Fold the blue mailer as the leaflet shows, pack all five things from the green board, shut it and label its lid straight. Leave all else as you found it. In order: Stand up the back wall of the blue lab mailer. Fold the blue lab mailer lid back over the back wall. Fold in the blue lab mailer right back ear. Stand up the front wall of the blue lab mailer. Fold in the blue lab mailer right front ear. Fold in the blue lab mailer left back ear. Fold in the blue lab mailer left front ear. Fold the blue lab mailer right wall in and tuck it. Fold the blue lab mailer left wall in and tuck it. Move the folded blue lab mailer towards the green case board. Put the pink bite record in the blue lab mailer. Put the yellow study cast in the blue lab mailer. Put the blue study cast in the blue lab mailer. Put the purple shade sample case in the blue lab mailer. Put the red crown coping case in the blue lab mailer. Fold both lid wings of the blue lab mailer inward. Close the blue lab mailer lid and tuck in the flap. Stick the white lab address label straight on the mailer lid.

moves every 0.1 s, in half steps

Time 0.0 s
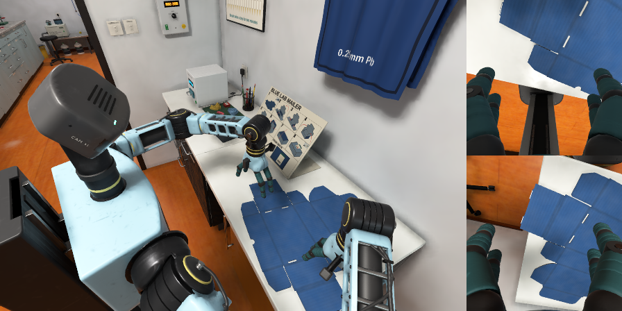C539 R558639310500600500436500577112t519434631i519566631m481566631r481434631e529609244 L515641390500600500564500423112t519566631i519434631m481434631r481566631e449602424

R496498499 L498498500
B498500494
B493502480
L496498499 B487503461
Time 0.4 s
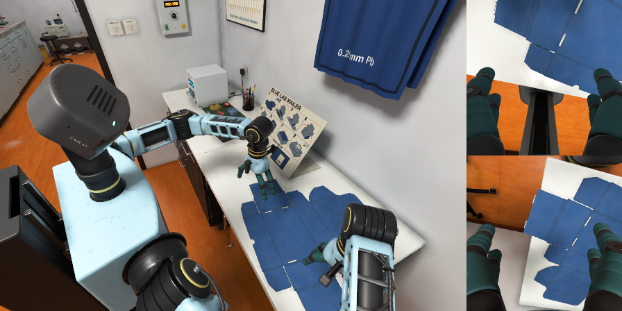C539 R556640305499600500439500579112t519434631i519566631m481566631r481434631e526609241 L517642386499600500562500421112t519566631i519434631m481434631r481566631e450602423

B483505446
B480505439
B480505440
B483504448
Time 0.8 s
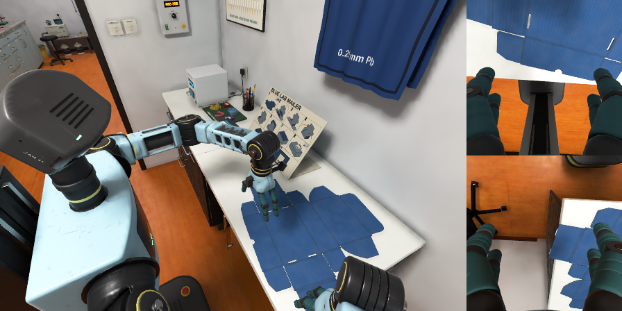C539 R543639279500600500453500588112t519434631i519566631m481566631r481434631e504609222 L518641365500600500547500412112t519566631i519434631m481434631r481566631e459602414

B488503463
R501500504
L499502504
hold
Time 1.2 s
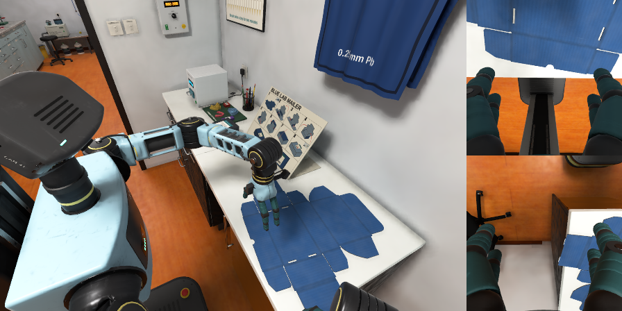C539 R540639273499600500457500590112t519434631i519566631m481566631r481434631e495609216 L518641361500600500543500410112t519566631i519434631m481434631r481566631e463602410

hold
hold
hold
hold
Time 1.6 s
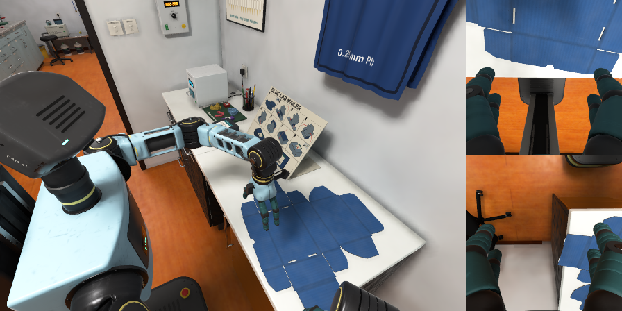C539 R540639273500600500457500590112t519434631i519566631m481566631r481434631e495609216 L518641360500600500543500410112t519566631i519434631m481434631r481566631e463602411

hold
hold
R499500504500502498500
R505506512503508495500
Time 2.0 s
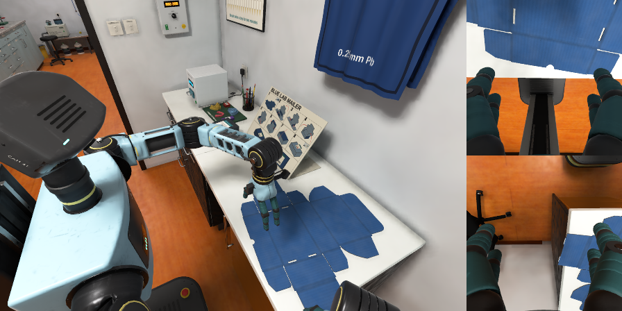C539 R540639273500600500457500590112t519434631i519566631m481566631r481434631e495609216 L518641361500600500543500410112t519566631i519434631m481434631r481566631e463602411

R517514525506516491500e508510508
R529522542512528486500e512512511
R541530559517538479500e517512516
R553536581523546475500e522520522
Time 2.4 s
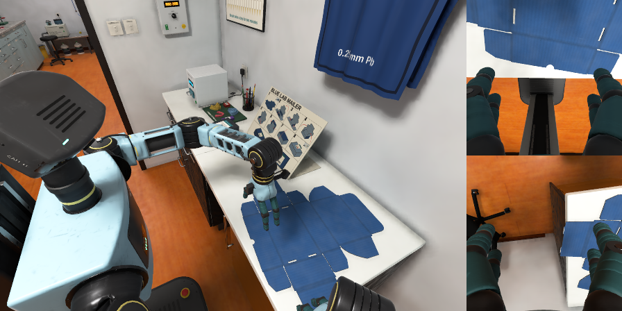C539 R544642278506600504468498595112t519434631i519566631m481566631r481434631e497611218 L518641361500600500543500410112t519566631i519434631m481434631r481566631e463602411

R562540601530554470500e526522527
R573540616538554462500e529522532
R582538629545548449500e525524531
R586530640550536436500e521534532
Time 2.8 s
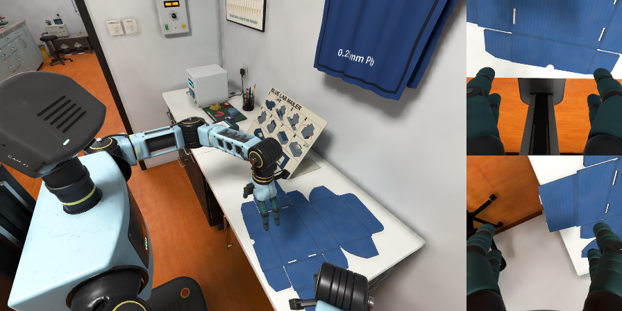C539 R557650297530594518496482598112t519434631i519566631m481566631r481434631e501614223 L518641361500600500543500410112t519566631i519434631m481434631r481566631e463603411

R575514660560520428500e517540533
R548494684572504425500e514546534
R505472709583484427500e511548538
R449452728592462434500e511550540
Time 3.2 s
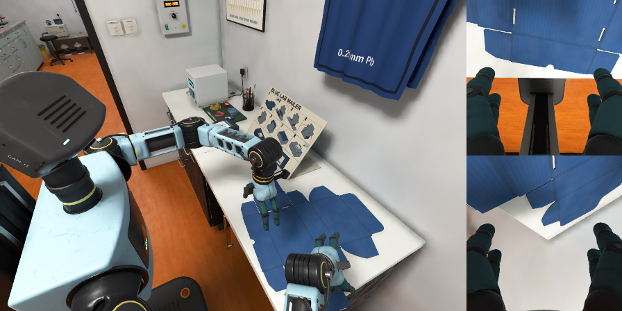C539 R566649326561564546487451586112t519434631i519566631m481566631r481434631e504621229 L518641361500600500543500410112t519566631i519434631m481434631r481566631e463602411

R421410709594446432500e508534529
R433352649588434425500e501502502
R446314580573426417500e493470476
R438326526544414418500e486446455
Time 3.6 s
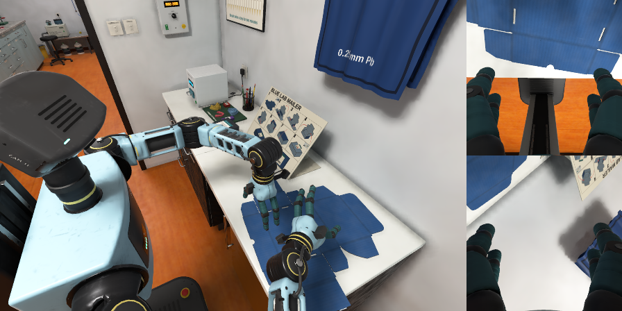C539 R557626349555510583442434547112t519434631i519566631m481566631r481434631e505623231 L518641361500600500543500410112t519566631i519434631m481434631r481566631e463602410

R417380492510404424500e481442452
R401448474468402427500e480442456
R396504469434408414500e487446468
R411548458407420399500e496450483
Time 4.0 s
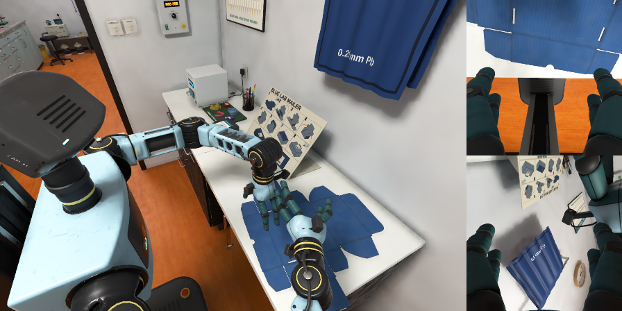C539 R544615347516504599408464516112t519434631i519566631m481566631r481434631e502613224 L518641360500600500543500410112t519566631i519434631m481434631r481566631e463602410

R444578443392434394500e504450493
R468602437388448409500e512454503
R485614433389466430500e521458517
R503612427394482446500e524458520
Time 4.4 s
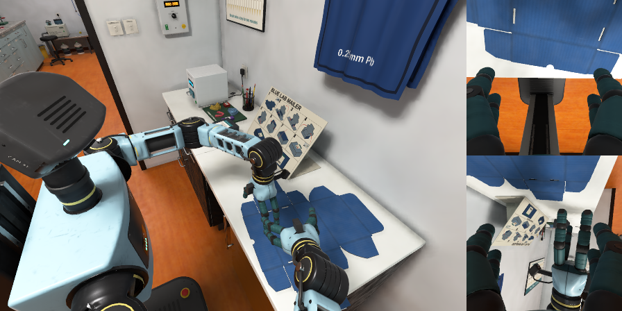C539 R535630339499552585402516490112t519434631i519566631m481566631r481434631e503606223 L518641361500600500543500410112t519566631i519434631m481434631r481566631e463603410

R521596421400496453500e525458523
R540572413408508453500e523458522
R553546410417516453500e518458521 Le500498500
R559524409429520454500e514456520
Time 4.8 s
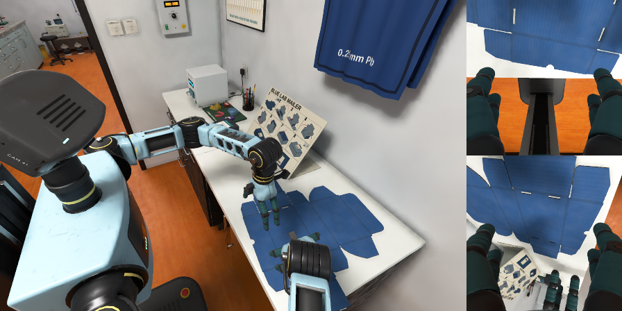C539 R542645324520586547409533477112t519434631i519566631m481566631r481434631e506600225 L518641361500600500543500410112t519566631i519434631m481434631r481566631e463602411

R559506418439522456500e511464513
R555492427450522459500e509466514
R546484439461520466500e506472510
R536482453472516473500e504480507
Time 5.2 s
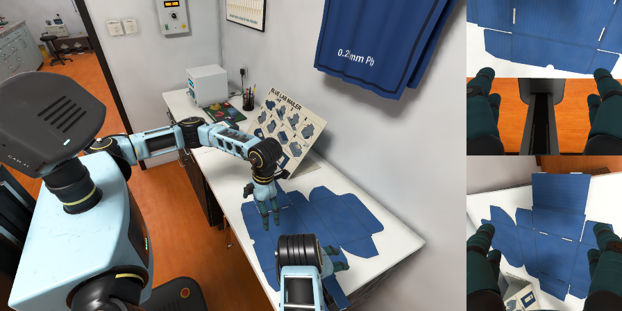C539 R551644312541589521414546477112t519434631i519566631m481566631r481434631e507595227 L518641361500600500543500410112t519566631i519434631m481434631r481566631e463602411

R524486467480512481500e504486507
R513490480e503490505
hold
hold
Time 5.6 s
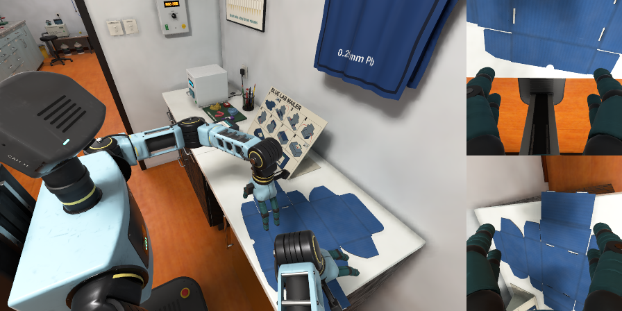C539 R553643309548587514416550477112t519434631i519566631m481566631r481434631e507593227 L518641361500600500543500410112t519566631i519434631m481434631r481566631e463602411

hold
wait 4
R495496503
hold
hold
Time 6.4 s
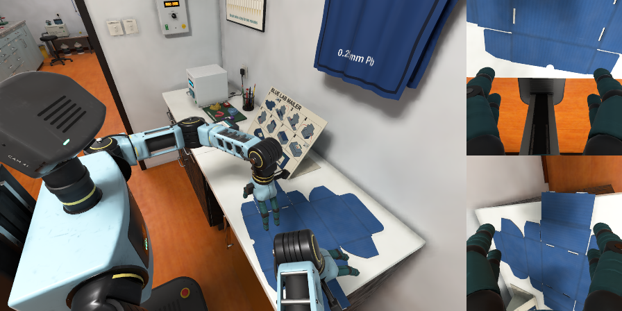C539 R553643309548587514416550477112t519434631i519566631m481566631r481434631e507593228 L518641361500600500543500410112t519566631i519434631m481434631r481566631e463602411

hold
hold
R507506504t500510500i500491500m500491500r500510500 L507502522499486496500t500490500i500510500m500510500r500490500e492488515
R517514506500500502500t500512500i500488500m500488500r500512500 L516506543496470491500t500488500i500512500m500512500r500488500e485486527
R527522508t500511500i500489500m500489500r500511500 L524510563495456488500t500489500i500511500m500511500r500488500
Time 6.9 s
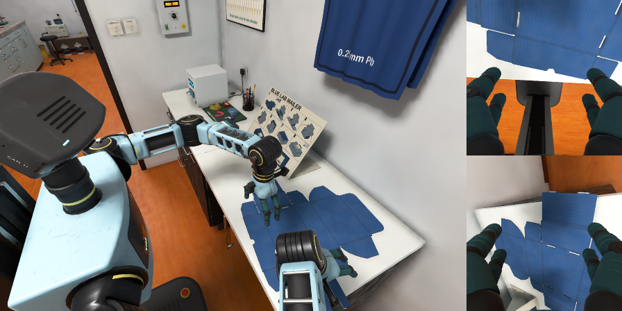C539 R555644309547587514416549477097t519444631i519557632m481557632r481443632e508593228 L520642364502600499551498414097t519556631i519443631m481443631r481557631e462601412

R530524511497500503500t500511499i500490499m500489499r500511499 L526512570493452486500t500489500i500511500m500511500r500489500
R531524509497500503500t500511500i500489500m500489500r500511500 L526512572493450486500t500489500i500511500m500511500r500489500
R531522509499500504500t500511500i500489500m500489500r500511500 L528510571495450486500t500489500i500511500m500511500r500489500
R531522509499500504500t500512500i500488500m500488500r500512500 L528510571495450486500t500489500i500511500m500511500r500489500
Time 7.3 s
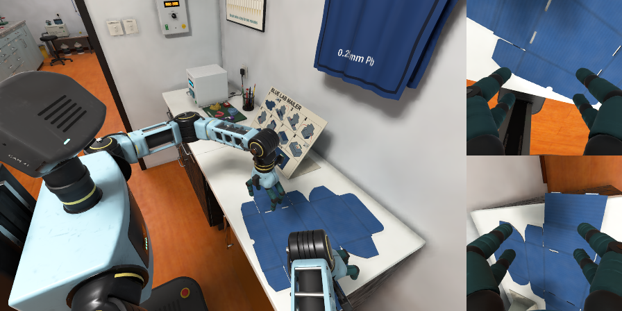C539 R560648311545588513415547476072t519457631i519545631m481545631r481455631e510593231 L524644375509600497571491431073t519544631i519455631m481455631r481545631e457602418

R531524509499500504500t500512500i500489500m500489500r500511500 L528510573495450486500t500489500i500511500m500511500r500489500
R532524512499500504500t500512500i500489500m500489500r500511500 L528512573493450486500t500489500i500511500m500511500r500489500
R533524510499500504500t500512500i500488500m500488500r500512500 L528512573493450486500t500488500i500511500m500511500r500489500
R533522510499500504500t500512500i500488500m500488500r500512500 L528512573493450486500t500488500i500512500m500512500r500488500
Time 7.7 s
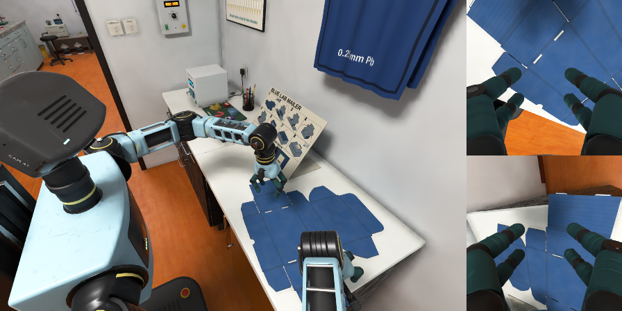C539 R565652313543590512414544476045t519471631i519532631m481532631r481468631e512594235 L529646386517599497586484452047t519530632i519467632m481467632r481533632e454603423

R531522509499500504500t500512500i500488500m500488500r500512500 L528512571495450486500t500487500i500512500m500512500r500488500
R531522509t500505500i500487500m500487500r500512500 L526512570495450486500t500494500i500513500m500513500r500487500
R531524509499500504500t500505500i500494500m500494500r500506500 L526512570495450486500t500494499i500506499m500506499r500494499
R532522512i500494500m500494500r500506500 L528512571495448486500i500506499m500506499r500494499
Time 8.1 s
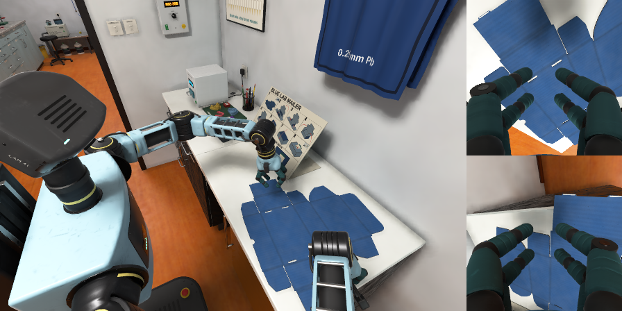C539 R570656314540591511413542476024t519480631i519521632m481521631r481479631e515595239 L534648397524597500595477478025t519520631i519479631m481479631r481521631e451605426

R533522510499500504500t500508498i500491497m500491497r500509497 L528512571495450485500t500492498i500509497m500509497r500492497
R530524511499500504500t500501499i500498499m500498499r500502499 L528512571495448485500t500499500i500503500m500503500r500497500
R531524509499500504500t500499500 L528512571495450485500t500495498i500509497m500509497r500491497
R531524509497500503500i500502501m500502501r500498501 L531516567495450486500t500503501i500498501m500498501r500502501
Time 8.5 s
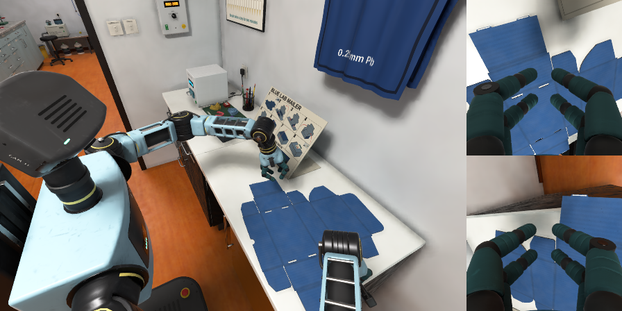C539 R575659316538592511412540475017t519483630i519517630m481517630r481483630e517596243 L538650407530595504595470501015t519516630i519484630m481484630r481516630e449606427

R533524510497500503500 L536522566495452486500r500502501
R533522510499500504500 L546538558497462489500
R533522510499500504500 L558554549498474491500
R531522509 L573574538
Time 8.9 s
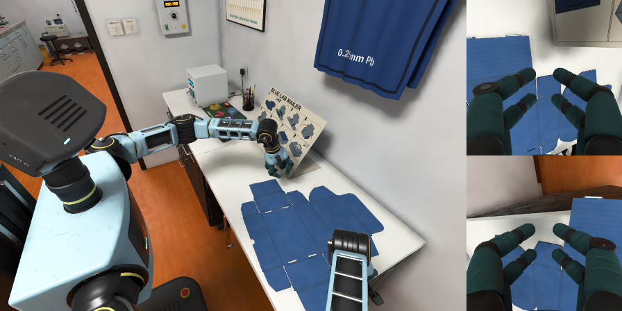C539 R581664317536593510411537475020t519482631i519518631m481518631r481482631e519598248 L547656417534594509591465524020t519518631i519482631m481482631r481517631e451608425

R531522509500500502500 L579584529
R521516507500500502500 L561568519500498498500
R512508503 L535540510
hold
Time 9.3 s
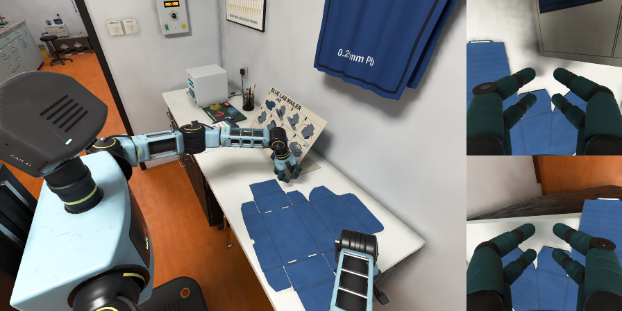C539 R585666318534593510410535475020t519482631i519518631m481518631r481482631e520599253 L556666421534594509590465526020t519518631i519482631m481482631r481518631e460611413

hold
hold
hold
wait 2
L494498499
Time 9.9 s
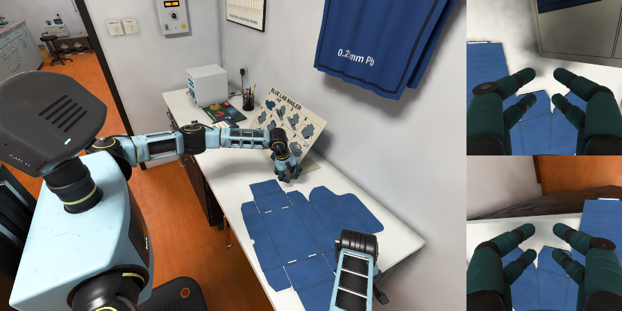C539 R585666318534593510410536475020t519482631i519518631m481518631r481482631e520599253 L556666421534593510590464525020t519518631i519482631m481482631r481518631e460611413

L492498498
hold
hold
L496498499
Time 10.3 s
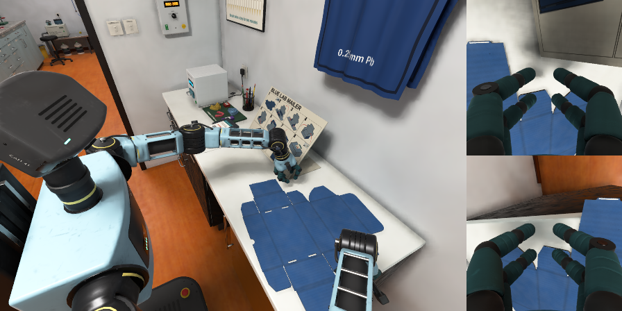C539 R585666318534593510410536475020t519482631i519518631m481518631r481482631e520599253 L556666420534593510590464525020t519518631i519482631m481482631r481518631e460611413

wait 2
R494524499 L494522499
R492548498e502516509 L490546498
R488562497e502518509 L486560497
R488556497 L486556499
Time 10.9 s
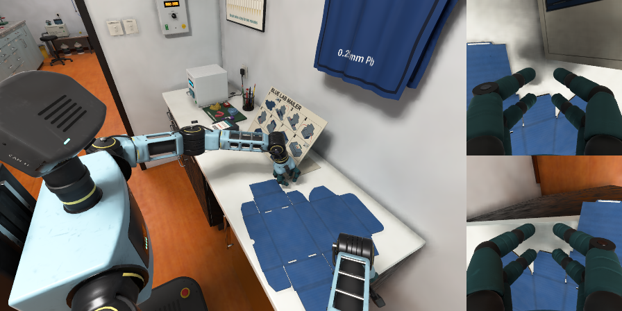C539 R584672318534593510410536475020t519482631i519518631m481518631r481482631e520601253 L555672420534593510590464525020t519518631i519482631m481482631r481518631e459613413

R488536499 L488538499
hold
hold
Rm500501500
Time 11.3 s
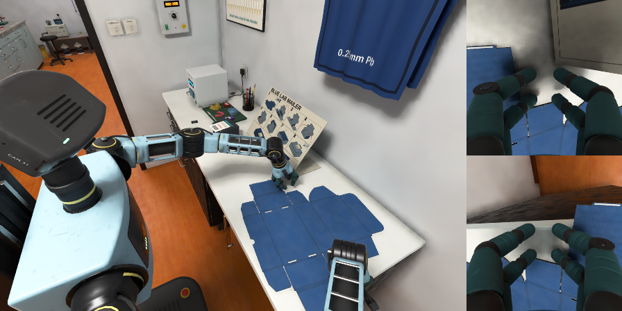C539 R583676318535593510410536475018t519482631i519516631m481516631r481482631e520602253 L554676420535593510590464525019t519518631i519483630m481484630r481518631e459615414

Lm500498501
R500502500i500503501m500503501 Li500498501
R498502500 L496502501i500497501m500497501
R490500498i500504501m500504501 L488500499
R482498498 L480500497i500496502m500496502
R474498498500498500500 L466498496500498500500
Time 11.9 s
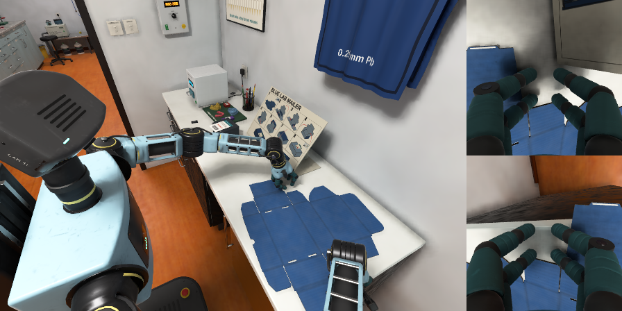C539 R582676318535593510410536475018t519482631i519516630m481516630r481482631e520602253 L553676420535593510590464525018t519518631i519484630m481484630r481518631e458616415

R467498500i500505501m500505501 L453500497500496500500m500495502
R458498504500494500500 L436500499500494500500i500496501
R449500508500492500500i500504501m500504501 L419502501500492500500i500496501m500495501
R442500509500490500500m500504501 L405502500500492502500i500496501
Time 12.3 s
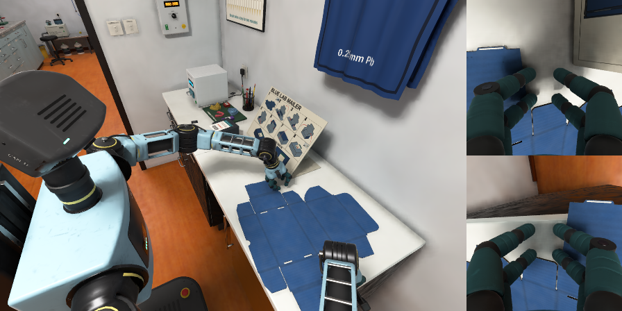C539 R577676318535593511411536473020t519482631i519518631m481518631r481482631e519601250 L545676419535593511589463528020t519518631i519482631m481483631r481518631e450616423

R438500510500490500500i500504502m500503502 L400502498500490502500i500496501
R436500511500490500500 L398502498500490502500
R436502511500490502500 L398502498500490502500
R436502511500490502500i500503501 L398504498498490501500m500496501
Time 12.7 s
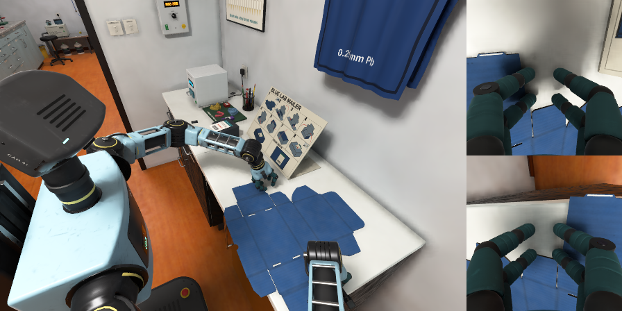C539 R567676320534593512412536468020t519482631i519518631m481518631r481482631e518601246 L531675419534593513587463532020t519518631i519482631m481482631r481518631e438617433

R436502511500490502500 L398504498498490501500
R434502511500488500500m500504501 L398504498498490501500
R436502511500488500500 L400504497500490502500
R444502509 L412504497500490502500
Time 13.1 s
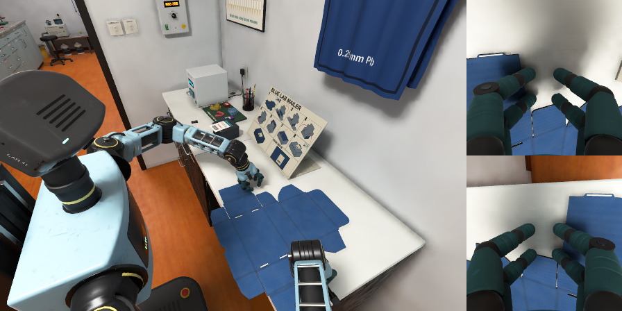C539 R559676321534593514414536464020t519482631i519518631m481518632r481482631e517601244 L517675418534593514586463536020t519518631i519482631m481482631r481518631e426617439

R455502508500492502500e500494498 L431504498
R470502505 L455504499
Rm500504500
L487502501500498502500
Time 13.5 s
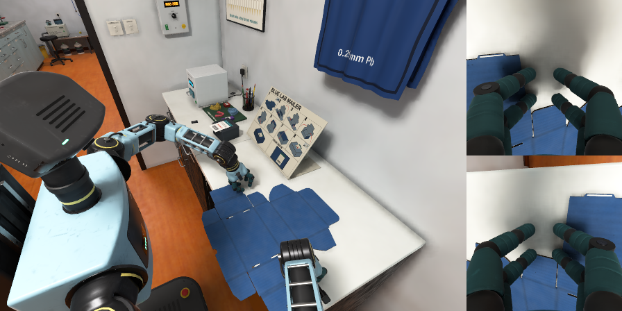C539 R552676322532593515416536460020t519482631i519518631m481518631r481482631e517600243 L507676418533593515584463539020t519518631i519483631m481482631r481518631e419616441

R496502501500500500500 Li500496501
L496502499
Rm500504501
R498496500t500495500i500509500m500509501r500495500 L498500500500500502500t500506500i500489500m500489501r500506500
R505470497505502495500i500510500m500510501 L503484497t500518500i500475499m500474499r500518500
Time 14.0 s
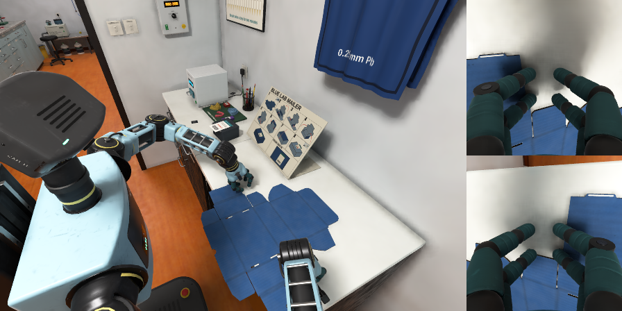C539 R552676322532593515416536460021t519481631i519518631m481519631r481482631e517600243 L507676418533593515584464540021t519519631i519482631m481482631r481518631e419616441

R514442493510506494500i500511500m500510501 L508468492499500504500t500519500i500469498m500469498r500520500
R518438494514512501500i500504500m500505500 L511462482499500506500i500471498m500470498r500515500
R515454497517520516500i500498500m500498500 L507462471498500508500i500487499m500479497
R512474501518526527500i500496500m500496499 L502472457496500507500i500503501m500496500
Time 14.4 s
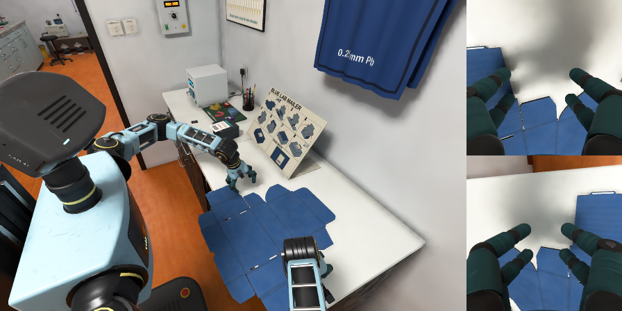C539 R554669322534592518414538465034t519477631i519527631m481528632r481477631e515599240 L508672417531594515585466540068t519537631i519453630m481454630r481536631e422615441

R509486506521528534500 L497484446496500509500i500509501m500509501
R509490506522528536500i500498500 L492494440495500511500i500509501m500513502e534498488
R509490506522528538500 L491498436495500511500e539498485
R509490504522530538500m500499500 L489498436495500511500
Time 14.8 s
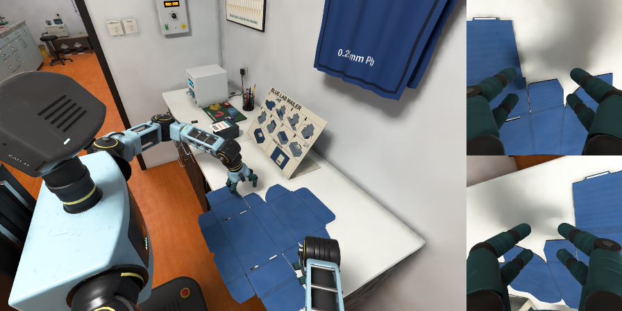C539 R556666323518595525404523484030t519477631i519524631m481524631r481477631e515599240 L507669407525596512587472541061t519538631i519461631m481459631r481538631e427615439

R509492506520530538500 L489498436495500511500
R509492506520530536500 L489500436493500513500
R509492506520528536500 L489500436493500513500
R509492504522528536500 L489500436493500511500
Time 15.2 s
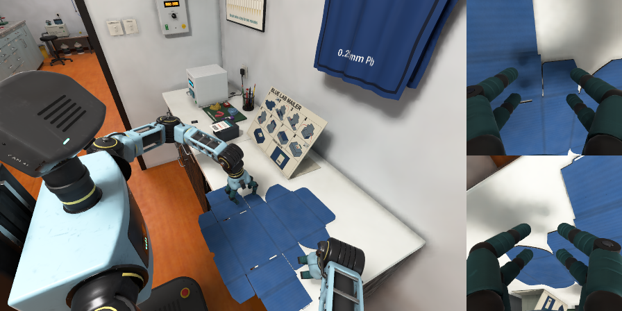C539 R557665324504594533400503501030t519477631i519523631m481523631r481477631e516600241 L506669398519598509588479542060t519538631i519462631m481461631r481538631e433615436

R509492504522528536500 L487500435495500511500
R507492504522530538500 L489500436495500511500
R507492504520530538500 L489500436495500513500
R507494506520530538500 L489500436493500513500
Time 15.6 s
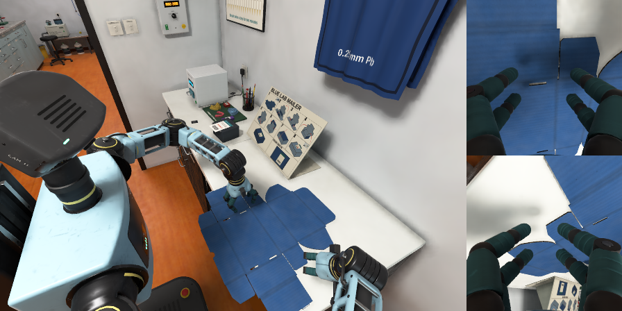C539 R558664325491589544403482516030t519477631i519523631m481523631r481477631e516603241 L505669387513599507589485543060t519538631i519462631m481461631r481538631e439617433

R507494506520528536500 L489498436493500511500
R507494506522528536500 L487498435493500511500
R507492506522528536500 L489498436495502511500
R507492506522530536500 L488500438495502511500
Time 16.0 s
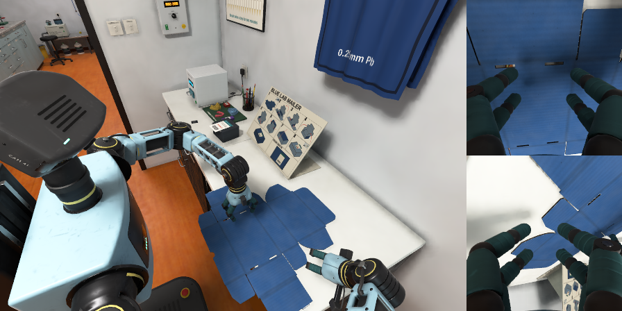C539 R559663326482582554410464526030t519477631i519523631m481523631r481477631e516605242 L503669379508600504590491543060t519538631i519462631m481461631r481538631e444618428

R507494506520530538500 L490502440495500511500
R505494505520530538500 L490504446495500511500
R505494505520528538500 L492508455494500509500
R505494505520528536500 L494512466
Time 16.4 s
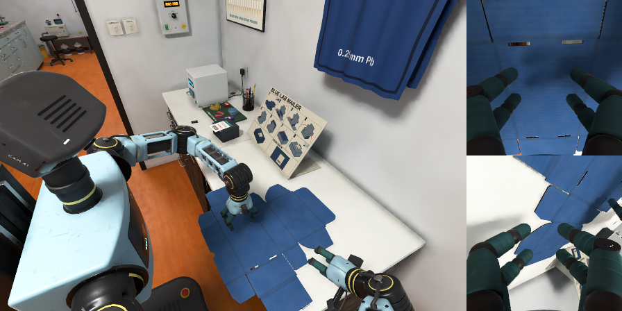C539 R560662327476572565425444534030t519477631i519523631m481523631r481477631e516608242 L502670369502600502590498543060t519538631i519462631m481461631r481538631e449619424

R505494505520530536500 L495516476
R504498507522530536500 L497518485
R504504509520528536500 L500520490500500500500
R502518517516522528500 L502522492
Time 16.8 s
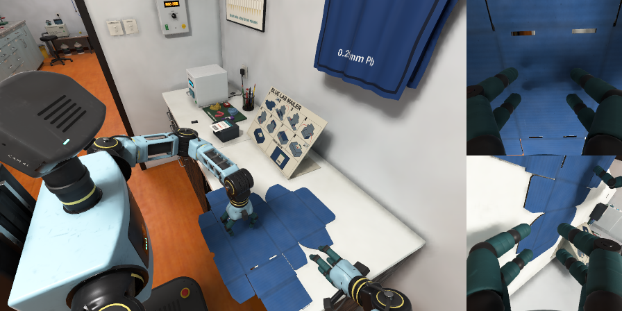C539 R561661328474558578446425538030t519477631i519523631m481523631r481477631e515612242 L502673365500600500590500543060t519538631i519462631m481461631r481538631e450621422

R502534525510514519500 L501522494
R500552535506508510500 L499522494
R496562540 L499520494500500498500
R496548532 L497512495504500491500
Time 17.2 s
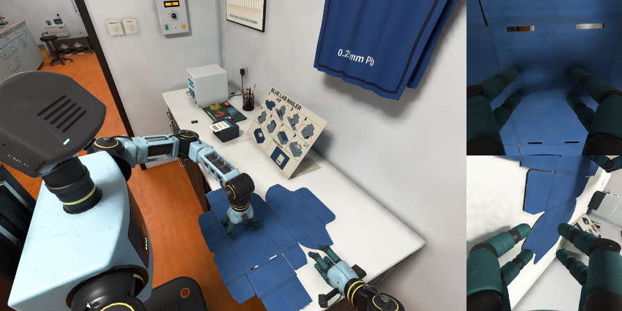C539 R562668333474552582455419537030t519477631i519523631m481523631r481477631e516616246 L502676364500600500590500543060t519538631i519462631m481461631r481538631e451622420

R495530519 L495504497506500483500
L493500496510500476500
L493498496510500474500
L493498496513500472500
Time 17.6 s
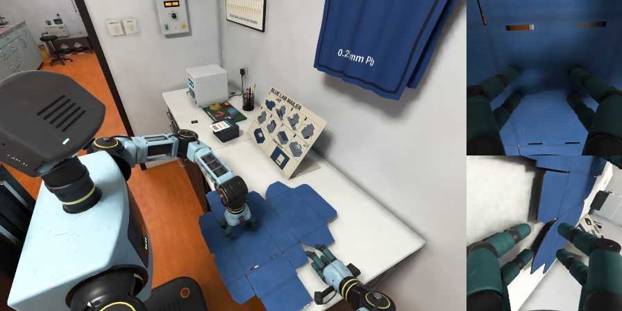C539 R562672335474552582455419537030t519477631i519523631m481523631r481477631e516618248 L502676363510599505590489542060t519538631i519462631m481462631r481538631e450622422

R497498503 L493498496512500474500
R492498515 L494498499509500480500m500501501
R485498529 L496500499i500500501
R480498540
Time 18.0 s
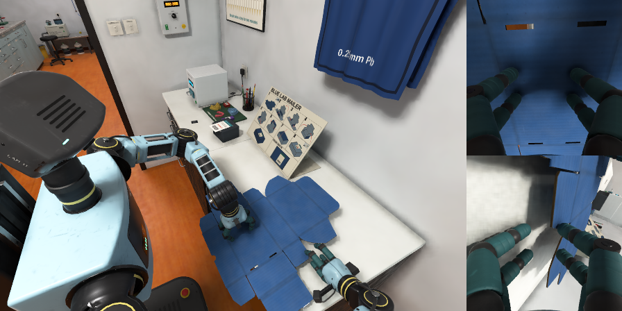C539 R561672336474552582455419537030t519477631i519523631m481523631r481477631e516618249 L501676363520597510588478541060t519538631i519462631m481462631r481538631e449622422

R477496546e506496516
R476494548505502505500e506502518 Lm500501500
R476492548512502511500e502510519
R477488546519502515500e499520520
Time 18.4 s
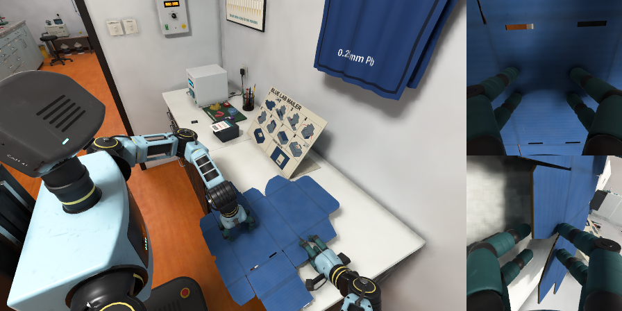C539 R558671344474550583457417536030t519477631i519523631m481523631r481477631e517619251 L501676363521597510588476541060t519538631i519462631m481462631r481538631e449622422

R478486542523502516500 Li500500499
R482488531 L501502502496498507500
R489492518513500507500 L503504503492500515500
R494496509505500503500 L505506503490500522500
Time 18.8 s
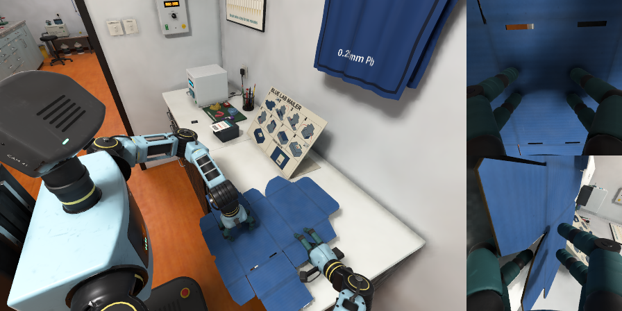C539 R555669349471540587463411528030t519477631i519523631m481523631r481477631e517622253 L501676363518598509589480542060t519538631i519462631m481462631r481538631e449622422

L505510503490500524500m500501500
L505514503490500526500
L505518503488500526500i500500501
L503518503491500520500
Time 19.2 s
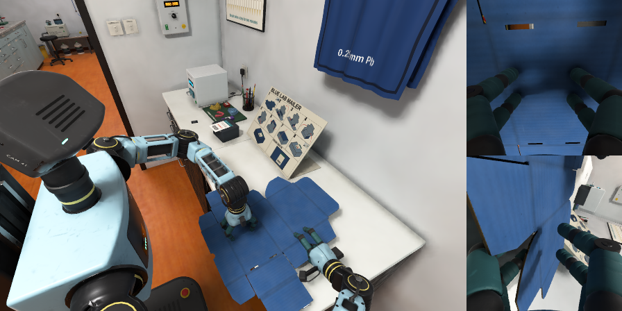C539 R555669350471538588464411527032t519476631i519523631m481523631r481475631e517622254 L502676363505600503590494542060t519538631i519462631m481462631r481538631e451622421

L501518502
Ri500498500m500499500
Rt500506498i500492498m500493498r500508498
Rt500511497i500486496m500487496r500515496 Lm500502500r500501501
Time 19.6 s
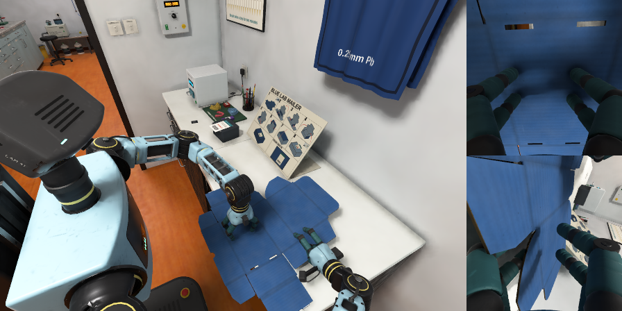C539 R554669350471538588464411527031t519474631i519521631m481522631r481475631e517622254 L502676364501600501591499542060t519538631i519462631m481461631r481538631e451622420

Rt500513496i500484494m500484495r500518494
Rt500509498i500491497m500491498r500511497
Ri500497499m500497500r500504499
Rt500501501i500505503m500505503r500496503 Lt500500501
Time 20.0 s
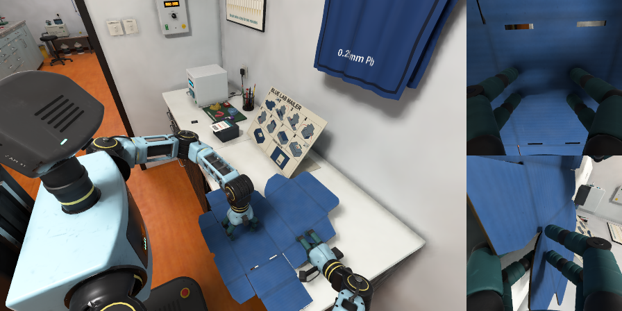C539 R554669350471538588464411527010t519482629i519508627m481509627r481487628e517622254 L502676364501600501591499542060t519538631i519462631m481461631r481538631e451622420

Ri500506503m500506503r500495502
R501498502 Li500501500m500503500
Rt500502499i500504501m500504501r500498500
R500498502t500502500i500503501m500503501
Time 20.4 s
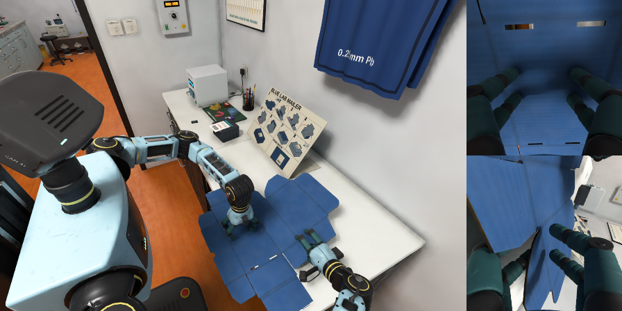C539 R555669350471538588463411527019t519479631i519514629m481515630r481482630e517622254 L502676364501600501591499542060t519538631i519462631m481462631r481538631e451622420

Rt500502500i500503501m500503501
Rt500502500 Lr500501501
Rm500502500 Lm500503501
R498496501503498495500i500502500m500502500r500500501 Lr500502501
R492492500512492484500
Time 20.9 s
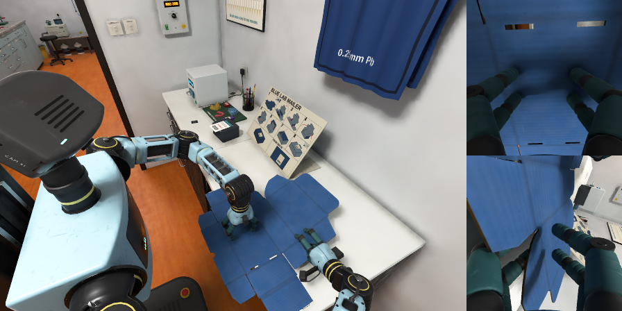C539 R555669350471538588463411527023t519478632i519517630m481518631r481480631e517622254 L502676364501600501591499542060t519538631i519462631m481462631r481538631e451622420

R487488501519486474500t500502499
R483486502523482466500r500501499
R481484504523482462500r500502499
R476484505523482462500
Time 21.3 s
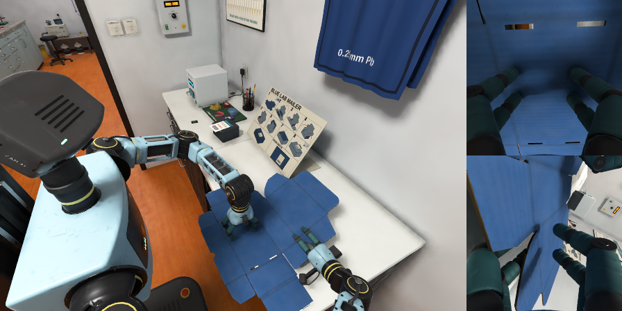C539 R553667350470534589448416514025t519477631i519518630m481519631r481477632e516624252 L502676364501600500591499542060t519538631i519462631m481462631r481538631e451622420

R474484504524482461500
R472482506524482461500 Lt499501500
R470482503524482461500 Lr500502500
R471482501522482460500 Lm500504500
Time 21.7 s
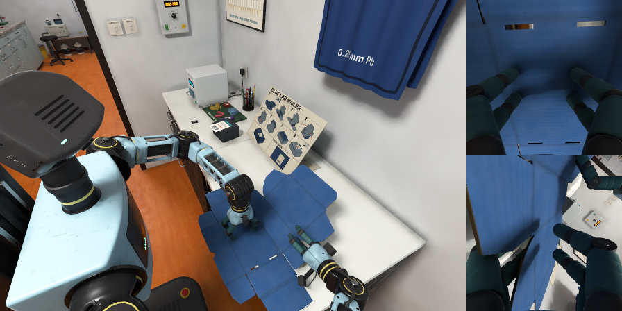C539 R549665350468529590431428498024t519478631i519518630m481519631r481477632e514625250 L502676364501600500591499542060t518538631i519462631m481462631r481538631e451622420

R469482499520484460500 L498516501500500502500
R468482496520484460500
R466482494519484457500 Lm500504501
R465482490519484457500 Li500501501
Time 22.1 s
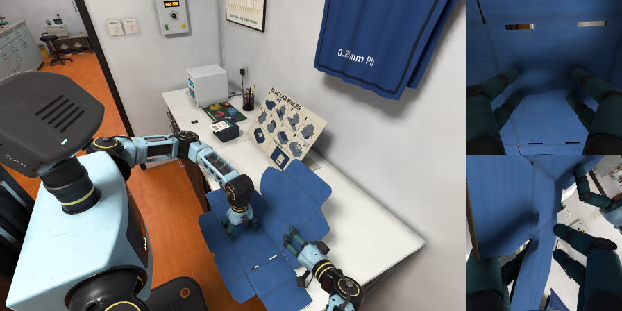C539 R545662349466526591418445485024t519478631i519518630m481519631r481477632e513626246 L502676364501600500591499543060t518538631i519462631m481462631r481538631e451622420

R462484487519484457500
R461486484517484457500
R457488483515484456500 Lt500499500
R455492483513484456500
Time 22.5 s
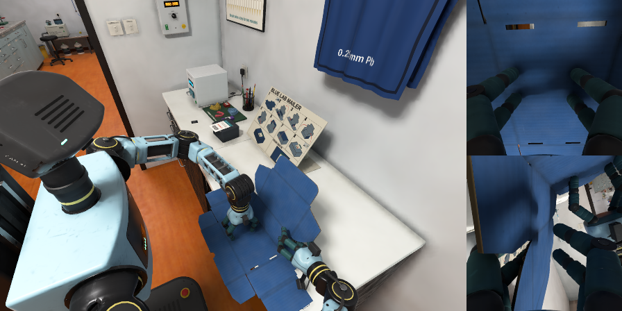C539 R539660347465525590409467474024t519478631i519518630m481519631r481478631e510626241 L502676364500600500591500542060t518539631i519462631m481462631r481538631e451622420

R453496482511486455500
R451500482511488455500
R470502489i500500501 Li500501500
R503504503503496495500 Li500500499m500503500
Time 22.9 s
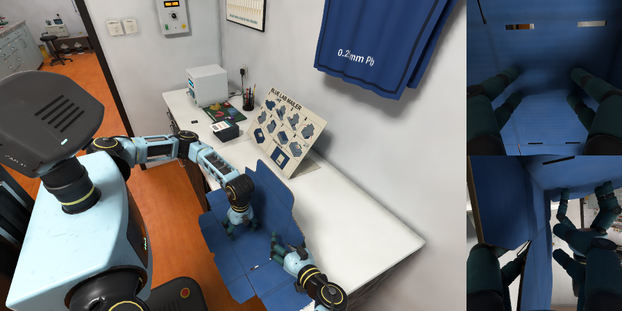C539 R533659344466528590406491467025t519477631i519518630m481519631r481479631e507625235 L502676364500600500591500542060t518539631i519462631m481462631r481538631e451622420

R535506517497502522500r500501500 Li500499500
R550508524491508539500 Lm500503500
R550510524487514546500
R544514521482516547500
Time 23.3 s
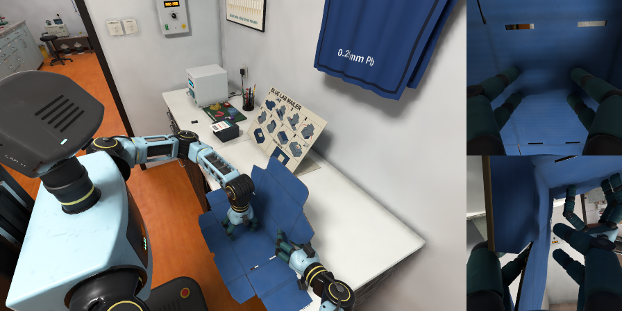C539 R538660347464526590408477469023t519479631i519518631m481519631r481479631e510627241 L502677364500600500591500542060t518539631i519462631m481462631r481538631e451622420

R541516518481518547500
R539518516481518547500t500498501i500505500m500504501r500498500
R538522513479520546500r500497500 Lt500498500
R536524511479520546500t500498500m500504500
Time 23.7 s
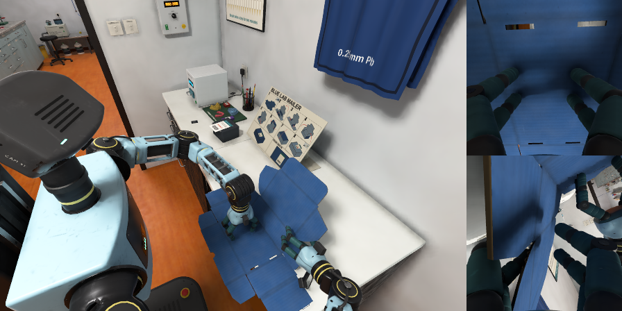C539 R544663349466526590414452481027t519478631i519521631m481521631r481477631e512627247 L502677364500600500591500542060t518539631i519462631m481462631r481538631e451622420

R531522509481518537500
R519514507486512523500
Rr500500499
R504502501r500501500
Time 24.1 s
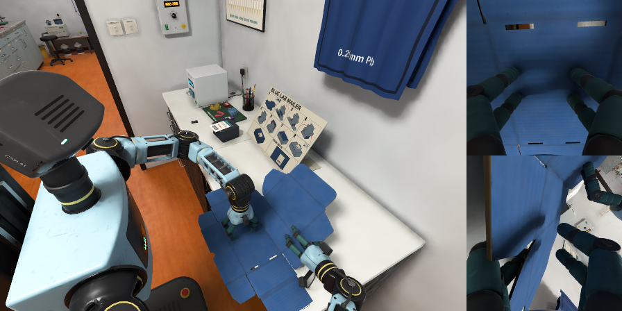C539 R548666350468529590422438492029t519477631i519523631m481523631r481476631e513627250 L502677364500600500591500542060t518538631i519462631m481462631r481538631e451622420

hold
R500500500500500500500r500501500 Lt501498501r500501501
hold
L496498509t501509501i500488501m500492501r500513501
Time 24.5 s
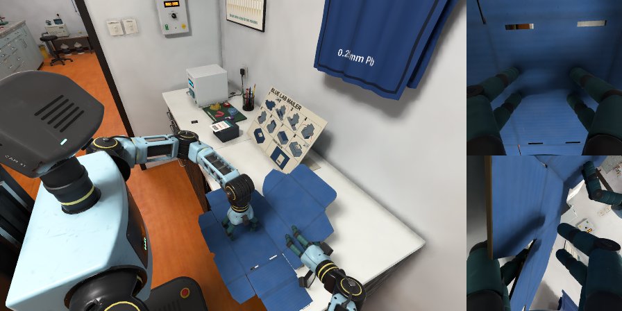C539 R548666350468529590423437493030t519477631i519523631m481523631r481476631e514627250 L502676364500600500591500542060t519538631i519462631m481462631r481538631e451622420

L489464522t501511500i500486500m500490500r500515500
L480446549500498500500t500513499i500484499m500488500r500516499
L467444578500498500500t500506499i500494499r500507499
L456464605500496500500t499501500i500501500m500497500r500499500
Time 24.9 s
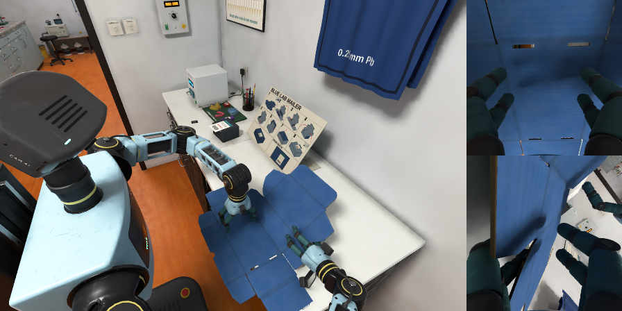C539 R549666350468529590423437493030t519477631i519523631m481523631r481476631e514627250 L500670371500600500590500543086t519550631i519448631m481451631r481553631e448620425

L450484622t499498500r500496500
L450494632m500501500r500496500
L449498636501496502500
L448502631
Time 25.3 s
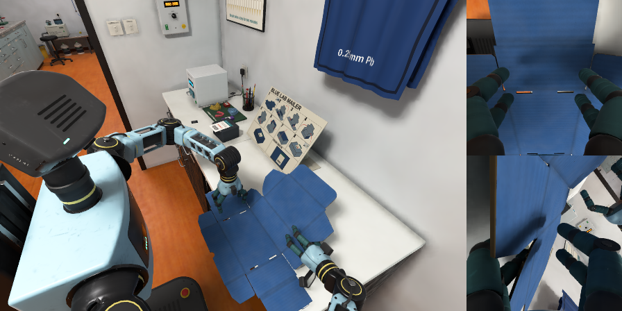C539 R549666350468529590423437493030t519477631i519523631m481523631r481476631e513627250 L493669388501600500590500544081t518548631i519451631m481451631r481549631e433617436

Rr500501500 L450506624501496502500
L459520603
L470536573
L481548545
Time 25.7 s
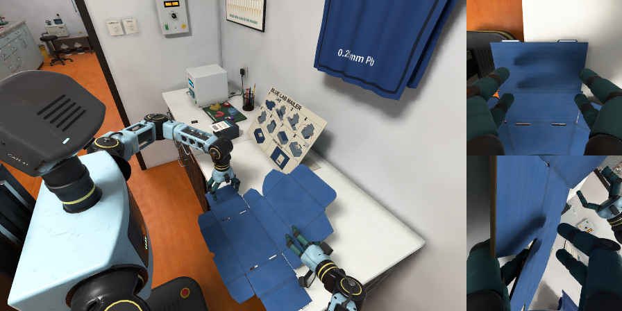C539 R548666350468529590423437493030t519477631i519523631m481523631r481477631e513627250 L486672406500600500589500546081t518548631i519451631m481452631r481549631e419615442

L489548520
R490494498504496493500r500501499e502494499 L494542509
R475482494511488482500 L498538501
R462474489517482471500 L498532501
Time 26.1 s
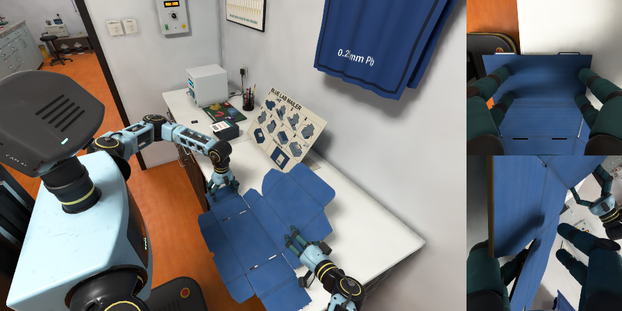C539 R547664350467528590420441489030t519477631i519523631m481523631r481476631e513626249 L485677408500600500589500546081t518548631i519451631m481451631r481548631e417616442

R454472487519478463500 Li500501500
R452474486520476460500r500502500 L498532501t501500500
R452478484519478455500
R451484482519480453500 Li500502501
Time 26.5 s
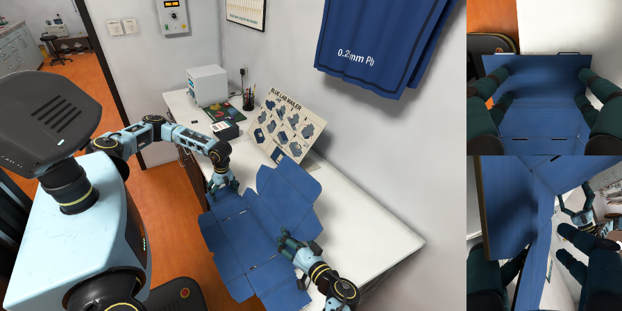C539 R539661347462526589411462474030t519477631i519523631m481523631r481476631e512626244 L485677408500600500589500546081t518548631i519451631m481451630r481548631e417617442

R451488480518482453500r500503500 Lm500502501r500500501
R449494480516486452500 Lt501501501
R449498480514488452500 L496532501500498500500i500503501
R449504480512490449500
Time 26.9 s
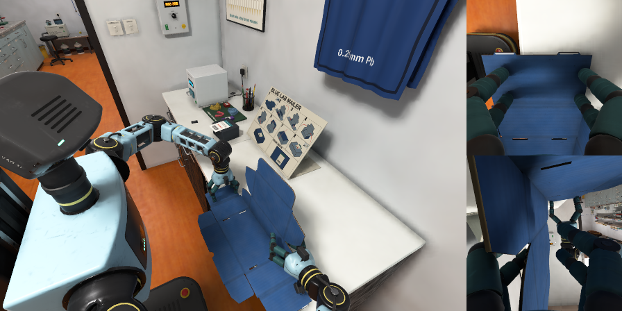C539 R533660344463527589407485466032t519475631i519523631m481523631r481477631e508625237 L485677408500600501589500545081t518548631i519451631m481451630r481548631e417617442

R449510480512490449500t500503500
R453516482512490449500 Li500503501m500503502
R455520483512490449500
R461522484512490451500t499505499r500499500 Li500504502
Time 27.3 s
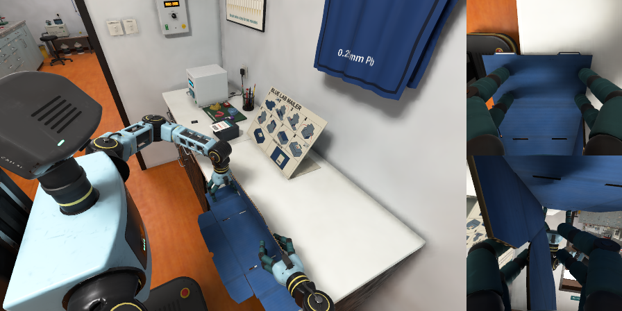C539 R525662340467531589410517461033t519474632i519523631m481523631r481478631e504624230 L485677408500600500589500545081t518548631i519451631m481451631r481549631e417617442

R464524487510488451500t499506499 L498532501r500499501
R470528487510488451500
R474530488512486451500t500507498 Li500504501
R476534488512484451500
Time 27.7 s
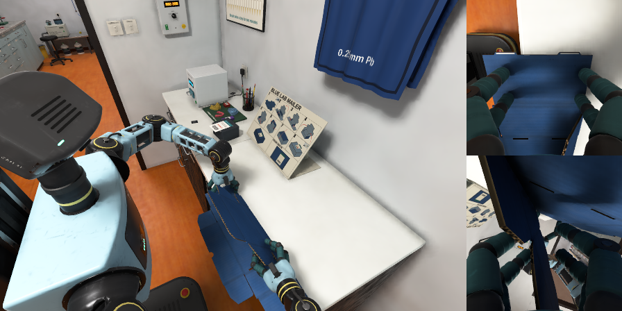C539 R520666337470534589420543457031t518476631i519523631m481523631r481477631e501624226 L485677408500600500589500545081t518548631i519451631m481452631r481549631e417617442

R478536489514482452500
R484530490512486460500t500506499
R489522493506490475500
R498508501501498496500t501508498 Lr500498500
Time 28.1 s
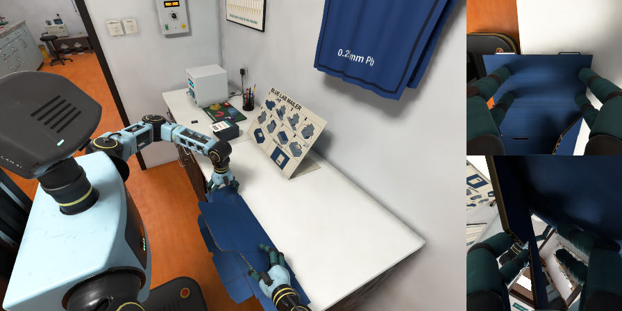C539 R518669335471534590434561456034t518473632i519523631m481523631r481476631e498625224 L485677408500600500589500545081t518548631i519452631m481452631r481549631e417617442

R510492511493504519500t501510498
R521478517490508535500t501511498
R530470522487510544500t500511498
R538466523488512549500
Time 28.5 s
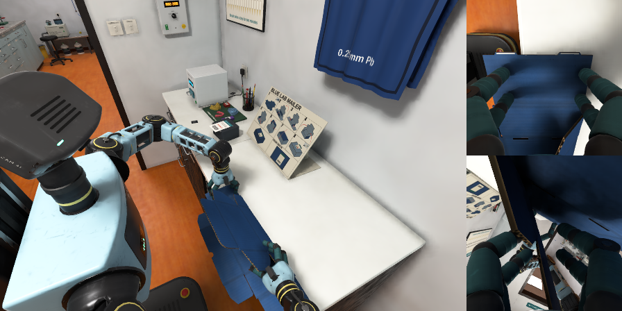C539 R520666337469533589424548456026t519481631i519523631m481523631r481477631e500625226 L485677408500600500589500545081t518548631i519452631m481452631r481549631e417617442

R543468525488510551500t500505498 Lm500503501
R549472526488508551500t500502499 Lr500497501
R551478527490506551500t500500499 Lt501499500
R551486529490506549500t500499500 Li500505500
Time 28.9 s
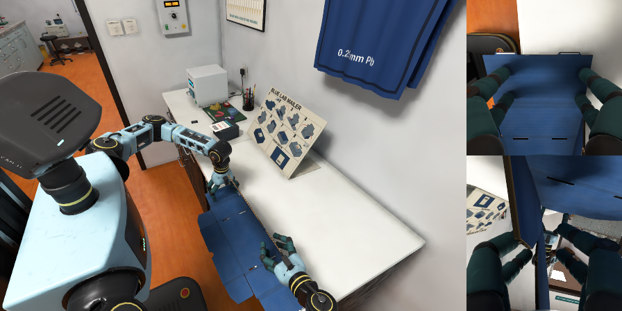C539 R527662340465530589414526457024t519483630i519523631m481523631r481477631e504626231 L485677408500600500589500545081t518548631i519452631m481452631r481549631e417617442

R551492529488508549500t500498500e531506549
R550498531488510549500t500498501e530504548 L498526501t501499500
R551500529487512546500t500497501 L498516501
R543502525489512538500t500497501 L498512501i500505501
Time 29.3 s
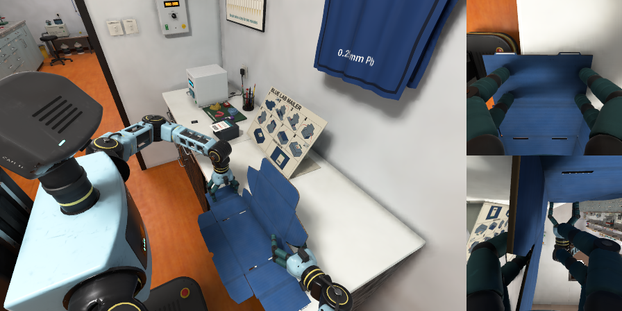C539 R535661345461525588408497460027t519479630i519523631m481523631r481477631e509627239 L485677408500600500589500545081t519548631i519452631m481452631r481549631e417617442

R529502517492508525500 L498510501
Lr500497501
Rt500499500
hold
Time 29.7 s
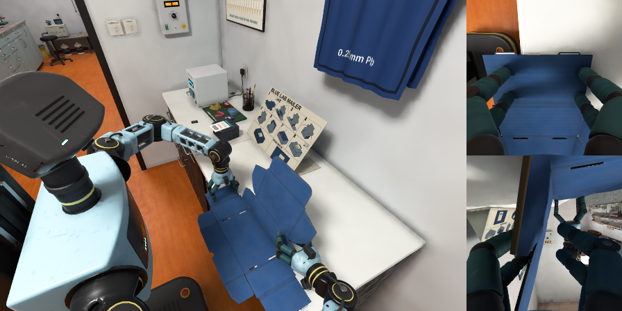C539 R538661346461525589408489463029t519477631i519523631m481523631r481477631e510627242 L485677408500600500589500545079t519548631i519453631m481452631r481549631e417617442

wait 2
Lr500496500
R498502501 Lt499500501
R498504500
hold
Li500503500
Lm500503500
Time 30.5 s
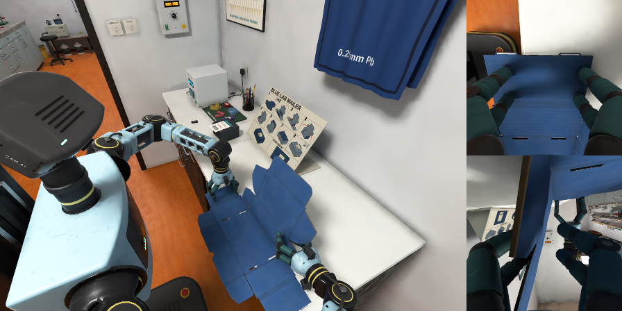C539 R538662346461525589408489463030t519477631i519523631m481523631r481477631e510627242 L485677408500600500589500546078t519548632i519454631m481452631r481546631e417617442

Li500502501r500499500
hold
Li500501500r500500501
Lt500500499r500501500e502496500
R498502501e499498504 L498512500i500500501e502492499
Re498492508 Li500500501e502488499
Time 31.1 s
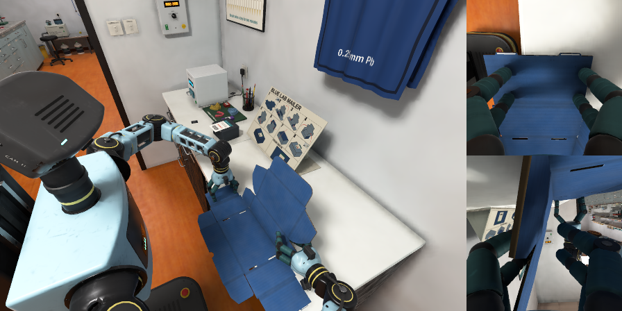C539 R538662346461525589408489463030t519477631i519523631m481523631r481477631e510627242 L485677408500600500589500546078t519548631i519454631m481453631r481546631e417616442

Re498486510 L500514500i500499500r500502500e503484497
Re499478514 L498514500i500499500e503478495
Re498474516 Lr500503500e503474495
Re497472520 Lm500502500e504470493
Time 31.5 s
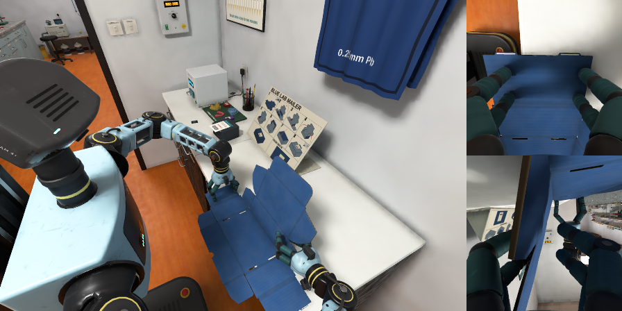C539 R538662346461524589408489463030t519477631i519523631m481523631r481477631e510624244 L485677408500600500589500546078t519548631i519453631m481453631r481546631e417612442

Re497470520 L498512500i500498500r500504500e504470493
Re497470520 Le504470493
R500500502e497472520 Lm500501500e504472493
Re496474517 Lr500505500e504476493
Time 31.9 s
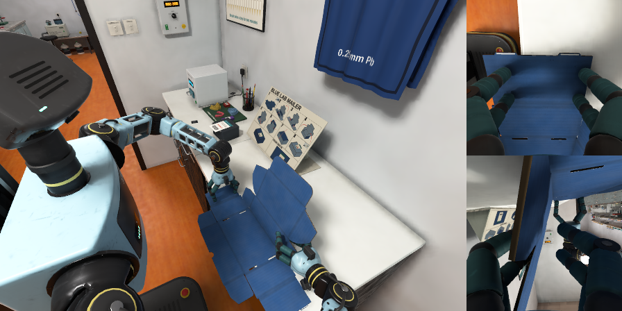C539 R538662346461524589408489463030t519477631i519523631m481523631r481477631e509620247 L485677408500600500589500546079t519548631i519453631m481453631r481546631e418607441

R500498502e496480516 L498510500e504482493
Re498486510 Li500497501m500501501r500506501e503488495
hold
hold
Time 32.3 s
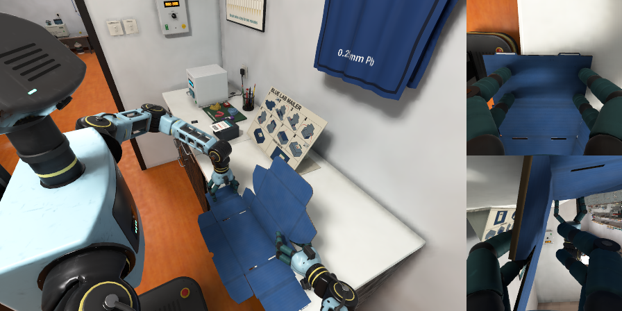C539 R538662346461524589408489463030t519477631i519523631m481523631r481477631e509617249 L485677408500600500589500546078t519548631i519453631m481453631r481546631e418604440

Li500496500r500507500
Lm500500501
Lm500499500r500507499
Li500496500m500500499
hold
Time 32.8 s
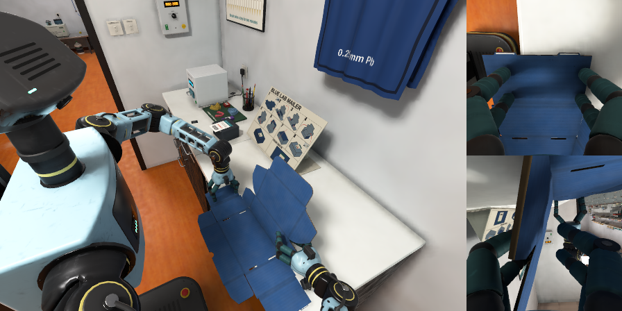C539 R538662346461525589408489463030t519477631i519523631m481523631r481477631e509617249 L485677408500600500589500546079t519548631i519452631m481452631r481550631e418604440

L498510500i500496500
R501500502 L501510502 B498500500
R506500508 L505510505m500499500r500502499 B495499500
R514498512 L510510509 B492499500
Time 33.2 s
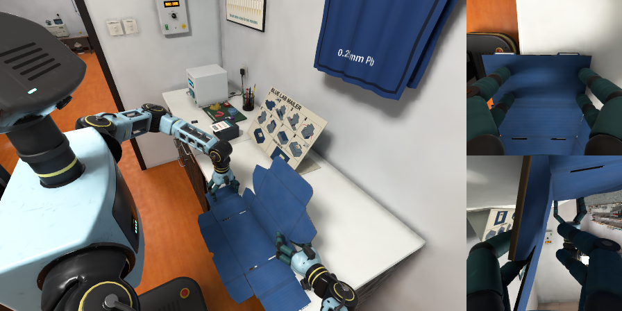C539 R538662346461525589408489463030t519477631i519523631m481523631r481477631e508617249 L485677408500600500589500546080t519548631i519452631m481453631r481551631e418604439

R517498514 L516510512r500501500 B490499500
R522498518 L519510515 B487498499
R525498523 L522510518t500499501r500499501 B486498499
R530498522 L524510518i500494499r500498500 B485498500
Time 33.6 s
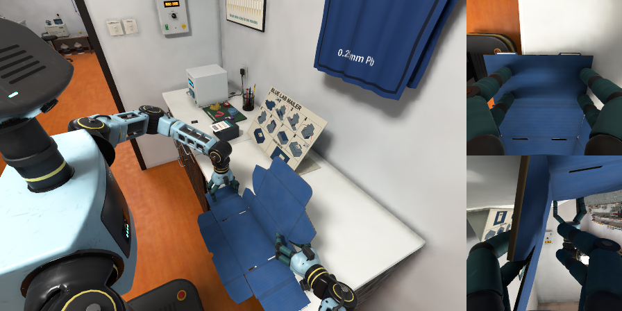C539 R537662346461524589408489463030t519477631i519523631m481523631r481477631e505618250 L485677407499600500589501545079t519549631i519454631m481452631r481552631e416604436

R531498524 L528510521r500496500 B485498500
R533500526 L529510524 B484498499
R529498524 L528510521t500497501i500494500r500496501 B485498499
R528500521 L526510521i500501501 B487498500
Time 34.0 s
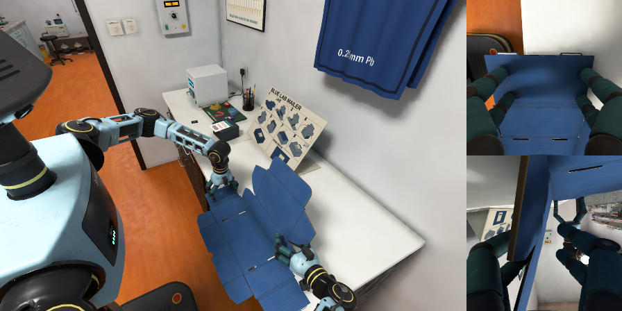C539 R537662346461524589408489463030t519477631i519523631m481523631r481477631e502618255 L484677407500600500589500546086t518550631i519448631m481452630r481549631e414604432

R524498520 L522510518i500503501m500499501 B490498500
R521500517 L517510514i500506501m500504501r500495500 B492499500
R515500514 L512510511t500492500i500514501m500513501r500487500 B494499500
R508500508 Lt500487500i500523500m500522500r500479499
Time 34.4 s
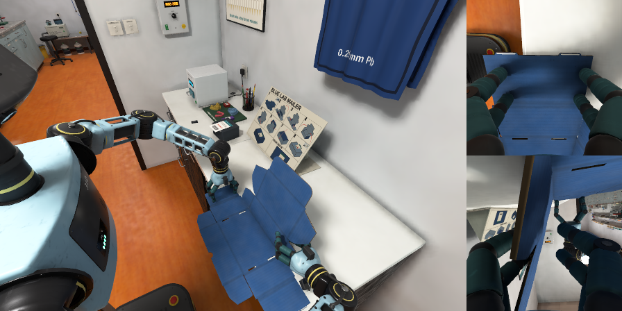C539 R537662346461524589408489463030t519477631i519523631m481523631r481477631e500617260 L485677408500600500589500546083t518548631i519449631m481452631r481546631e413605429

Lt500486500i500524500m500524499r500479499
L501512502t500492500i500516500m500514500r500489500
Lt500499500i500505500m500501500r500502501
Lt500503500i500499500m500492501r500509501
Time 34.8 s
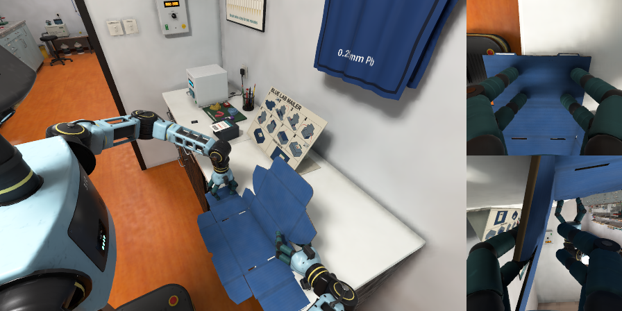C539 R538662347462524589408489463030t519477631i519523631m481523631r481477631e499617261 L485676408500600500589500546061t518539631i519462631m481469631r481529631e413605428

Lt500505500i500497500m500490501r500512501
Lt500506500i500496500m500489501r500513501
Lt500505500i500495500m500488501r500512501
Li500495500r500511500
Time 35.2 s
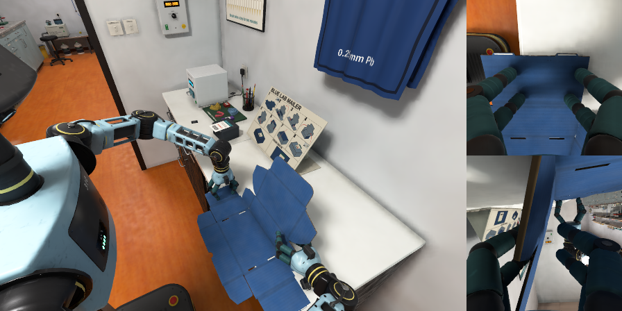C539 R538662347462525589408489463030t519477631i519523631m481523631r481477631e500617261 L485676408500600500589500546068t518544631i519460631m481467631r481535631e413605428

Lt500499500i500498500m500490500r500508500
Lt500503500i500492500m500483500r500514500
Li500491500m500480500r500513500
Lt500504500i500490500m500480499r500514499
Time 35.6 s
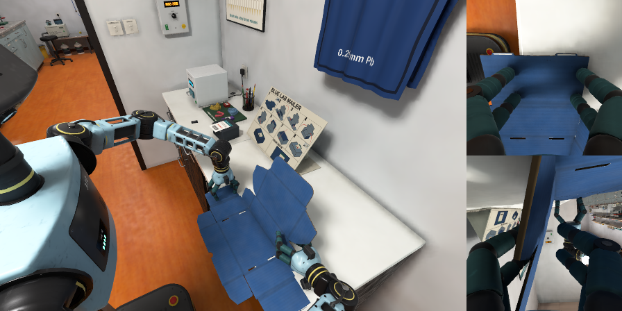C539 R538662347462525589408489463030t519477631i519523631m481523631r481477631e500617260 L485677408500600500589500546074t518546631i519456631m481458631r481545631e413605428

Li500491500m500483499r500510499
L498498500500500500500t500503499i500493499m500488498r500503499
R499502496497498497500 L497470497498498500500i500492499m500501500r500497500
R503506488491498494500 L496436491498494500500m500507501r500495501
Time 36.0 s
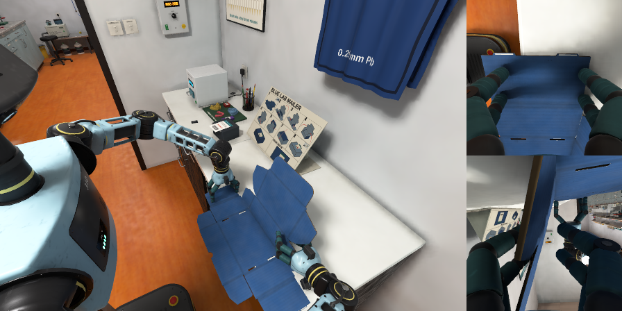C539 R538662347462525589408489463030t519477631i519523631m481523631r481477631e500617260 L485676408500600500589500546084t518549631i519449631m481443630r481553630e413604428

R505508481488496491500 L501428478500474500500i500501500m500508501
R504508474484496488500 L507444461500450500500t500499501i500504501m500506501
R506508475484496488500 L515472448500430500500i500505501
R506510475484496488500 L522490444500420500500m500502500r500499500
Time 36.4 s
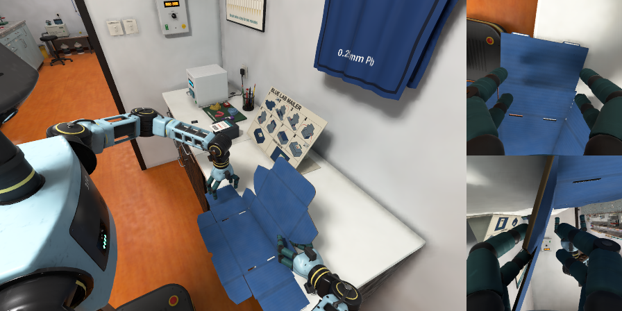C539 R539664343461533586408491462030t519477631i519523631m481523631r481477631e500615258 L486667404500600500578500563083t518549631i519450631m481451631r481549631e414602429

R508512477484496488500 L524498442500416500500i500502500
R506510477484496488500 L525500440500416500500
R506510475482496488500 L525500440500416500500
R504510474482496489500 L523500440500416500500
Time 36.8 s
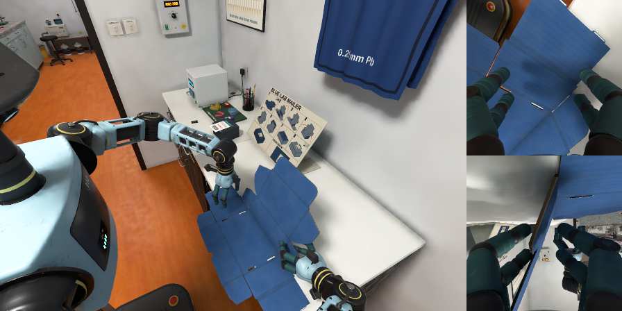C539 R541666340462543582408494461030t519477631i519523631m481523631r481477631e501613256 L490667395500600500543500590080t518548631i519452631m481452631r481548631e420605425

R506510477484496490500 L525500440500414500500
R506512477484496488500 L525502440500414498500
R506512477484494488500 L525502440500414498500
R506512477484494488500 L525502440499416498500
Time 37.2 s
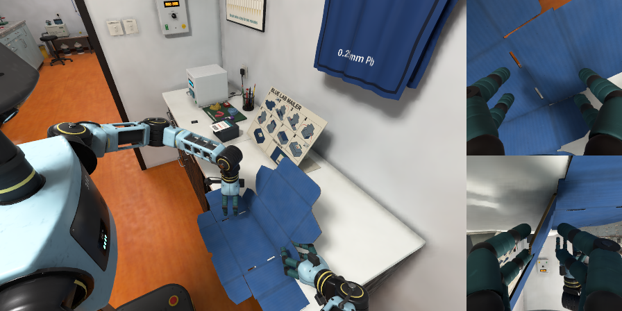C539 R542668336463552577409496459030t519477631i519523631m481523631r481477631e502611254 L495667386500600500498500600080t518548631i519452631m481452631r481548631e426608420

R506510477482494488500 L531506442498420500500
R506510477482496488500 L539512441498428500500
R506510477482496488500 L552526447500448500500
R506510477484496490500 L560540455
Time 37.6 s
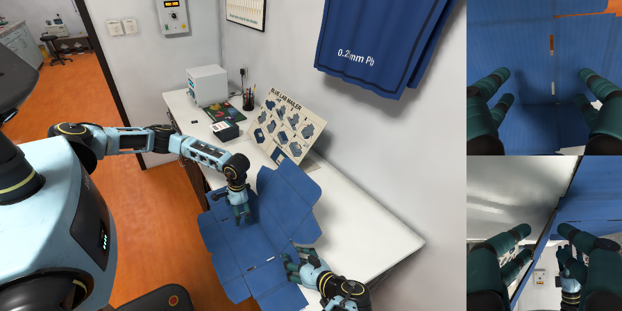C539 R543670332465561571410498457030t519477631i519523631m481523631r481477631e503609253 L501669377499600500460500592080t518548631i519452631m481452631r481548631e433611413

R508510477484496488500 L551552467
R506510477484496488500 L533558481
R487508476484496490500 L514546493
R467502474485498492500 L502528499
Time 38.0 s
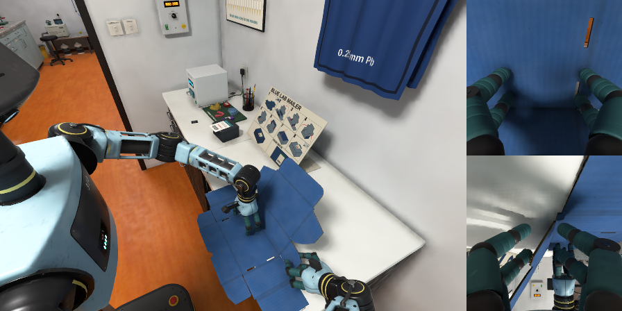C539 R544672329467568565410500456030t519477631i519523631m481523631r481477631e504607251 L508677373499600500455500589080t518548631i519452631m481452631r481548631e439613405

R448498475487498493500
R442498476487500493500
R440500484480504491500 Lt500499500
R438500491470508489500
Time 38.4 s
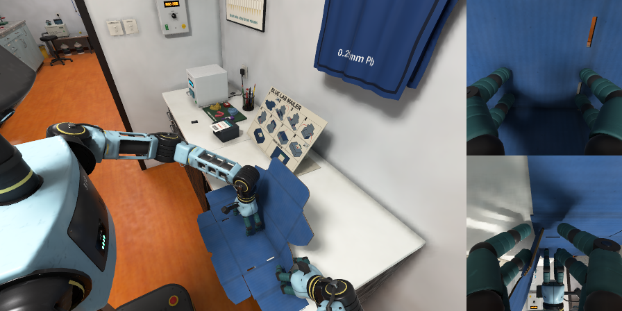C539 R537672325471575560410500456030t519477631i519523631m481523631r481475631e502604241 L508677373500600499455501589080t518549631i519453631m481453631r481549631e439613405

R440502502462514487500r500503499 Lm500499501
R442502511460520486500 Lm500498501
R446502520460526486500r500504499 Lt501498500r500499500
R451502525464530489500 Li500499501
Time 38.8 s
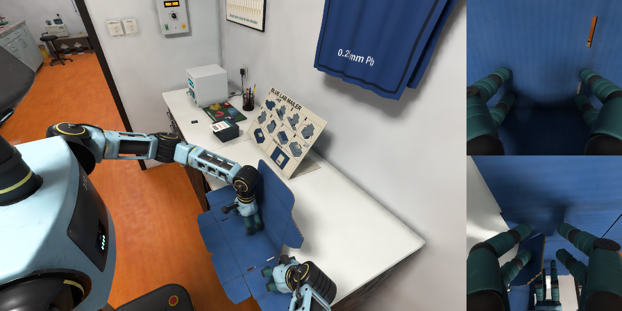C539 R528673325482587545406499465030t519477631i519523631m481523631r481476631e503598238 L508677373500600499455501589080t518549631i519452631m481453631r481549631e439613405

R455502532465534490500
R461502536467538492500r500503500e522472553 Lt500498500r500499500
R463502541468540494500
R468500546468542496500 Lt500497500i500499500m500498500
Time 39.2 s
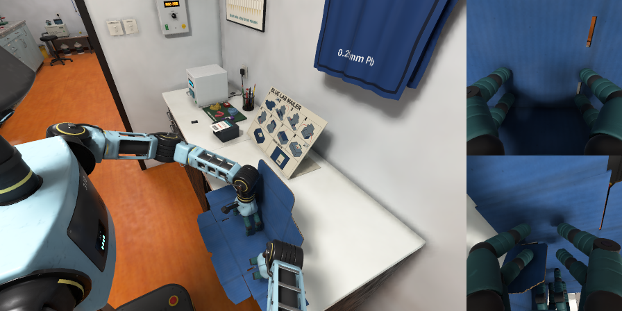C539 R522673329494595531401499483030t519477631i519523631m481523631r481478631e506593244 L508677373501600499455501589080t519549631i519452631m481452631r481548631e438614405

R474500549472544497500
R479498555474546498500
R484500558478546499500 Lr500499501
R490500559483546502500
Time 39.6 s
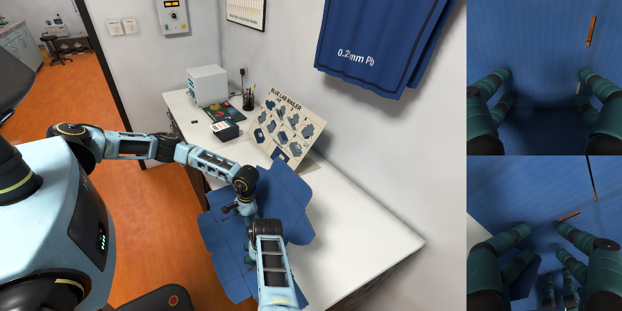C539 R518673336500598519400500504030t519477631i519523631m481523631r481479631e508592257 L508677373501600499455501589081t519548631i519452631m481452631r481548631e438614405

R494500534492524500500r500499500
R499496496502498500500
R507492463506472499500 Lt500498501
R513490446508458500500 Lr500500501
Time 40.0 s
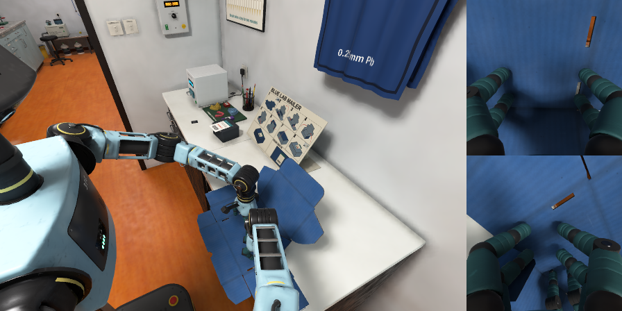C539 R517673340502599514401500515030t519477631i519523631m481523631r481478631e508592259 L507677373501600499455501589081t519548631i519451631m481452631r481548631e439614405

R522484444506450499500r500498500 Li500500501
R528478445502448500500
R537466449500448500500r500498501
R542456453500450500500r500499500 Lt500497500
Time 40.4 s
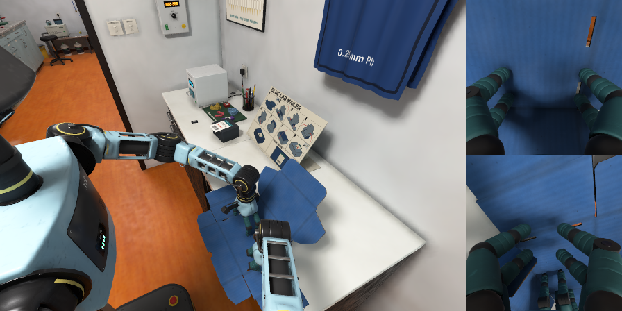C539 R521670330498598517401500486030t519477631i519523631m481523631r481477631e508590251 L508677373500600499455501589080t519548631i519452631m481452631r481548631e439614405

R519460465500460490500
R482472481500474475500r500501500
R448486496503484464500e496474474 L498516501502500500500
R429492504504490458500
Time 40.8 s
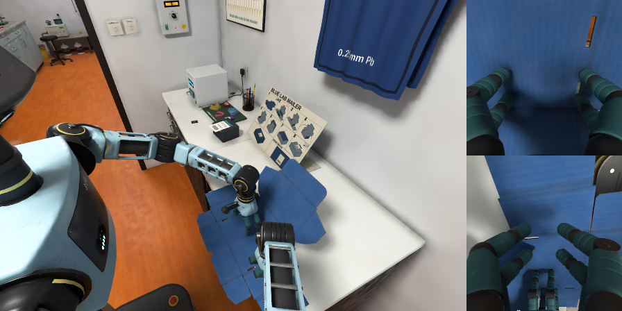C539 R521665326504598518405510469030t519477631i519523631m481523631r481477631e507587245 L508677373500600499455501589080t519548631i519452631m481452631r481548631e438614405

R422496506506492456500
R420496506506492456500 Lm500498500r500500499
R420496506506494456500
R420496506506494456500
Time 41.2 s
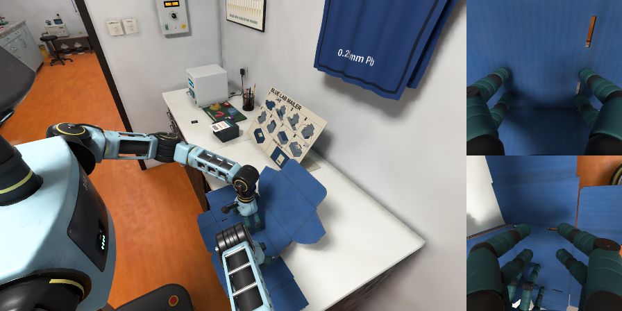C539 R510664327527594521412533466030t519477631i519523631m481523631r481477631e507586244 L507677373500600499455501589080t519548631i519451631m481451631r481548631e438614405

R418496507506494456500
R420498507507494454500 Li500501500r500501500
R416506507505494460500e507536572
R414518508506494466500 Lr500501501
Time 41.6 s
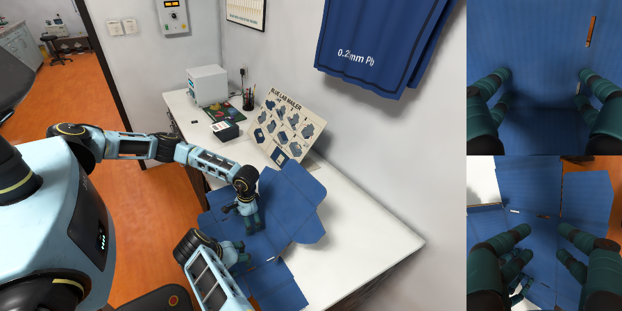C539 R498664327547585525423553464030t519477631i519523631m481523631r481477631e508590252 L507677373500600499455501589080t519548631i519451631m481451631r481548631e438614405

R407536509506496477500 L498514500m500499501
R403552510
R420548507 Lt501497501
R450532504
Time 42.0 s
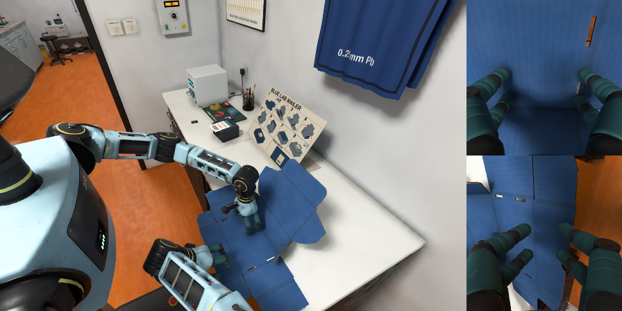C539 R486669328555579528430561464030t519477631i519523631m481523631r481477631e506600264 L508677373501600499455501589080t519548631i519452631m481452631r481548631e438613405

R477514501 Li500501501m500499500r500501500
hold
hold
hold
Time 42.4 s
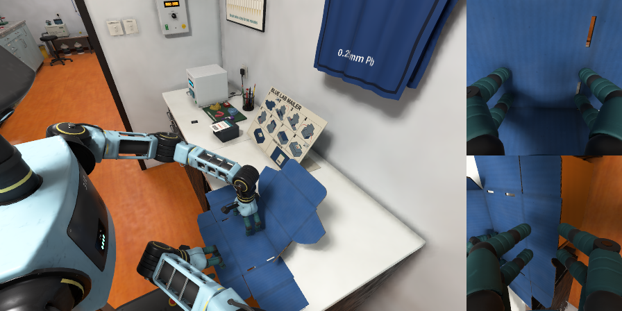C539 R481672329555579528430562465030t519477631i519523631m481523631r481477631e506603266 L508677373501600499455501589080t519548631i519452631m481452631r481548631e439613405

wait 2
Lt500497500r500502500
R502500499
Li500502500m500499500
Lm500499500
Lm500499500
Lm500499500
Lm500499500
hold
R500508500
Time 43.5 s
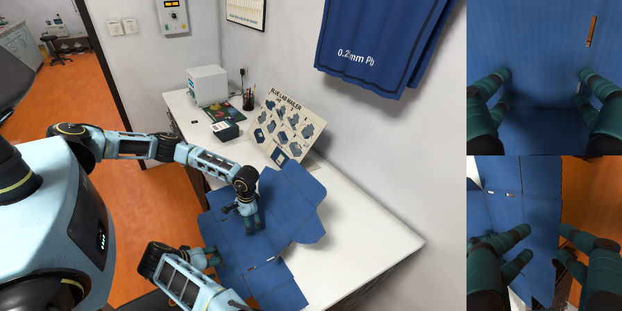C539 R482672329555579528430562465030t519477631i519523631m481523631r481477631e506603266 L508677373501600499455501589081t519548631i519452631m481452631r481548631e439613405

R496524499500502500500 Lt500496501
R494542501e492520515 Li500502501m500500501
R492556500500504500500e491518529 Lm500500501
R495554503e494510534
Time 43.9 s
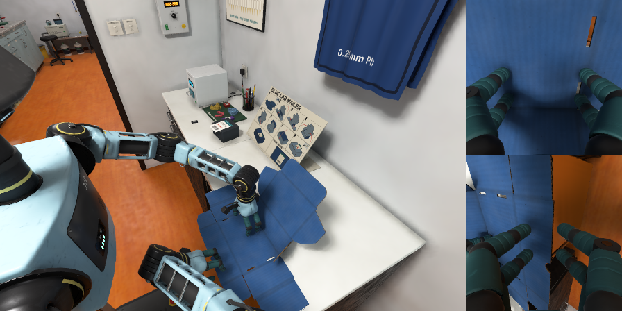C539 R481677329555579527429562465030t519477631i519523631m481523631r481477631e505605268 L508677373501600499455501589080t519549631i519452631m481452631r481548631e439613405

R509538506e498498524 Lt500496500
R522518511 Lm500499500r500502499
R533504516 Lm500500499
R534494514497500503500 Lm500500499
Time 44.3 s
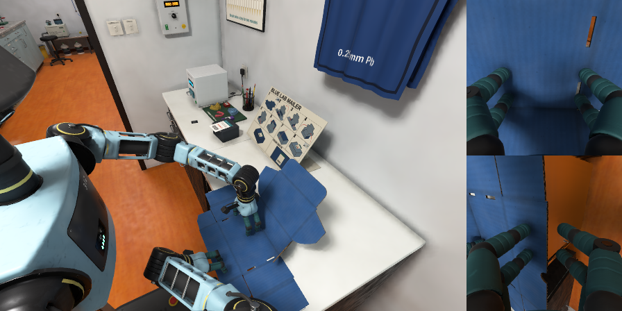C539 R483681330556579527429562466030t519477631i519523631m481523631r481477631e505604271 L508677373501600499455501589080t519548631i519452631m481452631r481548631e438614405

R526476512496500509500r500499500
R520460509492500517500 Lm500500501r500502500
R517448508490500524500
R520444509487500530500
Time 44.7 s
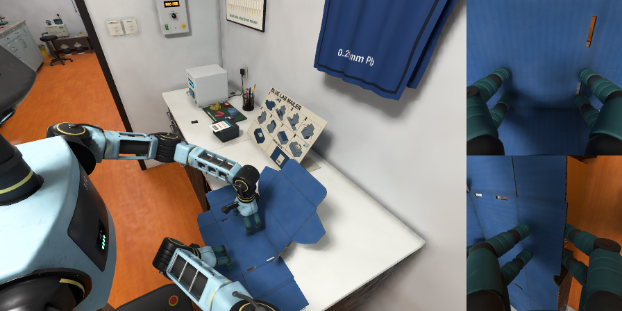C539 R486677332550583524425556464031t519477631i519524631m481524631r481477631e506599268 L508677373500600499455501589080t519548631i519452631m481452631r481548631e439614405

R526444512484500533500 Lt500495500i500502501
R533446516483500537500m500497500
R538450520482500539500i500496499 Lt500495501
R546454523482500539500i500495499m500495500e506456485 Lm500501500
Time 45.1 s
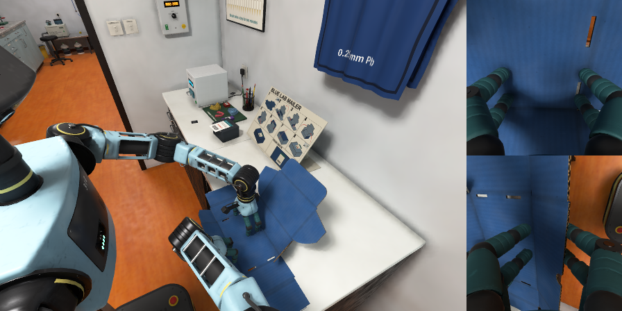C539 R490669333534593516417537459033t519477631i519526632m481527632r481476631e508592263 L508677373501600499454501589081t519548631i519451631m481451631r481548631e438614405

R550462524485500537500i500494499m500494499e503464495
R553468527486500534500m500494499 Lr500503501
R555476528489500528500i500494499m500493499
R557484528490500522500i500493498m500493498 Li500503501
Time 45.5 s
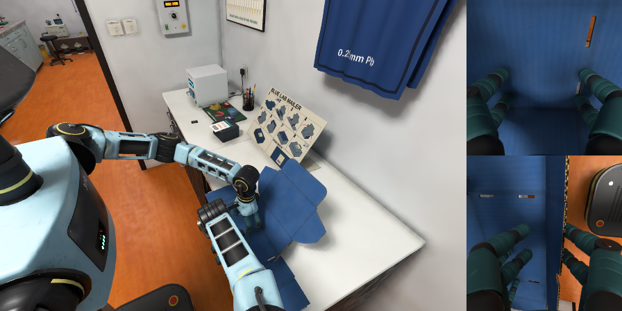C539 R497664337516598507412518457032t519477631i519525632m481525632r481476631e509587263 L508677373500600499454501589080t519548631i519452631m481452631r481548631e439614405

R557492528493502519500
R557500528494502517500i500494498
R557510528494500515500m500494498 Lr500503500
R556518526495500513500
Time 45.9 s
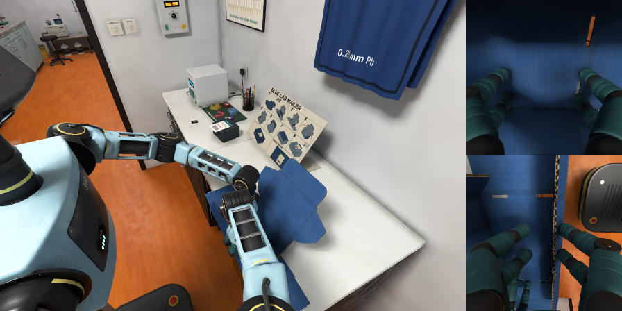C539 R505664341506600503410507457029t519477631i519523631m481523631r481476631e509588266 L508677373501600499454501589080t519548631i519452631m481452631r481548632e439614405

R552526523493500513500i500495499
R536522515496500507500 Lr500503499
R504502501500500500500
R468484486505500489500 Lm500501500
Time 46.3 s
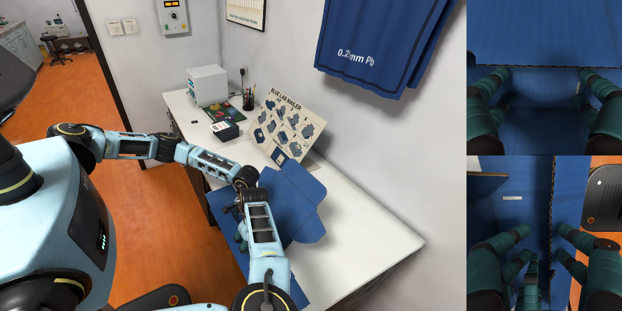C539 R511667344501600500410501457028t519477631i519522630m481522630r481476631e508590270 L508677373501600499454501589080t519548631i519452631m481452631r481548631e439613405

R443474474508500483500i500497500m500496500
R428478466509500480500i500499500m500498500
R423492463511500478500
R428502466511500480500i500501501m500501501e501488478
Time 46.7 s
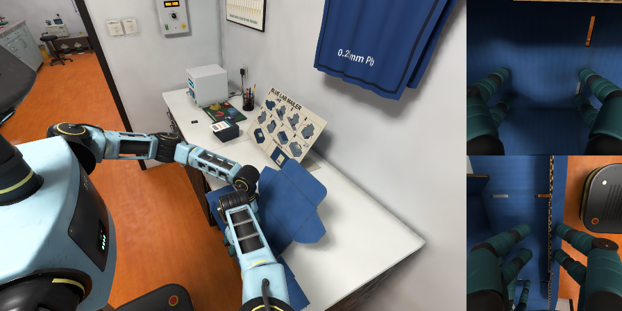C539 R502663339511599505411512457026t519477631i519519630m481519630r481476631e509587264 L508677373500600499454501589080t519548631i519452631m481452631r481548631e439614405

R448504477508500485500i500503501e501492486 Lt500495500i500504501e500500498
Ri500503501m500502501
Ri500503500m500502500
Rm500502500
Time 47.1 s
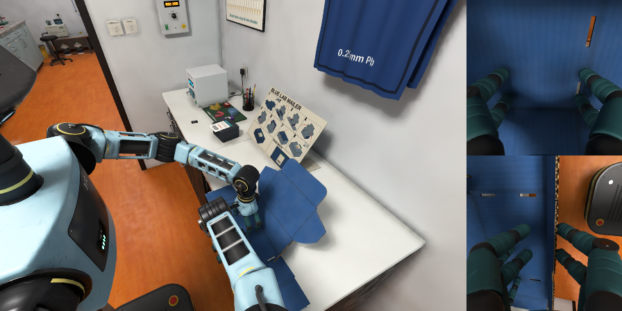C539 R496664337517598509412519457028t519477631i519522631m481521631r481476631e509586263 L508677373500600499454501589080t519548631i519452631m481452631r481548631e439613405

Lm500502500r500504500
Rm500501500
hold
hold
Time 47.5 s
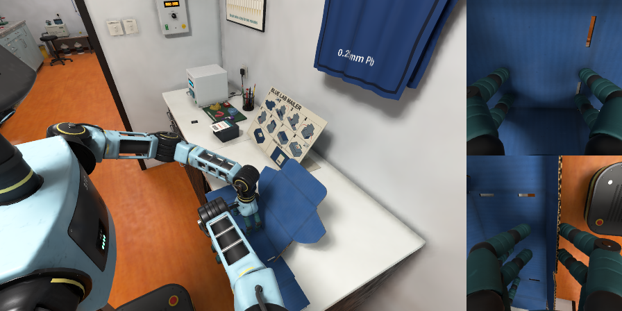C539 R496664336517598508412519457030t519477631i519523631m481523631r481476631e509586263 L508677373500600499454501589080t519548631i519452631m481453631r481548631e439613405

R517500465t500490500i500510500m500510500r500491500
R533502430t500478500i500522500m500522500r500479500
R547506406504500507500t500476500i500524500m500524500r500477500 Lm500500501
R552510405508498516500t500484500
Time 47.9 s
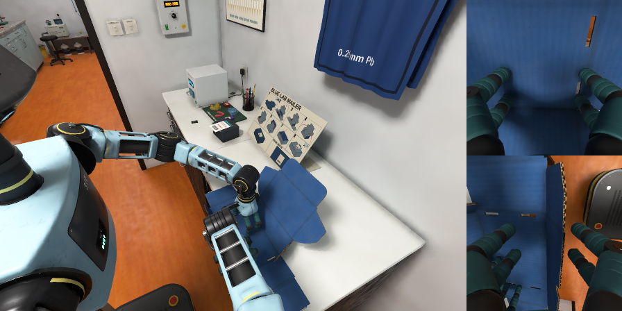C539 R501664327516598510411518457070t519456631i519542631m481542632r481458632e508586254 L508677373501600499454501589080t519548631i519452631m481453631r481548631e439613405

R552516414514496526500
R549522423517496533500
R550524430520496538500i500501500 Li500505500r500504500
R550524438520496538500 Lm500499500
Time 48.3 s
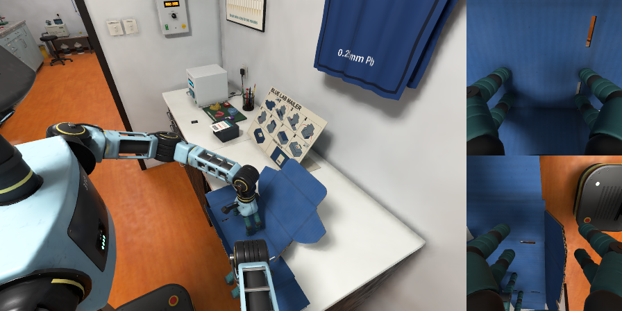C539 R508668315498598518410506456079t519452631i519548631m481548631r481453631e504587236 L508677373501600499454501589080t519548631i519452631m481453631r481548631e438613405

R551518461520498529500
R552512488518498519500
R553508511518500512500 Li500504501
R550508524517500508500 Lm500498500
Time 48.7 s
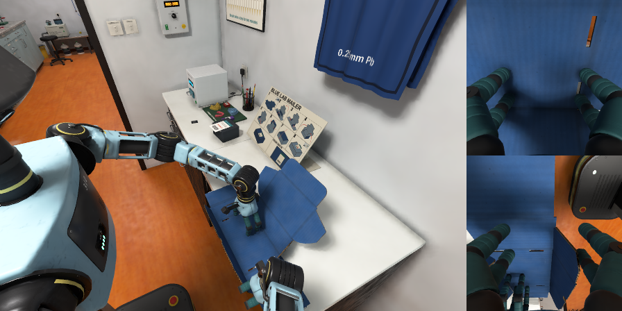C539 R516670313486595527410499456079t519452631i519548631m481549631r481453631e501589230 L508677373501600499454501589080t519548631i519452631m481453631r481548631e438613405

R548508530519500509500e509508521
R545512534520500509500m500499500e510512525
R540514538520500509500m500498500e510516527
R530516544520500509500e509526531 Lm500497500
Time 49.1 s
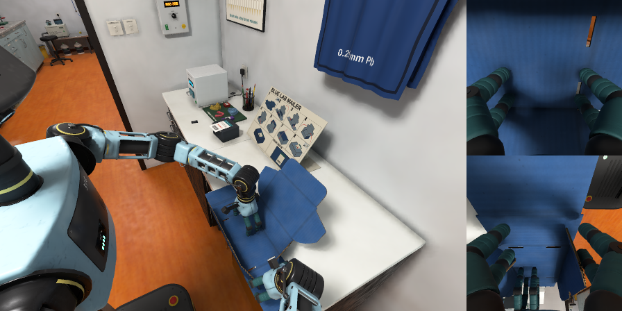C539 R523671318481591537411499455079t519452631i519548631m481550631r481453631e503591234 L508677373501600499454501589080t519548631i519452631m481453631r481548631e439613405

R519516550519502507500m500497500 Lt500494501
R511518550515502506500m500496500
R505528538512502503500
R501534523m500496501
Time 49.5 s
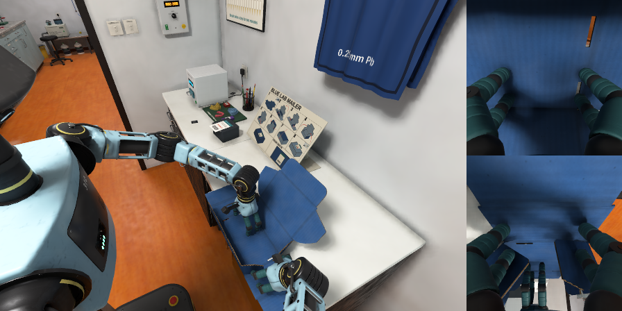C539 R524674325478587544411499455079t519452631i519548631m481549631r481452631e504595239 L508677373501600499454501589080t519548631i519452631m481453631r481548631e439613405

R500530510m500496501 Lm500496501
hold
Lm500497500
Rt501498500i500498501
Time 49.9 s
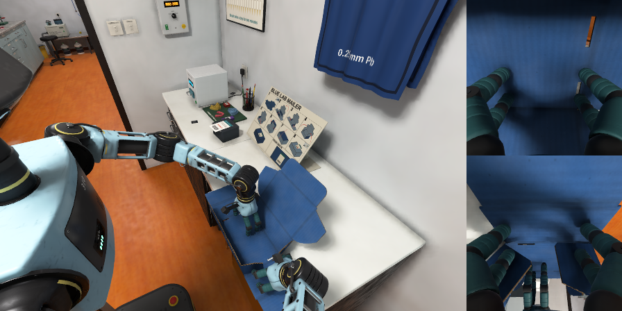C539 R525674326478587545410500456080t518453631i519550630m481548631r481452631e504596240 L508677373501600499454501589080t519548631i519452631m481452632r481548631e439613405

hold
Ri500497502
Rt501497501m500497500 L496512501t500497500i500508500m500504500r500503500
Ri500496502 L493494504t500499500i500513500m500511500r500501500
L486472509500506500500t500500499
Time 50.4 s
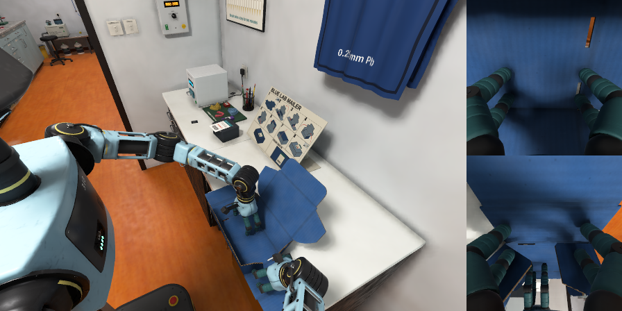C539 R525674326478587544410500456080t518454631i519550630m481548631r481452631e504596240 L507677373500600500455501589074t518548631i519457631m481455631r481548631e439613405

Rt501496500i500495502 L473458526495526497500i500513500m500512500
L460452546488550489500t500501500i500512500m500511500
Ri500494502 L448458562483570486500i500512500m500512500
Rt501495500 L444464571479580483500i500511500m500512500
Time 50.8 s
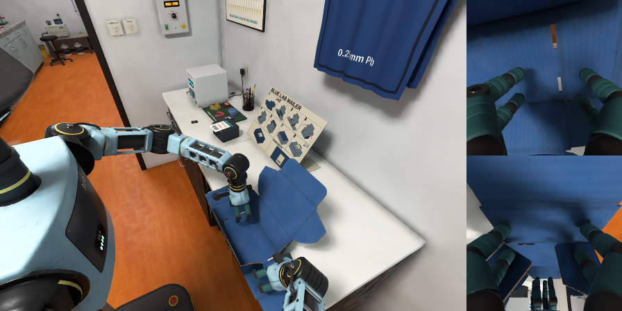C539 R525674326478587544410500456080t518453631i519550631m481547631r481452631e504596240 L501670379506600493478508597061t519549631i519472631m481468631r481549631e432611414

Ri500494502 L447470574480584481500i500505500m500510500
Rt502495500 L455476576481584477500i500504500m500506500
L469488577483582469500t500494500i500507498m500507498r500493500
Rt502495500i500493503m500499501 L483498578484580463500t500482499i500522492m500521492r500475498
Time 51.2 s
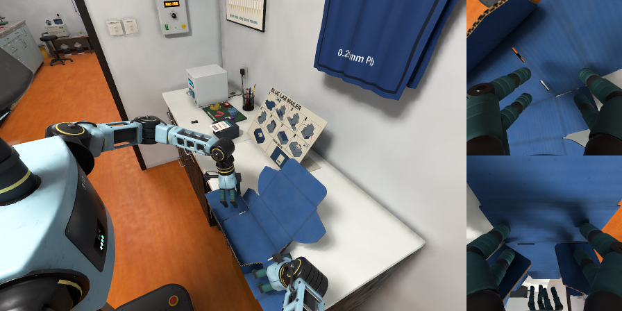C539 R525674326478587544410500456080t518453631i519549631m481547631r481452631e504596240 L494666389513597479523517596051t519546631i519479630m481477631r481546631e417609425

L495510579485578459500t500490500i500501500m500501500r500491500
L503512581486576457500t500488500i500495501r500489499
Rt501495500i500493502m500499500 L505516581484576455500t500488500r500489500
L507516582484576455500t500488500i500494502
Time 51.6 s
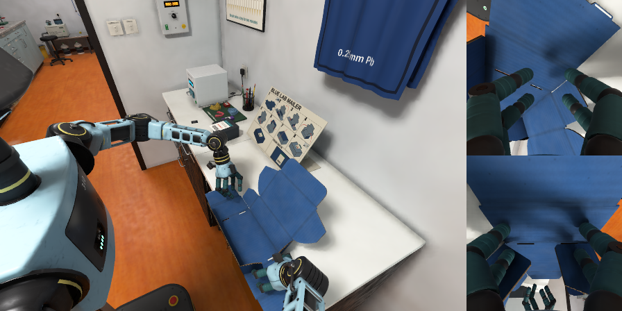C539 R525674326478587544411500455080t519453631i519549632m481548632r481452631e504596240 L494667400522592466559515580035t519531631i519480630m481479631r481532631e408608429

Rt501494500 L511518581485576453500t500493499i500510498m500511497r500487498
Ri500493501 L519520576486572455500t500485495i500526490m500526489r500475491
Rm500499500 L551520564490554465500t500496500i500505499m500505499r500494499
Ri500493501 L579520546495534478500t500501502i500490503m500490503r500505502
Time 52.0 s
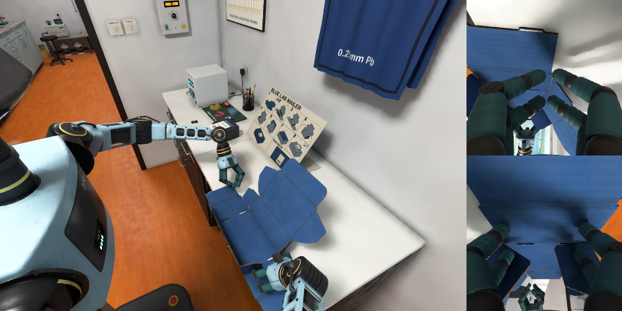C539 R525674326478587544410500455080t519452632i519548631m481547631r481452631e504596240 L498670412526582449587503548010t519518629i519492627m481492627r481513627e409611427

Rt501495499 L576516527498516489500i500483505
Lt500504501
Rm500500499
hold
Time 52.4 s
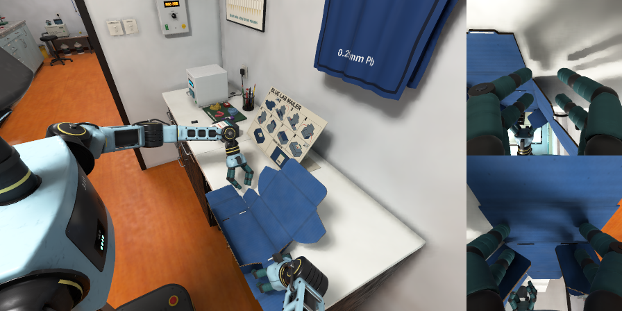C539 R525674326478587544410500455080t518452631i519549631m481548631r481452631e504596240 L505671414526581447590500544029t519523631i519478631m481478631r481523631e420611422

Rm500499500
Rt502494500 Lm500499500
hold
Ri500492502
L504502501
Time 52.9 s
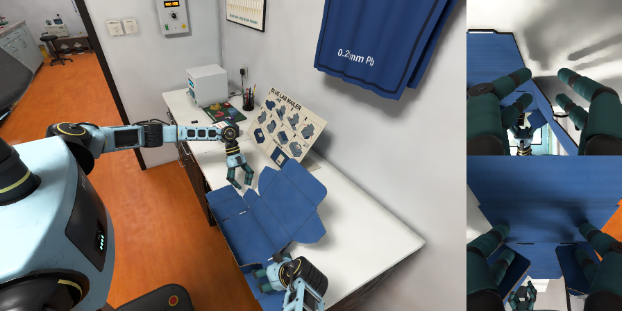C539 R525674326478587544411500455080t519452631i519549631m481548631r481452631e504596240 L506671414526581448590500544030t519523631i519477631m481477631r481523631e420611422

L508504502
hold
Ri500492501m500499501 L508504502
hold
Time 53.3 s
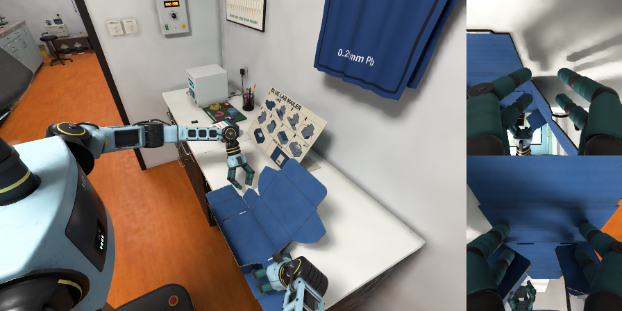C539 R525674326478587544411500455080t519452631i519548631m481548631r481452631e504596240 L506672415526581447590500544030t519523631i519477631m481477631r481523631e421611422

Rt501494499
R499526504
hold
Ri500491502
L508504485
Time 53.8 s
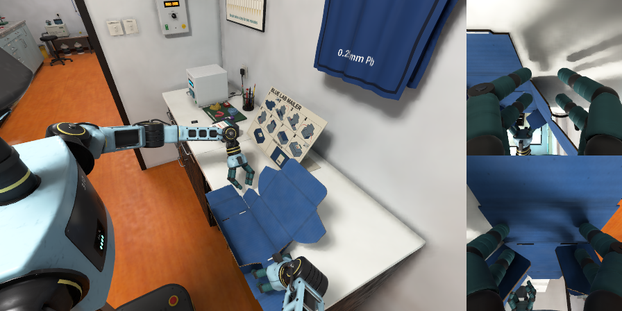C539 R525674326478587544410500455081t519452631i519549631m481548631r481452631e504596240 L506672415526581448590500544030t519523631i519477631m481477631r481523631e421611421

L514508466
Rt501495500 L516508452
L510506449
Rm500498500 L495500453
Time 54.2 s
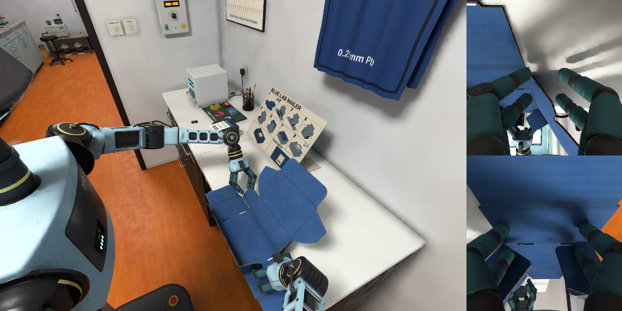C539 R525674326478587544410500455081t519452631i519549631m481548631r481452631e504596240 L508672408526581448590500544030t519523631i519477631m481477631r481523631e422612421

L475496459
Ri500490502 L461492464
Rm500498499 L453488464
L452490460505496503500r500499500
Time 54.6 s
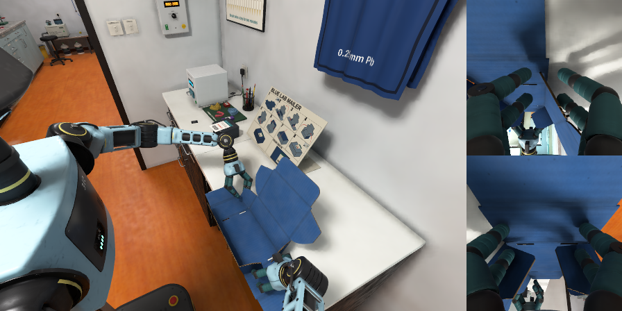C539 R525674326478587544410500455081t519452631i519549631m481548631r481452631e504596240 L503671402527581448589499545030t519523631i519477631m481477631r481525631e415613424

L454492454513490507500
L463496448520484513500r500497500
L472498446523478516500
Rt501495501i500489502m500499501 L484498445524472518500
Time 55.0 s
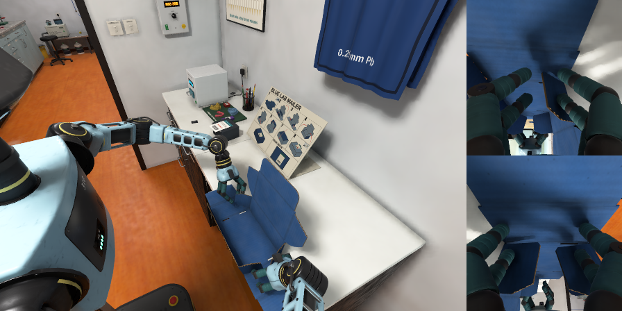C539 R525674326478587544410500455081t519451631i519549631m481548630r481452631e504596240 L497670395526588459585500553030t519523631i519477631m481477631r481524632e408611427

L492498447526468521500r500497499
L501498447526464521500r500497499
L508500449525462523500r500497499
Rt501499499i500491501m500495500r500504500 L517502448523458522500r500497499
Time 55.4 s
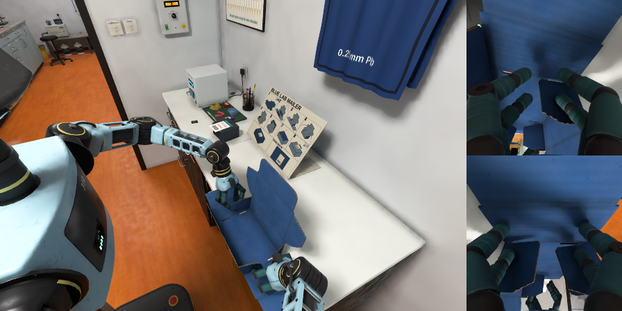C539 R525674326478587544410500456081t518451632i519548631m481548631r481452631e504596240 L496669387521595476573500568030t519523631i519477631m481477631r481523631e412610426

Rt500506500i500486500m500487500r500512500 L523502448522458522500
Rt500512499i500478499m500478499r500521499 L531502450518456521500
Rt500513500i500479500m500483500r500517500 L536504451514454518500
Rt500508500i500484501m500495500r500505500 L542506455511452515500r500499500
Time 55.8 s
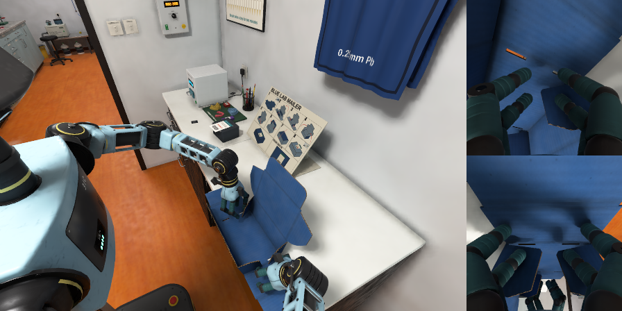C539 R525675326478587544410500456080t518454631i519550630m481531631r481469631e504596240 L500670379515598490555501584030t519523631i519477631m481477631r481522630e423611421

Rt501505501i500487502m500505501r500495501 L543508459509452513500
Rt501502501i500490502m500509501r500490501 L524506477504474507500r500500501
Rt501501501i500491501m500509500r500490500 L498498501500502498500
Rt501500501i500493502m500508500r500492500 L475494525498528493500r500501501
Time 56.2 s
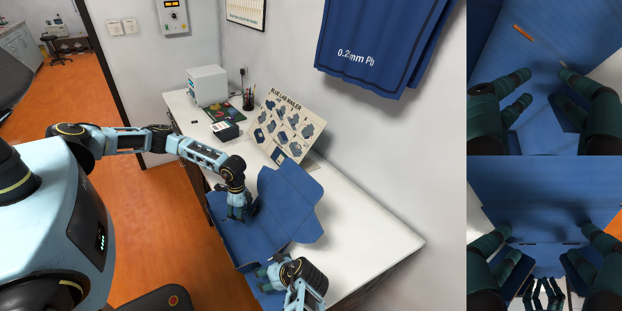C539 R525675326479587545410500456080t518455631i519551630m481539632r481460632e504596240 L503670376513599494544500590030t519523631i519477631m481477631r481522631e430612415

Rm500506499r500494499 L465490541496544493500
Rt501499501i500494502m500505500r500496500 L469490550497550495500
Rt501499500i500495501r500497499 L474488556498552500500r500501500
Rm500503500r500497500 L485486562498550500500r500501500
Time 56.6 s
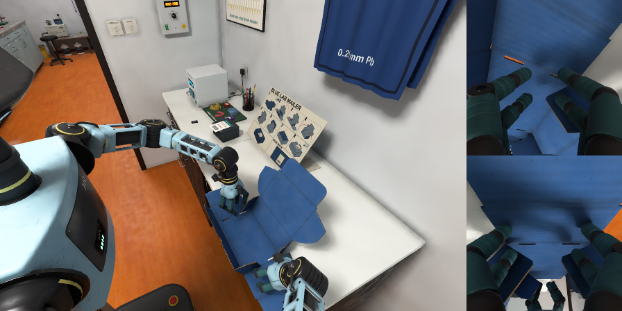C539 R525675326479587544410500456080t518455631i519551630m481544631r481455631e504596240 L498668383513598489566500575030t519523631i519477631m481477631r481522631e423610421

Rt501498500 L494482567500550502500
Rm500502500 L497476565498548500500
Ri500496502m500502500 L491468555496544499500
L470460538495538497500
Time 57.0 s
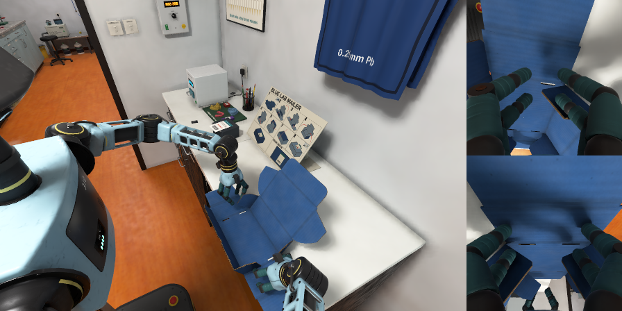C539 R525675326479587545410500456080t518455631i519551630m481545631r481454631e504596240 L497664393510598485582500557030t519523631i519477631m481477631r481523631e420607425

L448450518491530496500
L430450502489522493500
L418456489489516495500
L413472477
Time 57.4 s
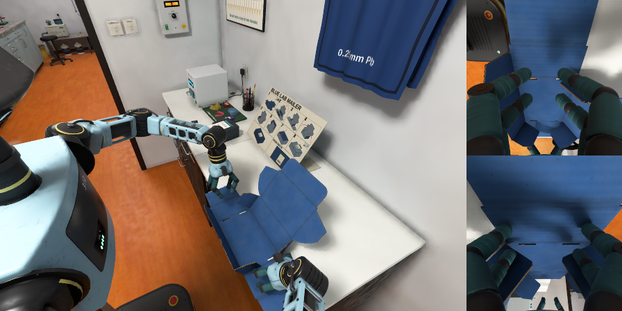C539 R525675326479587544410500456080t518455631i519551630m481546631r481454631e504596240 L486657393512597479589499546030t519523631i519477631m481477631r481523631e410603430

Rr500499500 L411488466494506499500
L409502460
L410510456498502501500
L428510464
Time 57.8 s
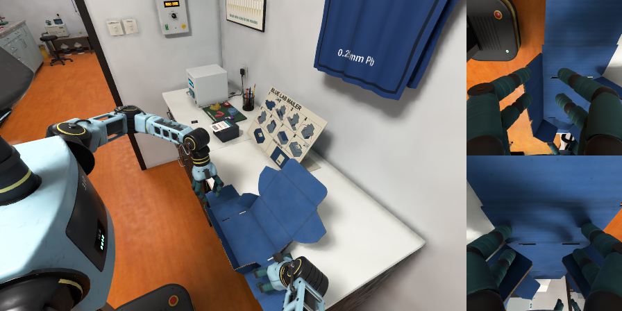C539 R525675326479587544410500456080t518455631i519551630m481546631r481453632e504596240 L474656388513597477590499544030t519523631i519477631m481477631r481523631e399602433

hold
hold
hold
hold
L500502500
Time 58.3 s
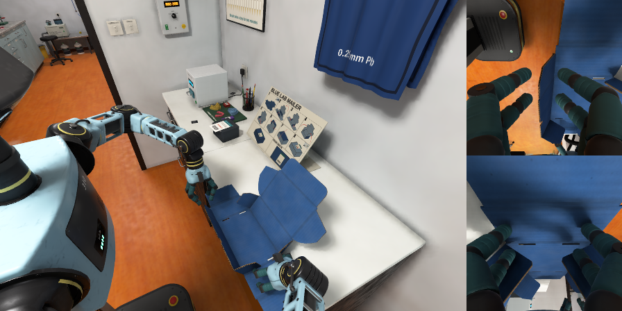C539 R525675326478587544410500456080t518455631i519551630m481546631r481453632e504596240 L469657385512597477590499544030t519523631i519477631m481477631r481523631e395601434

L500504500
L502522500
L504548501e505508497
L506570501
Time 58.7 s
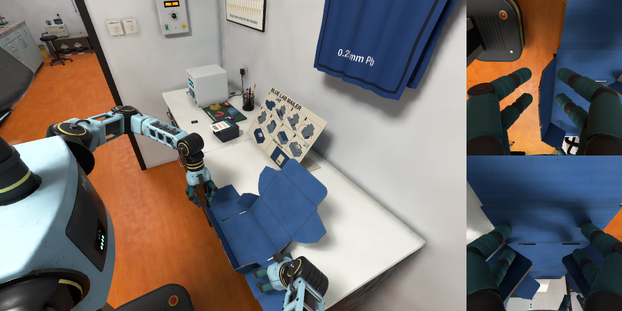C539 R525675326478587544410500456080t518455631i519551630m481546631r481453632e504596240 L469659385511597477590500544030t519523631i519477631m481477631r481523631e395602433

L508580502
L517570506
L528552513
L540528520
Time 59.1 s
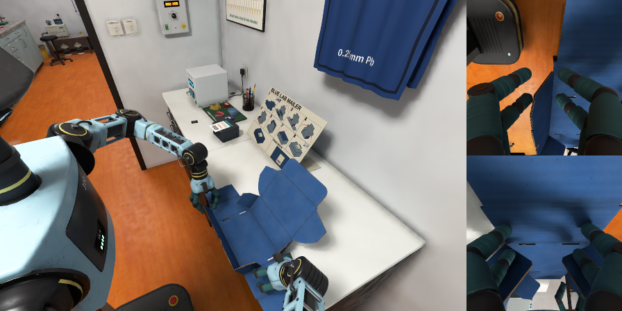C539 R525675326478587544410500456080t518455631i519551630m481546631r481453632e504596240 L471670386511597476590500544030t519523631i519477631m481477631r481523631e397605432

L552512525
L560502525
L564500524500502500500
L567502514500506500500
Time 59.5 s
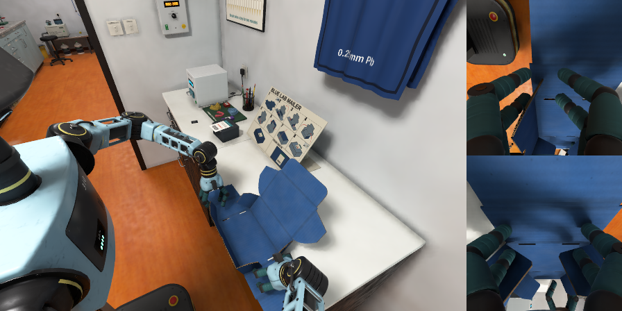C539 R525675326479587544410500456080t518454631i519551630m481546631r481453631e504596240 L480672390511597476590501543030t519523631i519477631m481475632r481523631e403607431

L567508506500512498500
L563510493504522499500m500504499
L560512482506532499500
L556510472510540502500
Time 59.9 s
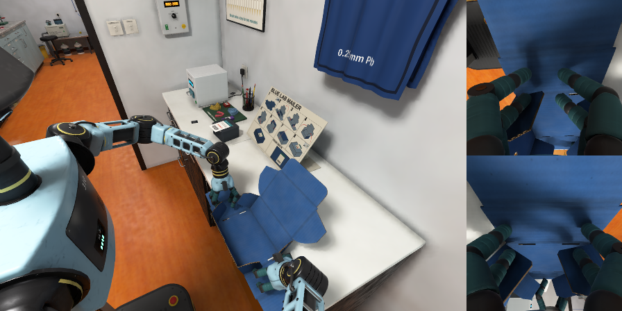C539 R525675326479587544410500456080t518454631i519551630m481546631r481453631e504596240 L489673389508597477595500532030t519523631i519477631m481476631r481522631e412609427

L550508465510546502500m500504499
L543508457510548502500m500503499
L539506450510550500500r500505501
L530506445510550500500m500501500r500506501
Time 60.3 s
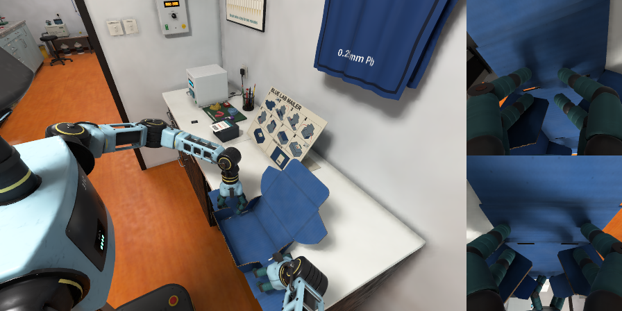C539 R525674326479587545410500457081t518453630i519551630m481546631r481453631e504596240 L496674383501598480600500507030t519523631i519477631m481478630r481522631e423610421

L520502441511550498500
L510500441513550499500r500503500
L504496441513550499500r500501500
L497480462506530499500m500500501r500499500
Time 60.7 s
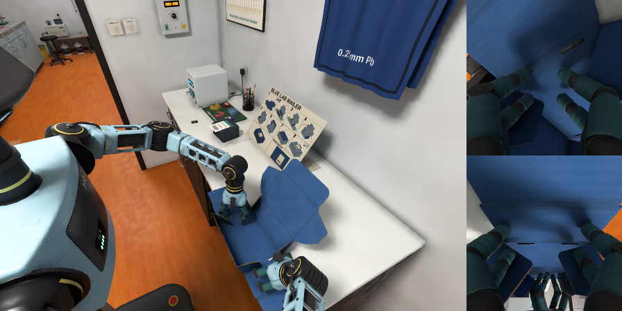C539 R525674326479587545410500457081t518453630i519551630m481547631r481453631e504596240 L497674374497599487598500480030t519523631i519477631m481479631r481525631e431609416

L492458490498504500500
L487444520496478501500m500498501
L482444539496460501500
L480458551498452501500m500498500
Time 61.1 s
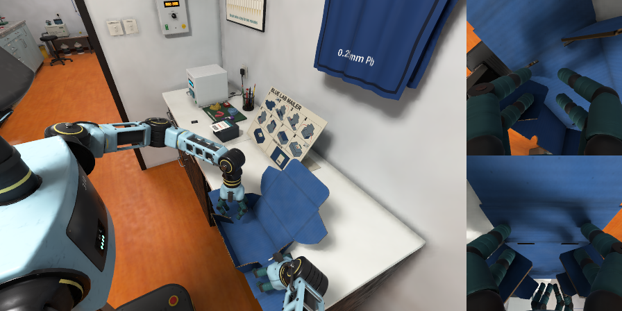C539 R525674326479587545410500457081t518453630i519551630m481547631r481453631e504596240 L495666376499599485599499490030t519523631i519477631m481478631r481524631e429607418

L479472555498448501500m500498500
L472484557498442501500
L467488560496434501500
L474482549499426504500
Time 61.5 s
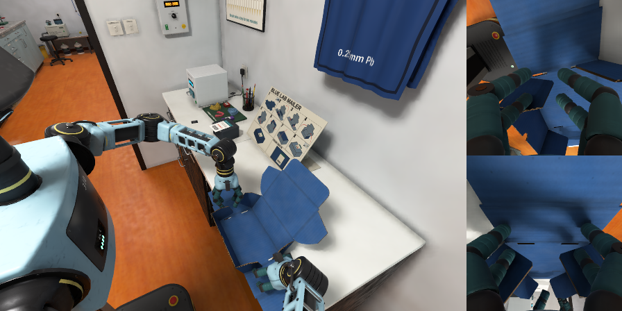C539 R525674326479587545410500457081t518453630i519551630m481547631r481453631e504596240 L491663385504599484598499521030t519523631i519477631m481477631r481523631e421605425

L488470532502422507500
L503462515508422510500
L512458503509422513500
L515464497509422513500
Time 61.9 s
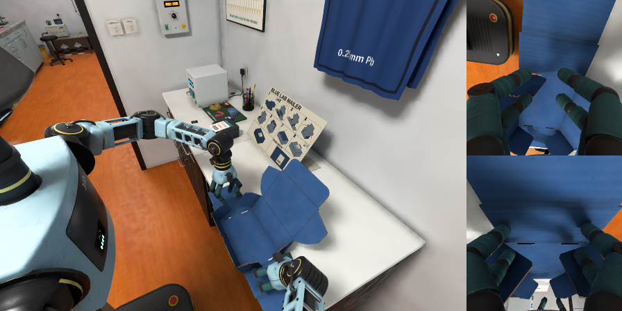C539 R525674326479587545410500457081t518453630i519551630m481547631r481453631e504596240 L490657388505599489580502559030t519523631i519477631m481476631r481523631e418604426

L515472495508420510500
L514482493506420508500
L513488491504420507500
L511494488502420507500
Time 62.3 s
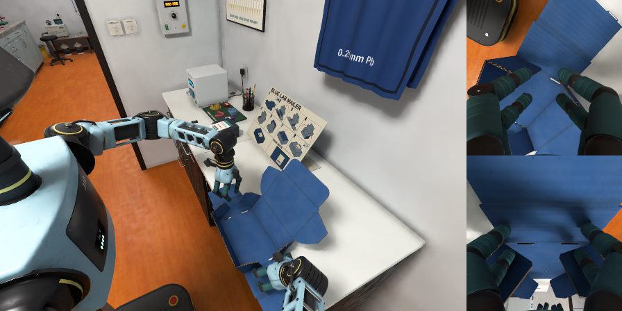C539 R525674326479587545410500457081t518453630i519551630m481547631r481453631e504596240 L492654387504600494548503587030t519523631i519477631m481476631r481523631e422603425

L511498488503420505500
L509500488503420505500e517500490
L511500488503420505500
L511500488503422505500
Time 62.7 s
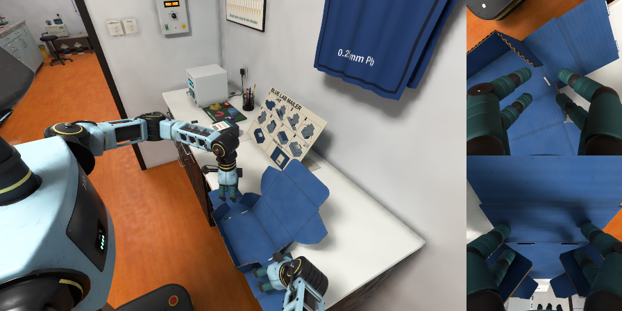C539 R525674326479587545410500457081t518453630i519551630m481547631r481453631e504596240 L494653385503600497507502600030t519523631i519477631m481476631r481523631e425604423

L511500488503422505500
L509500488503420505500
L509500488503422505500
L509500490501440504500
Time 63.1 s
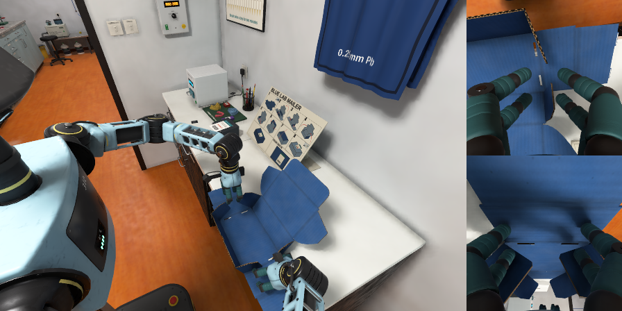C539 R525674326479587545410500457081t518453630i519551630m481547631r481453631e504596240 L495653384501600500466500594030t519523631i519477631m481476631r481523631e428605421

L506500493501462502500
hold
hold
hold
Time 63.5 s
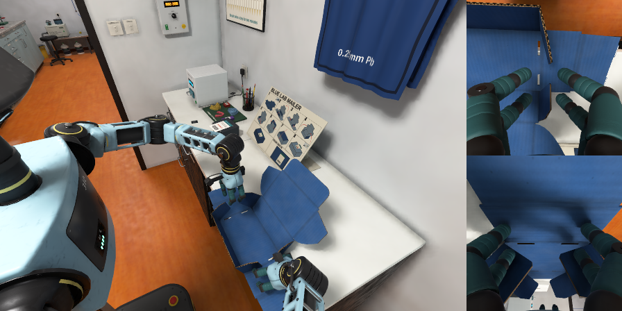C539 R525674326479587545410500457081t518453630i519551630m481547631r481453631e504596240 L495653383500600500455500590030t519523631i519477631m481476631r481523631e429605419

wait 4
L500500500
hold
hold
hold
L510514509500502500500t500502500i500498500m500499500r500502500
L521528515
L530540522500504500500
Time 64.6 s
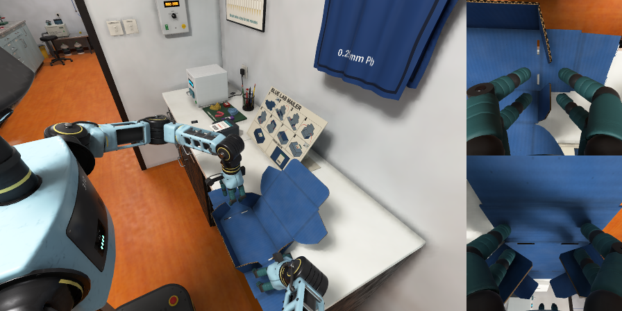C539 R525674326479587545410500457081t518453630i519551630m481547631r481453631e504596240 L496655384500600500456500590032t519525631i519476631m481476631r481524631e429605419

L535544525500504500500m500499500
L535546525500504500500
L533542524500504500500
L524532518
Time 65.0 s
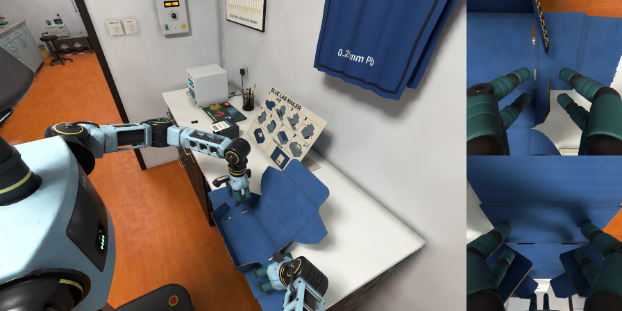C539 R525674326479587545410500457081t518453630i519551630m481547631r481453631e504596240 L501661388500600500458500591034t519525631i519475631m481475631r481525631e431607417

hold
hold
hold
hold
Lm500505500r500495500
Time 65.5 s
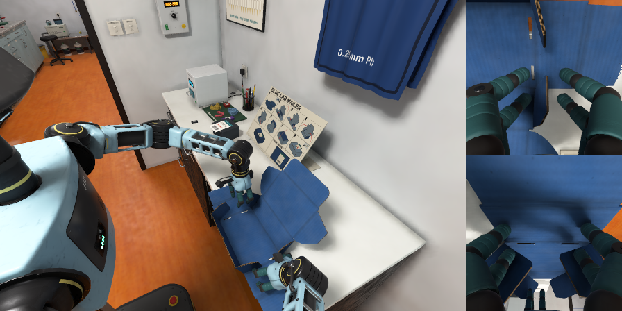C539 R525674326479587545410500457081t518453630i519551630m481547631r481453631e504596240 L503663389500600500459500591034t519525631i519475631m481475631r481525631e432607416

Lm500508498r500492498
Lm500508498
Lm500508498r500492498
Lm500508498r500493498
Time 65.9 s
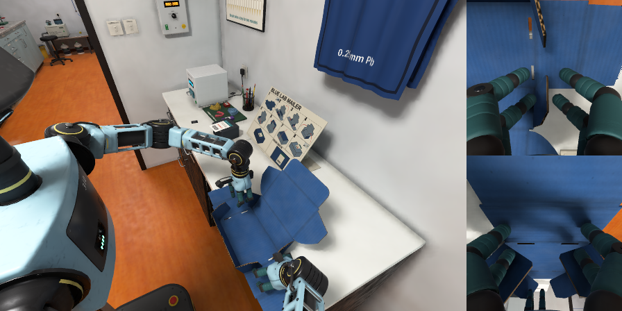C539 R525674326479587545410500457081t518453630i519551630m481547631r481453631e504596240 L503664389500600500458500591034t519525631i519475631m481483630r481518630e432607416

Lm500507498r500493498
Lm500507498r500494498
Lm500506498r500494498
Lm500506498r500495499
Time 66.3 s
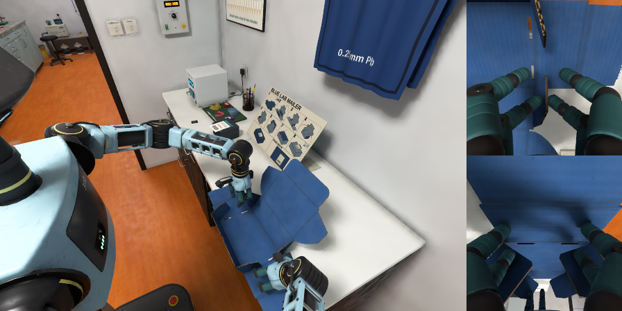C539 R525674326479587545410500457081t518453630i519551630m481547631r481453631e504596240 L503664389500600500458500591034t519525631i519475631m481491628r481511628e432607416

Lm500506498r500495499
Lm500506498r500495499
Lr500495498
hold
Lr500495498
L500502498
L494506492
L485510486
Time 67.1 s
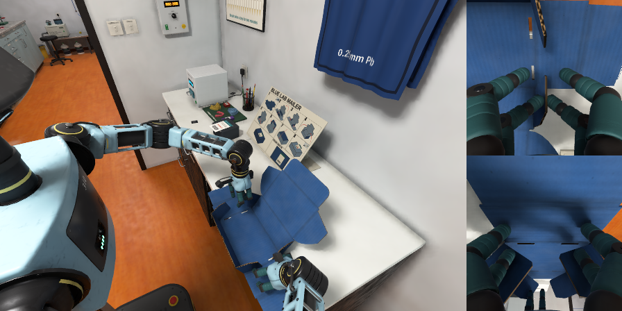C539 R525674326479587545410500457081t518453630i519551630m481547631r481453631e504596240 L503664389500600500458500591034t519525631i519475631m481493628r481509628e432607416

L478514482
L474518481
L475522484
L475524484
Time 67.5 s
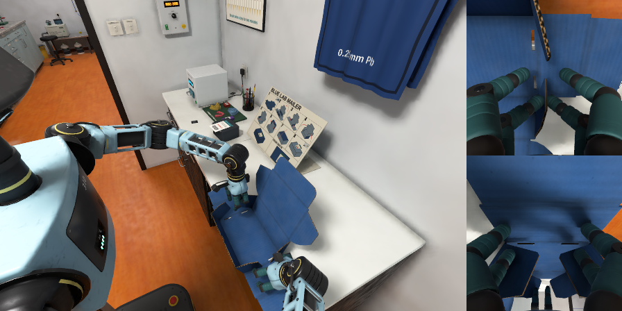C539 R525674326479587545410500457081t518453630i519551630m481547631r481453631e504596240 L500665386500600500458500591034t519525631i519475631m481493627r481509628e430609417

L477526486
L479526487
L487522485
L496516483
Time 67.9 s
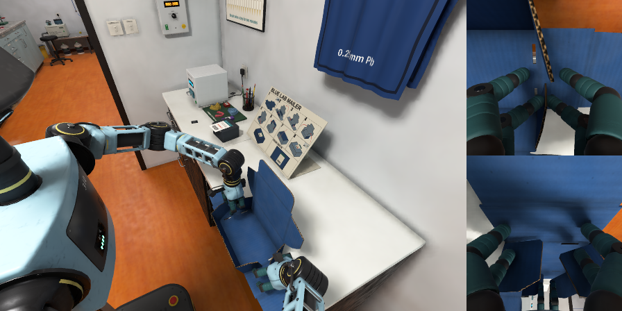C539 R525674326479587545410500457081t518453630i519551630m481547631r481453631e504596240 L496669384500600500458500591034t519525631i519475631m481493627r481509628e428611418

L502508484
hold
hold
hold
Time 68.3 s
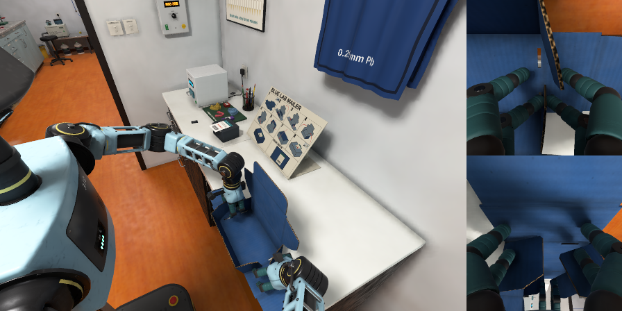C539 R525674326479587545410500457081t518453630i519551630m481547631r481453631e504596240 L496670382500600500458500591034t519525631i519475631m481493627r481509628e429611417

hold
Lt500496502i500503501
Lt500492500i500508498
Lt500491499
Lt500490498i500508498
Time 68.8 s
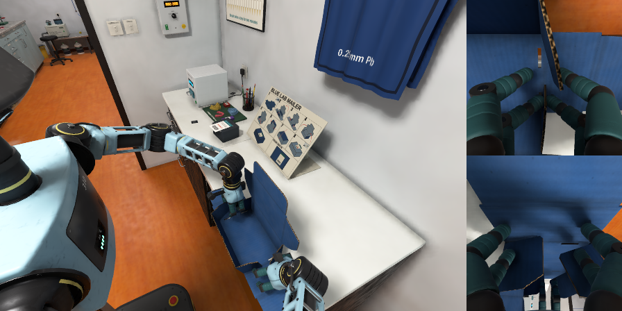C539 R525674326479587545410500457081t518453630i519551630m481547631r481453631e504596240 L496670382500600500458500591022t519519632i519481630m481493627r481509628e429611417

Lt500491498i500507498
Lt500491498i500506498
Lt500491498i500506498
hold
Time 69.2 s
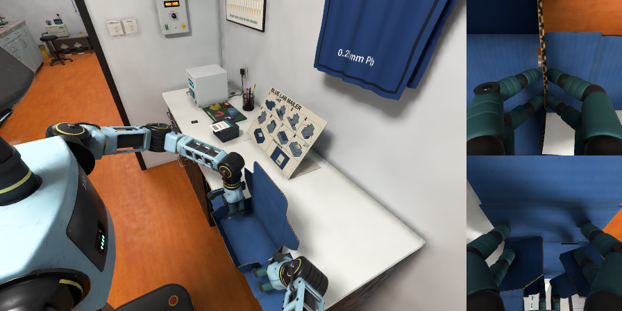C539 R525674326479587545410500457081t518453630i519551630m481547631r481453631e504596240 L496670382500600500458500591004t519508629i519488628m481493627r481509628e429611417

hold
hold
L504508499
L511512498
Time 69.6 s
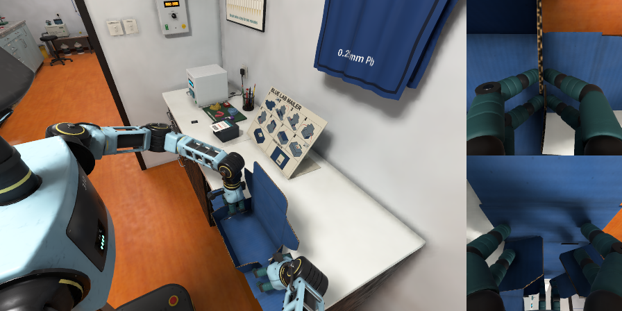C539 R525674326479587545410500457081t518453630i519551630m481547631r481453631e504596240 L496670382500600500458500591001t519506629i519489628m481493627r481509628e429611417

L514518495
L515522495t500491497
L516524494
L516524494t500491496
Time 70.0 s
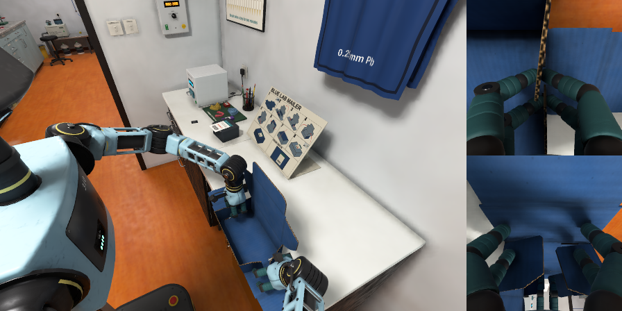C539 R525674326479587545410500457081t518453630i519550630m481547631r481453631e504596240 L498673381500600500458500591000t518502628i519487628m481494627r481509628e430612415

L514522491t500490495
L513522489t500490494i500505498
L511522488t500490494i500506498m500503499r500496498
L509522488
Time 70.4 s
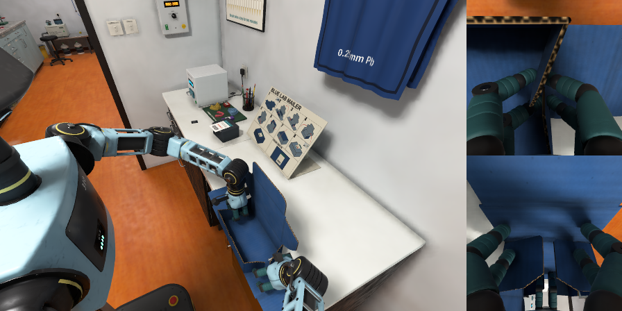C539 R525674326479587544410500457081t518453630i519550630m481547631r481453631e504596240 L499676379500600500459500591000t518500627i519485629m481494627r481509628e432613413

L507518489
L504514493500500498500
L501512494506500485500t500501500
L499512496510500474500t500502501
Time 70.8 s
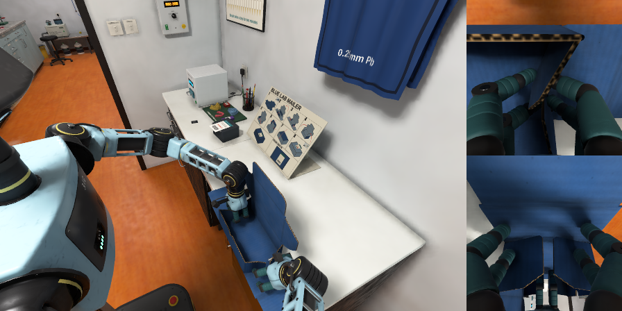C539 R525674326479587545410500457081t518453630i519550630m481547631r481453631e504596240 L500677379503600502459500591000t518501627i519485629m481494627r481510628e432614412

L499510496510500474500
Lt501499501i500505499
Lt501496500i500501500
Lt501494499r500494498
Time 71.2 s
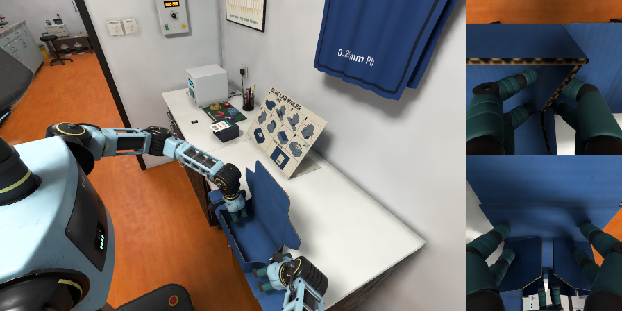C539 R525674326479587545410500457081t518453631i519550630m481547631r481453631e504596240 L500676378513599505459501591000t519502628i519486628m481494627r481510628e428614415

hold
hold
L500512498503498495500
L499512498507498489500
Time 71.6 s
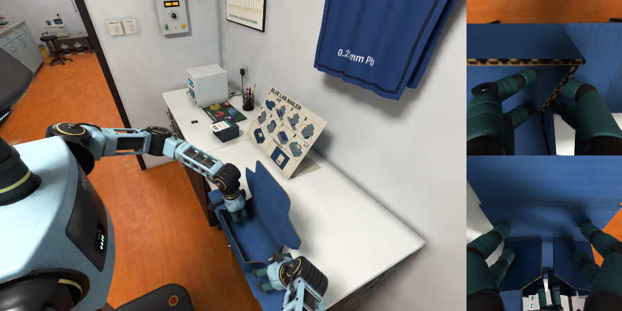C539 R525674326479587544410500457081t518453631i519550630m481547631r481453631e504596240 L499676379513599506459500591000t519501628i519485628m481493627r481510628e428614415

hold
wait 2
L500512498500500498500
Li500502500
hold
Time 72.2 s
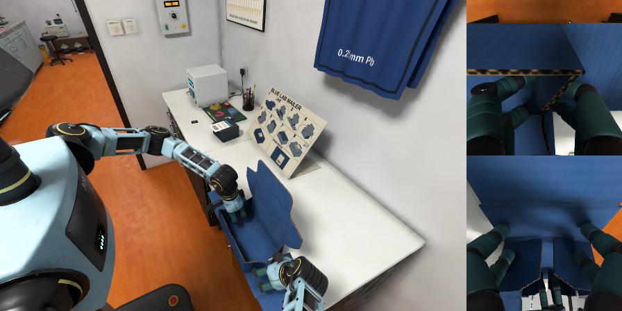C539 R525674326479587545410500457081t518453631i519550630m481547631r481452631e504596240 L499676379517598508459500591000t519500628i519484628m481493628r481510628e427614416

hold
R494516501507500504500 Lt501497499
R493508502513502507500
R491500504519502509500
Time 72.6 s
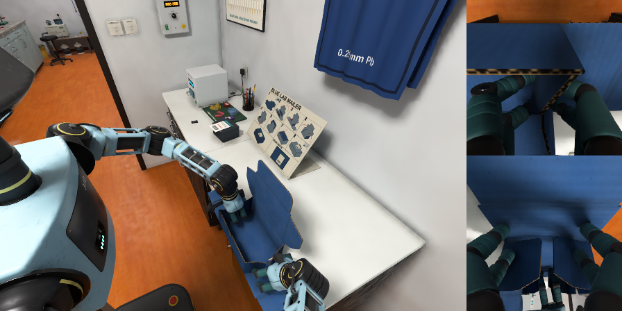C539 R525674326478586546410500457081t518452631i519550630m481547631r481452631e504597240 L499676379517598508459500591000t519500628i519484628m481493628r481510628e427614416

R489494510522504510500
R484494523520504509500
R479496536517502508500i500498500
R472498547513500505500
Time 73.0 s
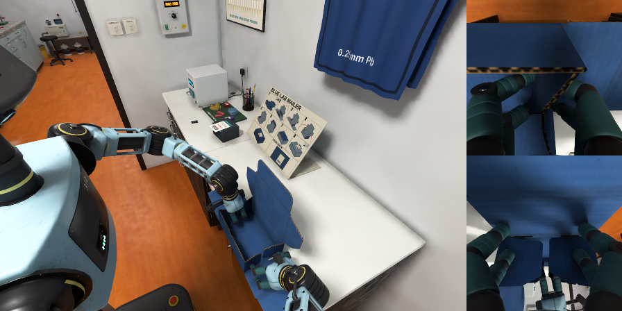C539 R523674329474579555409499458078t519453631i519547631m481546631r481452631e503599238 L499676379517598508459500591000t519501628i519484628m481493628r481510628e427614416

R471498553513500505500t500499500i500501500m500502500r500499500
R470500555511500505500i500501500
R471502553511500505500
R478502540m500503499r500498499
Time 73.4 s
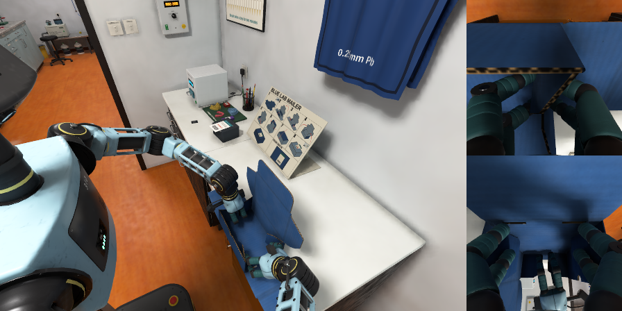C539 R518674338472575560409500458080t519452631i519548631m481547631r481453631e503601241 L499676379517598508459500591000t519501628i519484628m481493628r481510628e427614416

R489500518m500503499
R507500479500500500500m500503499r500498499
R525498440497500497500m500503500
R538498410495500497500m500503500r500497500
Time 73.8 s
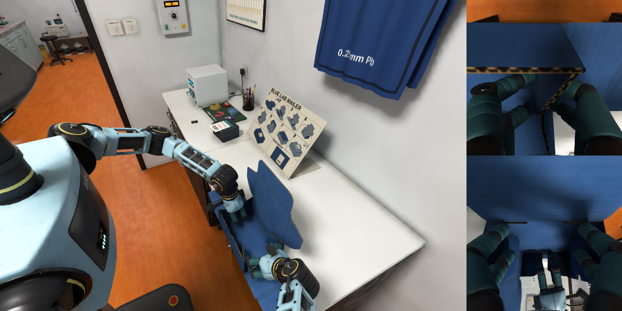C539 R520673335472575560409500458080t519452631i519548631m481548631r481453631e503602240 L499676379517598507459500591000t519500628i519484628m481493628r481509628e427614416

R542498401
R532498426496500499500
R519500455m500499500r500500501
Rr500501500
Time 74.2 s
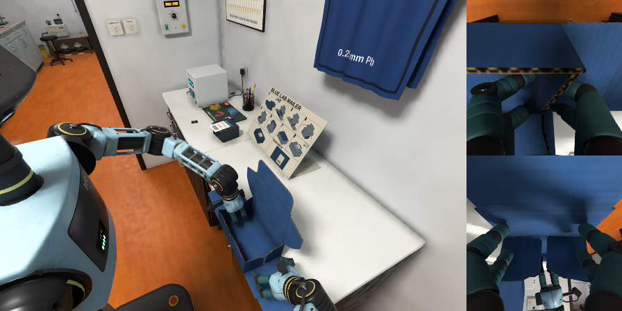C539 R525673323473576559409500458080t519452631i519548631m481550631r481450631e501600233 L499676379517598508459500591000t519500628i519484628m481493628r481509628e427614416

Rm500498500
hold
hold
hold
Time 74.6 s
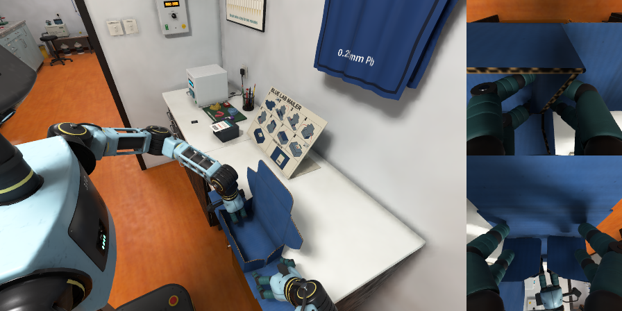C539 R525673323473576558409500458080t519452631i519548631m481548631r481452631e500600233 L499676379517598508459500591000t519500628i519484628m481493628r481509628e427614416

R510470474493500496500t500505500i500495500m500494500r500505500
R521442447486502497500i500490500
R521436429484516508500t500505500i500495500r500505500
R513452429488530526500t500505500i500496500m500495500r500505500
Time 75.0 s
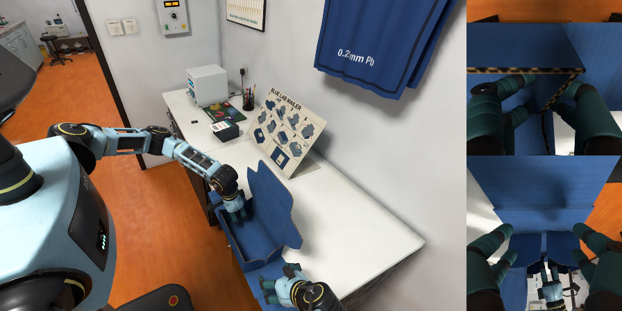C539 R527667317475580555408499460069t519456631i519541631m481544631r481456631e499596229 L499676379517598507459500591000t519500628i519484628m481493628r481509628e427614416

R503476435494544544500t500505500i500497500m500495500r500505500
R498492440498552553500t500501500i500499500m500499500r500501500
R493502443500556560500t500507500i500488499m500488500r500512500e475496465
R491506442502560560500t500502500i500498500m500498500r500503500
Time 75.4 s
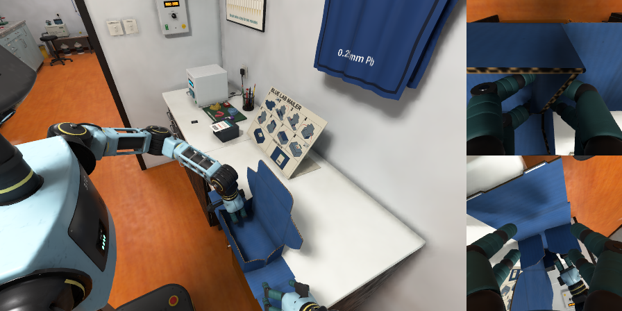C539 R528664308470575560405475484062t519461631i519538631m481539631r481460631e496594223 L499676379517598508459500591000t519500628i519484628m481493628r481509628e427614416

R489508444502560562500t500509499i500488499m500487499r500513499
R489508444502560562500t500499500i500503500m500503500r500498500
R489508444502560562500r500497500
R488508446502560560500i500506500
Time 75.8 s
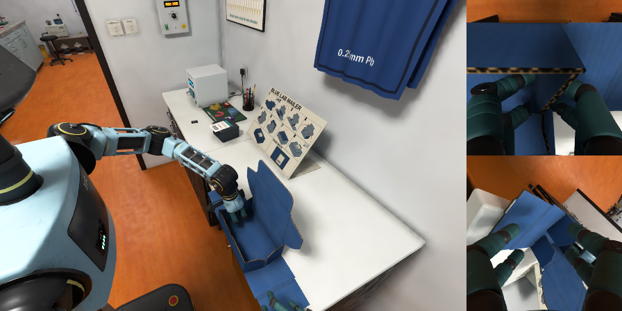C539 R526665299468564570418445514054t519464631i519535631m481535631r481465631e492594217 L499676378517598508459500591000t519500628i519484628m481493628r481509628e427614416

R488508446502560560500
R486508445502560560500
R487508443502560562500
R487506443502560562500
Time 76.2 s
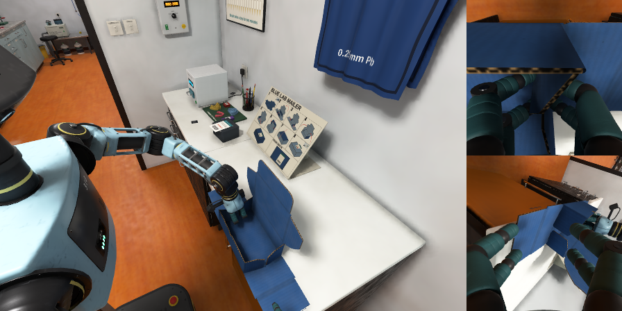C539 R524666290475553581453420538059t519462631i519538631m481538631r481462631e486594211 L499676378517598508459500591000t519500628i519484628m481493628r481509628e427614416

R486506445500560562500
R488506448501558558500
R490504463500542541500
hold
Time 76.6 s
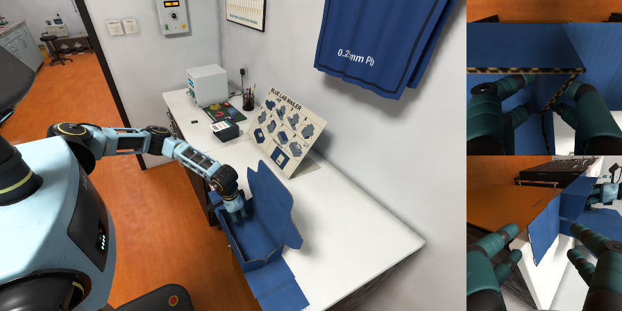C539 R523667282485547587489412546059t519462631i519538631m481538631r481462631e481591206 L499676378517598508459500591000t519501628i519484628m481493628r481509628e427614416

R498502491500510510500
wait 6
R498498501
hold
hold
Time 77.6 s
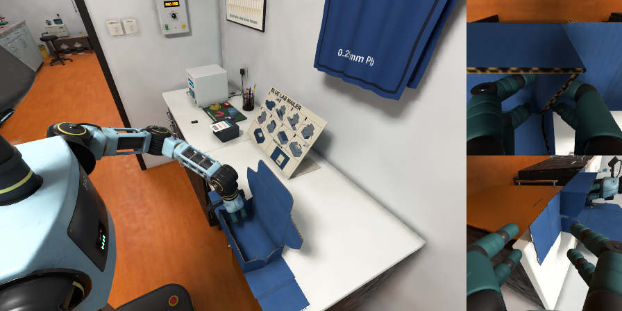C539 R523667282485547587493412547059t519462631i519538631m481538631r481462631e480591206 L499676378517598508459500591000t519500628i519484628m481493628r481509628e427614416

R500500502
R500500502
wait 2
R498536501
R498574501
R498606501
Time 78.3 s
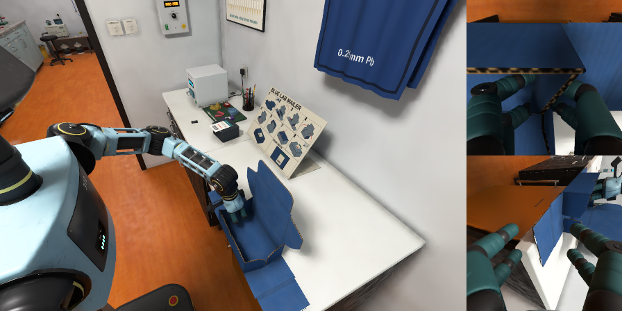C539 R522671282485547587492412546059t519462631i519538631m481538631r481462631e481593207 L499676378517598508459500591000t519500628i519484628m481493628r481509628e427614416

R498616500
R498608501
R496592501e523554542
R493562511e515536530
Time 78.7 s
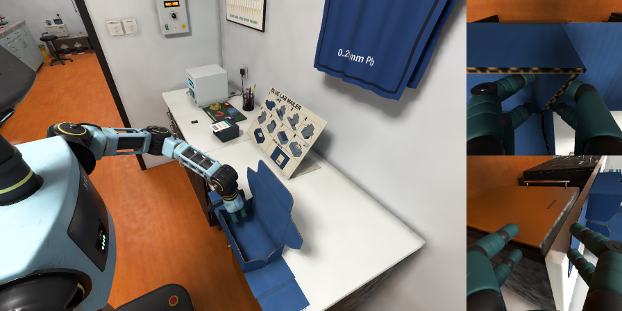C539 R522687282485546587493411546059t519462631i519538631m481538631r481462631e486603214 L499676378517598508459500591000t519501628i519484628m481493628r481509628e427614416

R489532522e510516517
R487512530
R486500534
R487480528
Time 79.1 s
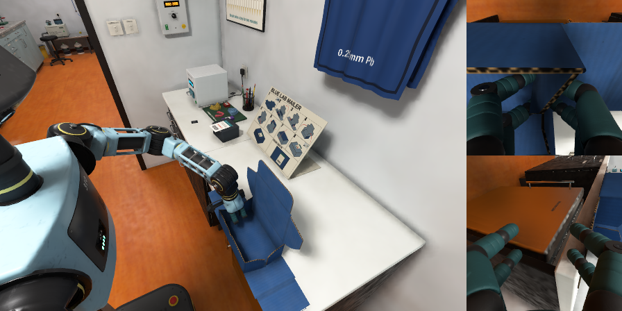C539 R521692286485547587493412546059t519462631i519538631m481538631r481462631e487605217 L499676378517598508459500591000t519500628i519484628m481493628r481509628e427614416

R490456524500498500500
R493434521500490500500
R496416524502478500500
R497410530500464500500
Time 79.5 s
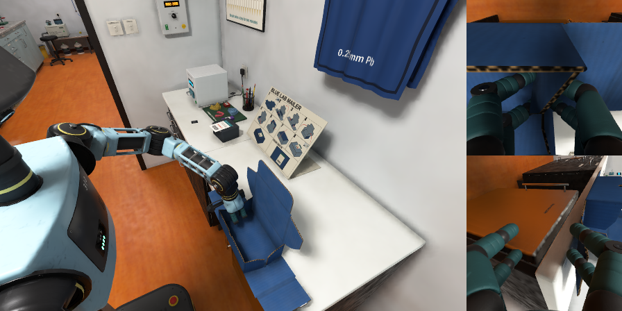C539 R519683289482547586491412546059t519462631i519538631m481537631r481462631e487600214 L499676378517598508459500591000t519501628i519484628m481493628r481509628e427614416

R499410539498456500500
R505414547491452496500
R512422554481454493500
R518426564472466487500m500502500
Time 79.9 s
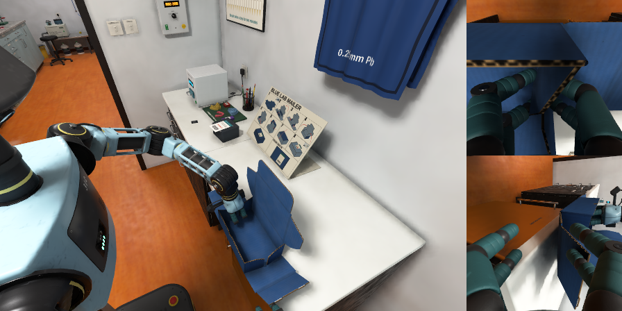C539 R519672294466549580481413545059t519462631i519538631m481537631r481462631e490596216 L500676378517598508459500591000t519501628i519484628m481493628r481509628e427614416

R522430571465478483500
R526432578462488480500
R527434585460496478500
R525440586459504476500m500503500e543450552
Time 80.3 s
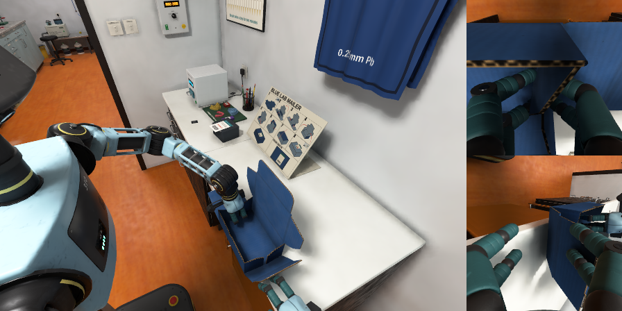C539 R523660306462567564466426558059t519462631i519538631m481537631r481462631e496591221 L500676378517598508459500591000t519500628i519484628m481493628r481509628e427614416

R516446586457510475500
R504454579457512475500
R490460574456514477500
R479468569456512477500
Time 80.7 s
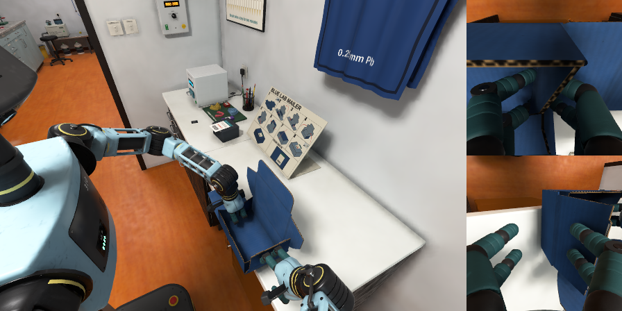C539 R525654317473582550462443573059t519462631i519538631m481538631r481462631e501582230 L500676378517598508459500591000t519500628i519484628m481493628r481509628e427614416

R473476568454510477500
R471486567454508477500
R470498565452506476500
R473510561452504478500
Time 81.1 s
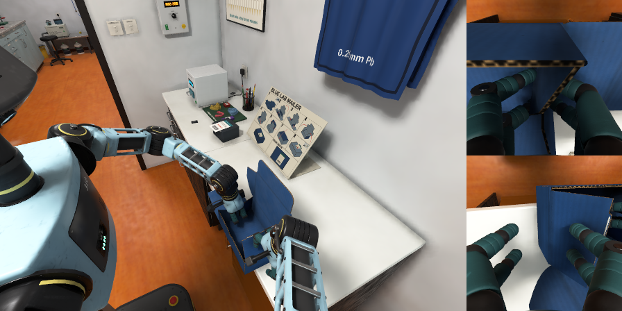C539 R521651328488596526460471587058t519462631i519537631m481537631r481462631e506574244 L500676378517598508459500591000t519500628i519484628m481493628r481509628e427614416

R474522556454502479500m500503501
R479538546461500482500
R483552535470500487500i500502500
R489566520481500491500m500504500
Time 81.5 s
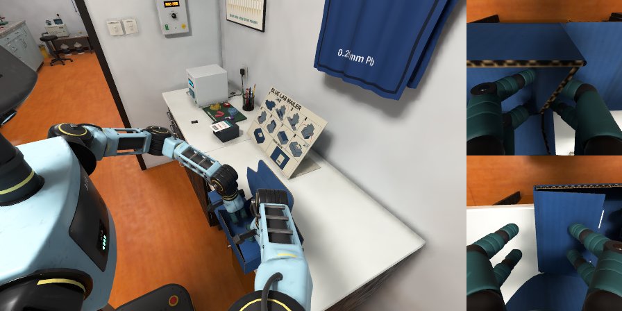C539 R518655335498600504459495591059t519462631i519538631m481537631r481462631e508571263 L500676378517598507459500591000t519500628i519484628m481493628r481509628e427614416

R494570507
R498554500
hold
R499514498
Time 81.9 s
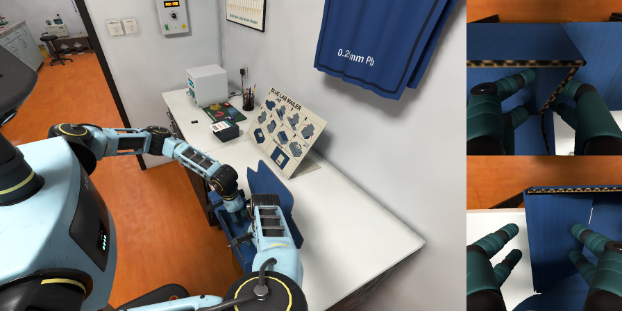C539 R517664336500600500459500591059t519462631i519538631m481540631r481462631e508575268 L500676378517598507459500591000t519500628i519484628m481493628r481509628e427614416

hold
Rm500499500
Ri500500501
R500504500t500505500i500495501m500496500r500505500
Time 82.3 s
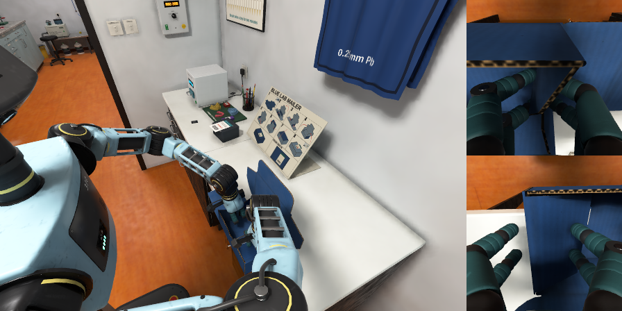C539 R517665336500600500459500591059t519462631i519538631m481540631r481462631e508575268 L500676378517598507459500591000t519500628i519484628m481493628r481509628e427615416

R506510501498498500500i500495500m500495500 L500514498499498506500
R512516503t500505500i500495500m500495500r500505500 L502514499498498510500
R512522501t500505500i500495500m500495500r500505500 L502514499498498510500
R508524500500498500500t500505500i500499500m500500499r500505500
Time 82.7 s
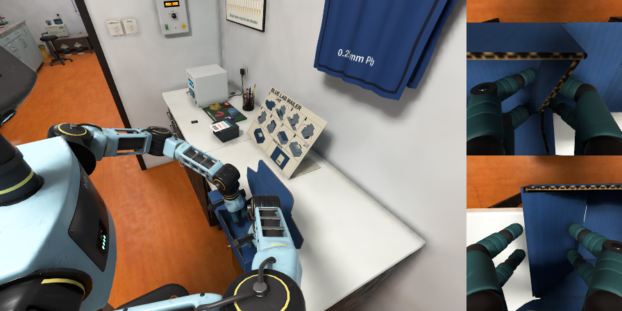C539 R518666336500600500458500591051t519468631i519535631m481536631r481467631e508576269 L500676378513599506458500591000t519500628i519484628m481493628r481509628e428614415

R504522499t500505500i500501500m500501500r500505500
R502518499t500505500i500501500r500505500
R500514498t500505500r500505500 L500512498500500500500
R500514498t500505500r500505500
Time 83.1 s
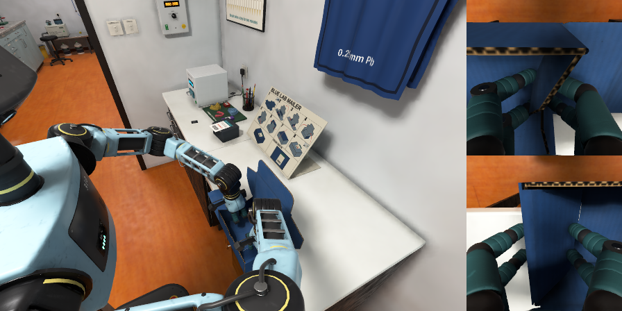C539 R518669336500600500457500590046t519473631i519536631m481537631r481472631e508578270 L500676378512599506458500591000t519500628i519484628m481493628r481509628e428614415

R500512498t500505500r500505500
R500512498t500502500r500505500
R500510498t500499500r500505500
R501510496t500505499i500493500m500493500r500506499
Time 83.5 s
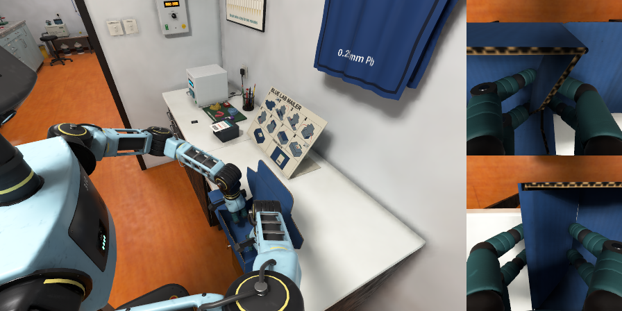C539 R518671336500600500457500590043t519477631i519536631m481537631r481477631e508579270 L500676378512599506458500591000t519500628i519484628m481493628r481509628e428614415

R501510496t500515494i500477495m500477495r500520492
Rt500524490i500463488m500463488r500534483
R500508498t500524489i500462485m500463486r500536480
R497506503t500519491i500476490m500478491r500531482
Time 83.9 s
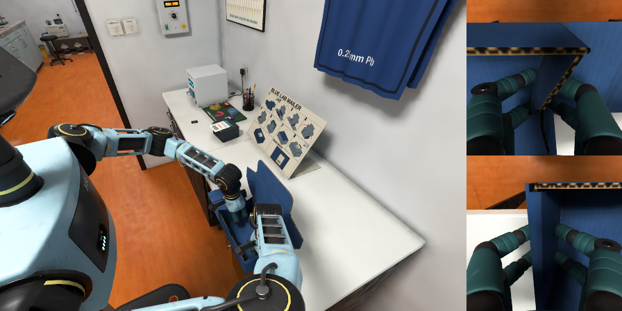C539 R519672334500600500458500591015t519486628i519517628m481517627r481486628e508579269 L500676378512599506458500591000t519501629i519484628m481493628r481509628e429614415

R497506505i500481492m500483494r500529483
R496504507t500519492i500484493m500485494r500529483
R497506505
R497506503
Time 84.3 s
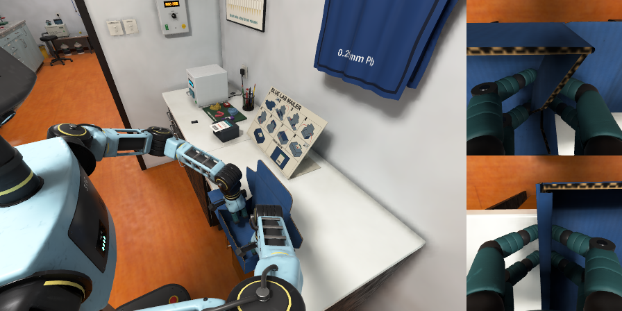C539 R520672334500600500458501591003t519492627i519511626m481511626r481492627e508579269 L500676378512599506458499591001t519501629i519485628m481493628r481509628e429614415

R498508501i500482491m500484492r500528482
R498510500
R500516500
R500520498
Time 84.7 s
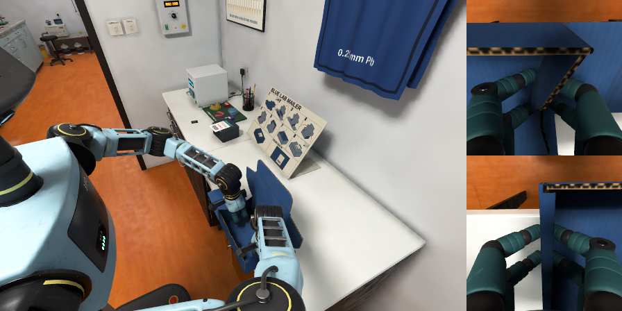C539 R520673333500600500458500591003t519493627i519512627m481512627r481493627e509579268 L500676378512599506458500591001t519501629i519484628m481493628r481509628e429614415

R500526498i500478488m500479489
R498530500
R498532500
hold
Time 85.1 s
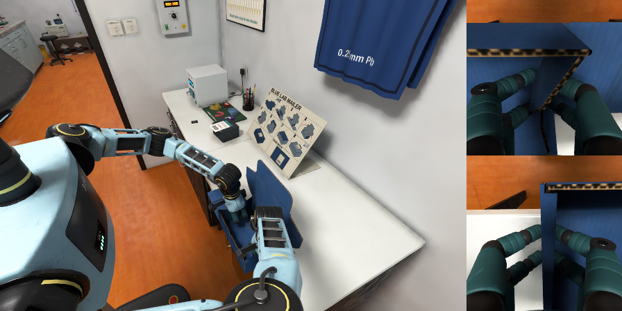C539 R520673333501600500458500591003t519493627i519512627m481512627r481493627e509580268 L500676378512599506458500591001t519501628i519484628m481493628r481509628e429614415

hold
R504502501500500500500 L504502501
hold
hold
hold
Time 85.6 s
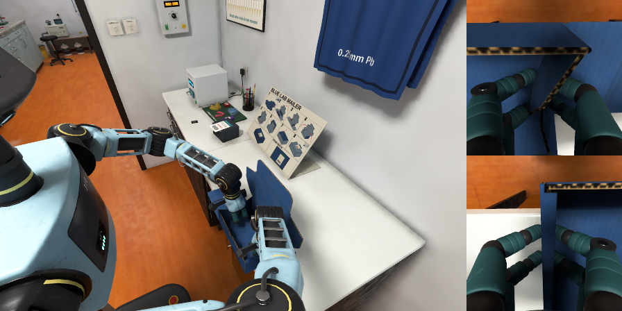C539 R520673333500600500458500591003t519493627i519512627m481513627r481493627e509580268 L500676379512599505458500591001t519501629i519484629m481493628r481509628e429614415

hold
R500508500500500500500t500511494i500484492m500484492r500519489 L500508500
R500510502t500503498i500495498m500495498r500506497 L500512500
R500514502t500499500i500501500m500501500r500499500
Rt500497500i500503500m500503500r500497500
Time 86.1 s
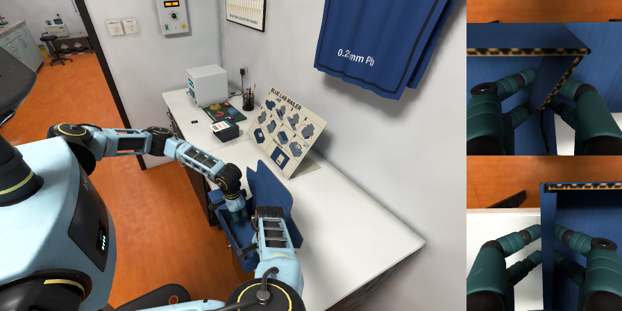C539 R520673333500600500458500591005t519492627i519513627m481513627r481492627e509580268 L500676379512599506458500591001t519501629i519484629m481493628r481509628e429614415

R501510504t500494501i500506501m500506501r500494501
R500498508t500475503i500523503m500523503r500475503
R503492511t500470503i500524503m500524503r500468502
R507494514t500478502i500517502m500517502r500477502
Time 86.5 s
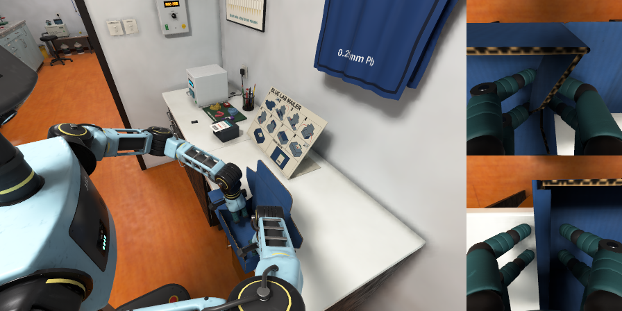C539 R520674334500600500457500591032t519477630i519525629m481525629r481479630e508580269 L500676379512599505458500591001t519500628i519484628m481493628r481509628e429614415

R511500515t500491501i500508501m500508501
R513504515
R515504516
R515506516500500500500 L500512498
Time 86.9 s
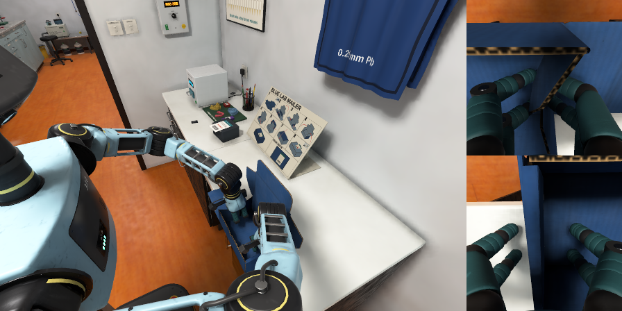C539 R522674337500600500458500591059t519462631i519538631m481538631r481462631e508581271 L500676379512599505458500591001t519500628i519484628m481493628r481509628e429614415

R509512513
R504520507
R501526502
R500528500
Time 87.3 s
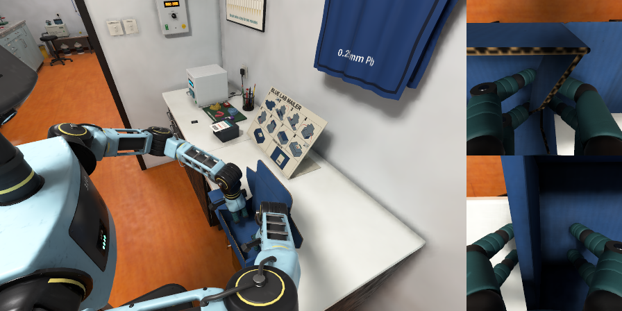C539 R523676338500600500458500591059t519462631i519538631m481538631r481462631e508584274 L500676379512599505458500591001t519500628i519484628m481493628r481509628e429614415

R500522498
hold
Ri500501501m500501501
hold
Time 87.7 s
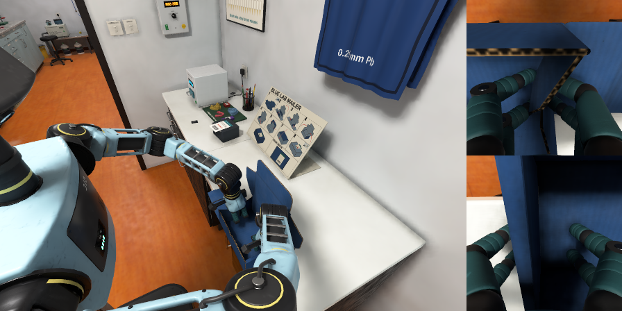C539 R523677339500600502457498590059t519462631i519537630m481537630r481462631e508584273 L500676379512599505458500591001t519500628i519484628m481493628r481509628e429614415

hold
Ri500502502m500502501 L502508500496500509500t500498499i500501500m500502499r500498499
L501502504492500517500t500499500i500499500m500499500r500499500
L497492512491498520500t500502500i500498500m500498500r500502500
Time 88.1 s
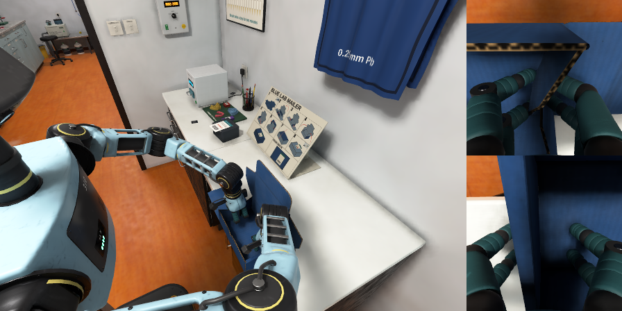C539 R523677339499600502457498590059t519462631i519537630m481537631r481462631e508585273 L500676379510599504458500591001t519500628i519483628m481493628r481509628e430614414

Rm500502501 L493476521491498519500t500505500i500496500m500496500r500504500
L492450523t500518501i500488501m500488501r500513501
L493426519t500531502i500476502m500475503r500526503
L495410513t500536502i500465502m500465503r500536503
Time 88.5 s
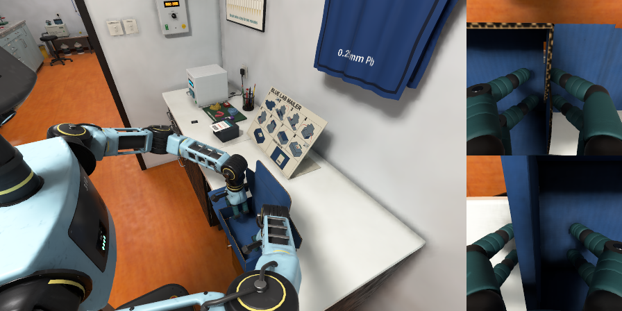C539 R523677339499600503457497590059t519462631i519538631m481538631r481462631e508584273 L499672381501600500457501590019t519511629i519476629m481485629r481516629e430612415

Rm500502501 L495408513500504502500t500530501i500472501r500530502
L494430515497524497500i500485500m500481500r500517500
L492458517494546492500t499509500i500499500
Ri500502502 L491482520489564487500i500504500
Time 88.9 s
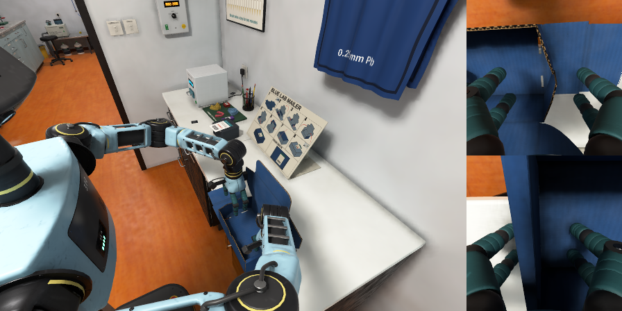C539 R523677339499600503457497590059t519462631i519538631m481538631r481462631e508584273 L498659384502600498466502594083t519547631i519448631m481454631r481548631e429607419

L491492520487572485500
L491496520487576485500
L491498520488576483500
L490500522486576482500i500501500
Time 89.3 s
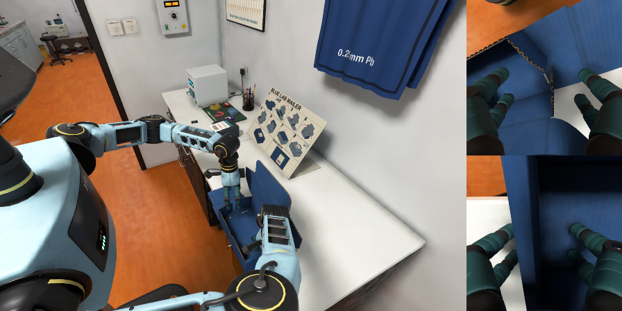C539 R523677339499600502457497590059t519462631i519537631m481537631r481462631e508584273 L496658386508599490505510599081t518548631i519451631m481452631r481548631e422606423

L490502524486576482500
Ri500503501 L490506526486574480500
L490510526485574476500
Rm500503501 L489516528485570470500
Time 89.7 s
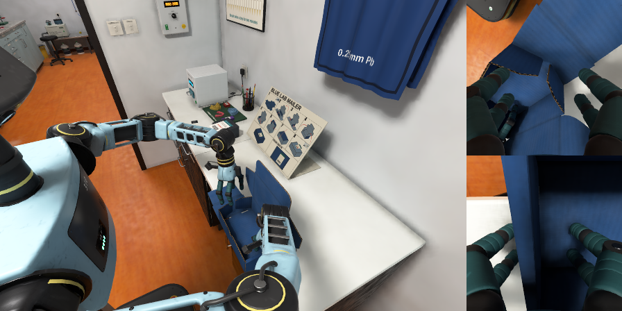C539 R523677339499600503457497590059t519462631i519538632m481538631r481462631e508584273 L495658390512597478545514588080t518548631i519452631m481452631r481548631e416606427

Rm500503500 L487522530482568465500
L486526534481566460500
Ri500503500 L483530535479564458500
L486536534479560458500
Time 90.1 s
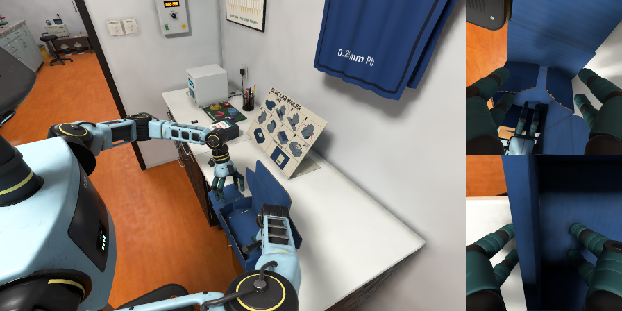C539 R523677339499600503457497590059t519462631i519538631m481538631r481462631e508585273 L493661393519592465572511568080t518548631i519452631m481452631r481548631e407608429

L489544528477556459500
L494558515475540467500
L500566500475522475500
L509554481481508485500
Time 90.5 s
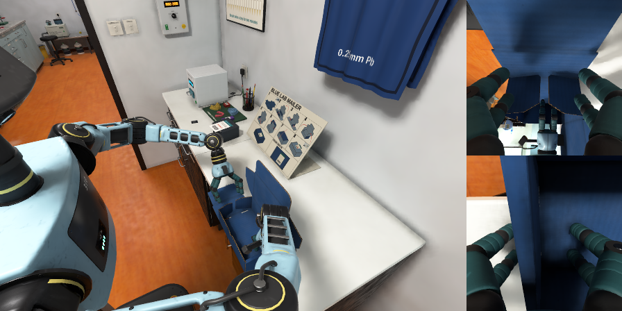C539 R523677339499600502457497590059t519462631i519538631m481538631r481462631e508584273 L492669397525580446590501543080t518548631i519452631m481452631r481548631e403612428

L514534466488502491500
L520516458
L522506452
Rm500503501 L522502450
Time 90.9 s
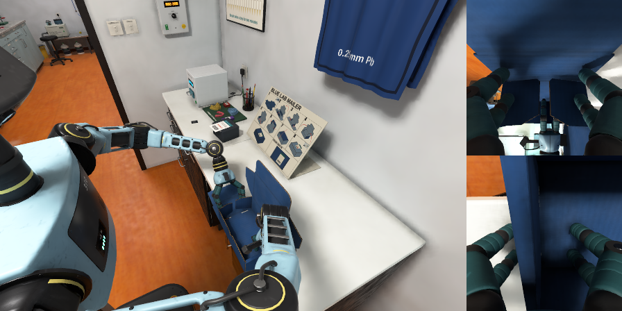C539 R523677339499600502457497590059t519462631i519538631m481538631r481462631e508584273 L494673392527576442591500542080t518548631i519452631m481452631r481548631e405616426

Ri500504502 L523502448498500500500
L525502446
Rm500504501 L526502444497500497500
L526500443497500497500
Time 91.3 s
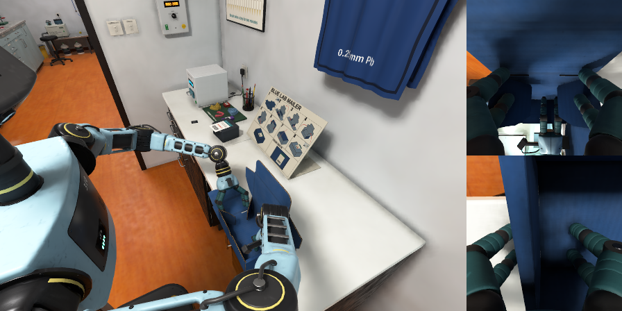C539 R523677339499600502457497590059t519462631i519537631m481537631r481462631e508584273 L497674385528576441591500542080t518548631i519452631m481452631r481548631e408618424

L524500444
L519500457496500499500
Ri500504501m500504500 L509500480498500500500m500498500
L491500520500500500500
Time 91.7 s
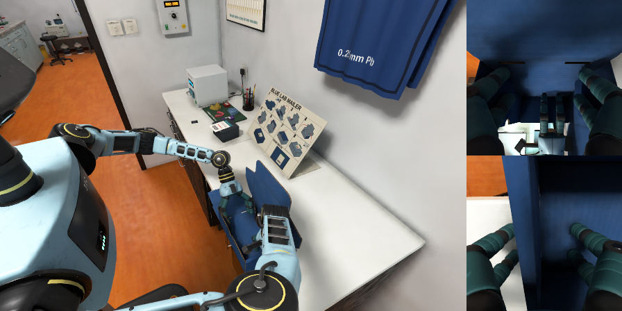C539 R524677339499600502457497590059t519462631i519538631m481538631r481462631e508584273 L501674377528574439591500542080t518548631i519452631m481453631r481547631e411619422

L473498559504500501500r500502500
L460498589506500501500m500498500
L458498599505500503500
L468498574m500498500r500502500
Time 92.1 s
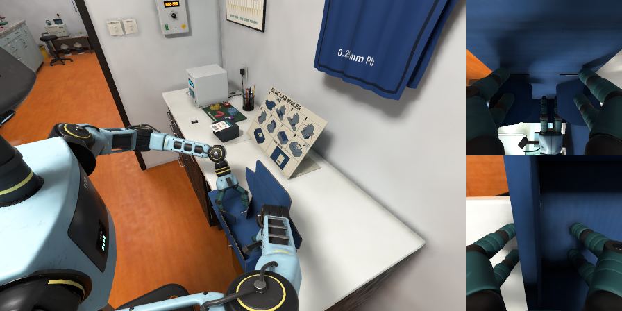C539 R524677338499600502457497590060t519462631i519538631m481538631r481462631e508585272 L496673387528576441591500542080t518548631i519452631m481452631r481548631e406617425

L481500545m500499500r500501500
Lm500501500r500499500
Rm500503500 Lm500501500r500499500
hold
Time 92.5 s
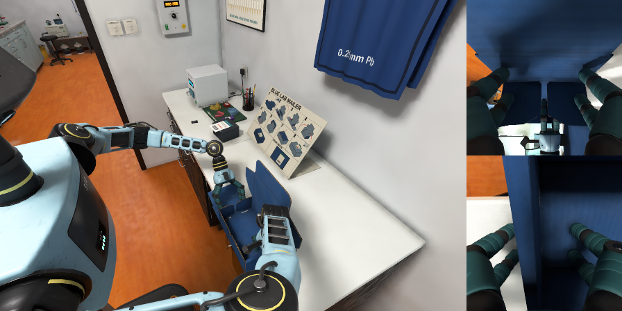C539 R524677338499600502457497590060t519462631i519538631m481539631r481462631e508585273 L494673393527576442591500542080t518548631i519452631m481452631r481548631e404616426

Ri500504501
hold
Rm500502500
L499494504502500500500t500495500i500506500m500506500r500494500
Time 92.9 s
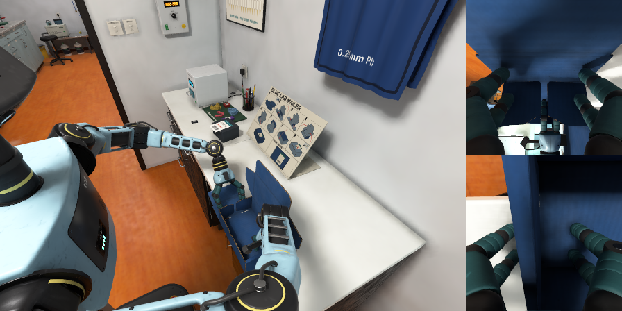C539 R524677339499600502457497590060t519462631i519538631m481539631r481462631e508585273 L494673393527577442591500542080t518548631i519452631m481452631r481548631e404616426

L488470526507500504500t500498500i500504500m500505500r500496500
Ri500504501m500501500 L475444552513498507500t500488500i500519500m500519500r500482500
L465440561502486517500t500496500i500505500m500505500r500495500
L457454558488470526500t500496500i500504500m500504500r500496500
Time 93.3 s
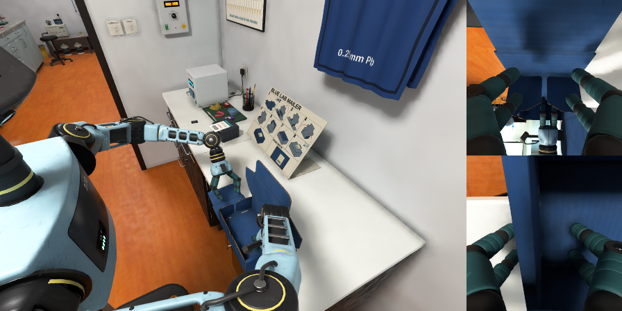C539 R523677339499600502457497590059t519462631i519538631m481539631r481462631e508585273 L490666400525580445589503545060t518540631i519463631m481463631r481537631e401612429

L454476546472456532500t500494499i500508499m500507499r500492499
L454494538462446538500t500498500i500499500m500499500r500501500
Rm500501501 L453502532456442539500i500499500r500501500
Rm500500501 L454506530453440540500
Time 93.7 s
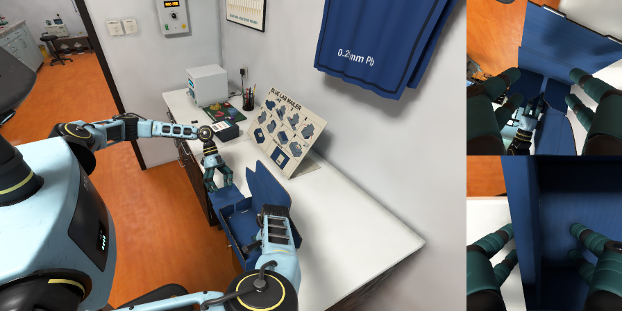C539 R523677339499600502457497590059t519462631i519538631m481539631r481462631e508585273 L483664405527574439573525563057t518537631i519464631m481464631r481536631e394609431

L452508530453440540500
L452508530453440540500
L452508528453440540500
Ri500505501 L452508528453440540500
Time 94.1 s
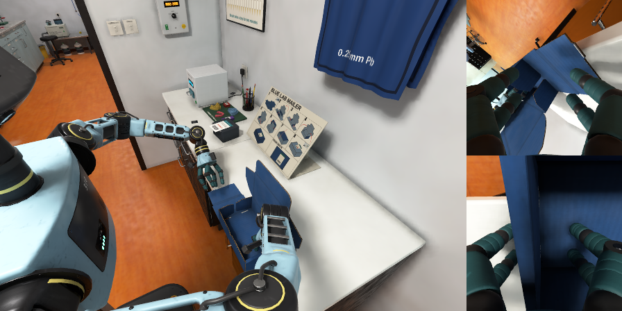C539 R523677339499600502457497590059t519462631i519537631m481538631r481462631e508585273 L476665409534564431542555572059t518538631i519463631m481462631r481537631e386607432

L452508528453440540500
L452508528453438540500
L452508528454438538500
L452508528454438538500
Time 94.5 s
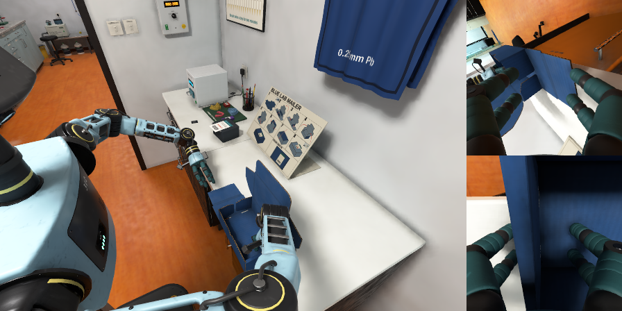C539 R523677339499600502457497590059t519462631i519537631m481538631r481462631e508585273 L468666414547553429501579561059t518538631i519463631m481462631r481537631e378604432

L450506527454440538500
Ri500506501 L453506526456442539500
Rm500499500 L465506518466458529500
hold
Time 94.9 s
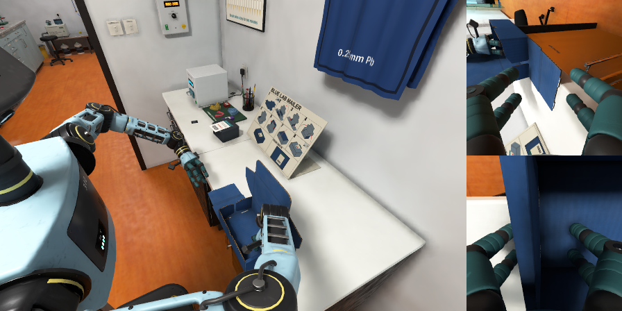C539 R523677339499600502457497590059t519462631i519537631m481538631r481462631e508585273 L461667418557548433471588538059t518538631i519463631m481462631r481537631e371598432

hold
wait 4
Ri500507501
L501498496
hold
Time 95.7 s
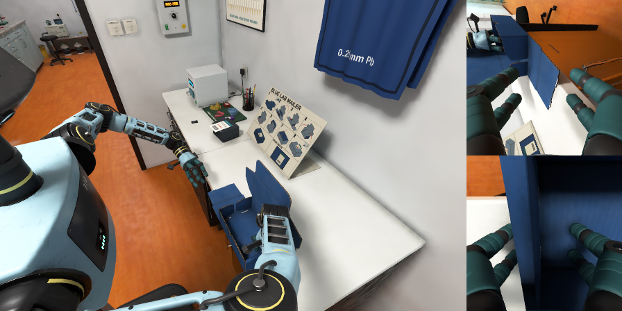C539 R523677339499600502457497590059t519462631i519537631m481538631r481462631e508585273 L461667418558547433469588535059t518538631i519463631m481462631r481537631e370598432

hold
Rm500499501
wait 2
L500536500
Rm500498501 L500574498
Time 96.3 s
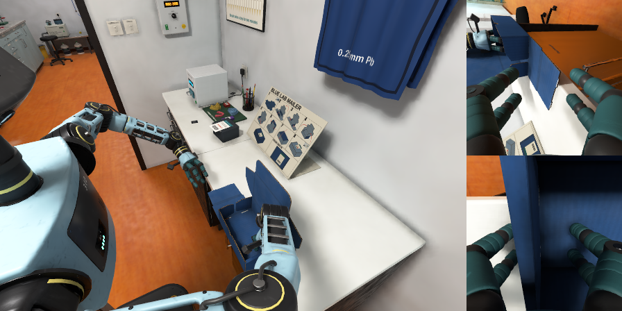C539 R523677339499600502457497590059t519462631i519538631m481539631r481462631e508585273 L461668418558547433469588535059t518538631i519463631m481462631r481537631e370598432

Ri500508501 L500606498
L503616497
Rm500498500 L503608497
L501592494
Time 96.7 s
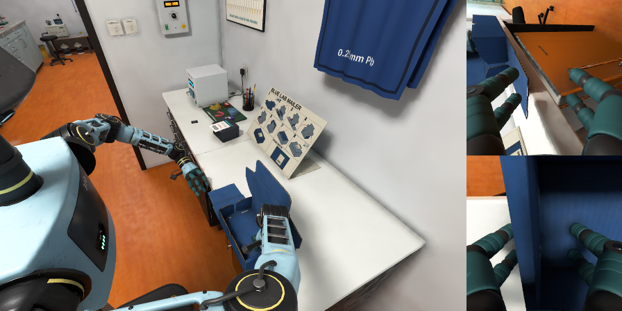C539 R523677339499600502457497590059t519462631i519538631m481538631r481462631e508584273 L461684417558546433470589535059t518538631i519463631m481462631r481537631e376610429

L505562487
L510534478
L514512468
L514500466
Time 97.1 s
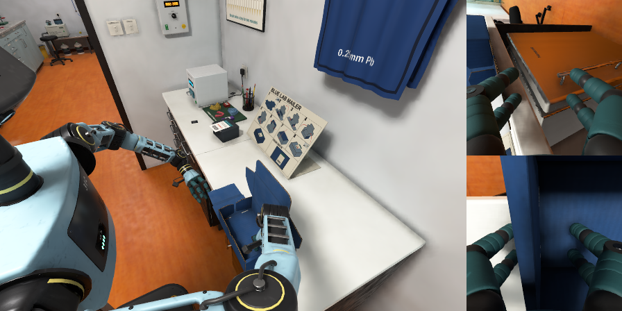C539 R523677339499600502457497590059t519462631i519538631m481538631r481462631e508585273 L461692416558546433469589535059t518538631i519463631m481462631r481537631e379616427

L513478470
Rm500497500 L512458476
L512434482500510500500
L514418483500524500500
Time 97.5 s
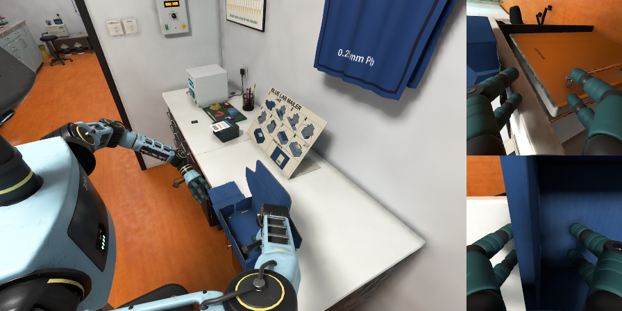C539 R523677339499600502457497590059t519462631i519537631m481538631r481462631e508585273 L464687411557547433469588536059t518538631i519463631m481463631r481537631e377612429

Ri500509501 L522410478500538500500
L526410476502546500500
L537416474509548504500
L547422474517546508500m500498500
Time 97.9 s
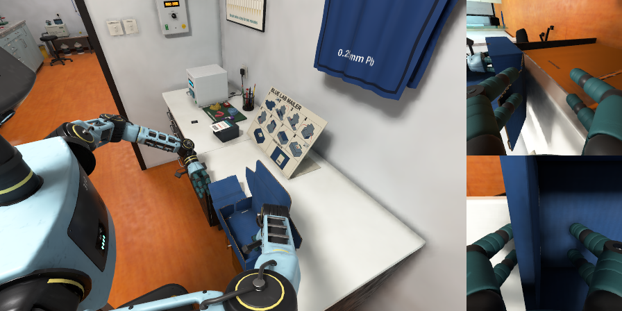C539 R523677339499600502457497590059t519462631i519537631m481538631r481462631e508585273 L467674408542548423477588542059t518538631i519463631m481463631r481537631e381609431

L558426473526534512500e563482511
L569430471534522514500e561476511
L576432467542512514500
Rm500497501 L581436464544504515500m500497500
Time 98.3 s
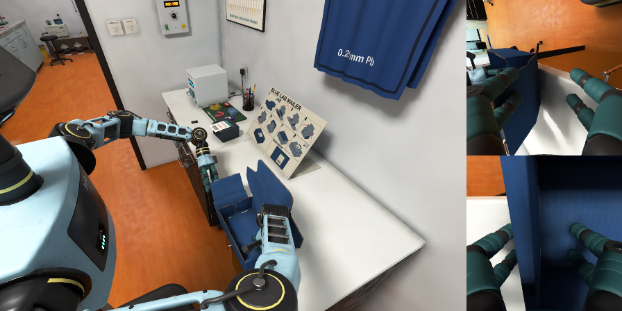C539 R523677339499600502457497590059t519462631i519537631m481538631r481462631e508584273 L476663404526562426479578558059t518538631i519462631m481463631r481538631e390606433

Ri500510502 L580440460546496515500
L576446457548490516500
Ri500510501 L563454451547488518500
L552460447547486518500
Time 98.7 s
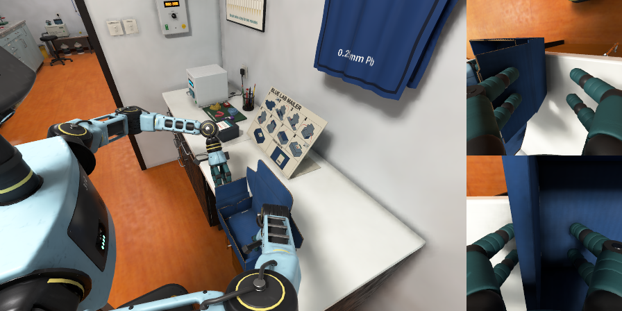C539 R524677339499600502457497590059t519462631i519538632m481539632r481462631e508584273 L486656399522578442472562573059t518538631i519462631m481462631r481538631e400602433

Rm500496500 L541470440547488518500
L534476434549490518500
L532486434549492520500
L530496435549494520500
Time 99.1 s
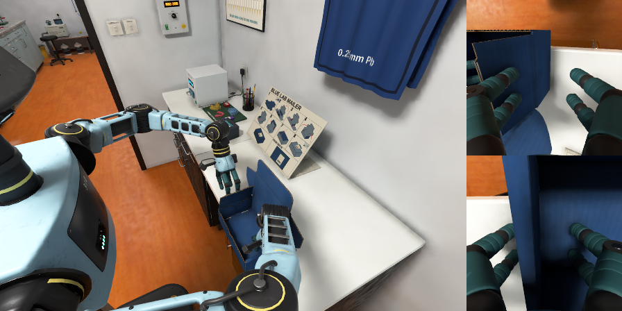C539 R524677339499600502457497590059t519462631i519538632m481539632r481462631e508584273 L493651389514593467461536585059t518538631i519462631m481462631r481538631e413599430

Rm500496499 L527510439549496520500
Ri500510500 L526522444547498519500i500499500m500496500
L521538454541500518500i500498500
L517552463532500514500
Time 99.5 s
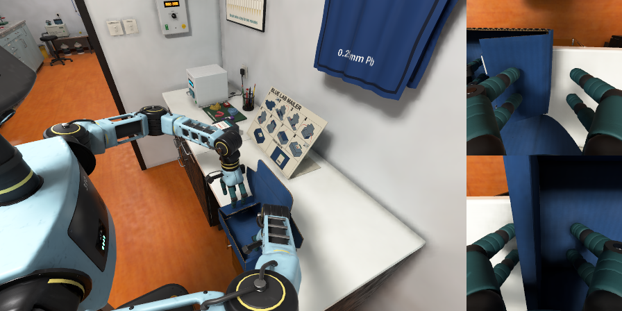C539 R524677339499600502457497590060t519462631i519538631m481537631r481462631e508584273 L497653381504600491457510590058t518538631i519463631m481462631r481538631e428598423

L508566477m500496500
L502570490509500504500i500498500
L498556500i500497500m500501500
Ri500508501 Lm500502500
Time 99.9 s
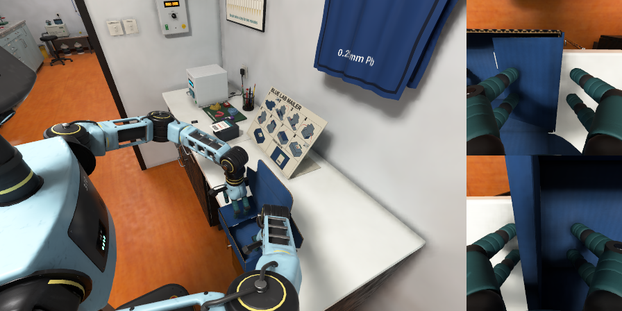C539 R524677338499600502457497590060t519462631i519539631m481537631r481462631e508584273 L498663378500600500457500590059t518538631i519462631m481459631r481538631e433601418

Rm500498501
Lm500502500
Lm500502500
Ri500508501 Lm500502500
L500504500t500495500i500504500m500506500r500495500
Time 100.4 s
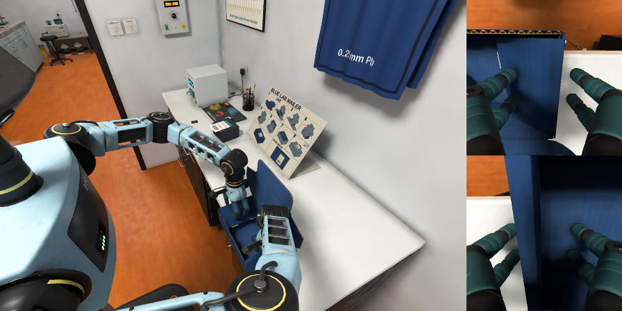C539 R524677338499600502457497590060t519462631i519539631m481537631r481462631e508584273 L498665379500600500457501590060t518538631i519461631m481461631r481538631e433601418

Rm500499501 L503512503i500505500m500505500
Ri500507501 L505518503t500495500i500505500m500505500r500495500
L505524505t500495500i500505500m500505500r500495500
L503524505t500495500i500500501m500500501r500495500
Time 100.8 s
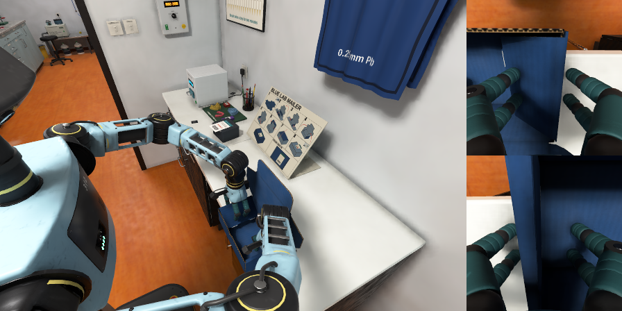C539 R524677338499600503457497590060t519462631i519539631m481537631r481462631e508584273 L499666379500600499457501590051t518532631i519465631m481465631r481533631e433602417

Rm500499500 L501522502t500494500i500499500m500499500r500495500
L501518502t500494500r500495500
L500516502t500494500r500495500
Ri500506501m500500501 L500514502t500494500r500494500
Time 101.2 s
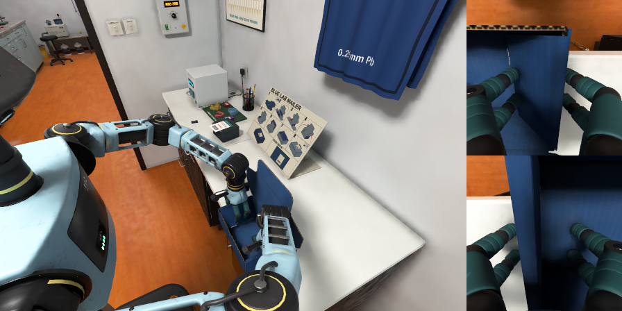C539 R524677338499600503457497590060t519462631i519539631m481537631r481462631e508584273 L499669379500600499457501590045t518525631i519464631m481464631r481527631e433603417

L500512502t500499500r500494500
L500512502r500494499
L500512502t500497499i500502500m500502500r500498499
Rm500501500 L500510502t500487496i500517497m500517497r500484494
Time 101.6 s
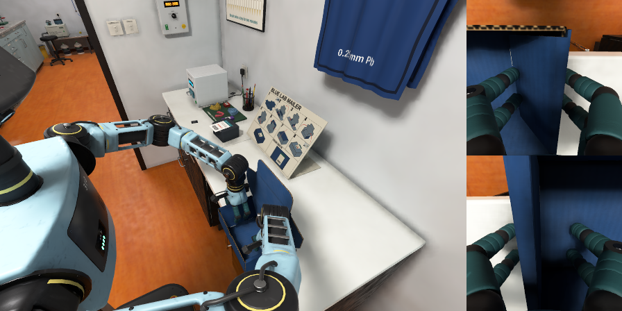C539 R524677339499600503457497590060t519462631i519538631m481537631r481462631e508584273 L499671379500600500457500590044t518524631i519464631m481463631r481523631e433604417

L500510502t500478491i500533491m500533491r500470486
L500508502t500474488i500541485m500541485r500462480
Rm500502500 L500506498500502500500i500529489m500529489r500467481
L501506494t500477490i500523490m500523490r500467481
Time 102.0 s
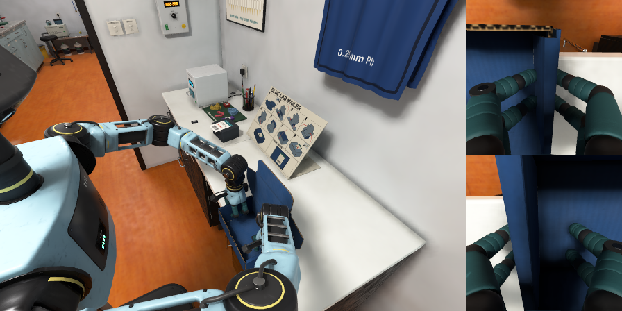C539 R523677339499600502457498590058t519462631i519536631m481536631r481462631e508584273 L498672381500600500457500590012t518513628i519485627m481485627r481513628e433604417

R499516498m500504501 L504504493t500483493i500514494m500513494r500473484
Ri500510501 L504506493
Ri500510501 L501508494
Ri500511501m500505501 L501508496m500515493
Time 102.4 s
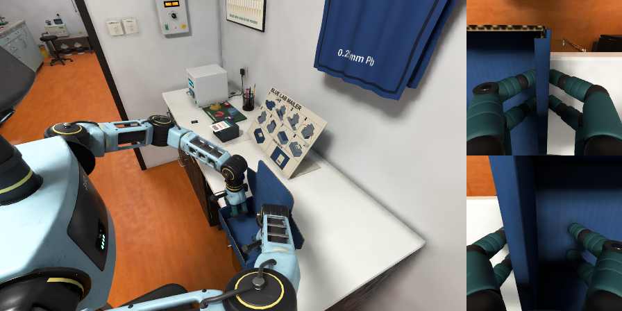C539 R524677339499600502457498590057t519462631i519536631m481536631r481462631e508584273 L498672381500600501457499590003t518508627i519489626m481489626r481508627e433604417

Rm500505500 L500510498
Ri500511501 L500510500
Ri500511500 L500516502
Rm500504500 L500520502
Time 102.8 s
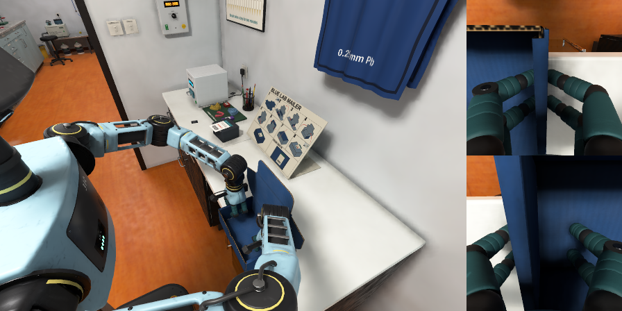C539 R524677338499600502458498590059t519462631i519538631m481538631r481462631e508585273 L498673382500600500457500590003t518507627i519488626m481488626r481507627e432604417

L500522502
Ri500510501 L500524500i500520490m500519490r500476485
L500524500
hold
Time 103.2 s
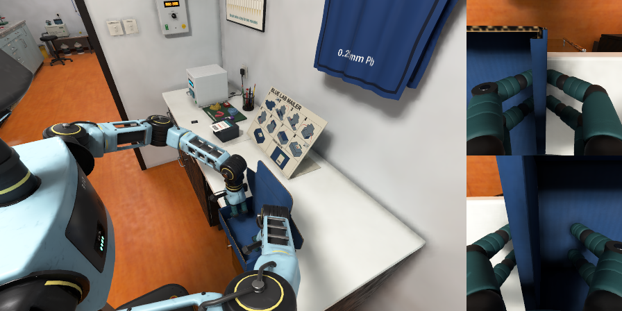C539 R524677338499600502458498591060t519462631i519538631m481539631r481462631e508585273 L498673382501600500457500590003t518507627i519487626m481488626r481507626e432604417

hold
R498498501
R498482501m500502501
R498478501
Ri500501500m500498500
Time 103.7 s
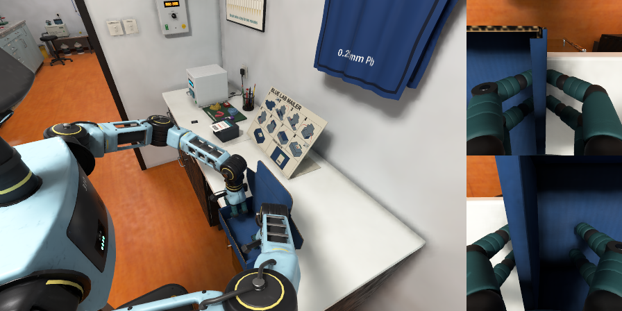C539 R523675338500600501457499590068t519462631i519546632m481541631r481462631e508583273 L498673382500600500457500591003t518507627i519487626m481488626r481507626e432604418

Ri500494500
Ri500492499
Rm500498500
hold
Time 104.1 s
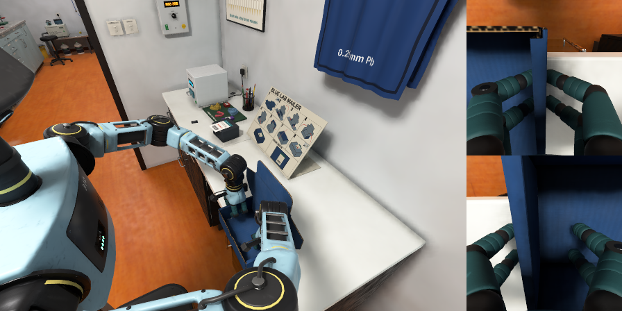C539 R523674338500600500458500591062t519462631i519540631m481539631r481462631e508583273 L498673382500600500457500591003t518507627i519487626m481488626r481507626e432604418

Ri500498500
hold
R502502500
R504502501
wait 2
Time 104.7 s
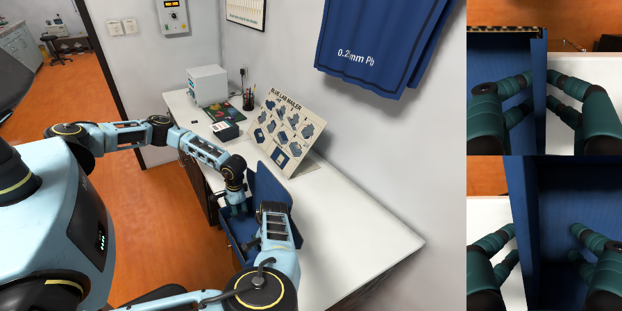C539 R523674338500600500457500591060t519462631i519538631m481538631r481462631e508583273 L498673382500600500457500591003t518507627i519487626m481488626r481507626e432604418

hold
R497500495t500505500i500495500m500495500r500505501 L501512496
R492498490 L504504493
R488496483t500505500i500495500m500495500 L504502493
R486494480t500505500i500495500m500495500r500505500
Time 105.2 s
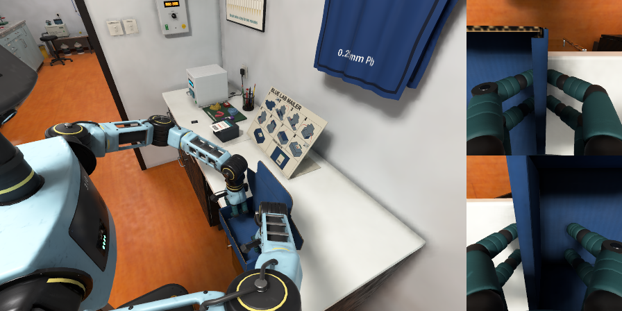C539 R523674337500600500458500591051t519467631i519534631m481534631r481466631e508582272 L498673382500600500458500591003t518507627i519487626m481487626r481507626e432604417

R485494478t500505500i500495500m500495500r500505500 L499502494
R485494478t500505500i500495500m500495500r500505500
Rt500505500i500495500m500495500r500505500
R492498490t500505500i500495500m500494500r500506500
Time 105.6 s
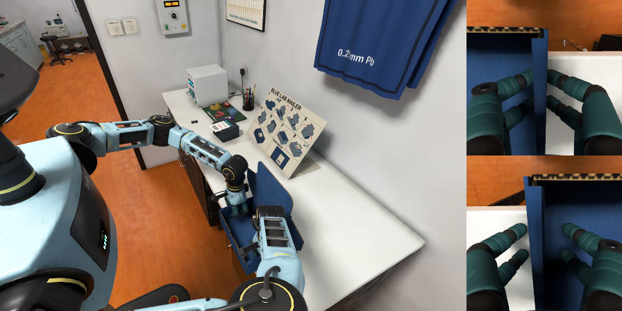C539 R521673334500600500458500591039t519473631i519528631m481528631r481472631e509580268 L498673381500600500458500591003t518507627i519487627m481487626r481507627e432604417

Rt500505500i500495500m500494500r500506500
Rt500505500i500495500m500494500r500506500
Rt500505500i500495500m500494500r500506500
Rt500505500i500495500m500494500r500506500
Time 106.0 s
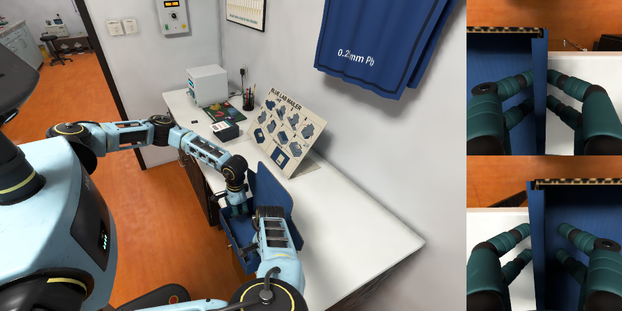C539 R521673334500600500458500591029t519479631i519524631m481522631r481478631e509580268 L498673381500600500458500591003t518507627i519487627m481487626r481507627e432604417

Rt500505500i500495500m500494500r500506500
Rt500505500i500495500m500494500r500506500
Rt500505500i500495500m500494500r500506500
Rt500505500i500495500m500494500r500506500
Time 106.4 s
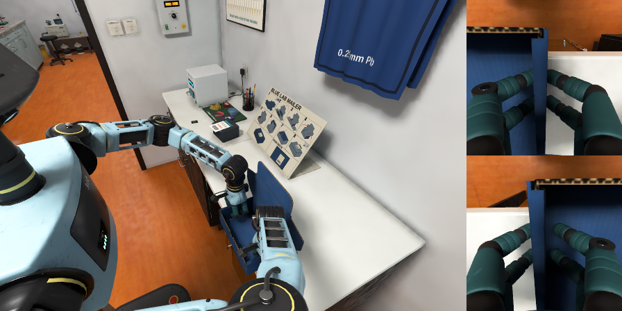C539 R521673334500600500458500591016t519485631i519517631m481515631r481485632e509580268 L498673381500600500458500591003t518507627i519487627m481487626r481507627e432604417

Rt500501500i500495500m500494500r500501500
Rt500499500i500495500m500494500r500500499
Ri500495500m500494500
Ri500495500m500494500
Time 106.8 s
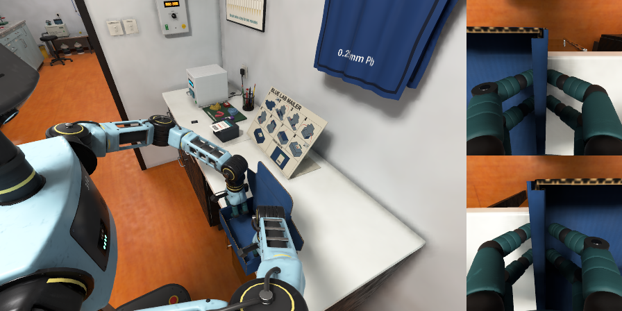C539 R521673334500600500458500591012t519484632i519512631m481509632r481484632e509580268 L498673381500600500458500591003t518507627i519487627m481487626r481507627e432604417

Ri500495500m500499500
Ri500495500
Ri500495500m500500499
Rt500507497i500492496m500489495r500509497
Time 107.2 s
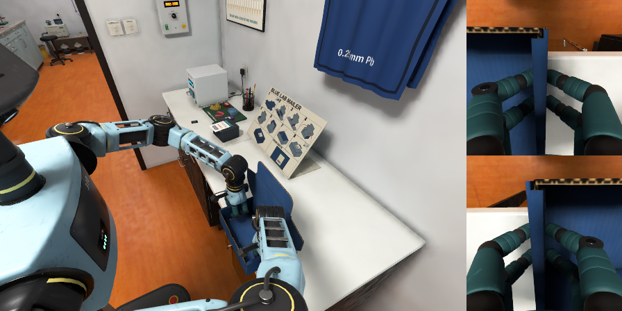C539 R521673334500600500458500591008t519484632i519508632m481508632r481484631e509580268 L498673381500600500458500591003t518507627i519487627m481487626r481507627e432604417

Rt500517493i500479488m500475486r500524489
Rt500525487i500469477m500465476r500535479
Rt500525486i500467475m500464473r500536476
hold
R498498500t500524487r500535477
R496496499
hold
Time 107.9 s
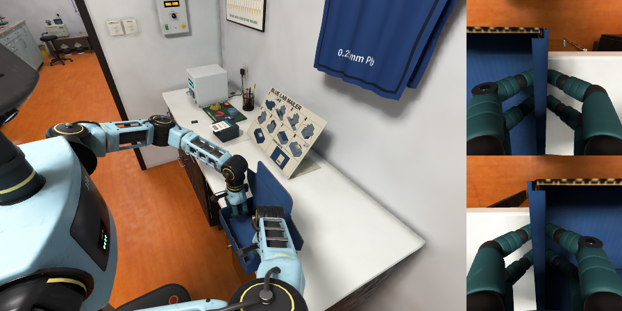C539 R521673334500600500457500590002t519487630i519506630m481505631r481486630e509580268 L498673381500600500458500591003t518507627i519487627m481487626r481507627e432604417

hold
hold
R498488500 L499492498
R499474498 L499478496
R501456494 L502458492
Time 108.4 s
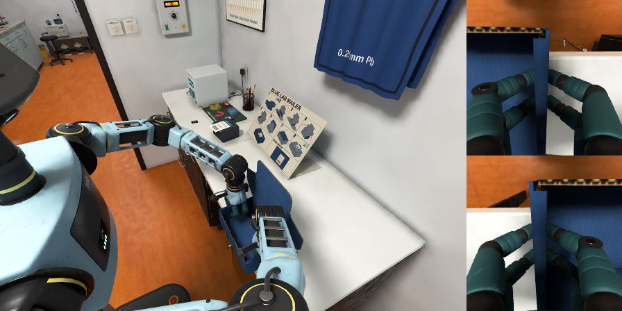C539 R520672333500600500457500590002t519487630i519506630m481505631r481486630e509579267 L498672381500600500458500591003t518507627i519487627m481487626r481507627e432604417

R502440490 L503440488
R503426486 L504426483
R506416483 L505418481
R507412481 L507412479e519460496
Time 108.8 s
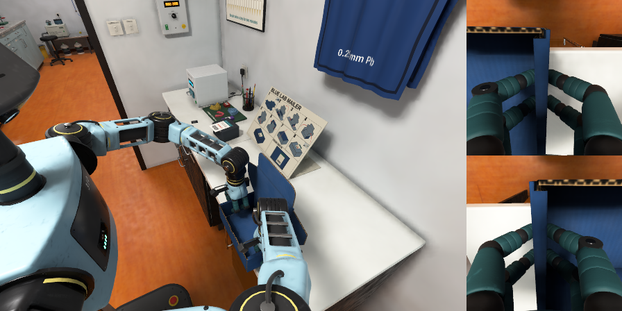C539 R521663332500600500457500590002t519487630i519506630m481505631r481486630e508574263 L499664380500600500458500591003t518507627i519487627m481487626r481507627e433600418

R507414481e492458471 L507414479
R505434487 L504436484
R502460492 L500462490
hold
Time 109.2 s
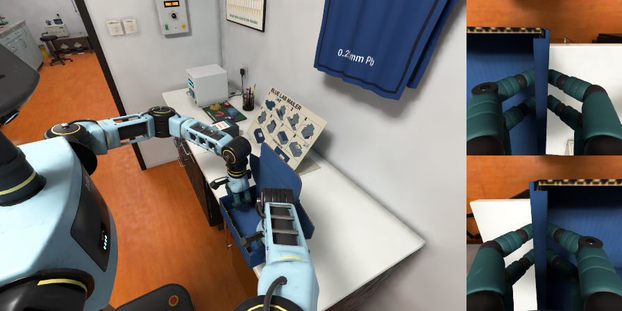C539 R522651329500600500457500590002t519487630i519506630m481505631r481486630e507568259 L500651377500600500458500591003t518507627i519487627m481487626r481507627e435595418

L499494498
hold
R498498500500500500500
hold
B500504499
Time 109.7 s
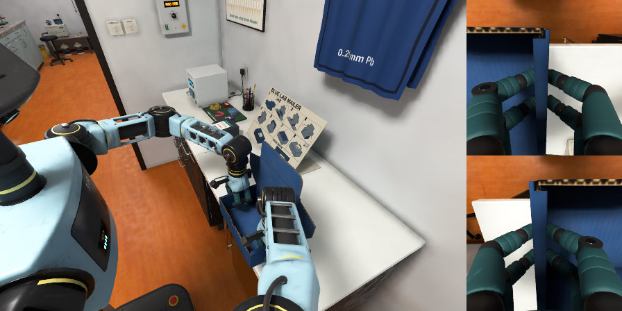C539 R523650329500600500457500590002t519487630i519506630m481505631r481486630e507568259 L500651377500600500457500591003t518507627i519487627m481487626r481507627e436595418

B500510497
B500517494
B500524491
B500531488
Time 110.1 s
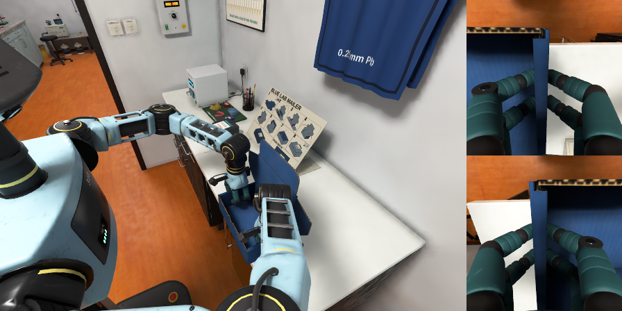C539 R520650333500600500458500591002t519487630i519506630m481505631r481486630e504568263 L499651380500600500459500591003t518507627i519487627m481487626r481507627e435595423

B500538486
B500544484
B500550482
B501556480
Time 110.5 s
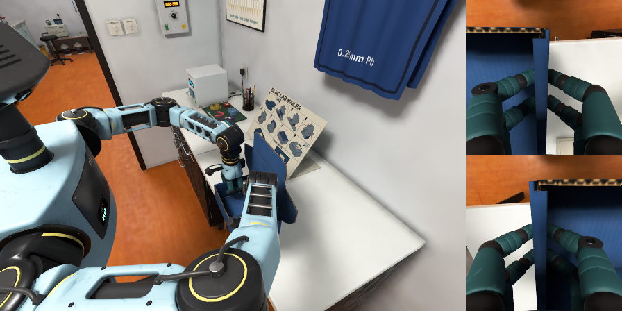C539 R515650341500600500462500592002t519487630i519506630m481505631r481486630e494568274 L495651390500600500462500593003t518507627i519487627m481487626r481507627e432595437

B501561478
B501565477
B501568475
B501571474
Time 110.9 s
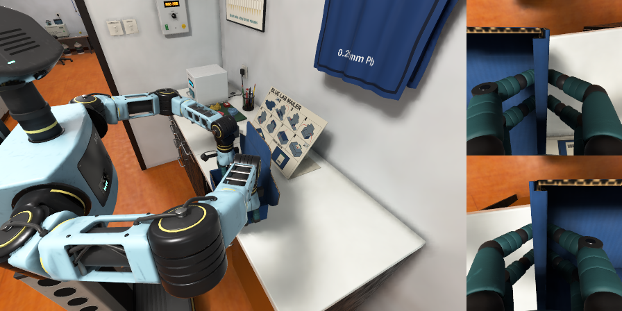C539 R506650360500600500469500595002t519487630i519506630m481505631r481486630e482568292 L489651410500600500469500595003t518507627i519487627m481487626r481507627e430595459

B501573473
Rt500523488i500467474m500465474r500536476 B501574473
B501575473
B501576473
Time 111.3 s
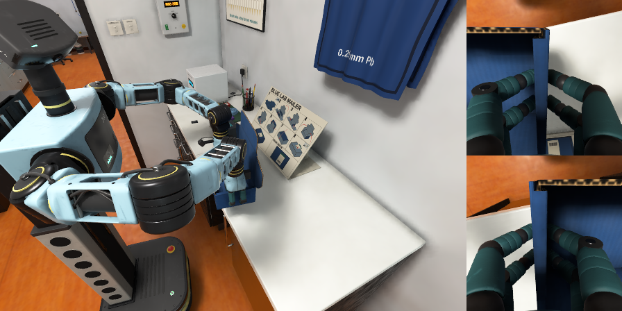C539 R497650379500600500476500597002t519487630i519506630m481505631r481486630e468568314 L485651430500600500477500597003t518507627i519487627m481487626r481507627e430595483

B501575473
B501574473
B501572474
B501569475
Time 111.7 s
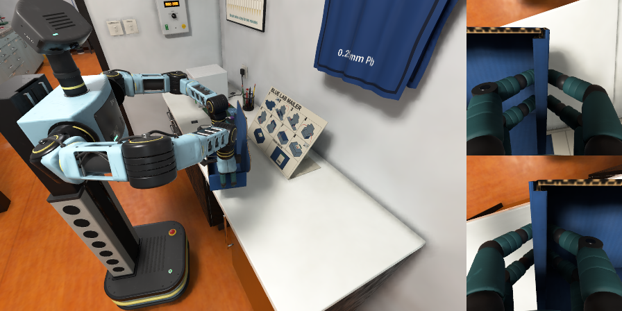C539 R490650400500600500484500599002t519487630i519506630m481505631r481486630e456568336 L482651452500600500484500599003t518507627i519487627m481487626r481507627e431595509

B501565476
B501561478
B501556480
B501551481
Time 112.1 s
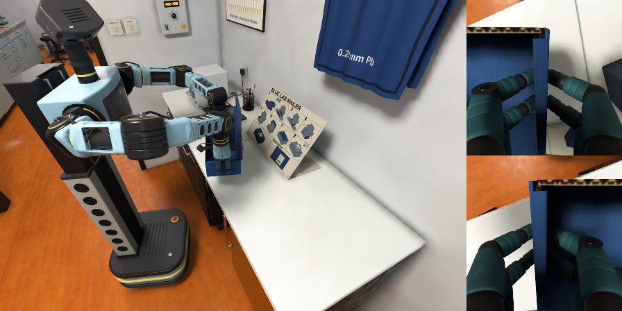C539 R485650417500600500490500600002t519487630i519506630m481505631r481486630e447568356 L481651470500600500491500600003t518507627i519487627m481487626r481507627e434595530

B500546483
B500540486
B500533488
B500526490
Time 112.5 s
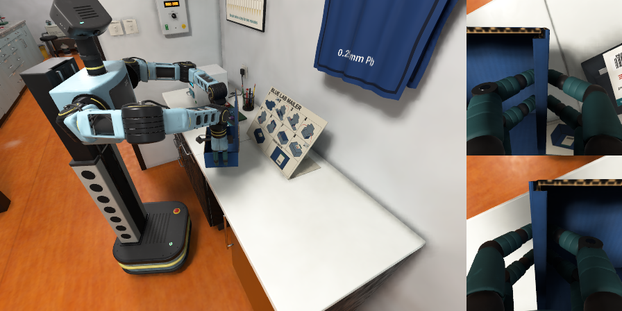C539 R483650428500600500494500600002t519487630i519506630m481505631r481486630e442568369 L480651480500600500495500600003t518507627i519487627m481487626r481507627e436595543

B500519493
B500511496
hold
hold
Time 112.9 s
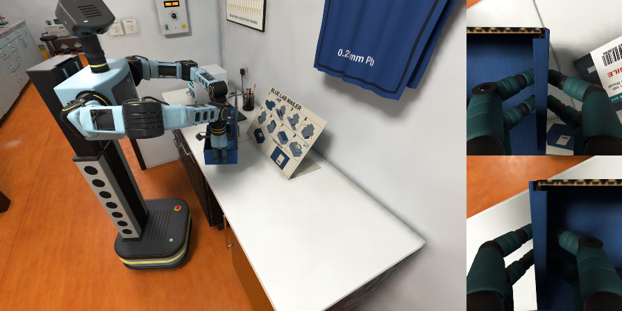C539 R482650433500600500496500600002t519487630i519506630m481505631r481486630e441568374 L481651485500600500496500600003t518507627i519487627m481487626r481507627e437595548

hold
R498504500 L498504500
R498518501e501520502 L498518501e500518498
R498536501e501538502 L498538501e500538498
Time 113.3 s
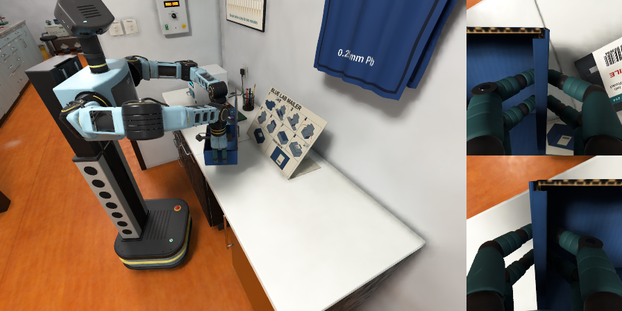C539 R482651432500600500496500600002t519487630i519506630m481505631r481486630e441569373 L481651484500600500497500600003t518507627i519487627m481487626r481507627e437595548

R498556501e501556502 L498556501e500556498
R498568500e503566503 L498568500e500564498
R498566500e503566503 L498566500e500564498
R498562500e501564502 L498562500e500562498
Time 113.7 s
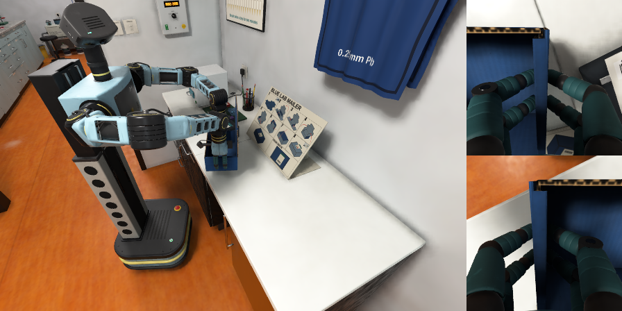C539 R482659432500600500496500600002t519487630i519506630m481505631r481486630e441577374 L481659485500600500497500600003t518507627i519487627m481487626r481507627e437604548

R498554501e501562502 L498554501e500560498
R498542501e500554500 L498542501e502552499
hold
hold
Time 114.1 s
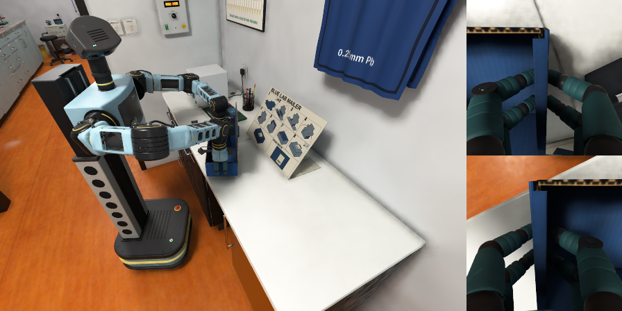C539 R482668432500600500496500600002t519487630i519506630m481505631r481487630e441586373 L481668485500600500497500600003t518507627i519487627m481487626r481507627e437612548

L498502500
hold
hold
R521504499 L521504499
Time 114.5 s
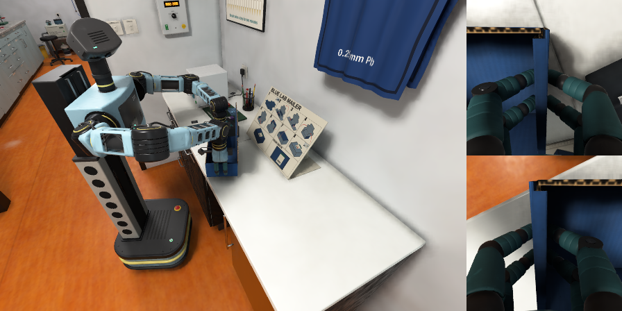C539 R482668432500600500496500600002t519487630i519506630m481505631r481486630e441586373 L481669485500600500497500600003t518507627i519487627m481487626r481507627e437613548

R542508498 L540508497
R548512497 L546512497
R538516497 L538514497
R521518499m500466475r500536475 L521516499
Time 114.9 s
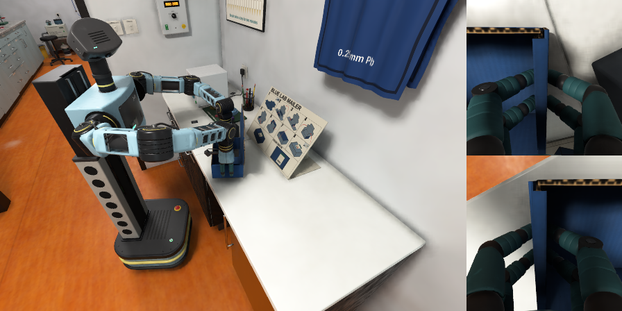C539 R489671432499600500496500600002t519487630i519506630m481505631r481487630e443589376 L487671484499600500496500600003t518507627i519487627m481487627r481507627e439613544

R508518500 L508518500
hold
hold
hold
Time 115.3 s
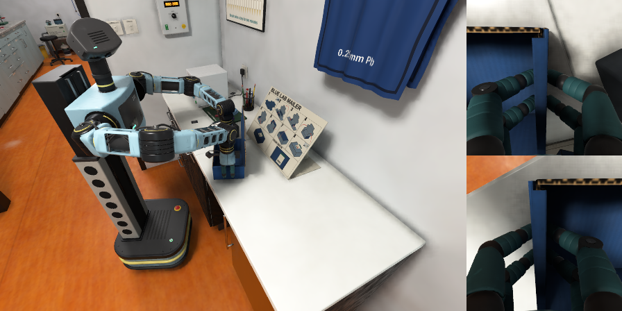C539 R490673432500600500496500600002t519487630i519506630m481505631r481487630e443590377 L488672484500600500496500600003t518507627i519487627m481487626r481507627e439614543

L498502500
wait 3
R498502501t500517492i500473482m500473483r500529483 L498504500t500490495i500515493m500516493r500481489
R498504501t500506498i500490495m500490496r500511496 L498506500t500496498i500505498m500505498r500493497
Rt500499500i500501500m500501500r500499500 Lt500501500i500499500m500499500r500501500
Rt500497500i500503500m500503500r500497500 Lt500501500i500499500m500499500r500501500
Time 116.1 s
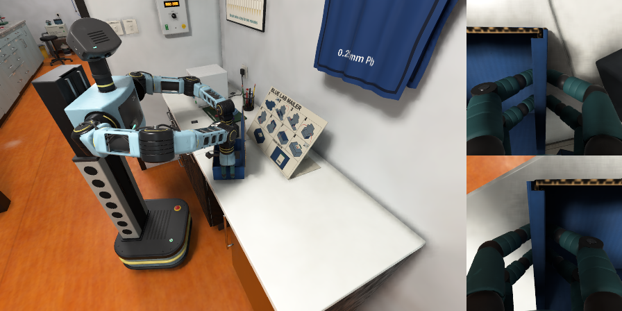C539 R490673432500600500496500600004t519486630i519506630m481506631r481486631e443590377 L488672484500600500496500600005t518507627i519486627m481486627r481507627e439614543

Rt500496500i500505500m500505500r500496500 L498504501
R500492500t500494500i500512500m500513500r500495500 L498496501
R498462500t500494500r500494500 L498464501500498500500
R498426500t500499500i500508500m500508500r500498500 L498428500
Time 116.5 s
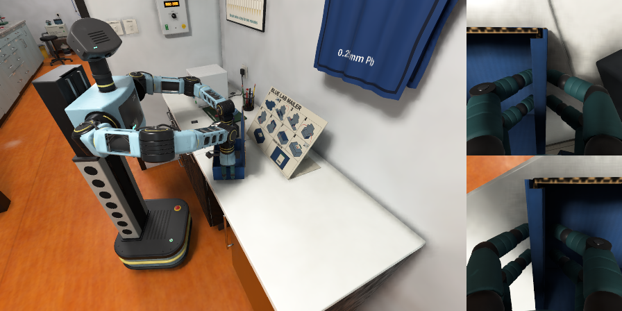C539 R490672432500600500496500600020t519479631i519516631m481516631r481480631e443590377 L488672484500600500497500600008t518509627i519485627m481485627r481509627e439614543

R496398499t500502500r500501500 L498398500
R498392501 L498390500r500499499
R498418501 L498418501
R498450501i500499500m500498499 L498450501i500502499m500502499
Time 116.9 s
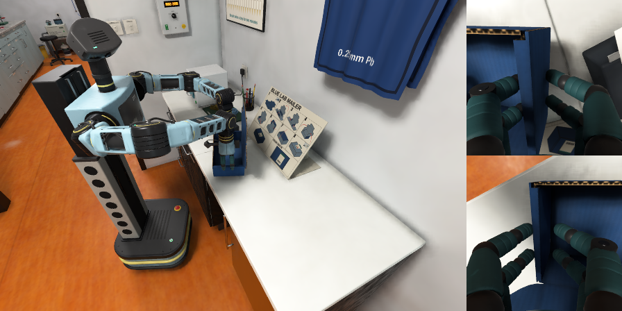C539 R490657432501600500496500600023t519480631i519519631m481519631r481480631e441584375 L488657484500600500496500600008t518509627i519485627m481485627r481509627e440608543

Rt500504499i500493498m500491497r500508498 Lr500498499
R498492500t500508497i500487496m500486495r500514495 L498492500
Rt500508497i500487495m500487495r500514495 Lt500498499m500502499
Rt500505499i500493498m500493498r500509497
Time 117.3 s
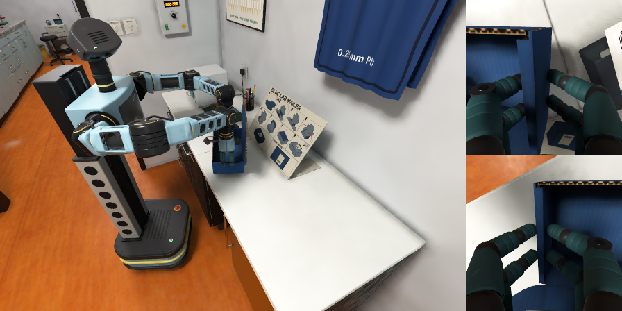C539 R490655432500600500496500600011t519484629i519511628m481510628r481485630e441583375 L488655484500600500496500600008t518510628i519485627m481485627r481510627e440607543

Rt500501500i500500501m500500501r500504499 Lr500496499
Rt500499501i500505502m500503502r500501500 L499500498500504500500i500500501
R499502504t500499501i500505502m500504502r500500501 L499502498500516500500t500496498
R499504504t500499501i500505502m500504502r500499501 L499504498500532500500m500501500r500496498
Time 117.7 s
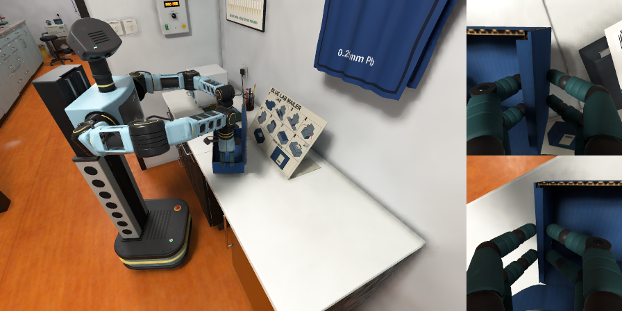C539 R490655431500600500496500600010t519484630i519511629m481509629r481484630e441583375 L488655484500600500497500600008t518510627i519485627m481486627r481510628e440607543

Rt500499500i500504501m500504501 L498506500500544500500i500501500r500495498
R498506501i500503501m500503501 L498508500498550500500
R498506501r500501499 L496508499498552500500i500502498r500494497
R498506501 L496508499500552500500t500500501i500504498m500503500r500492496
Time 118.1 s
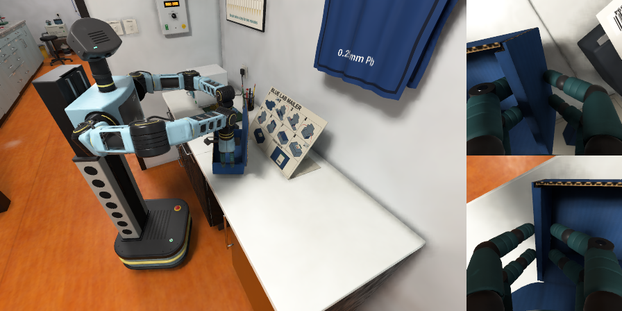C539 R490656432500600500496500600017t519482630i519515630m481514630r481481631e441583375 L488656484500600500521500598008t518506626i519482629m481486626r481513629e440607543

R498506501i500502500m500502500 L496508499500554500500t500502501i500506497r500490495
L496508499500554500500i500507497m500503500r500488495
R498506500t500499501i500503501m500505501r500499501 L498508501500554500500i500507497
R498506500r500498501 L498508501500554500500i500509497m500503499r500489495
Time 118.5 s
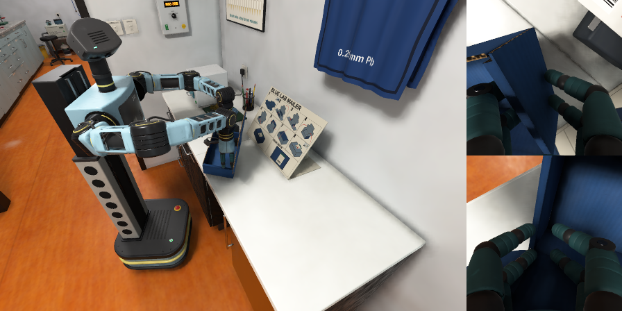C539 R490656432500600500496500600018t519482630i519517630m481516631r481482631e441583375 L488657484499600500547500588012t518508627i519479628m481488627r481513629e440607543

R498506500 L498508500500554500500i500511496m500503499r500487494
R498506501 L498508500500554500500i500514496r500485493
R500506502i500501500m500501500r500498500 L496508499500556500500i500516495m500501500r500483493
R500506502r500498500 L496508499500556500500i500519494r500480491
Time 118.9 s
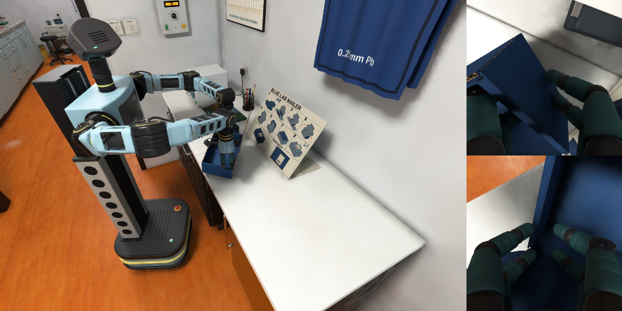C539 R490657432500600500496500600021t519481631i519518631m481519631r481482631e441584375 L488659484500600500568500573017t518508627i519475630m481491626r481519630e440607543

R500508500r500498500 L496508499498558500500i500522492m500499500r500476490
R500508500 L494508499498558500500i500524491r500472488
R500508500r500498501 L494508499500560500500i500526490r500468486
R502508500 L492508498500564500500i500529488r500463483
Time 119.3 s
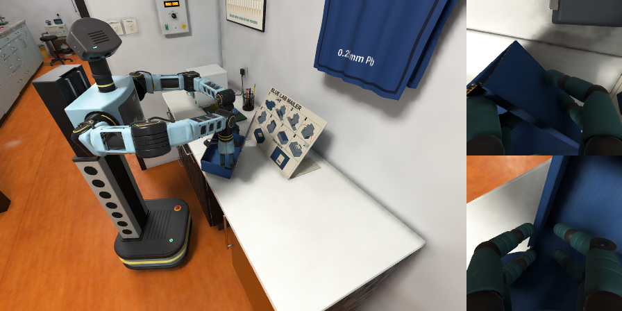C539 R489658432500600500496500600022t519481631i519519631m481519631r481482630e441584376 L489660485500600500583500555019t518508627i519473631m481490626r481527632e440608543

R502510500 L490508498500568502500i500531486r500458480
R504510499r500496502 L488508497498574501500i500534484r500453477
R506512499 L487506495498578501500i500536482r500448474
L485506494496584501500i500538479r500443470
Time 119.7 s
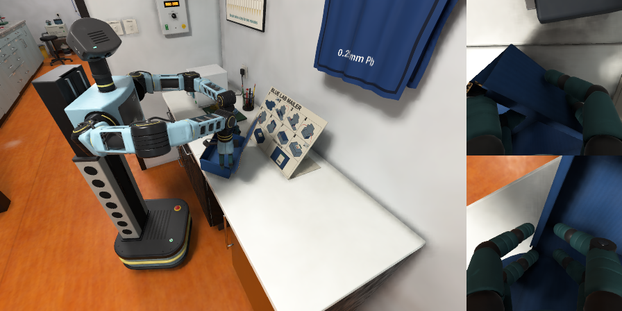C539 R488658432500600499497501600022t519481631i519519631m481519631r481485629e441584376 L490661485500600502592499539022t518508627i519470632m481490626r481537633e440608542

R511512498r500492504 L483506494496590501500i500541477r500439469
R513512499r500490505 L481506493493594502500i500543476
R515512499r500488506 L477508492493596502500i500544475
R518510500 L474508490493598504500i500544474
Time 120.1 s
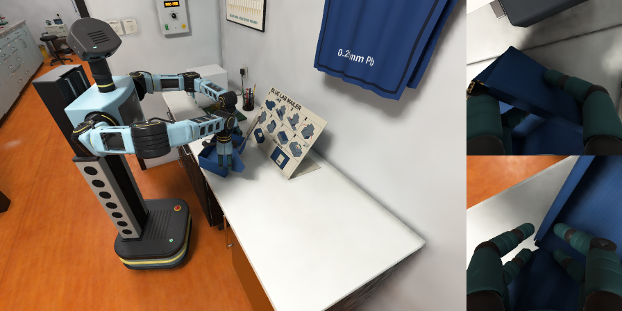C539 R487659433498600500495500600022t519481631i519519631m481519630r481474633e441584375 L492663486501600503599499517018t518508627i519474633m481490626r481550632e440608541

R500498498500502500500r500501501 L496498501500494500500
Rm500491499r500506499
R503496497m500487499r500508498
Rm500486498r500511497
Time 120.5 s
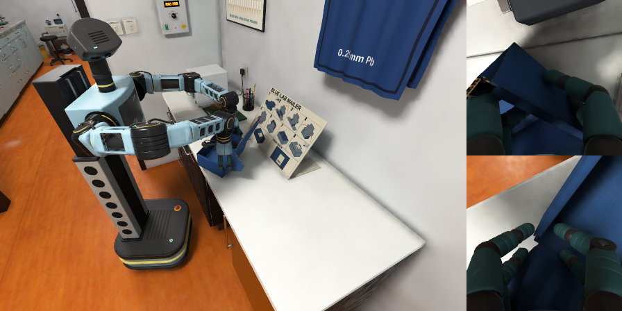C539 R487660432498600500495500600022t519481631i519519631m481528633r481470634e441585375 L492663486499600503595499531016t518508627i519476631m481490626r481535633e440608541

Rm500485497r500513496 Li500540475
Rm500483497r500514496
Rm500481496r500515496 L490498498i500542474
Rm500480495r500515495
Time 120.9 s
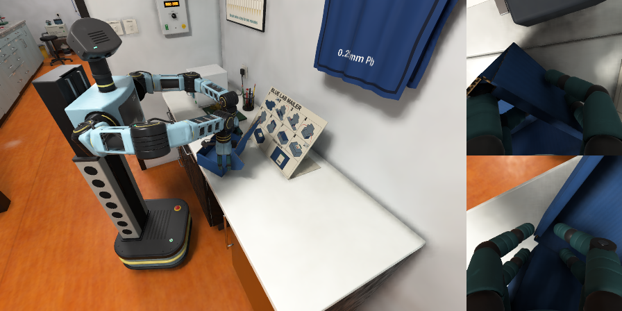C539 R486659433498600500495500600022t519481631i519519631m481528633r481474633e441584375 L492663486500600504596499528017t518508627i519475631m481490626r481535633e441608541

Rm500478494r500516495 Li500543473
Rm500477494r500517495
Rm500476493r500517495
Rm500475492r500517494
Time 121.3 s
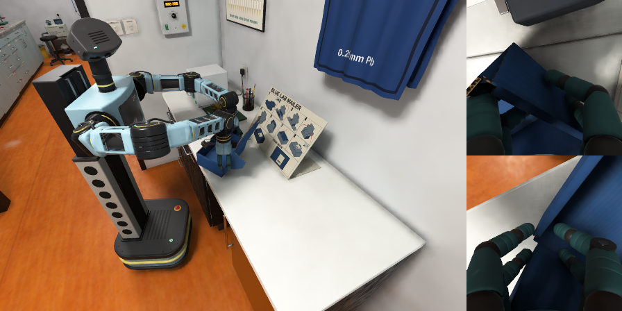C539 R486659433498600500495500600022t519481631i519519631m481527633r481477632e441584375 L492663486500600504596499528017t518508627i519475631m481490626r481535633e441608541

Rm500474491r500517494
Rm500472491r500517494
Rm500471490r500517494
Rm500470489r500517494
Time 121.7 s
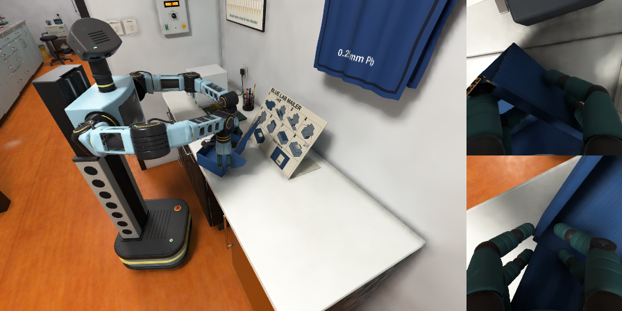C539 R486659433498600501495499600022t519481631i519519631m481526633r481479631e441584374 L492663486500600504596499528017t518508627i519475631m481490626r481535633e441608541

Rr500518495
Rm500469488
Rm500468487r500517495
Rm500467486r500517494
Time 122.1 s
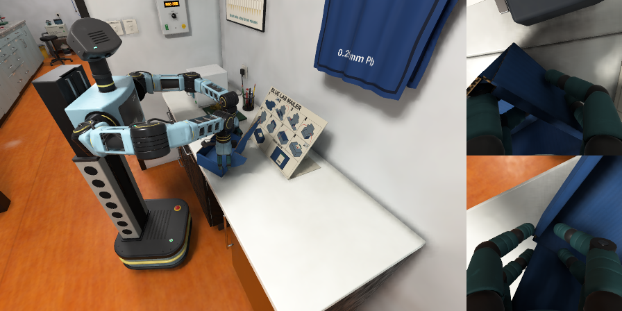C539 R486659433498600501495499600022t519481631i519519631m481526633r481481631e441584374 L492663486500600504596499528017t518508627i519475631m481490626r481535633e441608541

Rm500466485
Rm500465485
Rm500464484
hold
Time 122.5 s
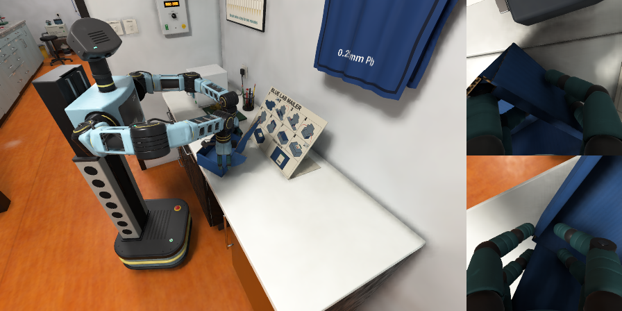C539 R486659433498600501494499600022t519481631i519519631m481525632r481481631e441584374 L492663486500600504596499528017t518508627i519475631m481490626r481535633e441608540

Rm500463483
R505500495496504499500m500462482
hold
Rm500461481r500515495
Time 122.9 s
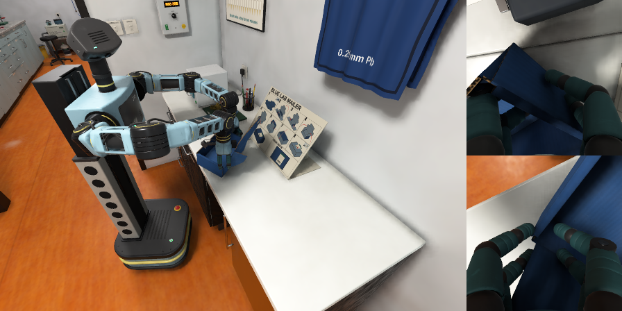C539 R486659433498600501494499600022t519481631i519519631m481524632r481481631e441584374 L492663486500600504596499528017t518508627i519475631m481490626r481535633e441608540

Rm500461480
hold
Rm500460479
Rt500496500i500503500m500463480r500512496 L491498502498520500500t500505504i500527490m500494505r500460485
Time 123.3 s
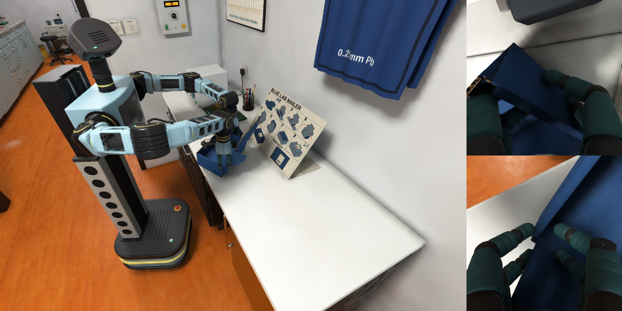C539 R486659433498600501494499600022t519481631i519519631m481523632r481481631e441584374 L492663486500600504596499528017t518508627i519475631m481490626r481535633e441608540

Rt500484500i500515500m500474486r500498498 L489498502498510500500t500504504i500508498m500495505r500488496
R503500495t500481500i500519500m500480489r500491499 L489500502496496499500t500502503i500503499r500494497
R501500494498504500500m500484491r500489499 L489500502497482497500t500498501i500501499m500501501r500498498
R499498494499504498500m500492495r500489499 L491502502497472497500t500496500m500504500r500500499
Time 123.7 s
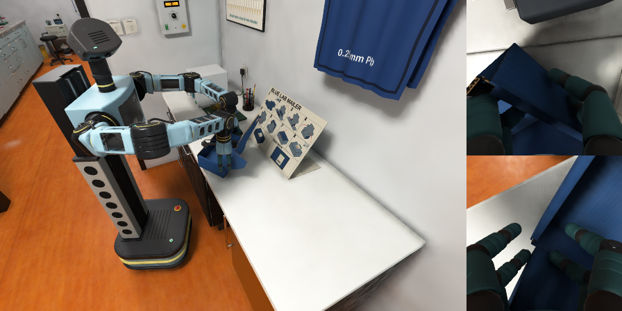C539 R487659433498600500495500600054t519464631i519535631m481512626r481473630e441584375 L492663486500600504594499534022t518511631i519473631m481485631r481537632e440608541

R497496495m500501499r500490500 L494502501496464499500t500496500
R495496497m500508503r500492501 L496502499496460499500t500496501i500501500m500504501
Rm500513504 L496502499496458499500t500496501m500504501
Rm500519505 L496502499498456500500t500496500m500504500
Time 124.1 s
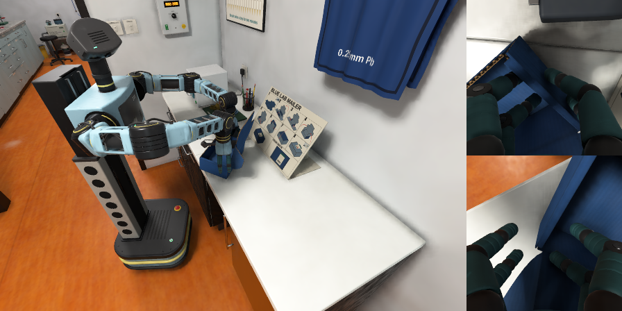C539 R486659432499600500496500600060t519462631i519538631m481514626r481464631e440584374 L491663486500600502587499550018t518507631i519474631m481489631r481537631e440609542

Rm500520504 L496502499498454500500t500500499m500506500
Rm500516503 L496502499498452500500t500497498i500504499m500504498r500496499
L496502499498452500500t500492496i500512497m500510495r500488498
Rm500505501 L496502499498452500500t500488494i500519494m500515491r500480496
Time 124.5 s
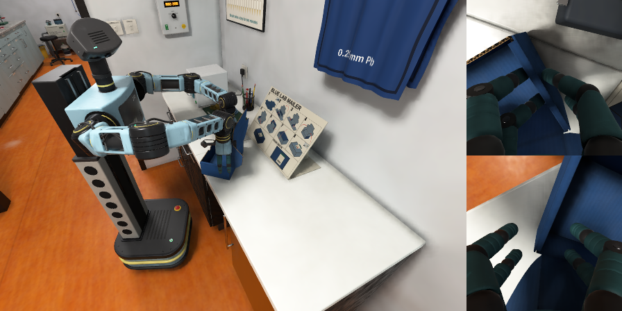C539 R486659432499600500496500600060t519462631i519538631m481536631r481462631e440584374 L491664485500600501569499572010t518503630i519477631m481495630r481534630e440610542

L496502499498454500500t500488494i500518493m500515491r500481496
L496502499498454500500t500488494i500517494m500514493r500486497
L496502499498464500500m500511495r500492499
Lt500488495
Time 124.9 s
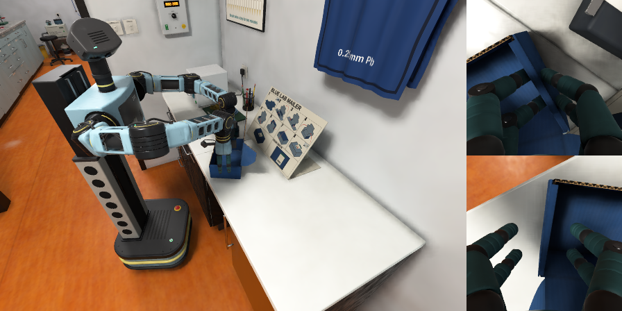C539 R486659432499600500496500600060t519462631i519538631m481538631r481462631e440584374 L490664485500600500550500586006t519503630i519480630m481498628r481522629e440610542

Lm500512494r500494499
hold
hold
hold
R500484498500484498500t500505500i500495500m500495500r500505500 L498506501t500493496i500509497m500507496r500496499
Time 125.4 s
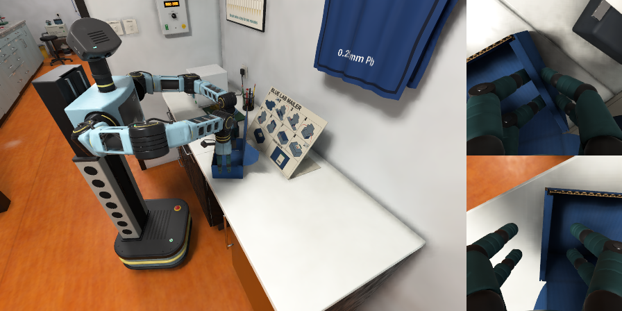C539 R486659432499600500496500600060t519462631i519538631m481538631r481462631e440584374 L490664485500600500547500588006t519502630i519480630m481498629r481522629e440611542

R503474497500464498500 L498508501t500499500i500502500m500501500r500499500
R503472495500444500500t500505500i500495500r500505500 Lt500502500i500498500m500498500r500502500
R501482494500430500500t500505500i500495500m500495500r500505500 Lt500504500i500496500m500496500r500504500
R499490494500422500500t500505500i500495500m500495500r500505500 Lt500511500i500492500m500488501r500509501
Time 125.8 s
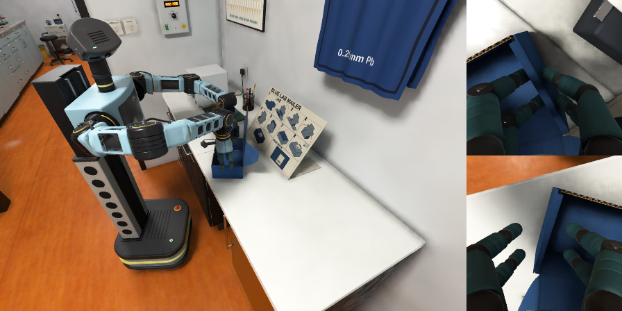C539 R487655431500600500473500596049t519467631i519533631m481533631r481467631e440584373 L490665485500600500546500589011t519505631i519478630m481496629r481524629e440611542

R498496493500418500500t500505500i500495500m500495500r500505500 Lt500521500i500484501m500477501r500514501
R498496493500418500500t500505500i500495500m500495500r500505500 L498496501i500489501m500481501r500510501
R498498491500418500500t500506500i500495500m500494500r500505500 Lt500511500i500496501m500488501r500503501
R498498493500416500500t500506500i500495500m500494500r500505500 Li500504500r500496500
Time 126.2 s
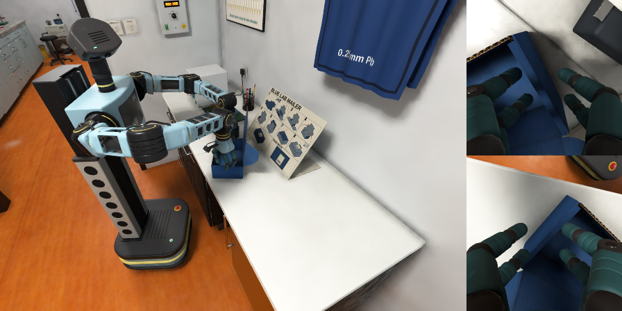C539 R487655430500600500435500576038t519474631i519528631m481527631r481473631e439585371 L490665485500600500546500589042t519525631i519466631m481477630r481535631e439611543

R498498493500416500500t500506500i500495500m500494500r500505500 Li500508500r500492500
R498498493500416500500t500506500i500494500m500494500r500505500 Li500508500r500492500
R498496493500416500500t500506500i500495500m500494500r500505500e499500498 Li500505500
R498498491499416498500t500506500i500495500m500494500r500505500
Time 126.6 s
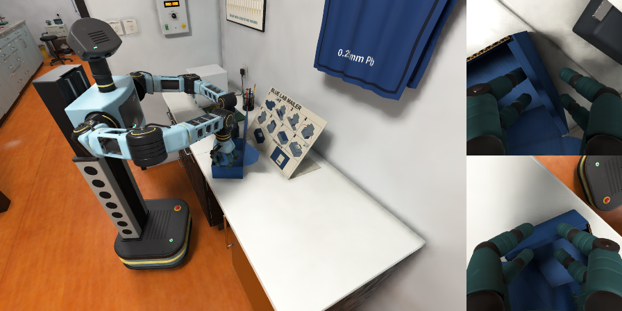C539 R487655429499600501411499545026t519480631i519522631m481521631r481478631e439586370 L490665485500600500546500589036t519525631i519473631m481476631r481528631e440611543

R498498493499422498500t500506500i500495500m500494500r500505500
R497498495500442498500t500506500i500495500m500494500r500505500
R497498497500466500500t500506500i500495500m500494500r500505500 L498500500
Rt500506500i500495500m500494500r500505500
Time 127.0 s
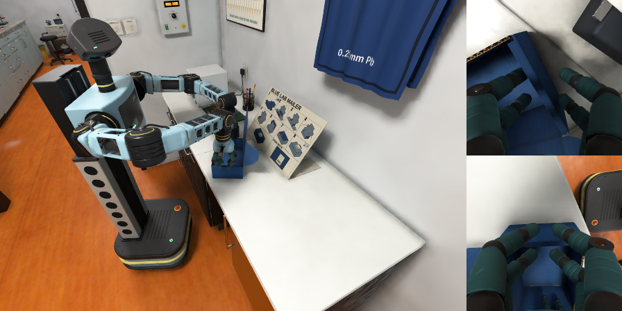C539 R487655428500600500400500508013t519488631i519517631m481514631r481483631e439586369 L490665485500600500546500589034t519525631i519474631m481475631r481526631e440611543

Rt500506500i500495500m500494500r500505500
Rt500506500i500495500m500494500r500505500
Ri500495500m500494500r500505500
Ri500495500r500505500
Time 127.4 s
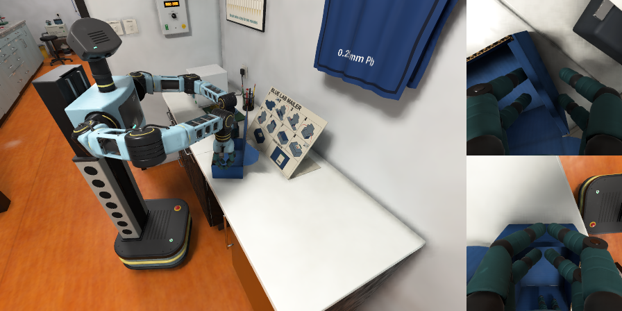C539 R487655428500600500400500504000t519495632i519511631m481507632r481490631e439586369 L490665485500600500546500589034t519525631i519474631m481475631r481526631e440611542

Ri500494500r500505500
Rt500501499i500498499m500498499r500501499 L498498501
Rt500504498i500494497m500493497r500505498 L495498503
Rt500503498i500496498m500494498r500504498
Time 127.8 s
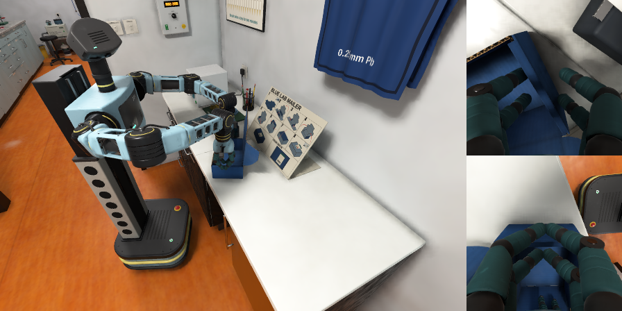C539 R487655428500600500400500504000t519496631i519508631m481505631r481492631e439586369 L490665485500600500547500589034t519525631i519474631m481475631r481526631e439611543

Rt500504498i500494497m500494497r500506497
Rr500506498 L498498501
hold
Ri500495498r500505498
hold
Rt500503499 L496478499
L490442498
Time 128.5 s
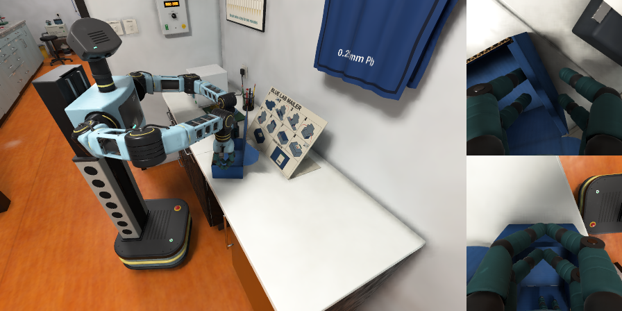C539 R487655428500600500400500504000t519496631i519508631m481505631r481492631e439586369 L490664485500600500546500589034t519525631i519474631m481475631r481526631e439611543

Ri500496498m500495498r500504498 L488426497
L490440498
hold
hold
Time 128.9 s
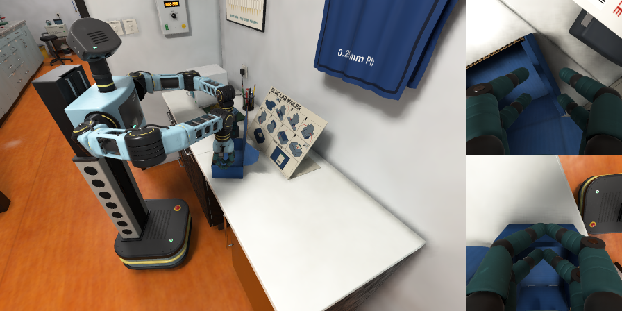C539 R487655428500600500400500504000t519496631i519509631m481505631r481492631e439586369 L489655485500600500546500589034t519525631i519474631m481475631r481526631e440607543

Rt500502498 L498496500
hold
R498498501m500496498
Rr500504498 L498498501500514500500t500496500i500505500m500505500r500496500
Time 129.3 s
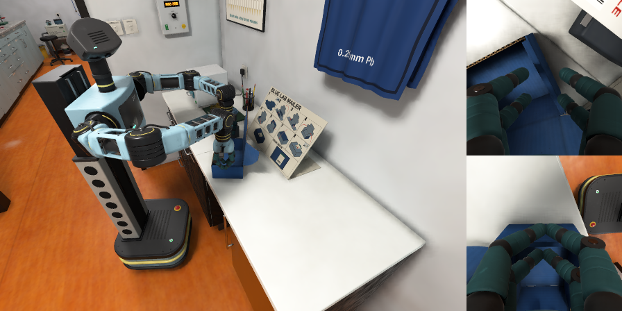C539 R487655428500600500400500504000t519495630i519508631m481505631r481492631e439586369 L489655485500600500547500588034t519525631i519475631m481476631r481525631e440607543

L499498506500536500500
R498500500 L498500510500560500500t500496500i500505500r500496500
L497500512500574498500t500496500i500505500m500505500r500496500
L497500512500582498500t500496500i500505500m500505500r500496500
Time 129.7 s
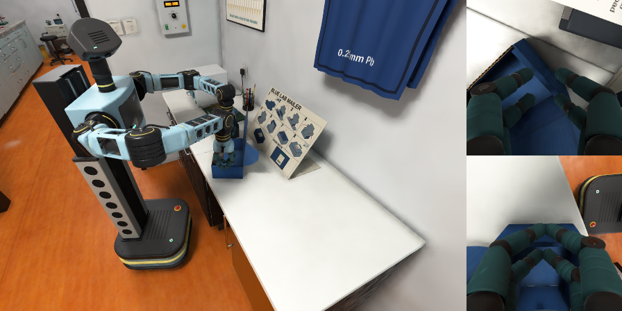C539 R487655428500600500400500504000t519495630i519508631m481505631r481492631e439586369 L489655486500600500571500571023t519520631i519481631m481481631r481521631e439607544

R498500500 L499498512500584500500t500496500i500505500r500496500
L499498512500584500500t500496500i500505500m500505500r500496500
R500500500r500503498 L499500512500584500500t500496500i500505500m500505500r500496500
Rt500502499i500497498 L499500512500584500500t500496500i500505500r500496500
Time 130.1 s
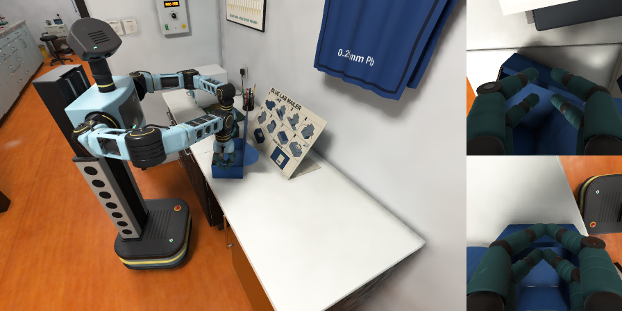C539 R487655428500600500400500504000t519495630i519508631m481504631r481491630e439586369 L489655488500600500594500533012t519515631i519486631m481487631r481516631e439606545

L497500512500584500500t500496500i500505500m500505500r500496500
R498504500m500497498 L498504510500570500500t500496500i500505500m500505500r500496500
R498512500 L498512508500546498500t500496500i500505500r500496500
R498520500 L497518503t500496500i500505500m500505500r500501500
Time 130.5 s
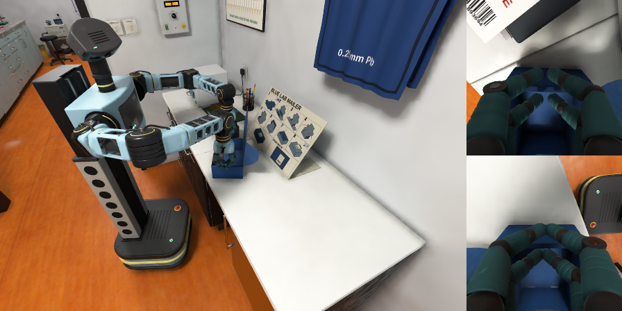C539 R487656428500600500400500504000t519495630i519509630m481504630r481491630e439587369 L489656489500600500600500498002t519510631i519492631m481492631r481512631e439606547

R498524501 L498524501t500496500i500505500m500505500
R498526501 L498524500500502500500t500496500
R498526501 L498526501t499499500i500501500m500501500r500499500
R498524500 L500526502t499494497i500511494m500509495r500488496
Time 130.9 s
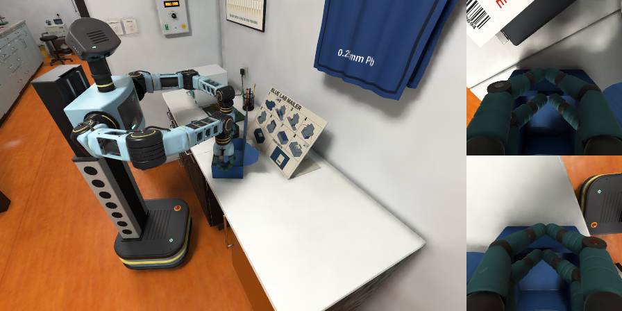C539 R487658428500600501400500504000t519495630i519509630m481504630r481491630e439588370 L489658489501600499600499496000t519508631i519494632m481497630r481514630e438607547

Rr500504499 Lt500497499i500506497m500503499r500493499
R500502498 L500504502t500497499
R500466498 L498468501i500505498
R500450498 L498450501
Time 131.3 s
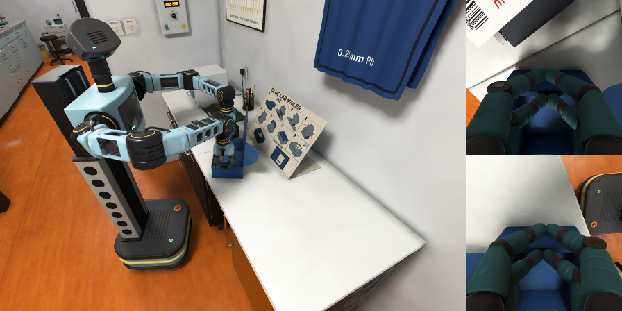C539 R487658428500600501400500504000t519495630i519509630m481504630r481491630e439588369 L489658489501600499600499496000t519507631i519495631m481498630r481512630e438607547

R498448500 L496450501
hold
hold
Lt500498499m500503499
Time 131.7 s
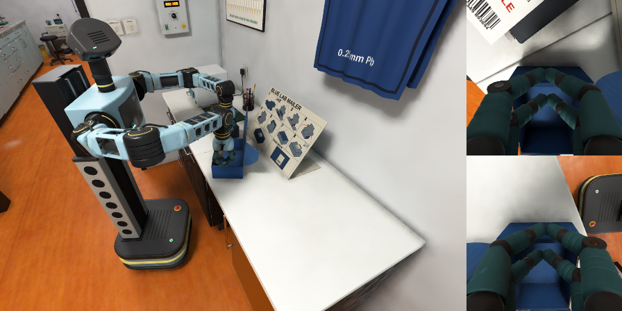C539 R487652428500600500400500504000t519495630i519509630m481505630r481492630e438586369 L489652489500600500600500497000t519507631i519495631m481497630r481511631e438605547

hold
hold
R486492466t499500500i500498499m500498499r500502499 L492488543t500501500i500501499m500499500r500499500
R474486430t500493500i500504500m500506500r500495500 L483476586502500499500t500514501i500486501m500485502r500511501
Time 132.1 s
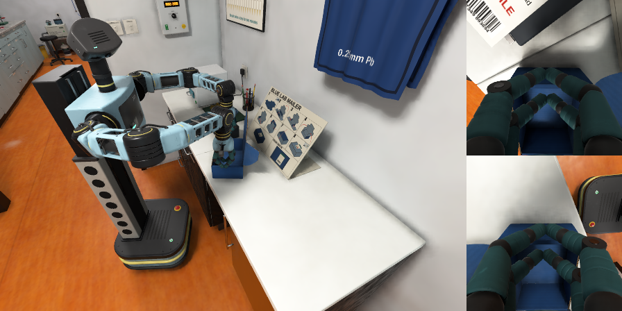C539 R486652426500600500400500504000t519495630i519509630m481505630r481491630e438586369 L489652492500600500600500496000t519509631i519494631m481496631r481511631e438605547

R463480398t500485501i500511501m500514501r500489501 L476470624509502498500t500527501i500470501m500469502r500525501
R457478387t500484501i500513501m500516501r500487501 L469472639517504498500t500530500i500466500m500465500r500528500
R456478383t500489501i500510501 L463476643525506498500i500475499
R459478387t500496500i500505500r500495500e427504429 L461480645530508497500
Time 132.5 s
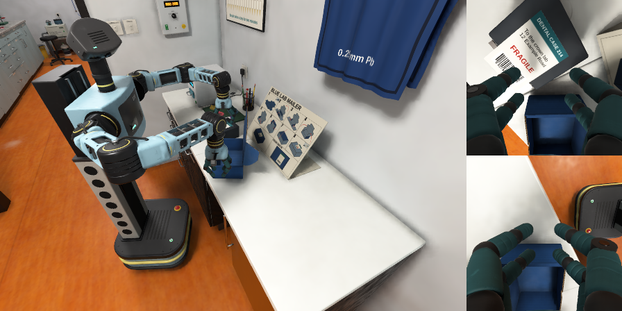C539 R481648409501600501400501504025t519479631i519520631m481520631r481479631e428586355 L484647513502600508600498494060t519539632i519462632m481463632r481537632e431603561

R469486416m500502500 L459480644533508498500t500503499i500495499
R479490452 L457480646535508498500
Rr500501500 L457482646535508498500
Ri500499500 L457484646535510498500
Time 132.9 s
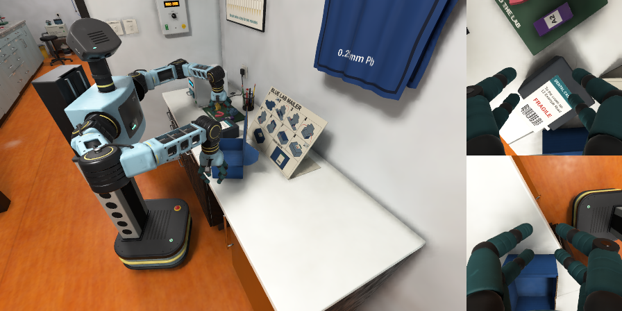C539 R478647400500600501400500504026t519479631i519521631m481521631r481479631e421587349 L478645535505597525599498489065t519540631i519460631m481460631r481540631e421601572

Rt500501500m500499500 L459482644535510498500
R498500500 L457482644535510498500
L457482644536508496500
L457482644536508496500
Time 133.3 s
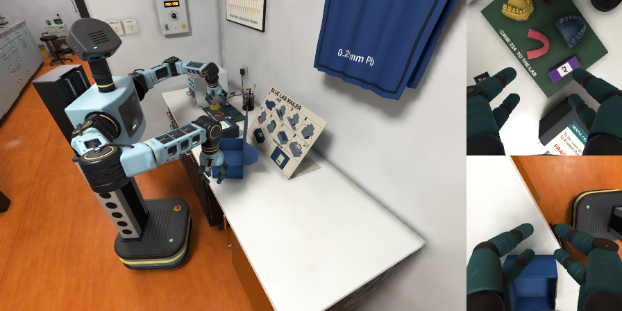C539 R478647400500600500400500504024t519480631i519520631m481520631r481480631e421586349 L472642555508592539599499484065t519540631i519460631m481460631r481540631e408600580

L457482646536508496500
L459482638533508498500
L467486601525506498500
L480492559
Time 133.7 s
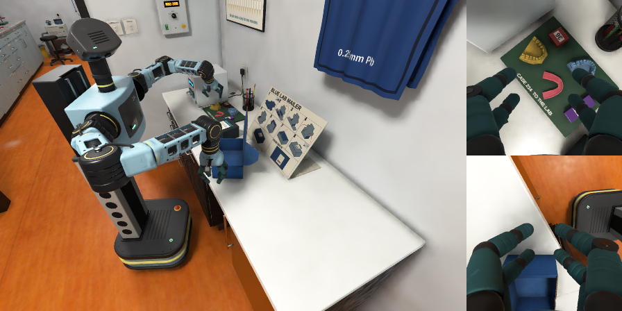C539 R478647400500600500400500504024t519480631i519520631m481520631r481480631e421586349 L466639577511583554598500480065t519540631i519459631m481460631r481540631e395600586

L490496524
hold
hold
hold
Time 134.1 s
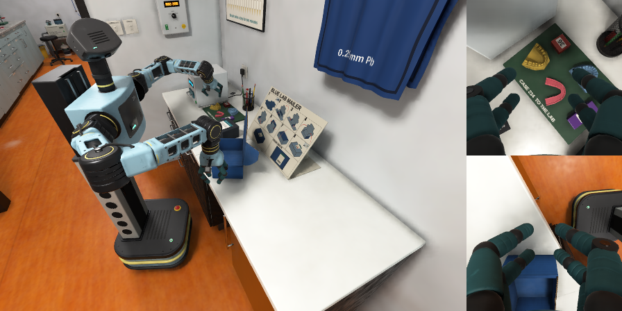C539 R478647400500600500400500504024t519480631i519520631m481520631r481480631e421586349 L465639579511582556598500480065t519540631i519459631m481460631r481540631e393600586

L506518499478500505500
L515540499456500510500
L523558499437498514500
L525566500429498514500
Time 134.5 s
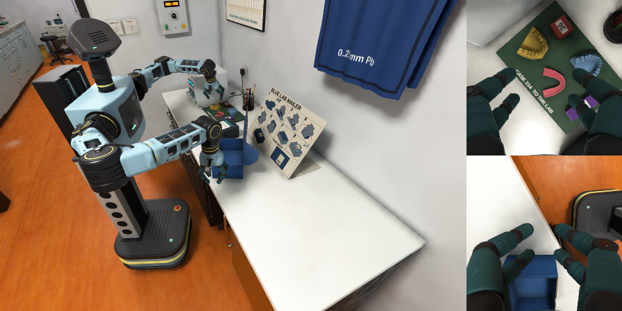C539 R478647400500600500400500504024t519480631i519520631m481520631r481480631e421586349 L468646579506592538598501480065t519540631i519459631m481460631r481540631e393600586

L525568498427498513500e511504498
L525566498429498512500e515506497
L517546498447498508500e515504495
L510528500e513502499
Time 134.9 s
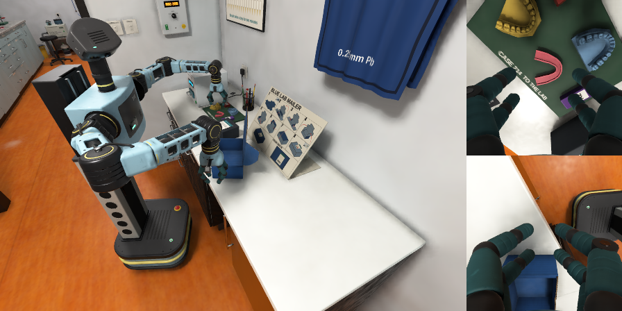C539 R478647400500600500400500504024t519480631i519520631m481520631r481480631e421586349 L471655578500600504598501481065t519540631i519459631m481460631r481540631e395601586

hold
hold
hold
hold
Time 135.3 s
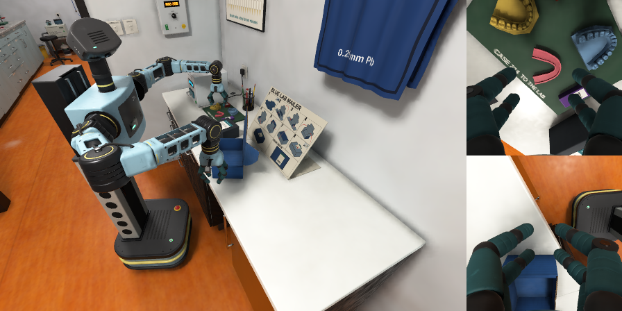C539 R478647400500600500400500504024t519480631i519520631m481520631r481480631e421586349 L471656578500600500598500481065t519540631i519459631m481460631r481540631e395601586

L499536496500500500500
L499570494
L497590495
L497588497
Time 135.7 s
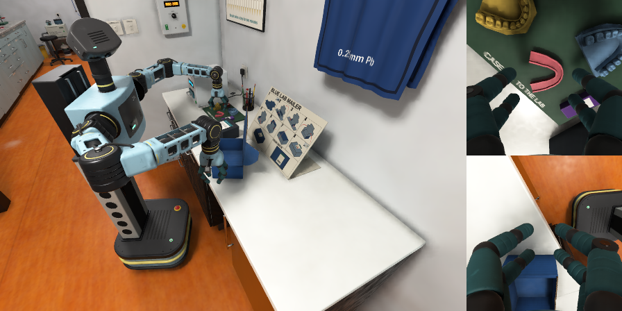C539 R478647400500600500400500504024t519480631i519520631m481520631r481480631e421586349 L472666577499600500598501481065t519540631i519459631m481460631r481540631e396603585

L496568499
L497550497
L496528499
L498514500
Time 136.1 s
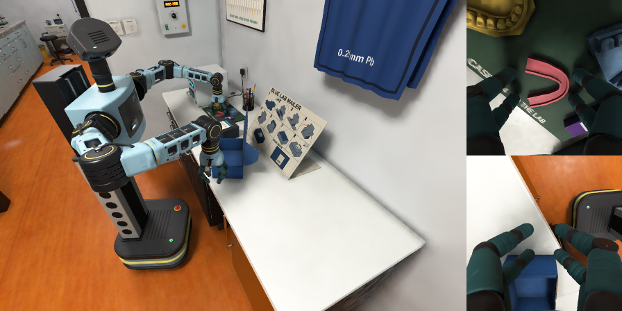C539 R478647400500600500400500504024t519480631i519520631m481520631r481480631e421586349 L471674577500600500598501481065t519540631i519459631m481460631r481540631e397605585

L498504500
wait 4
L499500498
hold
hold
Lt500495500i500505500m500505500r500495500
hold
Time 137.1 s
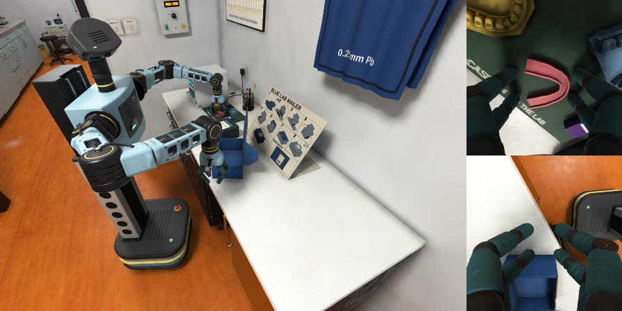C539 R478647400500600500400500504024t519480631i519520631m481520631r481480631e421586349 L471674577500600500598500481065t519540631i519459631m481460631r481540631e396605585

L499500498t500495500i500505500m500505500
Lt500495500i500505500m500505500r500495500
Lt500495500i500505500m500505500r500495500
Lt500495500i500505500m500505500r500499500
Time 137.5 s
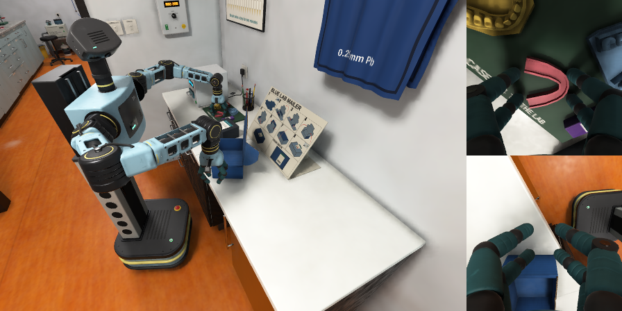C539 R478647400500600500400500504024t519480631i519520631m481520631r481480631e421586349 L471674577500600500598500481053t519534631i519464631m481465631r481537631e397605585

Lt500495500i500505500m500505500
Lt500495500i500505500m500505500r500501500
L500500500t500501500i500501500m500505500
Lt500498500i500504500m500503500r500496500
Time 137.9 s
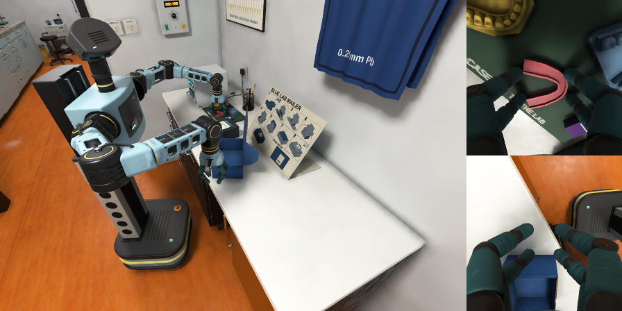C539 R478647400500600500400500504024t519480631i519520631m481520631r481480631e421586349 L471674577500600500598500481047t519531631i519467631m481468631r481537631e397605585

Lt500494499i500509499m500508499r500490499
Lt500490498i500515497m500514497r500485498
L498494500t500490498r500487498
L498482500t500490498
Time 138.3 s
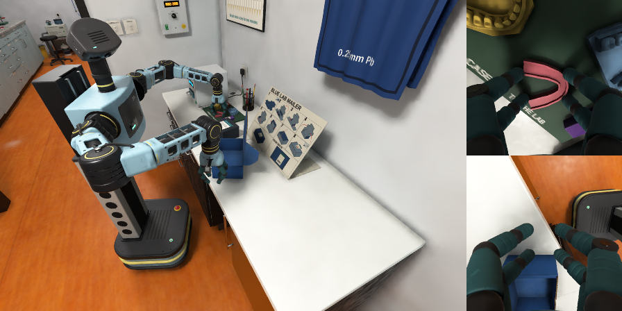C539 R478647400500600500400500504024t519480631i519520631m481520631r481480631e421586349 L472674577500600500598500481044t519529631i519469631m481472631r481531631e397605585

L498460500i500514497m500509498
L498434500m500506499r500490498
L498430500t500491499i500514497m500509498r500489498
L498446500t500492499
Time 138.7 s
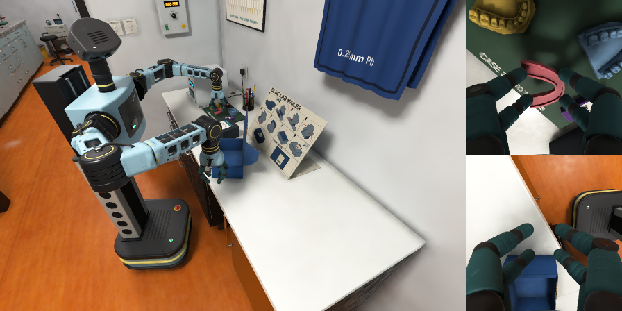C539 R478647400500600500400500504024t519480631i519520631m481520631r481480631e421586349 L472665577500600500598500481035t519523630i519472631m481479629r481527630e396604585

Lm500509498
Li500516496r500490498
Lm500504499
Li500517496
hold
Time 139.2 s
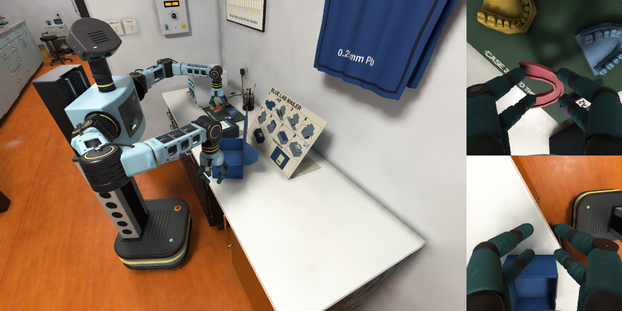C539 R478647400500600500400500504024t519480631i519520631m481520631r481480631e421586349 L472663577500600500598500481035t519522630i519471631m481482629r481526630e396603586

L500482490500498500500
L502452476500494500500
L509438447500486500500
L515446411500474500500
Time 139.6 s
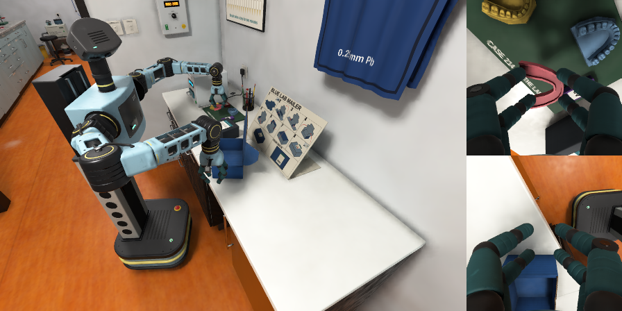C539 R478647400500600500400500504024t519480631i519520631m481520631r481480631e421586349 L472657573500600500599500485035t519522630i519471631m481482629r481526630e396602585

L521464380500466500500e554492480
L525478362500460500500e564494474
L526484356500458500500e572494466
L527486354500458500500e580496460
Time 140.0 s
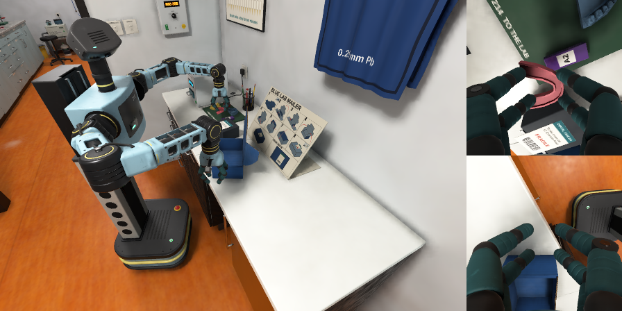C539 R478647400500600500400500504024t519480631i519520631m481520631r481480631e421586349 L476654555500600501600500503035t519522630i519471631m481482629r481526630e405601582

L527484354500458500500e580496451
L525486354498458500500e583496444
L525486354498456500500e583494436
L525486354498456500500
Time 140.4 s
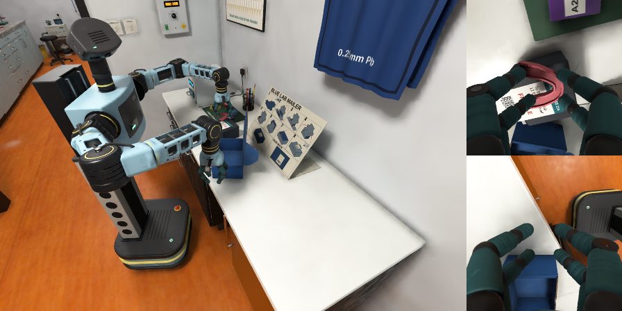C539 R478647400500600500400500504024t519480631i519520631m481520631r481480631e421586349 L482651530500600501596500528035t519522630i519471631m481482629r481526630e417600574

L525486354498456500500
L524486356498458500500
L523488355498458500500
L519490354500456498500
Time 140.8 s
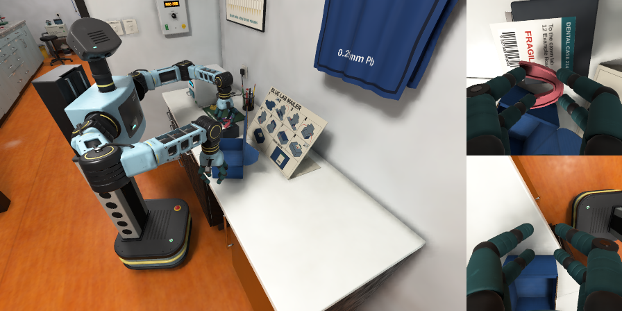C539 R478647400500600500400500504024t519480631i519520631m481520631r481480631e421586349 L486649507499600500587501549035t519522630i519471631m481482629r481526630e430600562

L515492351500454498500
L513494351500452498500
L511498352499452498500
L508498354499452498500
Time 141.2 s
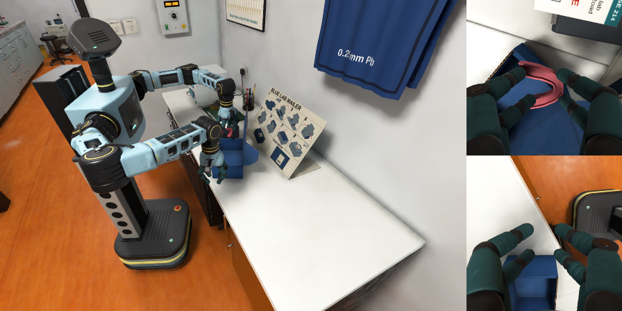C539 R478647400500600500400500504024t519480631i519520631m481520631r481480631e421586349 L489649484499600501572500570035t519522630i519471631m481482629r481526630e439599545

L506500353499452498500
L506498353499452498500
L507504358499454498500
L507512370499458498500
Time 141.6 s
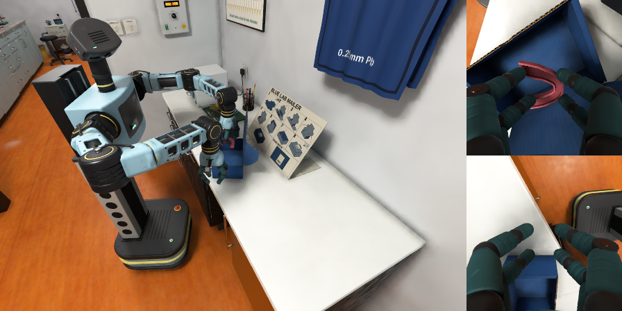C539 R478647400500600500400500504024t519480631i519520631m481520631r481480631e421586349 L491649462499600501552500585035t519522630i519471631m481482629r481526630e444598524

L506536399499466498500
L503568437
L501596469t500496499i500518495
L500612492
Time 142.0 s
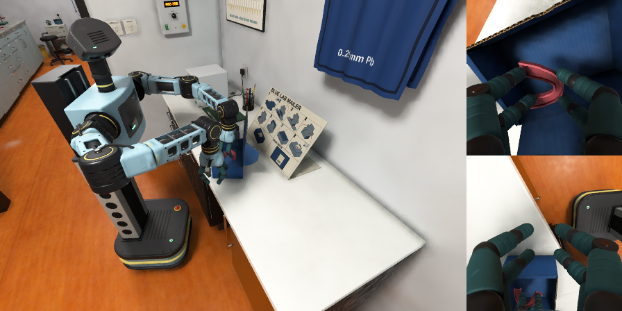C539 R478647400500600500400500504024t519480631i519520631m481520631r481480631e421586349 L492659451499600501541500591035t519522630i519471631m481482629r481526630e443602510

L500610500
L499594504
L497572503
L497548503
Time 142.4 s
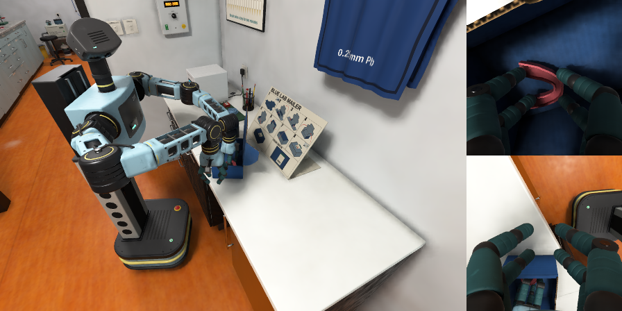C539 R478647400500600500400500504024t519480631i519520631m481520631r481480631e421586349 L492673451499600500541500591035t519522630i519471631m481482629r481526630e443609509

L497530503
hold
hold
hold
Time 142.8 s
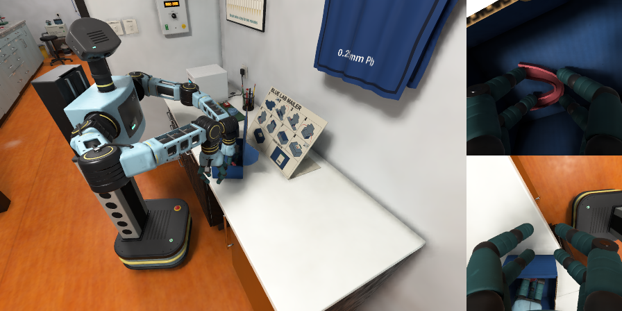C539 R478647400500600500400500504024t519480631i519520631m481520631r481480631e421586349 L492675451499600500541500591035t519522630i519471631m481483629r481527630e442611509

hold
Lt500498499i500508498m500501500r500494499
Lt500499500i500500501m500499500r500499500
Lt500502500i500498500m500498500r500502500
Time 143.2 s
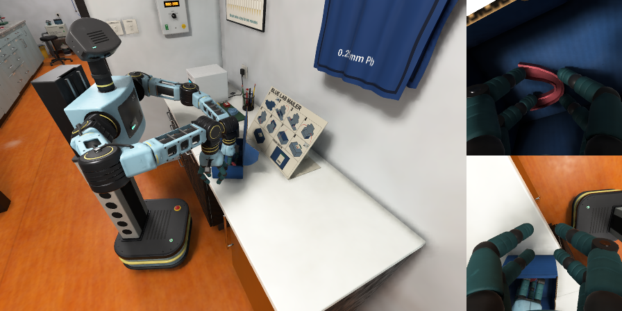C539 R478647400500600500400500504024t519480631i519520631m481520631r481480631e421586349 L492676451499600500541501591036t519523630i519471631m481483628r481528631e442611509

Lt500504500i500496500m500495500r500504500
Lt500512500i500489500m500484501r500510500
Lt500512501i500486501m500480502r500510500
Li500485501m500482502r500505500
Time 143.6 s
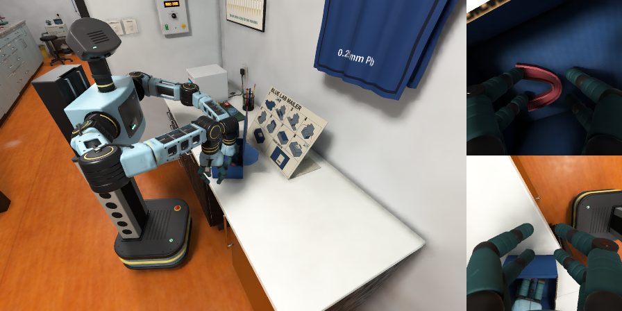C539 R478647400500600500400500504024t519480631i519520631m481520631r481480631e421586349 L492676451499600500541500591051t519534631i519467630m481468630r481537631e442611509

Li500485501m500492501r500501500
Li500486501m500498501
Li500488501
L498502501i500490500
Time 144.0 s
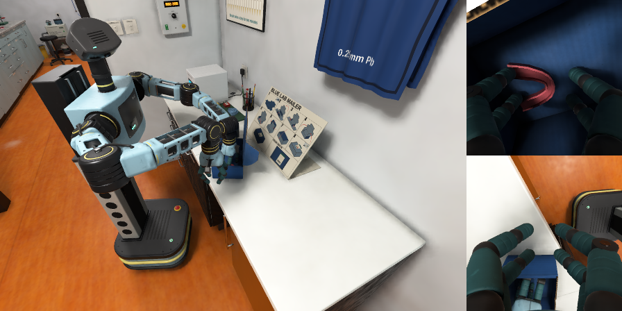C539 R478647400500600500400500504024t519480631i519520631m481520631r481480631e421586349 L492676451499600500541501591062t519536631i519458631m481463631r481537631e442611509

Lm500501500
L498490501i500493500
L498472501i500495500
L496440501i500498501
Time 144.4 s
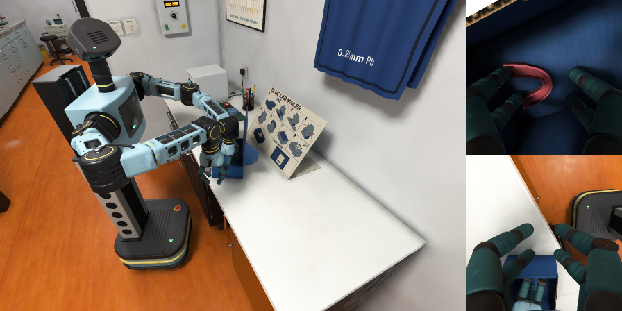C539 R478647400500600500400500504024t519480631i519520631m481520631r481480631e421586349 L492674451499600500541500591068t519536631i519452631m481464631r481537631e443610509

L493402502i500506500
L492376508i500511500
L490368516500502500500i500511500
L490386541500512500500
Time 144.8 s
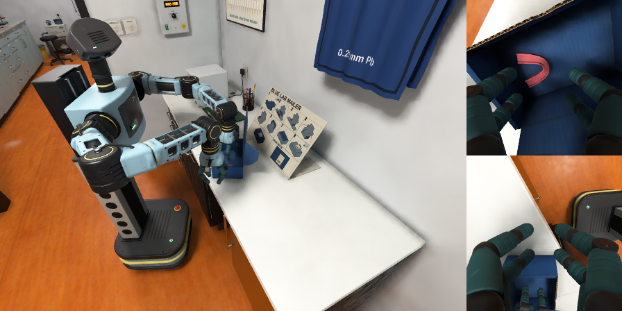C539 R478647400500600500400500504024t519480631i519520631m481520631r481480631e421586349 L491656452500600500542500591058t519536631i519461631m481464631r481537631e444603512

L490420576500528500500
L490456611500542502500
L490480637501552502500
L491492650501558502500
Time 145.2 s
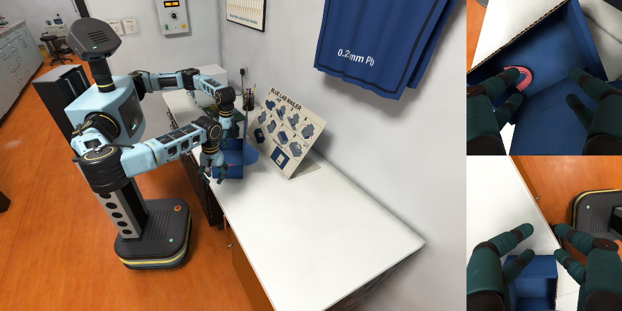C539 R478647400500600500400500504024t519480631i519520631m481520631r481480631e421586349 L490649468500600500560500580056t519536631i519464631m481464631r481537631e444599527

L490496654501558502500
L490498654501560502500
L487500655501558502500
L485502655501558502500
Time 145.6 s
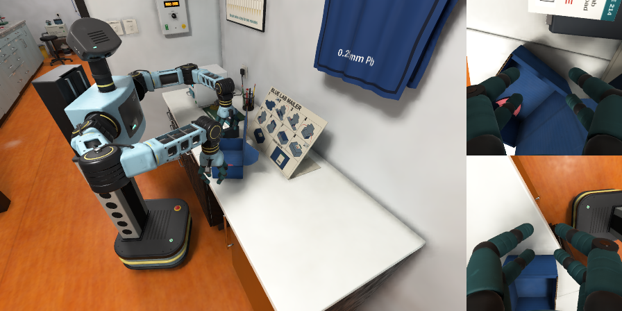C539 R478647400500600500400500504024t519480631i519520631m481520631r481480631e421586349 L488649488500600500579500561056t519536631i519464631m481464631r481537631e439599546

L481504654501558502500
L478506653500556502500
L472508652500556500500
L467508653500554500500
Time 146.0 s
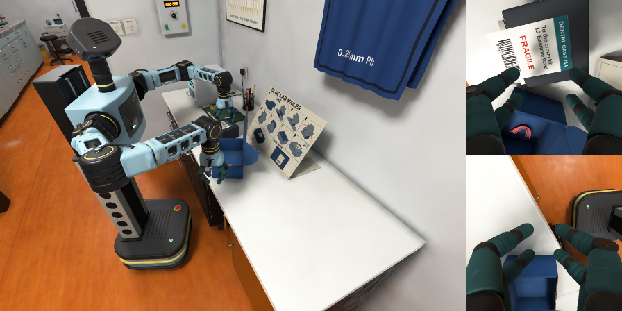C539 R478647400500600500400500504024t519480631i519520631m481520631r481480631e421586349 L485650514500600500595500531056t519536631i519464631m481464631r481537631e429600563

L466510650502554500500
L466510650501552502500
L466510650501552502500
L466510648501552502500
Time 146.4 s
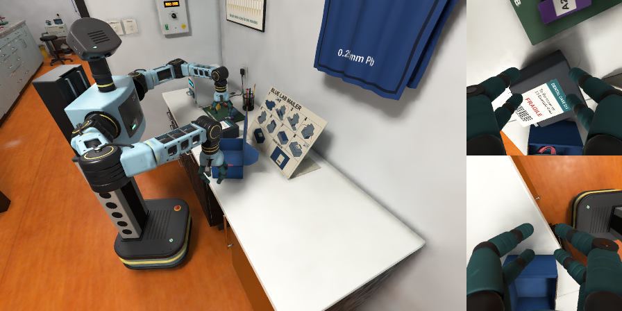C539 R478647400500600500400500504024t519480631i519520631m481520631r481480631e421586349 L480651537500600499600500503056t519536631i519464631m481464631r481537631e416601575

L466510648502552500500
L466510648502552500500
L466510648502552500500
L464510648502552500500
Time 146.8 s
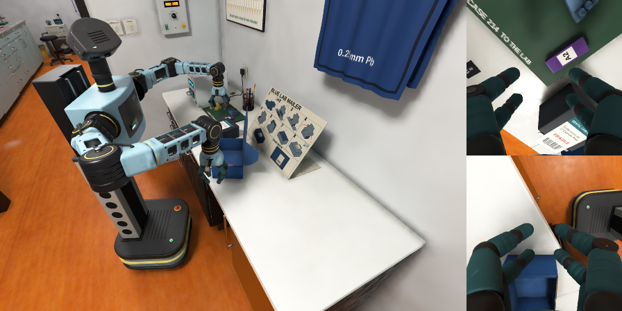C539 R478647400500600500400500504024t519480631i519520631m481520631r481480631e421586349 L475653560500600500597500476056t519536631i519464631m481464631r481537631e403602583

L464510648502554500500
L467510646500554500500
L467510646500554500500
L467510646500552500500
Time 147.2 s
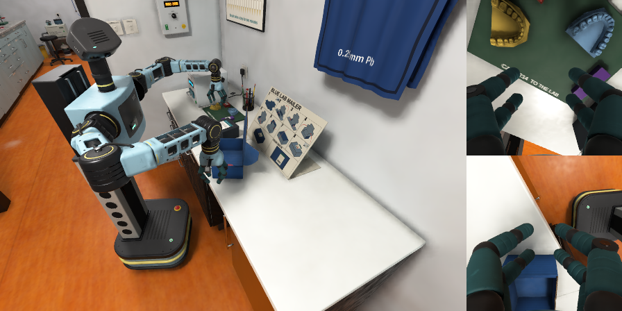C539 R478647400500600500400500504024t519480631i519520631m481520631r481480631e421586349 L469655582499600499586500449056t519536631i519464631m481464631r481537631e394602586

L467510646502552499500
L471508622502544499500
L478504581
hold
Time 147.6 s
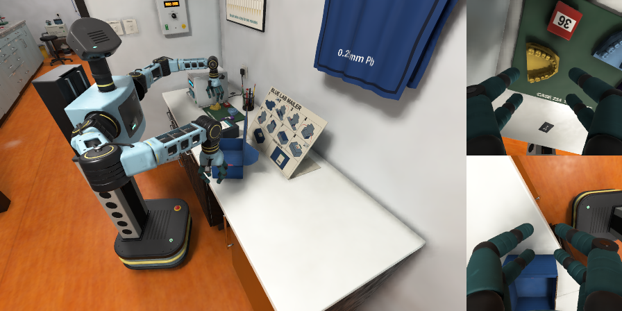C539 R478647401500600500400500504024t519480631i519520631m481520631r481480631e421586349 L465656601500600499573500432056t519536631i519464631m481464631r481537631e390602587

L495498513502506500500
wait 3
L499498498
hold
hold
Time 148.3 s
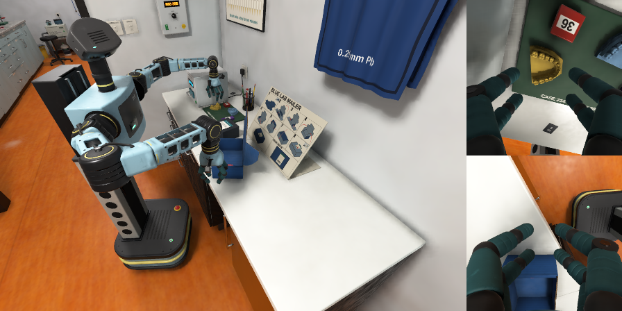C539 R478647400500600500400500504024t519480631i519520631m481520631r481480631e421586349 L465656601499600500572501431056t519536631i519464631m481464631r481537631e390602587

L499498496
hold
hold
hold
L500534500500498498500t500506500i500494500m500494500r500505500
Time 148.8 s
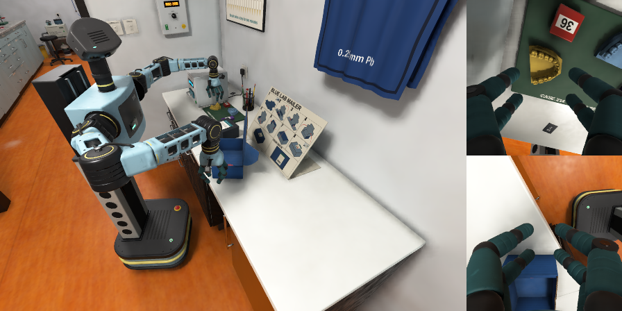C539 R478647400500600500400500504024t519480631i519520631m481520631r481480631e421586349 L465656601499600500572500431056t519536631i519464631m481464631r481537631e390602587

L500570502500496498500
L500590502
L498588501500498500500
L498568500e511506498
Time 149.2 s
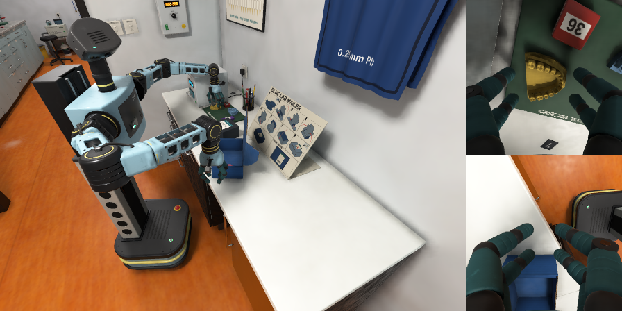C539 R478647400500600500400500504024t519480631i519520631m481520631r481480631e421586349 L465669602499600500573500432067t519542631i519458631m481458631r481541631e391604587

L496548499
L498528500
hold
hold
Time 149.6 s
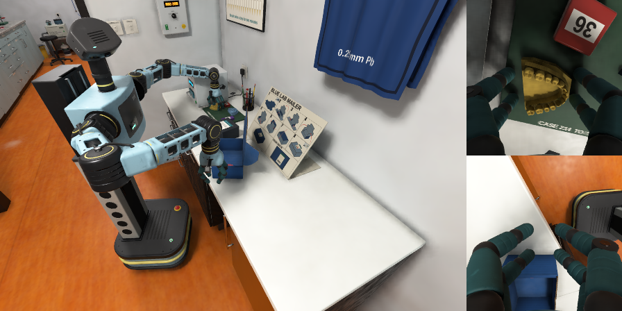C539 R478647400500600500400500504024t519480631i519520631m481520631r481480631e421586349 L465674602499600500573500432068t519542631i519458631m481458631r481541631e392604587

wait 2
Lt500495500i500505500m500505500r500495500
hold
Lm500505500r500495500
Lt500495500i500505500m500505500r500499500
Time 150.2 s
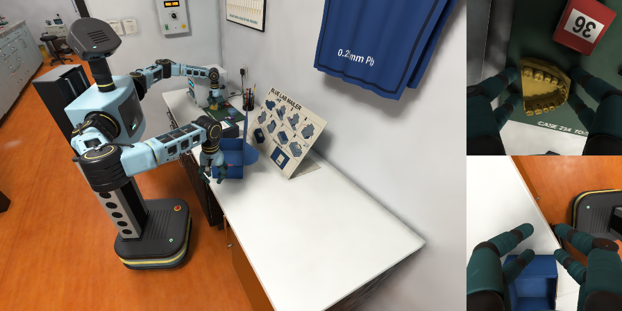C539 R478647400500600500400500504024t519480631i519520631m481520631r481480631e421586349 L465674602500600500573500432061t519539631i519461631m481462631r481538631e392604587

L496498499t500495500i500505500m500505500
Lt500495500i500505500m500505500r500501500
Lt500495500i500505500m500501500
Lt499500500i500505500m500499500
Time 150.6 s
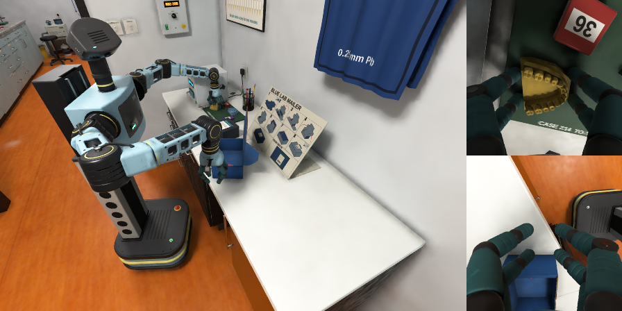C539 R478647400500600500400500504024t519480631i519520631m481520631r481480631e421586349 L465674602500600500573500432052t519535631i519466631m481465631r481539631e391604587

Lt500497499i500504499m500505499r500494500
Lt500493499i500510498m500513498r500487499
Lt500488498i500516497m500518497r500481498
Li500516497r500481497
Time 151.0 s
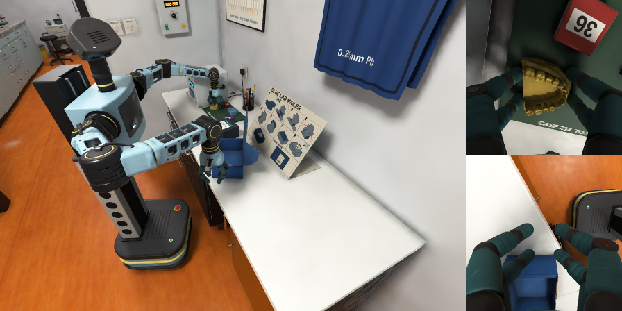C539 R478647400500600500400500504024t519480631i519520631m481520631r481480631e421586349 L465674602500600500573500432048t519533631i519468631m481467631r481537631e391604587

L499492498m500517497
L499480498
L499458498
L499432498
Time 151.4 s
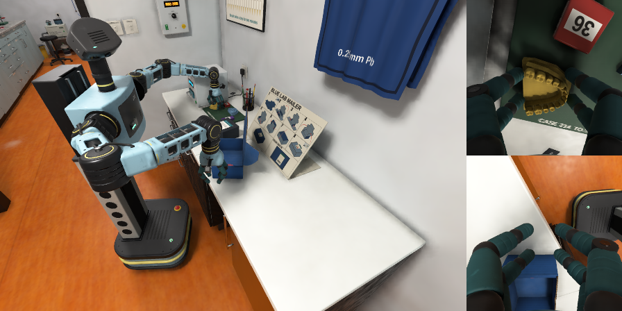C539 R478647400500600500400500504024t519480631i519520631m481520631r481480631e421586349 L465672602500600500573500432046t519531631i519469631m481467631r481537631e391604587

L498428500
L499444498
hold
hold
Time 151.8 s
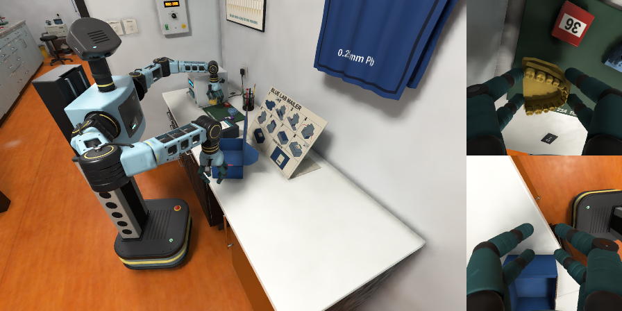C539 R478647400500600500400500504024t519480631i519520631m481520631r481480631e421586349 L465663601500600500573500432046t519531631i519469631m481467631r481537631e390602587

hold
hold
L502468484500494500500
L506442465500488500500
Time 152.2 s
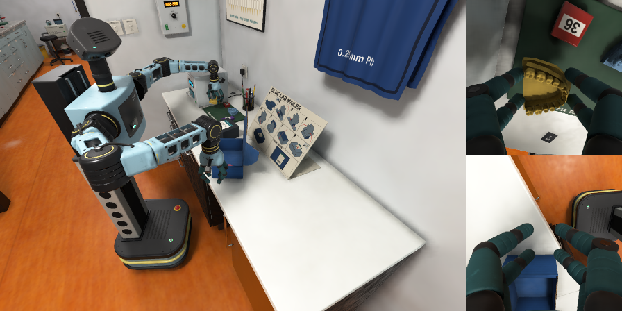C539 R478647400500600500400500504024t519480631i519520631m481520631r481480631e421586349 L465662601500600500574500432046t519531631i519469631m481467631r481537631e390602587

L513438427500476500500
L519454394500464500500
L525474370500456500500
L528484359500450500500
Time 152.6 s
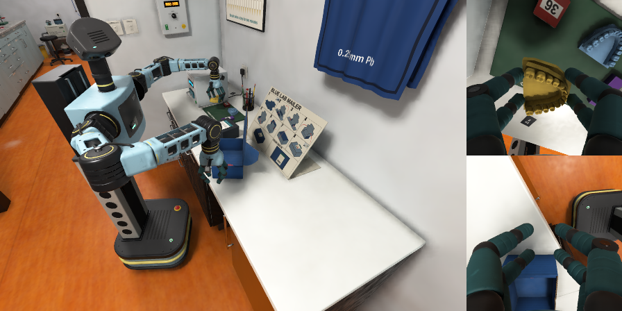C539 R478647400500600500400500504024t519480631i519520631m481520631r481480631e421586349 L468654588500600500583500445046t519531631i519469631m481467631r481537631e392601587

L529488355500448500500
L527488352500448500500e558496483
L527488352498450500500e563496478
L527488352498450500500e568494473
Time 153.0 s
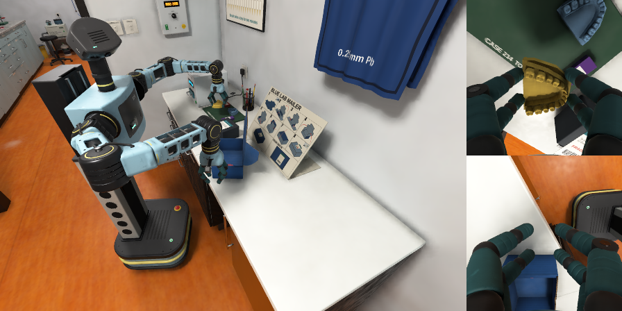C539 R478647400500600500400500504024t519480631i519520631m481520631r481480631e421586349 L473653566500600501595500469046t519531631i519469631m481467631r481537631e399601584

L527488352498450500500e576498465
L527488354500448500500e580498458
L527488354500448500500e582498450
L527488354500448500500e581494444
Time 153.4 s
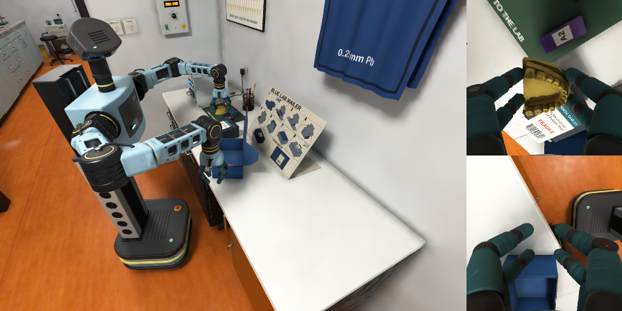C539 R478647400500600500400500504024t519480631i519520631m481520631r481480631e421586349 L478651544499600501600501496046t519531631i519469631m481467631r481537631e411601579

L527488354498450500500
L527490354498450500500
L527490354498450500500
L527490354499448498500
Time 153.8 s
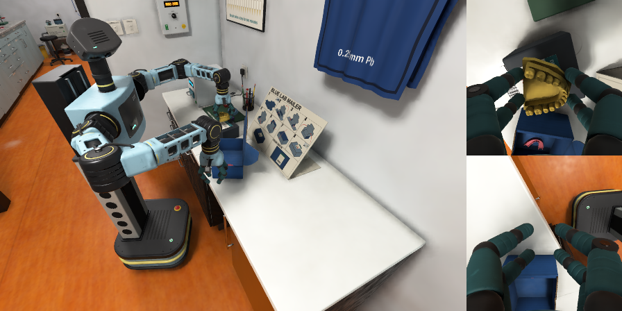C539 R478647400500600500400500504024t519480631i519520631m481520631r481480631e421586349 L483650521499600501597501523046t519531631i519469631m481467631r481537631e424600569

L525490354499448498500
L521492353500446498500
L515494353500446498500
L511496352500446498500
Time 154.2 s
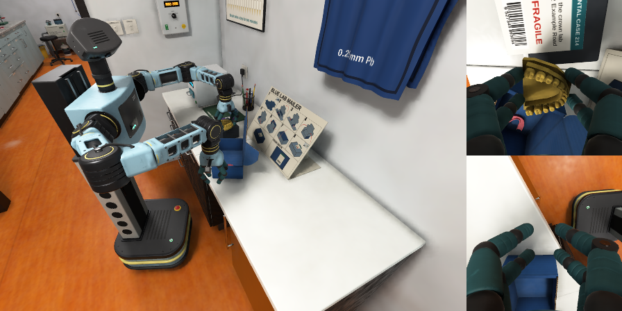C539 R478647400500600500400500504024t519480631i519520631m481520631r481480631e421586349 L488649499499600501587500550046t519531631i519469631m481467631r481537631e435599554

L507498352499444498500
L506498353499444498500
L506498353499444498500
L506498353499444498500
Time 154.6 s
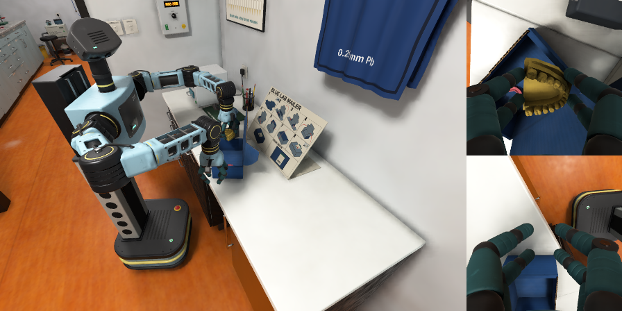C539 R478647400500600500400500504024t519480631i519520631m481520631r481480631e421586349 L489649476499600501569500573043t519530631i519471631m481467631r481537631e442599535

L506502357499444498500
L505510368499446498500t500494499i500513497m500518496
L502536400499460498500
L501566436499476498500
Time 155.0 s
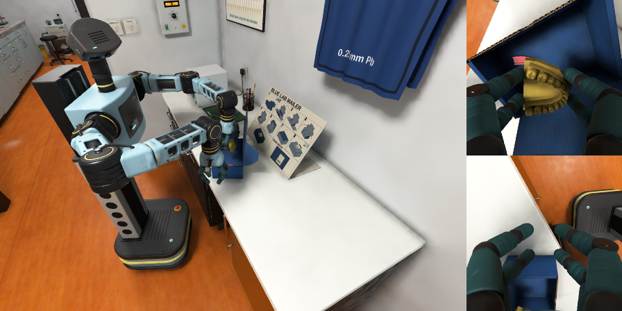C539 R478647400500600500400500504024t519480631i519520631m481520631r481480631e421586349 L491650454499600501545500589043t519530631i519471631m481467631r481537631e444599514

L499594471
L500608492
L500600500
L499584504
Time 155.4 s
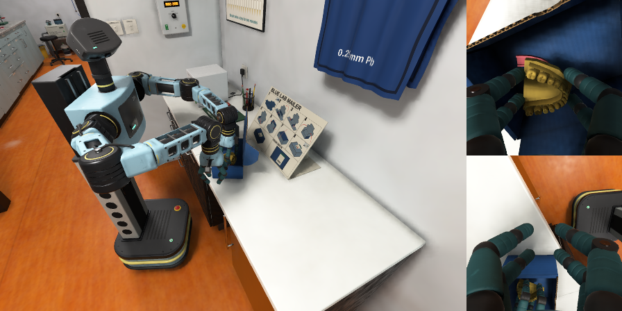C539 R478647400500600500400500504024t519480631i519520631m481520631r481480631e421586349 L491665450499600501541500591043t519530631i519471631m481467631r481537631e443606510

L497560503
L497540503
hold
hold
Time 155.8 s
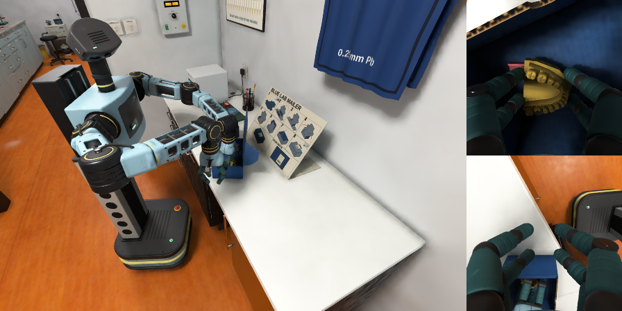C539 R478647400500600500400500504024t519480631i519520631m481520631r481480631e421586349 L491673450499600501541500591043t519530631i519471631m481467631r481537631e443610509

hold
hold
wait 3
L497498505
L496498507
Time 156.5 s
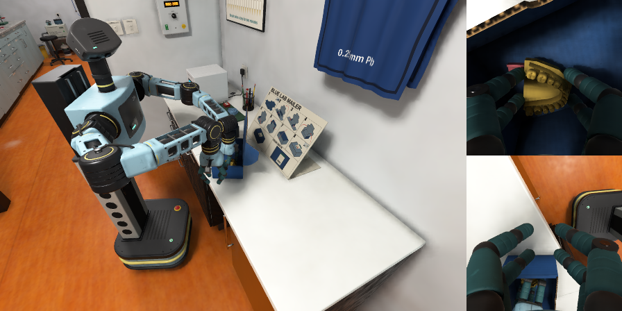C539 R478647400500600500400500504024t519480631i519520631m481520631r481480631e421586349 L491674451500600500541500591043t519530631i519471631m481467631r481537631e443610509

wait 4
Lt499496499i500508498m500512498r500488498
Lt500499500i500502500m500503500r500497500
Lt500502500i500498500m500498500r500502500
Lt500503500i500496500m500496500r500503500
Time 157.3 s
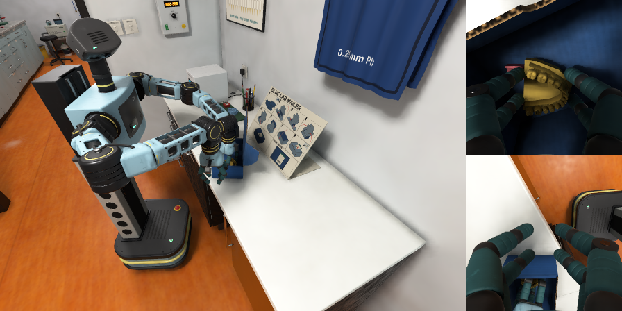C539 R478647400500600500400500504024t519480631i519520631m481520631r481480631e421586349 L491674451500600500541500591045t519531631i519470631m481466631r481538631e443610510

Lt500504500i500496500m500496500r500504500
hold
L498498501t500503500i500496500m500499500r500501500
Li500496500r500496500
hold
Lt499501500
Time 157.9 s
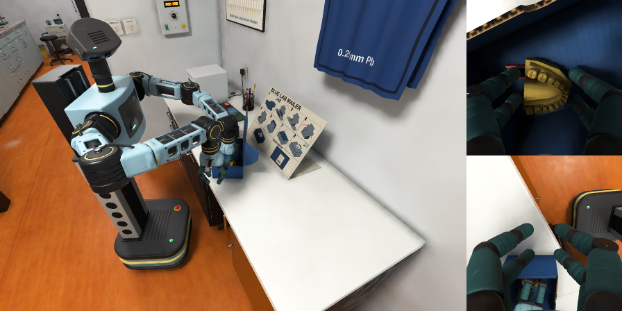C539 R478647400500600500400500504024t519480631i519520631m481520631r481480631e421586349 L491674451500600500541500591056t519536631i519464631m481463631r481539631e443610510

L498490501
L498474501
L498448501
L495412503
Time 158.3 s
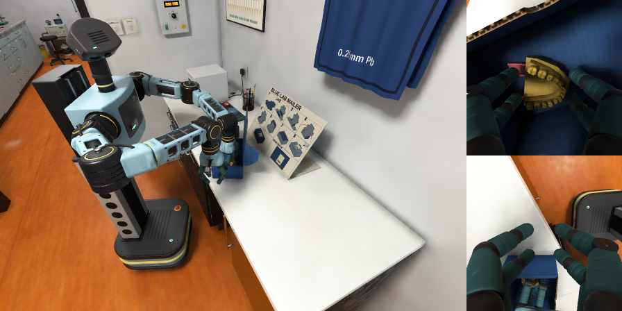C539 R478647400500600500400500504024t519480631i519520631m481520631r481480631e421586349 L491671451500600500541500591057t518537631i519463631m481463631r481538631e443609511

L492384506
L489376520500502500500
L489392545500506500500
L491426582500512500500
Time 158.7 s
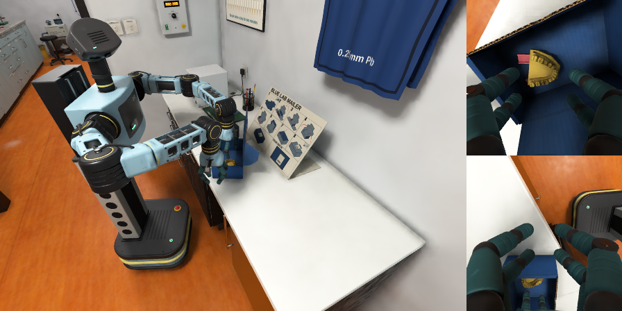C539 R478647400500600500400500504024t519480631i519520631m481520631r481480631e421586349 L490656452500600500542500591057t518537631i519463631m481463631r481538631e444601515

L490460617500518502500
L491484640500524502500
L492494652501526502500
L492498654501526502500
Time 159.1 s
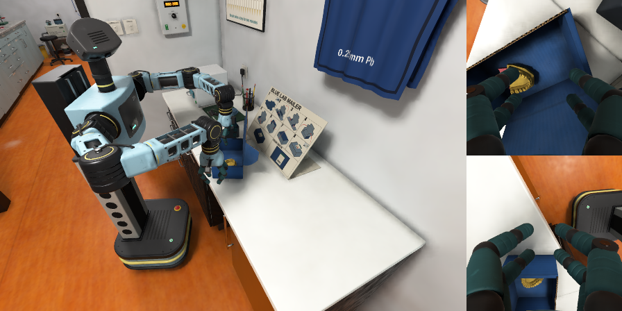C539 R478647400500600500400500504024t519480631i519520631m481520631r481480631e421586349 L489649469501600500550500587057t518537631i519463631m481463631r481538631e443599533

L492498654501526502500
L492500654501526502500
L496502655501526502500
L499506656501526502500
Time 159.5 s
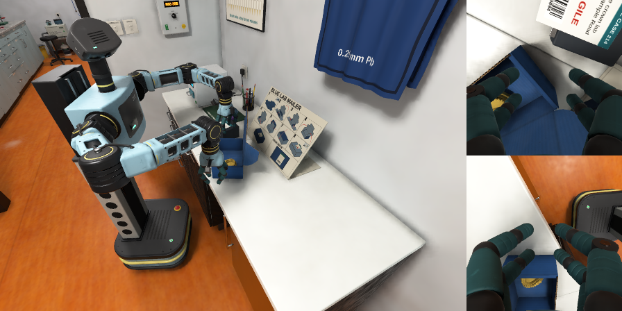C539 R478647400500600500400500504024t519480631i519520631m481520631r481480631e421586349 L488648495500600500563500578057t518537631i519463631m481463631r481538631e436599552

L504508655500524500500e446502586
L506512654500524500500e444498577
L509512652502524500500e447502567
L511514653502524500500e451506556
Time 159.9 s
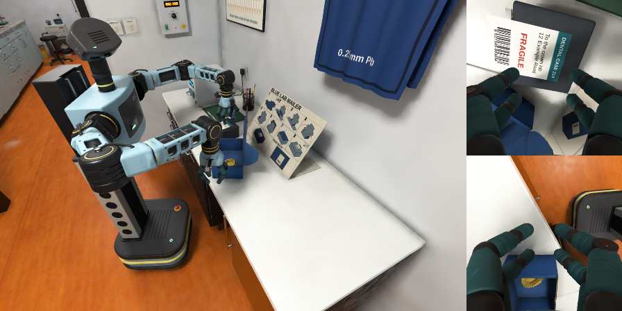C539 R478647400500600500400500504024t519480631i519520631m481520631r481480631e421586349 L489650519500600499573500569057t518537631i519463631m481463631r481538631e427600565

L511514653502524500500e453508548
L511514653502524500500e457506541
L511512651502524500500e463504534
L513512651502524500500e469504525
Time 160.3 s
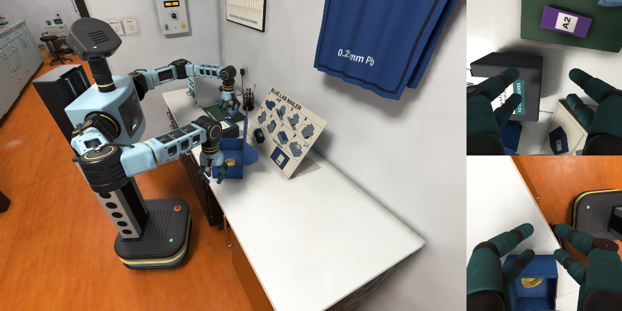C539 R478647400500600500400500504024t519480631i519520631m481520631r481480631e421586349 L490652542500600500581501559057t518537631i519463631m481463631r481538631e420601572

L513512651502524500500e477502519
L513514651500524498500
L513512651500522498500
L513512651502524499500
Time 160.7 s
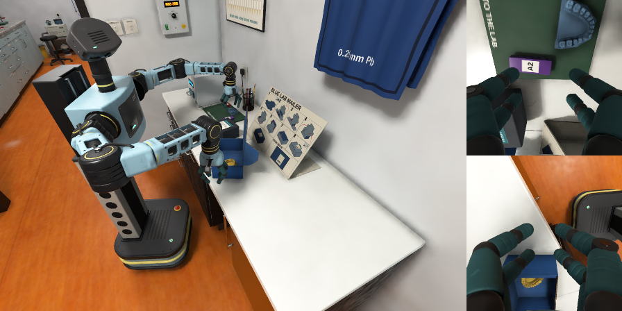C539 R478647400500600500400500504024t519480631i519520631m481520631r481480631e421586349 L493654565499600499588501548057t518537631i519463631m481463631r481538631e417601575

L510510636502522499500
L506508596
hold
hold
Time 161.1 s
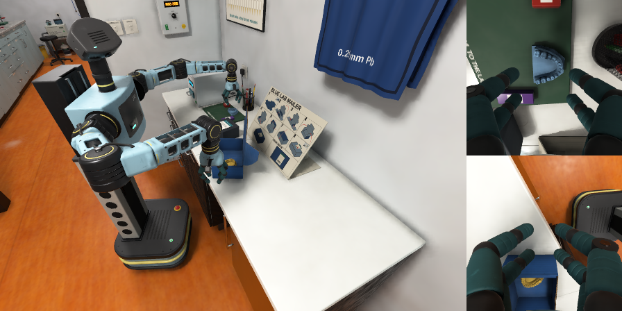C539 R478647400500600500400500504024t519480631i519520631m481520631r481480631e421586349 L494656582499600499592501539057t518537631i519463631m481463631r481538631e418602574

hold
hold
hold
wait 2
L499498498
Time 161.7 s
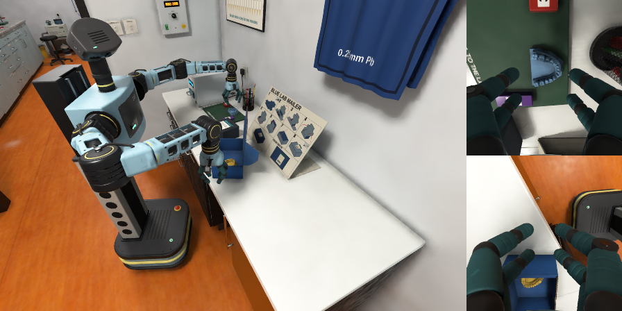C539 R478647400500600500400500504024t519480631i519520631m481520631r481480631e421586349 L494656584500600500592500539057t518537631i519463631m481463631r481538631e418602574

L499498496
hold
hold
hold
L499536498500498500500t500503501i500498500m500498500r500502500
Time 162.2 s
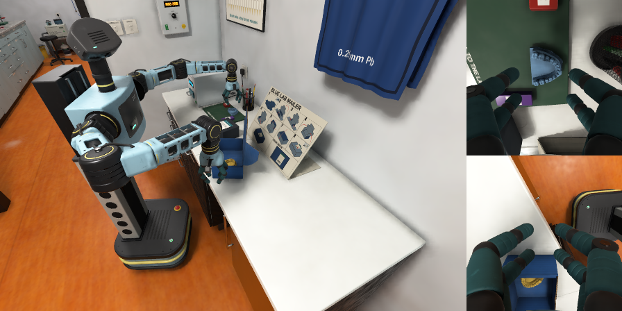C539 R478647400500600500400500504024t519480631i519520631m481520631r481480631e421586349 L494656583500600500592500539057t518537631i519463631m481463631r481538631e418602574

L500570498500494500500t500506501i500494500m500494500r500505500
L499592498
L499588498t500504500m500496500r500504500
L498568500
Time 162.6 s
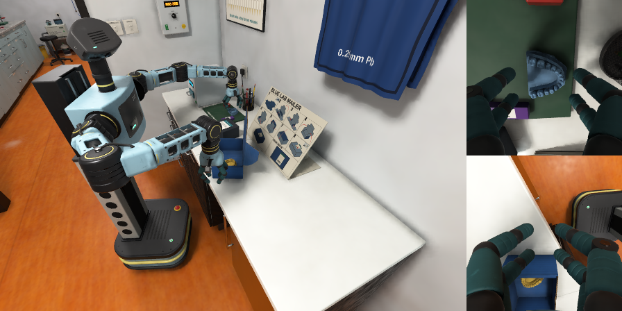C539 R478647400500600500400500504024t519480631i519520631m481520631r481480631e421586349 L494668583499600500591501541068t518542631i519458631m481458631r481542631e419606573

L496548499
L497528497
hold
L498504500
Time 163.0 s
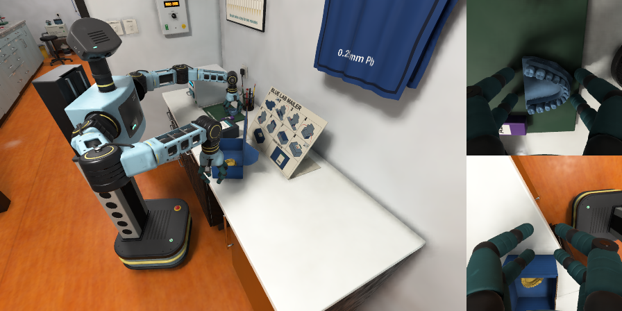C539 R478647400500600500400500504024t519480631i519520631m481520631r481480631e421586349 L494674583500600500591500541069t518543631i519457631m481457631r481543631e419608572

hold
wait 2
Lt500496500i500505500m500505500r500495500
hold
Lt500496500i500505500m500505500
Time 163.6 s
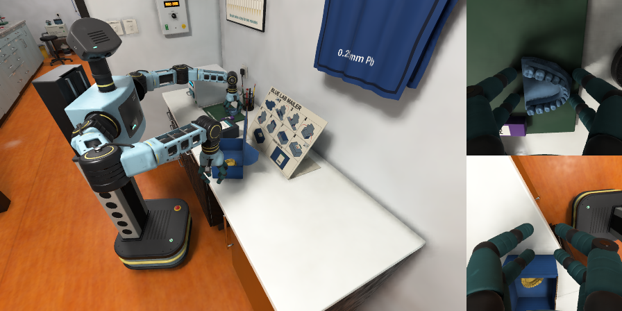C539 R478647400500600500400500504024t519480631i519520631m481520631r481480631e421586349 L494674583500600500591500541064t518541631i519460631m481460631r481540631e419608572

Lt500495500i500505500m500505500r500495500
Li500505500m500505500r500499500
Lt500495500i500505500m500505500
Lt500495500i500505500m500505500r500501500
Lt501500500i500505500m500501500
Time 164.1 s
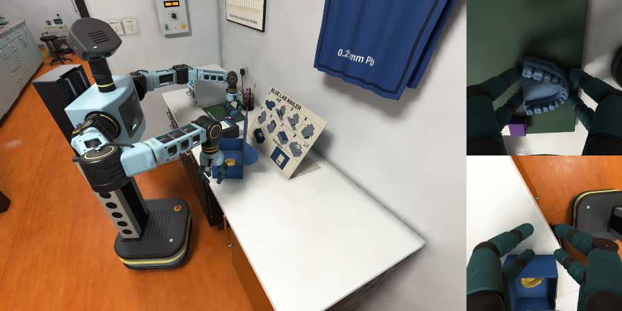C539 R478647400500600500400500504024t519480631i519520631m481520631r481480631e421586349 L494674583500600500591500541054t518536631i519466631m481465631r481538631e419608572

Lt500498500i500504500m500504500r500496500
Lt500493499i500509499m500510499r500489499
Lt500489498i500515497m500517497r500482498
Lt500488498i500516496m500517496r500482497
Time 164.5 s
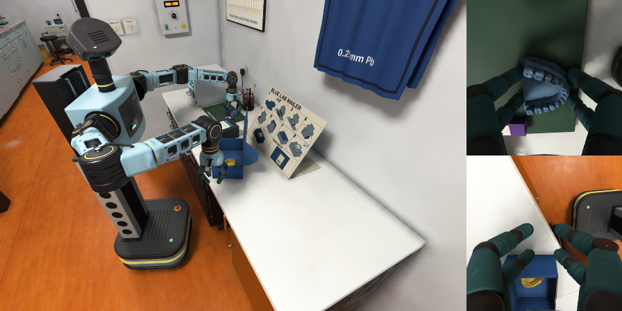C539 R478647400500600500400500504024t519480631i519520631m481520631r481480631e421586349 L494674583500600500591500541050t519534631i519468631m481467631r481537631e419608572

L499498498t500491498i500516496m500518496
L499488498r500482497
L499472498
L498444500
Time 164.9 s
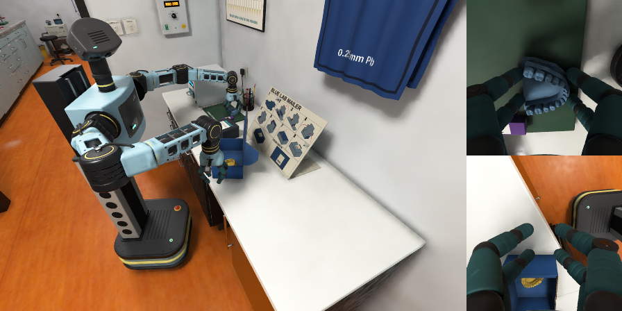C539 R478647400500600500400500504024t519480631i519520631m481520631r481480631e421586349 L494673583500600500591500541048t519533630i519469631m481467631r481537631e419608573

L498424500
L496434499
hold
L496482499
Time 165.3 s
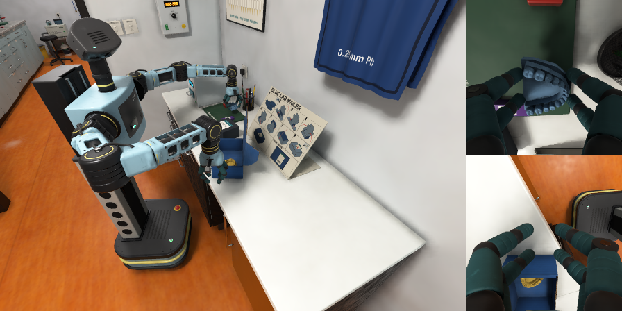C539 R478647400500600500400500504024t519480631i519520631m481520631r481480631e421586349 L494664583500600500591500541048t519533630i519469631m481467631r481537631e418604574

hold
hold
hold
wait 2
L496466481500498500500
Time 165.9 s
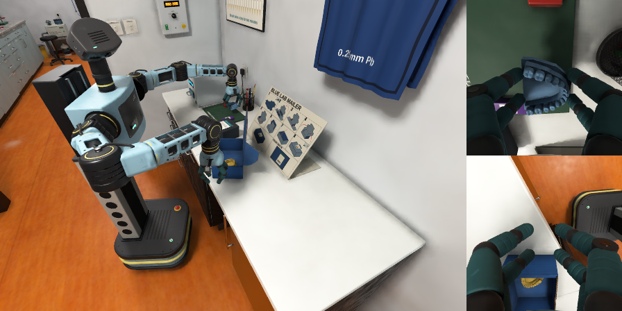C539 R478647400500600500400500504024t519480631i519520631m481520631r481480631e421586349 L494663583500600500591500541048t519533630i519469631m481467631r481537631e418604574

L495440460500494500500
L490436422500488500500
L486452388500482500500
L484470362500480500500e502488500
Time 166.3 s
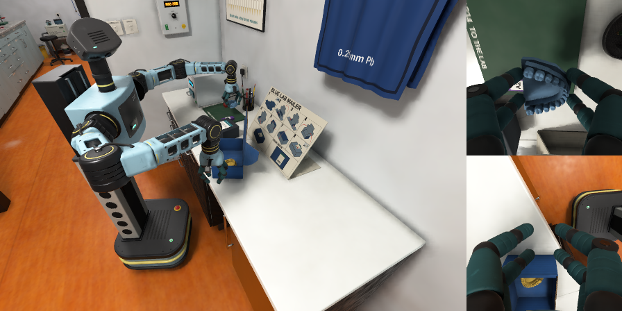C539 R478647400500600500400500504024t519480631i519520631m481520631r481480631e421586349 L493655571500600500588500547048t519533630i519469631m481467631r481537631e417602575

L483480350500478500500e510490492
L482484345500476500500
L480486343498476501500
L480484343498476501500
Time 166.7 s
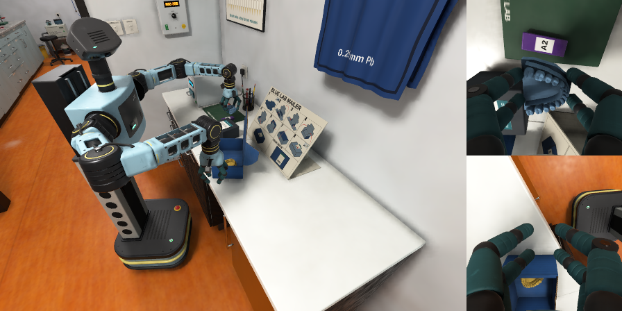C539 R478647400500600500400500504024t519480631i519520631m481520631r481480631e421586349 L491652548500600501582499558048t519533630i519469631m481467631r481537631e418601573

L480484343498476501500
L480484343498476500500
L480486343498476500500
L482486343498476500500t499492499i501515497m501517496r501483497
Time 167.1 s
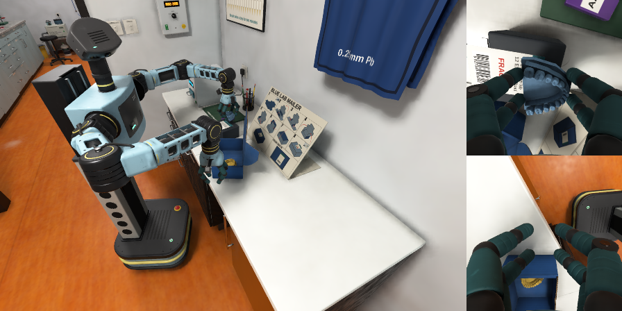C539 R478647400500600500400500504024t519480631i519520631m481520631r481480631e421586349 L489650524500600501574499568048t519533630i519469631m481467631r481537631e425600568

L484486344498476500500i501515497m501517496r501483497e556492429
L486488344498476500500i501515497m501517496r501483497e556490421
L490490345498476500500i501515497m501517496r501482497
L496494347498476500500i501515497m501517496r501482497
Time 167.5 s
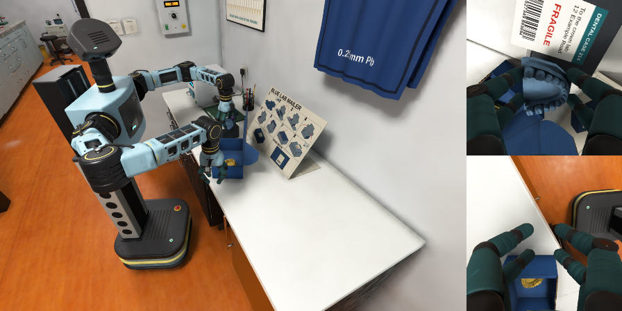C539 R478647400500600500400500504024t519480631i519520631m481520631r481480631e421587349 L488649500500600501564500577048t519533630i519469631m481468631r481537631e434599556

L500496346500476500500i501515497m501517496r501482497
L504498347500476500500i501515497m501517496r501482497
L504498345498476500500i501515497m501517496r501482497
L504498345498476500500i501515497m501517496r501482497
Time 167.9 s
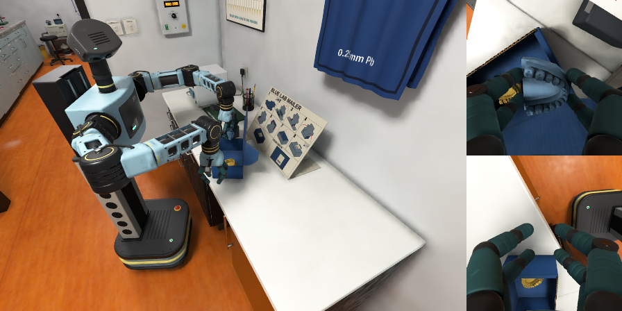C539 R478647400500600500400500504024t519480631i519520631m481520631r481480631e421587349 L489649479499600501555500584048t519533630i519469631m481468631r481537631e442598538

L504500347499476498500i501515497m501517496r502482497
L504508357499478498500i502515497m502517496r502482497
L503522375499480498500i502515497m502517496r502482497
L503554412499486498500i502515497m502517496r502482497
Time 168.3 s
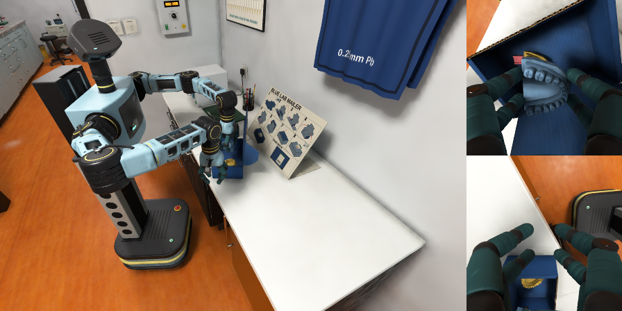C539 R478647400500600500400500504024t519480631i519520631m481520631r481480631e421587349 L490650456499600501544500590048t519533630i519469631m481468631r481537631e444598517

L502582451i502515497m502517496r502482497
L500590482i502515497m502517496r502482497
L499580498i502515497m502517496r502482497
L499560504i502515497m502517496r502482497
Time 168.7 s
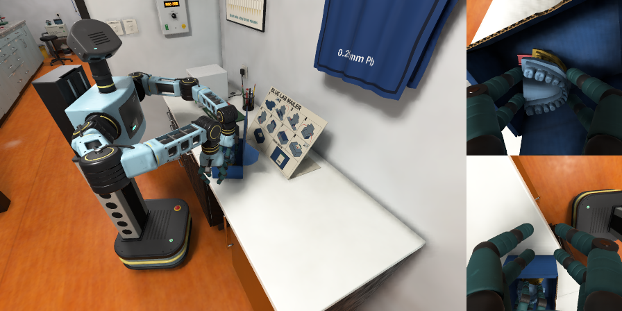C539 R478647400500600500400500504024t519480631i519520631m481520631r481480631e421587349 L491662450499600501541499591048t519533630i519469631m481468631r481537631e443604510

L497540503i502515497m502517496r502482497
L498522501i502515497m502517496r502482497
Li502515497m502517496r502482497
Li502515497m502517496r502482497
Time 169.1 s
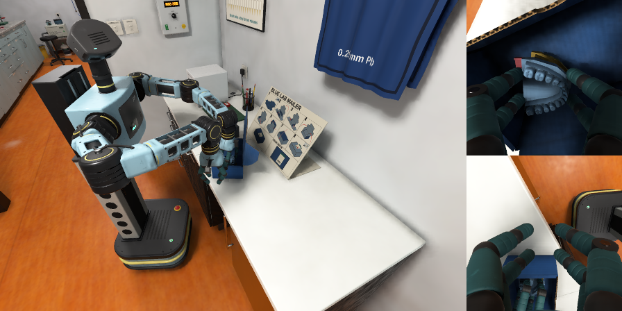C539 R478647400500600500400500504024t519480631i519520631m481520631r481480631e421587349 L491667450500600501541500591048t519533630i519469631m481468631r481537631e443607510

Li502515497m502517496r502482497
Li502515497m502517496r502482497
Li502515497m502517496r502482497
Li502515497m502517497r502482497
Li502515497m502517497r502482497
L497498505i502515497m502517496r502482497
Li502515497m502517496r502482497
L497498505i502515497m502517496r502482497
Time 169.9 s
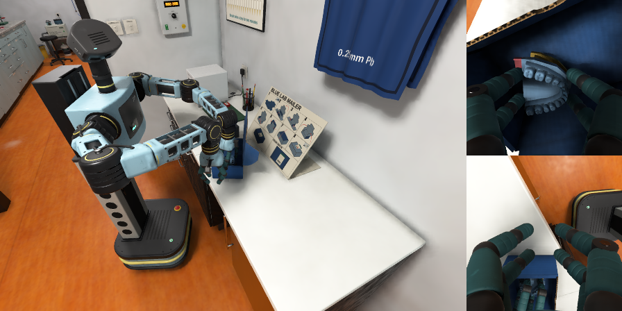C539 R478647400500600500400500504024t519480631i519520631m481520631r481480631e421587349 L491667450500600501541500591048t519533630i519469631m481468631r481537631e443607510

L497498505i502515497m502517496r502482497
Li502515497m502517496r502482497
Li502515497m502517496r502482497
Li502515497m502517496r502482497
Li502515497m502517497r502482497
Lt500496500i501508499m501509499r501491499
Lt500501500i500501500m500500499r500499500
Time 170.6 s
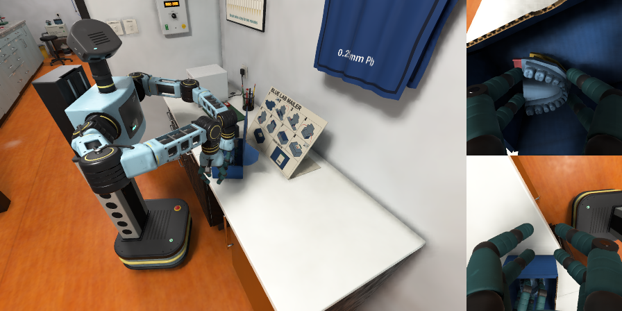C539 R478647400500600500400500504024t519480631i519520631m481520631r481480631e421587349 L491667451500600501541500591048t519533630i519469631m481468631r481537631e443607510

L498496501t500502500i500498500m500498500r500502500
Lt500503500i500496500m500496500r500503500
hold
Lt500502500i500498500r500502500
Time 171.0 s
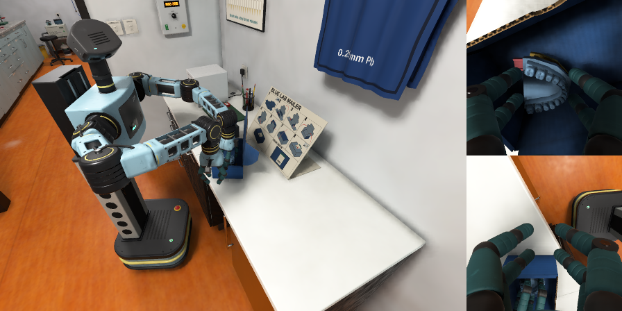C539 R478647400500600500400500504024t519480631i519520631m481520631r481480631e421587349 L491667451500600501541500591055t519537631i519465631m481464631r481540631e443607510

Li500497500m500498500r500499500
Li500497500r500498500
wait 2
L498486501
L498468501
L495438503
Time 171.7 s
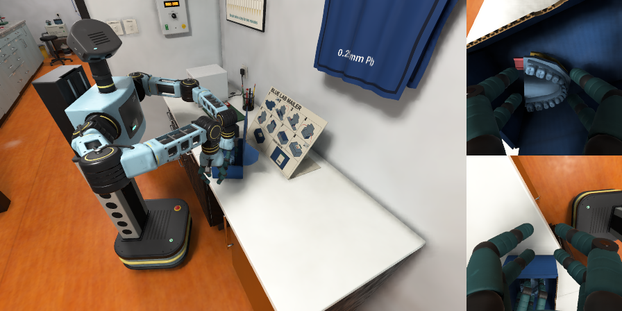C539 R478647400500600500400500504024t519480631i519520631m481520631r481480631e421587349 L491666450500600501541500591059t519538631i519463631m481462631r481539631e443606510

L492408508
L487400528500512500500
L488416559500532500500
L490444594500556502500
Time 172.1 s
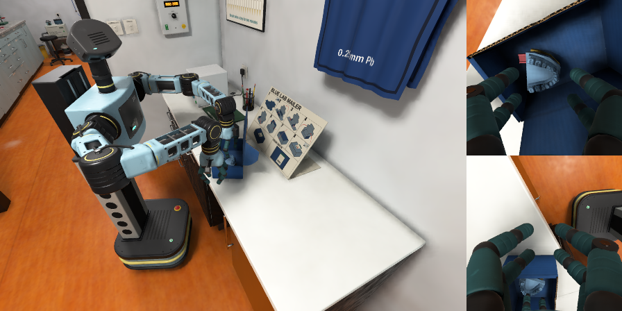C539 R478647400500600500400500504024t519480631i519520631m481520631r481480631e421587349 L490654452500600500543499590059t519538631i519463631m481462631r481539631e444600515

L491470621500572502500
L491488638500582502500
L492496646500586502500
L491498648501588502500
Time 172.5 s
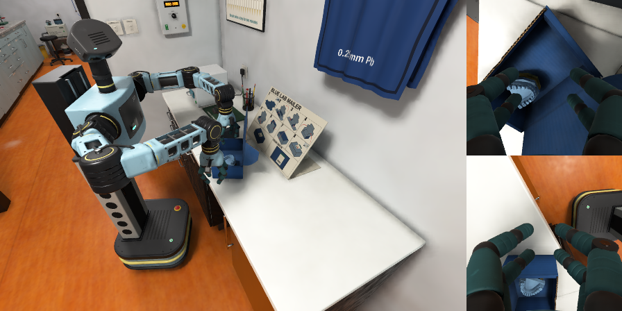C539 R478647400500600500400500504024t519480631i519520631m481520631r481480631e421587349 L489649472501600500577500564059t519538631i519462631m481462631r481539631e443598534

L493500650501588502500
L493500650501588502500
L493504650501588502500
L493506648502588500500
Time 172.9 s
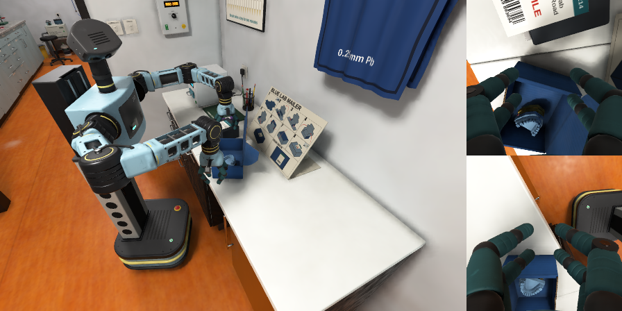C539 R478647400500600500400500504024t519480631i519520631m481520631r481480631e421587349 L488648492500600500596500528059t519538631i519462631m481462631r481539631e436599552

L495510647502588500500
L496514645502586500500
L496516645502586500500
L496516643502586500500
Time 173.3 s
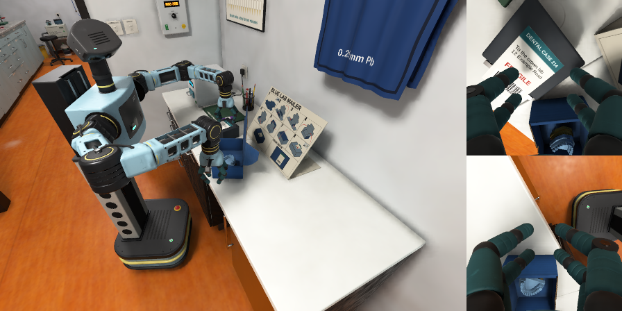C539 R478647400500600500400500504024t519480631i519520631m481520631r481480631e421587349 L487650517500600500597500477059t519538631i519462631m481462631r481539631e427601565

L496516643500586500500
L496516643500588500500e449500549
L496518643500588500500
L498518644502588500500
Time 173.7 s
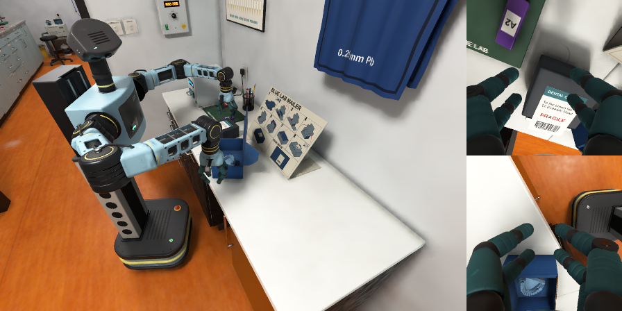C539 R478647400500600500400500504024t519480631i519520631m481520631r481480631e421587349 L487653540500600499576500435059t519538631i519462631m481462631r481539631e418601574

L496518643502586500500
L498514621502572500500
L497508580502548500500
hold
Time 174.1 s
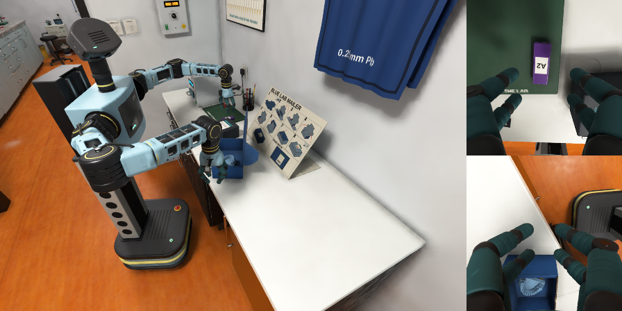C539 R478647400500600500400500504024t519480631i519520631m481520631r481480631e421586349 L486656559499600500545500411059t519538631i519462631m481462631r481538631e412602578

hold
hold
hold
hold
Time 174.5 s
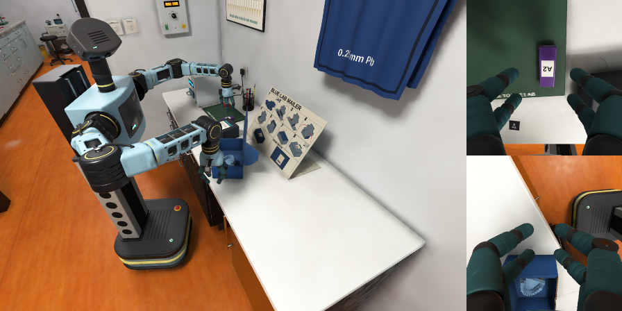C539 R478647400500600500400500504024t519480631i519520631m481520631r481480631e421586349 L486656561499600500541501409059t519538631i519462631m481462631r481538631e412602578

L497536495t500495500i500505500m500505500r500495500
L496570493500502500500
L496592493t500495500i500505500m500505500r500495500
L497588495t500496500i500505500m500505500r500495500
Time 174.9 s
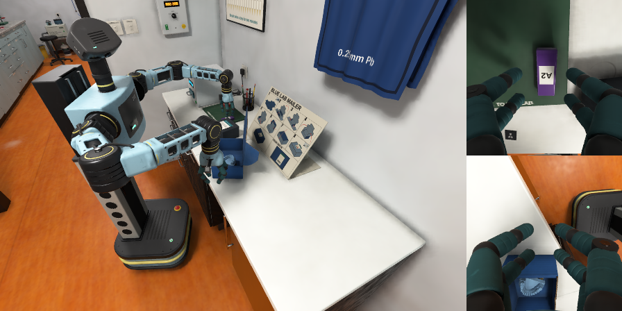C539 R478647400500600500400500504024t519480631i519520631m481520631r481480631e421586349 L486666560499600500541501409050t519533631i519467631m481467631r481534631e412604578

L497568497t500498500i500503500m500503500
L496550499t500494500i500509499m500509499r500491499
L496528499t500498500i500503499m500503499r500497499
L498514500t500494499i500509498m500509498r500491498
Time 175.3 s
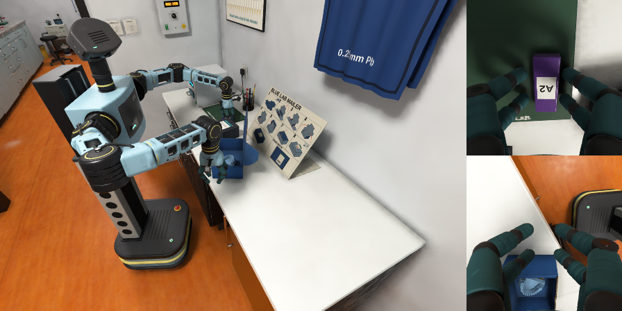C539 R478647400500600500400500504024t519480631i519520631m481520631r481480631e421586349 L486673560499600500540501409039t519528631i519473631m481473631r481528631e413607577

Lt500502500i500497500m500497500r500502500
Lr500503501
Li500495501m500495501
hold
hold
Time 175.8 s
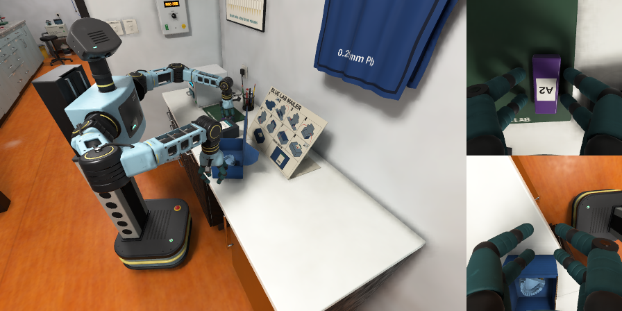C539 R478647400500600500400500504024t519480631i519520631m481520631r481480631e421586349 L486674560499600500541501409044t519530631i519470631m481470631r481530631e413607577

hold
hold
L499498498
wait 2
Lt500496500i500505500m500505500r500495500
hold
Lt500496500r500495500
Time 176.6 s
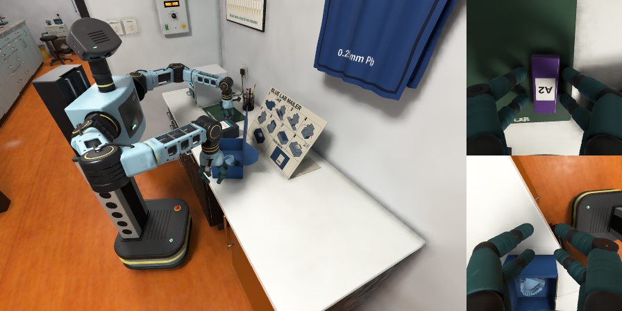C539 R478647400500600500400500504024t519480631i519520631m481520631r481480631e421586349 L486674559499600500541501409038t519528631i519473631m481473631r481527631e413607577

Lt500496500i500504500m500504500r500495500
Lt500496500i500504500m500504500r500495500
Lt500496500i500504500m500504500r500495500
Lt500496500i500504500m500504500r500495500
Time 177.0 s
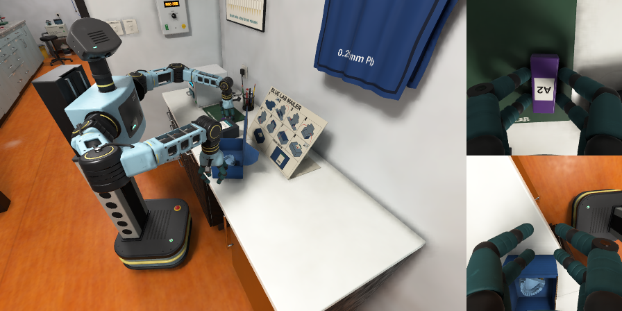C539 R478647400500600500400500504024t519480631i519520631m481520631r481480631e421586349 L486674559499600500541501409029t519523631i519477631m481477631r481522631e413607577

Lt500496500i500504500m500504500r500499499
Lt500499500i500502500m500502500r500497499
Lt500496499i500508498m500508498r500490497
Lt500492497i500514495m500514495r500484495
Lt500490497i500516494m500517494r500482494
L498494500
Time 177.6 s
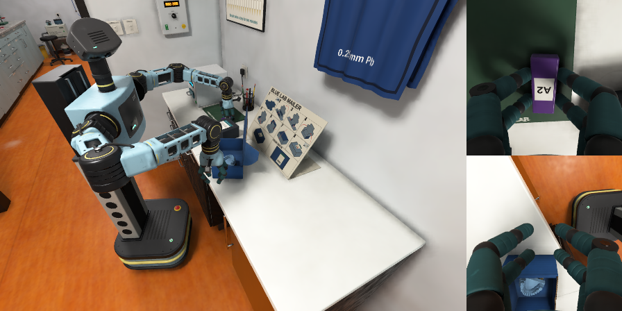C539 R478647400500600500400500504024t519480631i519520631m481520631r481480631e421586349 L486674559499600500541501409025t519521630i519479631m481479631r481520631e413607577

L498482500
L498460500
L498432500
L498428500
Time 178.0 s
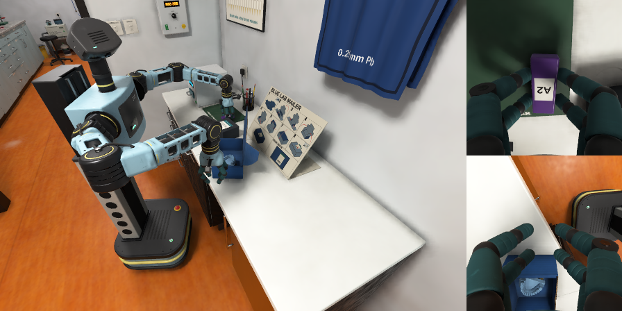C539 R478647400500600500400500504024t519480631i519520631m481520631r481480631e421586349 L486669560500600500541501409025t519521630i519480631m481479631r481520631e412606578

L499446498
hold
hold
L498496500
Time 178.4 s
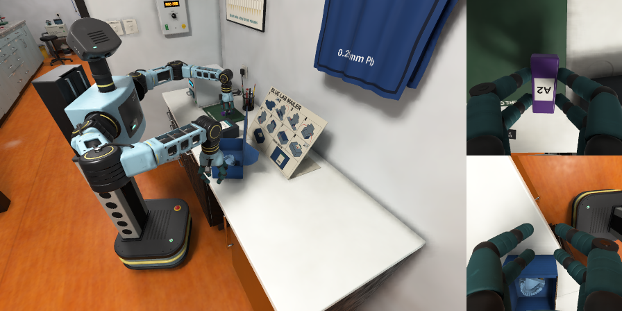C539 R478647400500600500400500504024t519480631i519520631m481520631r481480631e421586349 L486663559499600500541501409025t519521630i519480631m481479631r481520631e412604578

hold
hold
L498460493
L498426483500496500500
L500420451500484500500e516472492
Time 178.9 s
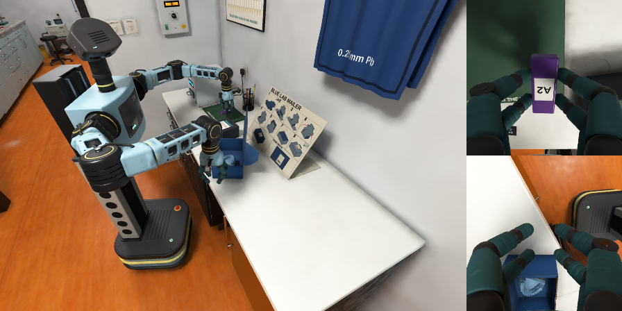C539 R478647400500600500400500504024t519480631i519520631m481520631r481480631e421586349 L486659559499600500541501409025t519521630i519480631m481479631r481520631e412603578

L498438415500472500500
L498464382500460500500
L498480364500454500500
L498486355500452500500
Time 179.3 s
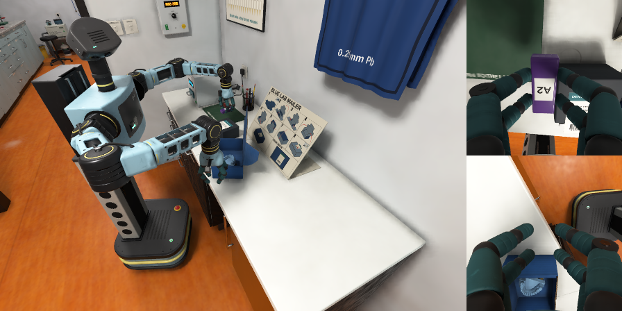C539 R478647400500600500400500504024t519480631i519520631m481520631r481480631e421586349 L487651544500600501556501417025t519521630i519480631m481479631r481520631e417600575

L498490354500452500500
L498490354500452500500
L498492354498452500500e560494432
L498492354498452500500e561490426
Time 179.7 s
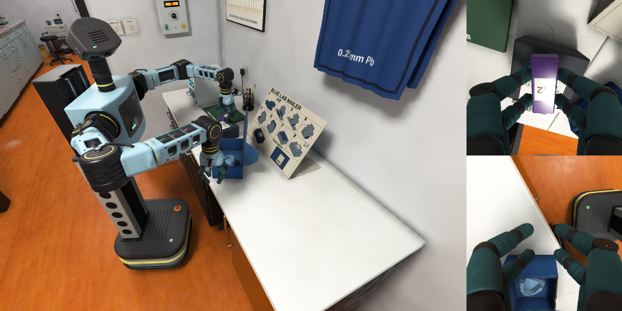C539 R478647400500600500400500504024t519480631i519520631m481520631r481480631e421586349 L487649521499600501575501434025t519521630i519480631m481479631r481520631e426600566

L498494354498450500500
L501494352500448500500
L505496353500444498500
L506498353500440498500
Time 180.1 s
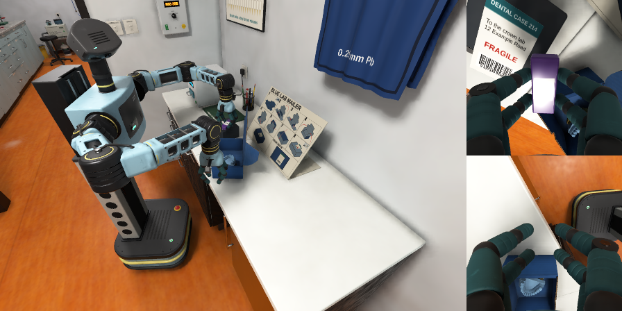C539 R478647400500600500400500504024t519480631i519520631m481520631r481480631e421587349 L488649501499600501589501454025t519521630i519480631m481479631r481520631e436599553

L508500356499440498500
L508508364499442498500
L506520380499448498500
L504550415499464498500
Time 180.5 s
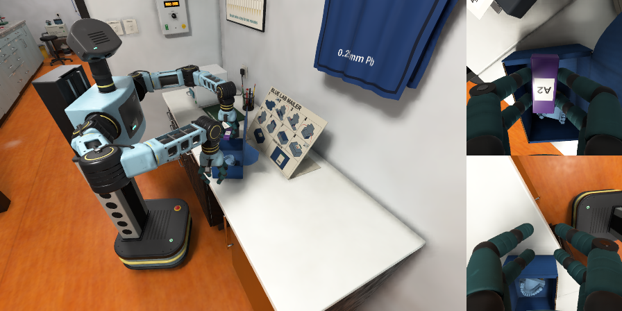C539 R478647400500600500400500504024t519480631i519520631m481520631r481480631e421587349 L490650477499600501599501487025t519521630i519480631m481479631r481520631e442599536

L502580451
L500604482
L499614498
L497602503
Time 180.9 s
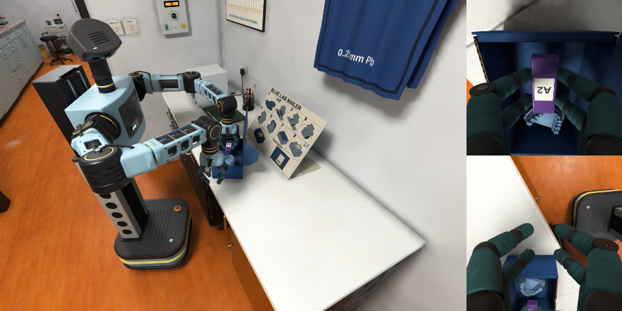C539 R478647400500600500400500504024t519480631i519520631m481520631r481480631e421587349 L490661470499600501600501496025t519521630i519480631m481479631r481520631e443605530

L497584503
L497560503
L497540503
L499522504
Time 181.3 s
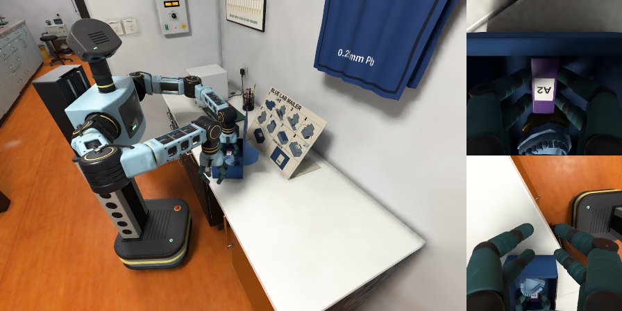C539 R478647400500600500400500504024t519480631i519520631m481520631r481480631e421587349 L490675470500600501600500496025t519521630i519480631m481479631r481520631e443610530

hold
hold
L498500501
hold
hold
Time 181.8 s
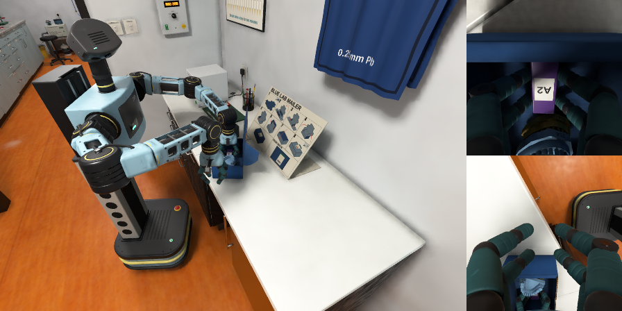C539 R478647400500600500400500504024t519480631i519520631m481520631r481480631e421587349 L490676471500600500600500496025t519521630i519480631m481479631r481520631e443611530

hold
hold
L497500503
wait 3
Lt500493498i500511496m500512496r500488496
Lt500498499i500504499m500504499r500496499
L499498504t500501500i500499500m500499500r500501500
Lt500503500i500497500m500497500r500503500
Lt500503500i500497500m500496500r500503500
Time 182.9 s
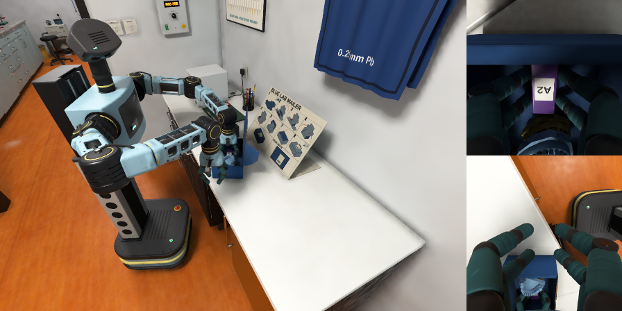C539 R478647400500600500400500504024t519480631i519520631m481520631r481480631e421587349 L490676471500600500600500496029t519522631i519478631m481477631r481522631e443611530

L498498501
Li500498500r500503500
Lt500501500
hold
L498498501t500501500i500499500
L498494501
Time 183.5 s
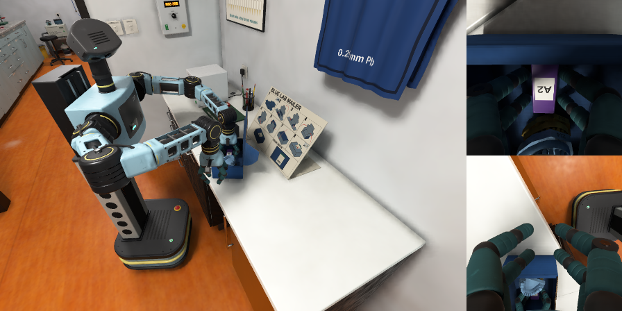C539 R478647400500600500400500504024t519480631i519520631m481520631r481480631e421587349 L490676471500600500600500496034t519525631i519475631m481474631r481526631e443611530

L498478501
L498454501
L496420501
L493390502
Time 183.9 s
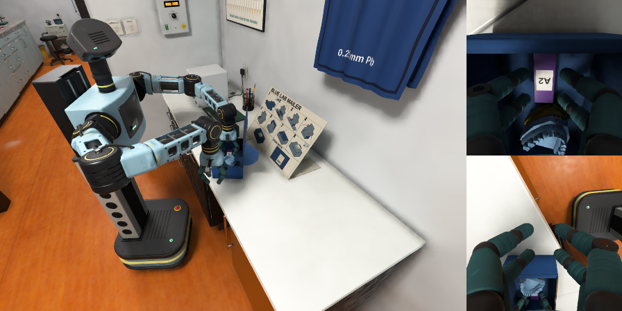C539 R478647400500600500400500504024t519480631i519520631m481520631r481480631e421587349 L490671471500600500600500496035t519526631i519475631m481474631r481526631e443608531

L491374510
L490376524
L490406557500504502500
L491440590500508502500
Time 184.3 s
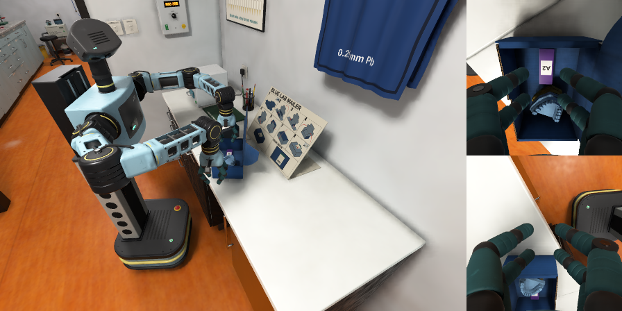C539 R478647400500600500400500504024t519480631i519520631m481520631r481480631e421587349 L489651475500600500600500495035t519526631i519474631m481474631r481526631e443600535

L491470621500510502500
L491486640500512502500
L489496648501512502500
L491502650501514502500
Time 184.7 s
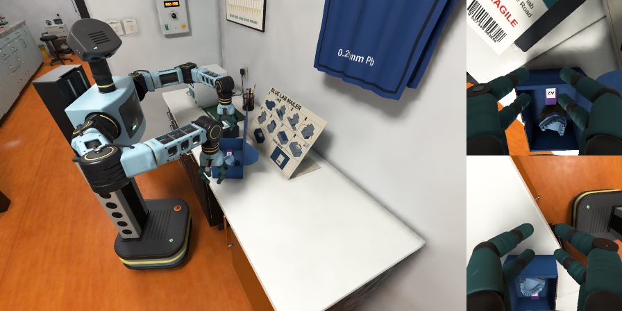C539 R478647400500600500400500504024t519480631i519520631m481520631r481480631e421587349 L488649495500600500599500489035t519526631i519474631m481474631r481526631e437599550

L491504650502512500500
L493506650502512500500
L493508650502510500500
L493508650502510500500
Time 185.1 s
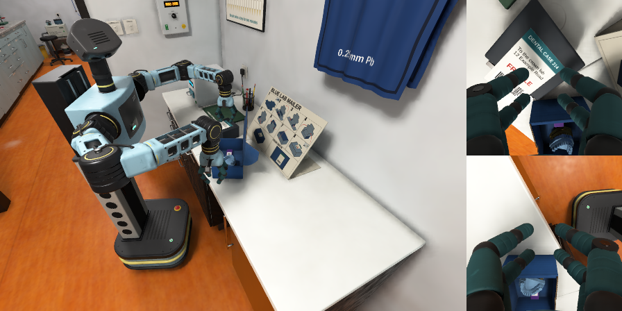C539 R478647400500600500400500504024t519480631i519520631m481520631r481480631e421587349 L487649515500600500599500483035t519526631i519474631m481474631r481526631e428600564

L493508648500510500500
L493508648500510500500e442500554
L493508648500510500500e443498548
L493508648502510500500
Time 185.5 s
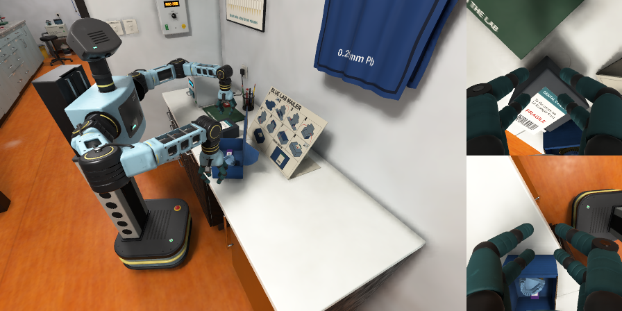C539 R478647400500600500400500504024t519480631i519520631m481520631r481480631e421586349 L486651541500600499597500477035t519526631i519474631m481474631r481526631e418600574

L493508648502510500500
L493508648502510500500
L494508647502510500500
L494508647502510500500
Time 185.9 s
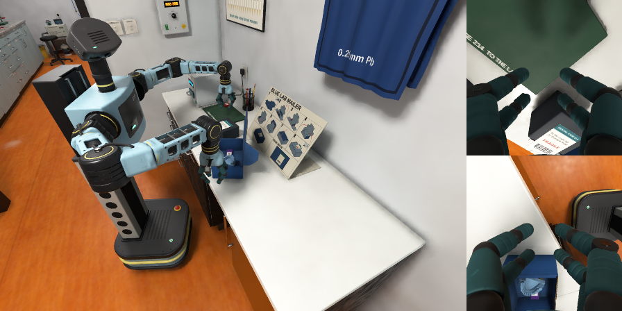C539 R478647400500600500400500504024t519480631i519520631m481520631r481480631e421586349 L485652564500600499596500472035t519526631i519474631m481474631r481526631e410601579

L494508647502510500500
L493508648502510500500
L495508647502510499500
L495508647502510499500
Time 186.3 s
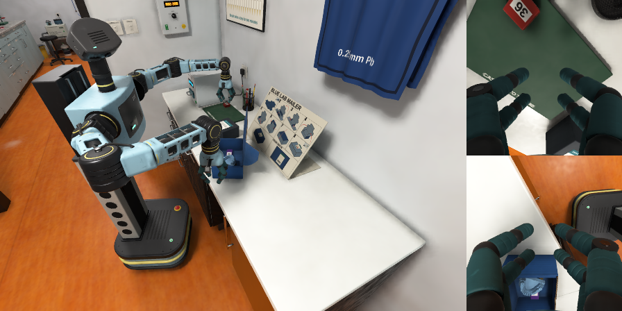C539 R478647400500600500400500504024t519480631i519520631m481520631r481480631e421586349 L484654587499600499594501466035t519526631i519474631m481474631r481526631e408601580

L495508647502510499500
L495506639502508499500
L494504601502506499500
hold
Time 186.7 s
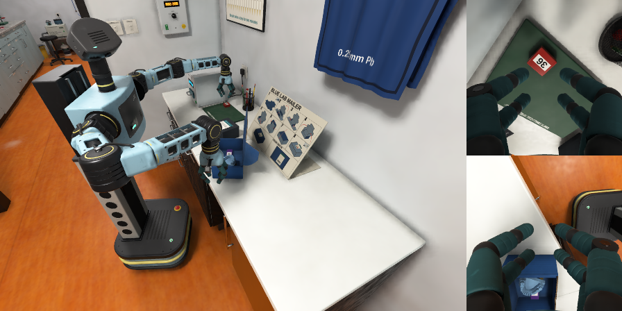C539 R478647400500600500400500504024t519480631i519520631m481520631r481480631e421586349 L483655607499600499593500463035t519526631i519474631m481474631r481526631e412602578

hold
L499498504
L500498500
hold
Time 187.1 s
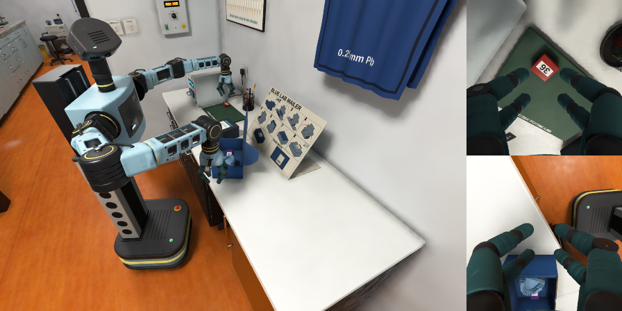C539 R478647400500600500400500504024t519480631i519520631m481520631r481480631e421586349 L483655609500600500593500462035t519526631i519474631m481474631r481526631e413602577

hold
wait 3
L497498497
L497496495
hold
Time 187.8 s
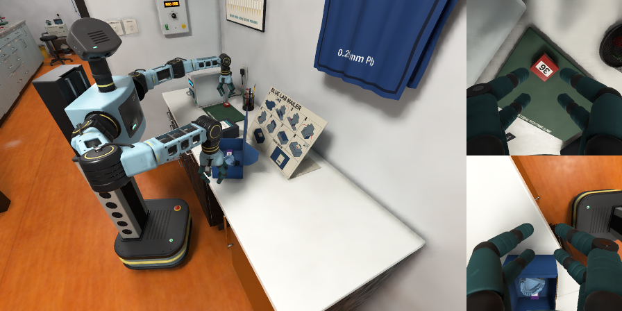C539 R478647400500600500400500504024t519480631i519520631m481520631r481480631e421586349 L483655609500600500593500462035t519526631i519474631m481474631r481526631e413602577

hold
hold
hold
L497536495500498500500t500501500i500498500m500499500r500501500
L495570495500494500500
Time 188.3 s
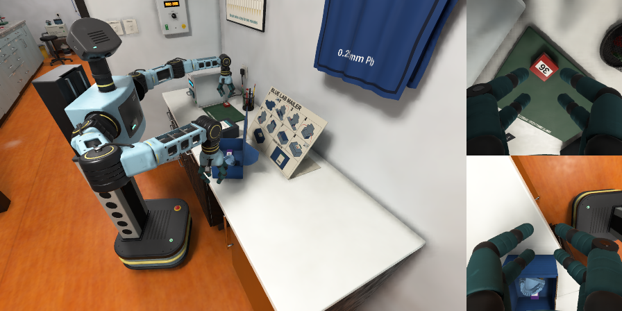C539 R478647400500600500400500504024t519480631i519520631m481520631r481480631e421586349 L483657608500600500593500463036t519526631i519474631m481474631r481526631e413602578

L495592495
L497588497r500501500
L497568497
L497548497
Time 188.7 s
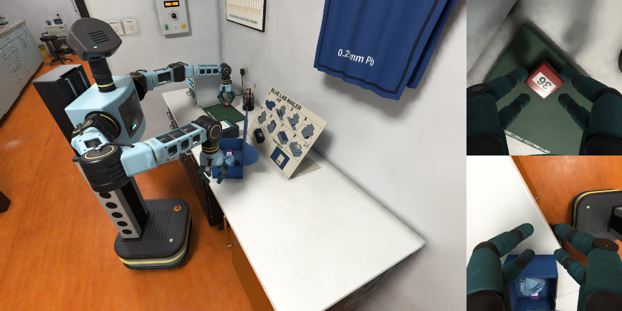C539 R478647400500600500400500504024t519480631i519520631m481520631r481480631e421586349 L483670608499600500594501465038t519527631i519473631m481473631r481527631e413607577

L497528497
hold
hold
hold
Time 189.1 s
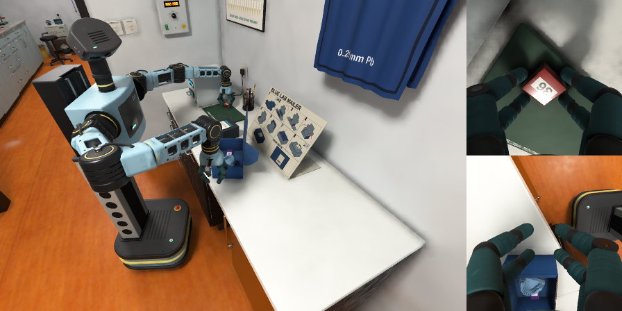C539 R478647400500600500400500504024t519480631i519520631m481520631r481480631e421586349 L483673608500600500594500465038t519527631i519473631m481473631r481527631e413608577

hold
L498498500t500496500i500504500m500504500r500495500
hold
Lt500496500i500504500m500504500r500495500
Lt500496500i500504500m500504500r500495500
Lt500496500i500504500m500504500r500495500
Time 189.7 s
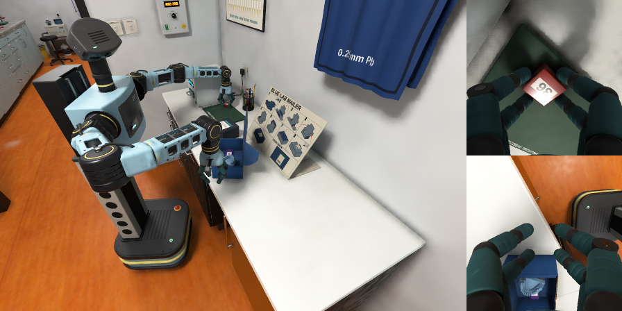C539 R478647400500600500400500504024t519480631i519520631m481520631r481480631e421586349 L483673608500600500594500465029t519522631i519477631m481478631r481522631e413608577

Lt500496500i500504500m500504500r500495500
Lt500496500i500504500m500504500r500495500
Lt500501500i500499500m500501500r500499499
Lt500497499i500506498m500506498r500494497
Lt500493498i500512496m500512496r500488495
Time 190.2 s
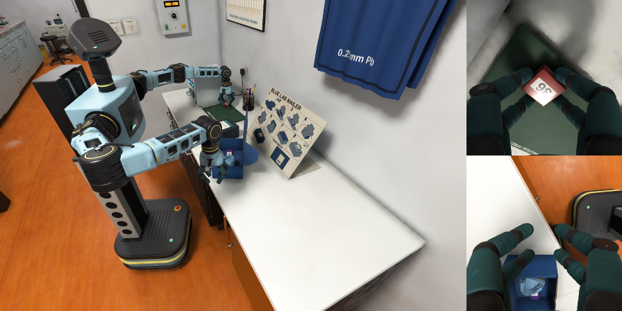C539 R478647400500600500400500504024t519480631i519520631m481520631r481480631e421586349 L483673608500600500594500465023t519519631i519480631m481481631r481518631e413608577

L499496498t500491497i500514495m500514495r500486495
L499486498m500512496
L499472498i500513495
L496444499i500514495
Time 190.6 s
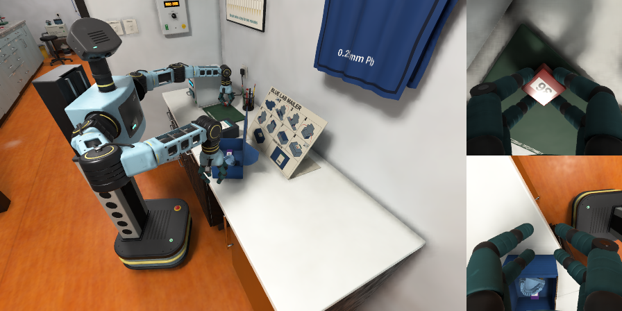C539 R478647400500600500400500504024t519480631i519520631m481520631r481480631e421586349 L483672608500600500594500465021t519517630i519481630m481483630r481516630e413608577

L497426497r500488496
L496434499t499492497m500511496
Li500515495m500512495r500487495
hold
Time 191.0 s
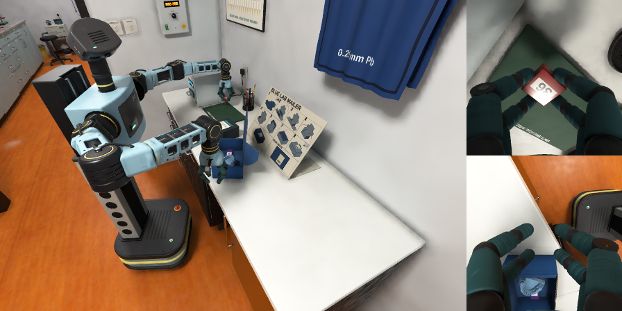C539 R478647400500600500400500504024t519480631i519520631m481520631r481480631e421586349 L483662608500600500594500465020t519517630i519481630m481483630r481516630e412604578

hold
L499496498
hold
L499490496
L498458491
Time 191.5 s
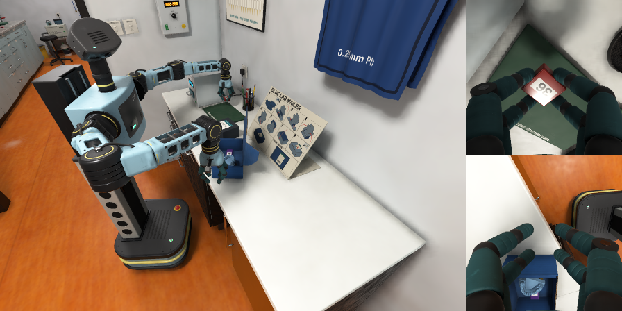C539 R478647400500600500400500504024t519480631i519520631m481520631r481480631e421586349 L483662608500600500594500465020t519518630i519481630m481483630r481516630e412604578

Re503500503 L499426479e495470503
L499422444500496500500
L498442405500494500500
L500468372500492500500
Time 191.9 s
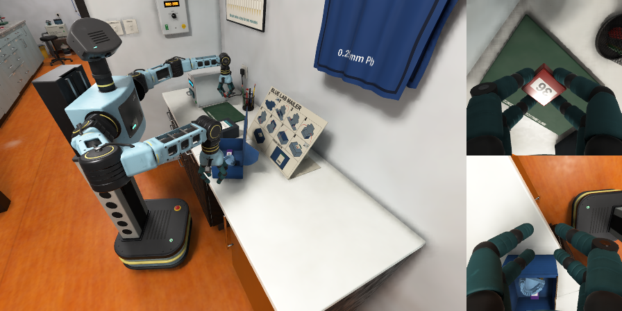C539 R478647400500600500400500504024t519480631i519520631m481520631r481480631e421586349 L483652602500600500594500466020t519518630i519481630m481483630r481516630e410600579

L500486354500490502500
L500492346498490501500
L499496343498490501500
L499496341498490500500
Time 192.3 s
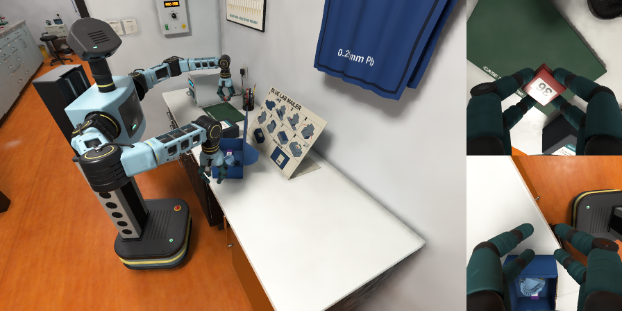C539 R478647400500600500400500504024t519480631i519520631m481520631r481480631e421586349 L484650582500600501595500470020t519518630i519481630m481483630r481516630e408600581

L499496341498490500500
Re500500500 L501498342498490501500e539496476
L502498340498490501500
L501498342498490501500
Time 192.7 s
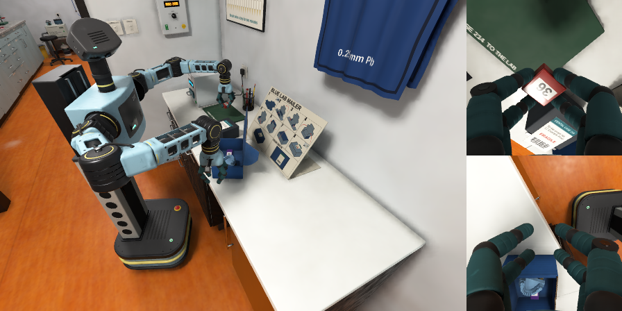C539 R478647400500600500400500504024t519480631i519520631m481520631r481480631e421586349 L485649555500600501597500476020t519518630i519481630m481483630r481516630e412600578

L501496342498490500500
L501496342498490500500
L501496342498490500500
L501496344498490500500
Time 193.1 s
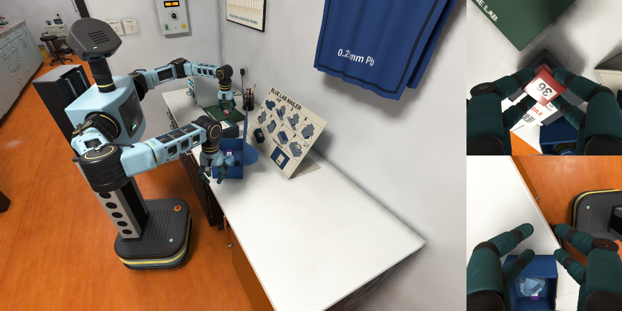C539 R478647400500600500400500504024t519480631i519520631m481520631r481480631e421586349 L486649531500600501598500481020t519518630i519481630m481483630r481516630e421600571

L501496344498490500500
L501496344498490500500
L503498344498490500500e565494409
L504498345498490500500e564490396
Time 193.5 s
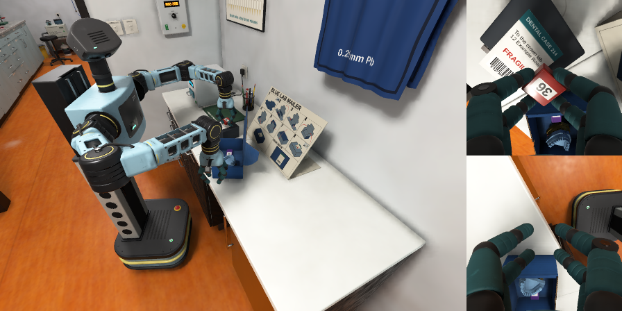C539 R478647400500600500400500504024t519480631i519520631m481520631r481480631e421586349 L487649507500600501599500487020t519518630i519481630m481483630r481516630e432600559

L506498345498488500500
L508498346498488500500
L509502350498488500500
L507524376499490498500
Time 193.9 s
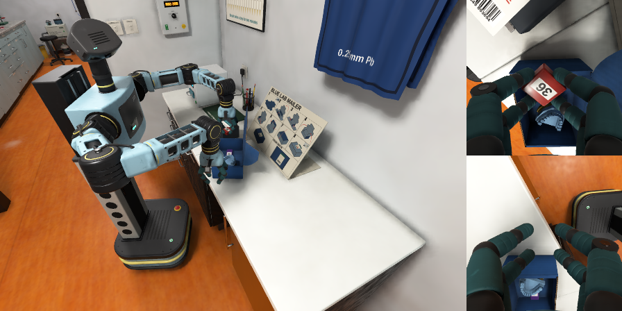C539 R478647400500600500400500504024t519480631i519520631m481520631r481480631e421587349 L489649483499600501600501493020t519518630i519481630m481483630r481516630e441598542

L504550406
L502582447499496498500
L500602475
L499600494
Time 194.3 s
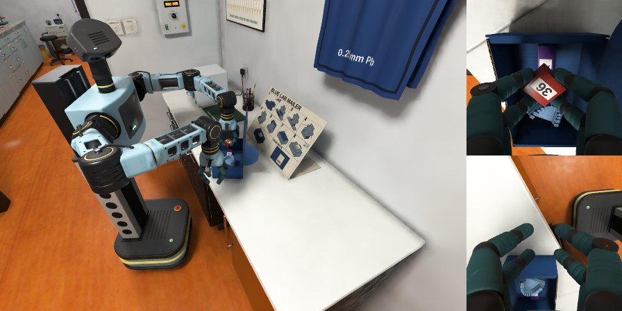C539 R478647400500600500400500504024t519480631i519520631m481520631r481480631e421587349 L490659471499600500600501496020t519518630i519481630m481483630r481516630e443603531

L500584502
L499560504
L497540503
L497522503
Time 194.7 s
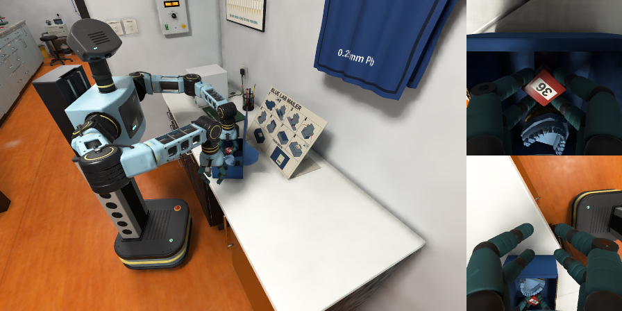C539 R478647400500600500400500504024t519480631i519520631m481520631r481480631e421587349 L490670471499600500600501496020t519518630i519481630m481483630r481516630e443608531

L498512501
hold
hold
hold
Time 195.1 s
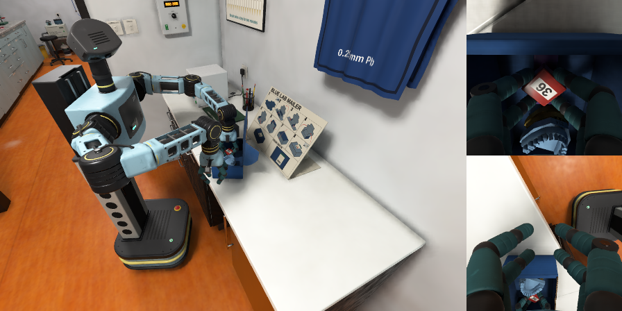C539 R478647400500600500400500504024t519480631i519520631m481520631r481480631e421587349 L490672471500600500600500496020t519518630i519481630m481483630r481516630e443608531

hold
hold
L497498503t499491497r500487496
L499498506
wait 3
R520474509502500499500t500499500i500501500m500501500r500499500 Lt500493498i500512496m500510497r500490497
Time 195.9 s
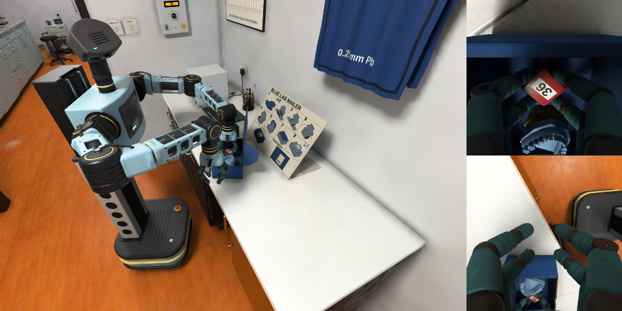C539 R478647400500600500400500504024t519480631i519520631m481520631r481480631e421587349 L490671471500600500600500496020t519518630i519481630m481483630r481516631e443608531

R542452514 L497500503t500497499i500505499m500504499r500496499
R561430521505500497500 Lt500501500i500499500m500499500r500501500
R568424525507500496500 L499496504t500503500i500497500m500497500r500503500
R570420525507502496500 L498478501t500505500i500495500m500495500r500505500
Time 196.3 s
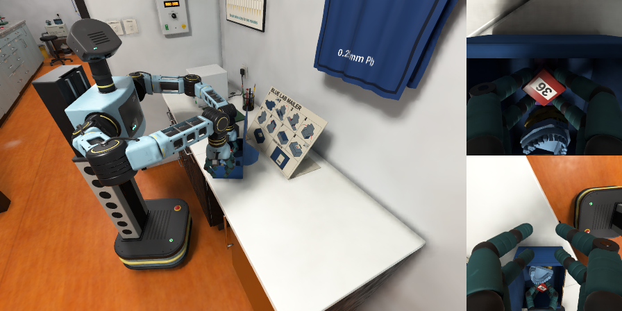C539 R486639402500600503400500504026t519479631i519521631m481521631r481479631e425584353 L490671471500600500600500496024t519519630i519479631m481481630r481518631e443608531

R571422523507502496500 L498454501t499507500i500494500m500493500r500509500
R568424525507502496500 L494424501t499506500i500494500m500493500r500509499
R566428526506500493500 L491402502i500498500m500496500r500505500
R561438529506490493500 L487384503t500501500
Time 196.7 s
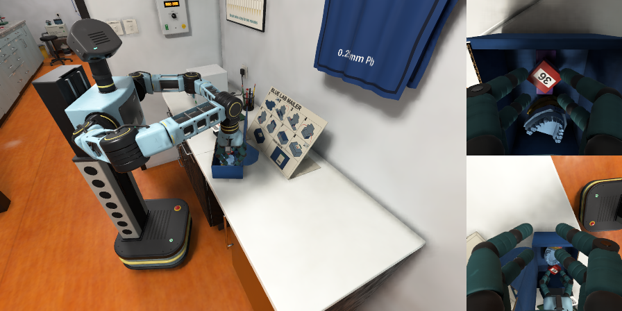C539 R497627406502600507400502505026t519479631i519521631m481521631r481479631e431580361 L490662471500600500600500496037t518526630i519473631m481474631r481526631e443604532

R554452532506480491500 L486380507
R545470534507464489500 L482388533
R539484536507454487500 L481402563498500500500
R532496539506444485500 L480412590496500499500
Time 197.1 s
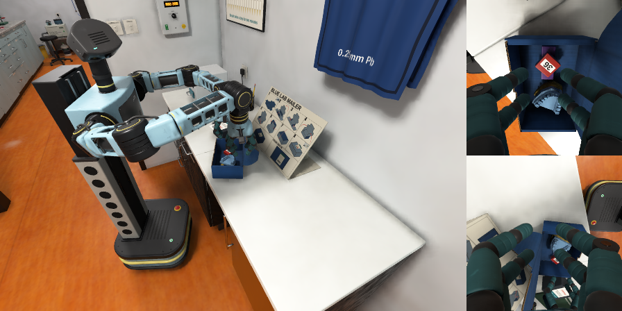C539 R505621411505599511401506490026t519479631i519521631m481521631r481479631e436579368 L488645475501600500600499496036t519526630i519474631m481474631r481526631e442597537

R527502541506440485500 L481416603494500499500
R525506541506440483500e516508520 L493420599494500501500
R526508539508440485500 L509422591494498501500
R526508539508440485500 L537428577494498501500
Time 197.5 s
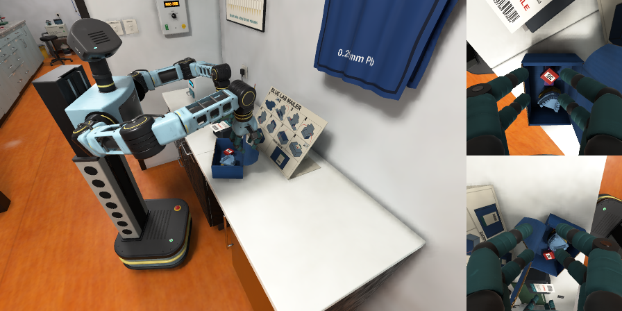C539 R509622417508598516410514460026t519479631i519521631m481521631r481479631e438580372 L486632490502600496600498496036t519526630i519474631m481474631r481526631e437592549

R526508539508438485500 L564434561494498499500
R526508539506438485500 L585446541494500499500
R526510539506438485500 L599460518495500497500
R526508539508440483500 L606480488
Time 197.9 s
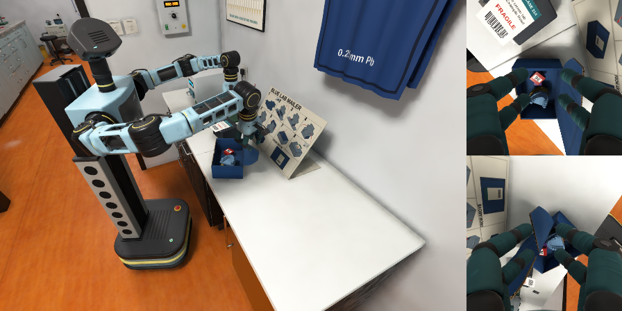C539 R514623424508597523429522433026t519479631i519521631m481521631r481479631e441582377 L498623497501600492600498497036t519526630i519474631m481474631r481526631e438589546

R525508535508442485500 L604500468
R516506527505458489500 L576508467
R509504514
R501500506501490496500
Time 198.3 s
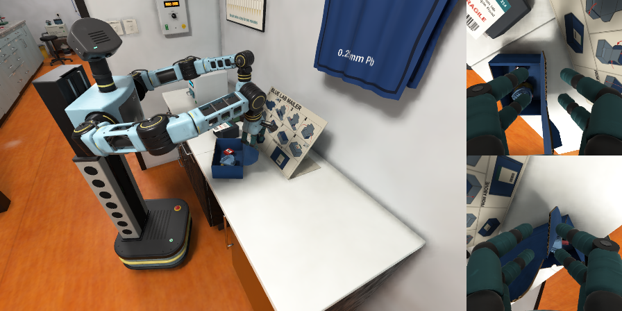C539 R517625428508596528449528418026t519479631i519521631m481521631r481479631e444585382 L511624493501600491600498497036t519526630i519474631m481474631r481526631e442587529

L500500498
L498500500
hold
hold
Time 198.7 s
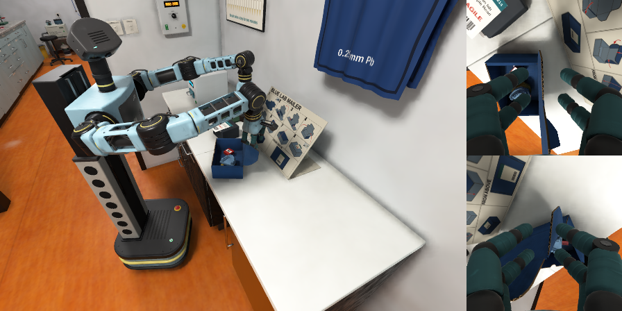C539 R517624429508596528451529418026t519479631i519521631m481521631r481479631e444585382 L512624493503600492600497497036t519526630i519474631m481474631r481526631e442587528

R498498501 L498500501
R500498508500498500500 L496500507500498500500 B499500497
R504498519500496500500 L496498517500496500500 B498501492
R509498531500494500500 L495498528500494500500 B497502487
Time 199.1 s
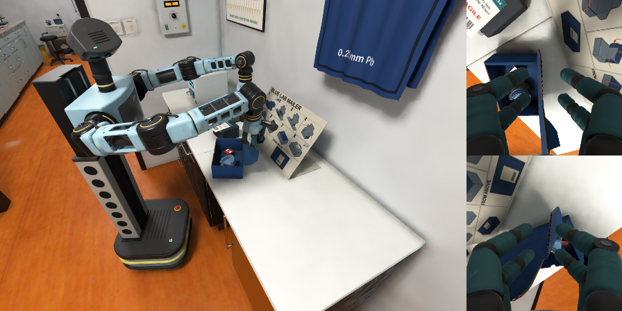C539 R517625428508596528451528418026t519479631i519521631m481521631r481479631e443585382 L512624492503600492600497497036t519526630i519474631m481474631r481526631e442587528

R513498538500492500500 L495498538500492500500 B497502483
R516498545500492500500 L496500544500492500500 B497502482
R514500543500492498500 L496500542500492500500 B497502483
R512500536500494498500 L496500534500492500500 B497502487
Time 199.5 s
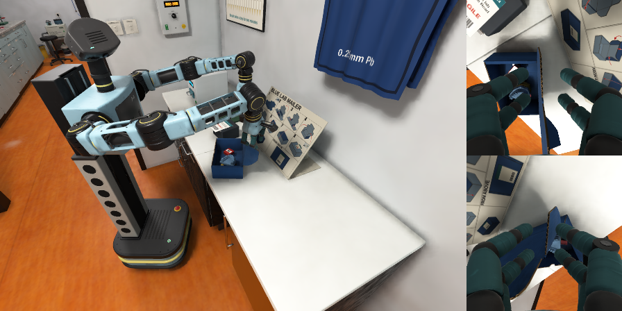C539 R517624427508596529450528418026t519479631i519521631m481521631r481479631e441585388 L512624492503600492600497496036t519526630i519474631m481474631r481526631e444587530

R507500524 L496498526 B498501492
R503498513 L495498513
hold
hold
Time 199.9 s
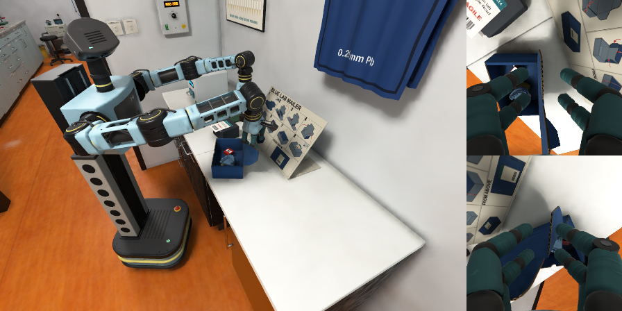C539 R518624429508595529450529418026t519479631i519521631m481521631r481479631e440585392 L512624493503600492600497497036t519526630i519474631m481474631r481526631e444588531

hold
hold
R494522501500502500500t500503500i500497500m500497500r500503500 L492520498t500497500i500504500m500504500r500495500
R492544500500504500500t500506498i500491498m500490497r500509498 L492542498
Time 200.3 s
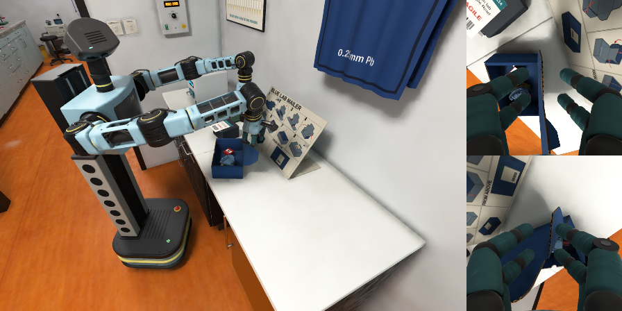C539 R518626429508595529450529418023t519480631i519520631m481520631r481480631e440586392 L512625493503600492600497497033t519525630i519475631m481476631r481524631e444588532

R492558500t500502500i500497500m500497500r500503500 L490558498499500498500t500496500i500504500r500495500
R492556500500504500500t500508497i500488496m500487495r500512496 L493558496t500497500i500504500m500504500r500495500
R492548500t500499501i500502501m500503501r500498501 L492550498t500497500i500504500
R492542500 L492544498t500497500i500504500m500504500
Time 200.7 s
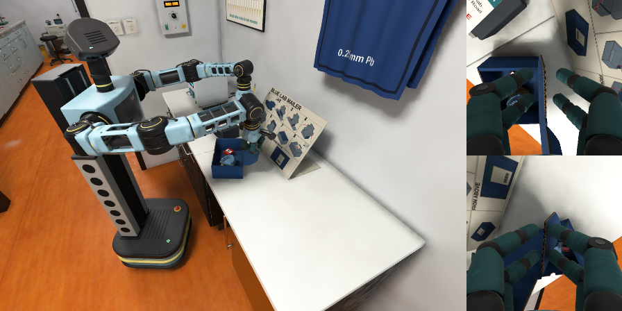C539 R517634429509596528449529419012t519485630i519514629m481513629r481486630e440589388 L511634492504600491600496497025t519521630i519480631m481480631r481519631e444592536

R494530501 L494530499t500497501
Lt500499500i500503499m500503499r500495499
R496506499 L496506499t500498500i500501500m500501500r500499500
Lt500497499i500505499m500505499r500494498
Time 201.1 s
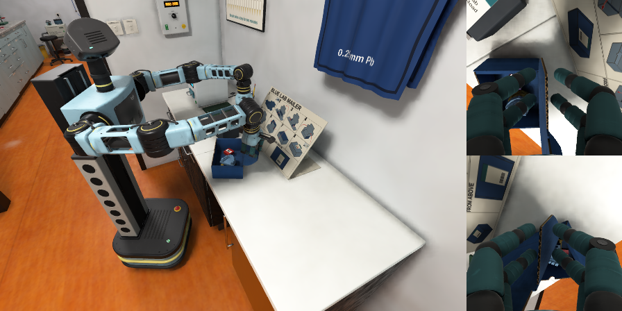C539 R517637429509595528448529419019t519482631i519518631m481518631r481482631e440591386 L511637492504600491600496497019t519518630i519483630m481483630r481516630e444594537

Lt500501501i500499501m500498501r500501501
Lt500497499i500505499m500504499r500495498
Lt500500501i500498501m500498501r500503501
hold
L496498499t500501501i500497501
R494498501
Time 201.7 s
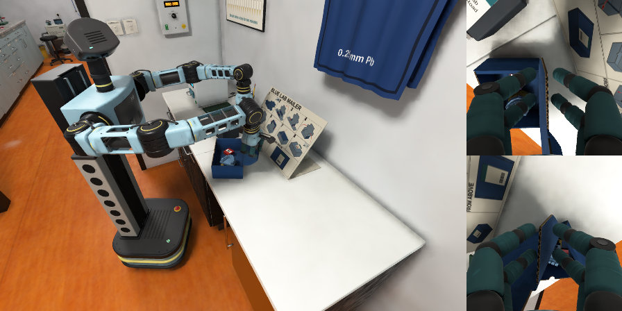C539 R517637429509595528448529419019t519482631i519518631m481518631r481482631e440591386 L511637492504600491600496497019t519518631i519483631m481483631r481517631e444594537

L497498497
hold
hold
R496500499
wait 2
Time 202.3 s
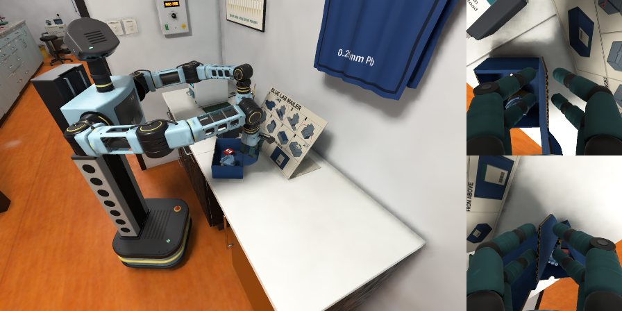C539 R516637429509595528448529419019t519482631i519518631m481518631r481482631e440591386 L511637492504600491600496497019t519518631i519482631m481482631r481517631e444594536

Rt500505500i500495500m500495500r500505500 Lt500494500i500505500m500505500r500495500
hold
Rt500505500r500505500 Lt500494500i500505500r500495500
Rt500505500i500495500m500495500r500505500 Lt500494500i500505500m500505500r500495500
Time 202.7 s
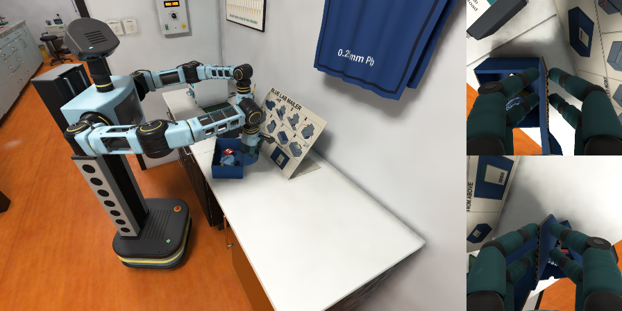C539 R516637429509595528448529419010t519487631i519513631m481514631r481487631e440591386 L511637492504600491600496497008t519512631i519487631m481487631r481513631e444594536

Rt500505500i500495500m500495500r500505500 Lt500494500i500505500m500505500r500495500
Rt500505500i500495500m500495500r500505500 Lt500494500i500505500m500505500r500495500
Rt500505500i500495500m500495500r500505500 Lt500495500i500505500m500505500r500495500
Rt500501500i500498500m500499500r500505500 Lt500499499i500501500m500505500r500495500
Rt500502499i500497499m500497499r500502499 Lt500496498i500504498m500503499r500497499
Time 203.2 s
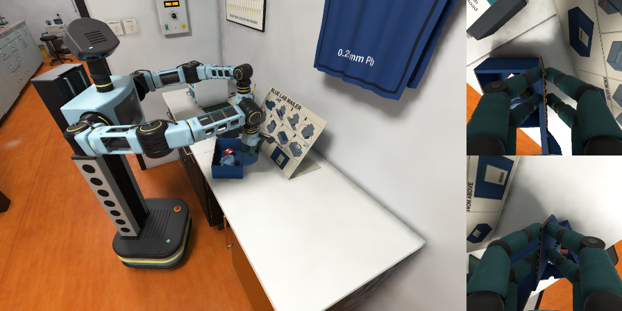C539 R516637429509595528449529419001t519492632i519509632m481510632r481492632e440591386 L511637492504600491600496497001t519507632i519490632m481492632r481508632e444594536

Rt500506497i500492496m500492496r500507496 Lt500493496i500510495m500508496r500492496
Rt500509496i500487494m500486494r500511494 Lt500490495i500515493m500512493r500487493
Rt500510495i500486493m500486493r500513493 Lt500490495i500515493m500513493r500487493
Rt500509496 L496498501
Rr500512494
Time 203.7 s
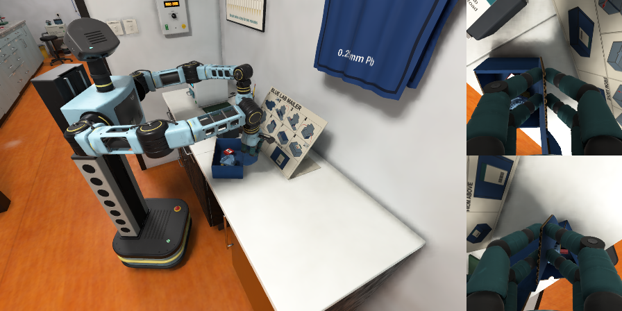C539 R516638429509596528449529419000t519493631i519508631m481508631r481493630e440591386 L511637492504600491600496497000t519506631i519492631m481492631r481507631e444594536

R494498499498510501500 L496498501500496502500
R489496493495530505500 L494498501501490502500
R486496490492550508500 L492498498501484504500
R482496488491562512500 L492498498501482504500
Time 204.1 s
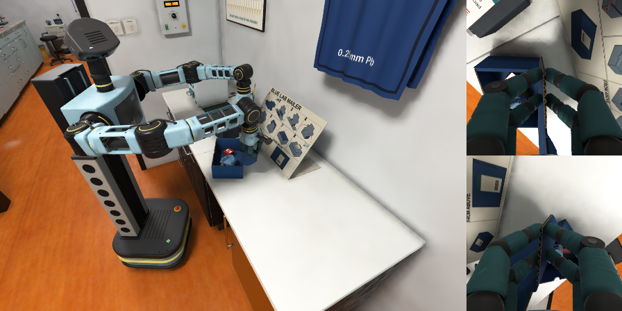C539 R516637428510597524436525427000t519493631i519508630m481508631r481493630e439590384 L510637492503600492600498502000t519506631i519492631m481492631r481507631e444594536

R480496487491568512500 L490498498501480506500
R478496489490568514500 L490498498501480506500
R478496490492568515500 L490498498501480506500
R477496492494568515500 L492498498501480506500
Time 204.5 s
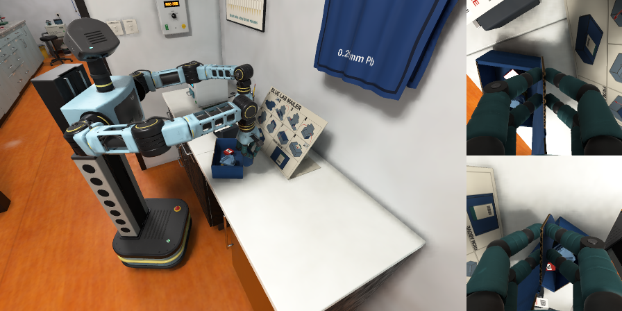C539 R513637425511598515413516454000t519493631i519507630m481509631r481494630e438587383 L509637491500600492599501513000t519506631i519492631m481492631r481506630e444594535

R476496496496570516500 L492498500499480506500
R476496498498570516500 L492498498499480506500
R475496500498570516500 L490498498501480504500
R475496502500570518500m500486493r500510495 L490498498501480504500
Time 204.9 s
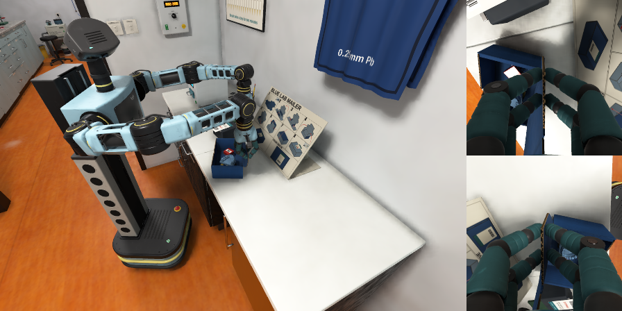C539 R510637424507599509401508489000t519493631i519507630m481509631r481494630e438586383 L508637491498600492597504523000t519506631i519492631m481492631r481506630e444594535

R475496502500570518500 L490498498501480504500
R476496505502568519500 L490498498499480506500
R476496507501568521500 L490498498499480506500
R477496509501568521500 L491498496501480506500
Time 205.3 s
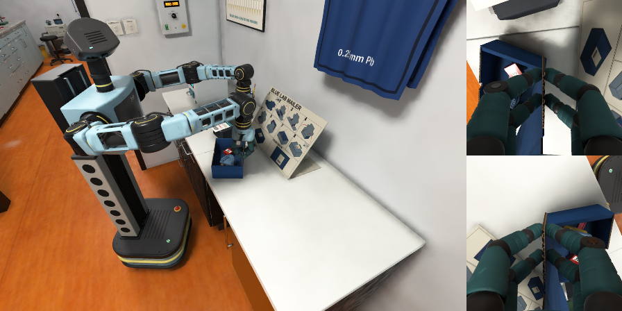C539 R506637425500600507403498525000t519493631i519507630m481509630r481494630e438585384 L507636491496600492594507533000t519506631i519492631m481492631r481506630e444594535

R477496509504568519500 L489498495500472508500
R479496511506568518500 L485498492498458510500
R480496514506568516500 L482496489497446512500
R480496514507568514500e501496502 L480498487495438511500
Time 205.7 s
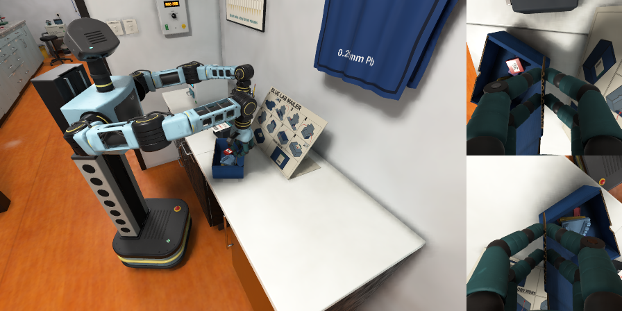C539 R503636426494599510419489558000t519494630i519508630m481507630r481493631e438585385 L506636490493599490585512552000t519506631i519492631m481492631r481506630e444594535

R482498516507566512500 L480498487495434511500
R482498516510566511500m500489495r500513494 L481498485491432510500
R482498516513566507500 L481498485489432510500
R482498516515566506500 L479498483488432507500
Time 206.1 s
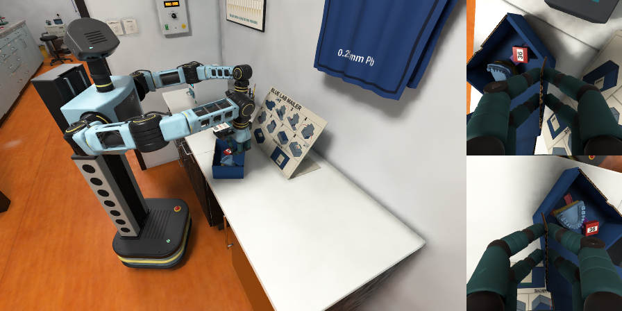C539 R501636428493598516446483582000t519494630i519508631m481507630r481493631e437584383 L503636488492598484560518578000t519506631i519492631m481492631r481506630e444595537

R479500518516566504500 L479500485486434507500
R479502520518564500500 L477502484483434504500
R475504519522562495500 L475504486478438497500
R473506518527558484500 L471506485472442487500t500492497m500514493r500489495
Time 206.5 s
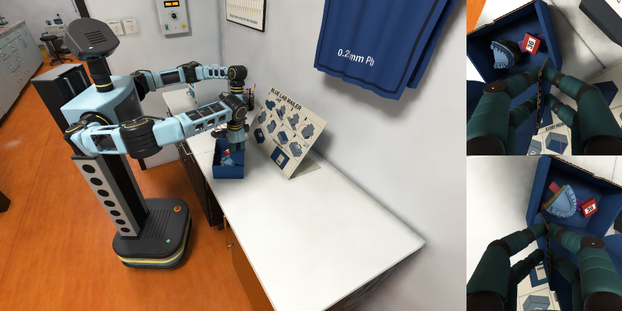C539 R499637431499597525472476593000t519494630i519508631m481508630r481493631e434583375 L501637486497597475534524591000t519505631i519491631m481492631r481506630e441597545

R467510517530556476500 L466508486468444480500
R465512516532552471500 L462510487467446476500
R462514513533544467500 L460514488466456471500
R460518511528528461500t500506497m500487493r500512494 L459518492469472466500
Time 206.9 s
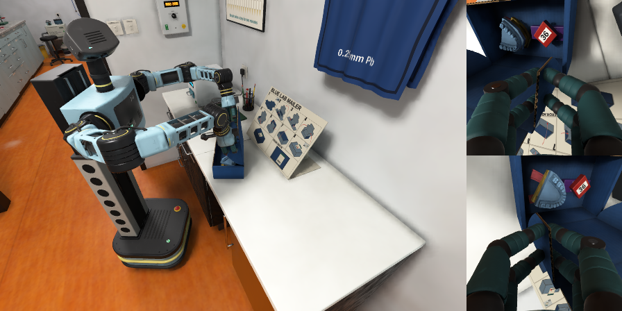C539 R494639434525590537497463593000t519495630i519509631m481509631r481494630e426583362 L496639483522590461509538592000t519505631i519491632m481491631r481506630e434601559

R457524506523514456500e442506435 L458524496473486459500
R457528506516504452500 L457528500480496454500
R456532504510498451500 L456532502485502451500
R458534504504494450500e459534455 L458534502491506451500
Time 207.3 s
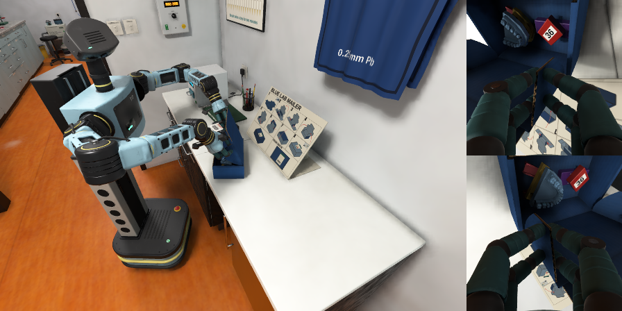C539 R489642434545579542492457590000t519495629i519509631m481509631r481494630e418584352 L491642483541579455515543589000t519505631i519490632m481491631r481506630e424606570

R458536504500492449500e465566457 L460536503496508450500i500516492r500491496
R460538505498490448500e467608459 L464538504498508448500
R464540504494490449500t500505499i500485493r500510495 L467540502500510449500
R469542499492490449500e454640468 L467542500502510449500
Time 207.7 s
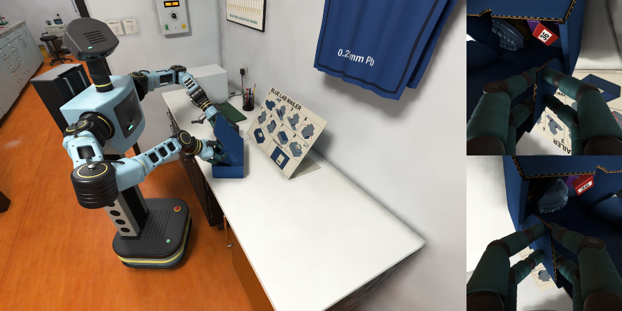C539 R484648435562565544477462589000t519495630i519509631m481509631r481494630e413596345 L486648484560565453529538588000t519505631i519490632m481491631r481506630e415610576

R478534497492492455500e458614480 L473534500502510457500
R487524495e468580488 L482524500503506472500t500493497i500517491m500516492e475532508
hold
R499504498
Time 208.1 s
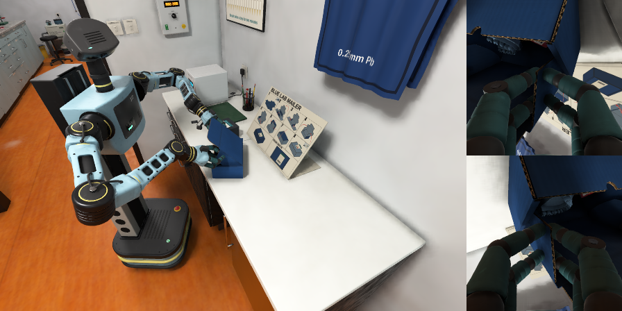C539 R481652434572554545467470589000t519495630i519510631m481509631r481493630e407611343 L483652484569554451539530587000t519505631i519490632m481491631r481506630e411615579

R500500498499500496500 L498502500500502498500
hold
R500500500
Ri500484491
hold
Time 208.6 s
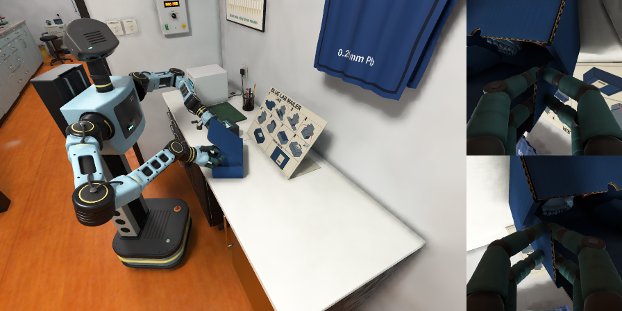C539 R481652434573553544467471590000t519495630i519510631m481509631r481493630e407611343 L483652484569553451539529587000t519505630i519490632m481491631r481506630e410615579

hold
Rt500502499i500492496m500493497r500506498
Rt500500501i500500501m500500501r500499500
Rt500498500i500502500m500502500r500498500
Rt500495500i500504500m500504500r500496500
Rt500487500i500509499m500510499r500489500
Rt500485500i500509499m500511499r500486500
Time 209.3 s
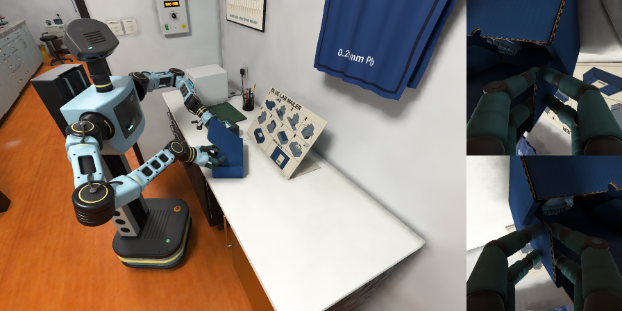C539 R481652434573553544467471590005t519491630i519513632m481512631r481490630e407612343 L483652484569553451539529587000t519505630i519490632m481491631r481506630e410615579

Rt500486501i500506500m500507500r500490501
Rt500494501r500496501 Lt500494498i500518490r500491497
Rt500500501
Rt500503500
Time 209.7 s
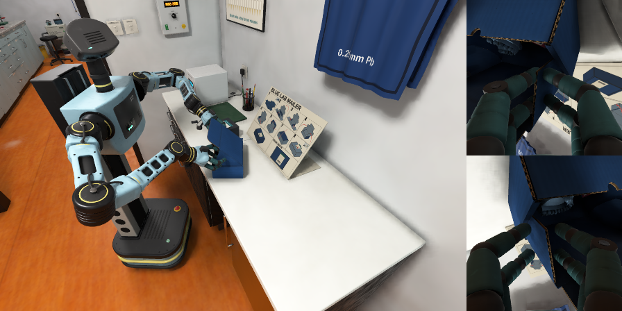C539 R481652434573553544467470590026t519478631i519520631m481520631r481480631e407612343 L483652484569553451539529587000t519505631i519490632m481491631r481506630e410615579

R490492500
R476482498e485500492
R463472499500498500500e476502488
R453466499e470504487
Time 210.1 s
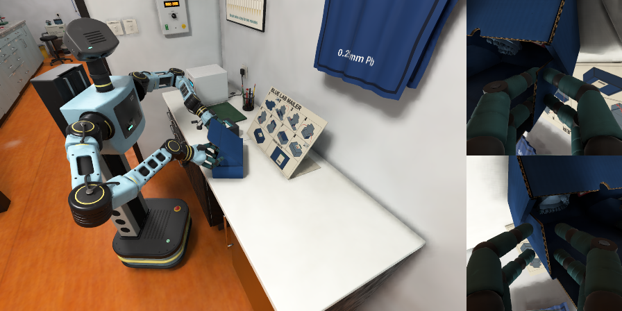C539 R478650434572553544467470589024t519480631i519520632m481520631r481480631e405612342 L483652484569553451539529587000t519505631i519491632m481491631r481506630e410615579

R462466480495494513500e467484482 L499500498
R481466444486492534500e464462477
R499466411479488553500e472444481
R509464393476486566500e488448489
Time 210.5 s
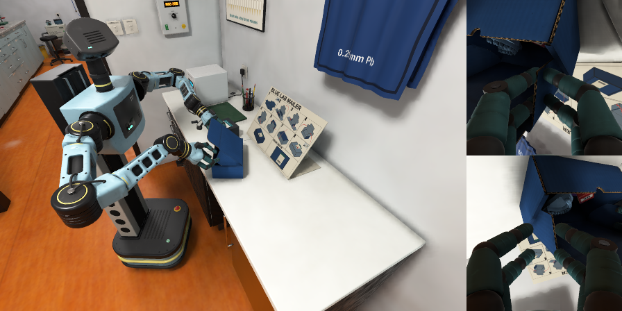C539 R475646425561567542468472591024t519480631i519520632m481520631r481480631e400608339 L483652484569553451539529587000t519505631i519491632m481491631r481506630e410615578

R510452408470476563500
R507432446466460549500 Lm500517491r500492497
R502418484461446534500
R500410508457436525500
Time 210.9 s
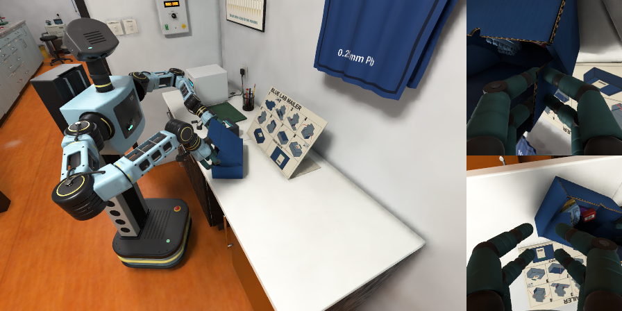C539 R476637416534587536457480588024t519480631i519520632m481520631r481480631e404601340 L483652484569553451539529587000t519505631i519491632m481491631r481506630e410615578

R499414529455434518500
R495422546454432512500
R491432570454432503500e593442582
R484442593456430496500e585434590
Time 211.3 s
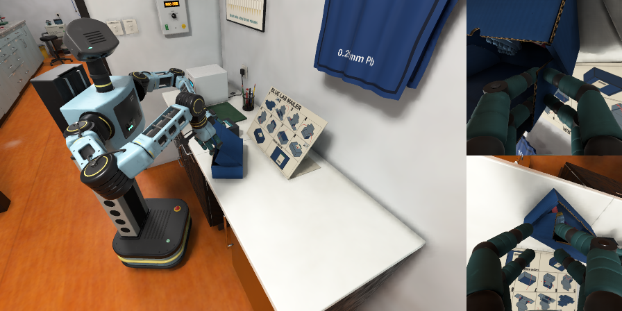C539 R475627421518595525432494573024t519480631i519520632m481520631r481480631e419595350 L483652484569553451539529587000t519505631i519491632m481491631r481506630e410615578

R482452611459430490500
R479464620460430488500
R481476604467440490500
R487486571
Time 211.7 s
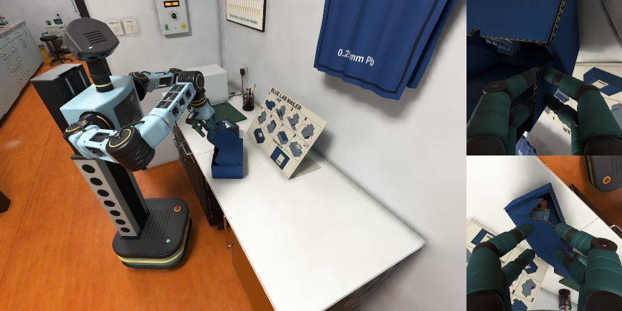C539 R472620440517598509409512540024t519480631i519520632m481520631r481480631e430586366 L483652484569553451539529587000t519505631i519491632m481491631r481506630e411615578

hold
hold
L499498498498500500500
hold
R498498500500500500500
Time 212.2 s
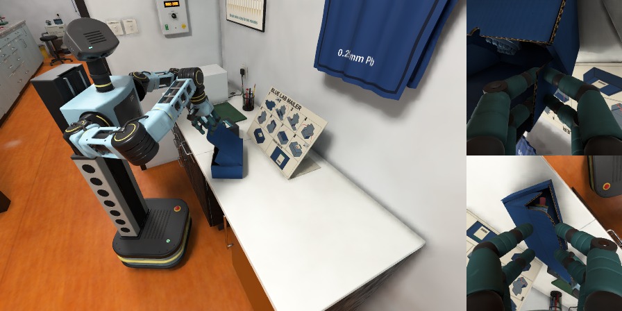C539 R472619443517598508407514535024t519480631i519520632m481520631r481480631e432584370 L483652484569553451539529587000t519505631i519491632m481491631r481506630e410615578

hold
R495500521496490501500t500502500i500496499m500497500r500503500 Lt500497499i500509496m500509496r500496499
R492506560488472505500t500505499i500491498m500492498r500508498 L498500500t500501500i500501500m500499500r500499500
R490514594482456508500t500501499i500497499m500498499r500502499 Lt500502500i500498500m500498500r500502500
R489522615479446509500t500504499i500493498m500493498r500507498 Lt500504500i500496500m500496500r500504500
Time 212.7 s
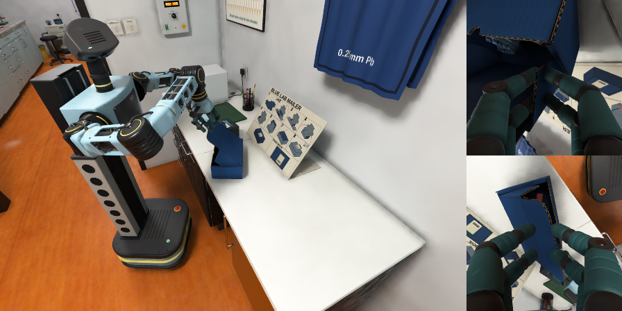C539 R471620449514599505404513524016t519483630i519515630m481516630r481485630e435583377 L483652484569553451539529587001t519506631i519489632m481489632r481507630e410615579

R490532600482452508500t500501500i500499500m500499500r500501500 L490494500t500512500i500490499m500491499r500512500
R491540570489468503500t500504499i500494498m500494498r500506498 L474482498t500522499i500479498m500477498r500524500e488504505
R493540537 L460470496t500532498i500477499m500477499r500526500e482506508
Rt500504499i500495498m500495498r500505498 L450464496500498500500t500520500i500483500e479504509
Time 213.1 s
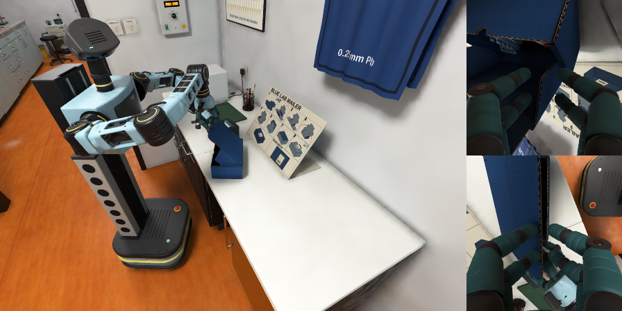C539 R470625462510599499401510504011t519485630i519512629m481513629r481487629e439584391 L481651484569553451539530587030t519522631i519476631m481476631r481522631e409615579

Ri500497499m500497499r500504499 L459466517505500512500t500509501i500491500m500492500r500510500e476486515
Rt500497502i500506503m500506503r500494503 L482472551517506531500t500500501i500497500
Ri500508503r500492504 L504474585525510549500
R498502500i500508503r500492504 L518474605530516563500t500499500
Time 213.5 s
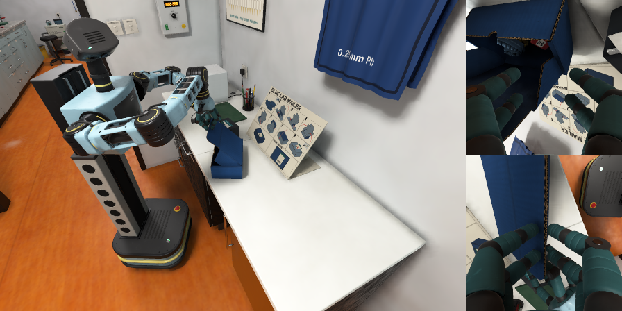C539 R470627463511599500401511503009t519486630i519511630m481512629r481488629e440585391 L476646488564561453537529588057t519537631i519464631m481464631r481535631e405611582

Ri500504501r500494502 L529474591530528556500
Ri500501500 L544480558527548535500
Rr500500499 L560490525524566512500
Rr500502499 L572500507521576497500
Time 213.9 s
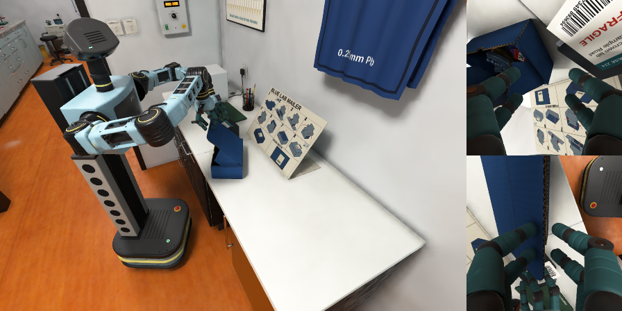C539 R470627463511599500401511502017t519484631i519517631m481516631r481481632e440585391 L481644502536582456548525584056t519536631i519464631m481464631r481536631e409608581

Rr500503499 L578504500519580488500
L581506497518580486500
L579506486518578484500
L582506468519574482500
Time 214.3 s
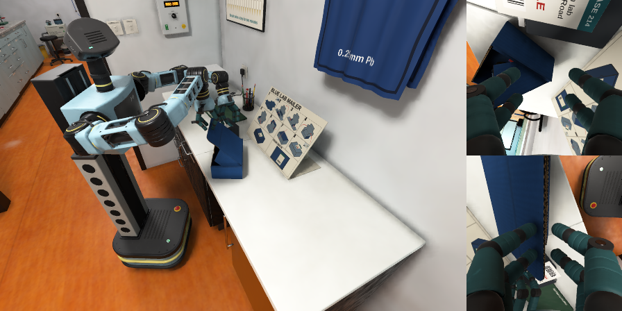C539 R470627463511599500401511502016t519484631i519516631m481516631r481483631e440585391 L494645502520585452580514558056t519536631i519464631m481464631r481536631e421610572

Rt499501500 L581506445517568479500
L581508419518562478500
L580508398516556475500
L581508386514552475500
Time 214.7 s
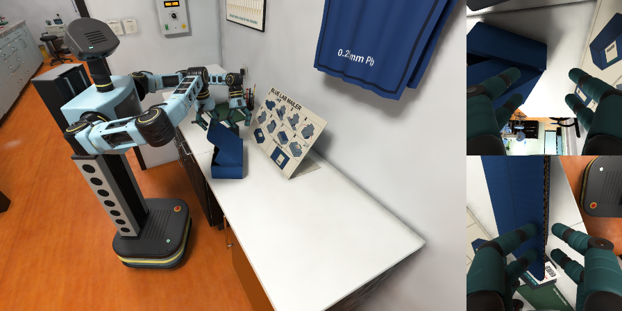C539 R470627463511599500401511503016t518484631i519516631m481516631r481483631e440585391 L507647492512588453596502527056t519536631i519464631m481464631r481536631e435610556

L576510380514548475500
L566514378512544476500
L548528376511534480500
L527542373508522485500
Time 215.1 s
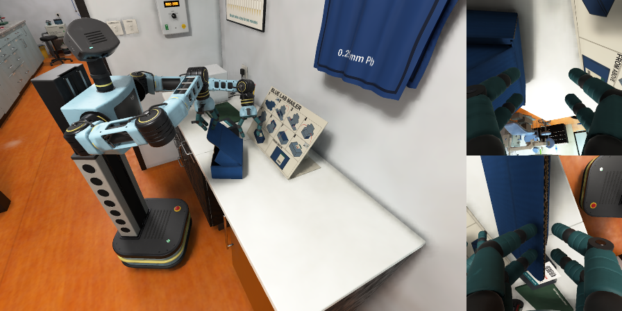C539 R470627463511599500401511503016t518484631i519516631m481516631r481483631e440585391 L518649474509589456600491502056t519536631i519464631m481464631r481536631e445608533

Rt501500499 L509542393
L499530428
hold
hold
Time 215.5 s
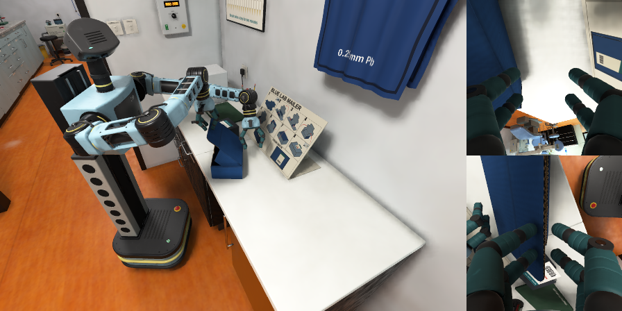C539 R470627462511599500401511502016t519484630i519516631m481516631r481483631e440585391 L519655461510590457599487497056t519536631i519464631m481464631r481536631e446608520

Rt500500501r500501500
L498500500
Rr500502500
hold
Rr500502499
R488512499499500496500 L494500501
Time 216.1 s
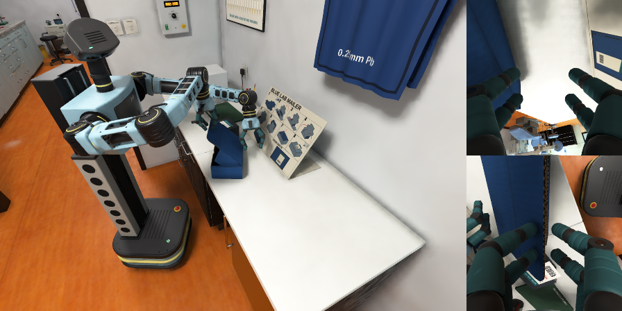C539 R470627463511599500401511503016t519484631i519516631m481516631r481484631e440585391 L520655460511590457599486497056t519536631i519464631m481464631r481536631e446608520

R469536501499502485500 L492504498
R452560501499502477500 L488508497
R442574501500502473500 L486510497500502500500
R442582501500502475500t499500499 L484512496
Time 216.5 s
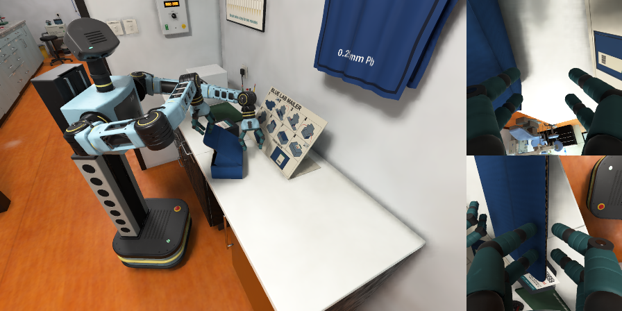C539 R465634463520598499402521503016t519484631i519516631m481516631r481485631e439586388 L519656460511590457599486497056t519536631i519464631m481464631r481536631e446609521

R449588500499502477500 L484512496
R454592501499500479500r500500501 L487510495500502500500
R461594501499500479500
R469594501499500477500
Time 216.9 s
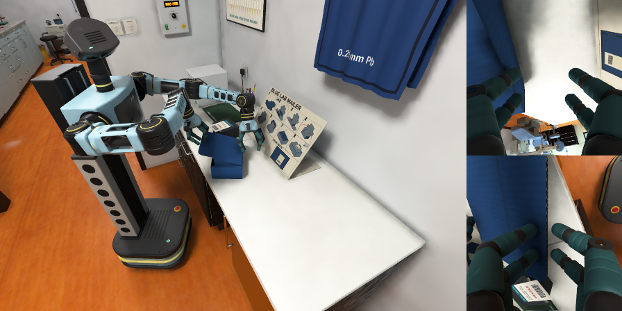C539 R458648463533594499406533504016t518484630i519516631m481516631r481485631e440590388 L517658459511590457599486496054t519536631i519466631m481464631r481536631e446610523

R475590500498500475500t501500501 Li500498500
R484580500499500469500 Li500497500
R490566500499498461500 Li500496500
R496552501499498454500r500500499
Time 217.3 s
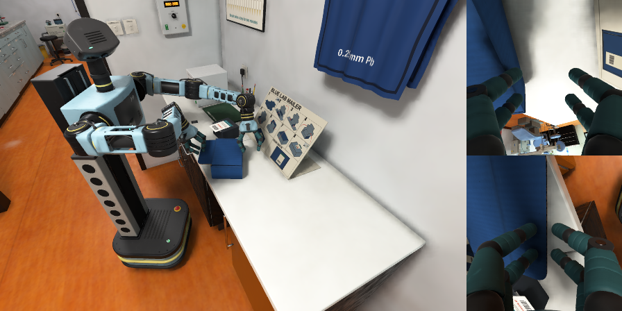C539 R456661463547588498412547504016t519484631i519516631m481516631r481484632e441595391 L517658459510590457599487496054t519536631i519466631m481464631r481536631e446610522

R502542500498500450500e508514545 Li500495500
R508540500498500448500r500501499e507512555
R513538499496500448500 Li500494500
R516530500498500456500 Li500493500
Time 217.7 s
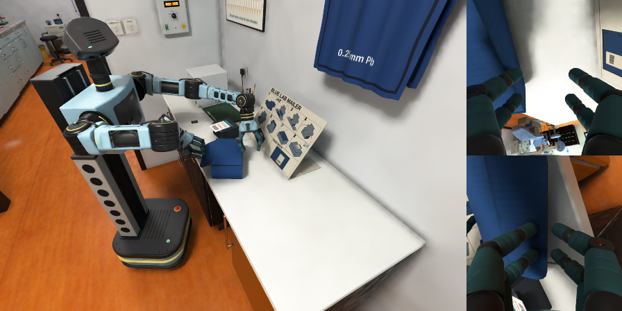C539 R457667463569572497428569503016t519484631i519516631m481516631r481484631e442597399 L517658459510590457599486496054t519536631i519466631m481464631r481536631e445610522

R517516498499500471500
R519500498t499500500 Li500492500
R519490498
R519488498 Li500491501
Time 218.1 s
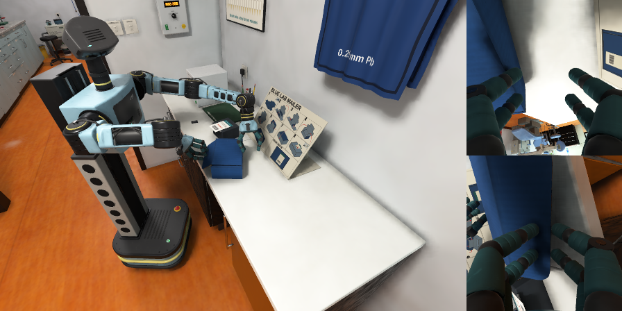C539 R459668463578563497437578503014t518486630i519516631m481516631r481484631e442598402 L517658459511590457599486496054t519536631i519466631m481464631r481536631e445610522

hold
Rt500497501i500498500 Li500490501
Rm500497499
Rm500496499 Li500488500
Rt500498501i500495499m500495499 Li500487500
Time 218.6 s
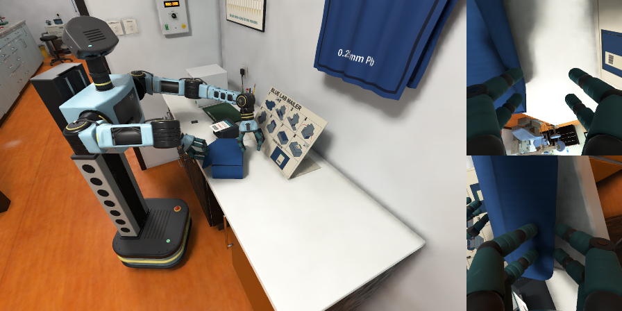C539 R460668463578563497437578503018t518484631i519519632m481519632r481484631e442597402 L517658459511590457599486496053t519536631i519467631m481464631r481536631e445610522

hold
R505488497500500502500i500494499m500494499 Li500486500
R507472498500500508500i500494498m500494498 Li500485500
R507454498501500513500i500494498m500494498 Li500484500
R509442498501500515500t501499500i500494498m500494498
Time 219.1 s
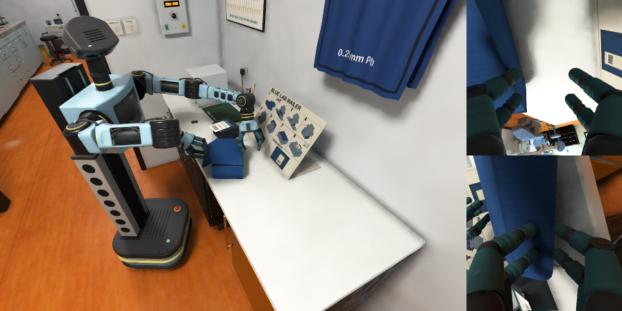C539 R460665463575566497434575502018t518483631i519518632m481518631r481484631e442595400 L517658459511590457599486496053t519536631i519468631m481464631r481536631e445610522

R513440497501500513500i500494498m500493498 Li500483499
R519440498500500510500i500494498 Li500482499
R521442497501500506500 Li500481499
R526442496
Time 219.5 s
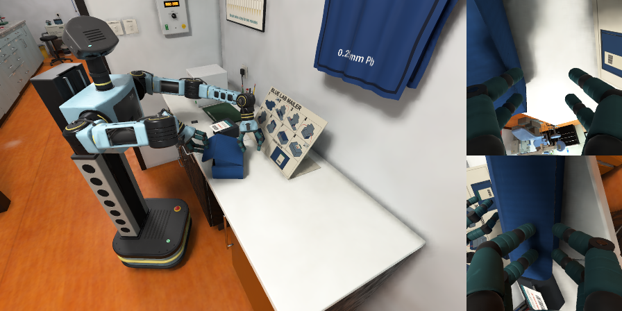C539 R461656463571570498430571502018t519482631i519517631m481517631r481484631e441591395 L517658459511590457599486496053t519536631i519468631m481464631r481536631e445610522

R530444497t500501500i500494499r500500501 Li500480499
R534446496 Li500479499
R538450497500500498500i500494499m500493499 Li500479499
R540454497499500496500t500502499e493474486 Li500478499
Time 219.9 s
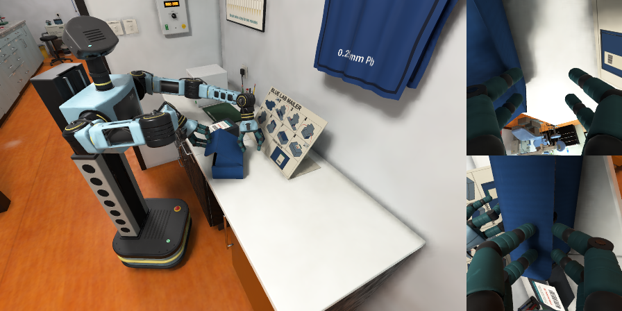C539 R465648462571571498429571502018t519482631i519516631m481516631r481484631e440587392 L517658459511590457599486496053t519536631i519467631m481464631r481536631e445610522

R544456496m500494498e493476488
R548462497t500502499m500494498e493478486 Li500477499
R544472496t500501500 Li500477498
R534488496500502500500 Li500477498
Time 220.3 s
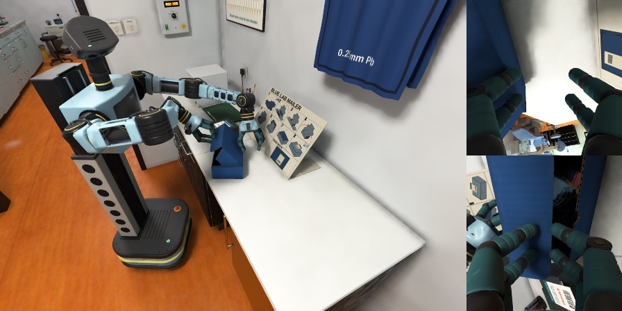C539 R472642462572569498431572502014t519484631i519514631m481514631r481483631e439583390 L517657459511590457599486495056t519536631i519464631m481464631r481536631e445609522

R521502497t500500501m500497499r500502500
R513512499i500500499m500500499
R509514498i500503500m500502500
R504510499i500504501m500504501 Li500484499
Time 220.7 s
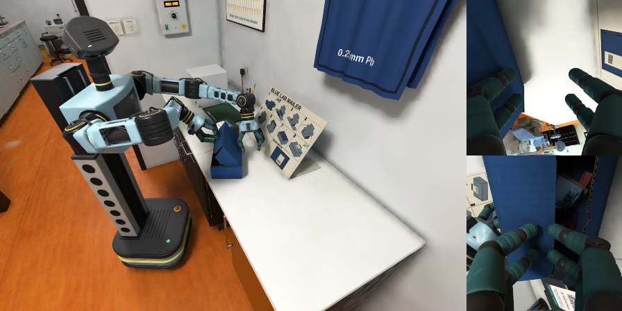C539 R474643462572569498431572502011t519485631i519512630m481512630r481486631e439584390 L517658459511590457599486496060t519536631i519460631m481464631r481536631e445610522

Rt500498500i500504501m500504501r500498500
Rm500503501r500497500 Li500486499
Li500487499
Rr500497501
Rr500497501 Li500489500
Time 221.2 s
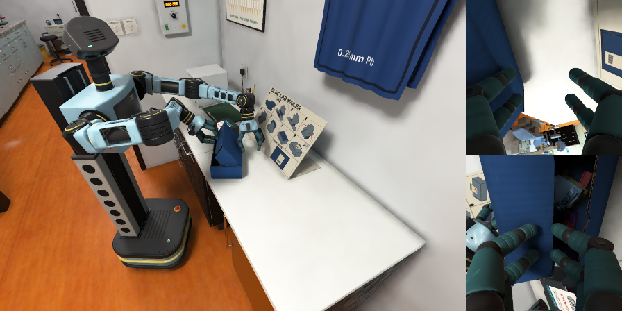C539 R475644462572569498431572502016t519484631i519516631m481516631r481485630e440584390 L517658459510590457599486496060t519536631i519460631m481464631r481536631e445610522

R498504500500500502500 L492500500499498496500
R490512498r500497501 L487496501499498485500i500490500
R482522498501498504500t499499501 L485492503499496477500i500491500
R478528499501498506500r500497501 L481490504498496473500
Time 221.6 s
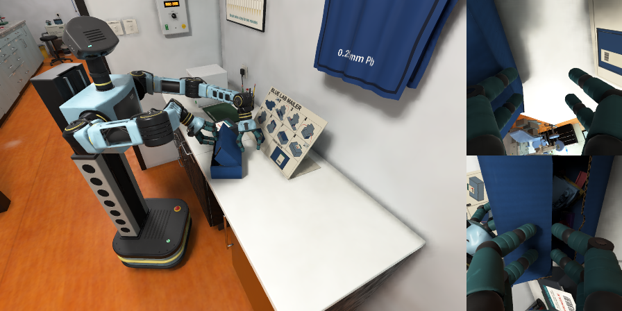C539 R473646462572570498430572502016t518483631i519516631m481516631r481484631e440585390 L516657459518589458598479497059t519536631i519461631m481464631r481536631e445610527

R478530499500498508500 L479488503497496470500i500491500
R478532499500498510500r500498501 L479488501497498470500i500491500
R480534499499498512500 L479488501497498470500i500491500
R482536498500500516500t500501500 L482490500499500471500
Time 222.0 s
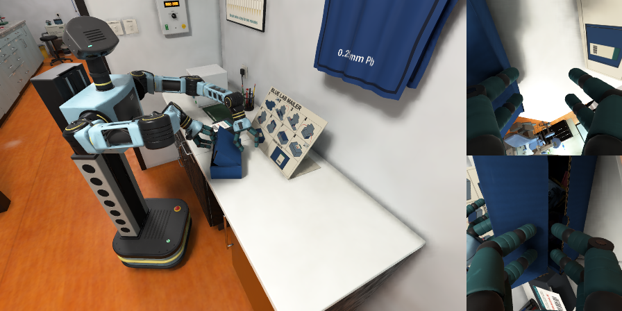C539 R469651462568573499427568501016t518483631i519516631m481516631r481483631e440587390 L514655460532584457593464498057t519536631i519463632m481464631r481536631e443612537

R486536499500500518500r500499501 L482492500499500471500i500491500
R488538499501500523500 L484492500499500471500
R490538500501500523500 L484492500499500471500i500491499
R490538500502500519500t501500500 L484492500497500470500
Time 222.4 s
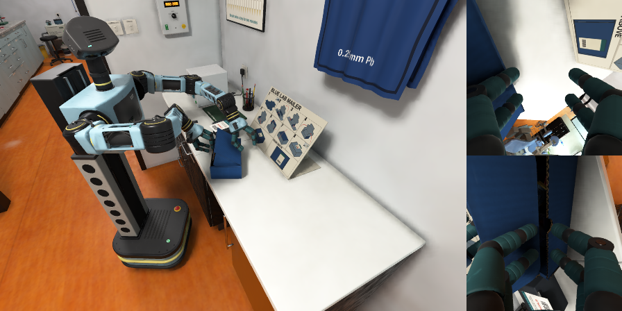C539 R467657462560580499420560501015t518484631i519516631m481516631r481484631e441590390 L513653460545578457586449499057t519536631i519463632m481464631r481536631e441612543

R490532498501500515500 L484494500497500468500
L482494500498500467500
L482496500498500465500i500492500
L482498500498502465500
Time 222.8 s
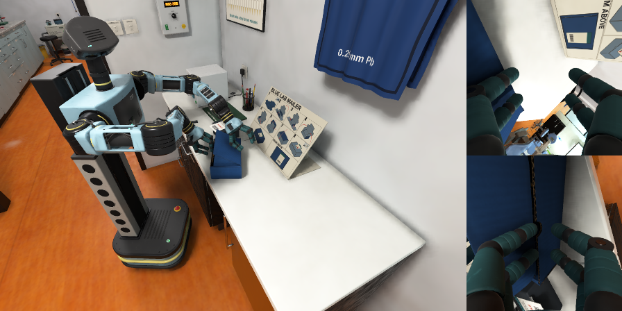C539 R466660462556583499417556501015t519485631i519516631m481516631r481485631e441593389 L511652460559569457576435499057t519536631i519463631m481464631r481536631e439614548

L482500500498500465500
L482500500499500463500
Rt499499500 L484502498497500468500i500493499
Rt499498500r500496500 L488502499
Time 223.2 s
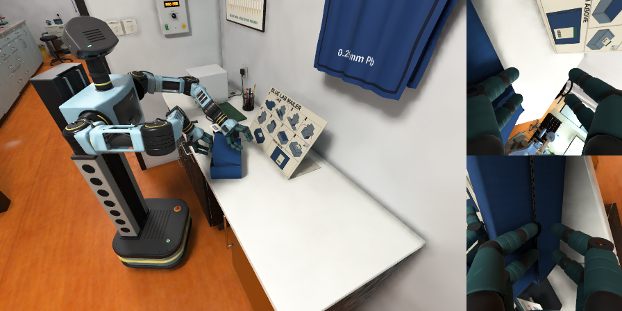C539 R466660462556583499417556501014t519485631i519516631m481516631r481485631e441593389 L509651460569559457565424498057t519536631i519463632m481464631r481536631e436617551

Li500493499
L496504499498500493500i500493499
Rr500494501 Li500494499
R500498500t500496500
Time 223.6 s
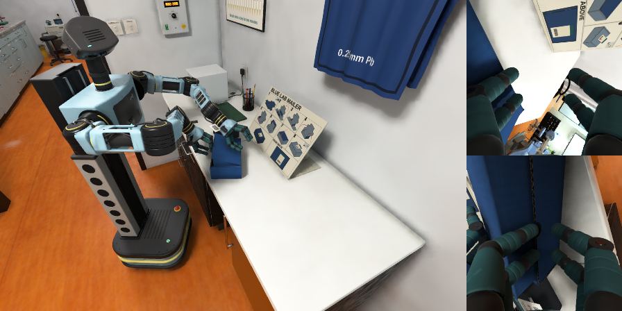C539 R466660462556583499417556501015t518485630i519516631m481516631r481485630e441593389 L509650460571555457561421498058t519536631i519462631m481464631r481536631e435618552

Rt500496501r500494502
Rt501496501r500494502 Li500495499
R494494501r500494502
R479488501r500494502
R476466496500500508500t500497501r500494502 L496490516i500496499
R488438489500500525500 L493460546
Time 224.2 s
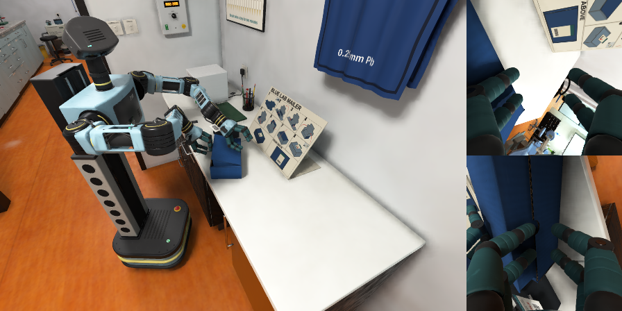C539 R464659462555583499417555501018t519482631i519516631m481516631r481481632e441592389 L509651460571555456561421498057t519536631i519463631m481464631r481536631e435618552

R510420484500500543500t500501500r500502499 L485444579501496504500e472458563
R533418481501500556500t500502500r500504499 L469446602507492514500i500501500e464446574
R558436483502498562500 L453464616514488526500i500504501
R580460484503498564500 L441482624519484533500
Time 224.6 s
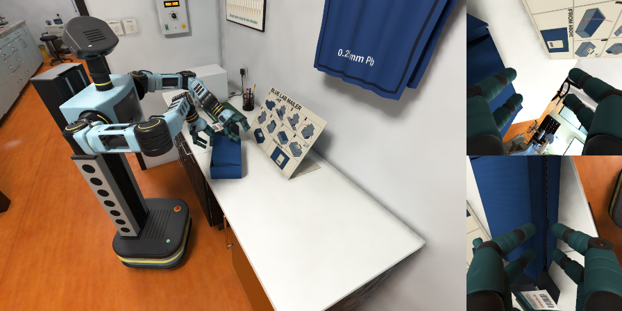C539 R467648459533594498406533501017t519483631i519516631m481516631r481482632e439589385 L505643474570560460565424499059t519536631i519461630m481464631r481536631e430612562

R577490488502498558500 L437492627520484538500
R553520492503500546500 L432498630520482538500
R523540497503500532500 L432498630520484538500i500501500
R502550499502500519500 L430498629522482538500
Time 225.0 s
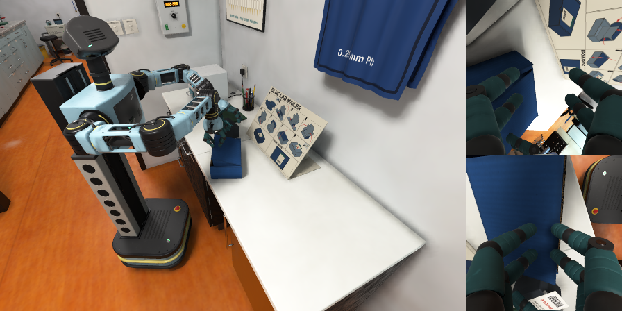C539 R476649458505600499400505501016t519483631i519516631m481516631r481483631e441592389 L495643494560575473578438498057t519536631i519463631m481464631r481536631e421606573

R494550499502500511500 L441498607517486533500
R490548498 L460498571513490524500
R492540498
R495532497
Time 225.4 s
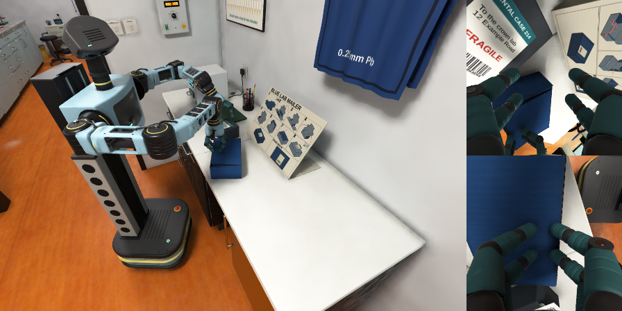C539 R476655458500600500400500501016t519483631i519516631m481515631r481483631e441597390 L488643507550584481586449500056t519536631i519464631m481464631r481536631e414604578

R497522497m500501501
Ri500501501
hold
Rr500501500
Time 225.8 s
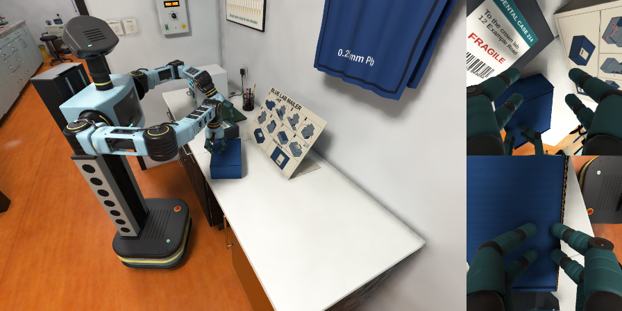C539 R475659458500600500400500501016t519484631i519516631m481516631r481483631e441598389 L488643508549585482587450499056t519536631i519464631m481464631r481536631e414603578

Rt500501500
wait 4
L499498498
Rt500500499r500501499
hold
hold
hold
Rt500500501r500500501
Rr500499501
R499494498i500499499m500500499 L499496496500500498500t500494500i500506500m500506500r500494500
R499460494 L498484481503494488500t500488500i500512500m500512500r500488500
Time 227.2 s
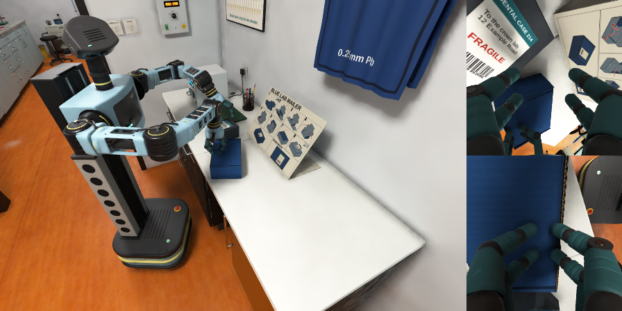C539 R475659458500600500400500501016t519484631i519516631m481516631r481484631e441598389 L488643508549585482587450499055t519535631i519465631m481465631r481535631e414603578

R504424484499502498500 L500468465507488479500t500488500i500512500m500512500r500488500
R509398461498508489500 L499454452509484469500t500489500i500512500m500512500r500489500e540486471
R518394434496516483500 L501446447510480465500t500496499i500506499m500506499r500494499e548488464
R523400413495522476500i500501501 L501444445511480464500t500496500i500504500m500504500r500496500e554488455
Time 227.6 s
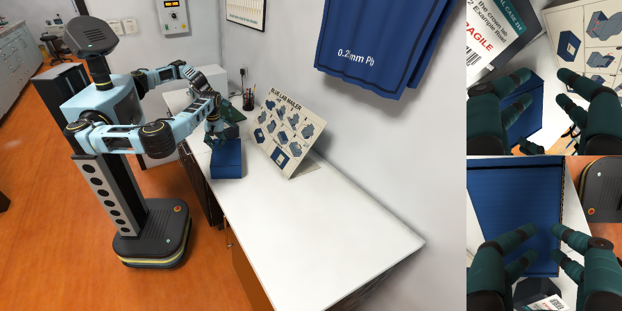C539 R477646454504600499400504504015t519484631i519515631m481516631r481484631e440592386 L488638503560579490580440503028t519522631i519478631m481478631r481522631e419602575

R528404402494524474500 L501444443509480463500t500497499i500504499m500504499r500496499e558490448
R531408398494524472500e463450431 L503444445509480463500t500494499i500509498m500508498r500491498
R531408396494524472500m500500501 L503444445509480463500t500499500i500503500m500503500r500497500
R531408396494524472500 L501444445511480464500t500501501i500499501m500499501r500501501
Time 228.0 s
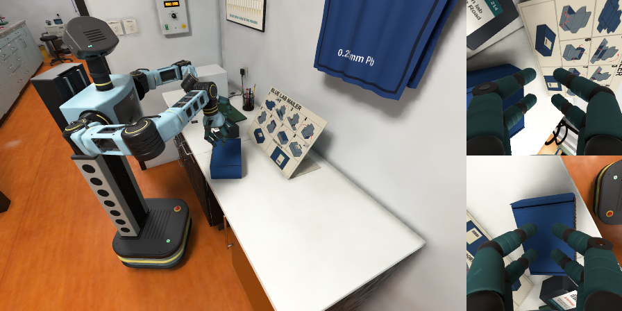C539 R482632439518598496403519516016t519484631i519516631m481516631r481484631e435584374 L489629494575567501566425507018t519518630i519484630m481483630r481516630e428600567

R529408396494524474500 L501444445511480462500
R531408396494526474500 L501446445511480462500e555474417
R530412402494524474500 L502448447511480464500e549462415
R521436429494518480500 L501462461507486473500i500499500
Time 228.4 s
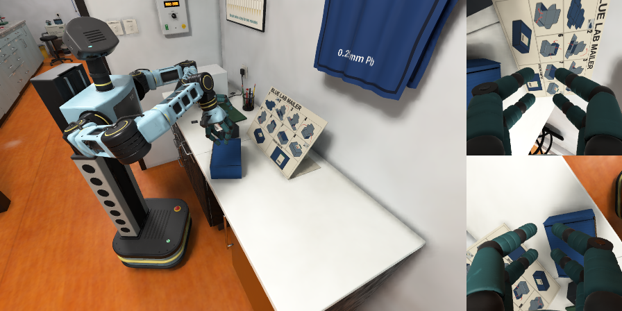C539 R488618423531595490410532528016t519484631i519516632m481516631r481484631e428579366 L490621486585550513550414509023t519520631i519481631m481481631r481519631e437597555

R510462459 L499476477
R502484484
hold
hold
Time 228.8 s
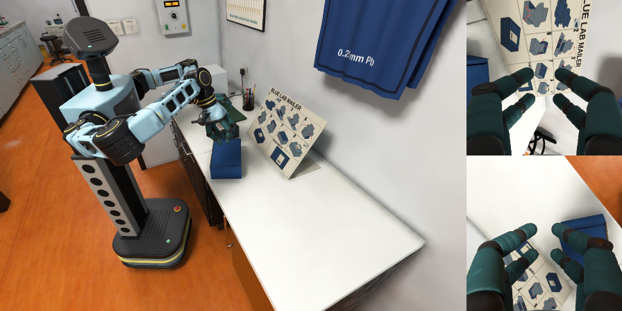C539 R490613417535593487413537531016t519484631i519516632m481516631r481484631e426578364 L491618483588544517543410509024t519520631i519480631m481481631r481519631e439594550

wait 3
L498498501
L497498503
hold
hold
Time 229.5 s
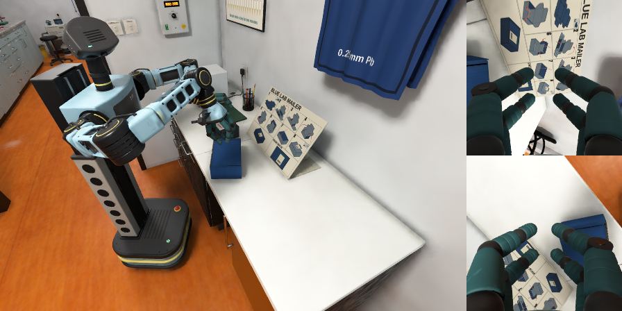C539 R490613417535593487413538531016t519484631i519516632m481516631r481484631e426578364 L491617484588544517543410509024t519520631i519480631m481481631r481519631e439594550

hold
B499499501
B495495509
B487487525
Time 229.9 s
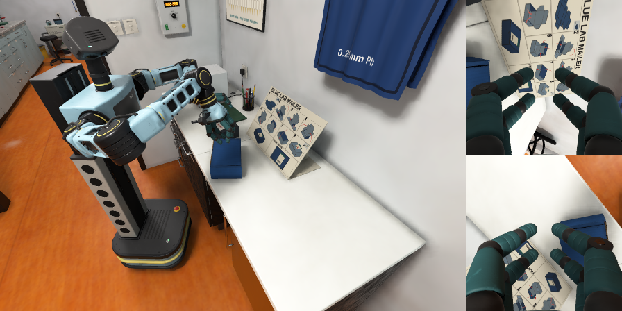C539 R490613418535593487412537530016t519484631i519516632m481516631r481484631e426578364 L490618484588544518543410509024t519520631i519480631m481480631r481519631e437594550

B478477543
L491496496 B471469558
B467464566
B466463569
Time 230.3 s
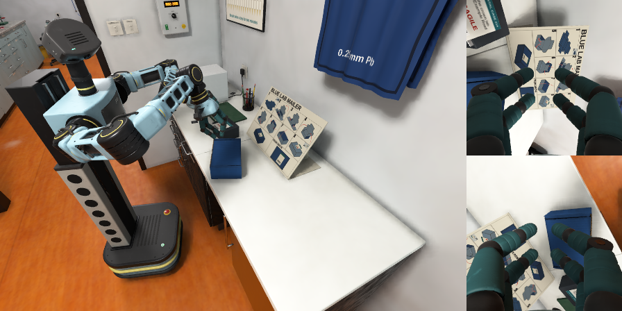C539 R482613428537593494409538515016t519484631i519516632m481516631r481484631e429577363 L471617493584544533541410516024t519520631i519480631m481480631r481519631e412594550

R502502499 B468465565
B472470556
B479478542
B488487524
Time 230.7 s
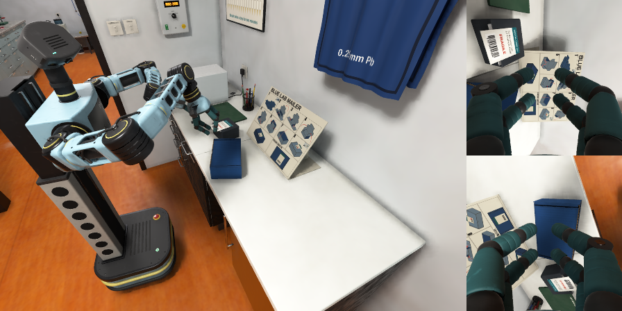C539 R475613435538593499407538501016t519484631i519516632m481516631r481484631e433578364 L454617498578544545538410522024t519520631i519480631m481480631r481519631e385594545

hold
hold
hold
hold
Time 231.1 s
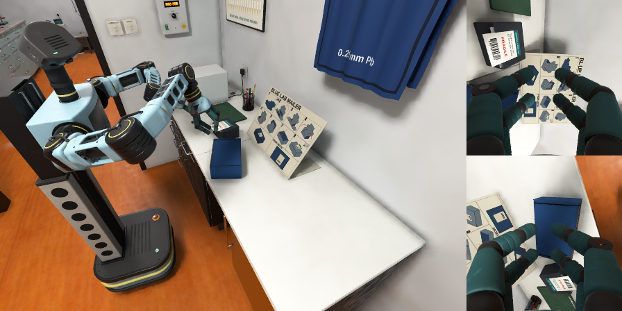C539 R476614436537593499407537501016t519484631i519516632m481516631r481484631e433578364 L455618499577544545538410523024t519520631i519480631m481480631r481519631e383594544

hold
hold
hold
hold
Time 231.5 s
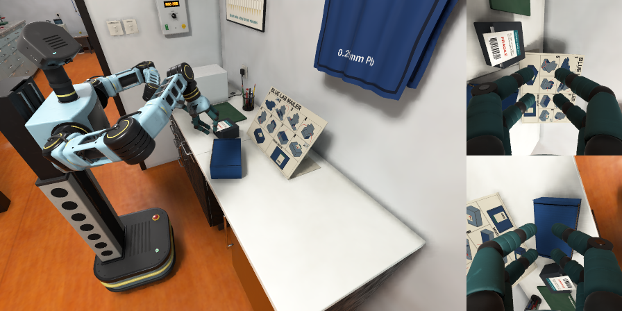C539 R475613435538593499407538501016t519484631i519516632m481516631r481484631e433578364 L454617498578544545538410522024t519520631i519480631m481480631r481519631e383594544

hold
hold
hold
R498502500 L498502500
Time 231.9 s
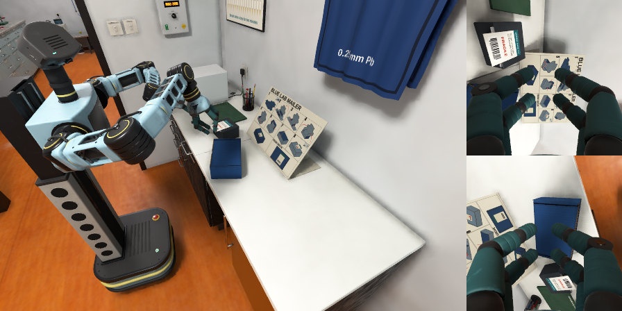C539 R475613435538593499407538501016t519484631i519516632m481516631r481484631e433578364 L454617498578544545538410522024t519520631i519480631m481480631r481519631e383594544

R498514500e501516502 L498514500e500516500
R498532500e501534502 L498532500e500534500
R498550500e501550502 L498550500e500550500
R498566500e502560500 L498566500e500562500
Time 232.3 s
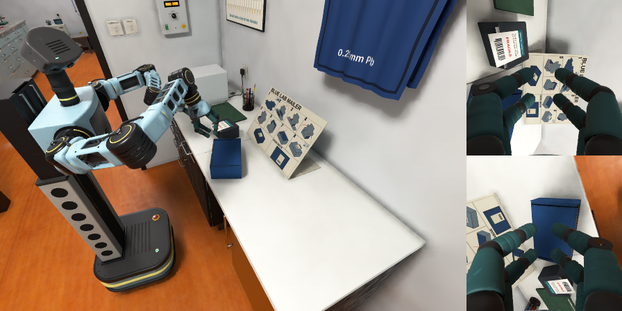C539 R475618436538593499407538501016t519484631i519516632m481516631r481484631e433581364 L454623498578544545538410522024t519520631i519480631m481480631r481519631e383598544

R498566500e502562500 L498566500e500562500
R498564500e502562500 L498564500e500562500
R498556500e501558502 L498556500e500558500
R498554500e501558502 L498556500e500558500
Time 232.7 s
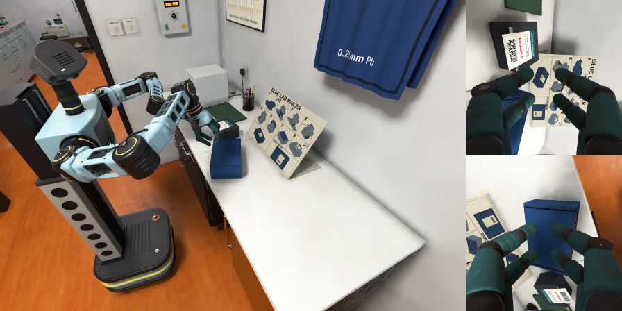C539 R475629435538593499407538501016t519484631i519516632m481516631r481484631e433591364 L454633498578544545538410522024t519520631i519480631m481480631r481519631e383607544

R498554500e501556502 L498554501e500556500
R496552499e501554502 L498552501e500554500
R496546499e500550502 L498546501e500550500
R496534499e499544504 L498534500e500544500
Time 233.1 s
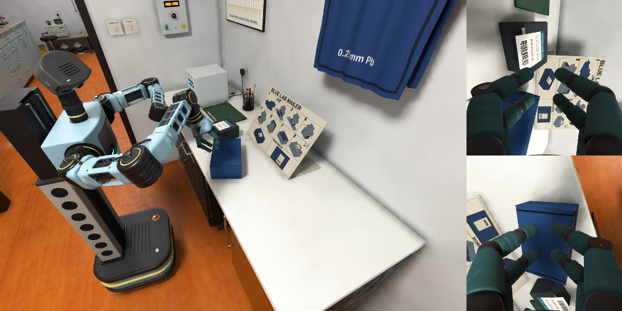C539 R475637435538593499407538501016t519484631i519516632m481516631r481484631e433599364 L454641498578544545538410522024t519520631i519480631m481480631r481519631e383616544

hold
hold
hold
hold
hold
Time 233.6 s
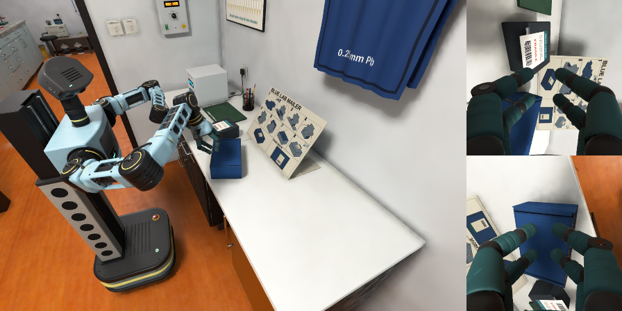C539 R475638435538593499407538501016t519484631i519516632m481516631r481484631e433602364 L454642498578544545538410522024t519520631i519480631m481480631r481519631e383619544

L502526507507500489500t500497499i500504499m500503499r500497499e498494501
L507550514511498480500t500494498i500509497m500508497r500492497e500490498
L511572521517498471500t500498499i500503499m500503499r500497499e506486491
L513582524518498467500t500501501i500499501m500499501r500501501e518478476
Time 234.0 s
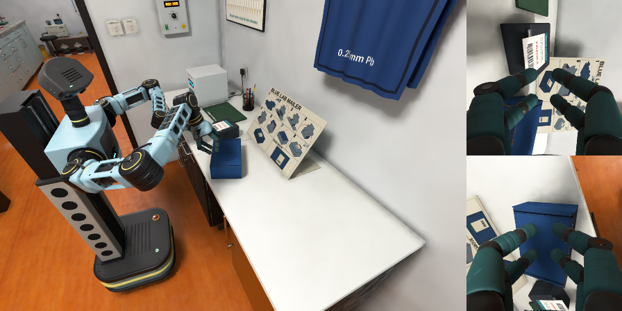C539 R475638435538593499407538501016t519484631i519516632m481516631r481484631e433603364 L456648500580536548531407518014t519516630i519485630m481485629r481515629e384618544

L515586524520498468500e532448454
L516580527520498470500e544430426
L525558531514498477500e537430431
L533532533e524454450
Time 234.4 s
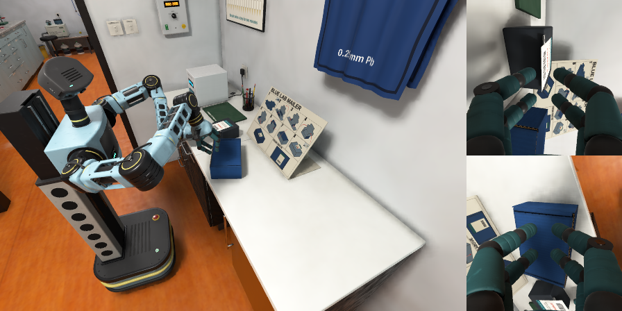C539 R475638435538593499407538501016t519484631i519516632m481516631r481484631e433603364 L459660504584516551514401508020t519518631i519482631m481482631r481518631e389610536

L536514531
L533504526
L530502522
L527500517
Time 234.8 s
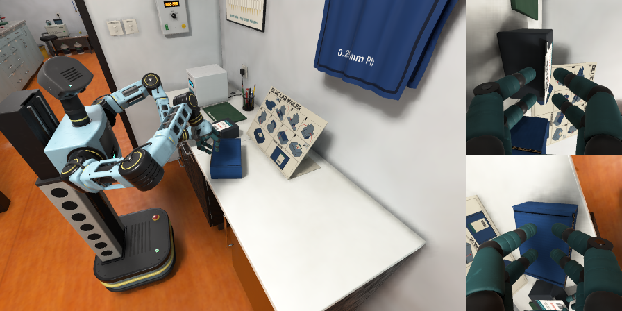C539 R475638435538593499407538501016t519484631i519516632m481516631r481484631e433602364 L464662508584514552511401507020t519518631i519482631m481482631r481518631e390607533

L518500511
L509498506
hold
hold
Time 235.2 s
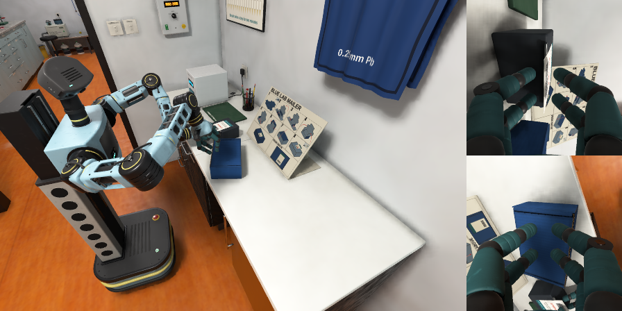C539 R475638435538593499407538501016t519484631i519516632m481516631r481484631e433602364 L467662510584514552512401507020t519518631i519482631m481482631r481518631e390607533

hold
Lt500494500i500506500m500505500r500495500
hold
Lt500494500i500506500m500505500r500495500
Lt500494500i500506500m500505500r500494500
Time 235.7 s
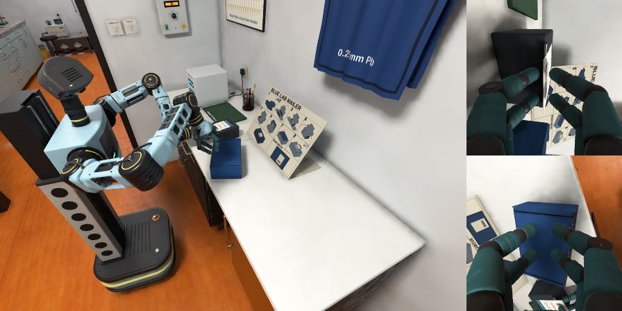C539 R475638435538593499407538501016t519484631i519516632m481516631r481484631e433602364 L467662510584514552512401507009t519513631i519487631m481486631r481514631e390607533

Lt500494500i500506500m500505500r500495500
Lt500494500i500506500m500505500r500495500
Lt500495500i500506500m500505500r500494500
Lt500499500m500505500r500495500
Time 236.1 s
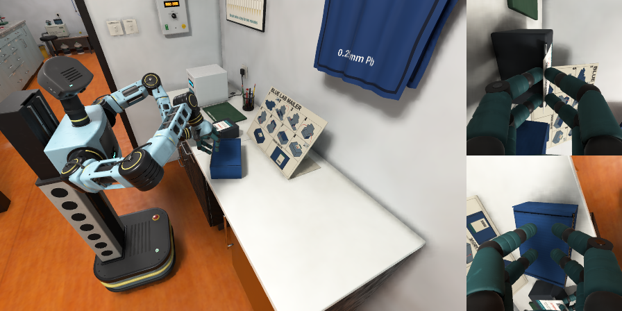C539 R475638435538593499407538501016t519484631i519516632m481516631r481484631e433602364 L467662510584514552512401507000t519507632i519492632m481491631r481509631e390607533

Lt500496498i500506497m500504498r500496498
L498492500500500502500t500492496i500511494m500509495r500492495
L498480500497500505500t500489494i500515492m500512493r500487493
L495464497495500511500t500490495i500514493
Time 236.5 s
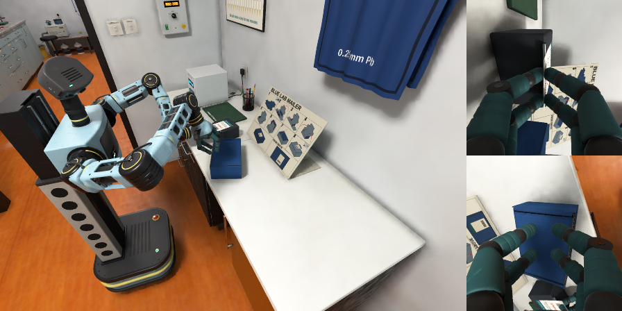C539 R475638435538593499407538501016t519484631i519516632m481516631r481484631e433602364 L467661510584515552513401508000t519506631i519494631m481494630r481506631e390606534

L493448496492500515500r500488494
L489432495489500518500e465452518
R498498500 L491422496487500520500m500510495e458448519
L493416496487500521500
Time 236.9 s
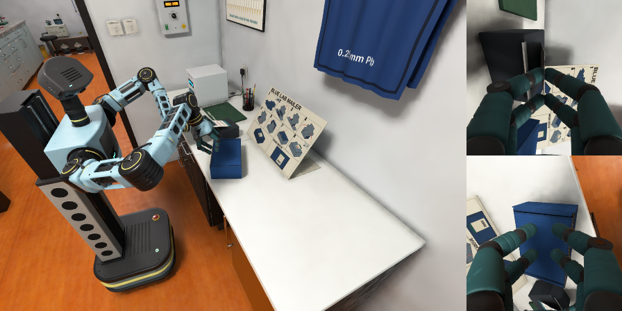C539 R475638435538593499407538501016t519484631i519516632m481516631r481484631e433602364 L466654509583523551520403512000t519506631i519494631m481494630r481506630e385600537

L493416496487500521500
L493436496490500516500
hold
hold
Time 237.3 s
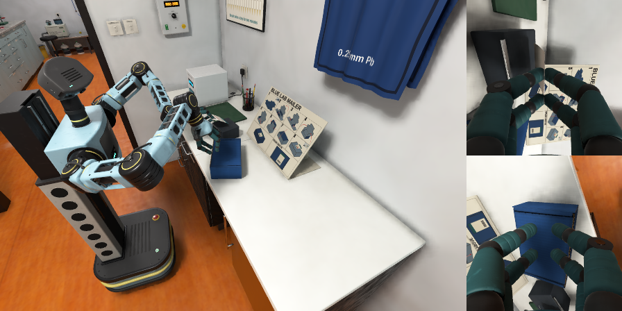C539 R475638435538593499407538501016t519484631i519516632m481516631r481484631e433603364 L465643509580535549530406518000t519506631i519494631m481494630r481506630e379594539

L498494500
hold
hold
R511500498 L509500461500512500500
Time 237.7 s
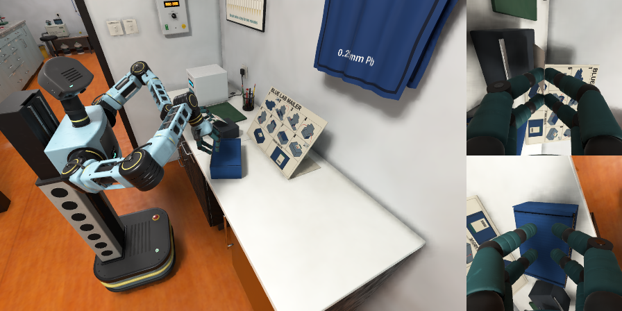C539 R475638435538593499407538501016t519484631i519516632m481516631r481484631e433603364 L465642508579536549531407519000t519506631i519494631m481494630r481506630e379594539

R526500496500500502500 L519502422500526502500e525498473
R541502493 L529502390500536502500e534498461
R546502490501500502500 L532502376500540502500e535498457
R547502491501500502500 L531502372500542502500e536502455
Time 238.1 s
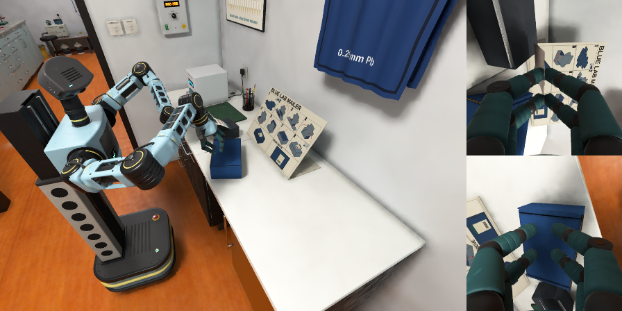C539 R480639435536593499407536501016t519484631i519516632m481516631r481484631e434603365 L469642495585537537534407514000t519506631i519494631m481494630r481506630e383594534

R546502490 L531502370500544502500e536506453
R547500491 L531502370500544502500e534508455
R547500493500500500500 L531502370500544502500e534510453
R547502493500500502500 L531502370498544501500e532512452
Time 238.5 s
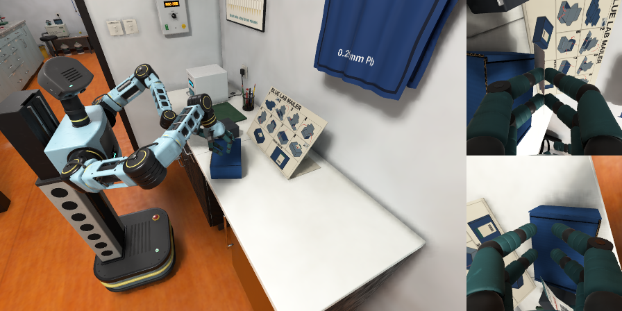C539 R488639434535594500406535501016t519484631i519516632m481516631r481484631e434604367 L475642475591538518538408506000t519506631i519494631m481494630r481506630e388594527

R543502492 L530502376498542501500e532514454
R530502493 L520502408498532501500
L511500445
hold
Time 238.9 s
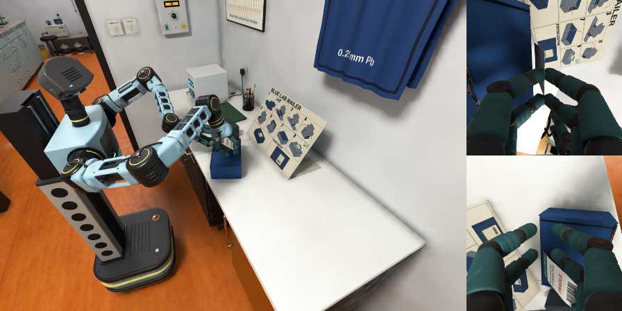C539 R494640432534594500406534501016t519484631i519516632m481516631r481484631e435604370 L479643459592539501539408500000t519506631i519494631m481494630r481506630e392596521

R500498502
Li500514492
hold
hold
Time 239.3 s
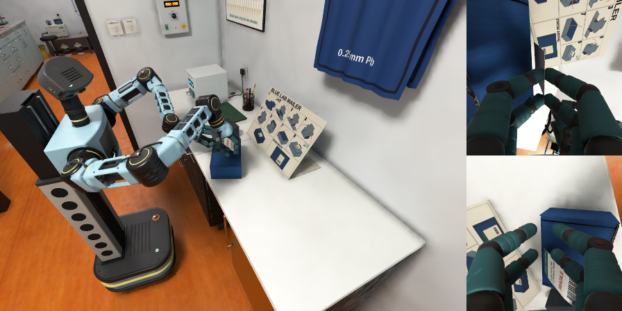C539 R494639433534594500406534501016t519484631i519516632m481516631r481484631e435604370 L479643458592539499539408500000t519506631i519494631m481494630r481506630e393596521

L497506503500502500500
L497514505500502502500
L497520505
R501500506 L497522505499500504500
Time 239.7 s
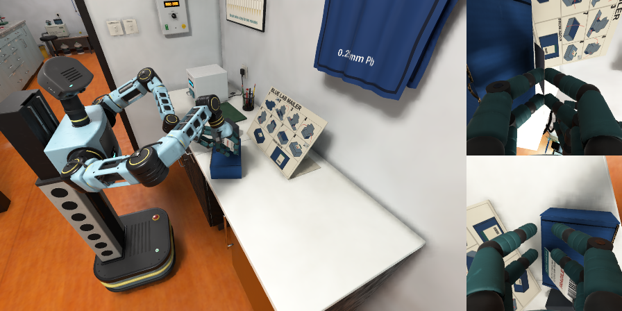C539 R494640433534594500406534501016t519484631i519516632m481516631r481484631e435604370 L479645458592540499540408500000t519506631i519494631m481494630r481506630e393597521

R518510537 L493526504
R536522572 L487530503501500504500
R546538600 L483532504
R541548611 L483534504501500504500
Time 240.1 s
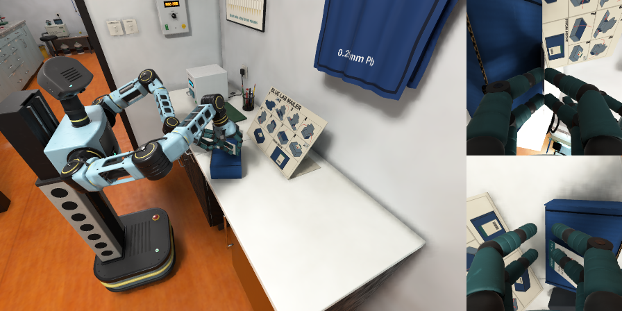C539 R498642441534594499406534501016t519484631i519516632m481516631r481484631e437605380 L478649458591542499542409499000t519506631i519494631m481494630r481506630e394599522

R527558609 L483532502501500506500e504510499
R513562600 L485532501500500508500e503506497
R504560571 L488522499
R498554541
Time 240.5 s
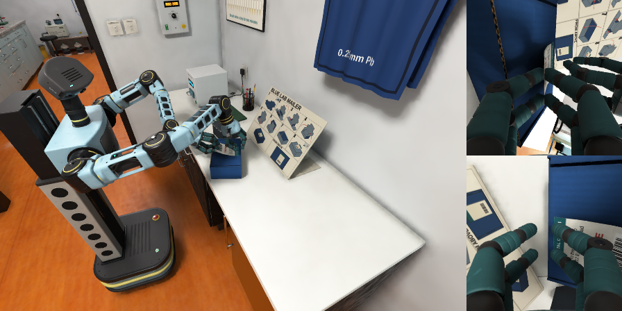C539 R502651456533594499406533501016t519484631i519516632m481516631r481484631e436610397 L476654459589545499545411499000t519506631i519494631m481494630r481506630e394600522

R498546516
R497536503 L498502500
R498524501
hold
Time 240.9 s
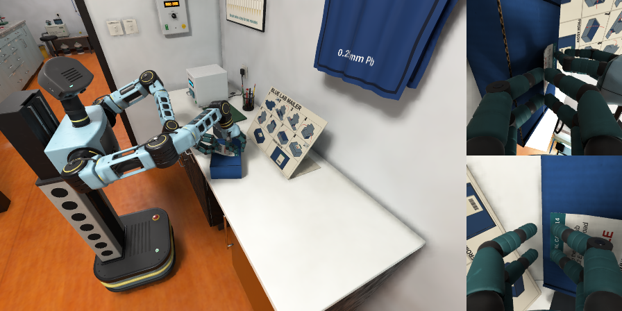C539 R502657458534594499406534501015t519484631i519516631m481515631r481484631e436612398 L476655459589545499545411499000t519505631i519494631m481494630r481506630e394600521

Ri500501500
Rm500503501
Ri500503501 Lm500509496
Rm500504501
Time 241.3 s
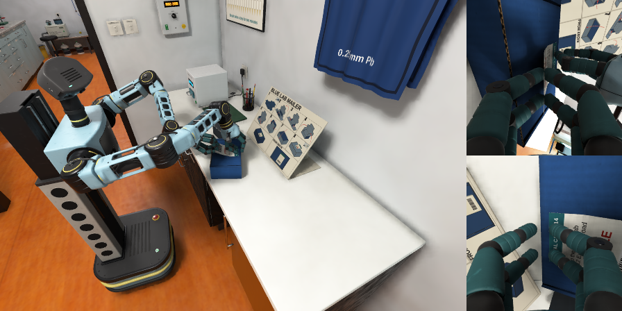C539 R502658458534594500406534501013t519484631i519513630m481513630r481484631e437613398 L476655459589545499545411499000t519505631i519494631m481494630r481506630e394600521

Ri500504502m500505502
Ri500505502m500506502
hold
Ri500506502m500507502
hold
Ri500507502m500508502
hold
Ri500507503m500509503
Ri500508503
Rm500509503
Ri500508503m500509503 L500498500t500496498i500508496m500505498r500494497
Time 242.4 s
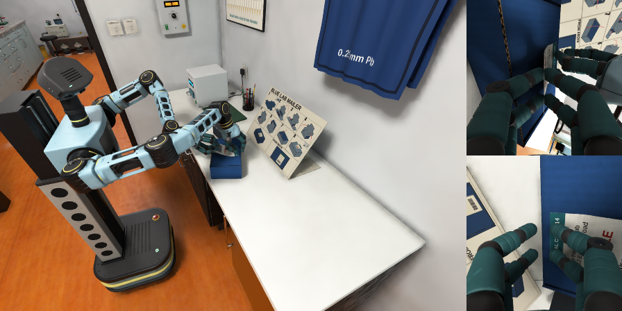C539 R502657458534594500406534501014t519484631i519515630m481514630r481484631e436612398 L476655459589545499545411499000t519505631i519494631m481494630r481506630e394600521

Rm500510503 L502496500t500499500i500499500m500499500r500501500
Ri500509503 L502494500t500502500i500498500m500498500r500502500
L504492501t500504500i500496500m500496500r500504500
Rm500511503 L502492500t500511500i500491500m500491500r500509500
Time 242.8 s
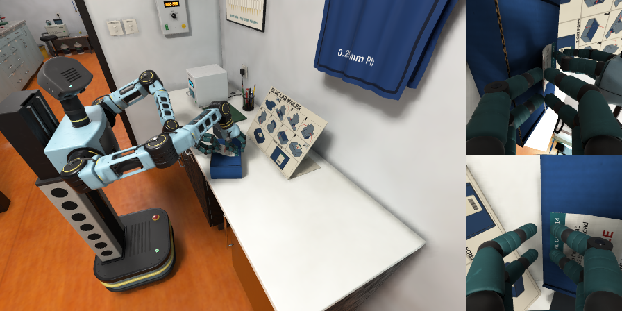C539 R502657458535594500406535501014t519484631i519515631m481515631r481484631e436612398 L476655459589545499545411499000t519507631i519492631m481492631r481508631e394600521

L498494501i500489500m500490500
Ri500510503 L494496501t500506500i500490500m500494500
L491498502t500502500i500493500
R498510500m500512503 L489496502
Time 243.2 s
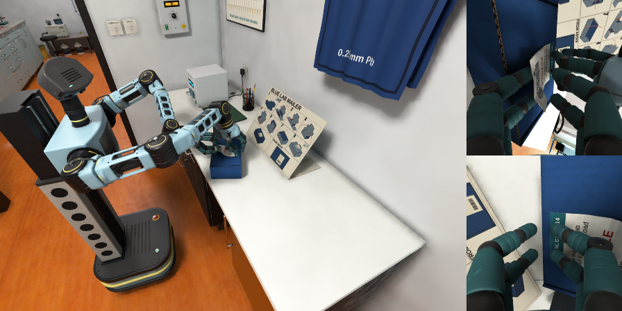C539 R502657458534594500406534501015t519484631i519515631m481515631r481484631e436612398 L476654459589545499545411499020t519516631i519480631m481483631r481516631e394600522

Ri500510503 L487496501
L487496501i500500499
L487496501i500501499
L487498501i500503499
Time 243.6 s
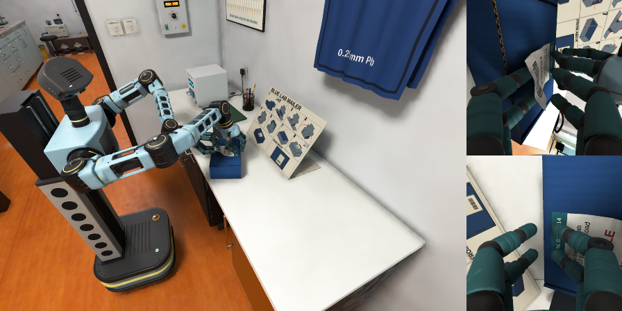C539 R502657458534594500406534501016t519484631i519517631m481517631r481484631e436612398 L475654459589545498545411499022t519517631i519479632m481483631r481516631e393599522

hold
Li500504498
Li500504498
Li500504498
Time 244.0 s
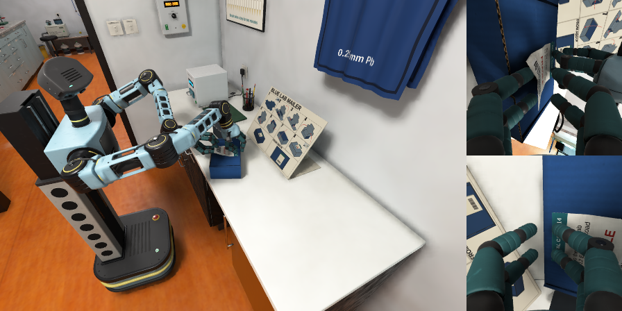C539 R502657458534594500406534501016t519484631i519517631m481517631r481484631e436612398 L474654459589545498545411499020t519517631i519481631m481483631r481516631e393599523

Rm500509503 Li500504498
Li500504499
Li500504499
Ri500508503
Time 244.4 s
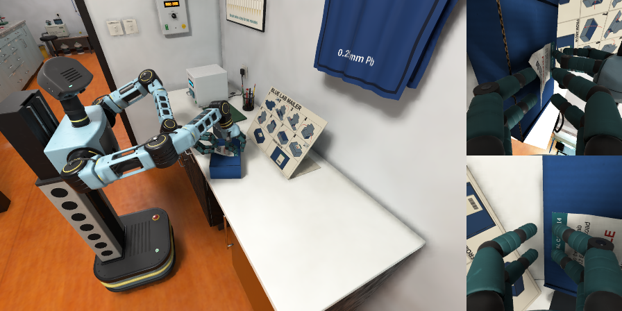C539 R502657458534594500406534501016t519484631i519517631m481517631r481484631e436612398 L474654459589545498545411499017t519517631i519483631m481483631r481516631e393599523

Rm500508502 L496498501
Ri500507502 L494498501
L492496500
L492496500i500501500
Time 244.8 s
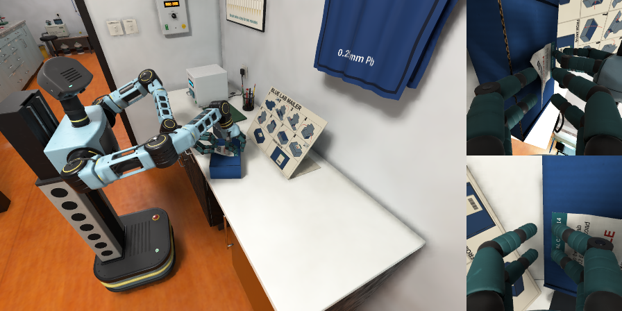C539 R502657458534594500406534501016t519484631i519516631m481517631r481484631e436612398 L473653459589545498545411499016t519517631i519484631m481483631r481516631e393599523

L490496500
L490496500
L487496501
Rm500508502 L490498500i500499500
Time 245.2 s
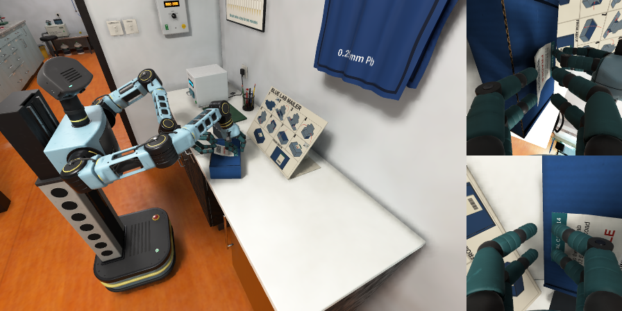C539 R502657458534594500406534501016t519484631i519516631m481516631r481484631e436612398 L472653459589545499545411499016t519517631i519485631m481483631r481516631e393599523

L492498500
L492498500
L490498500
hold
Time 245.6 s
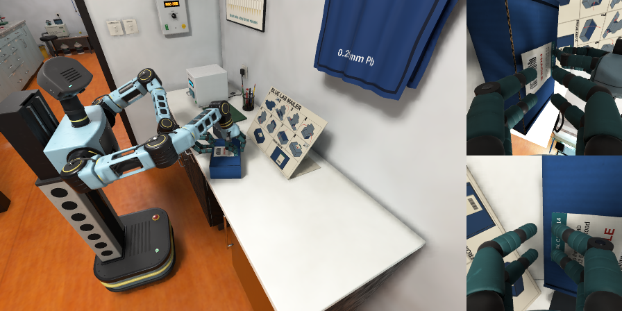C539 R502657458534594500406534501016t519484631i519516631m481516631r481484631e436612398 L471653459589545499545411499017t519517631i519484631m481483631r481516631e392598524

hold
L498500500
hold
Ri500507502m500507502
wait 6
L488494526500500502500e484490523
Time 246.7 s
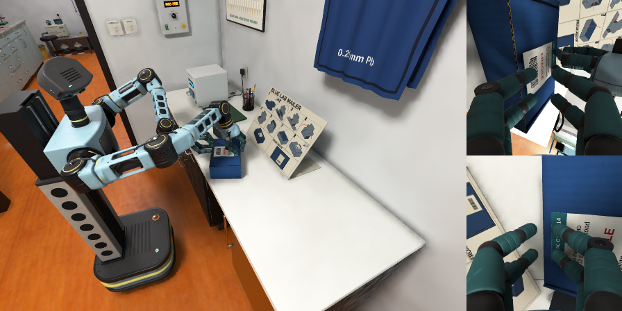C539 R502657458534594500406534501016t519484631i519516631m481516631r481484631e436612398 L470652459589545499545411499017t519517631i519484631m481483631r481516631e392598524

L476486556e464482549
L470478583499498504500
L472476600501498504500
L485478614501498506500e426492585
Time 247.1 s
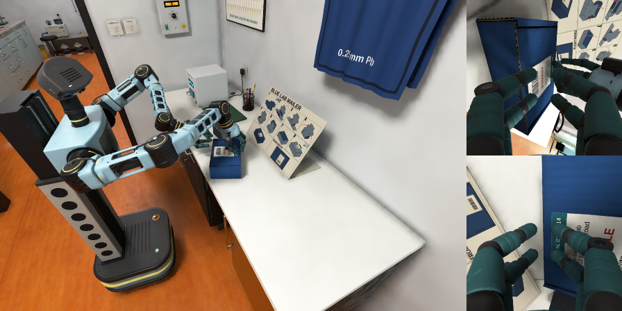C539 R502657458534594500406534501016t519484631i519516631m481516631r481484631e436612398 L466650469589546499546411500017t519517631i519484631m481483631r481516631e385596532

R500508500 L501482626e420498586
R496492499 L513484635501500506500e417502581
R488476499500498500500 L517486634501500506500e422508570
R465472500501498504500 L513488600e443506548
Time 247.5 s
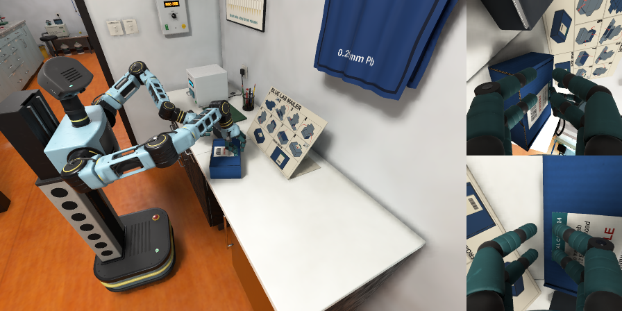C539 R502656458534594500406534501019t519484631i519519632m481519632r481484631e436612398 L467648489587549499549413499017t519517631i519484631m481483631r481516631e373596545

R447478499501500506500i500502501m500502501
R451496498501500506500i500496499m500496499
R468516496i500494498m500494498
R486528497
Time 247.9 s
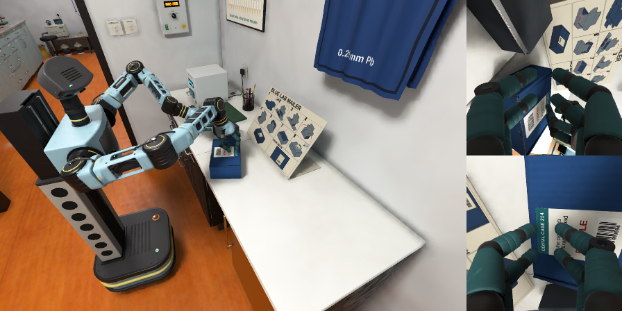C539 R495655458532595500405532500019t519484631i519519632m481519632r481484631e437610394 L467646496587550499550413500017t519517631i519484631m481483631r481516631e368596549

R494532499
hold
R496510499m500499500
R492490498500500502500
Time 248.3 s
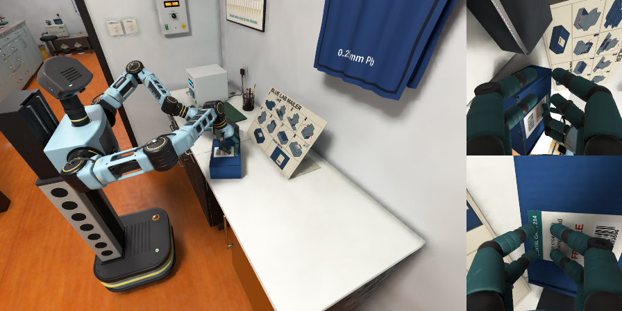C539 R494658458531595500405531501014t519484631i519514630m481515630r481484631e437612393 L467646496587550499550413500017t519517631i519484631m481483631r481516631e369596548

R486472499501500506500
R466468498500500508500m500502501
R447476499500500510500
R451498498
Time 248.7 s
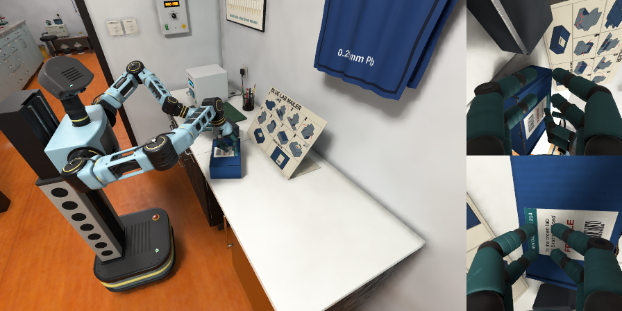C539 R490654458528596500404528500015t519484631i519516631m481516631r481484631e437610392 L467647496586550499550414500017t519517631i519484631m481483631r481516631e369596548

R467516498
R486528499
R494530499
R496522499
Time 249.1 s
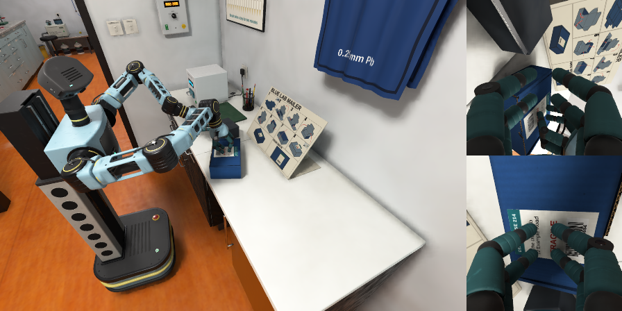C539 R487657458526597499403526500016t519484631i519516631m481516631r481484631e438611390 L467647496586550499550414500017t519517631i519484631m481483631r481516631e369596548

R496508499
R494488499501500502500
R488470499501500504500
R469468499501500506500
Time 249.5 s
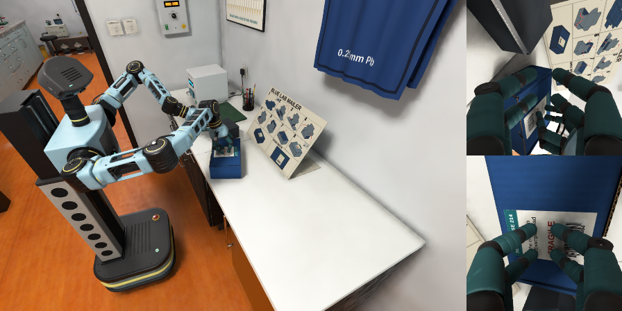C539 R486657458525597500403525501015t519484631i519515631m481515631r481484631e438611390 L467647496586550499550414500017t519517631i519484631m481483631r481516631e369596548

R449476498500500508500
R453498499500500508500 L496498499
R469516499
R486528499
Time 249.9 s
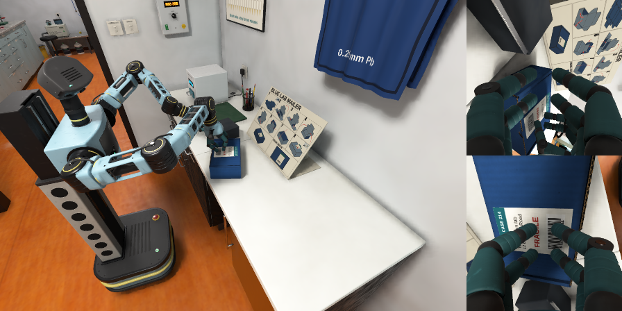C539 R480655458522598500402522501016t519484631i519516631m481516631r481484631e438610388 L467647496587550499550413499017t519517631i519484631m481483631r481516631e369596548

R494530499
R496522499
hold
hold
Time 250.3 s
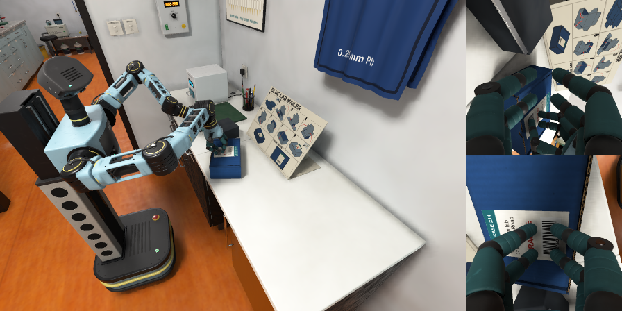C539 R479658458521598500402521501015t519484631i519515631m481515631r481484631e438611388 L467647496587550499550413499017t519517631i519484631m481483631r481516631e368596549

R500506498
Ri500502501
hold
Ri500503501m500503501
hold
R500500498
R505472495
R508442485i500503502m500504502
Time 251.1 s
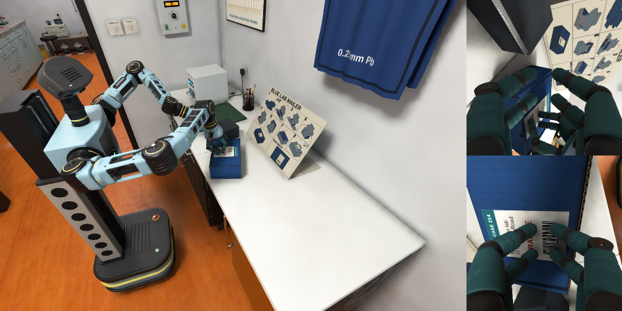C539 R479658458520598500402520501016t519484631i519516631m481516631r481484631e438611388 L467647496586550499550414500017t519517631i519484631m481483631r481516631e369596548

R504424458501500496500i500502501m500502501
R494428424500500492500i500499500m500499500
R485444393498500489500
R479456372499500487500
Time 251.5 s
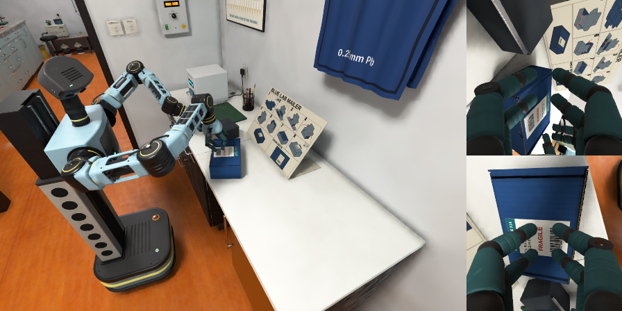C539 R480648450524597500403524500016t519484631i519517632m481517632r481484631e437607380 L467647496587550499550413500017t519517631i519484631m481483631r481516631e368596549

R477460363499500487500
R475464358499500487500
R475464358499500487500e453502369
R475468364498500489500e447502380
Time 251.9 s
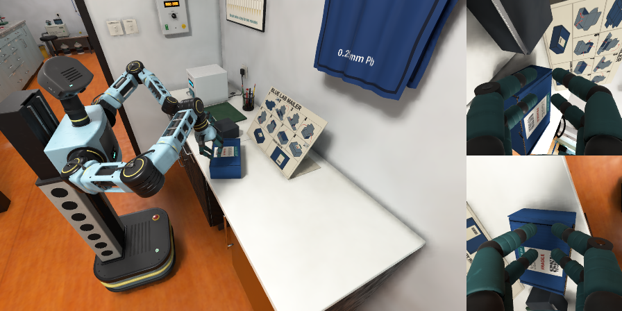C539 R477642429531595501405531500016t519484631i519516631m481516632r481484631e433607359 L467647496586550499550413499017t519517631i519484631m481483631r481516631e368596549

R479476398
hold
R493494476498500500500
hold
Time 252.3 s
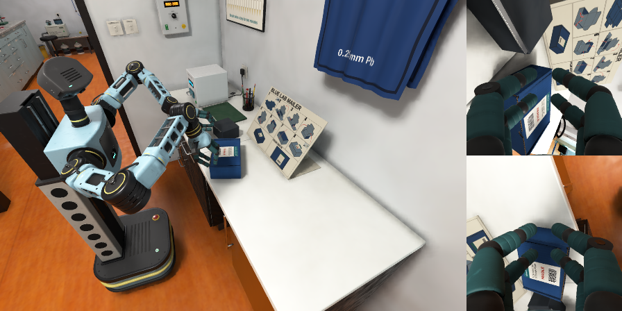C539 R475639416534594501406534500016t519484631i519516631m481516632r481484631e427607348 L467647496587550499550413499017t519517631i519484631m481483631r481516631e368596549

hold
hold
R488484491t500495500i500505500m500505500r500495500 L483478510t500506500i500494500m500494500r500506500
R478470482t500485500i500514500m500514500r500485500 L470456524t500514500i500486500m500486500r500514500
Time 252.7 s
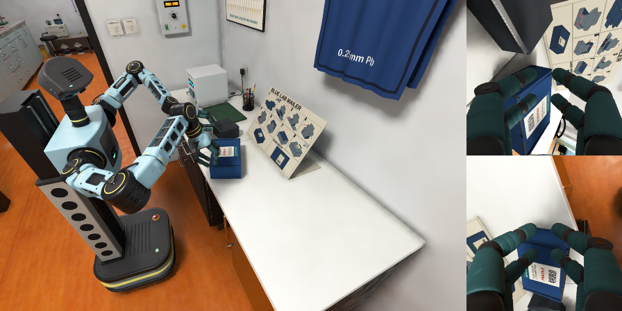C539 R475639416534594500406534500016t519484631i519516631m481516632r481484631e427607348 L467647496586550499550414499017t519517631i519484631m481483631r481517631e368596549

R469456476r500486500 L457438533
R465452475 L452430538e430484526
R465450475 L450430537m500496500e426486523
R469454476 L454434536
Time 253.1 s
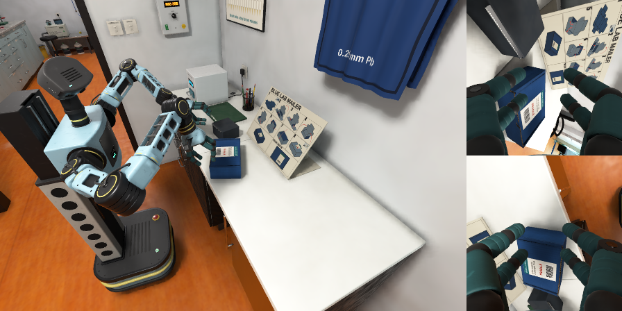C539 R470632412535594500406535500044t519469631i519530632m481530632r481470631e425605345 L460637501587550499550413499044t519530631i519470631m481470631r481530631e358594553

R476466482 L465450527
hold
hold
hold
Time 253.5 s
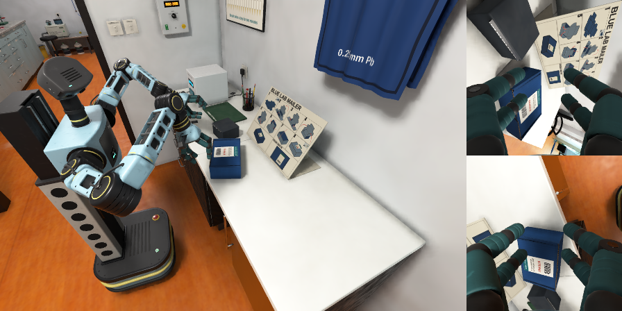C539 R467627410534594500406534500045t519469631i519530631m481530632r481469631e423604343 L456631505587550499550413499045t519530631i519470631m481470631r481530631e351594555

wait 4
L498498501
hold
L496496501
hold
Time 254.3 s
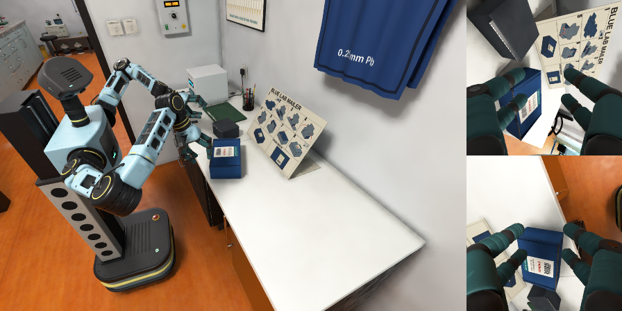C539 R467627410534594500406534500045t519469631i519530631m481530632r481469631e423604343 L456630505586550499550414499045t519530631i519470631m481470631r481530631e351594555

hold
hold
hold
hold
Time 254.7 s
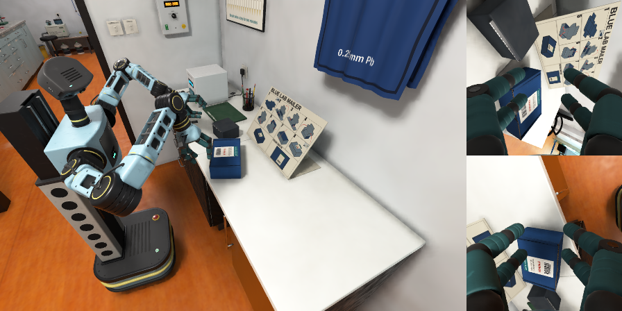C539 R467627410534594500406534500045t519469631i519530631m481530632r481469631e423604343 L456630505586550499550414499045t519530631i519470631m481470631r481530631e350594555

hold
L498500500
hold
hold
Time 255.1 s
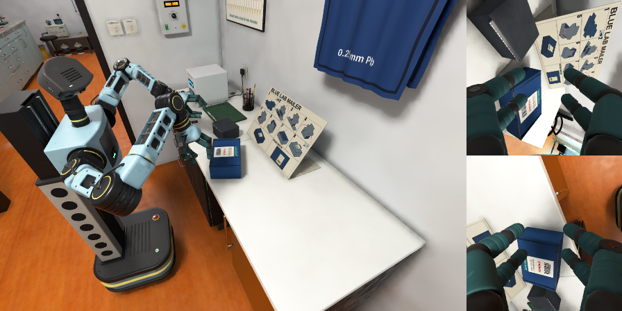C539 R467627410534594500406534500045t519469631i519530631m481530632r481469631e423604343 L456630505586550499550413499045t519530631i519470631m481470631r481530631e351594555

done
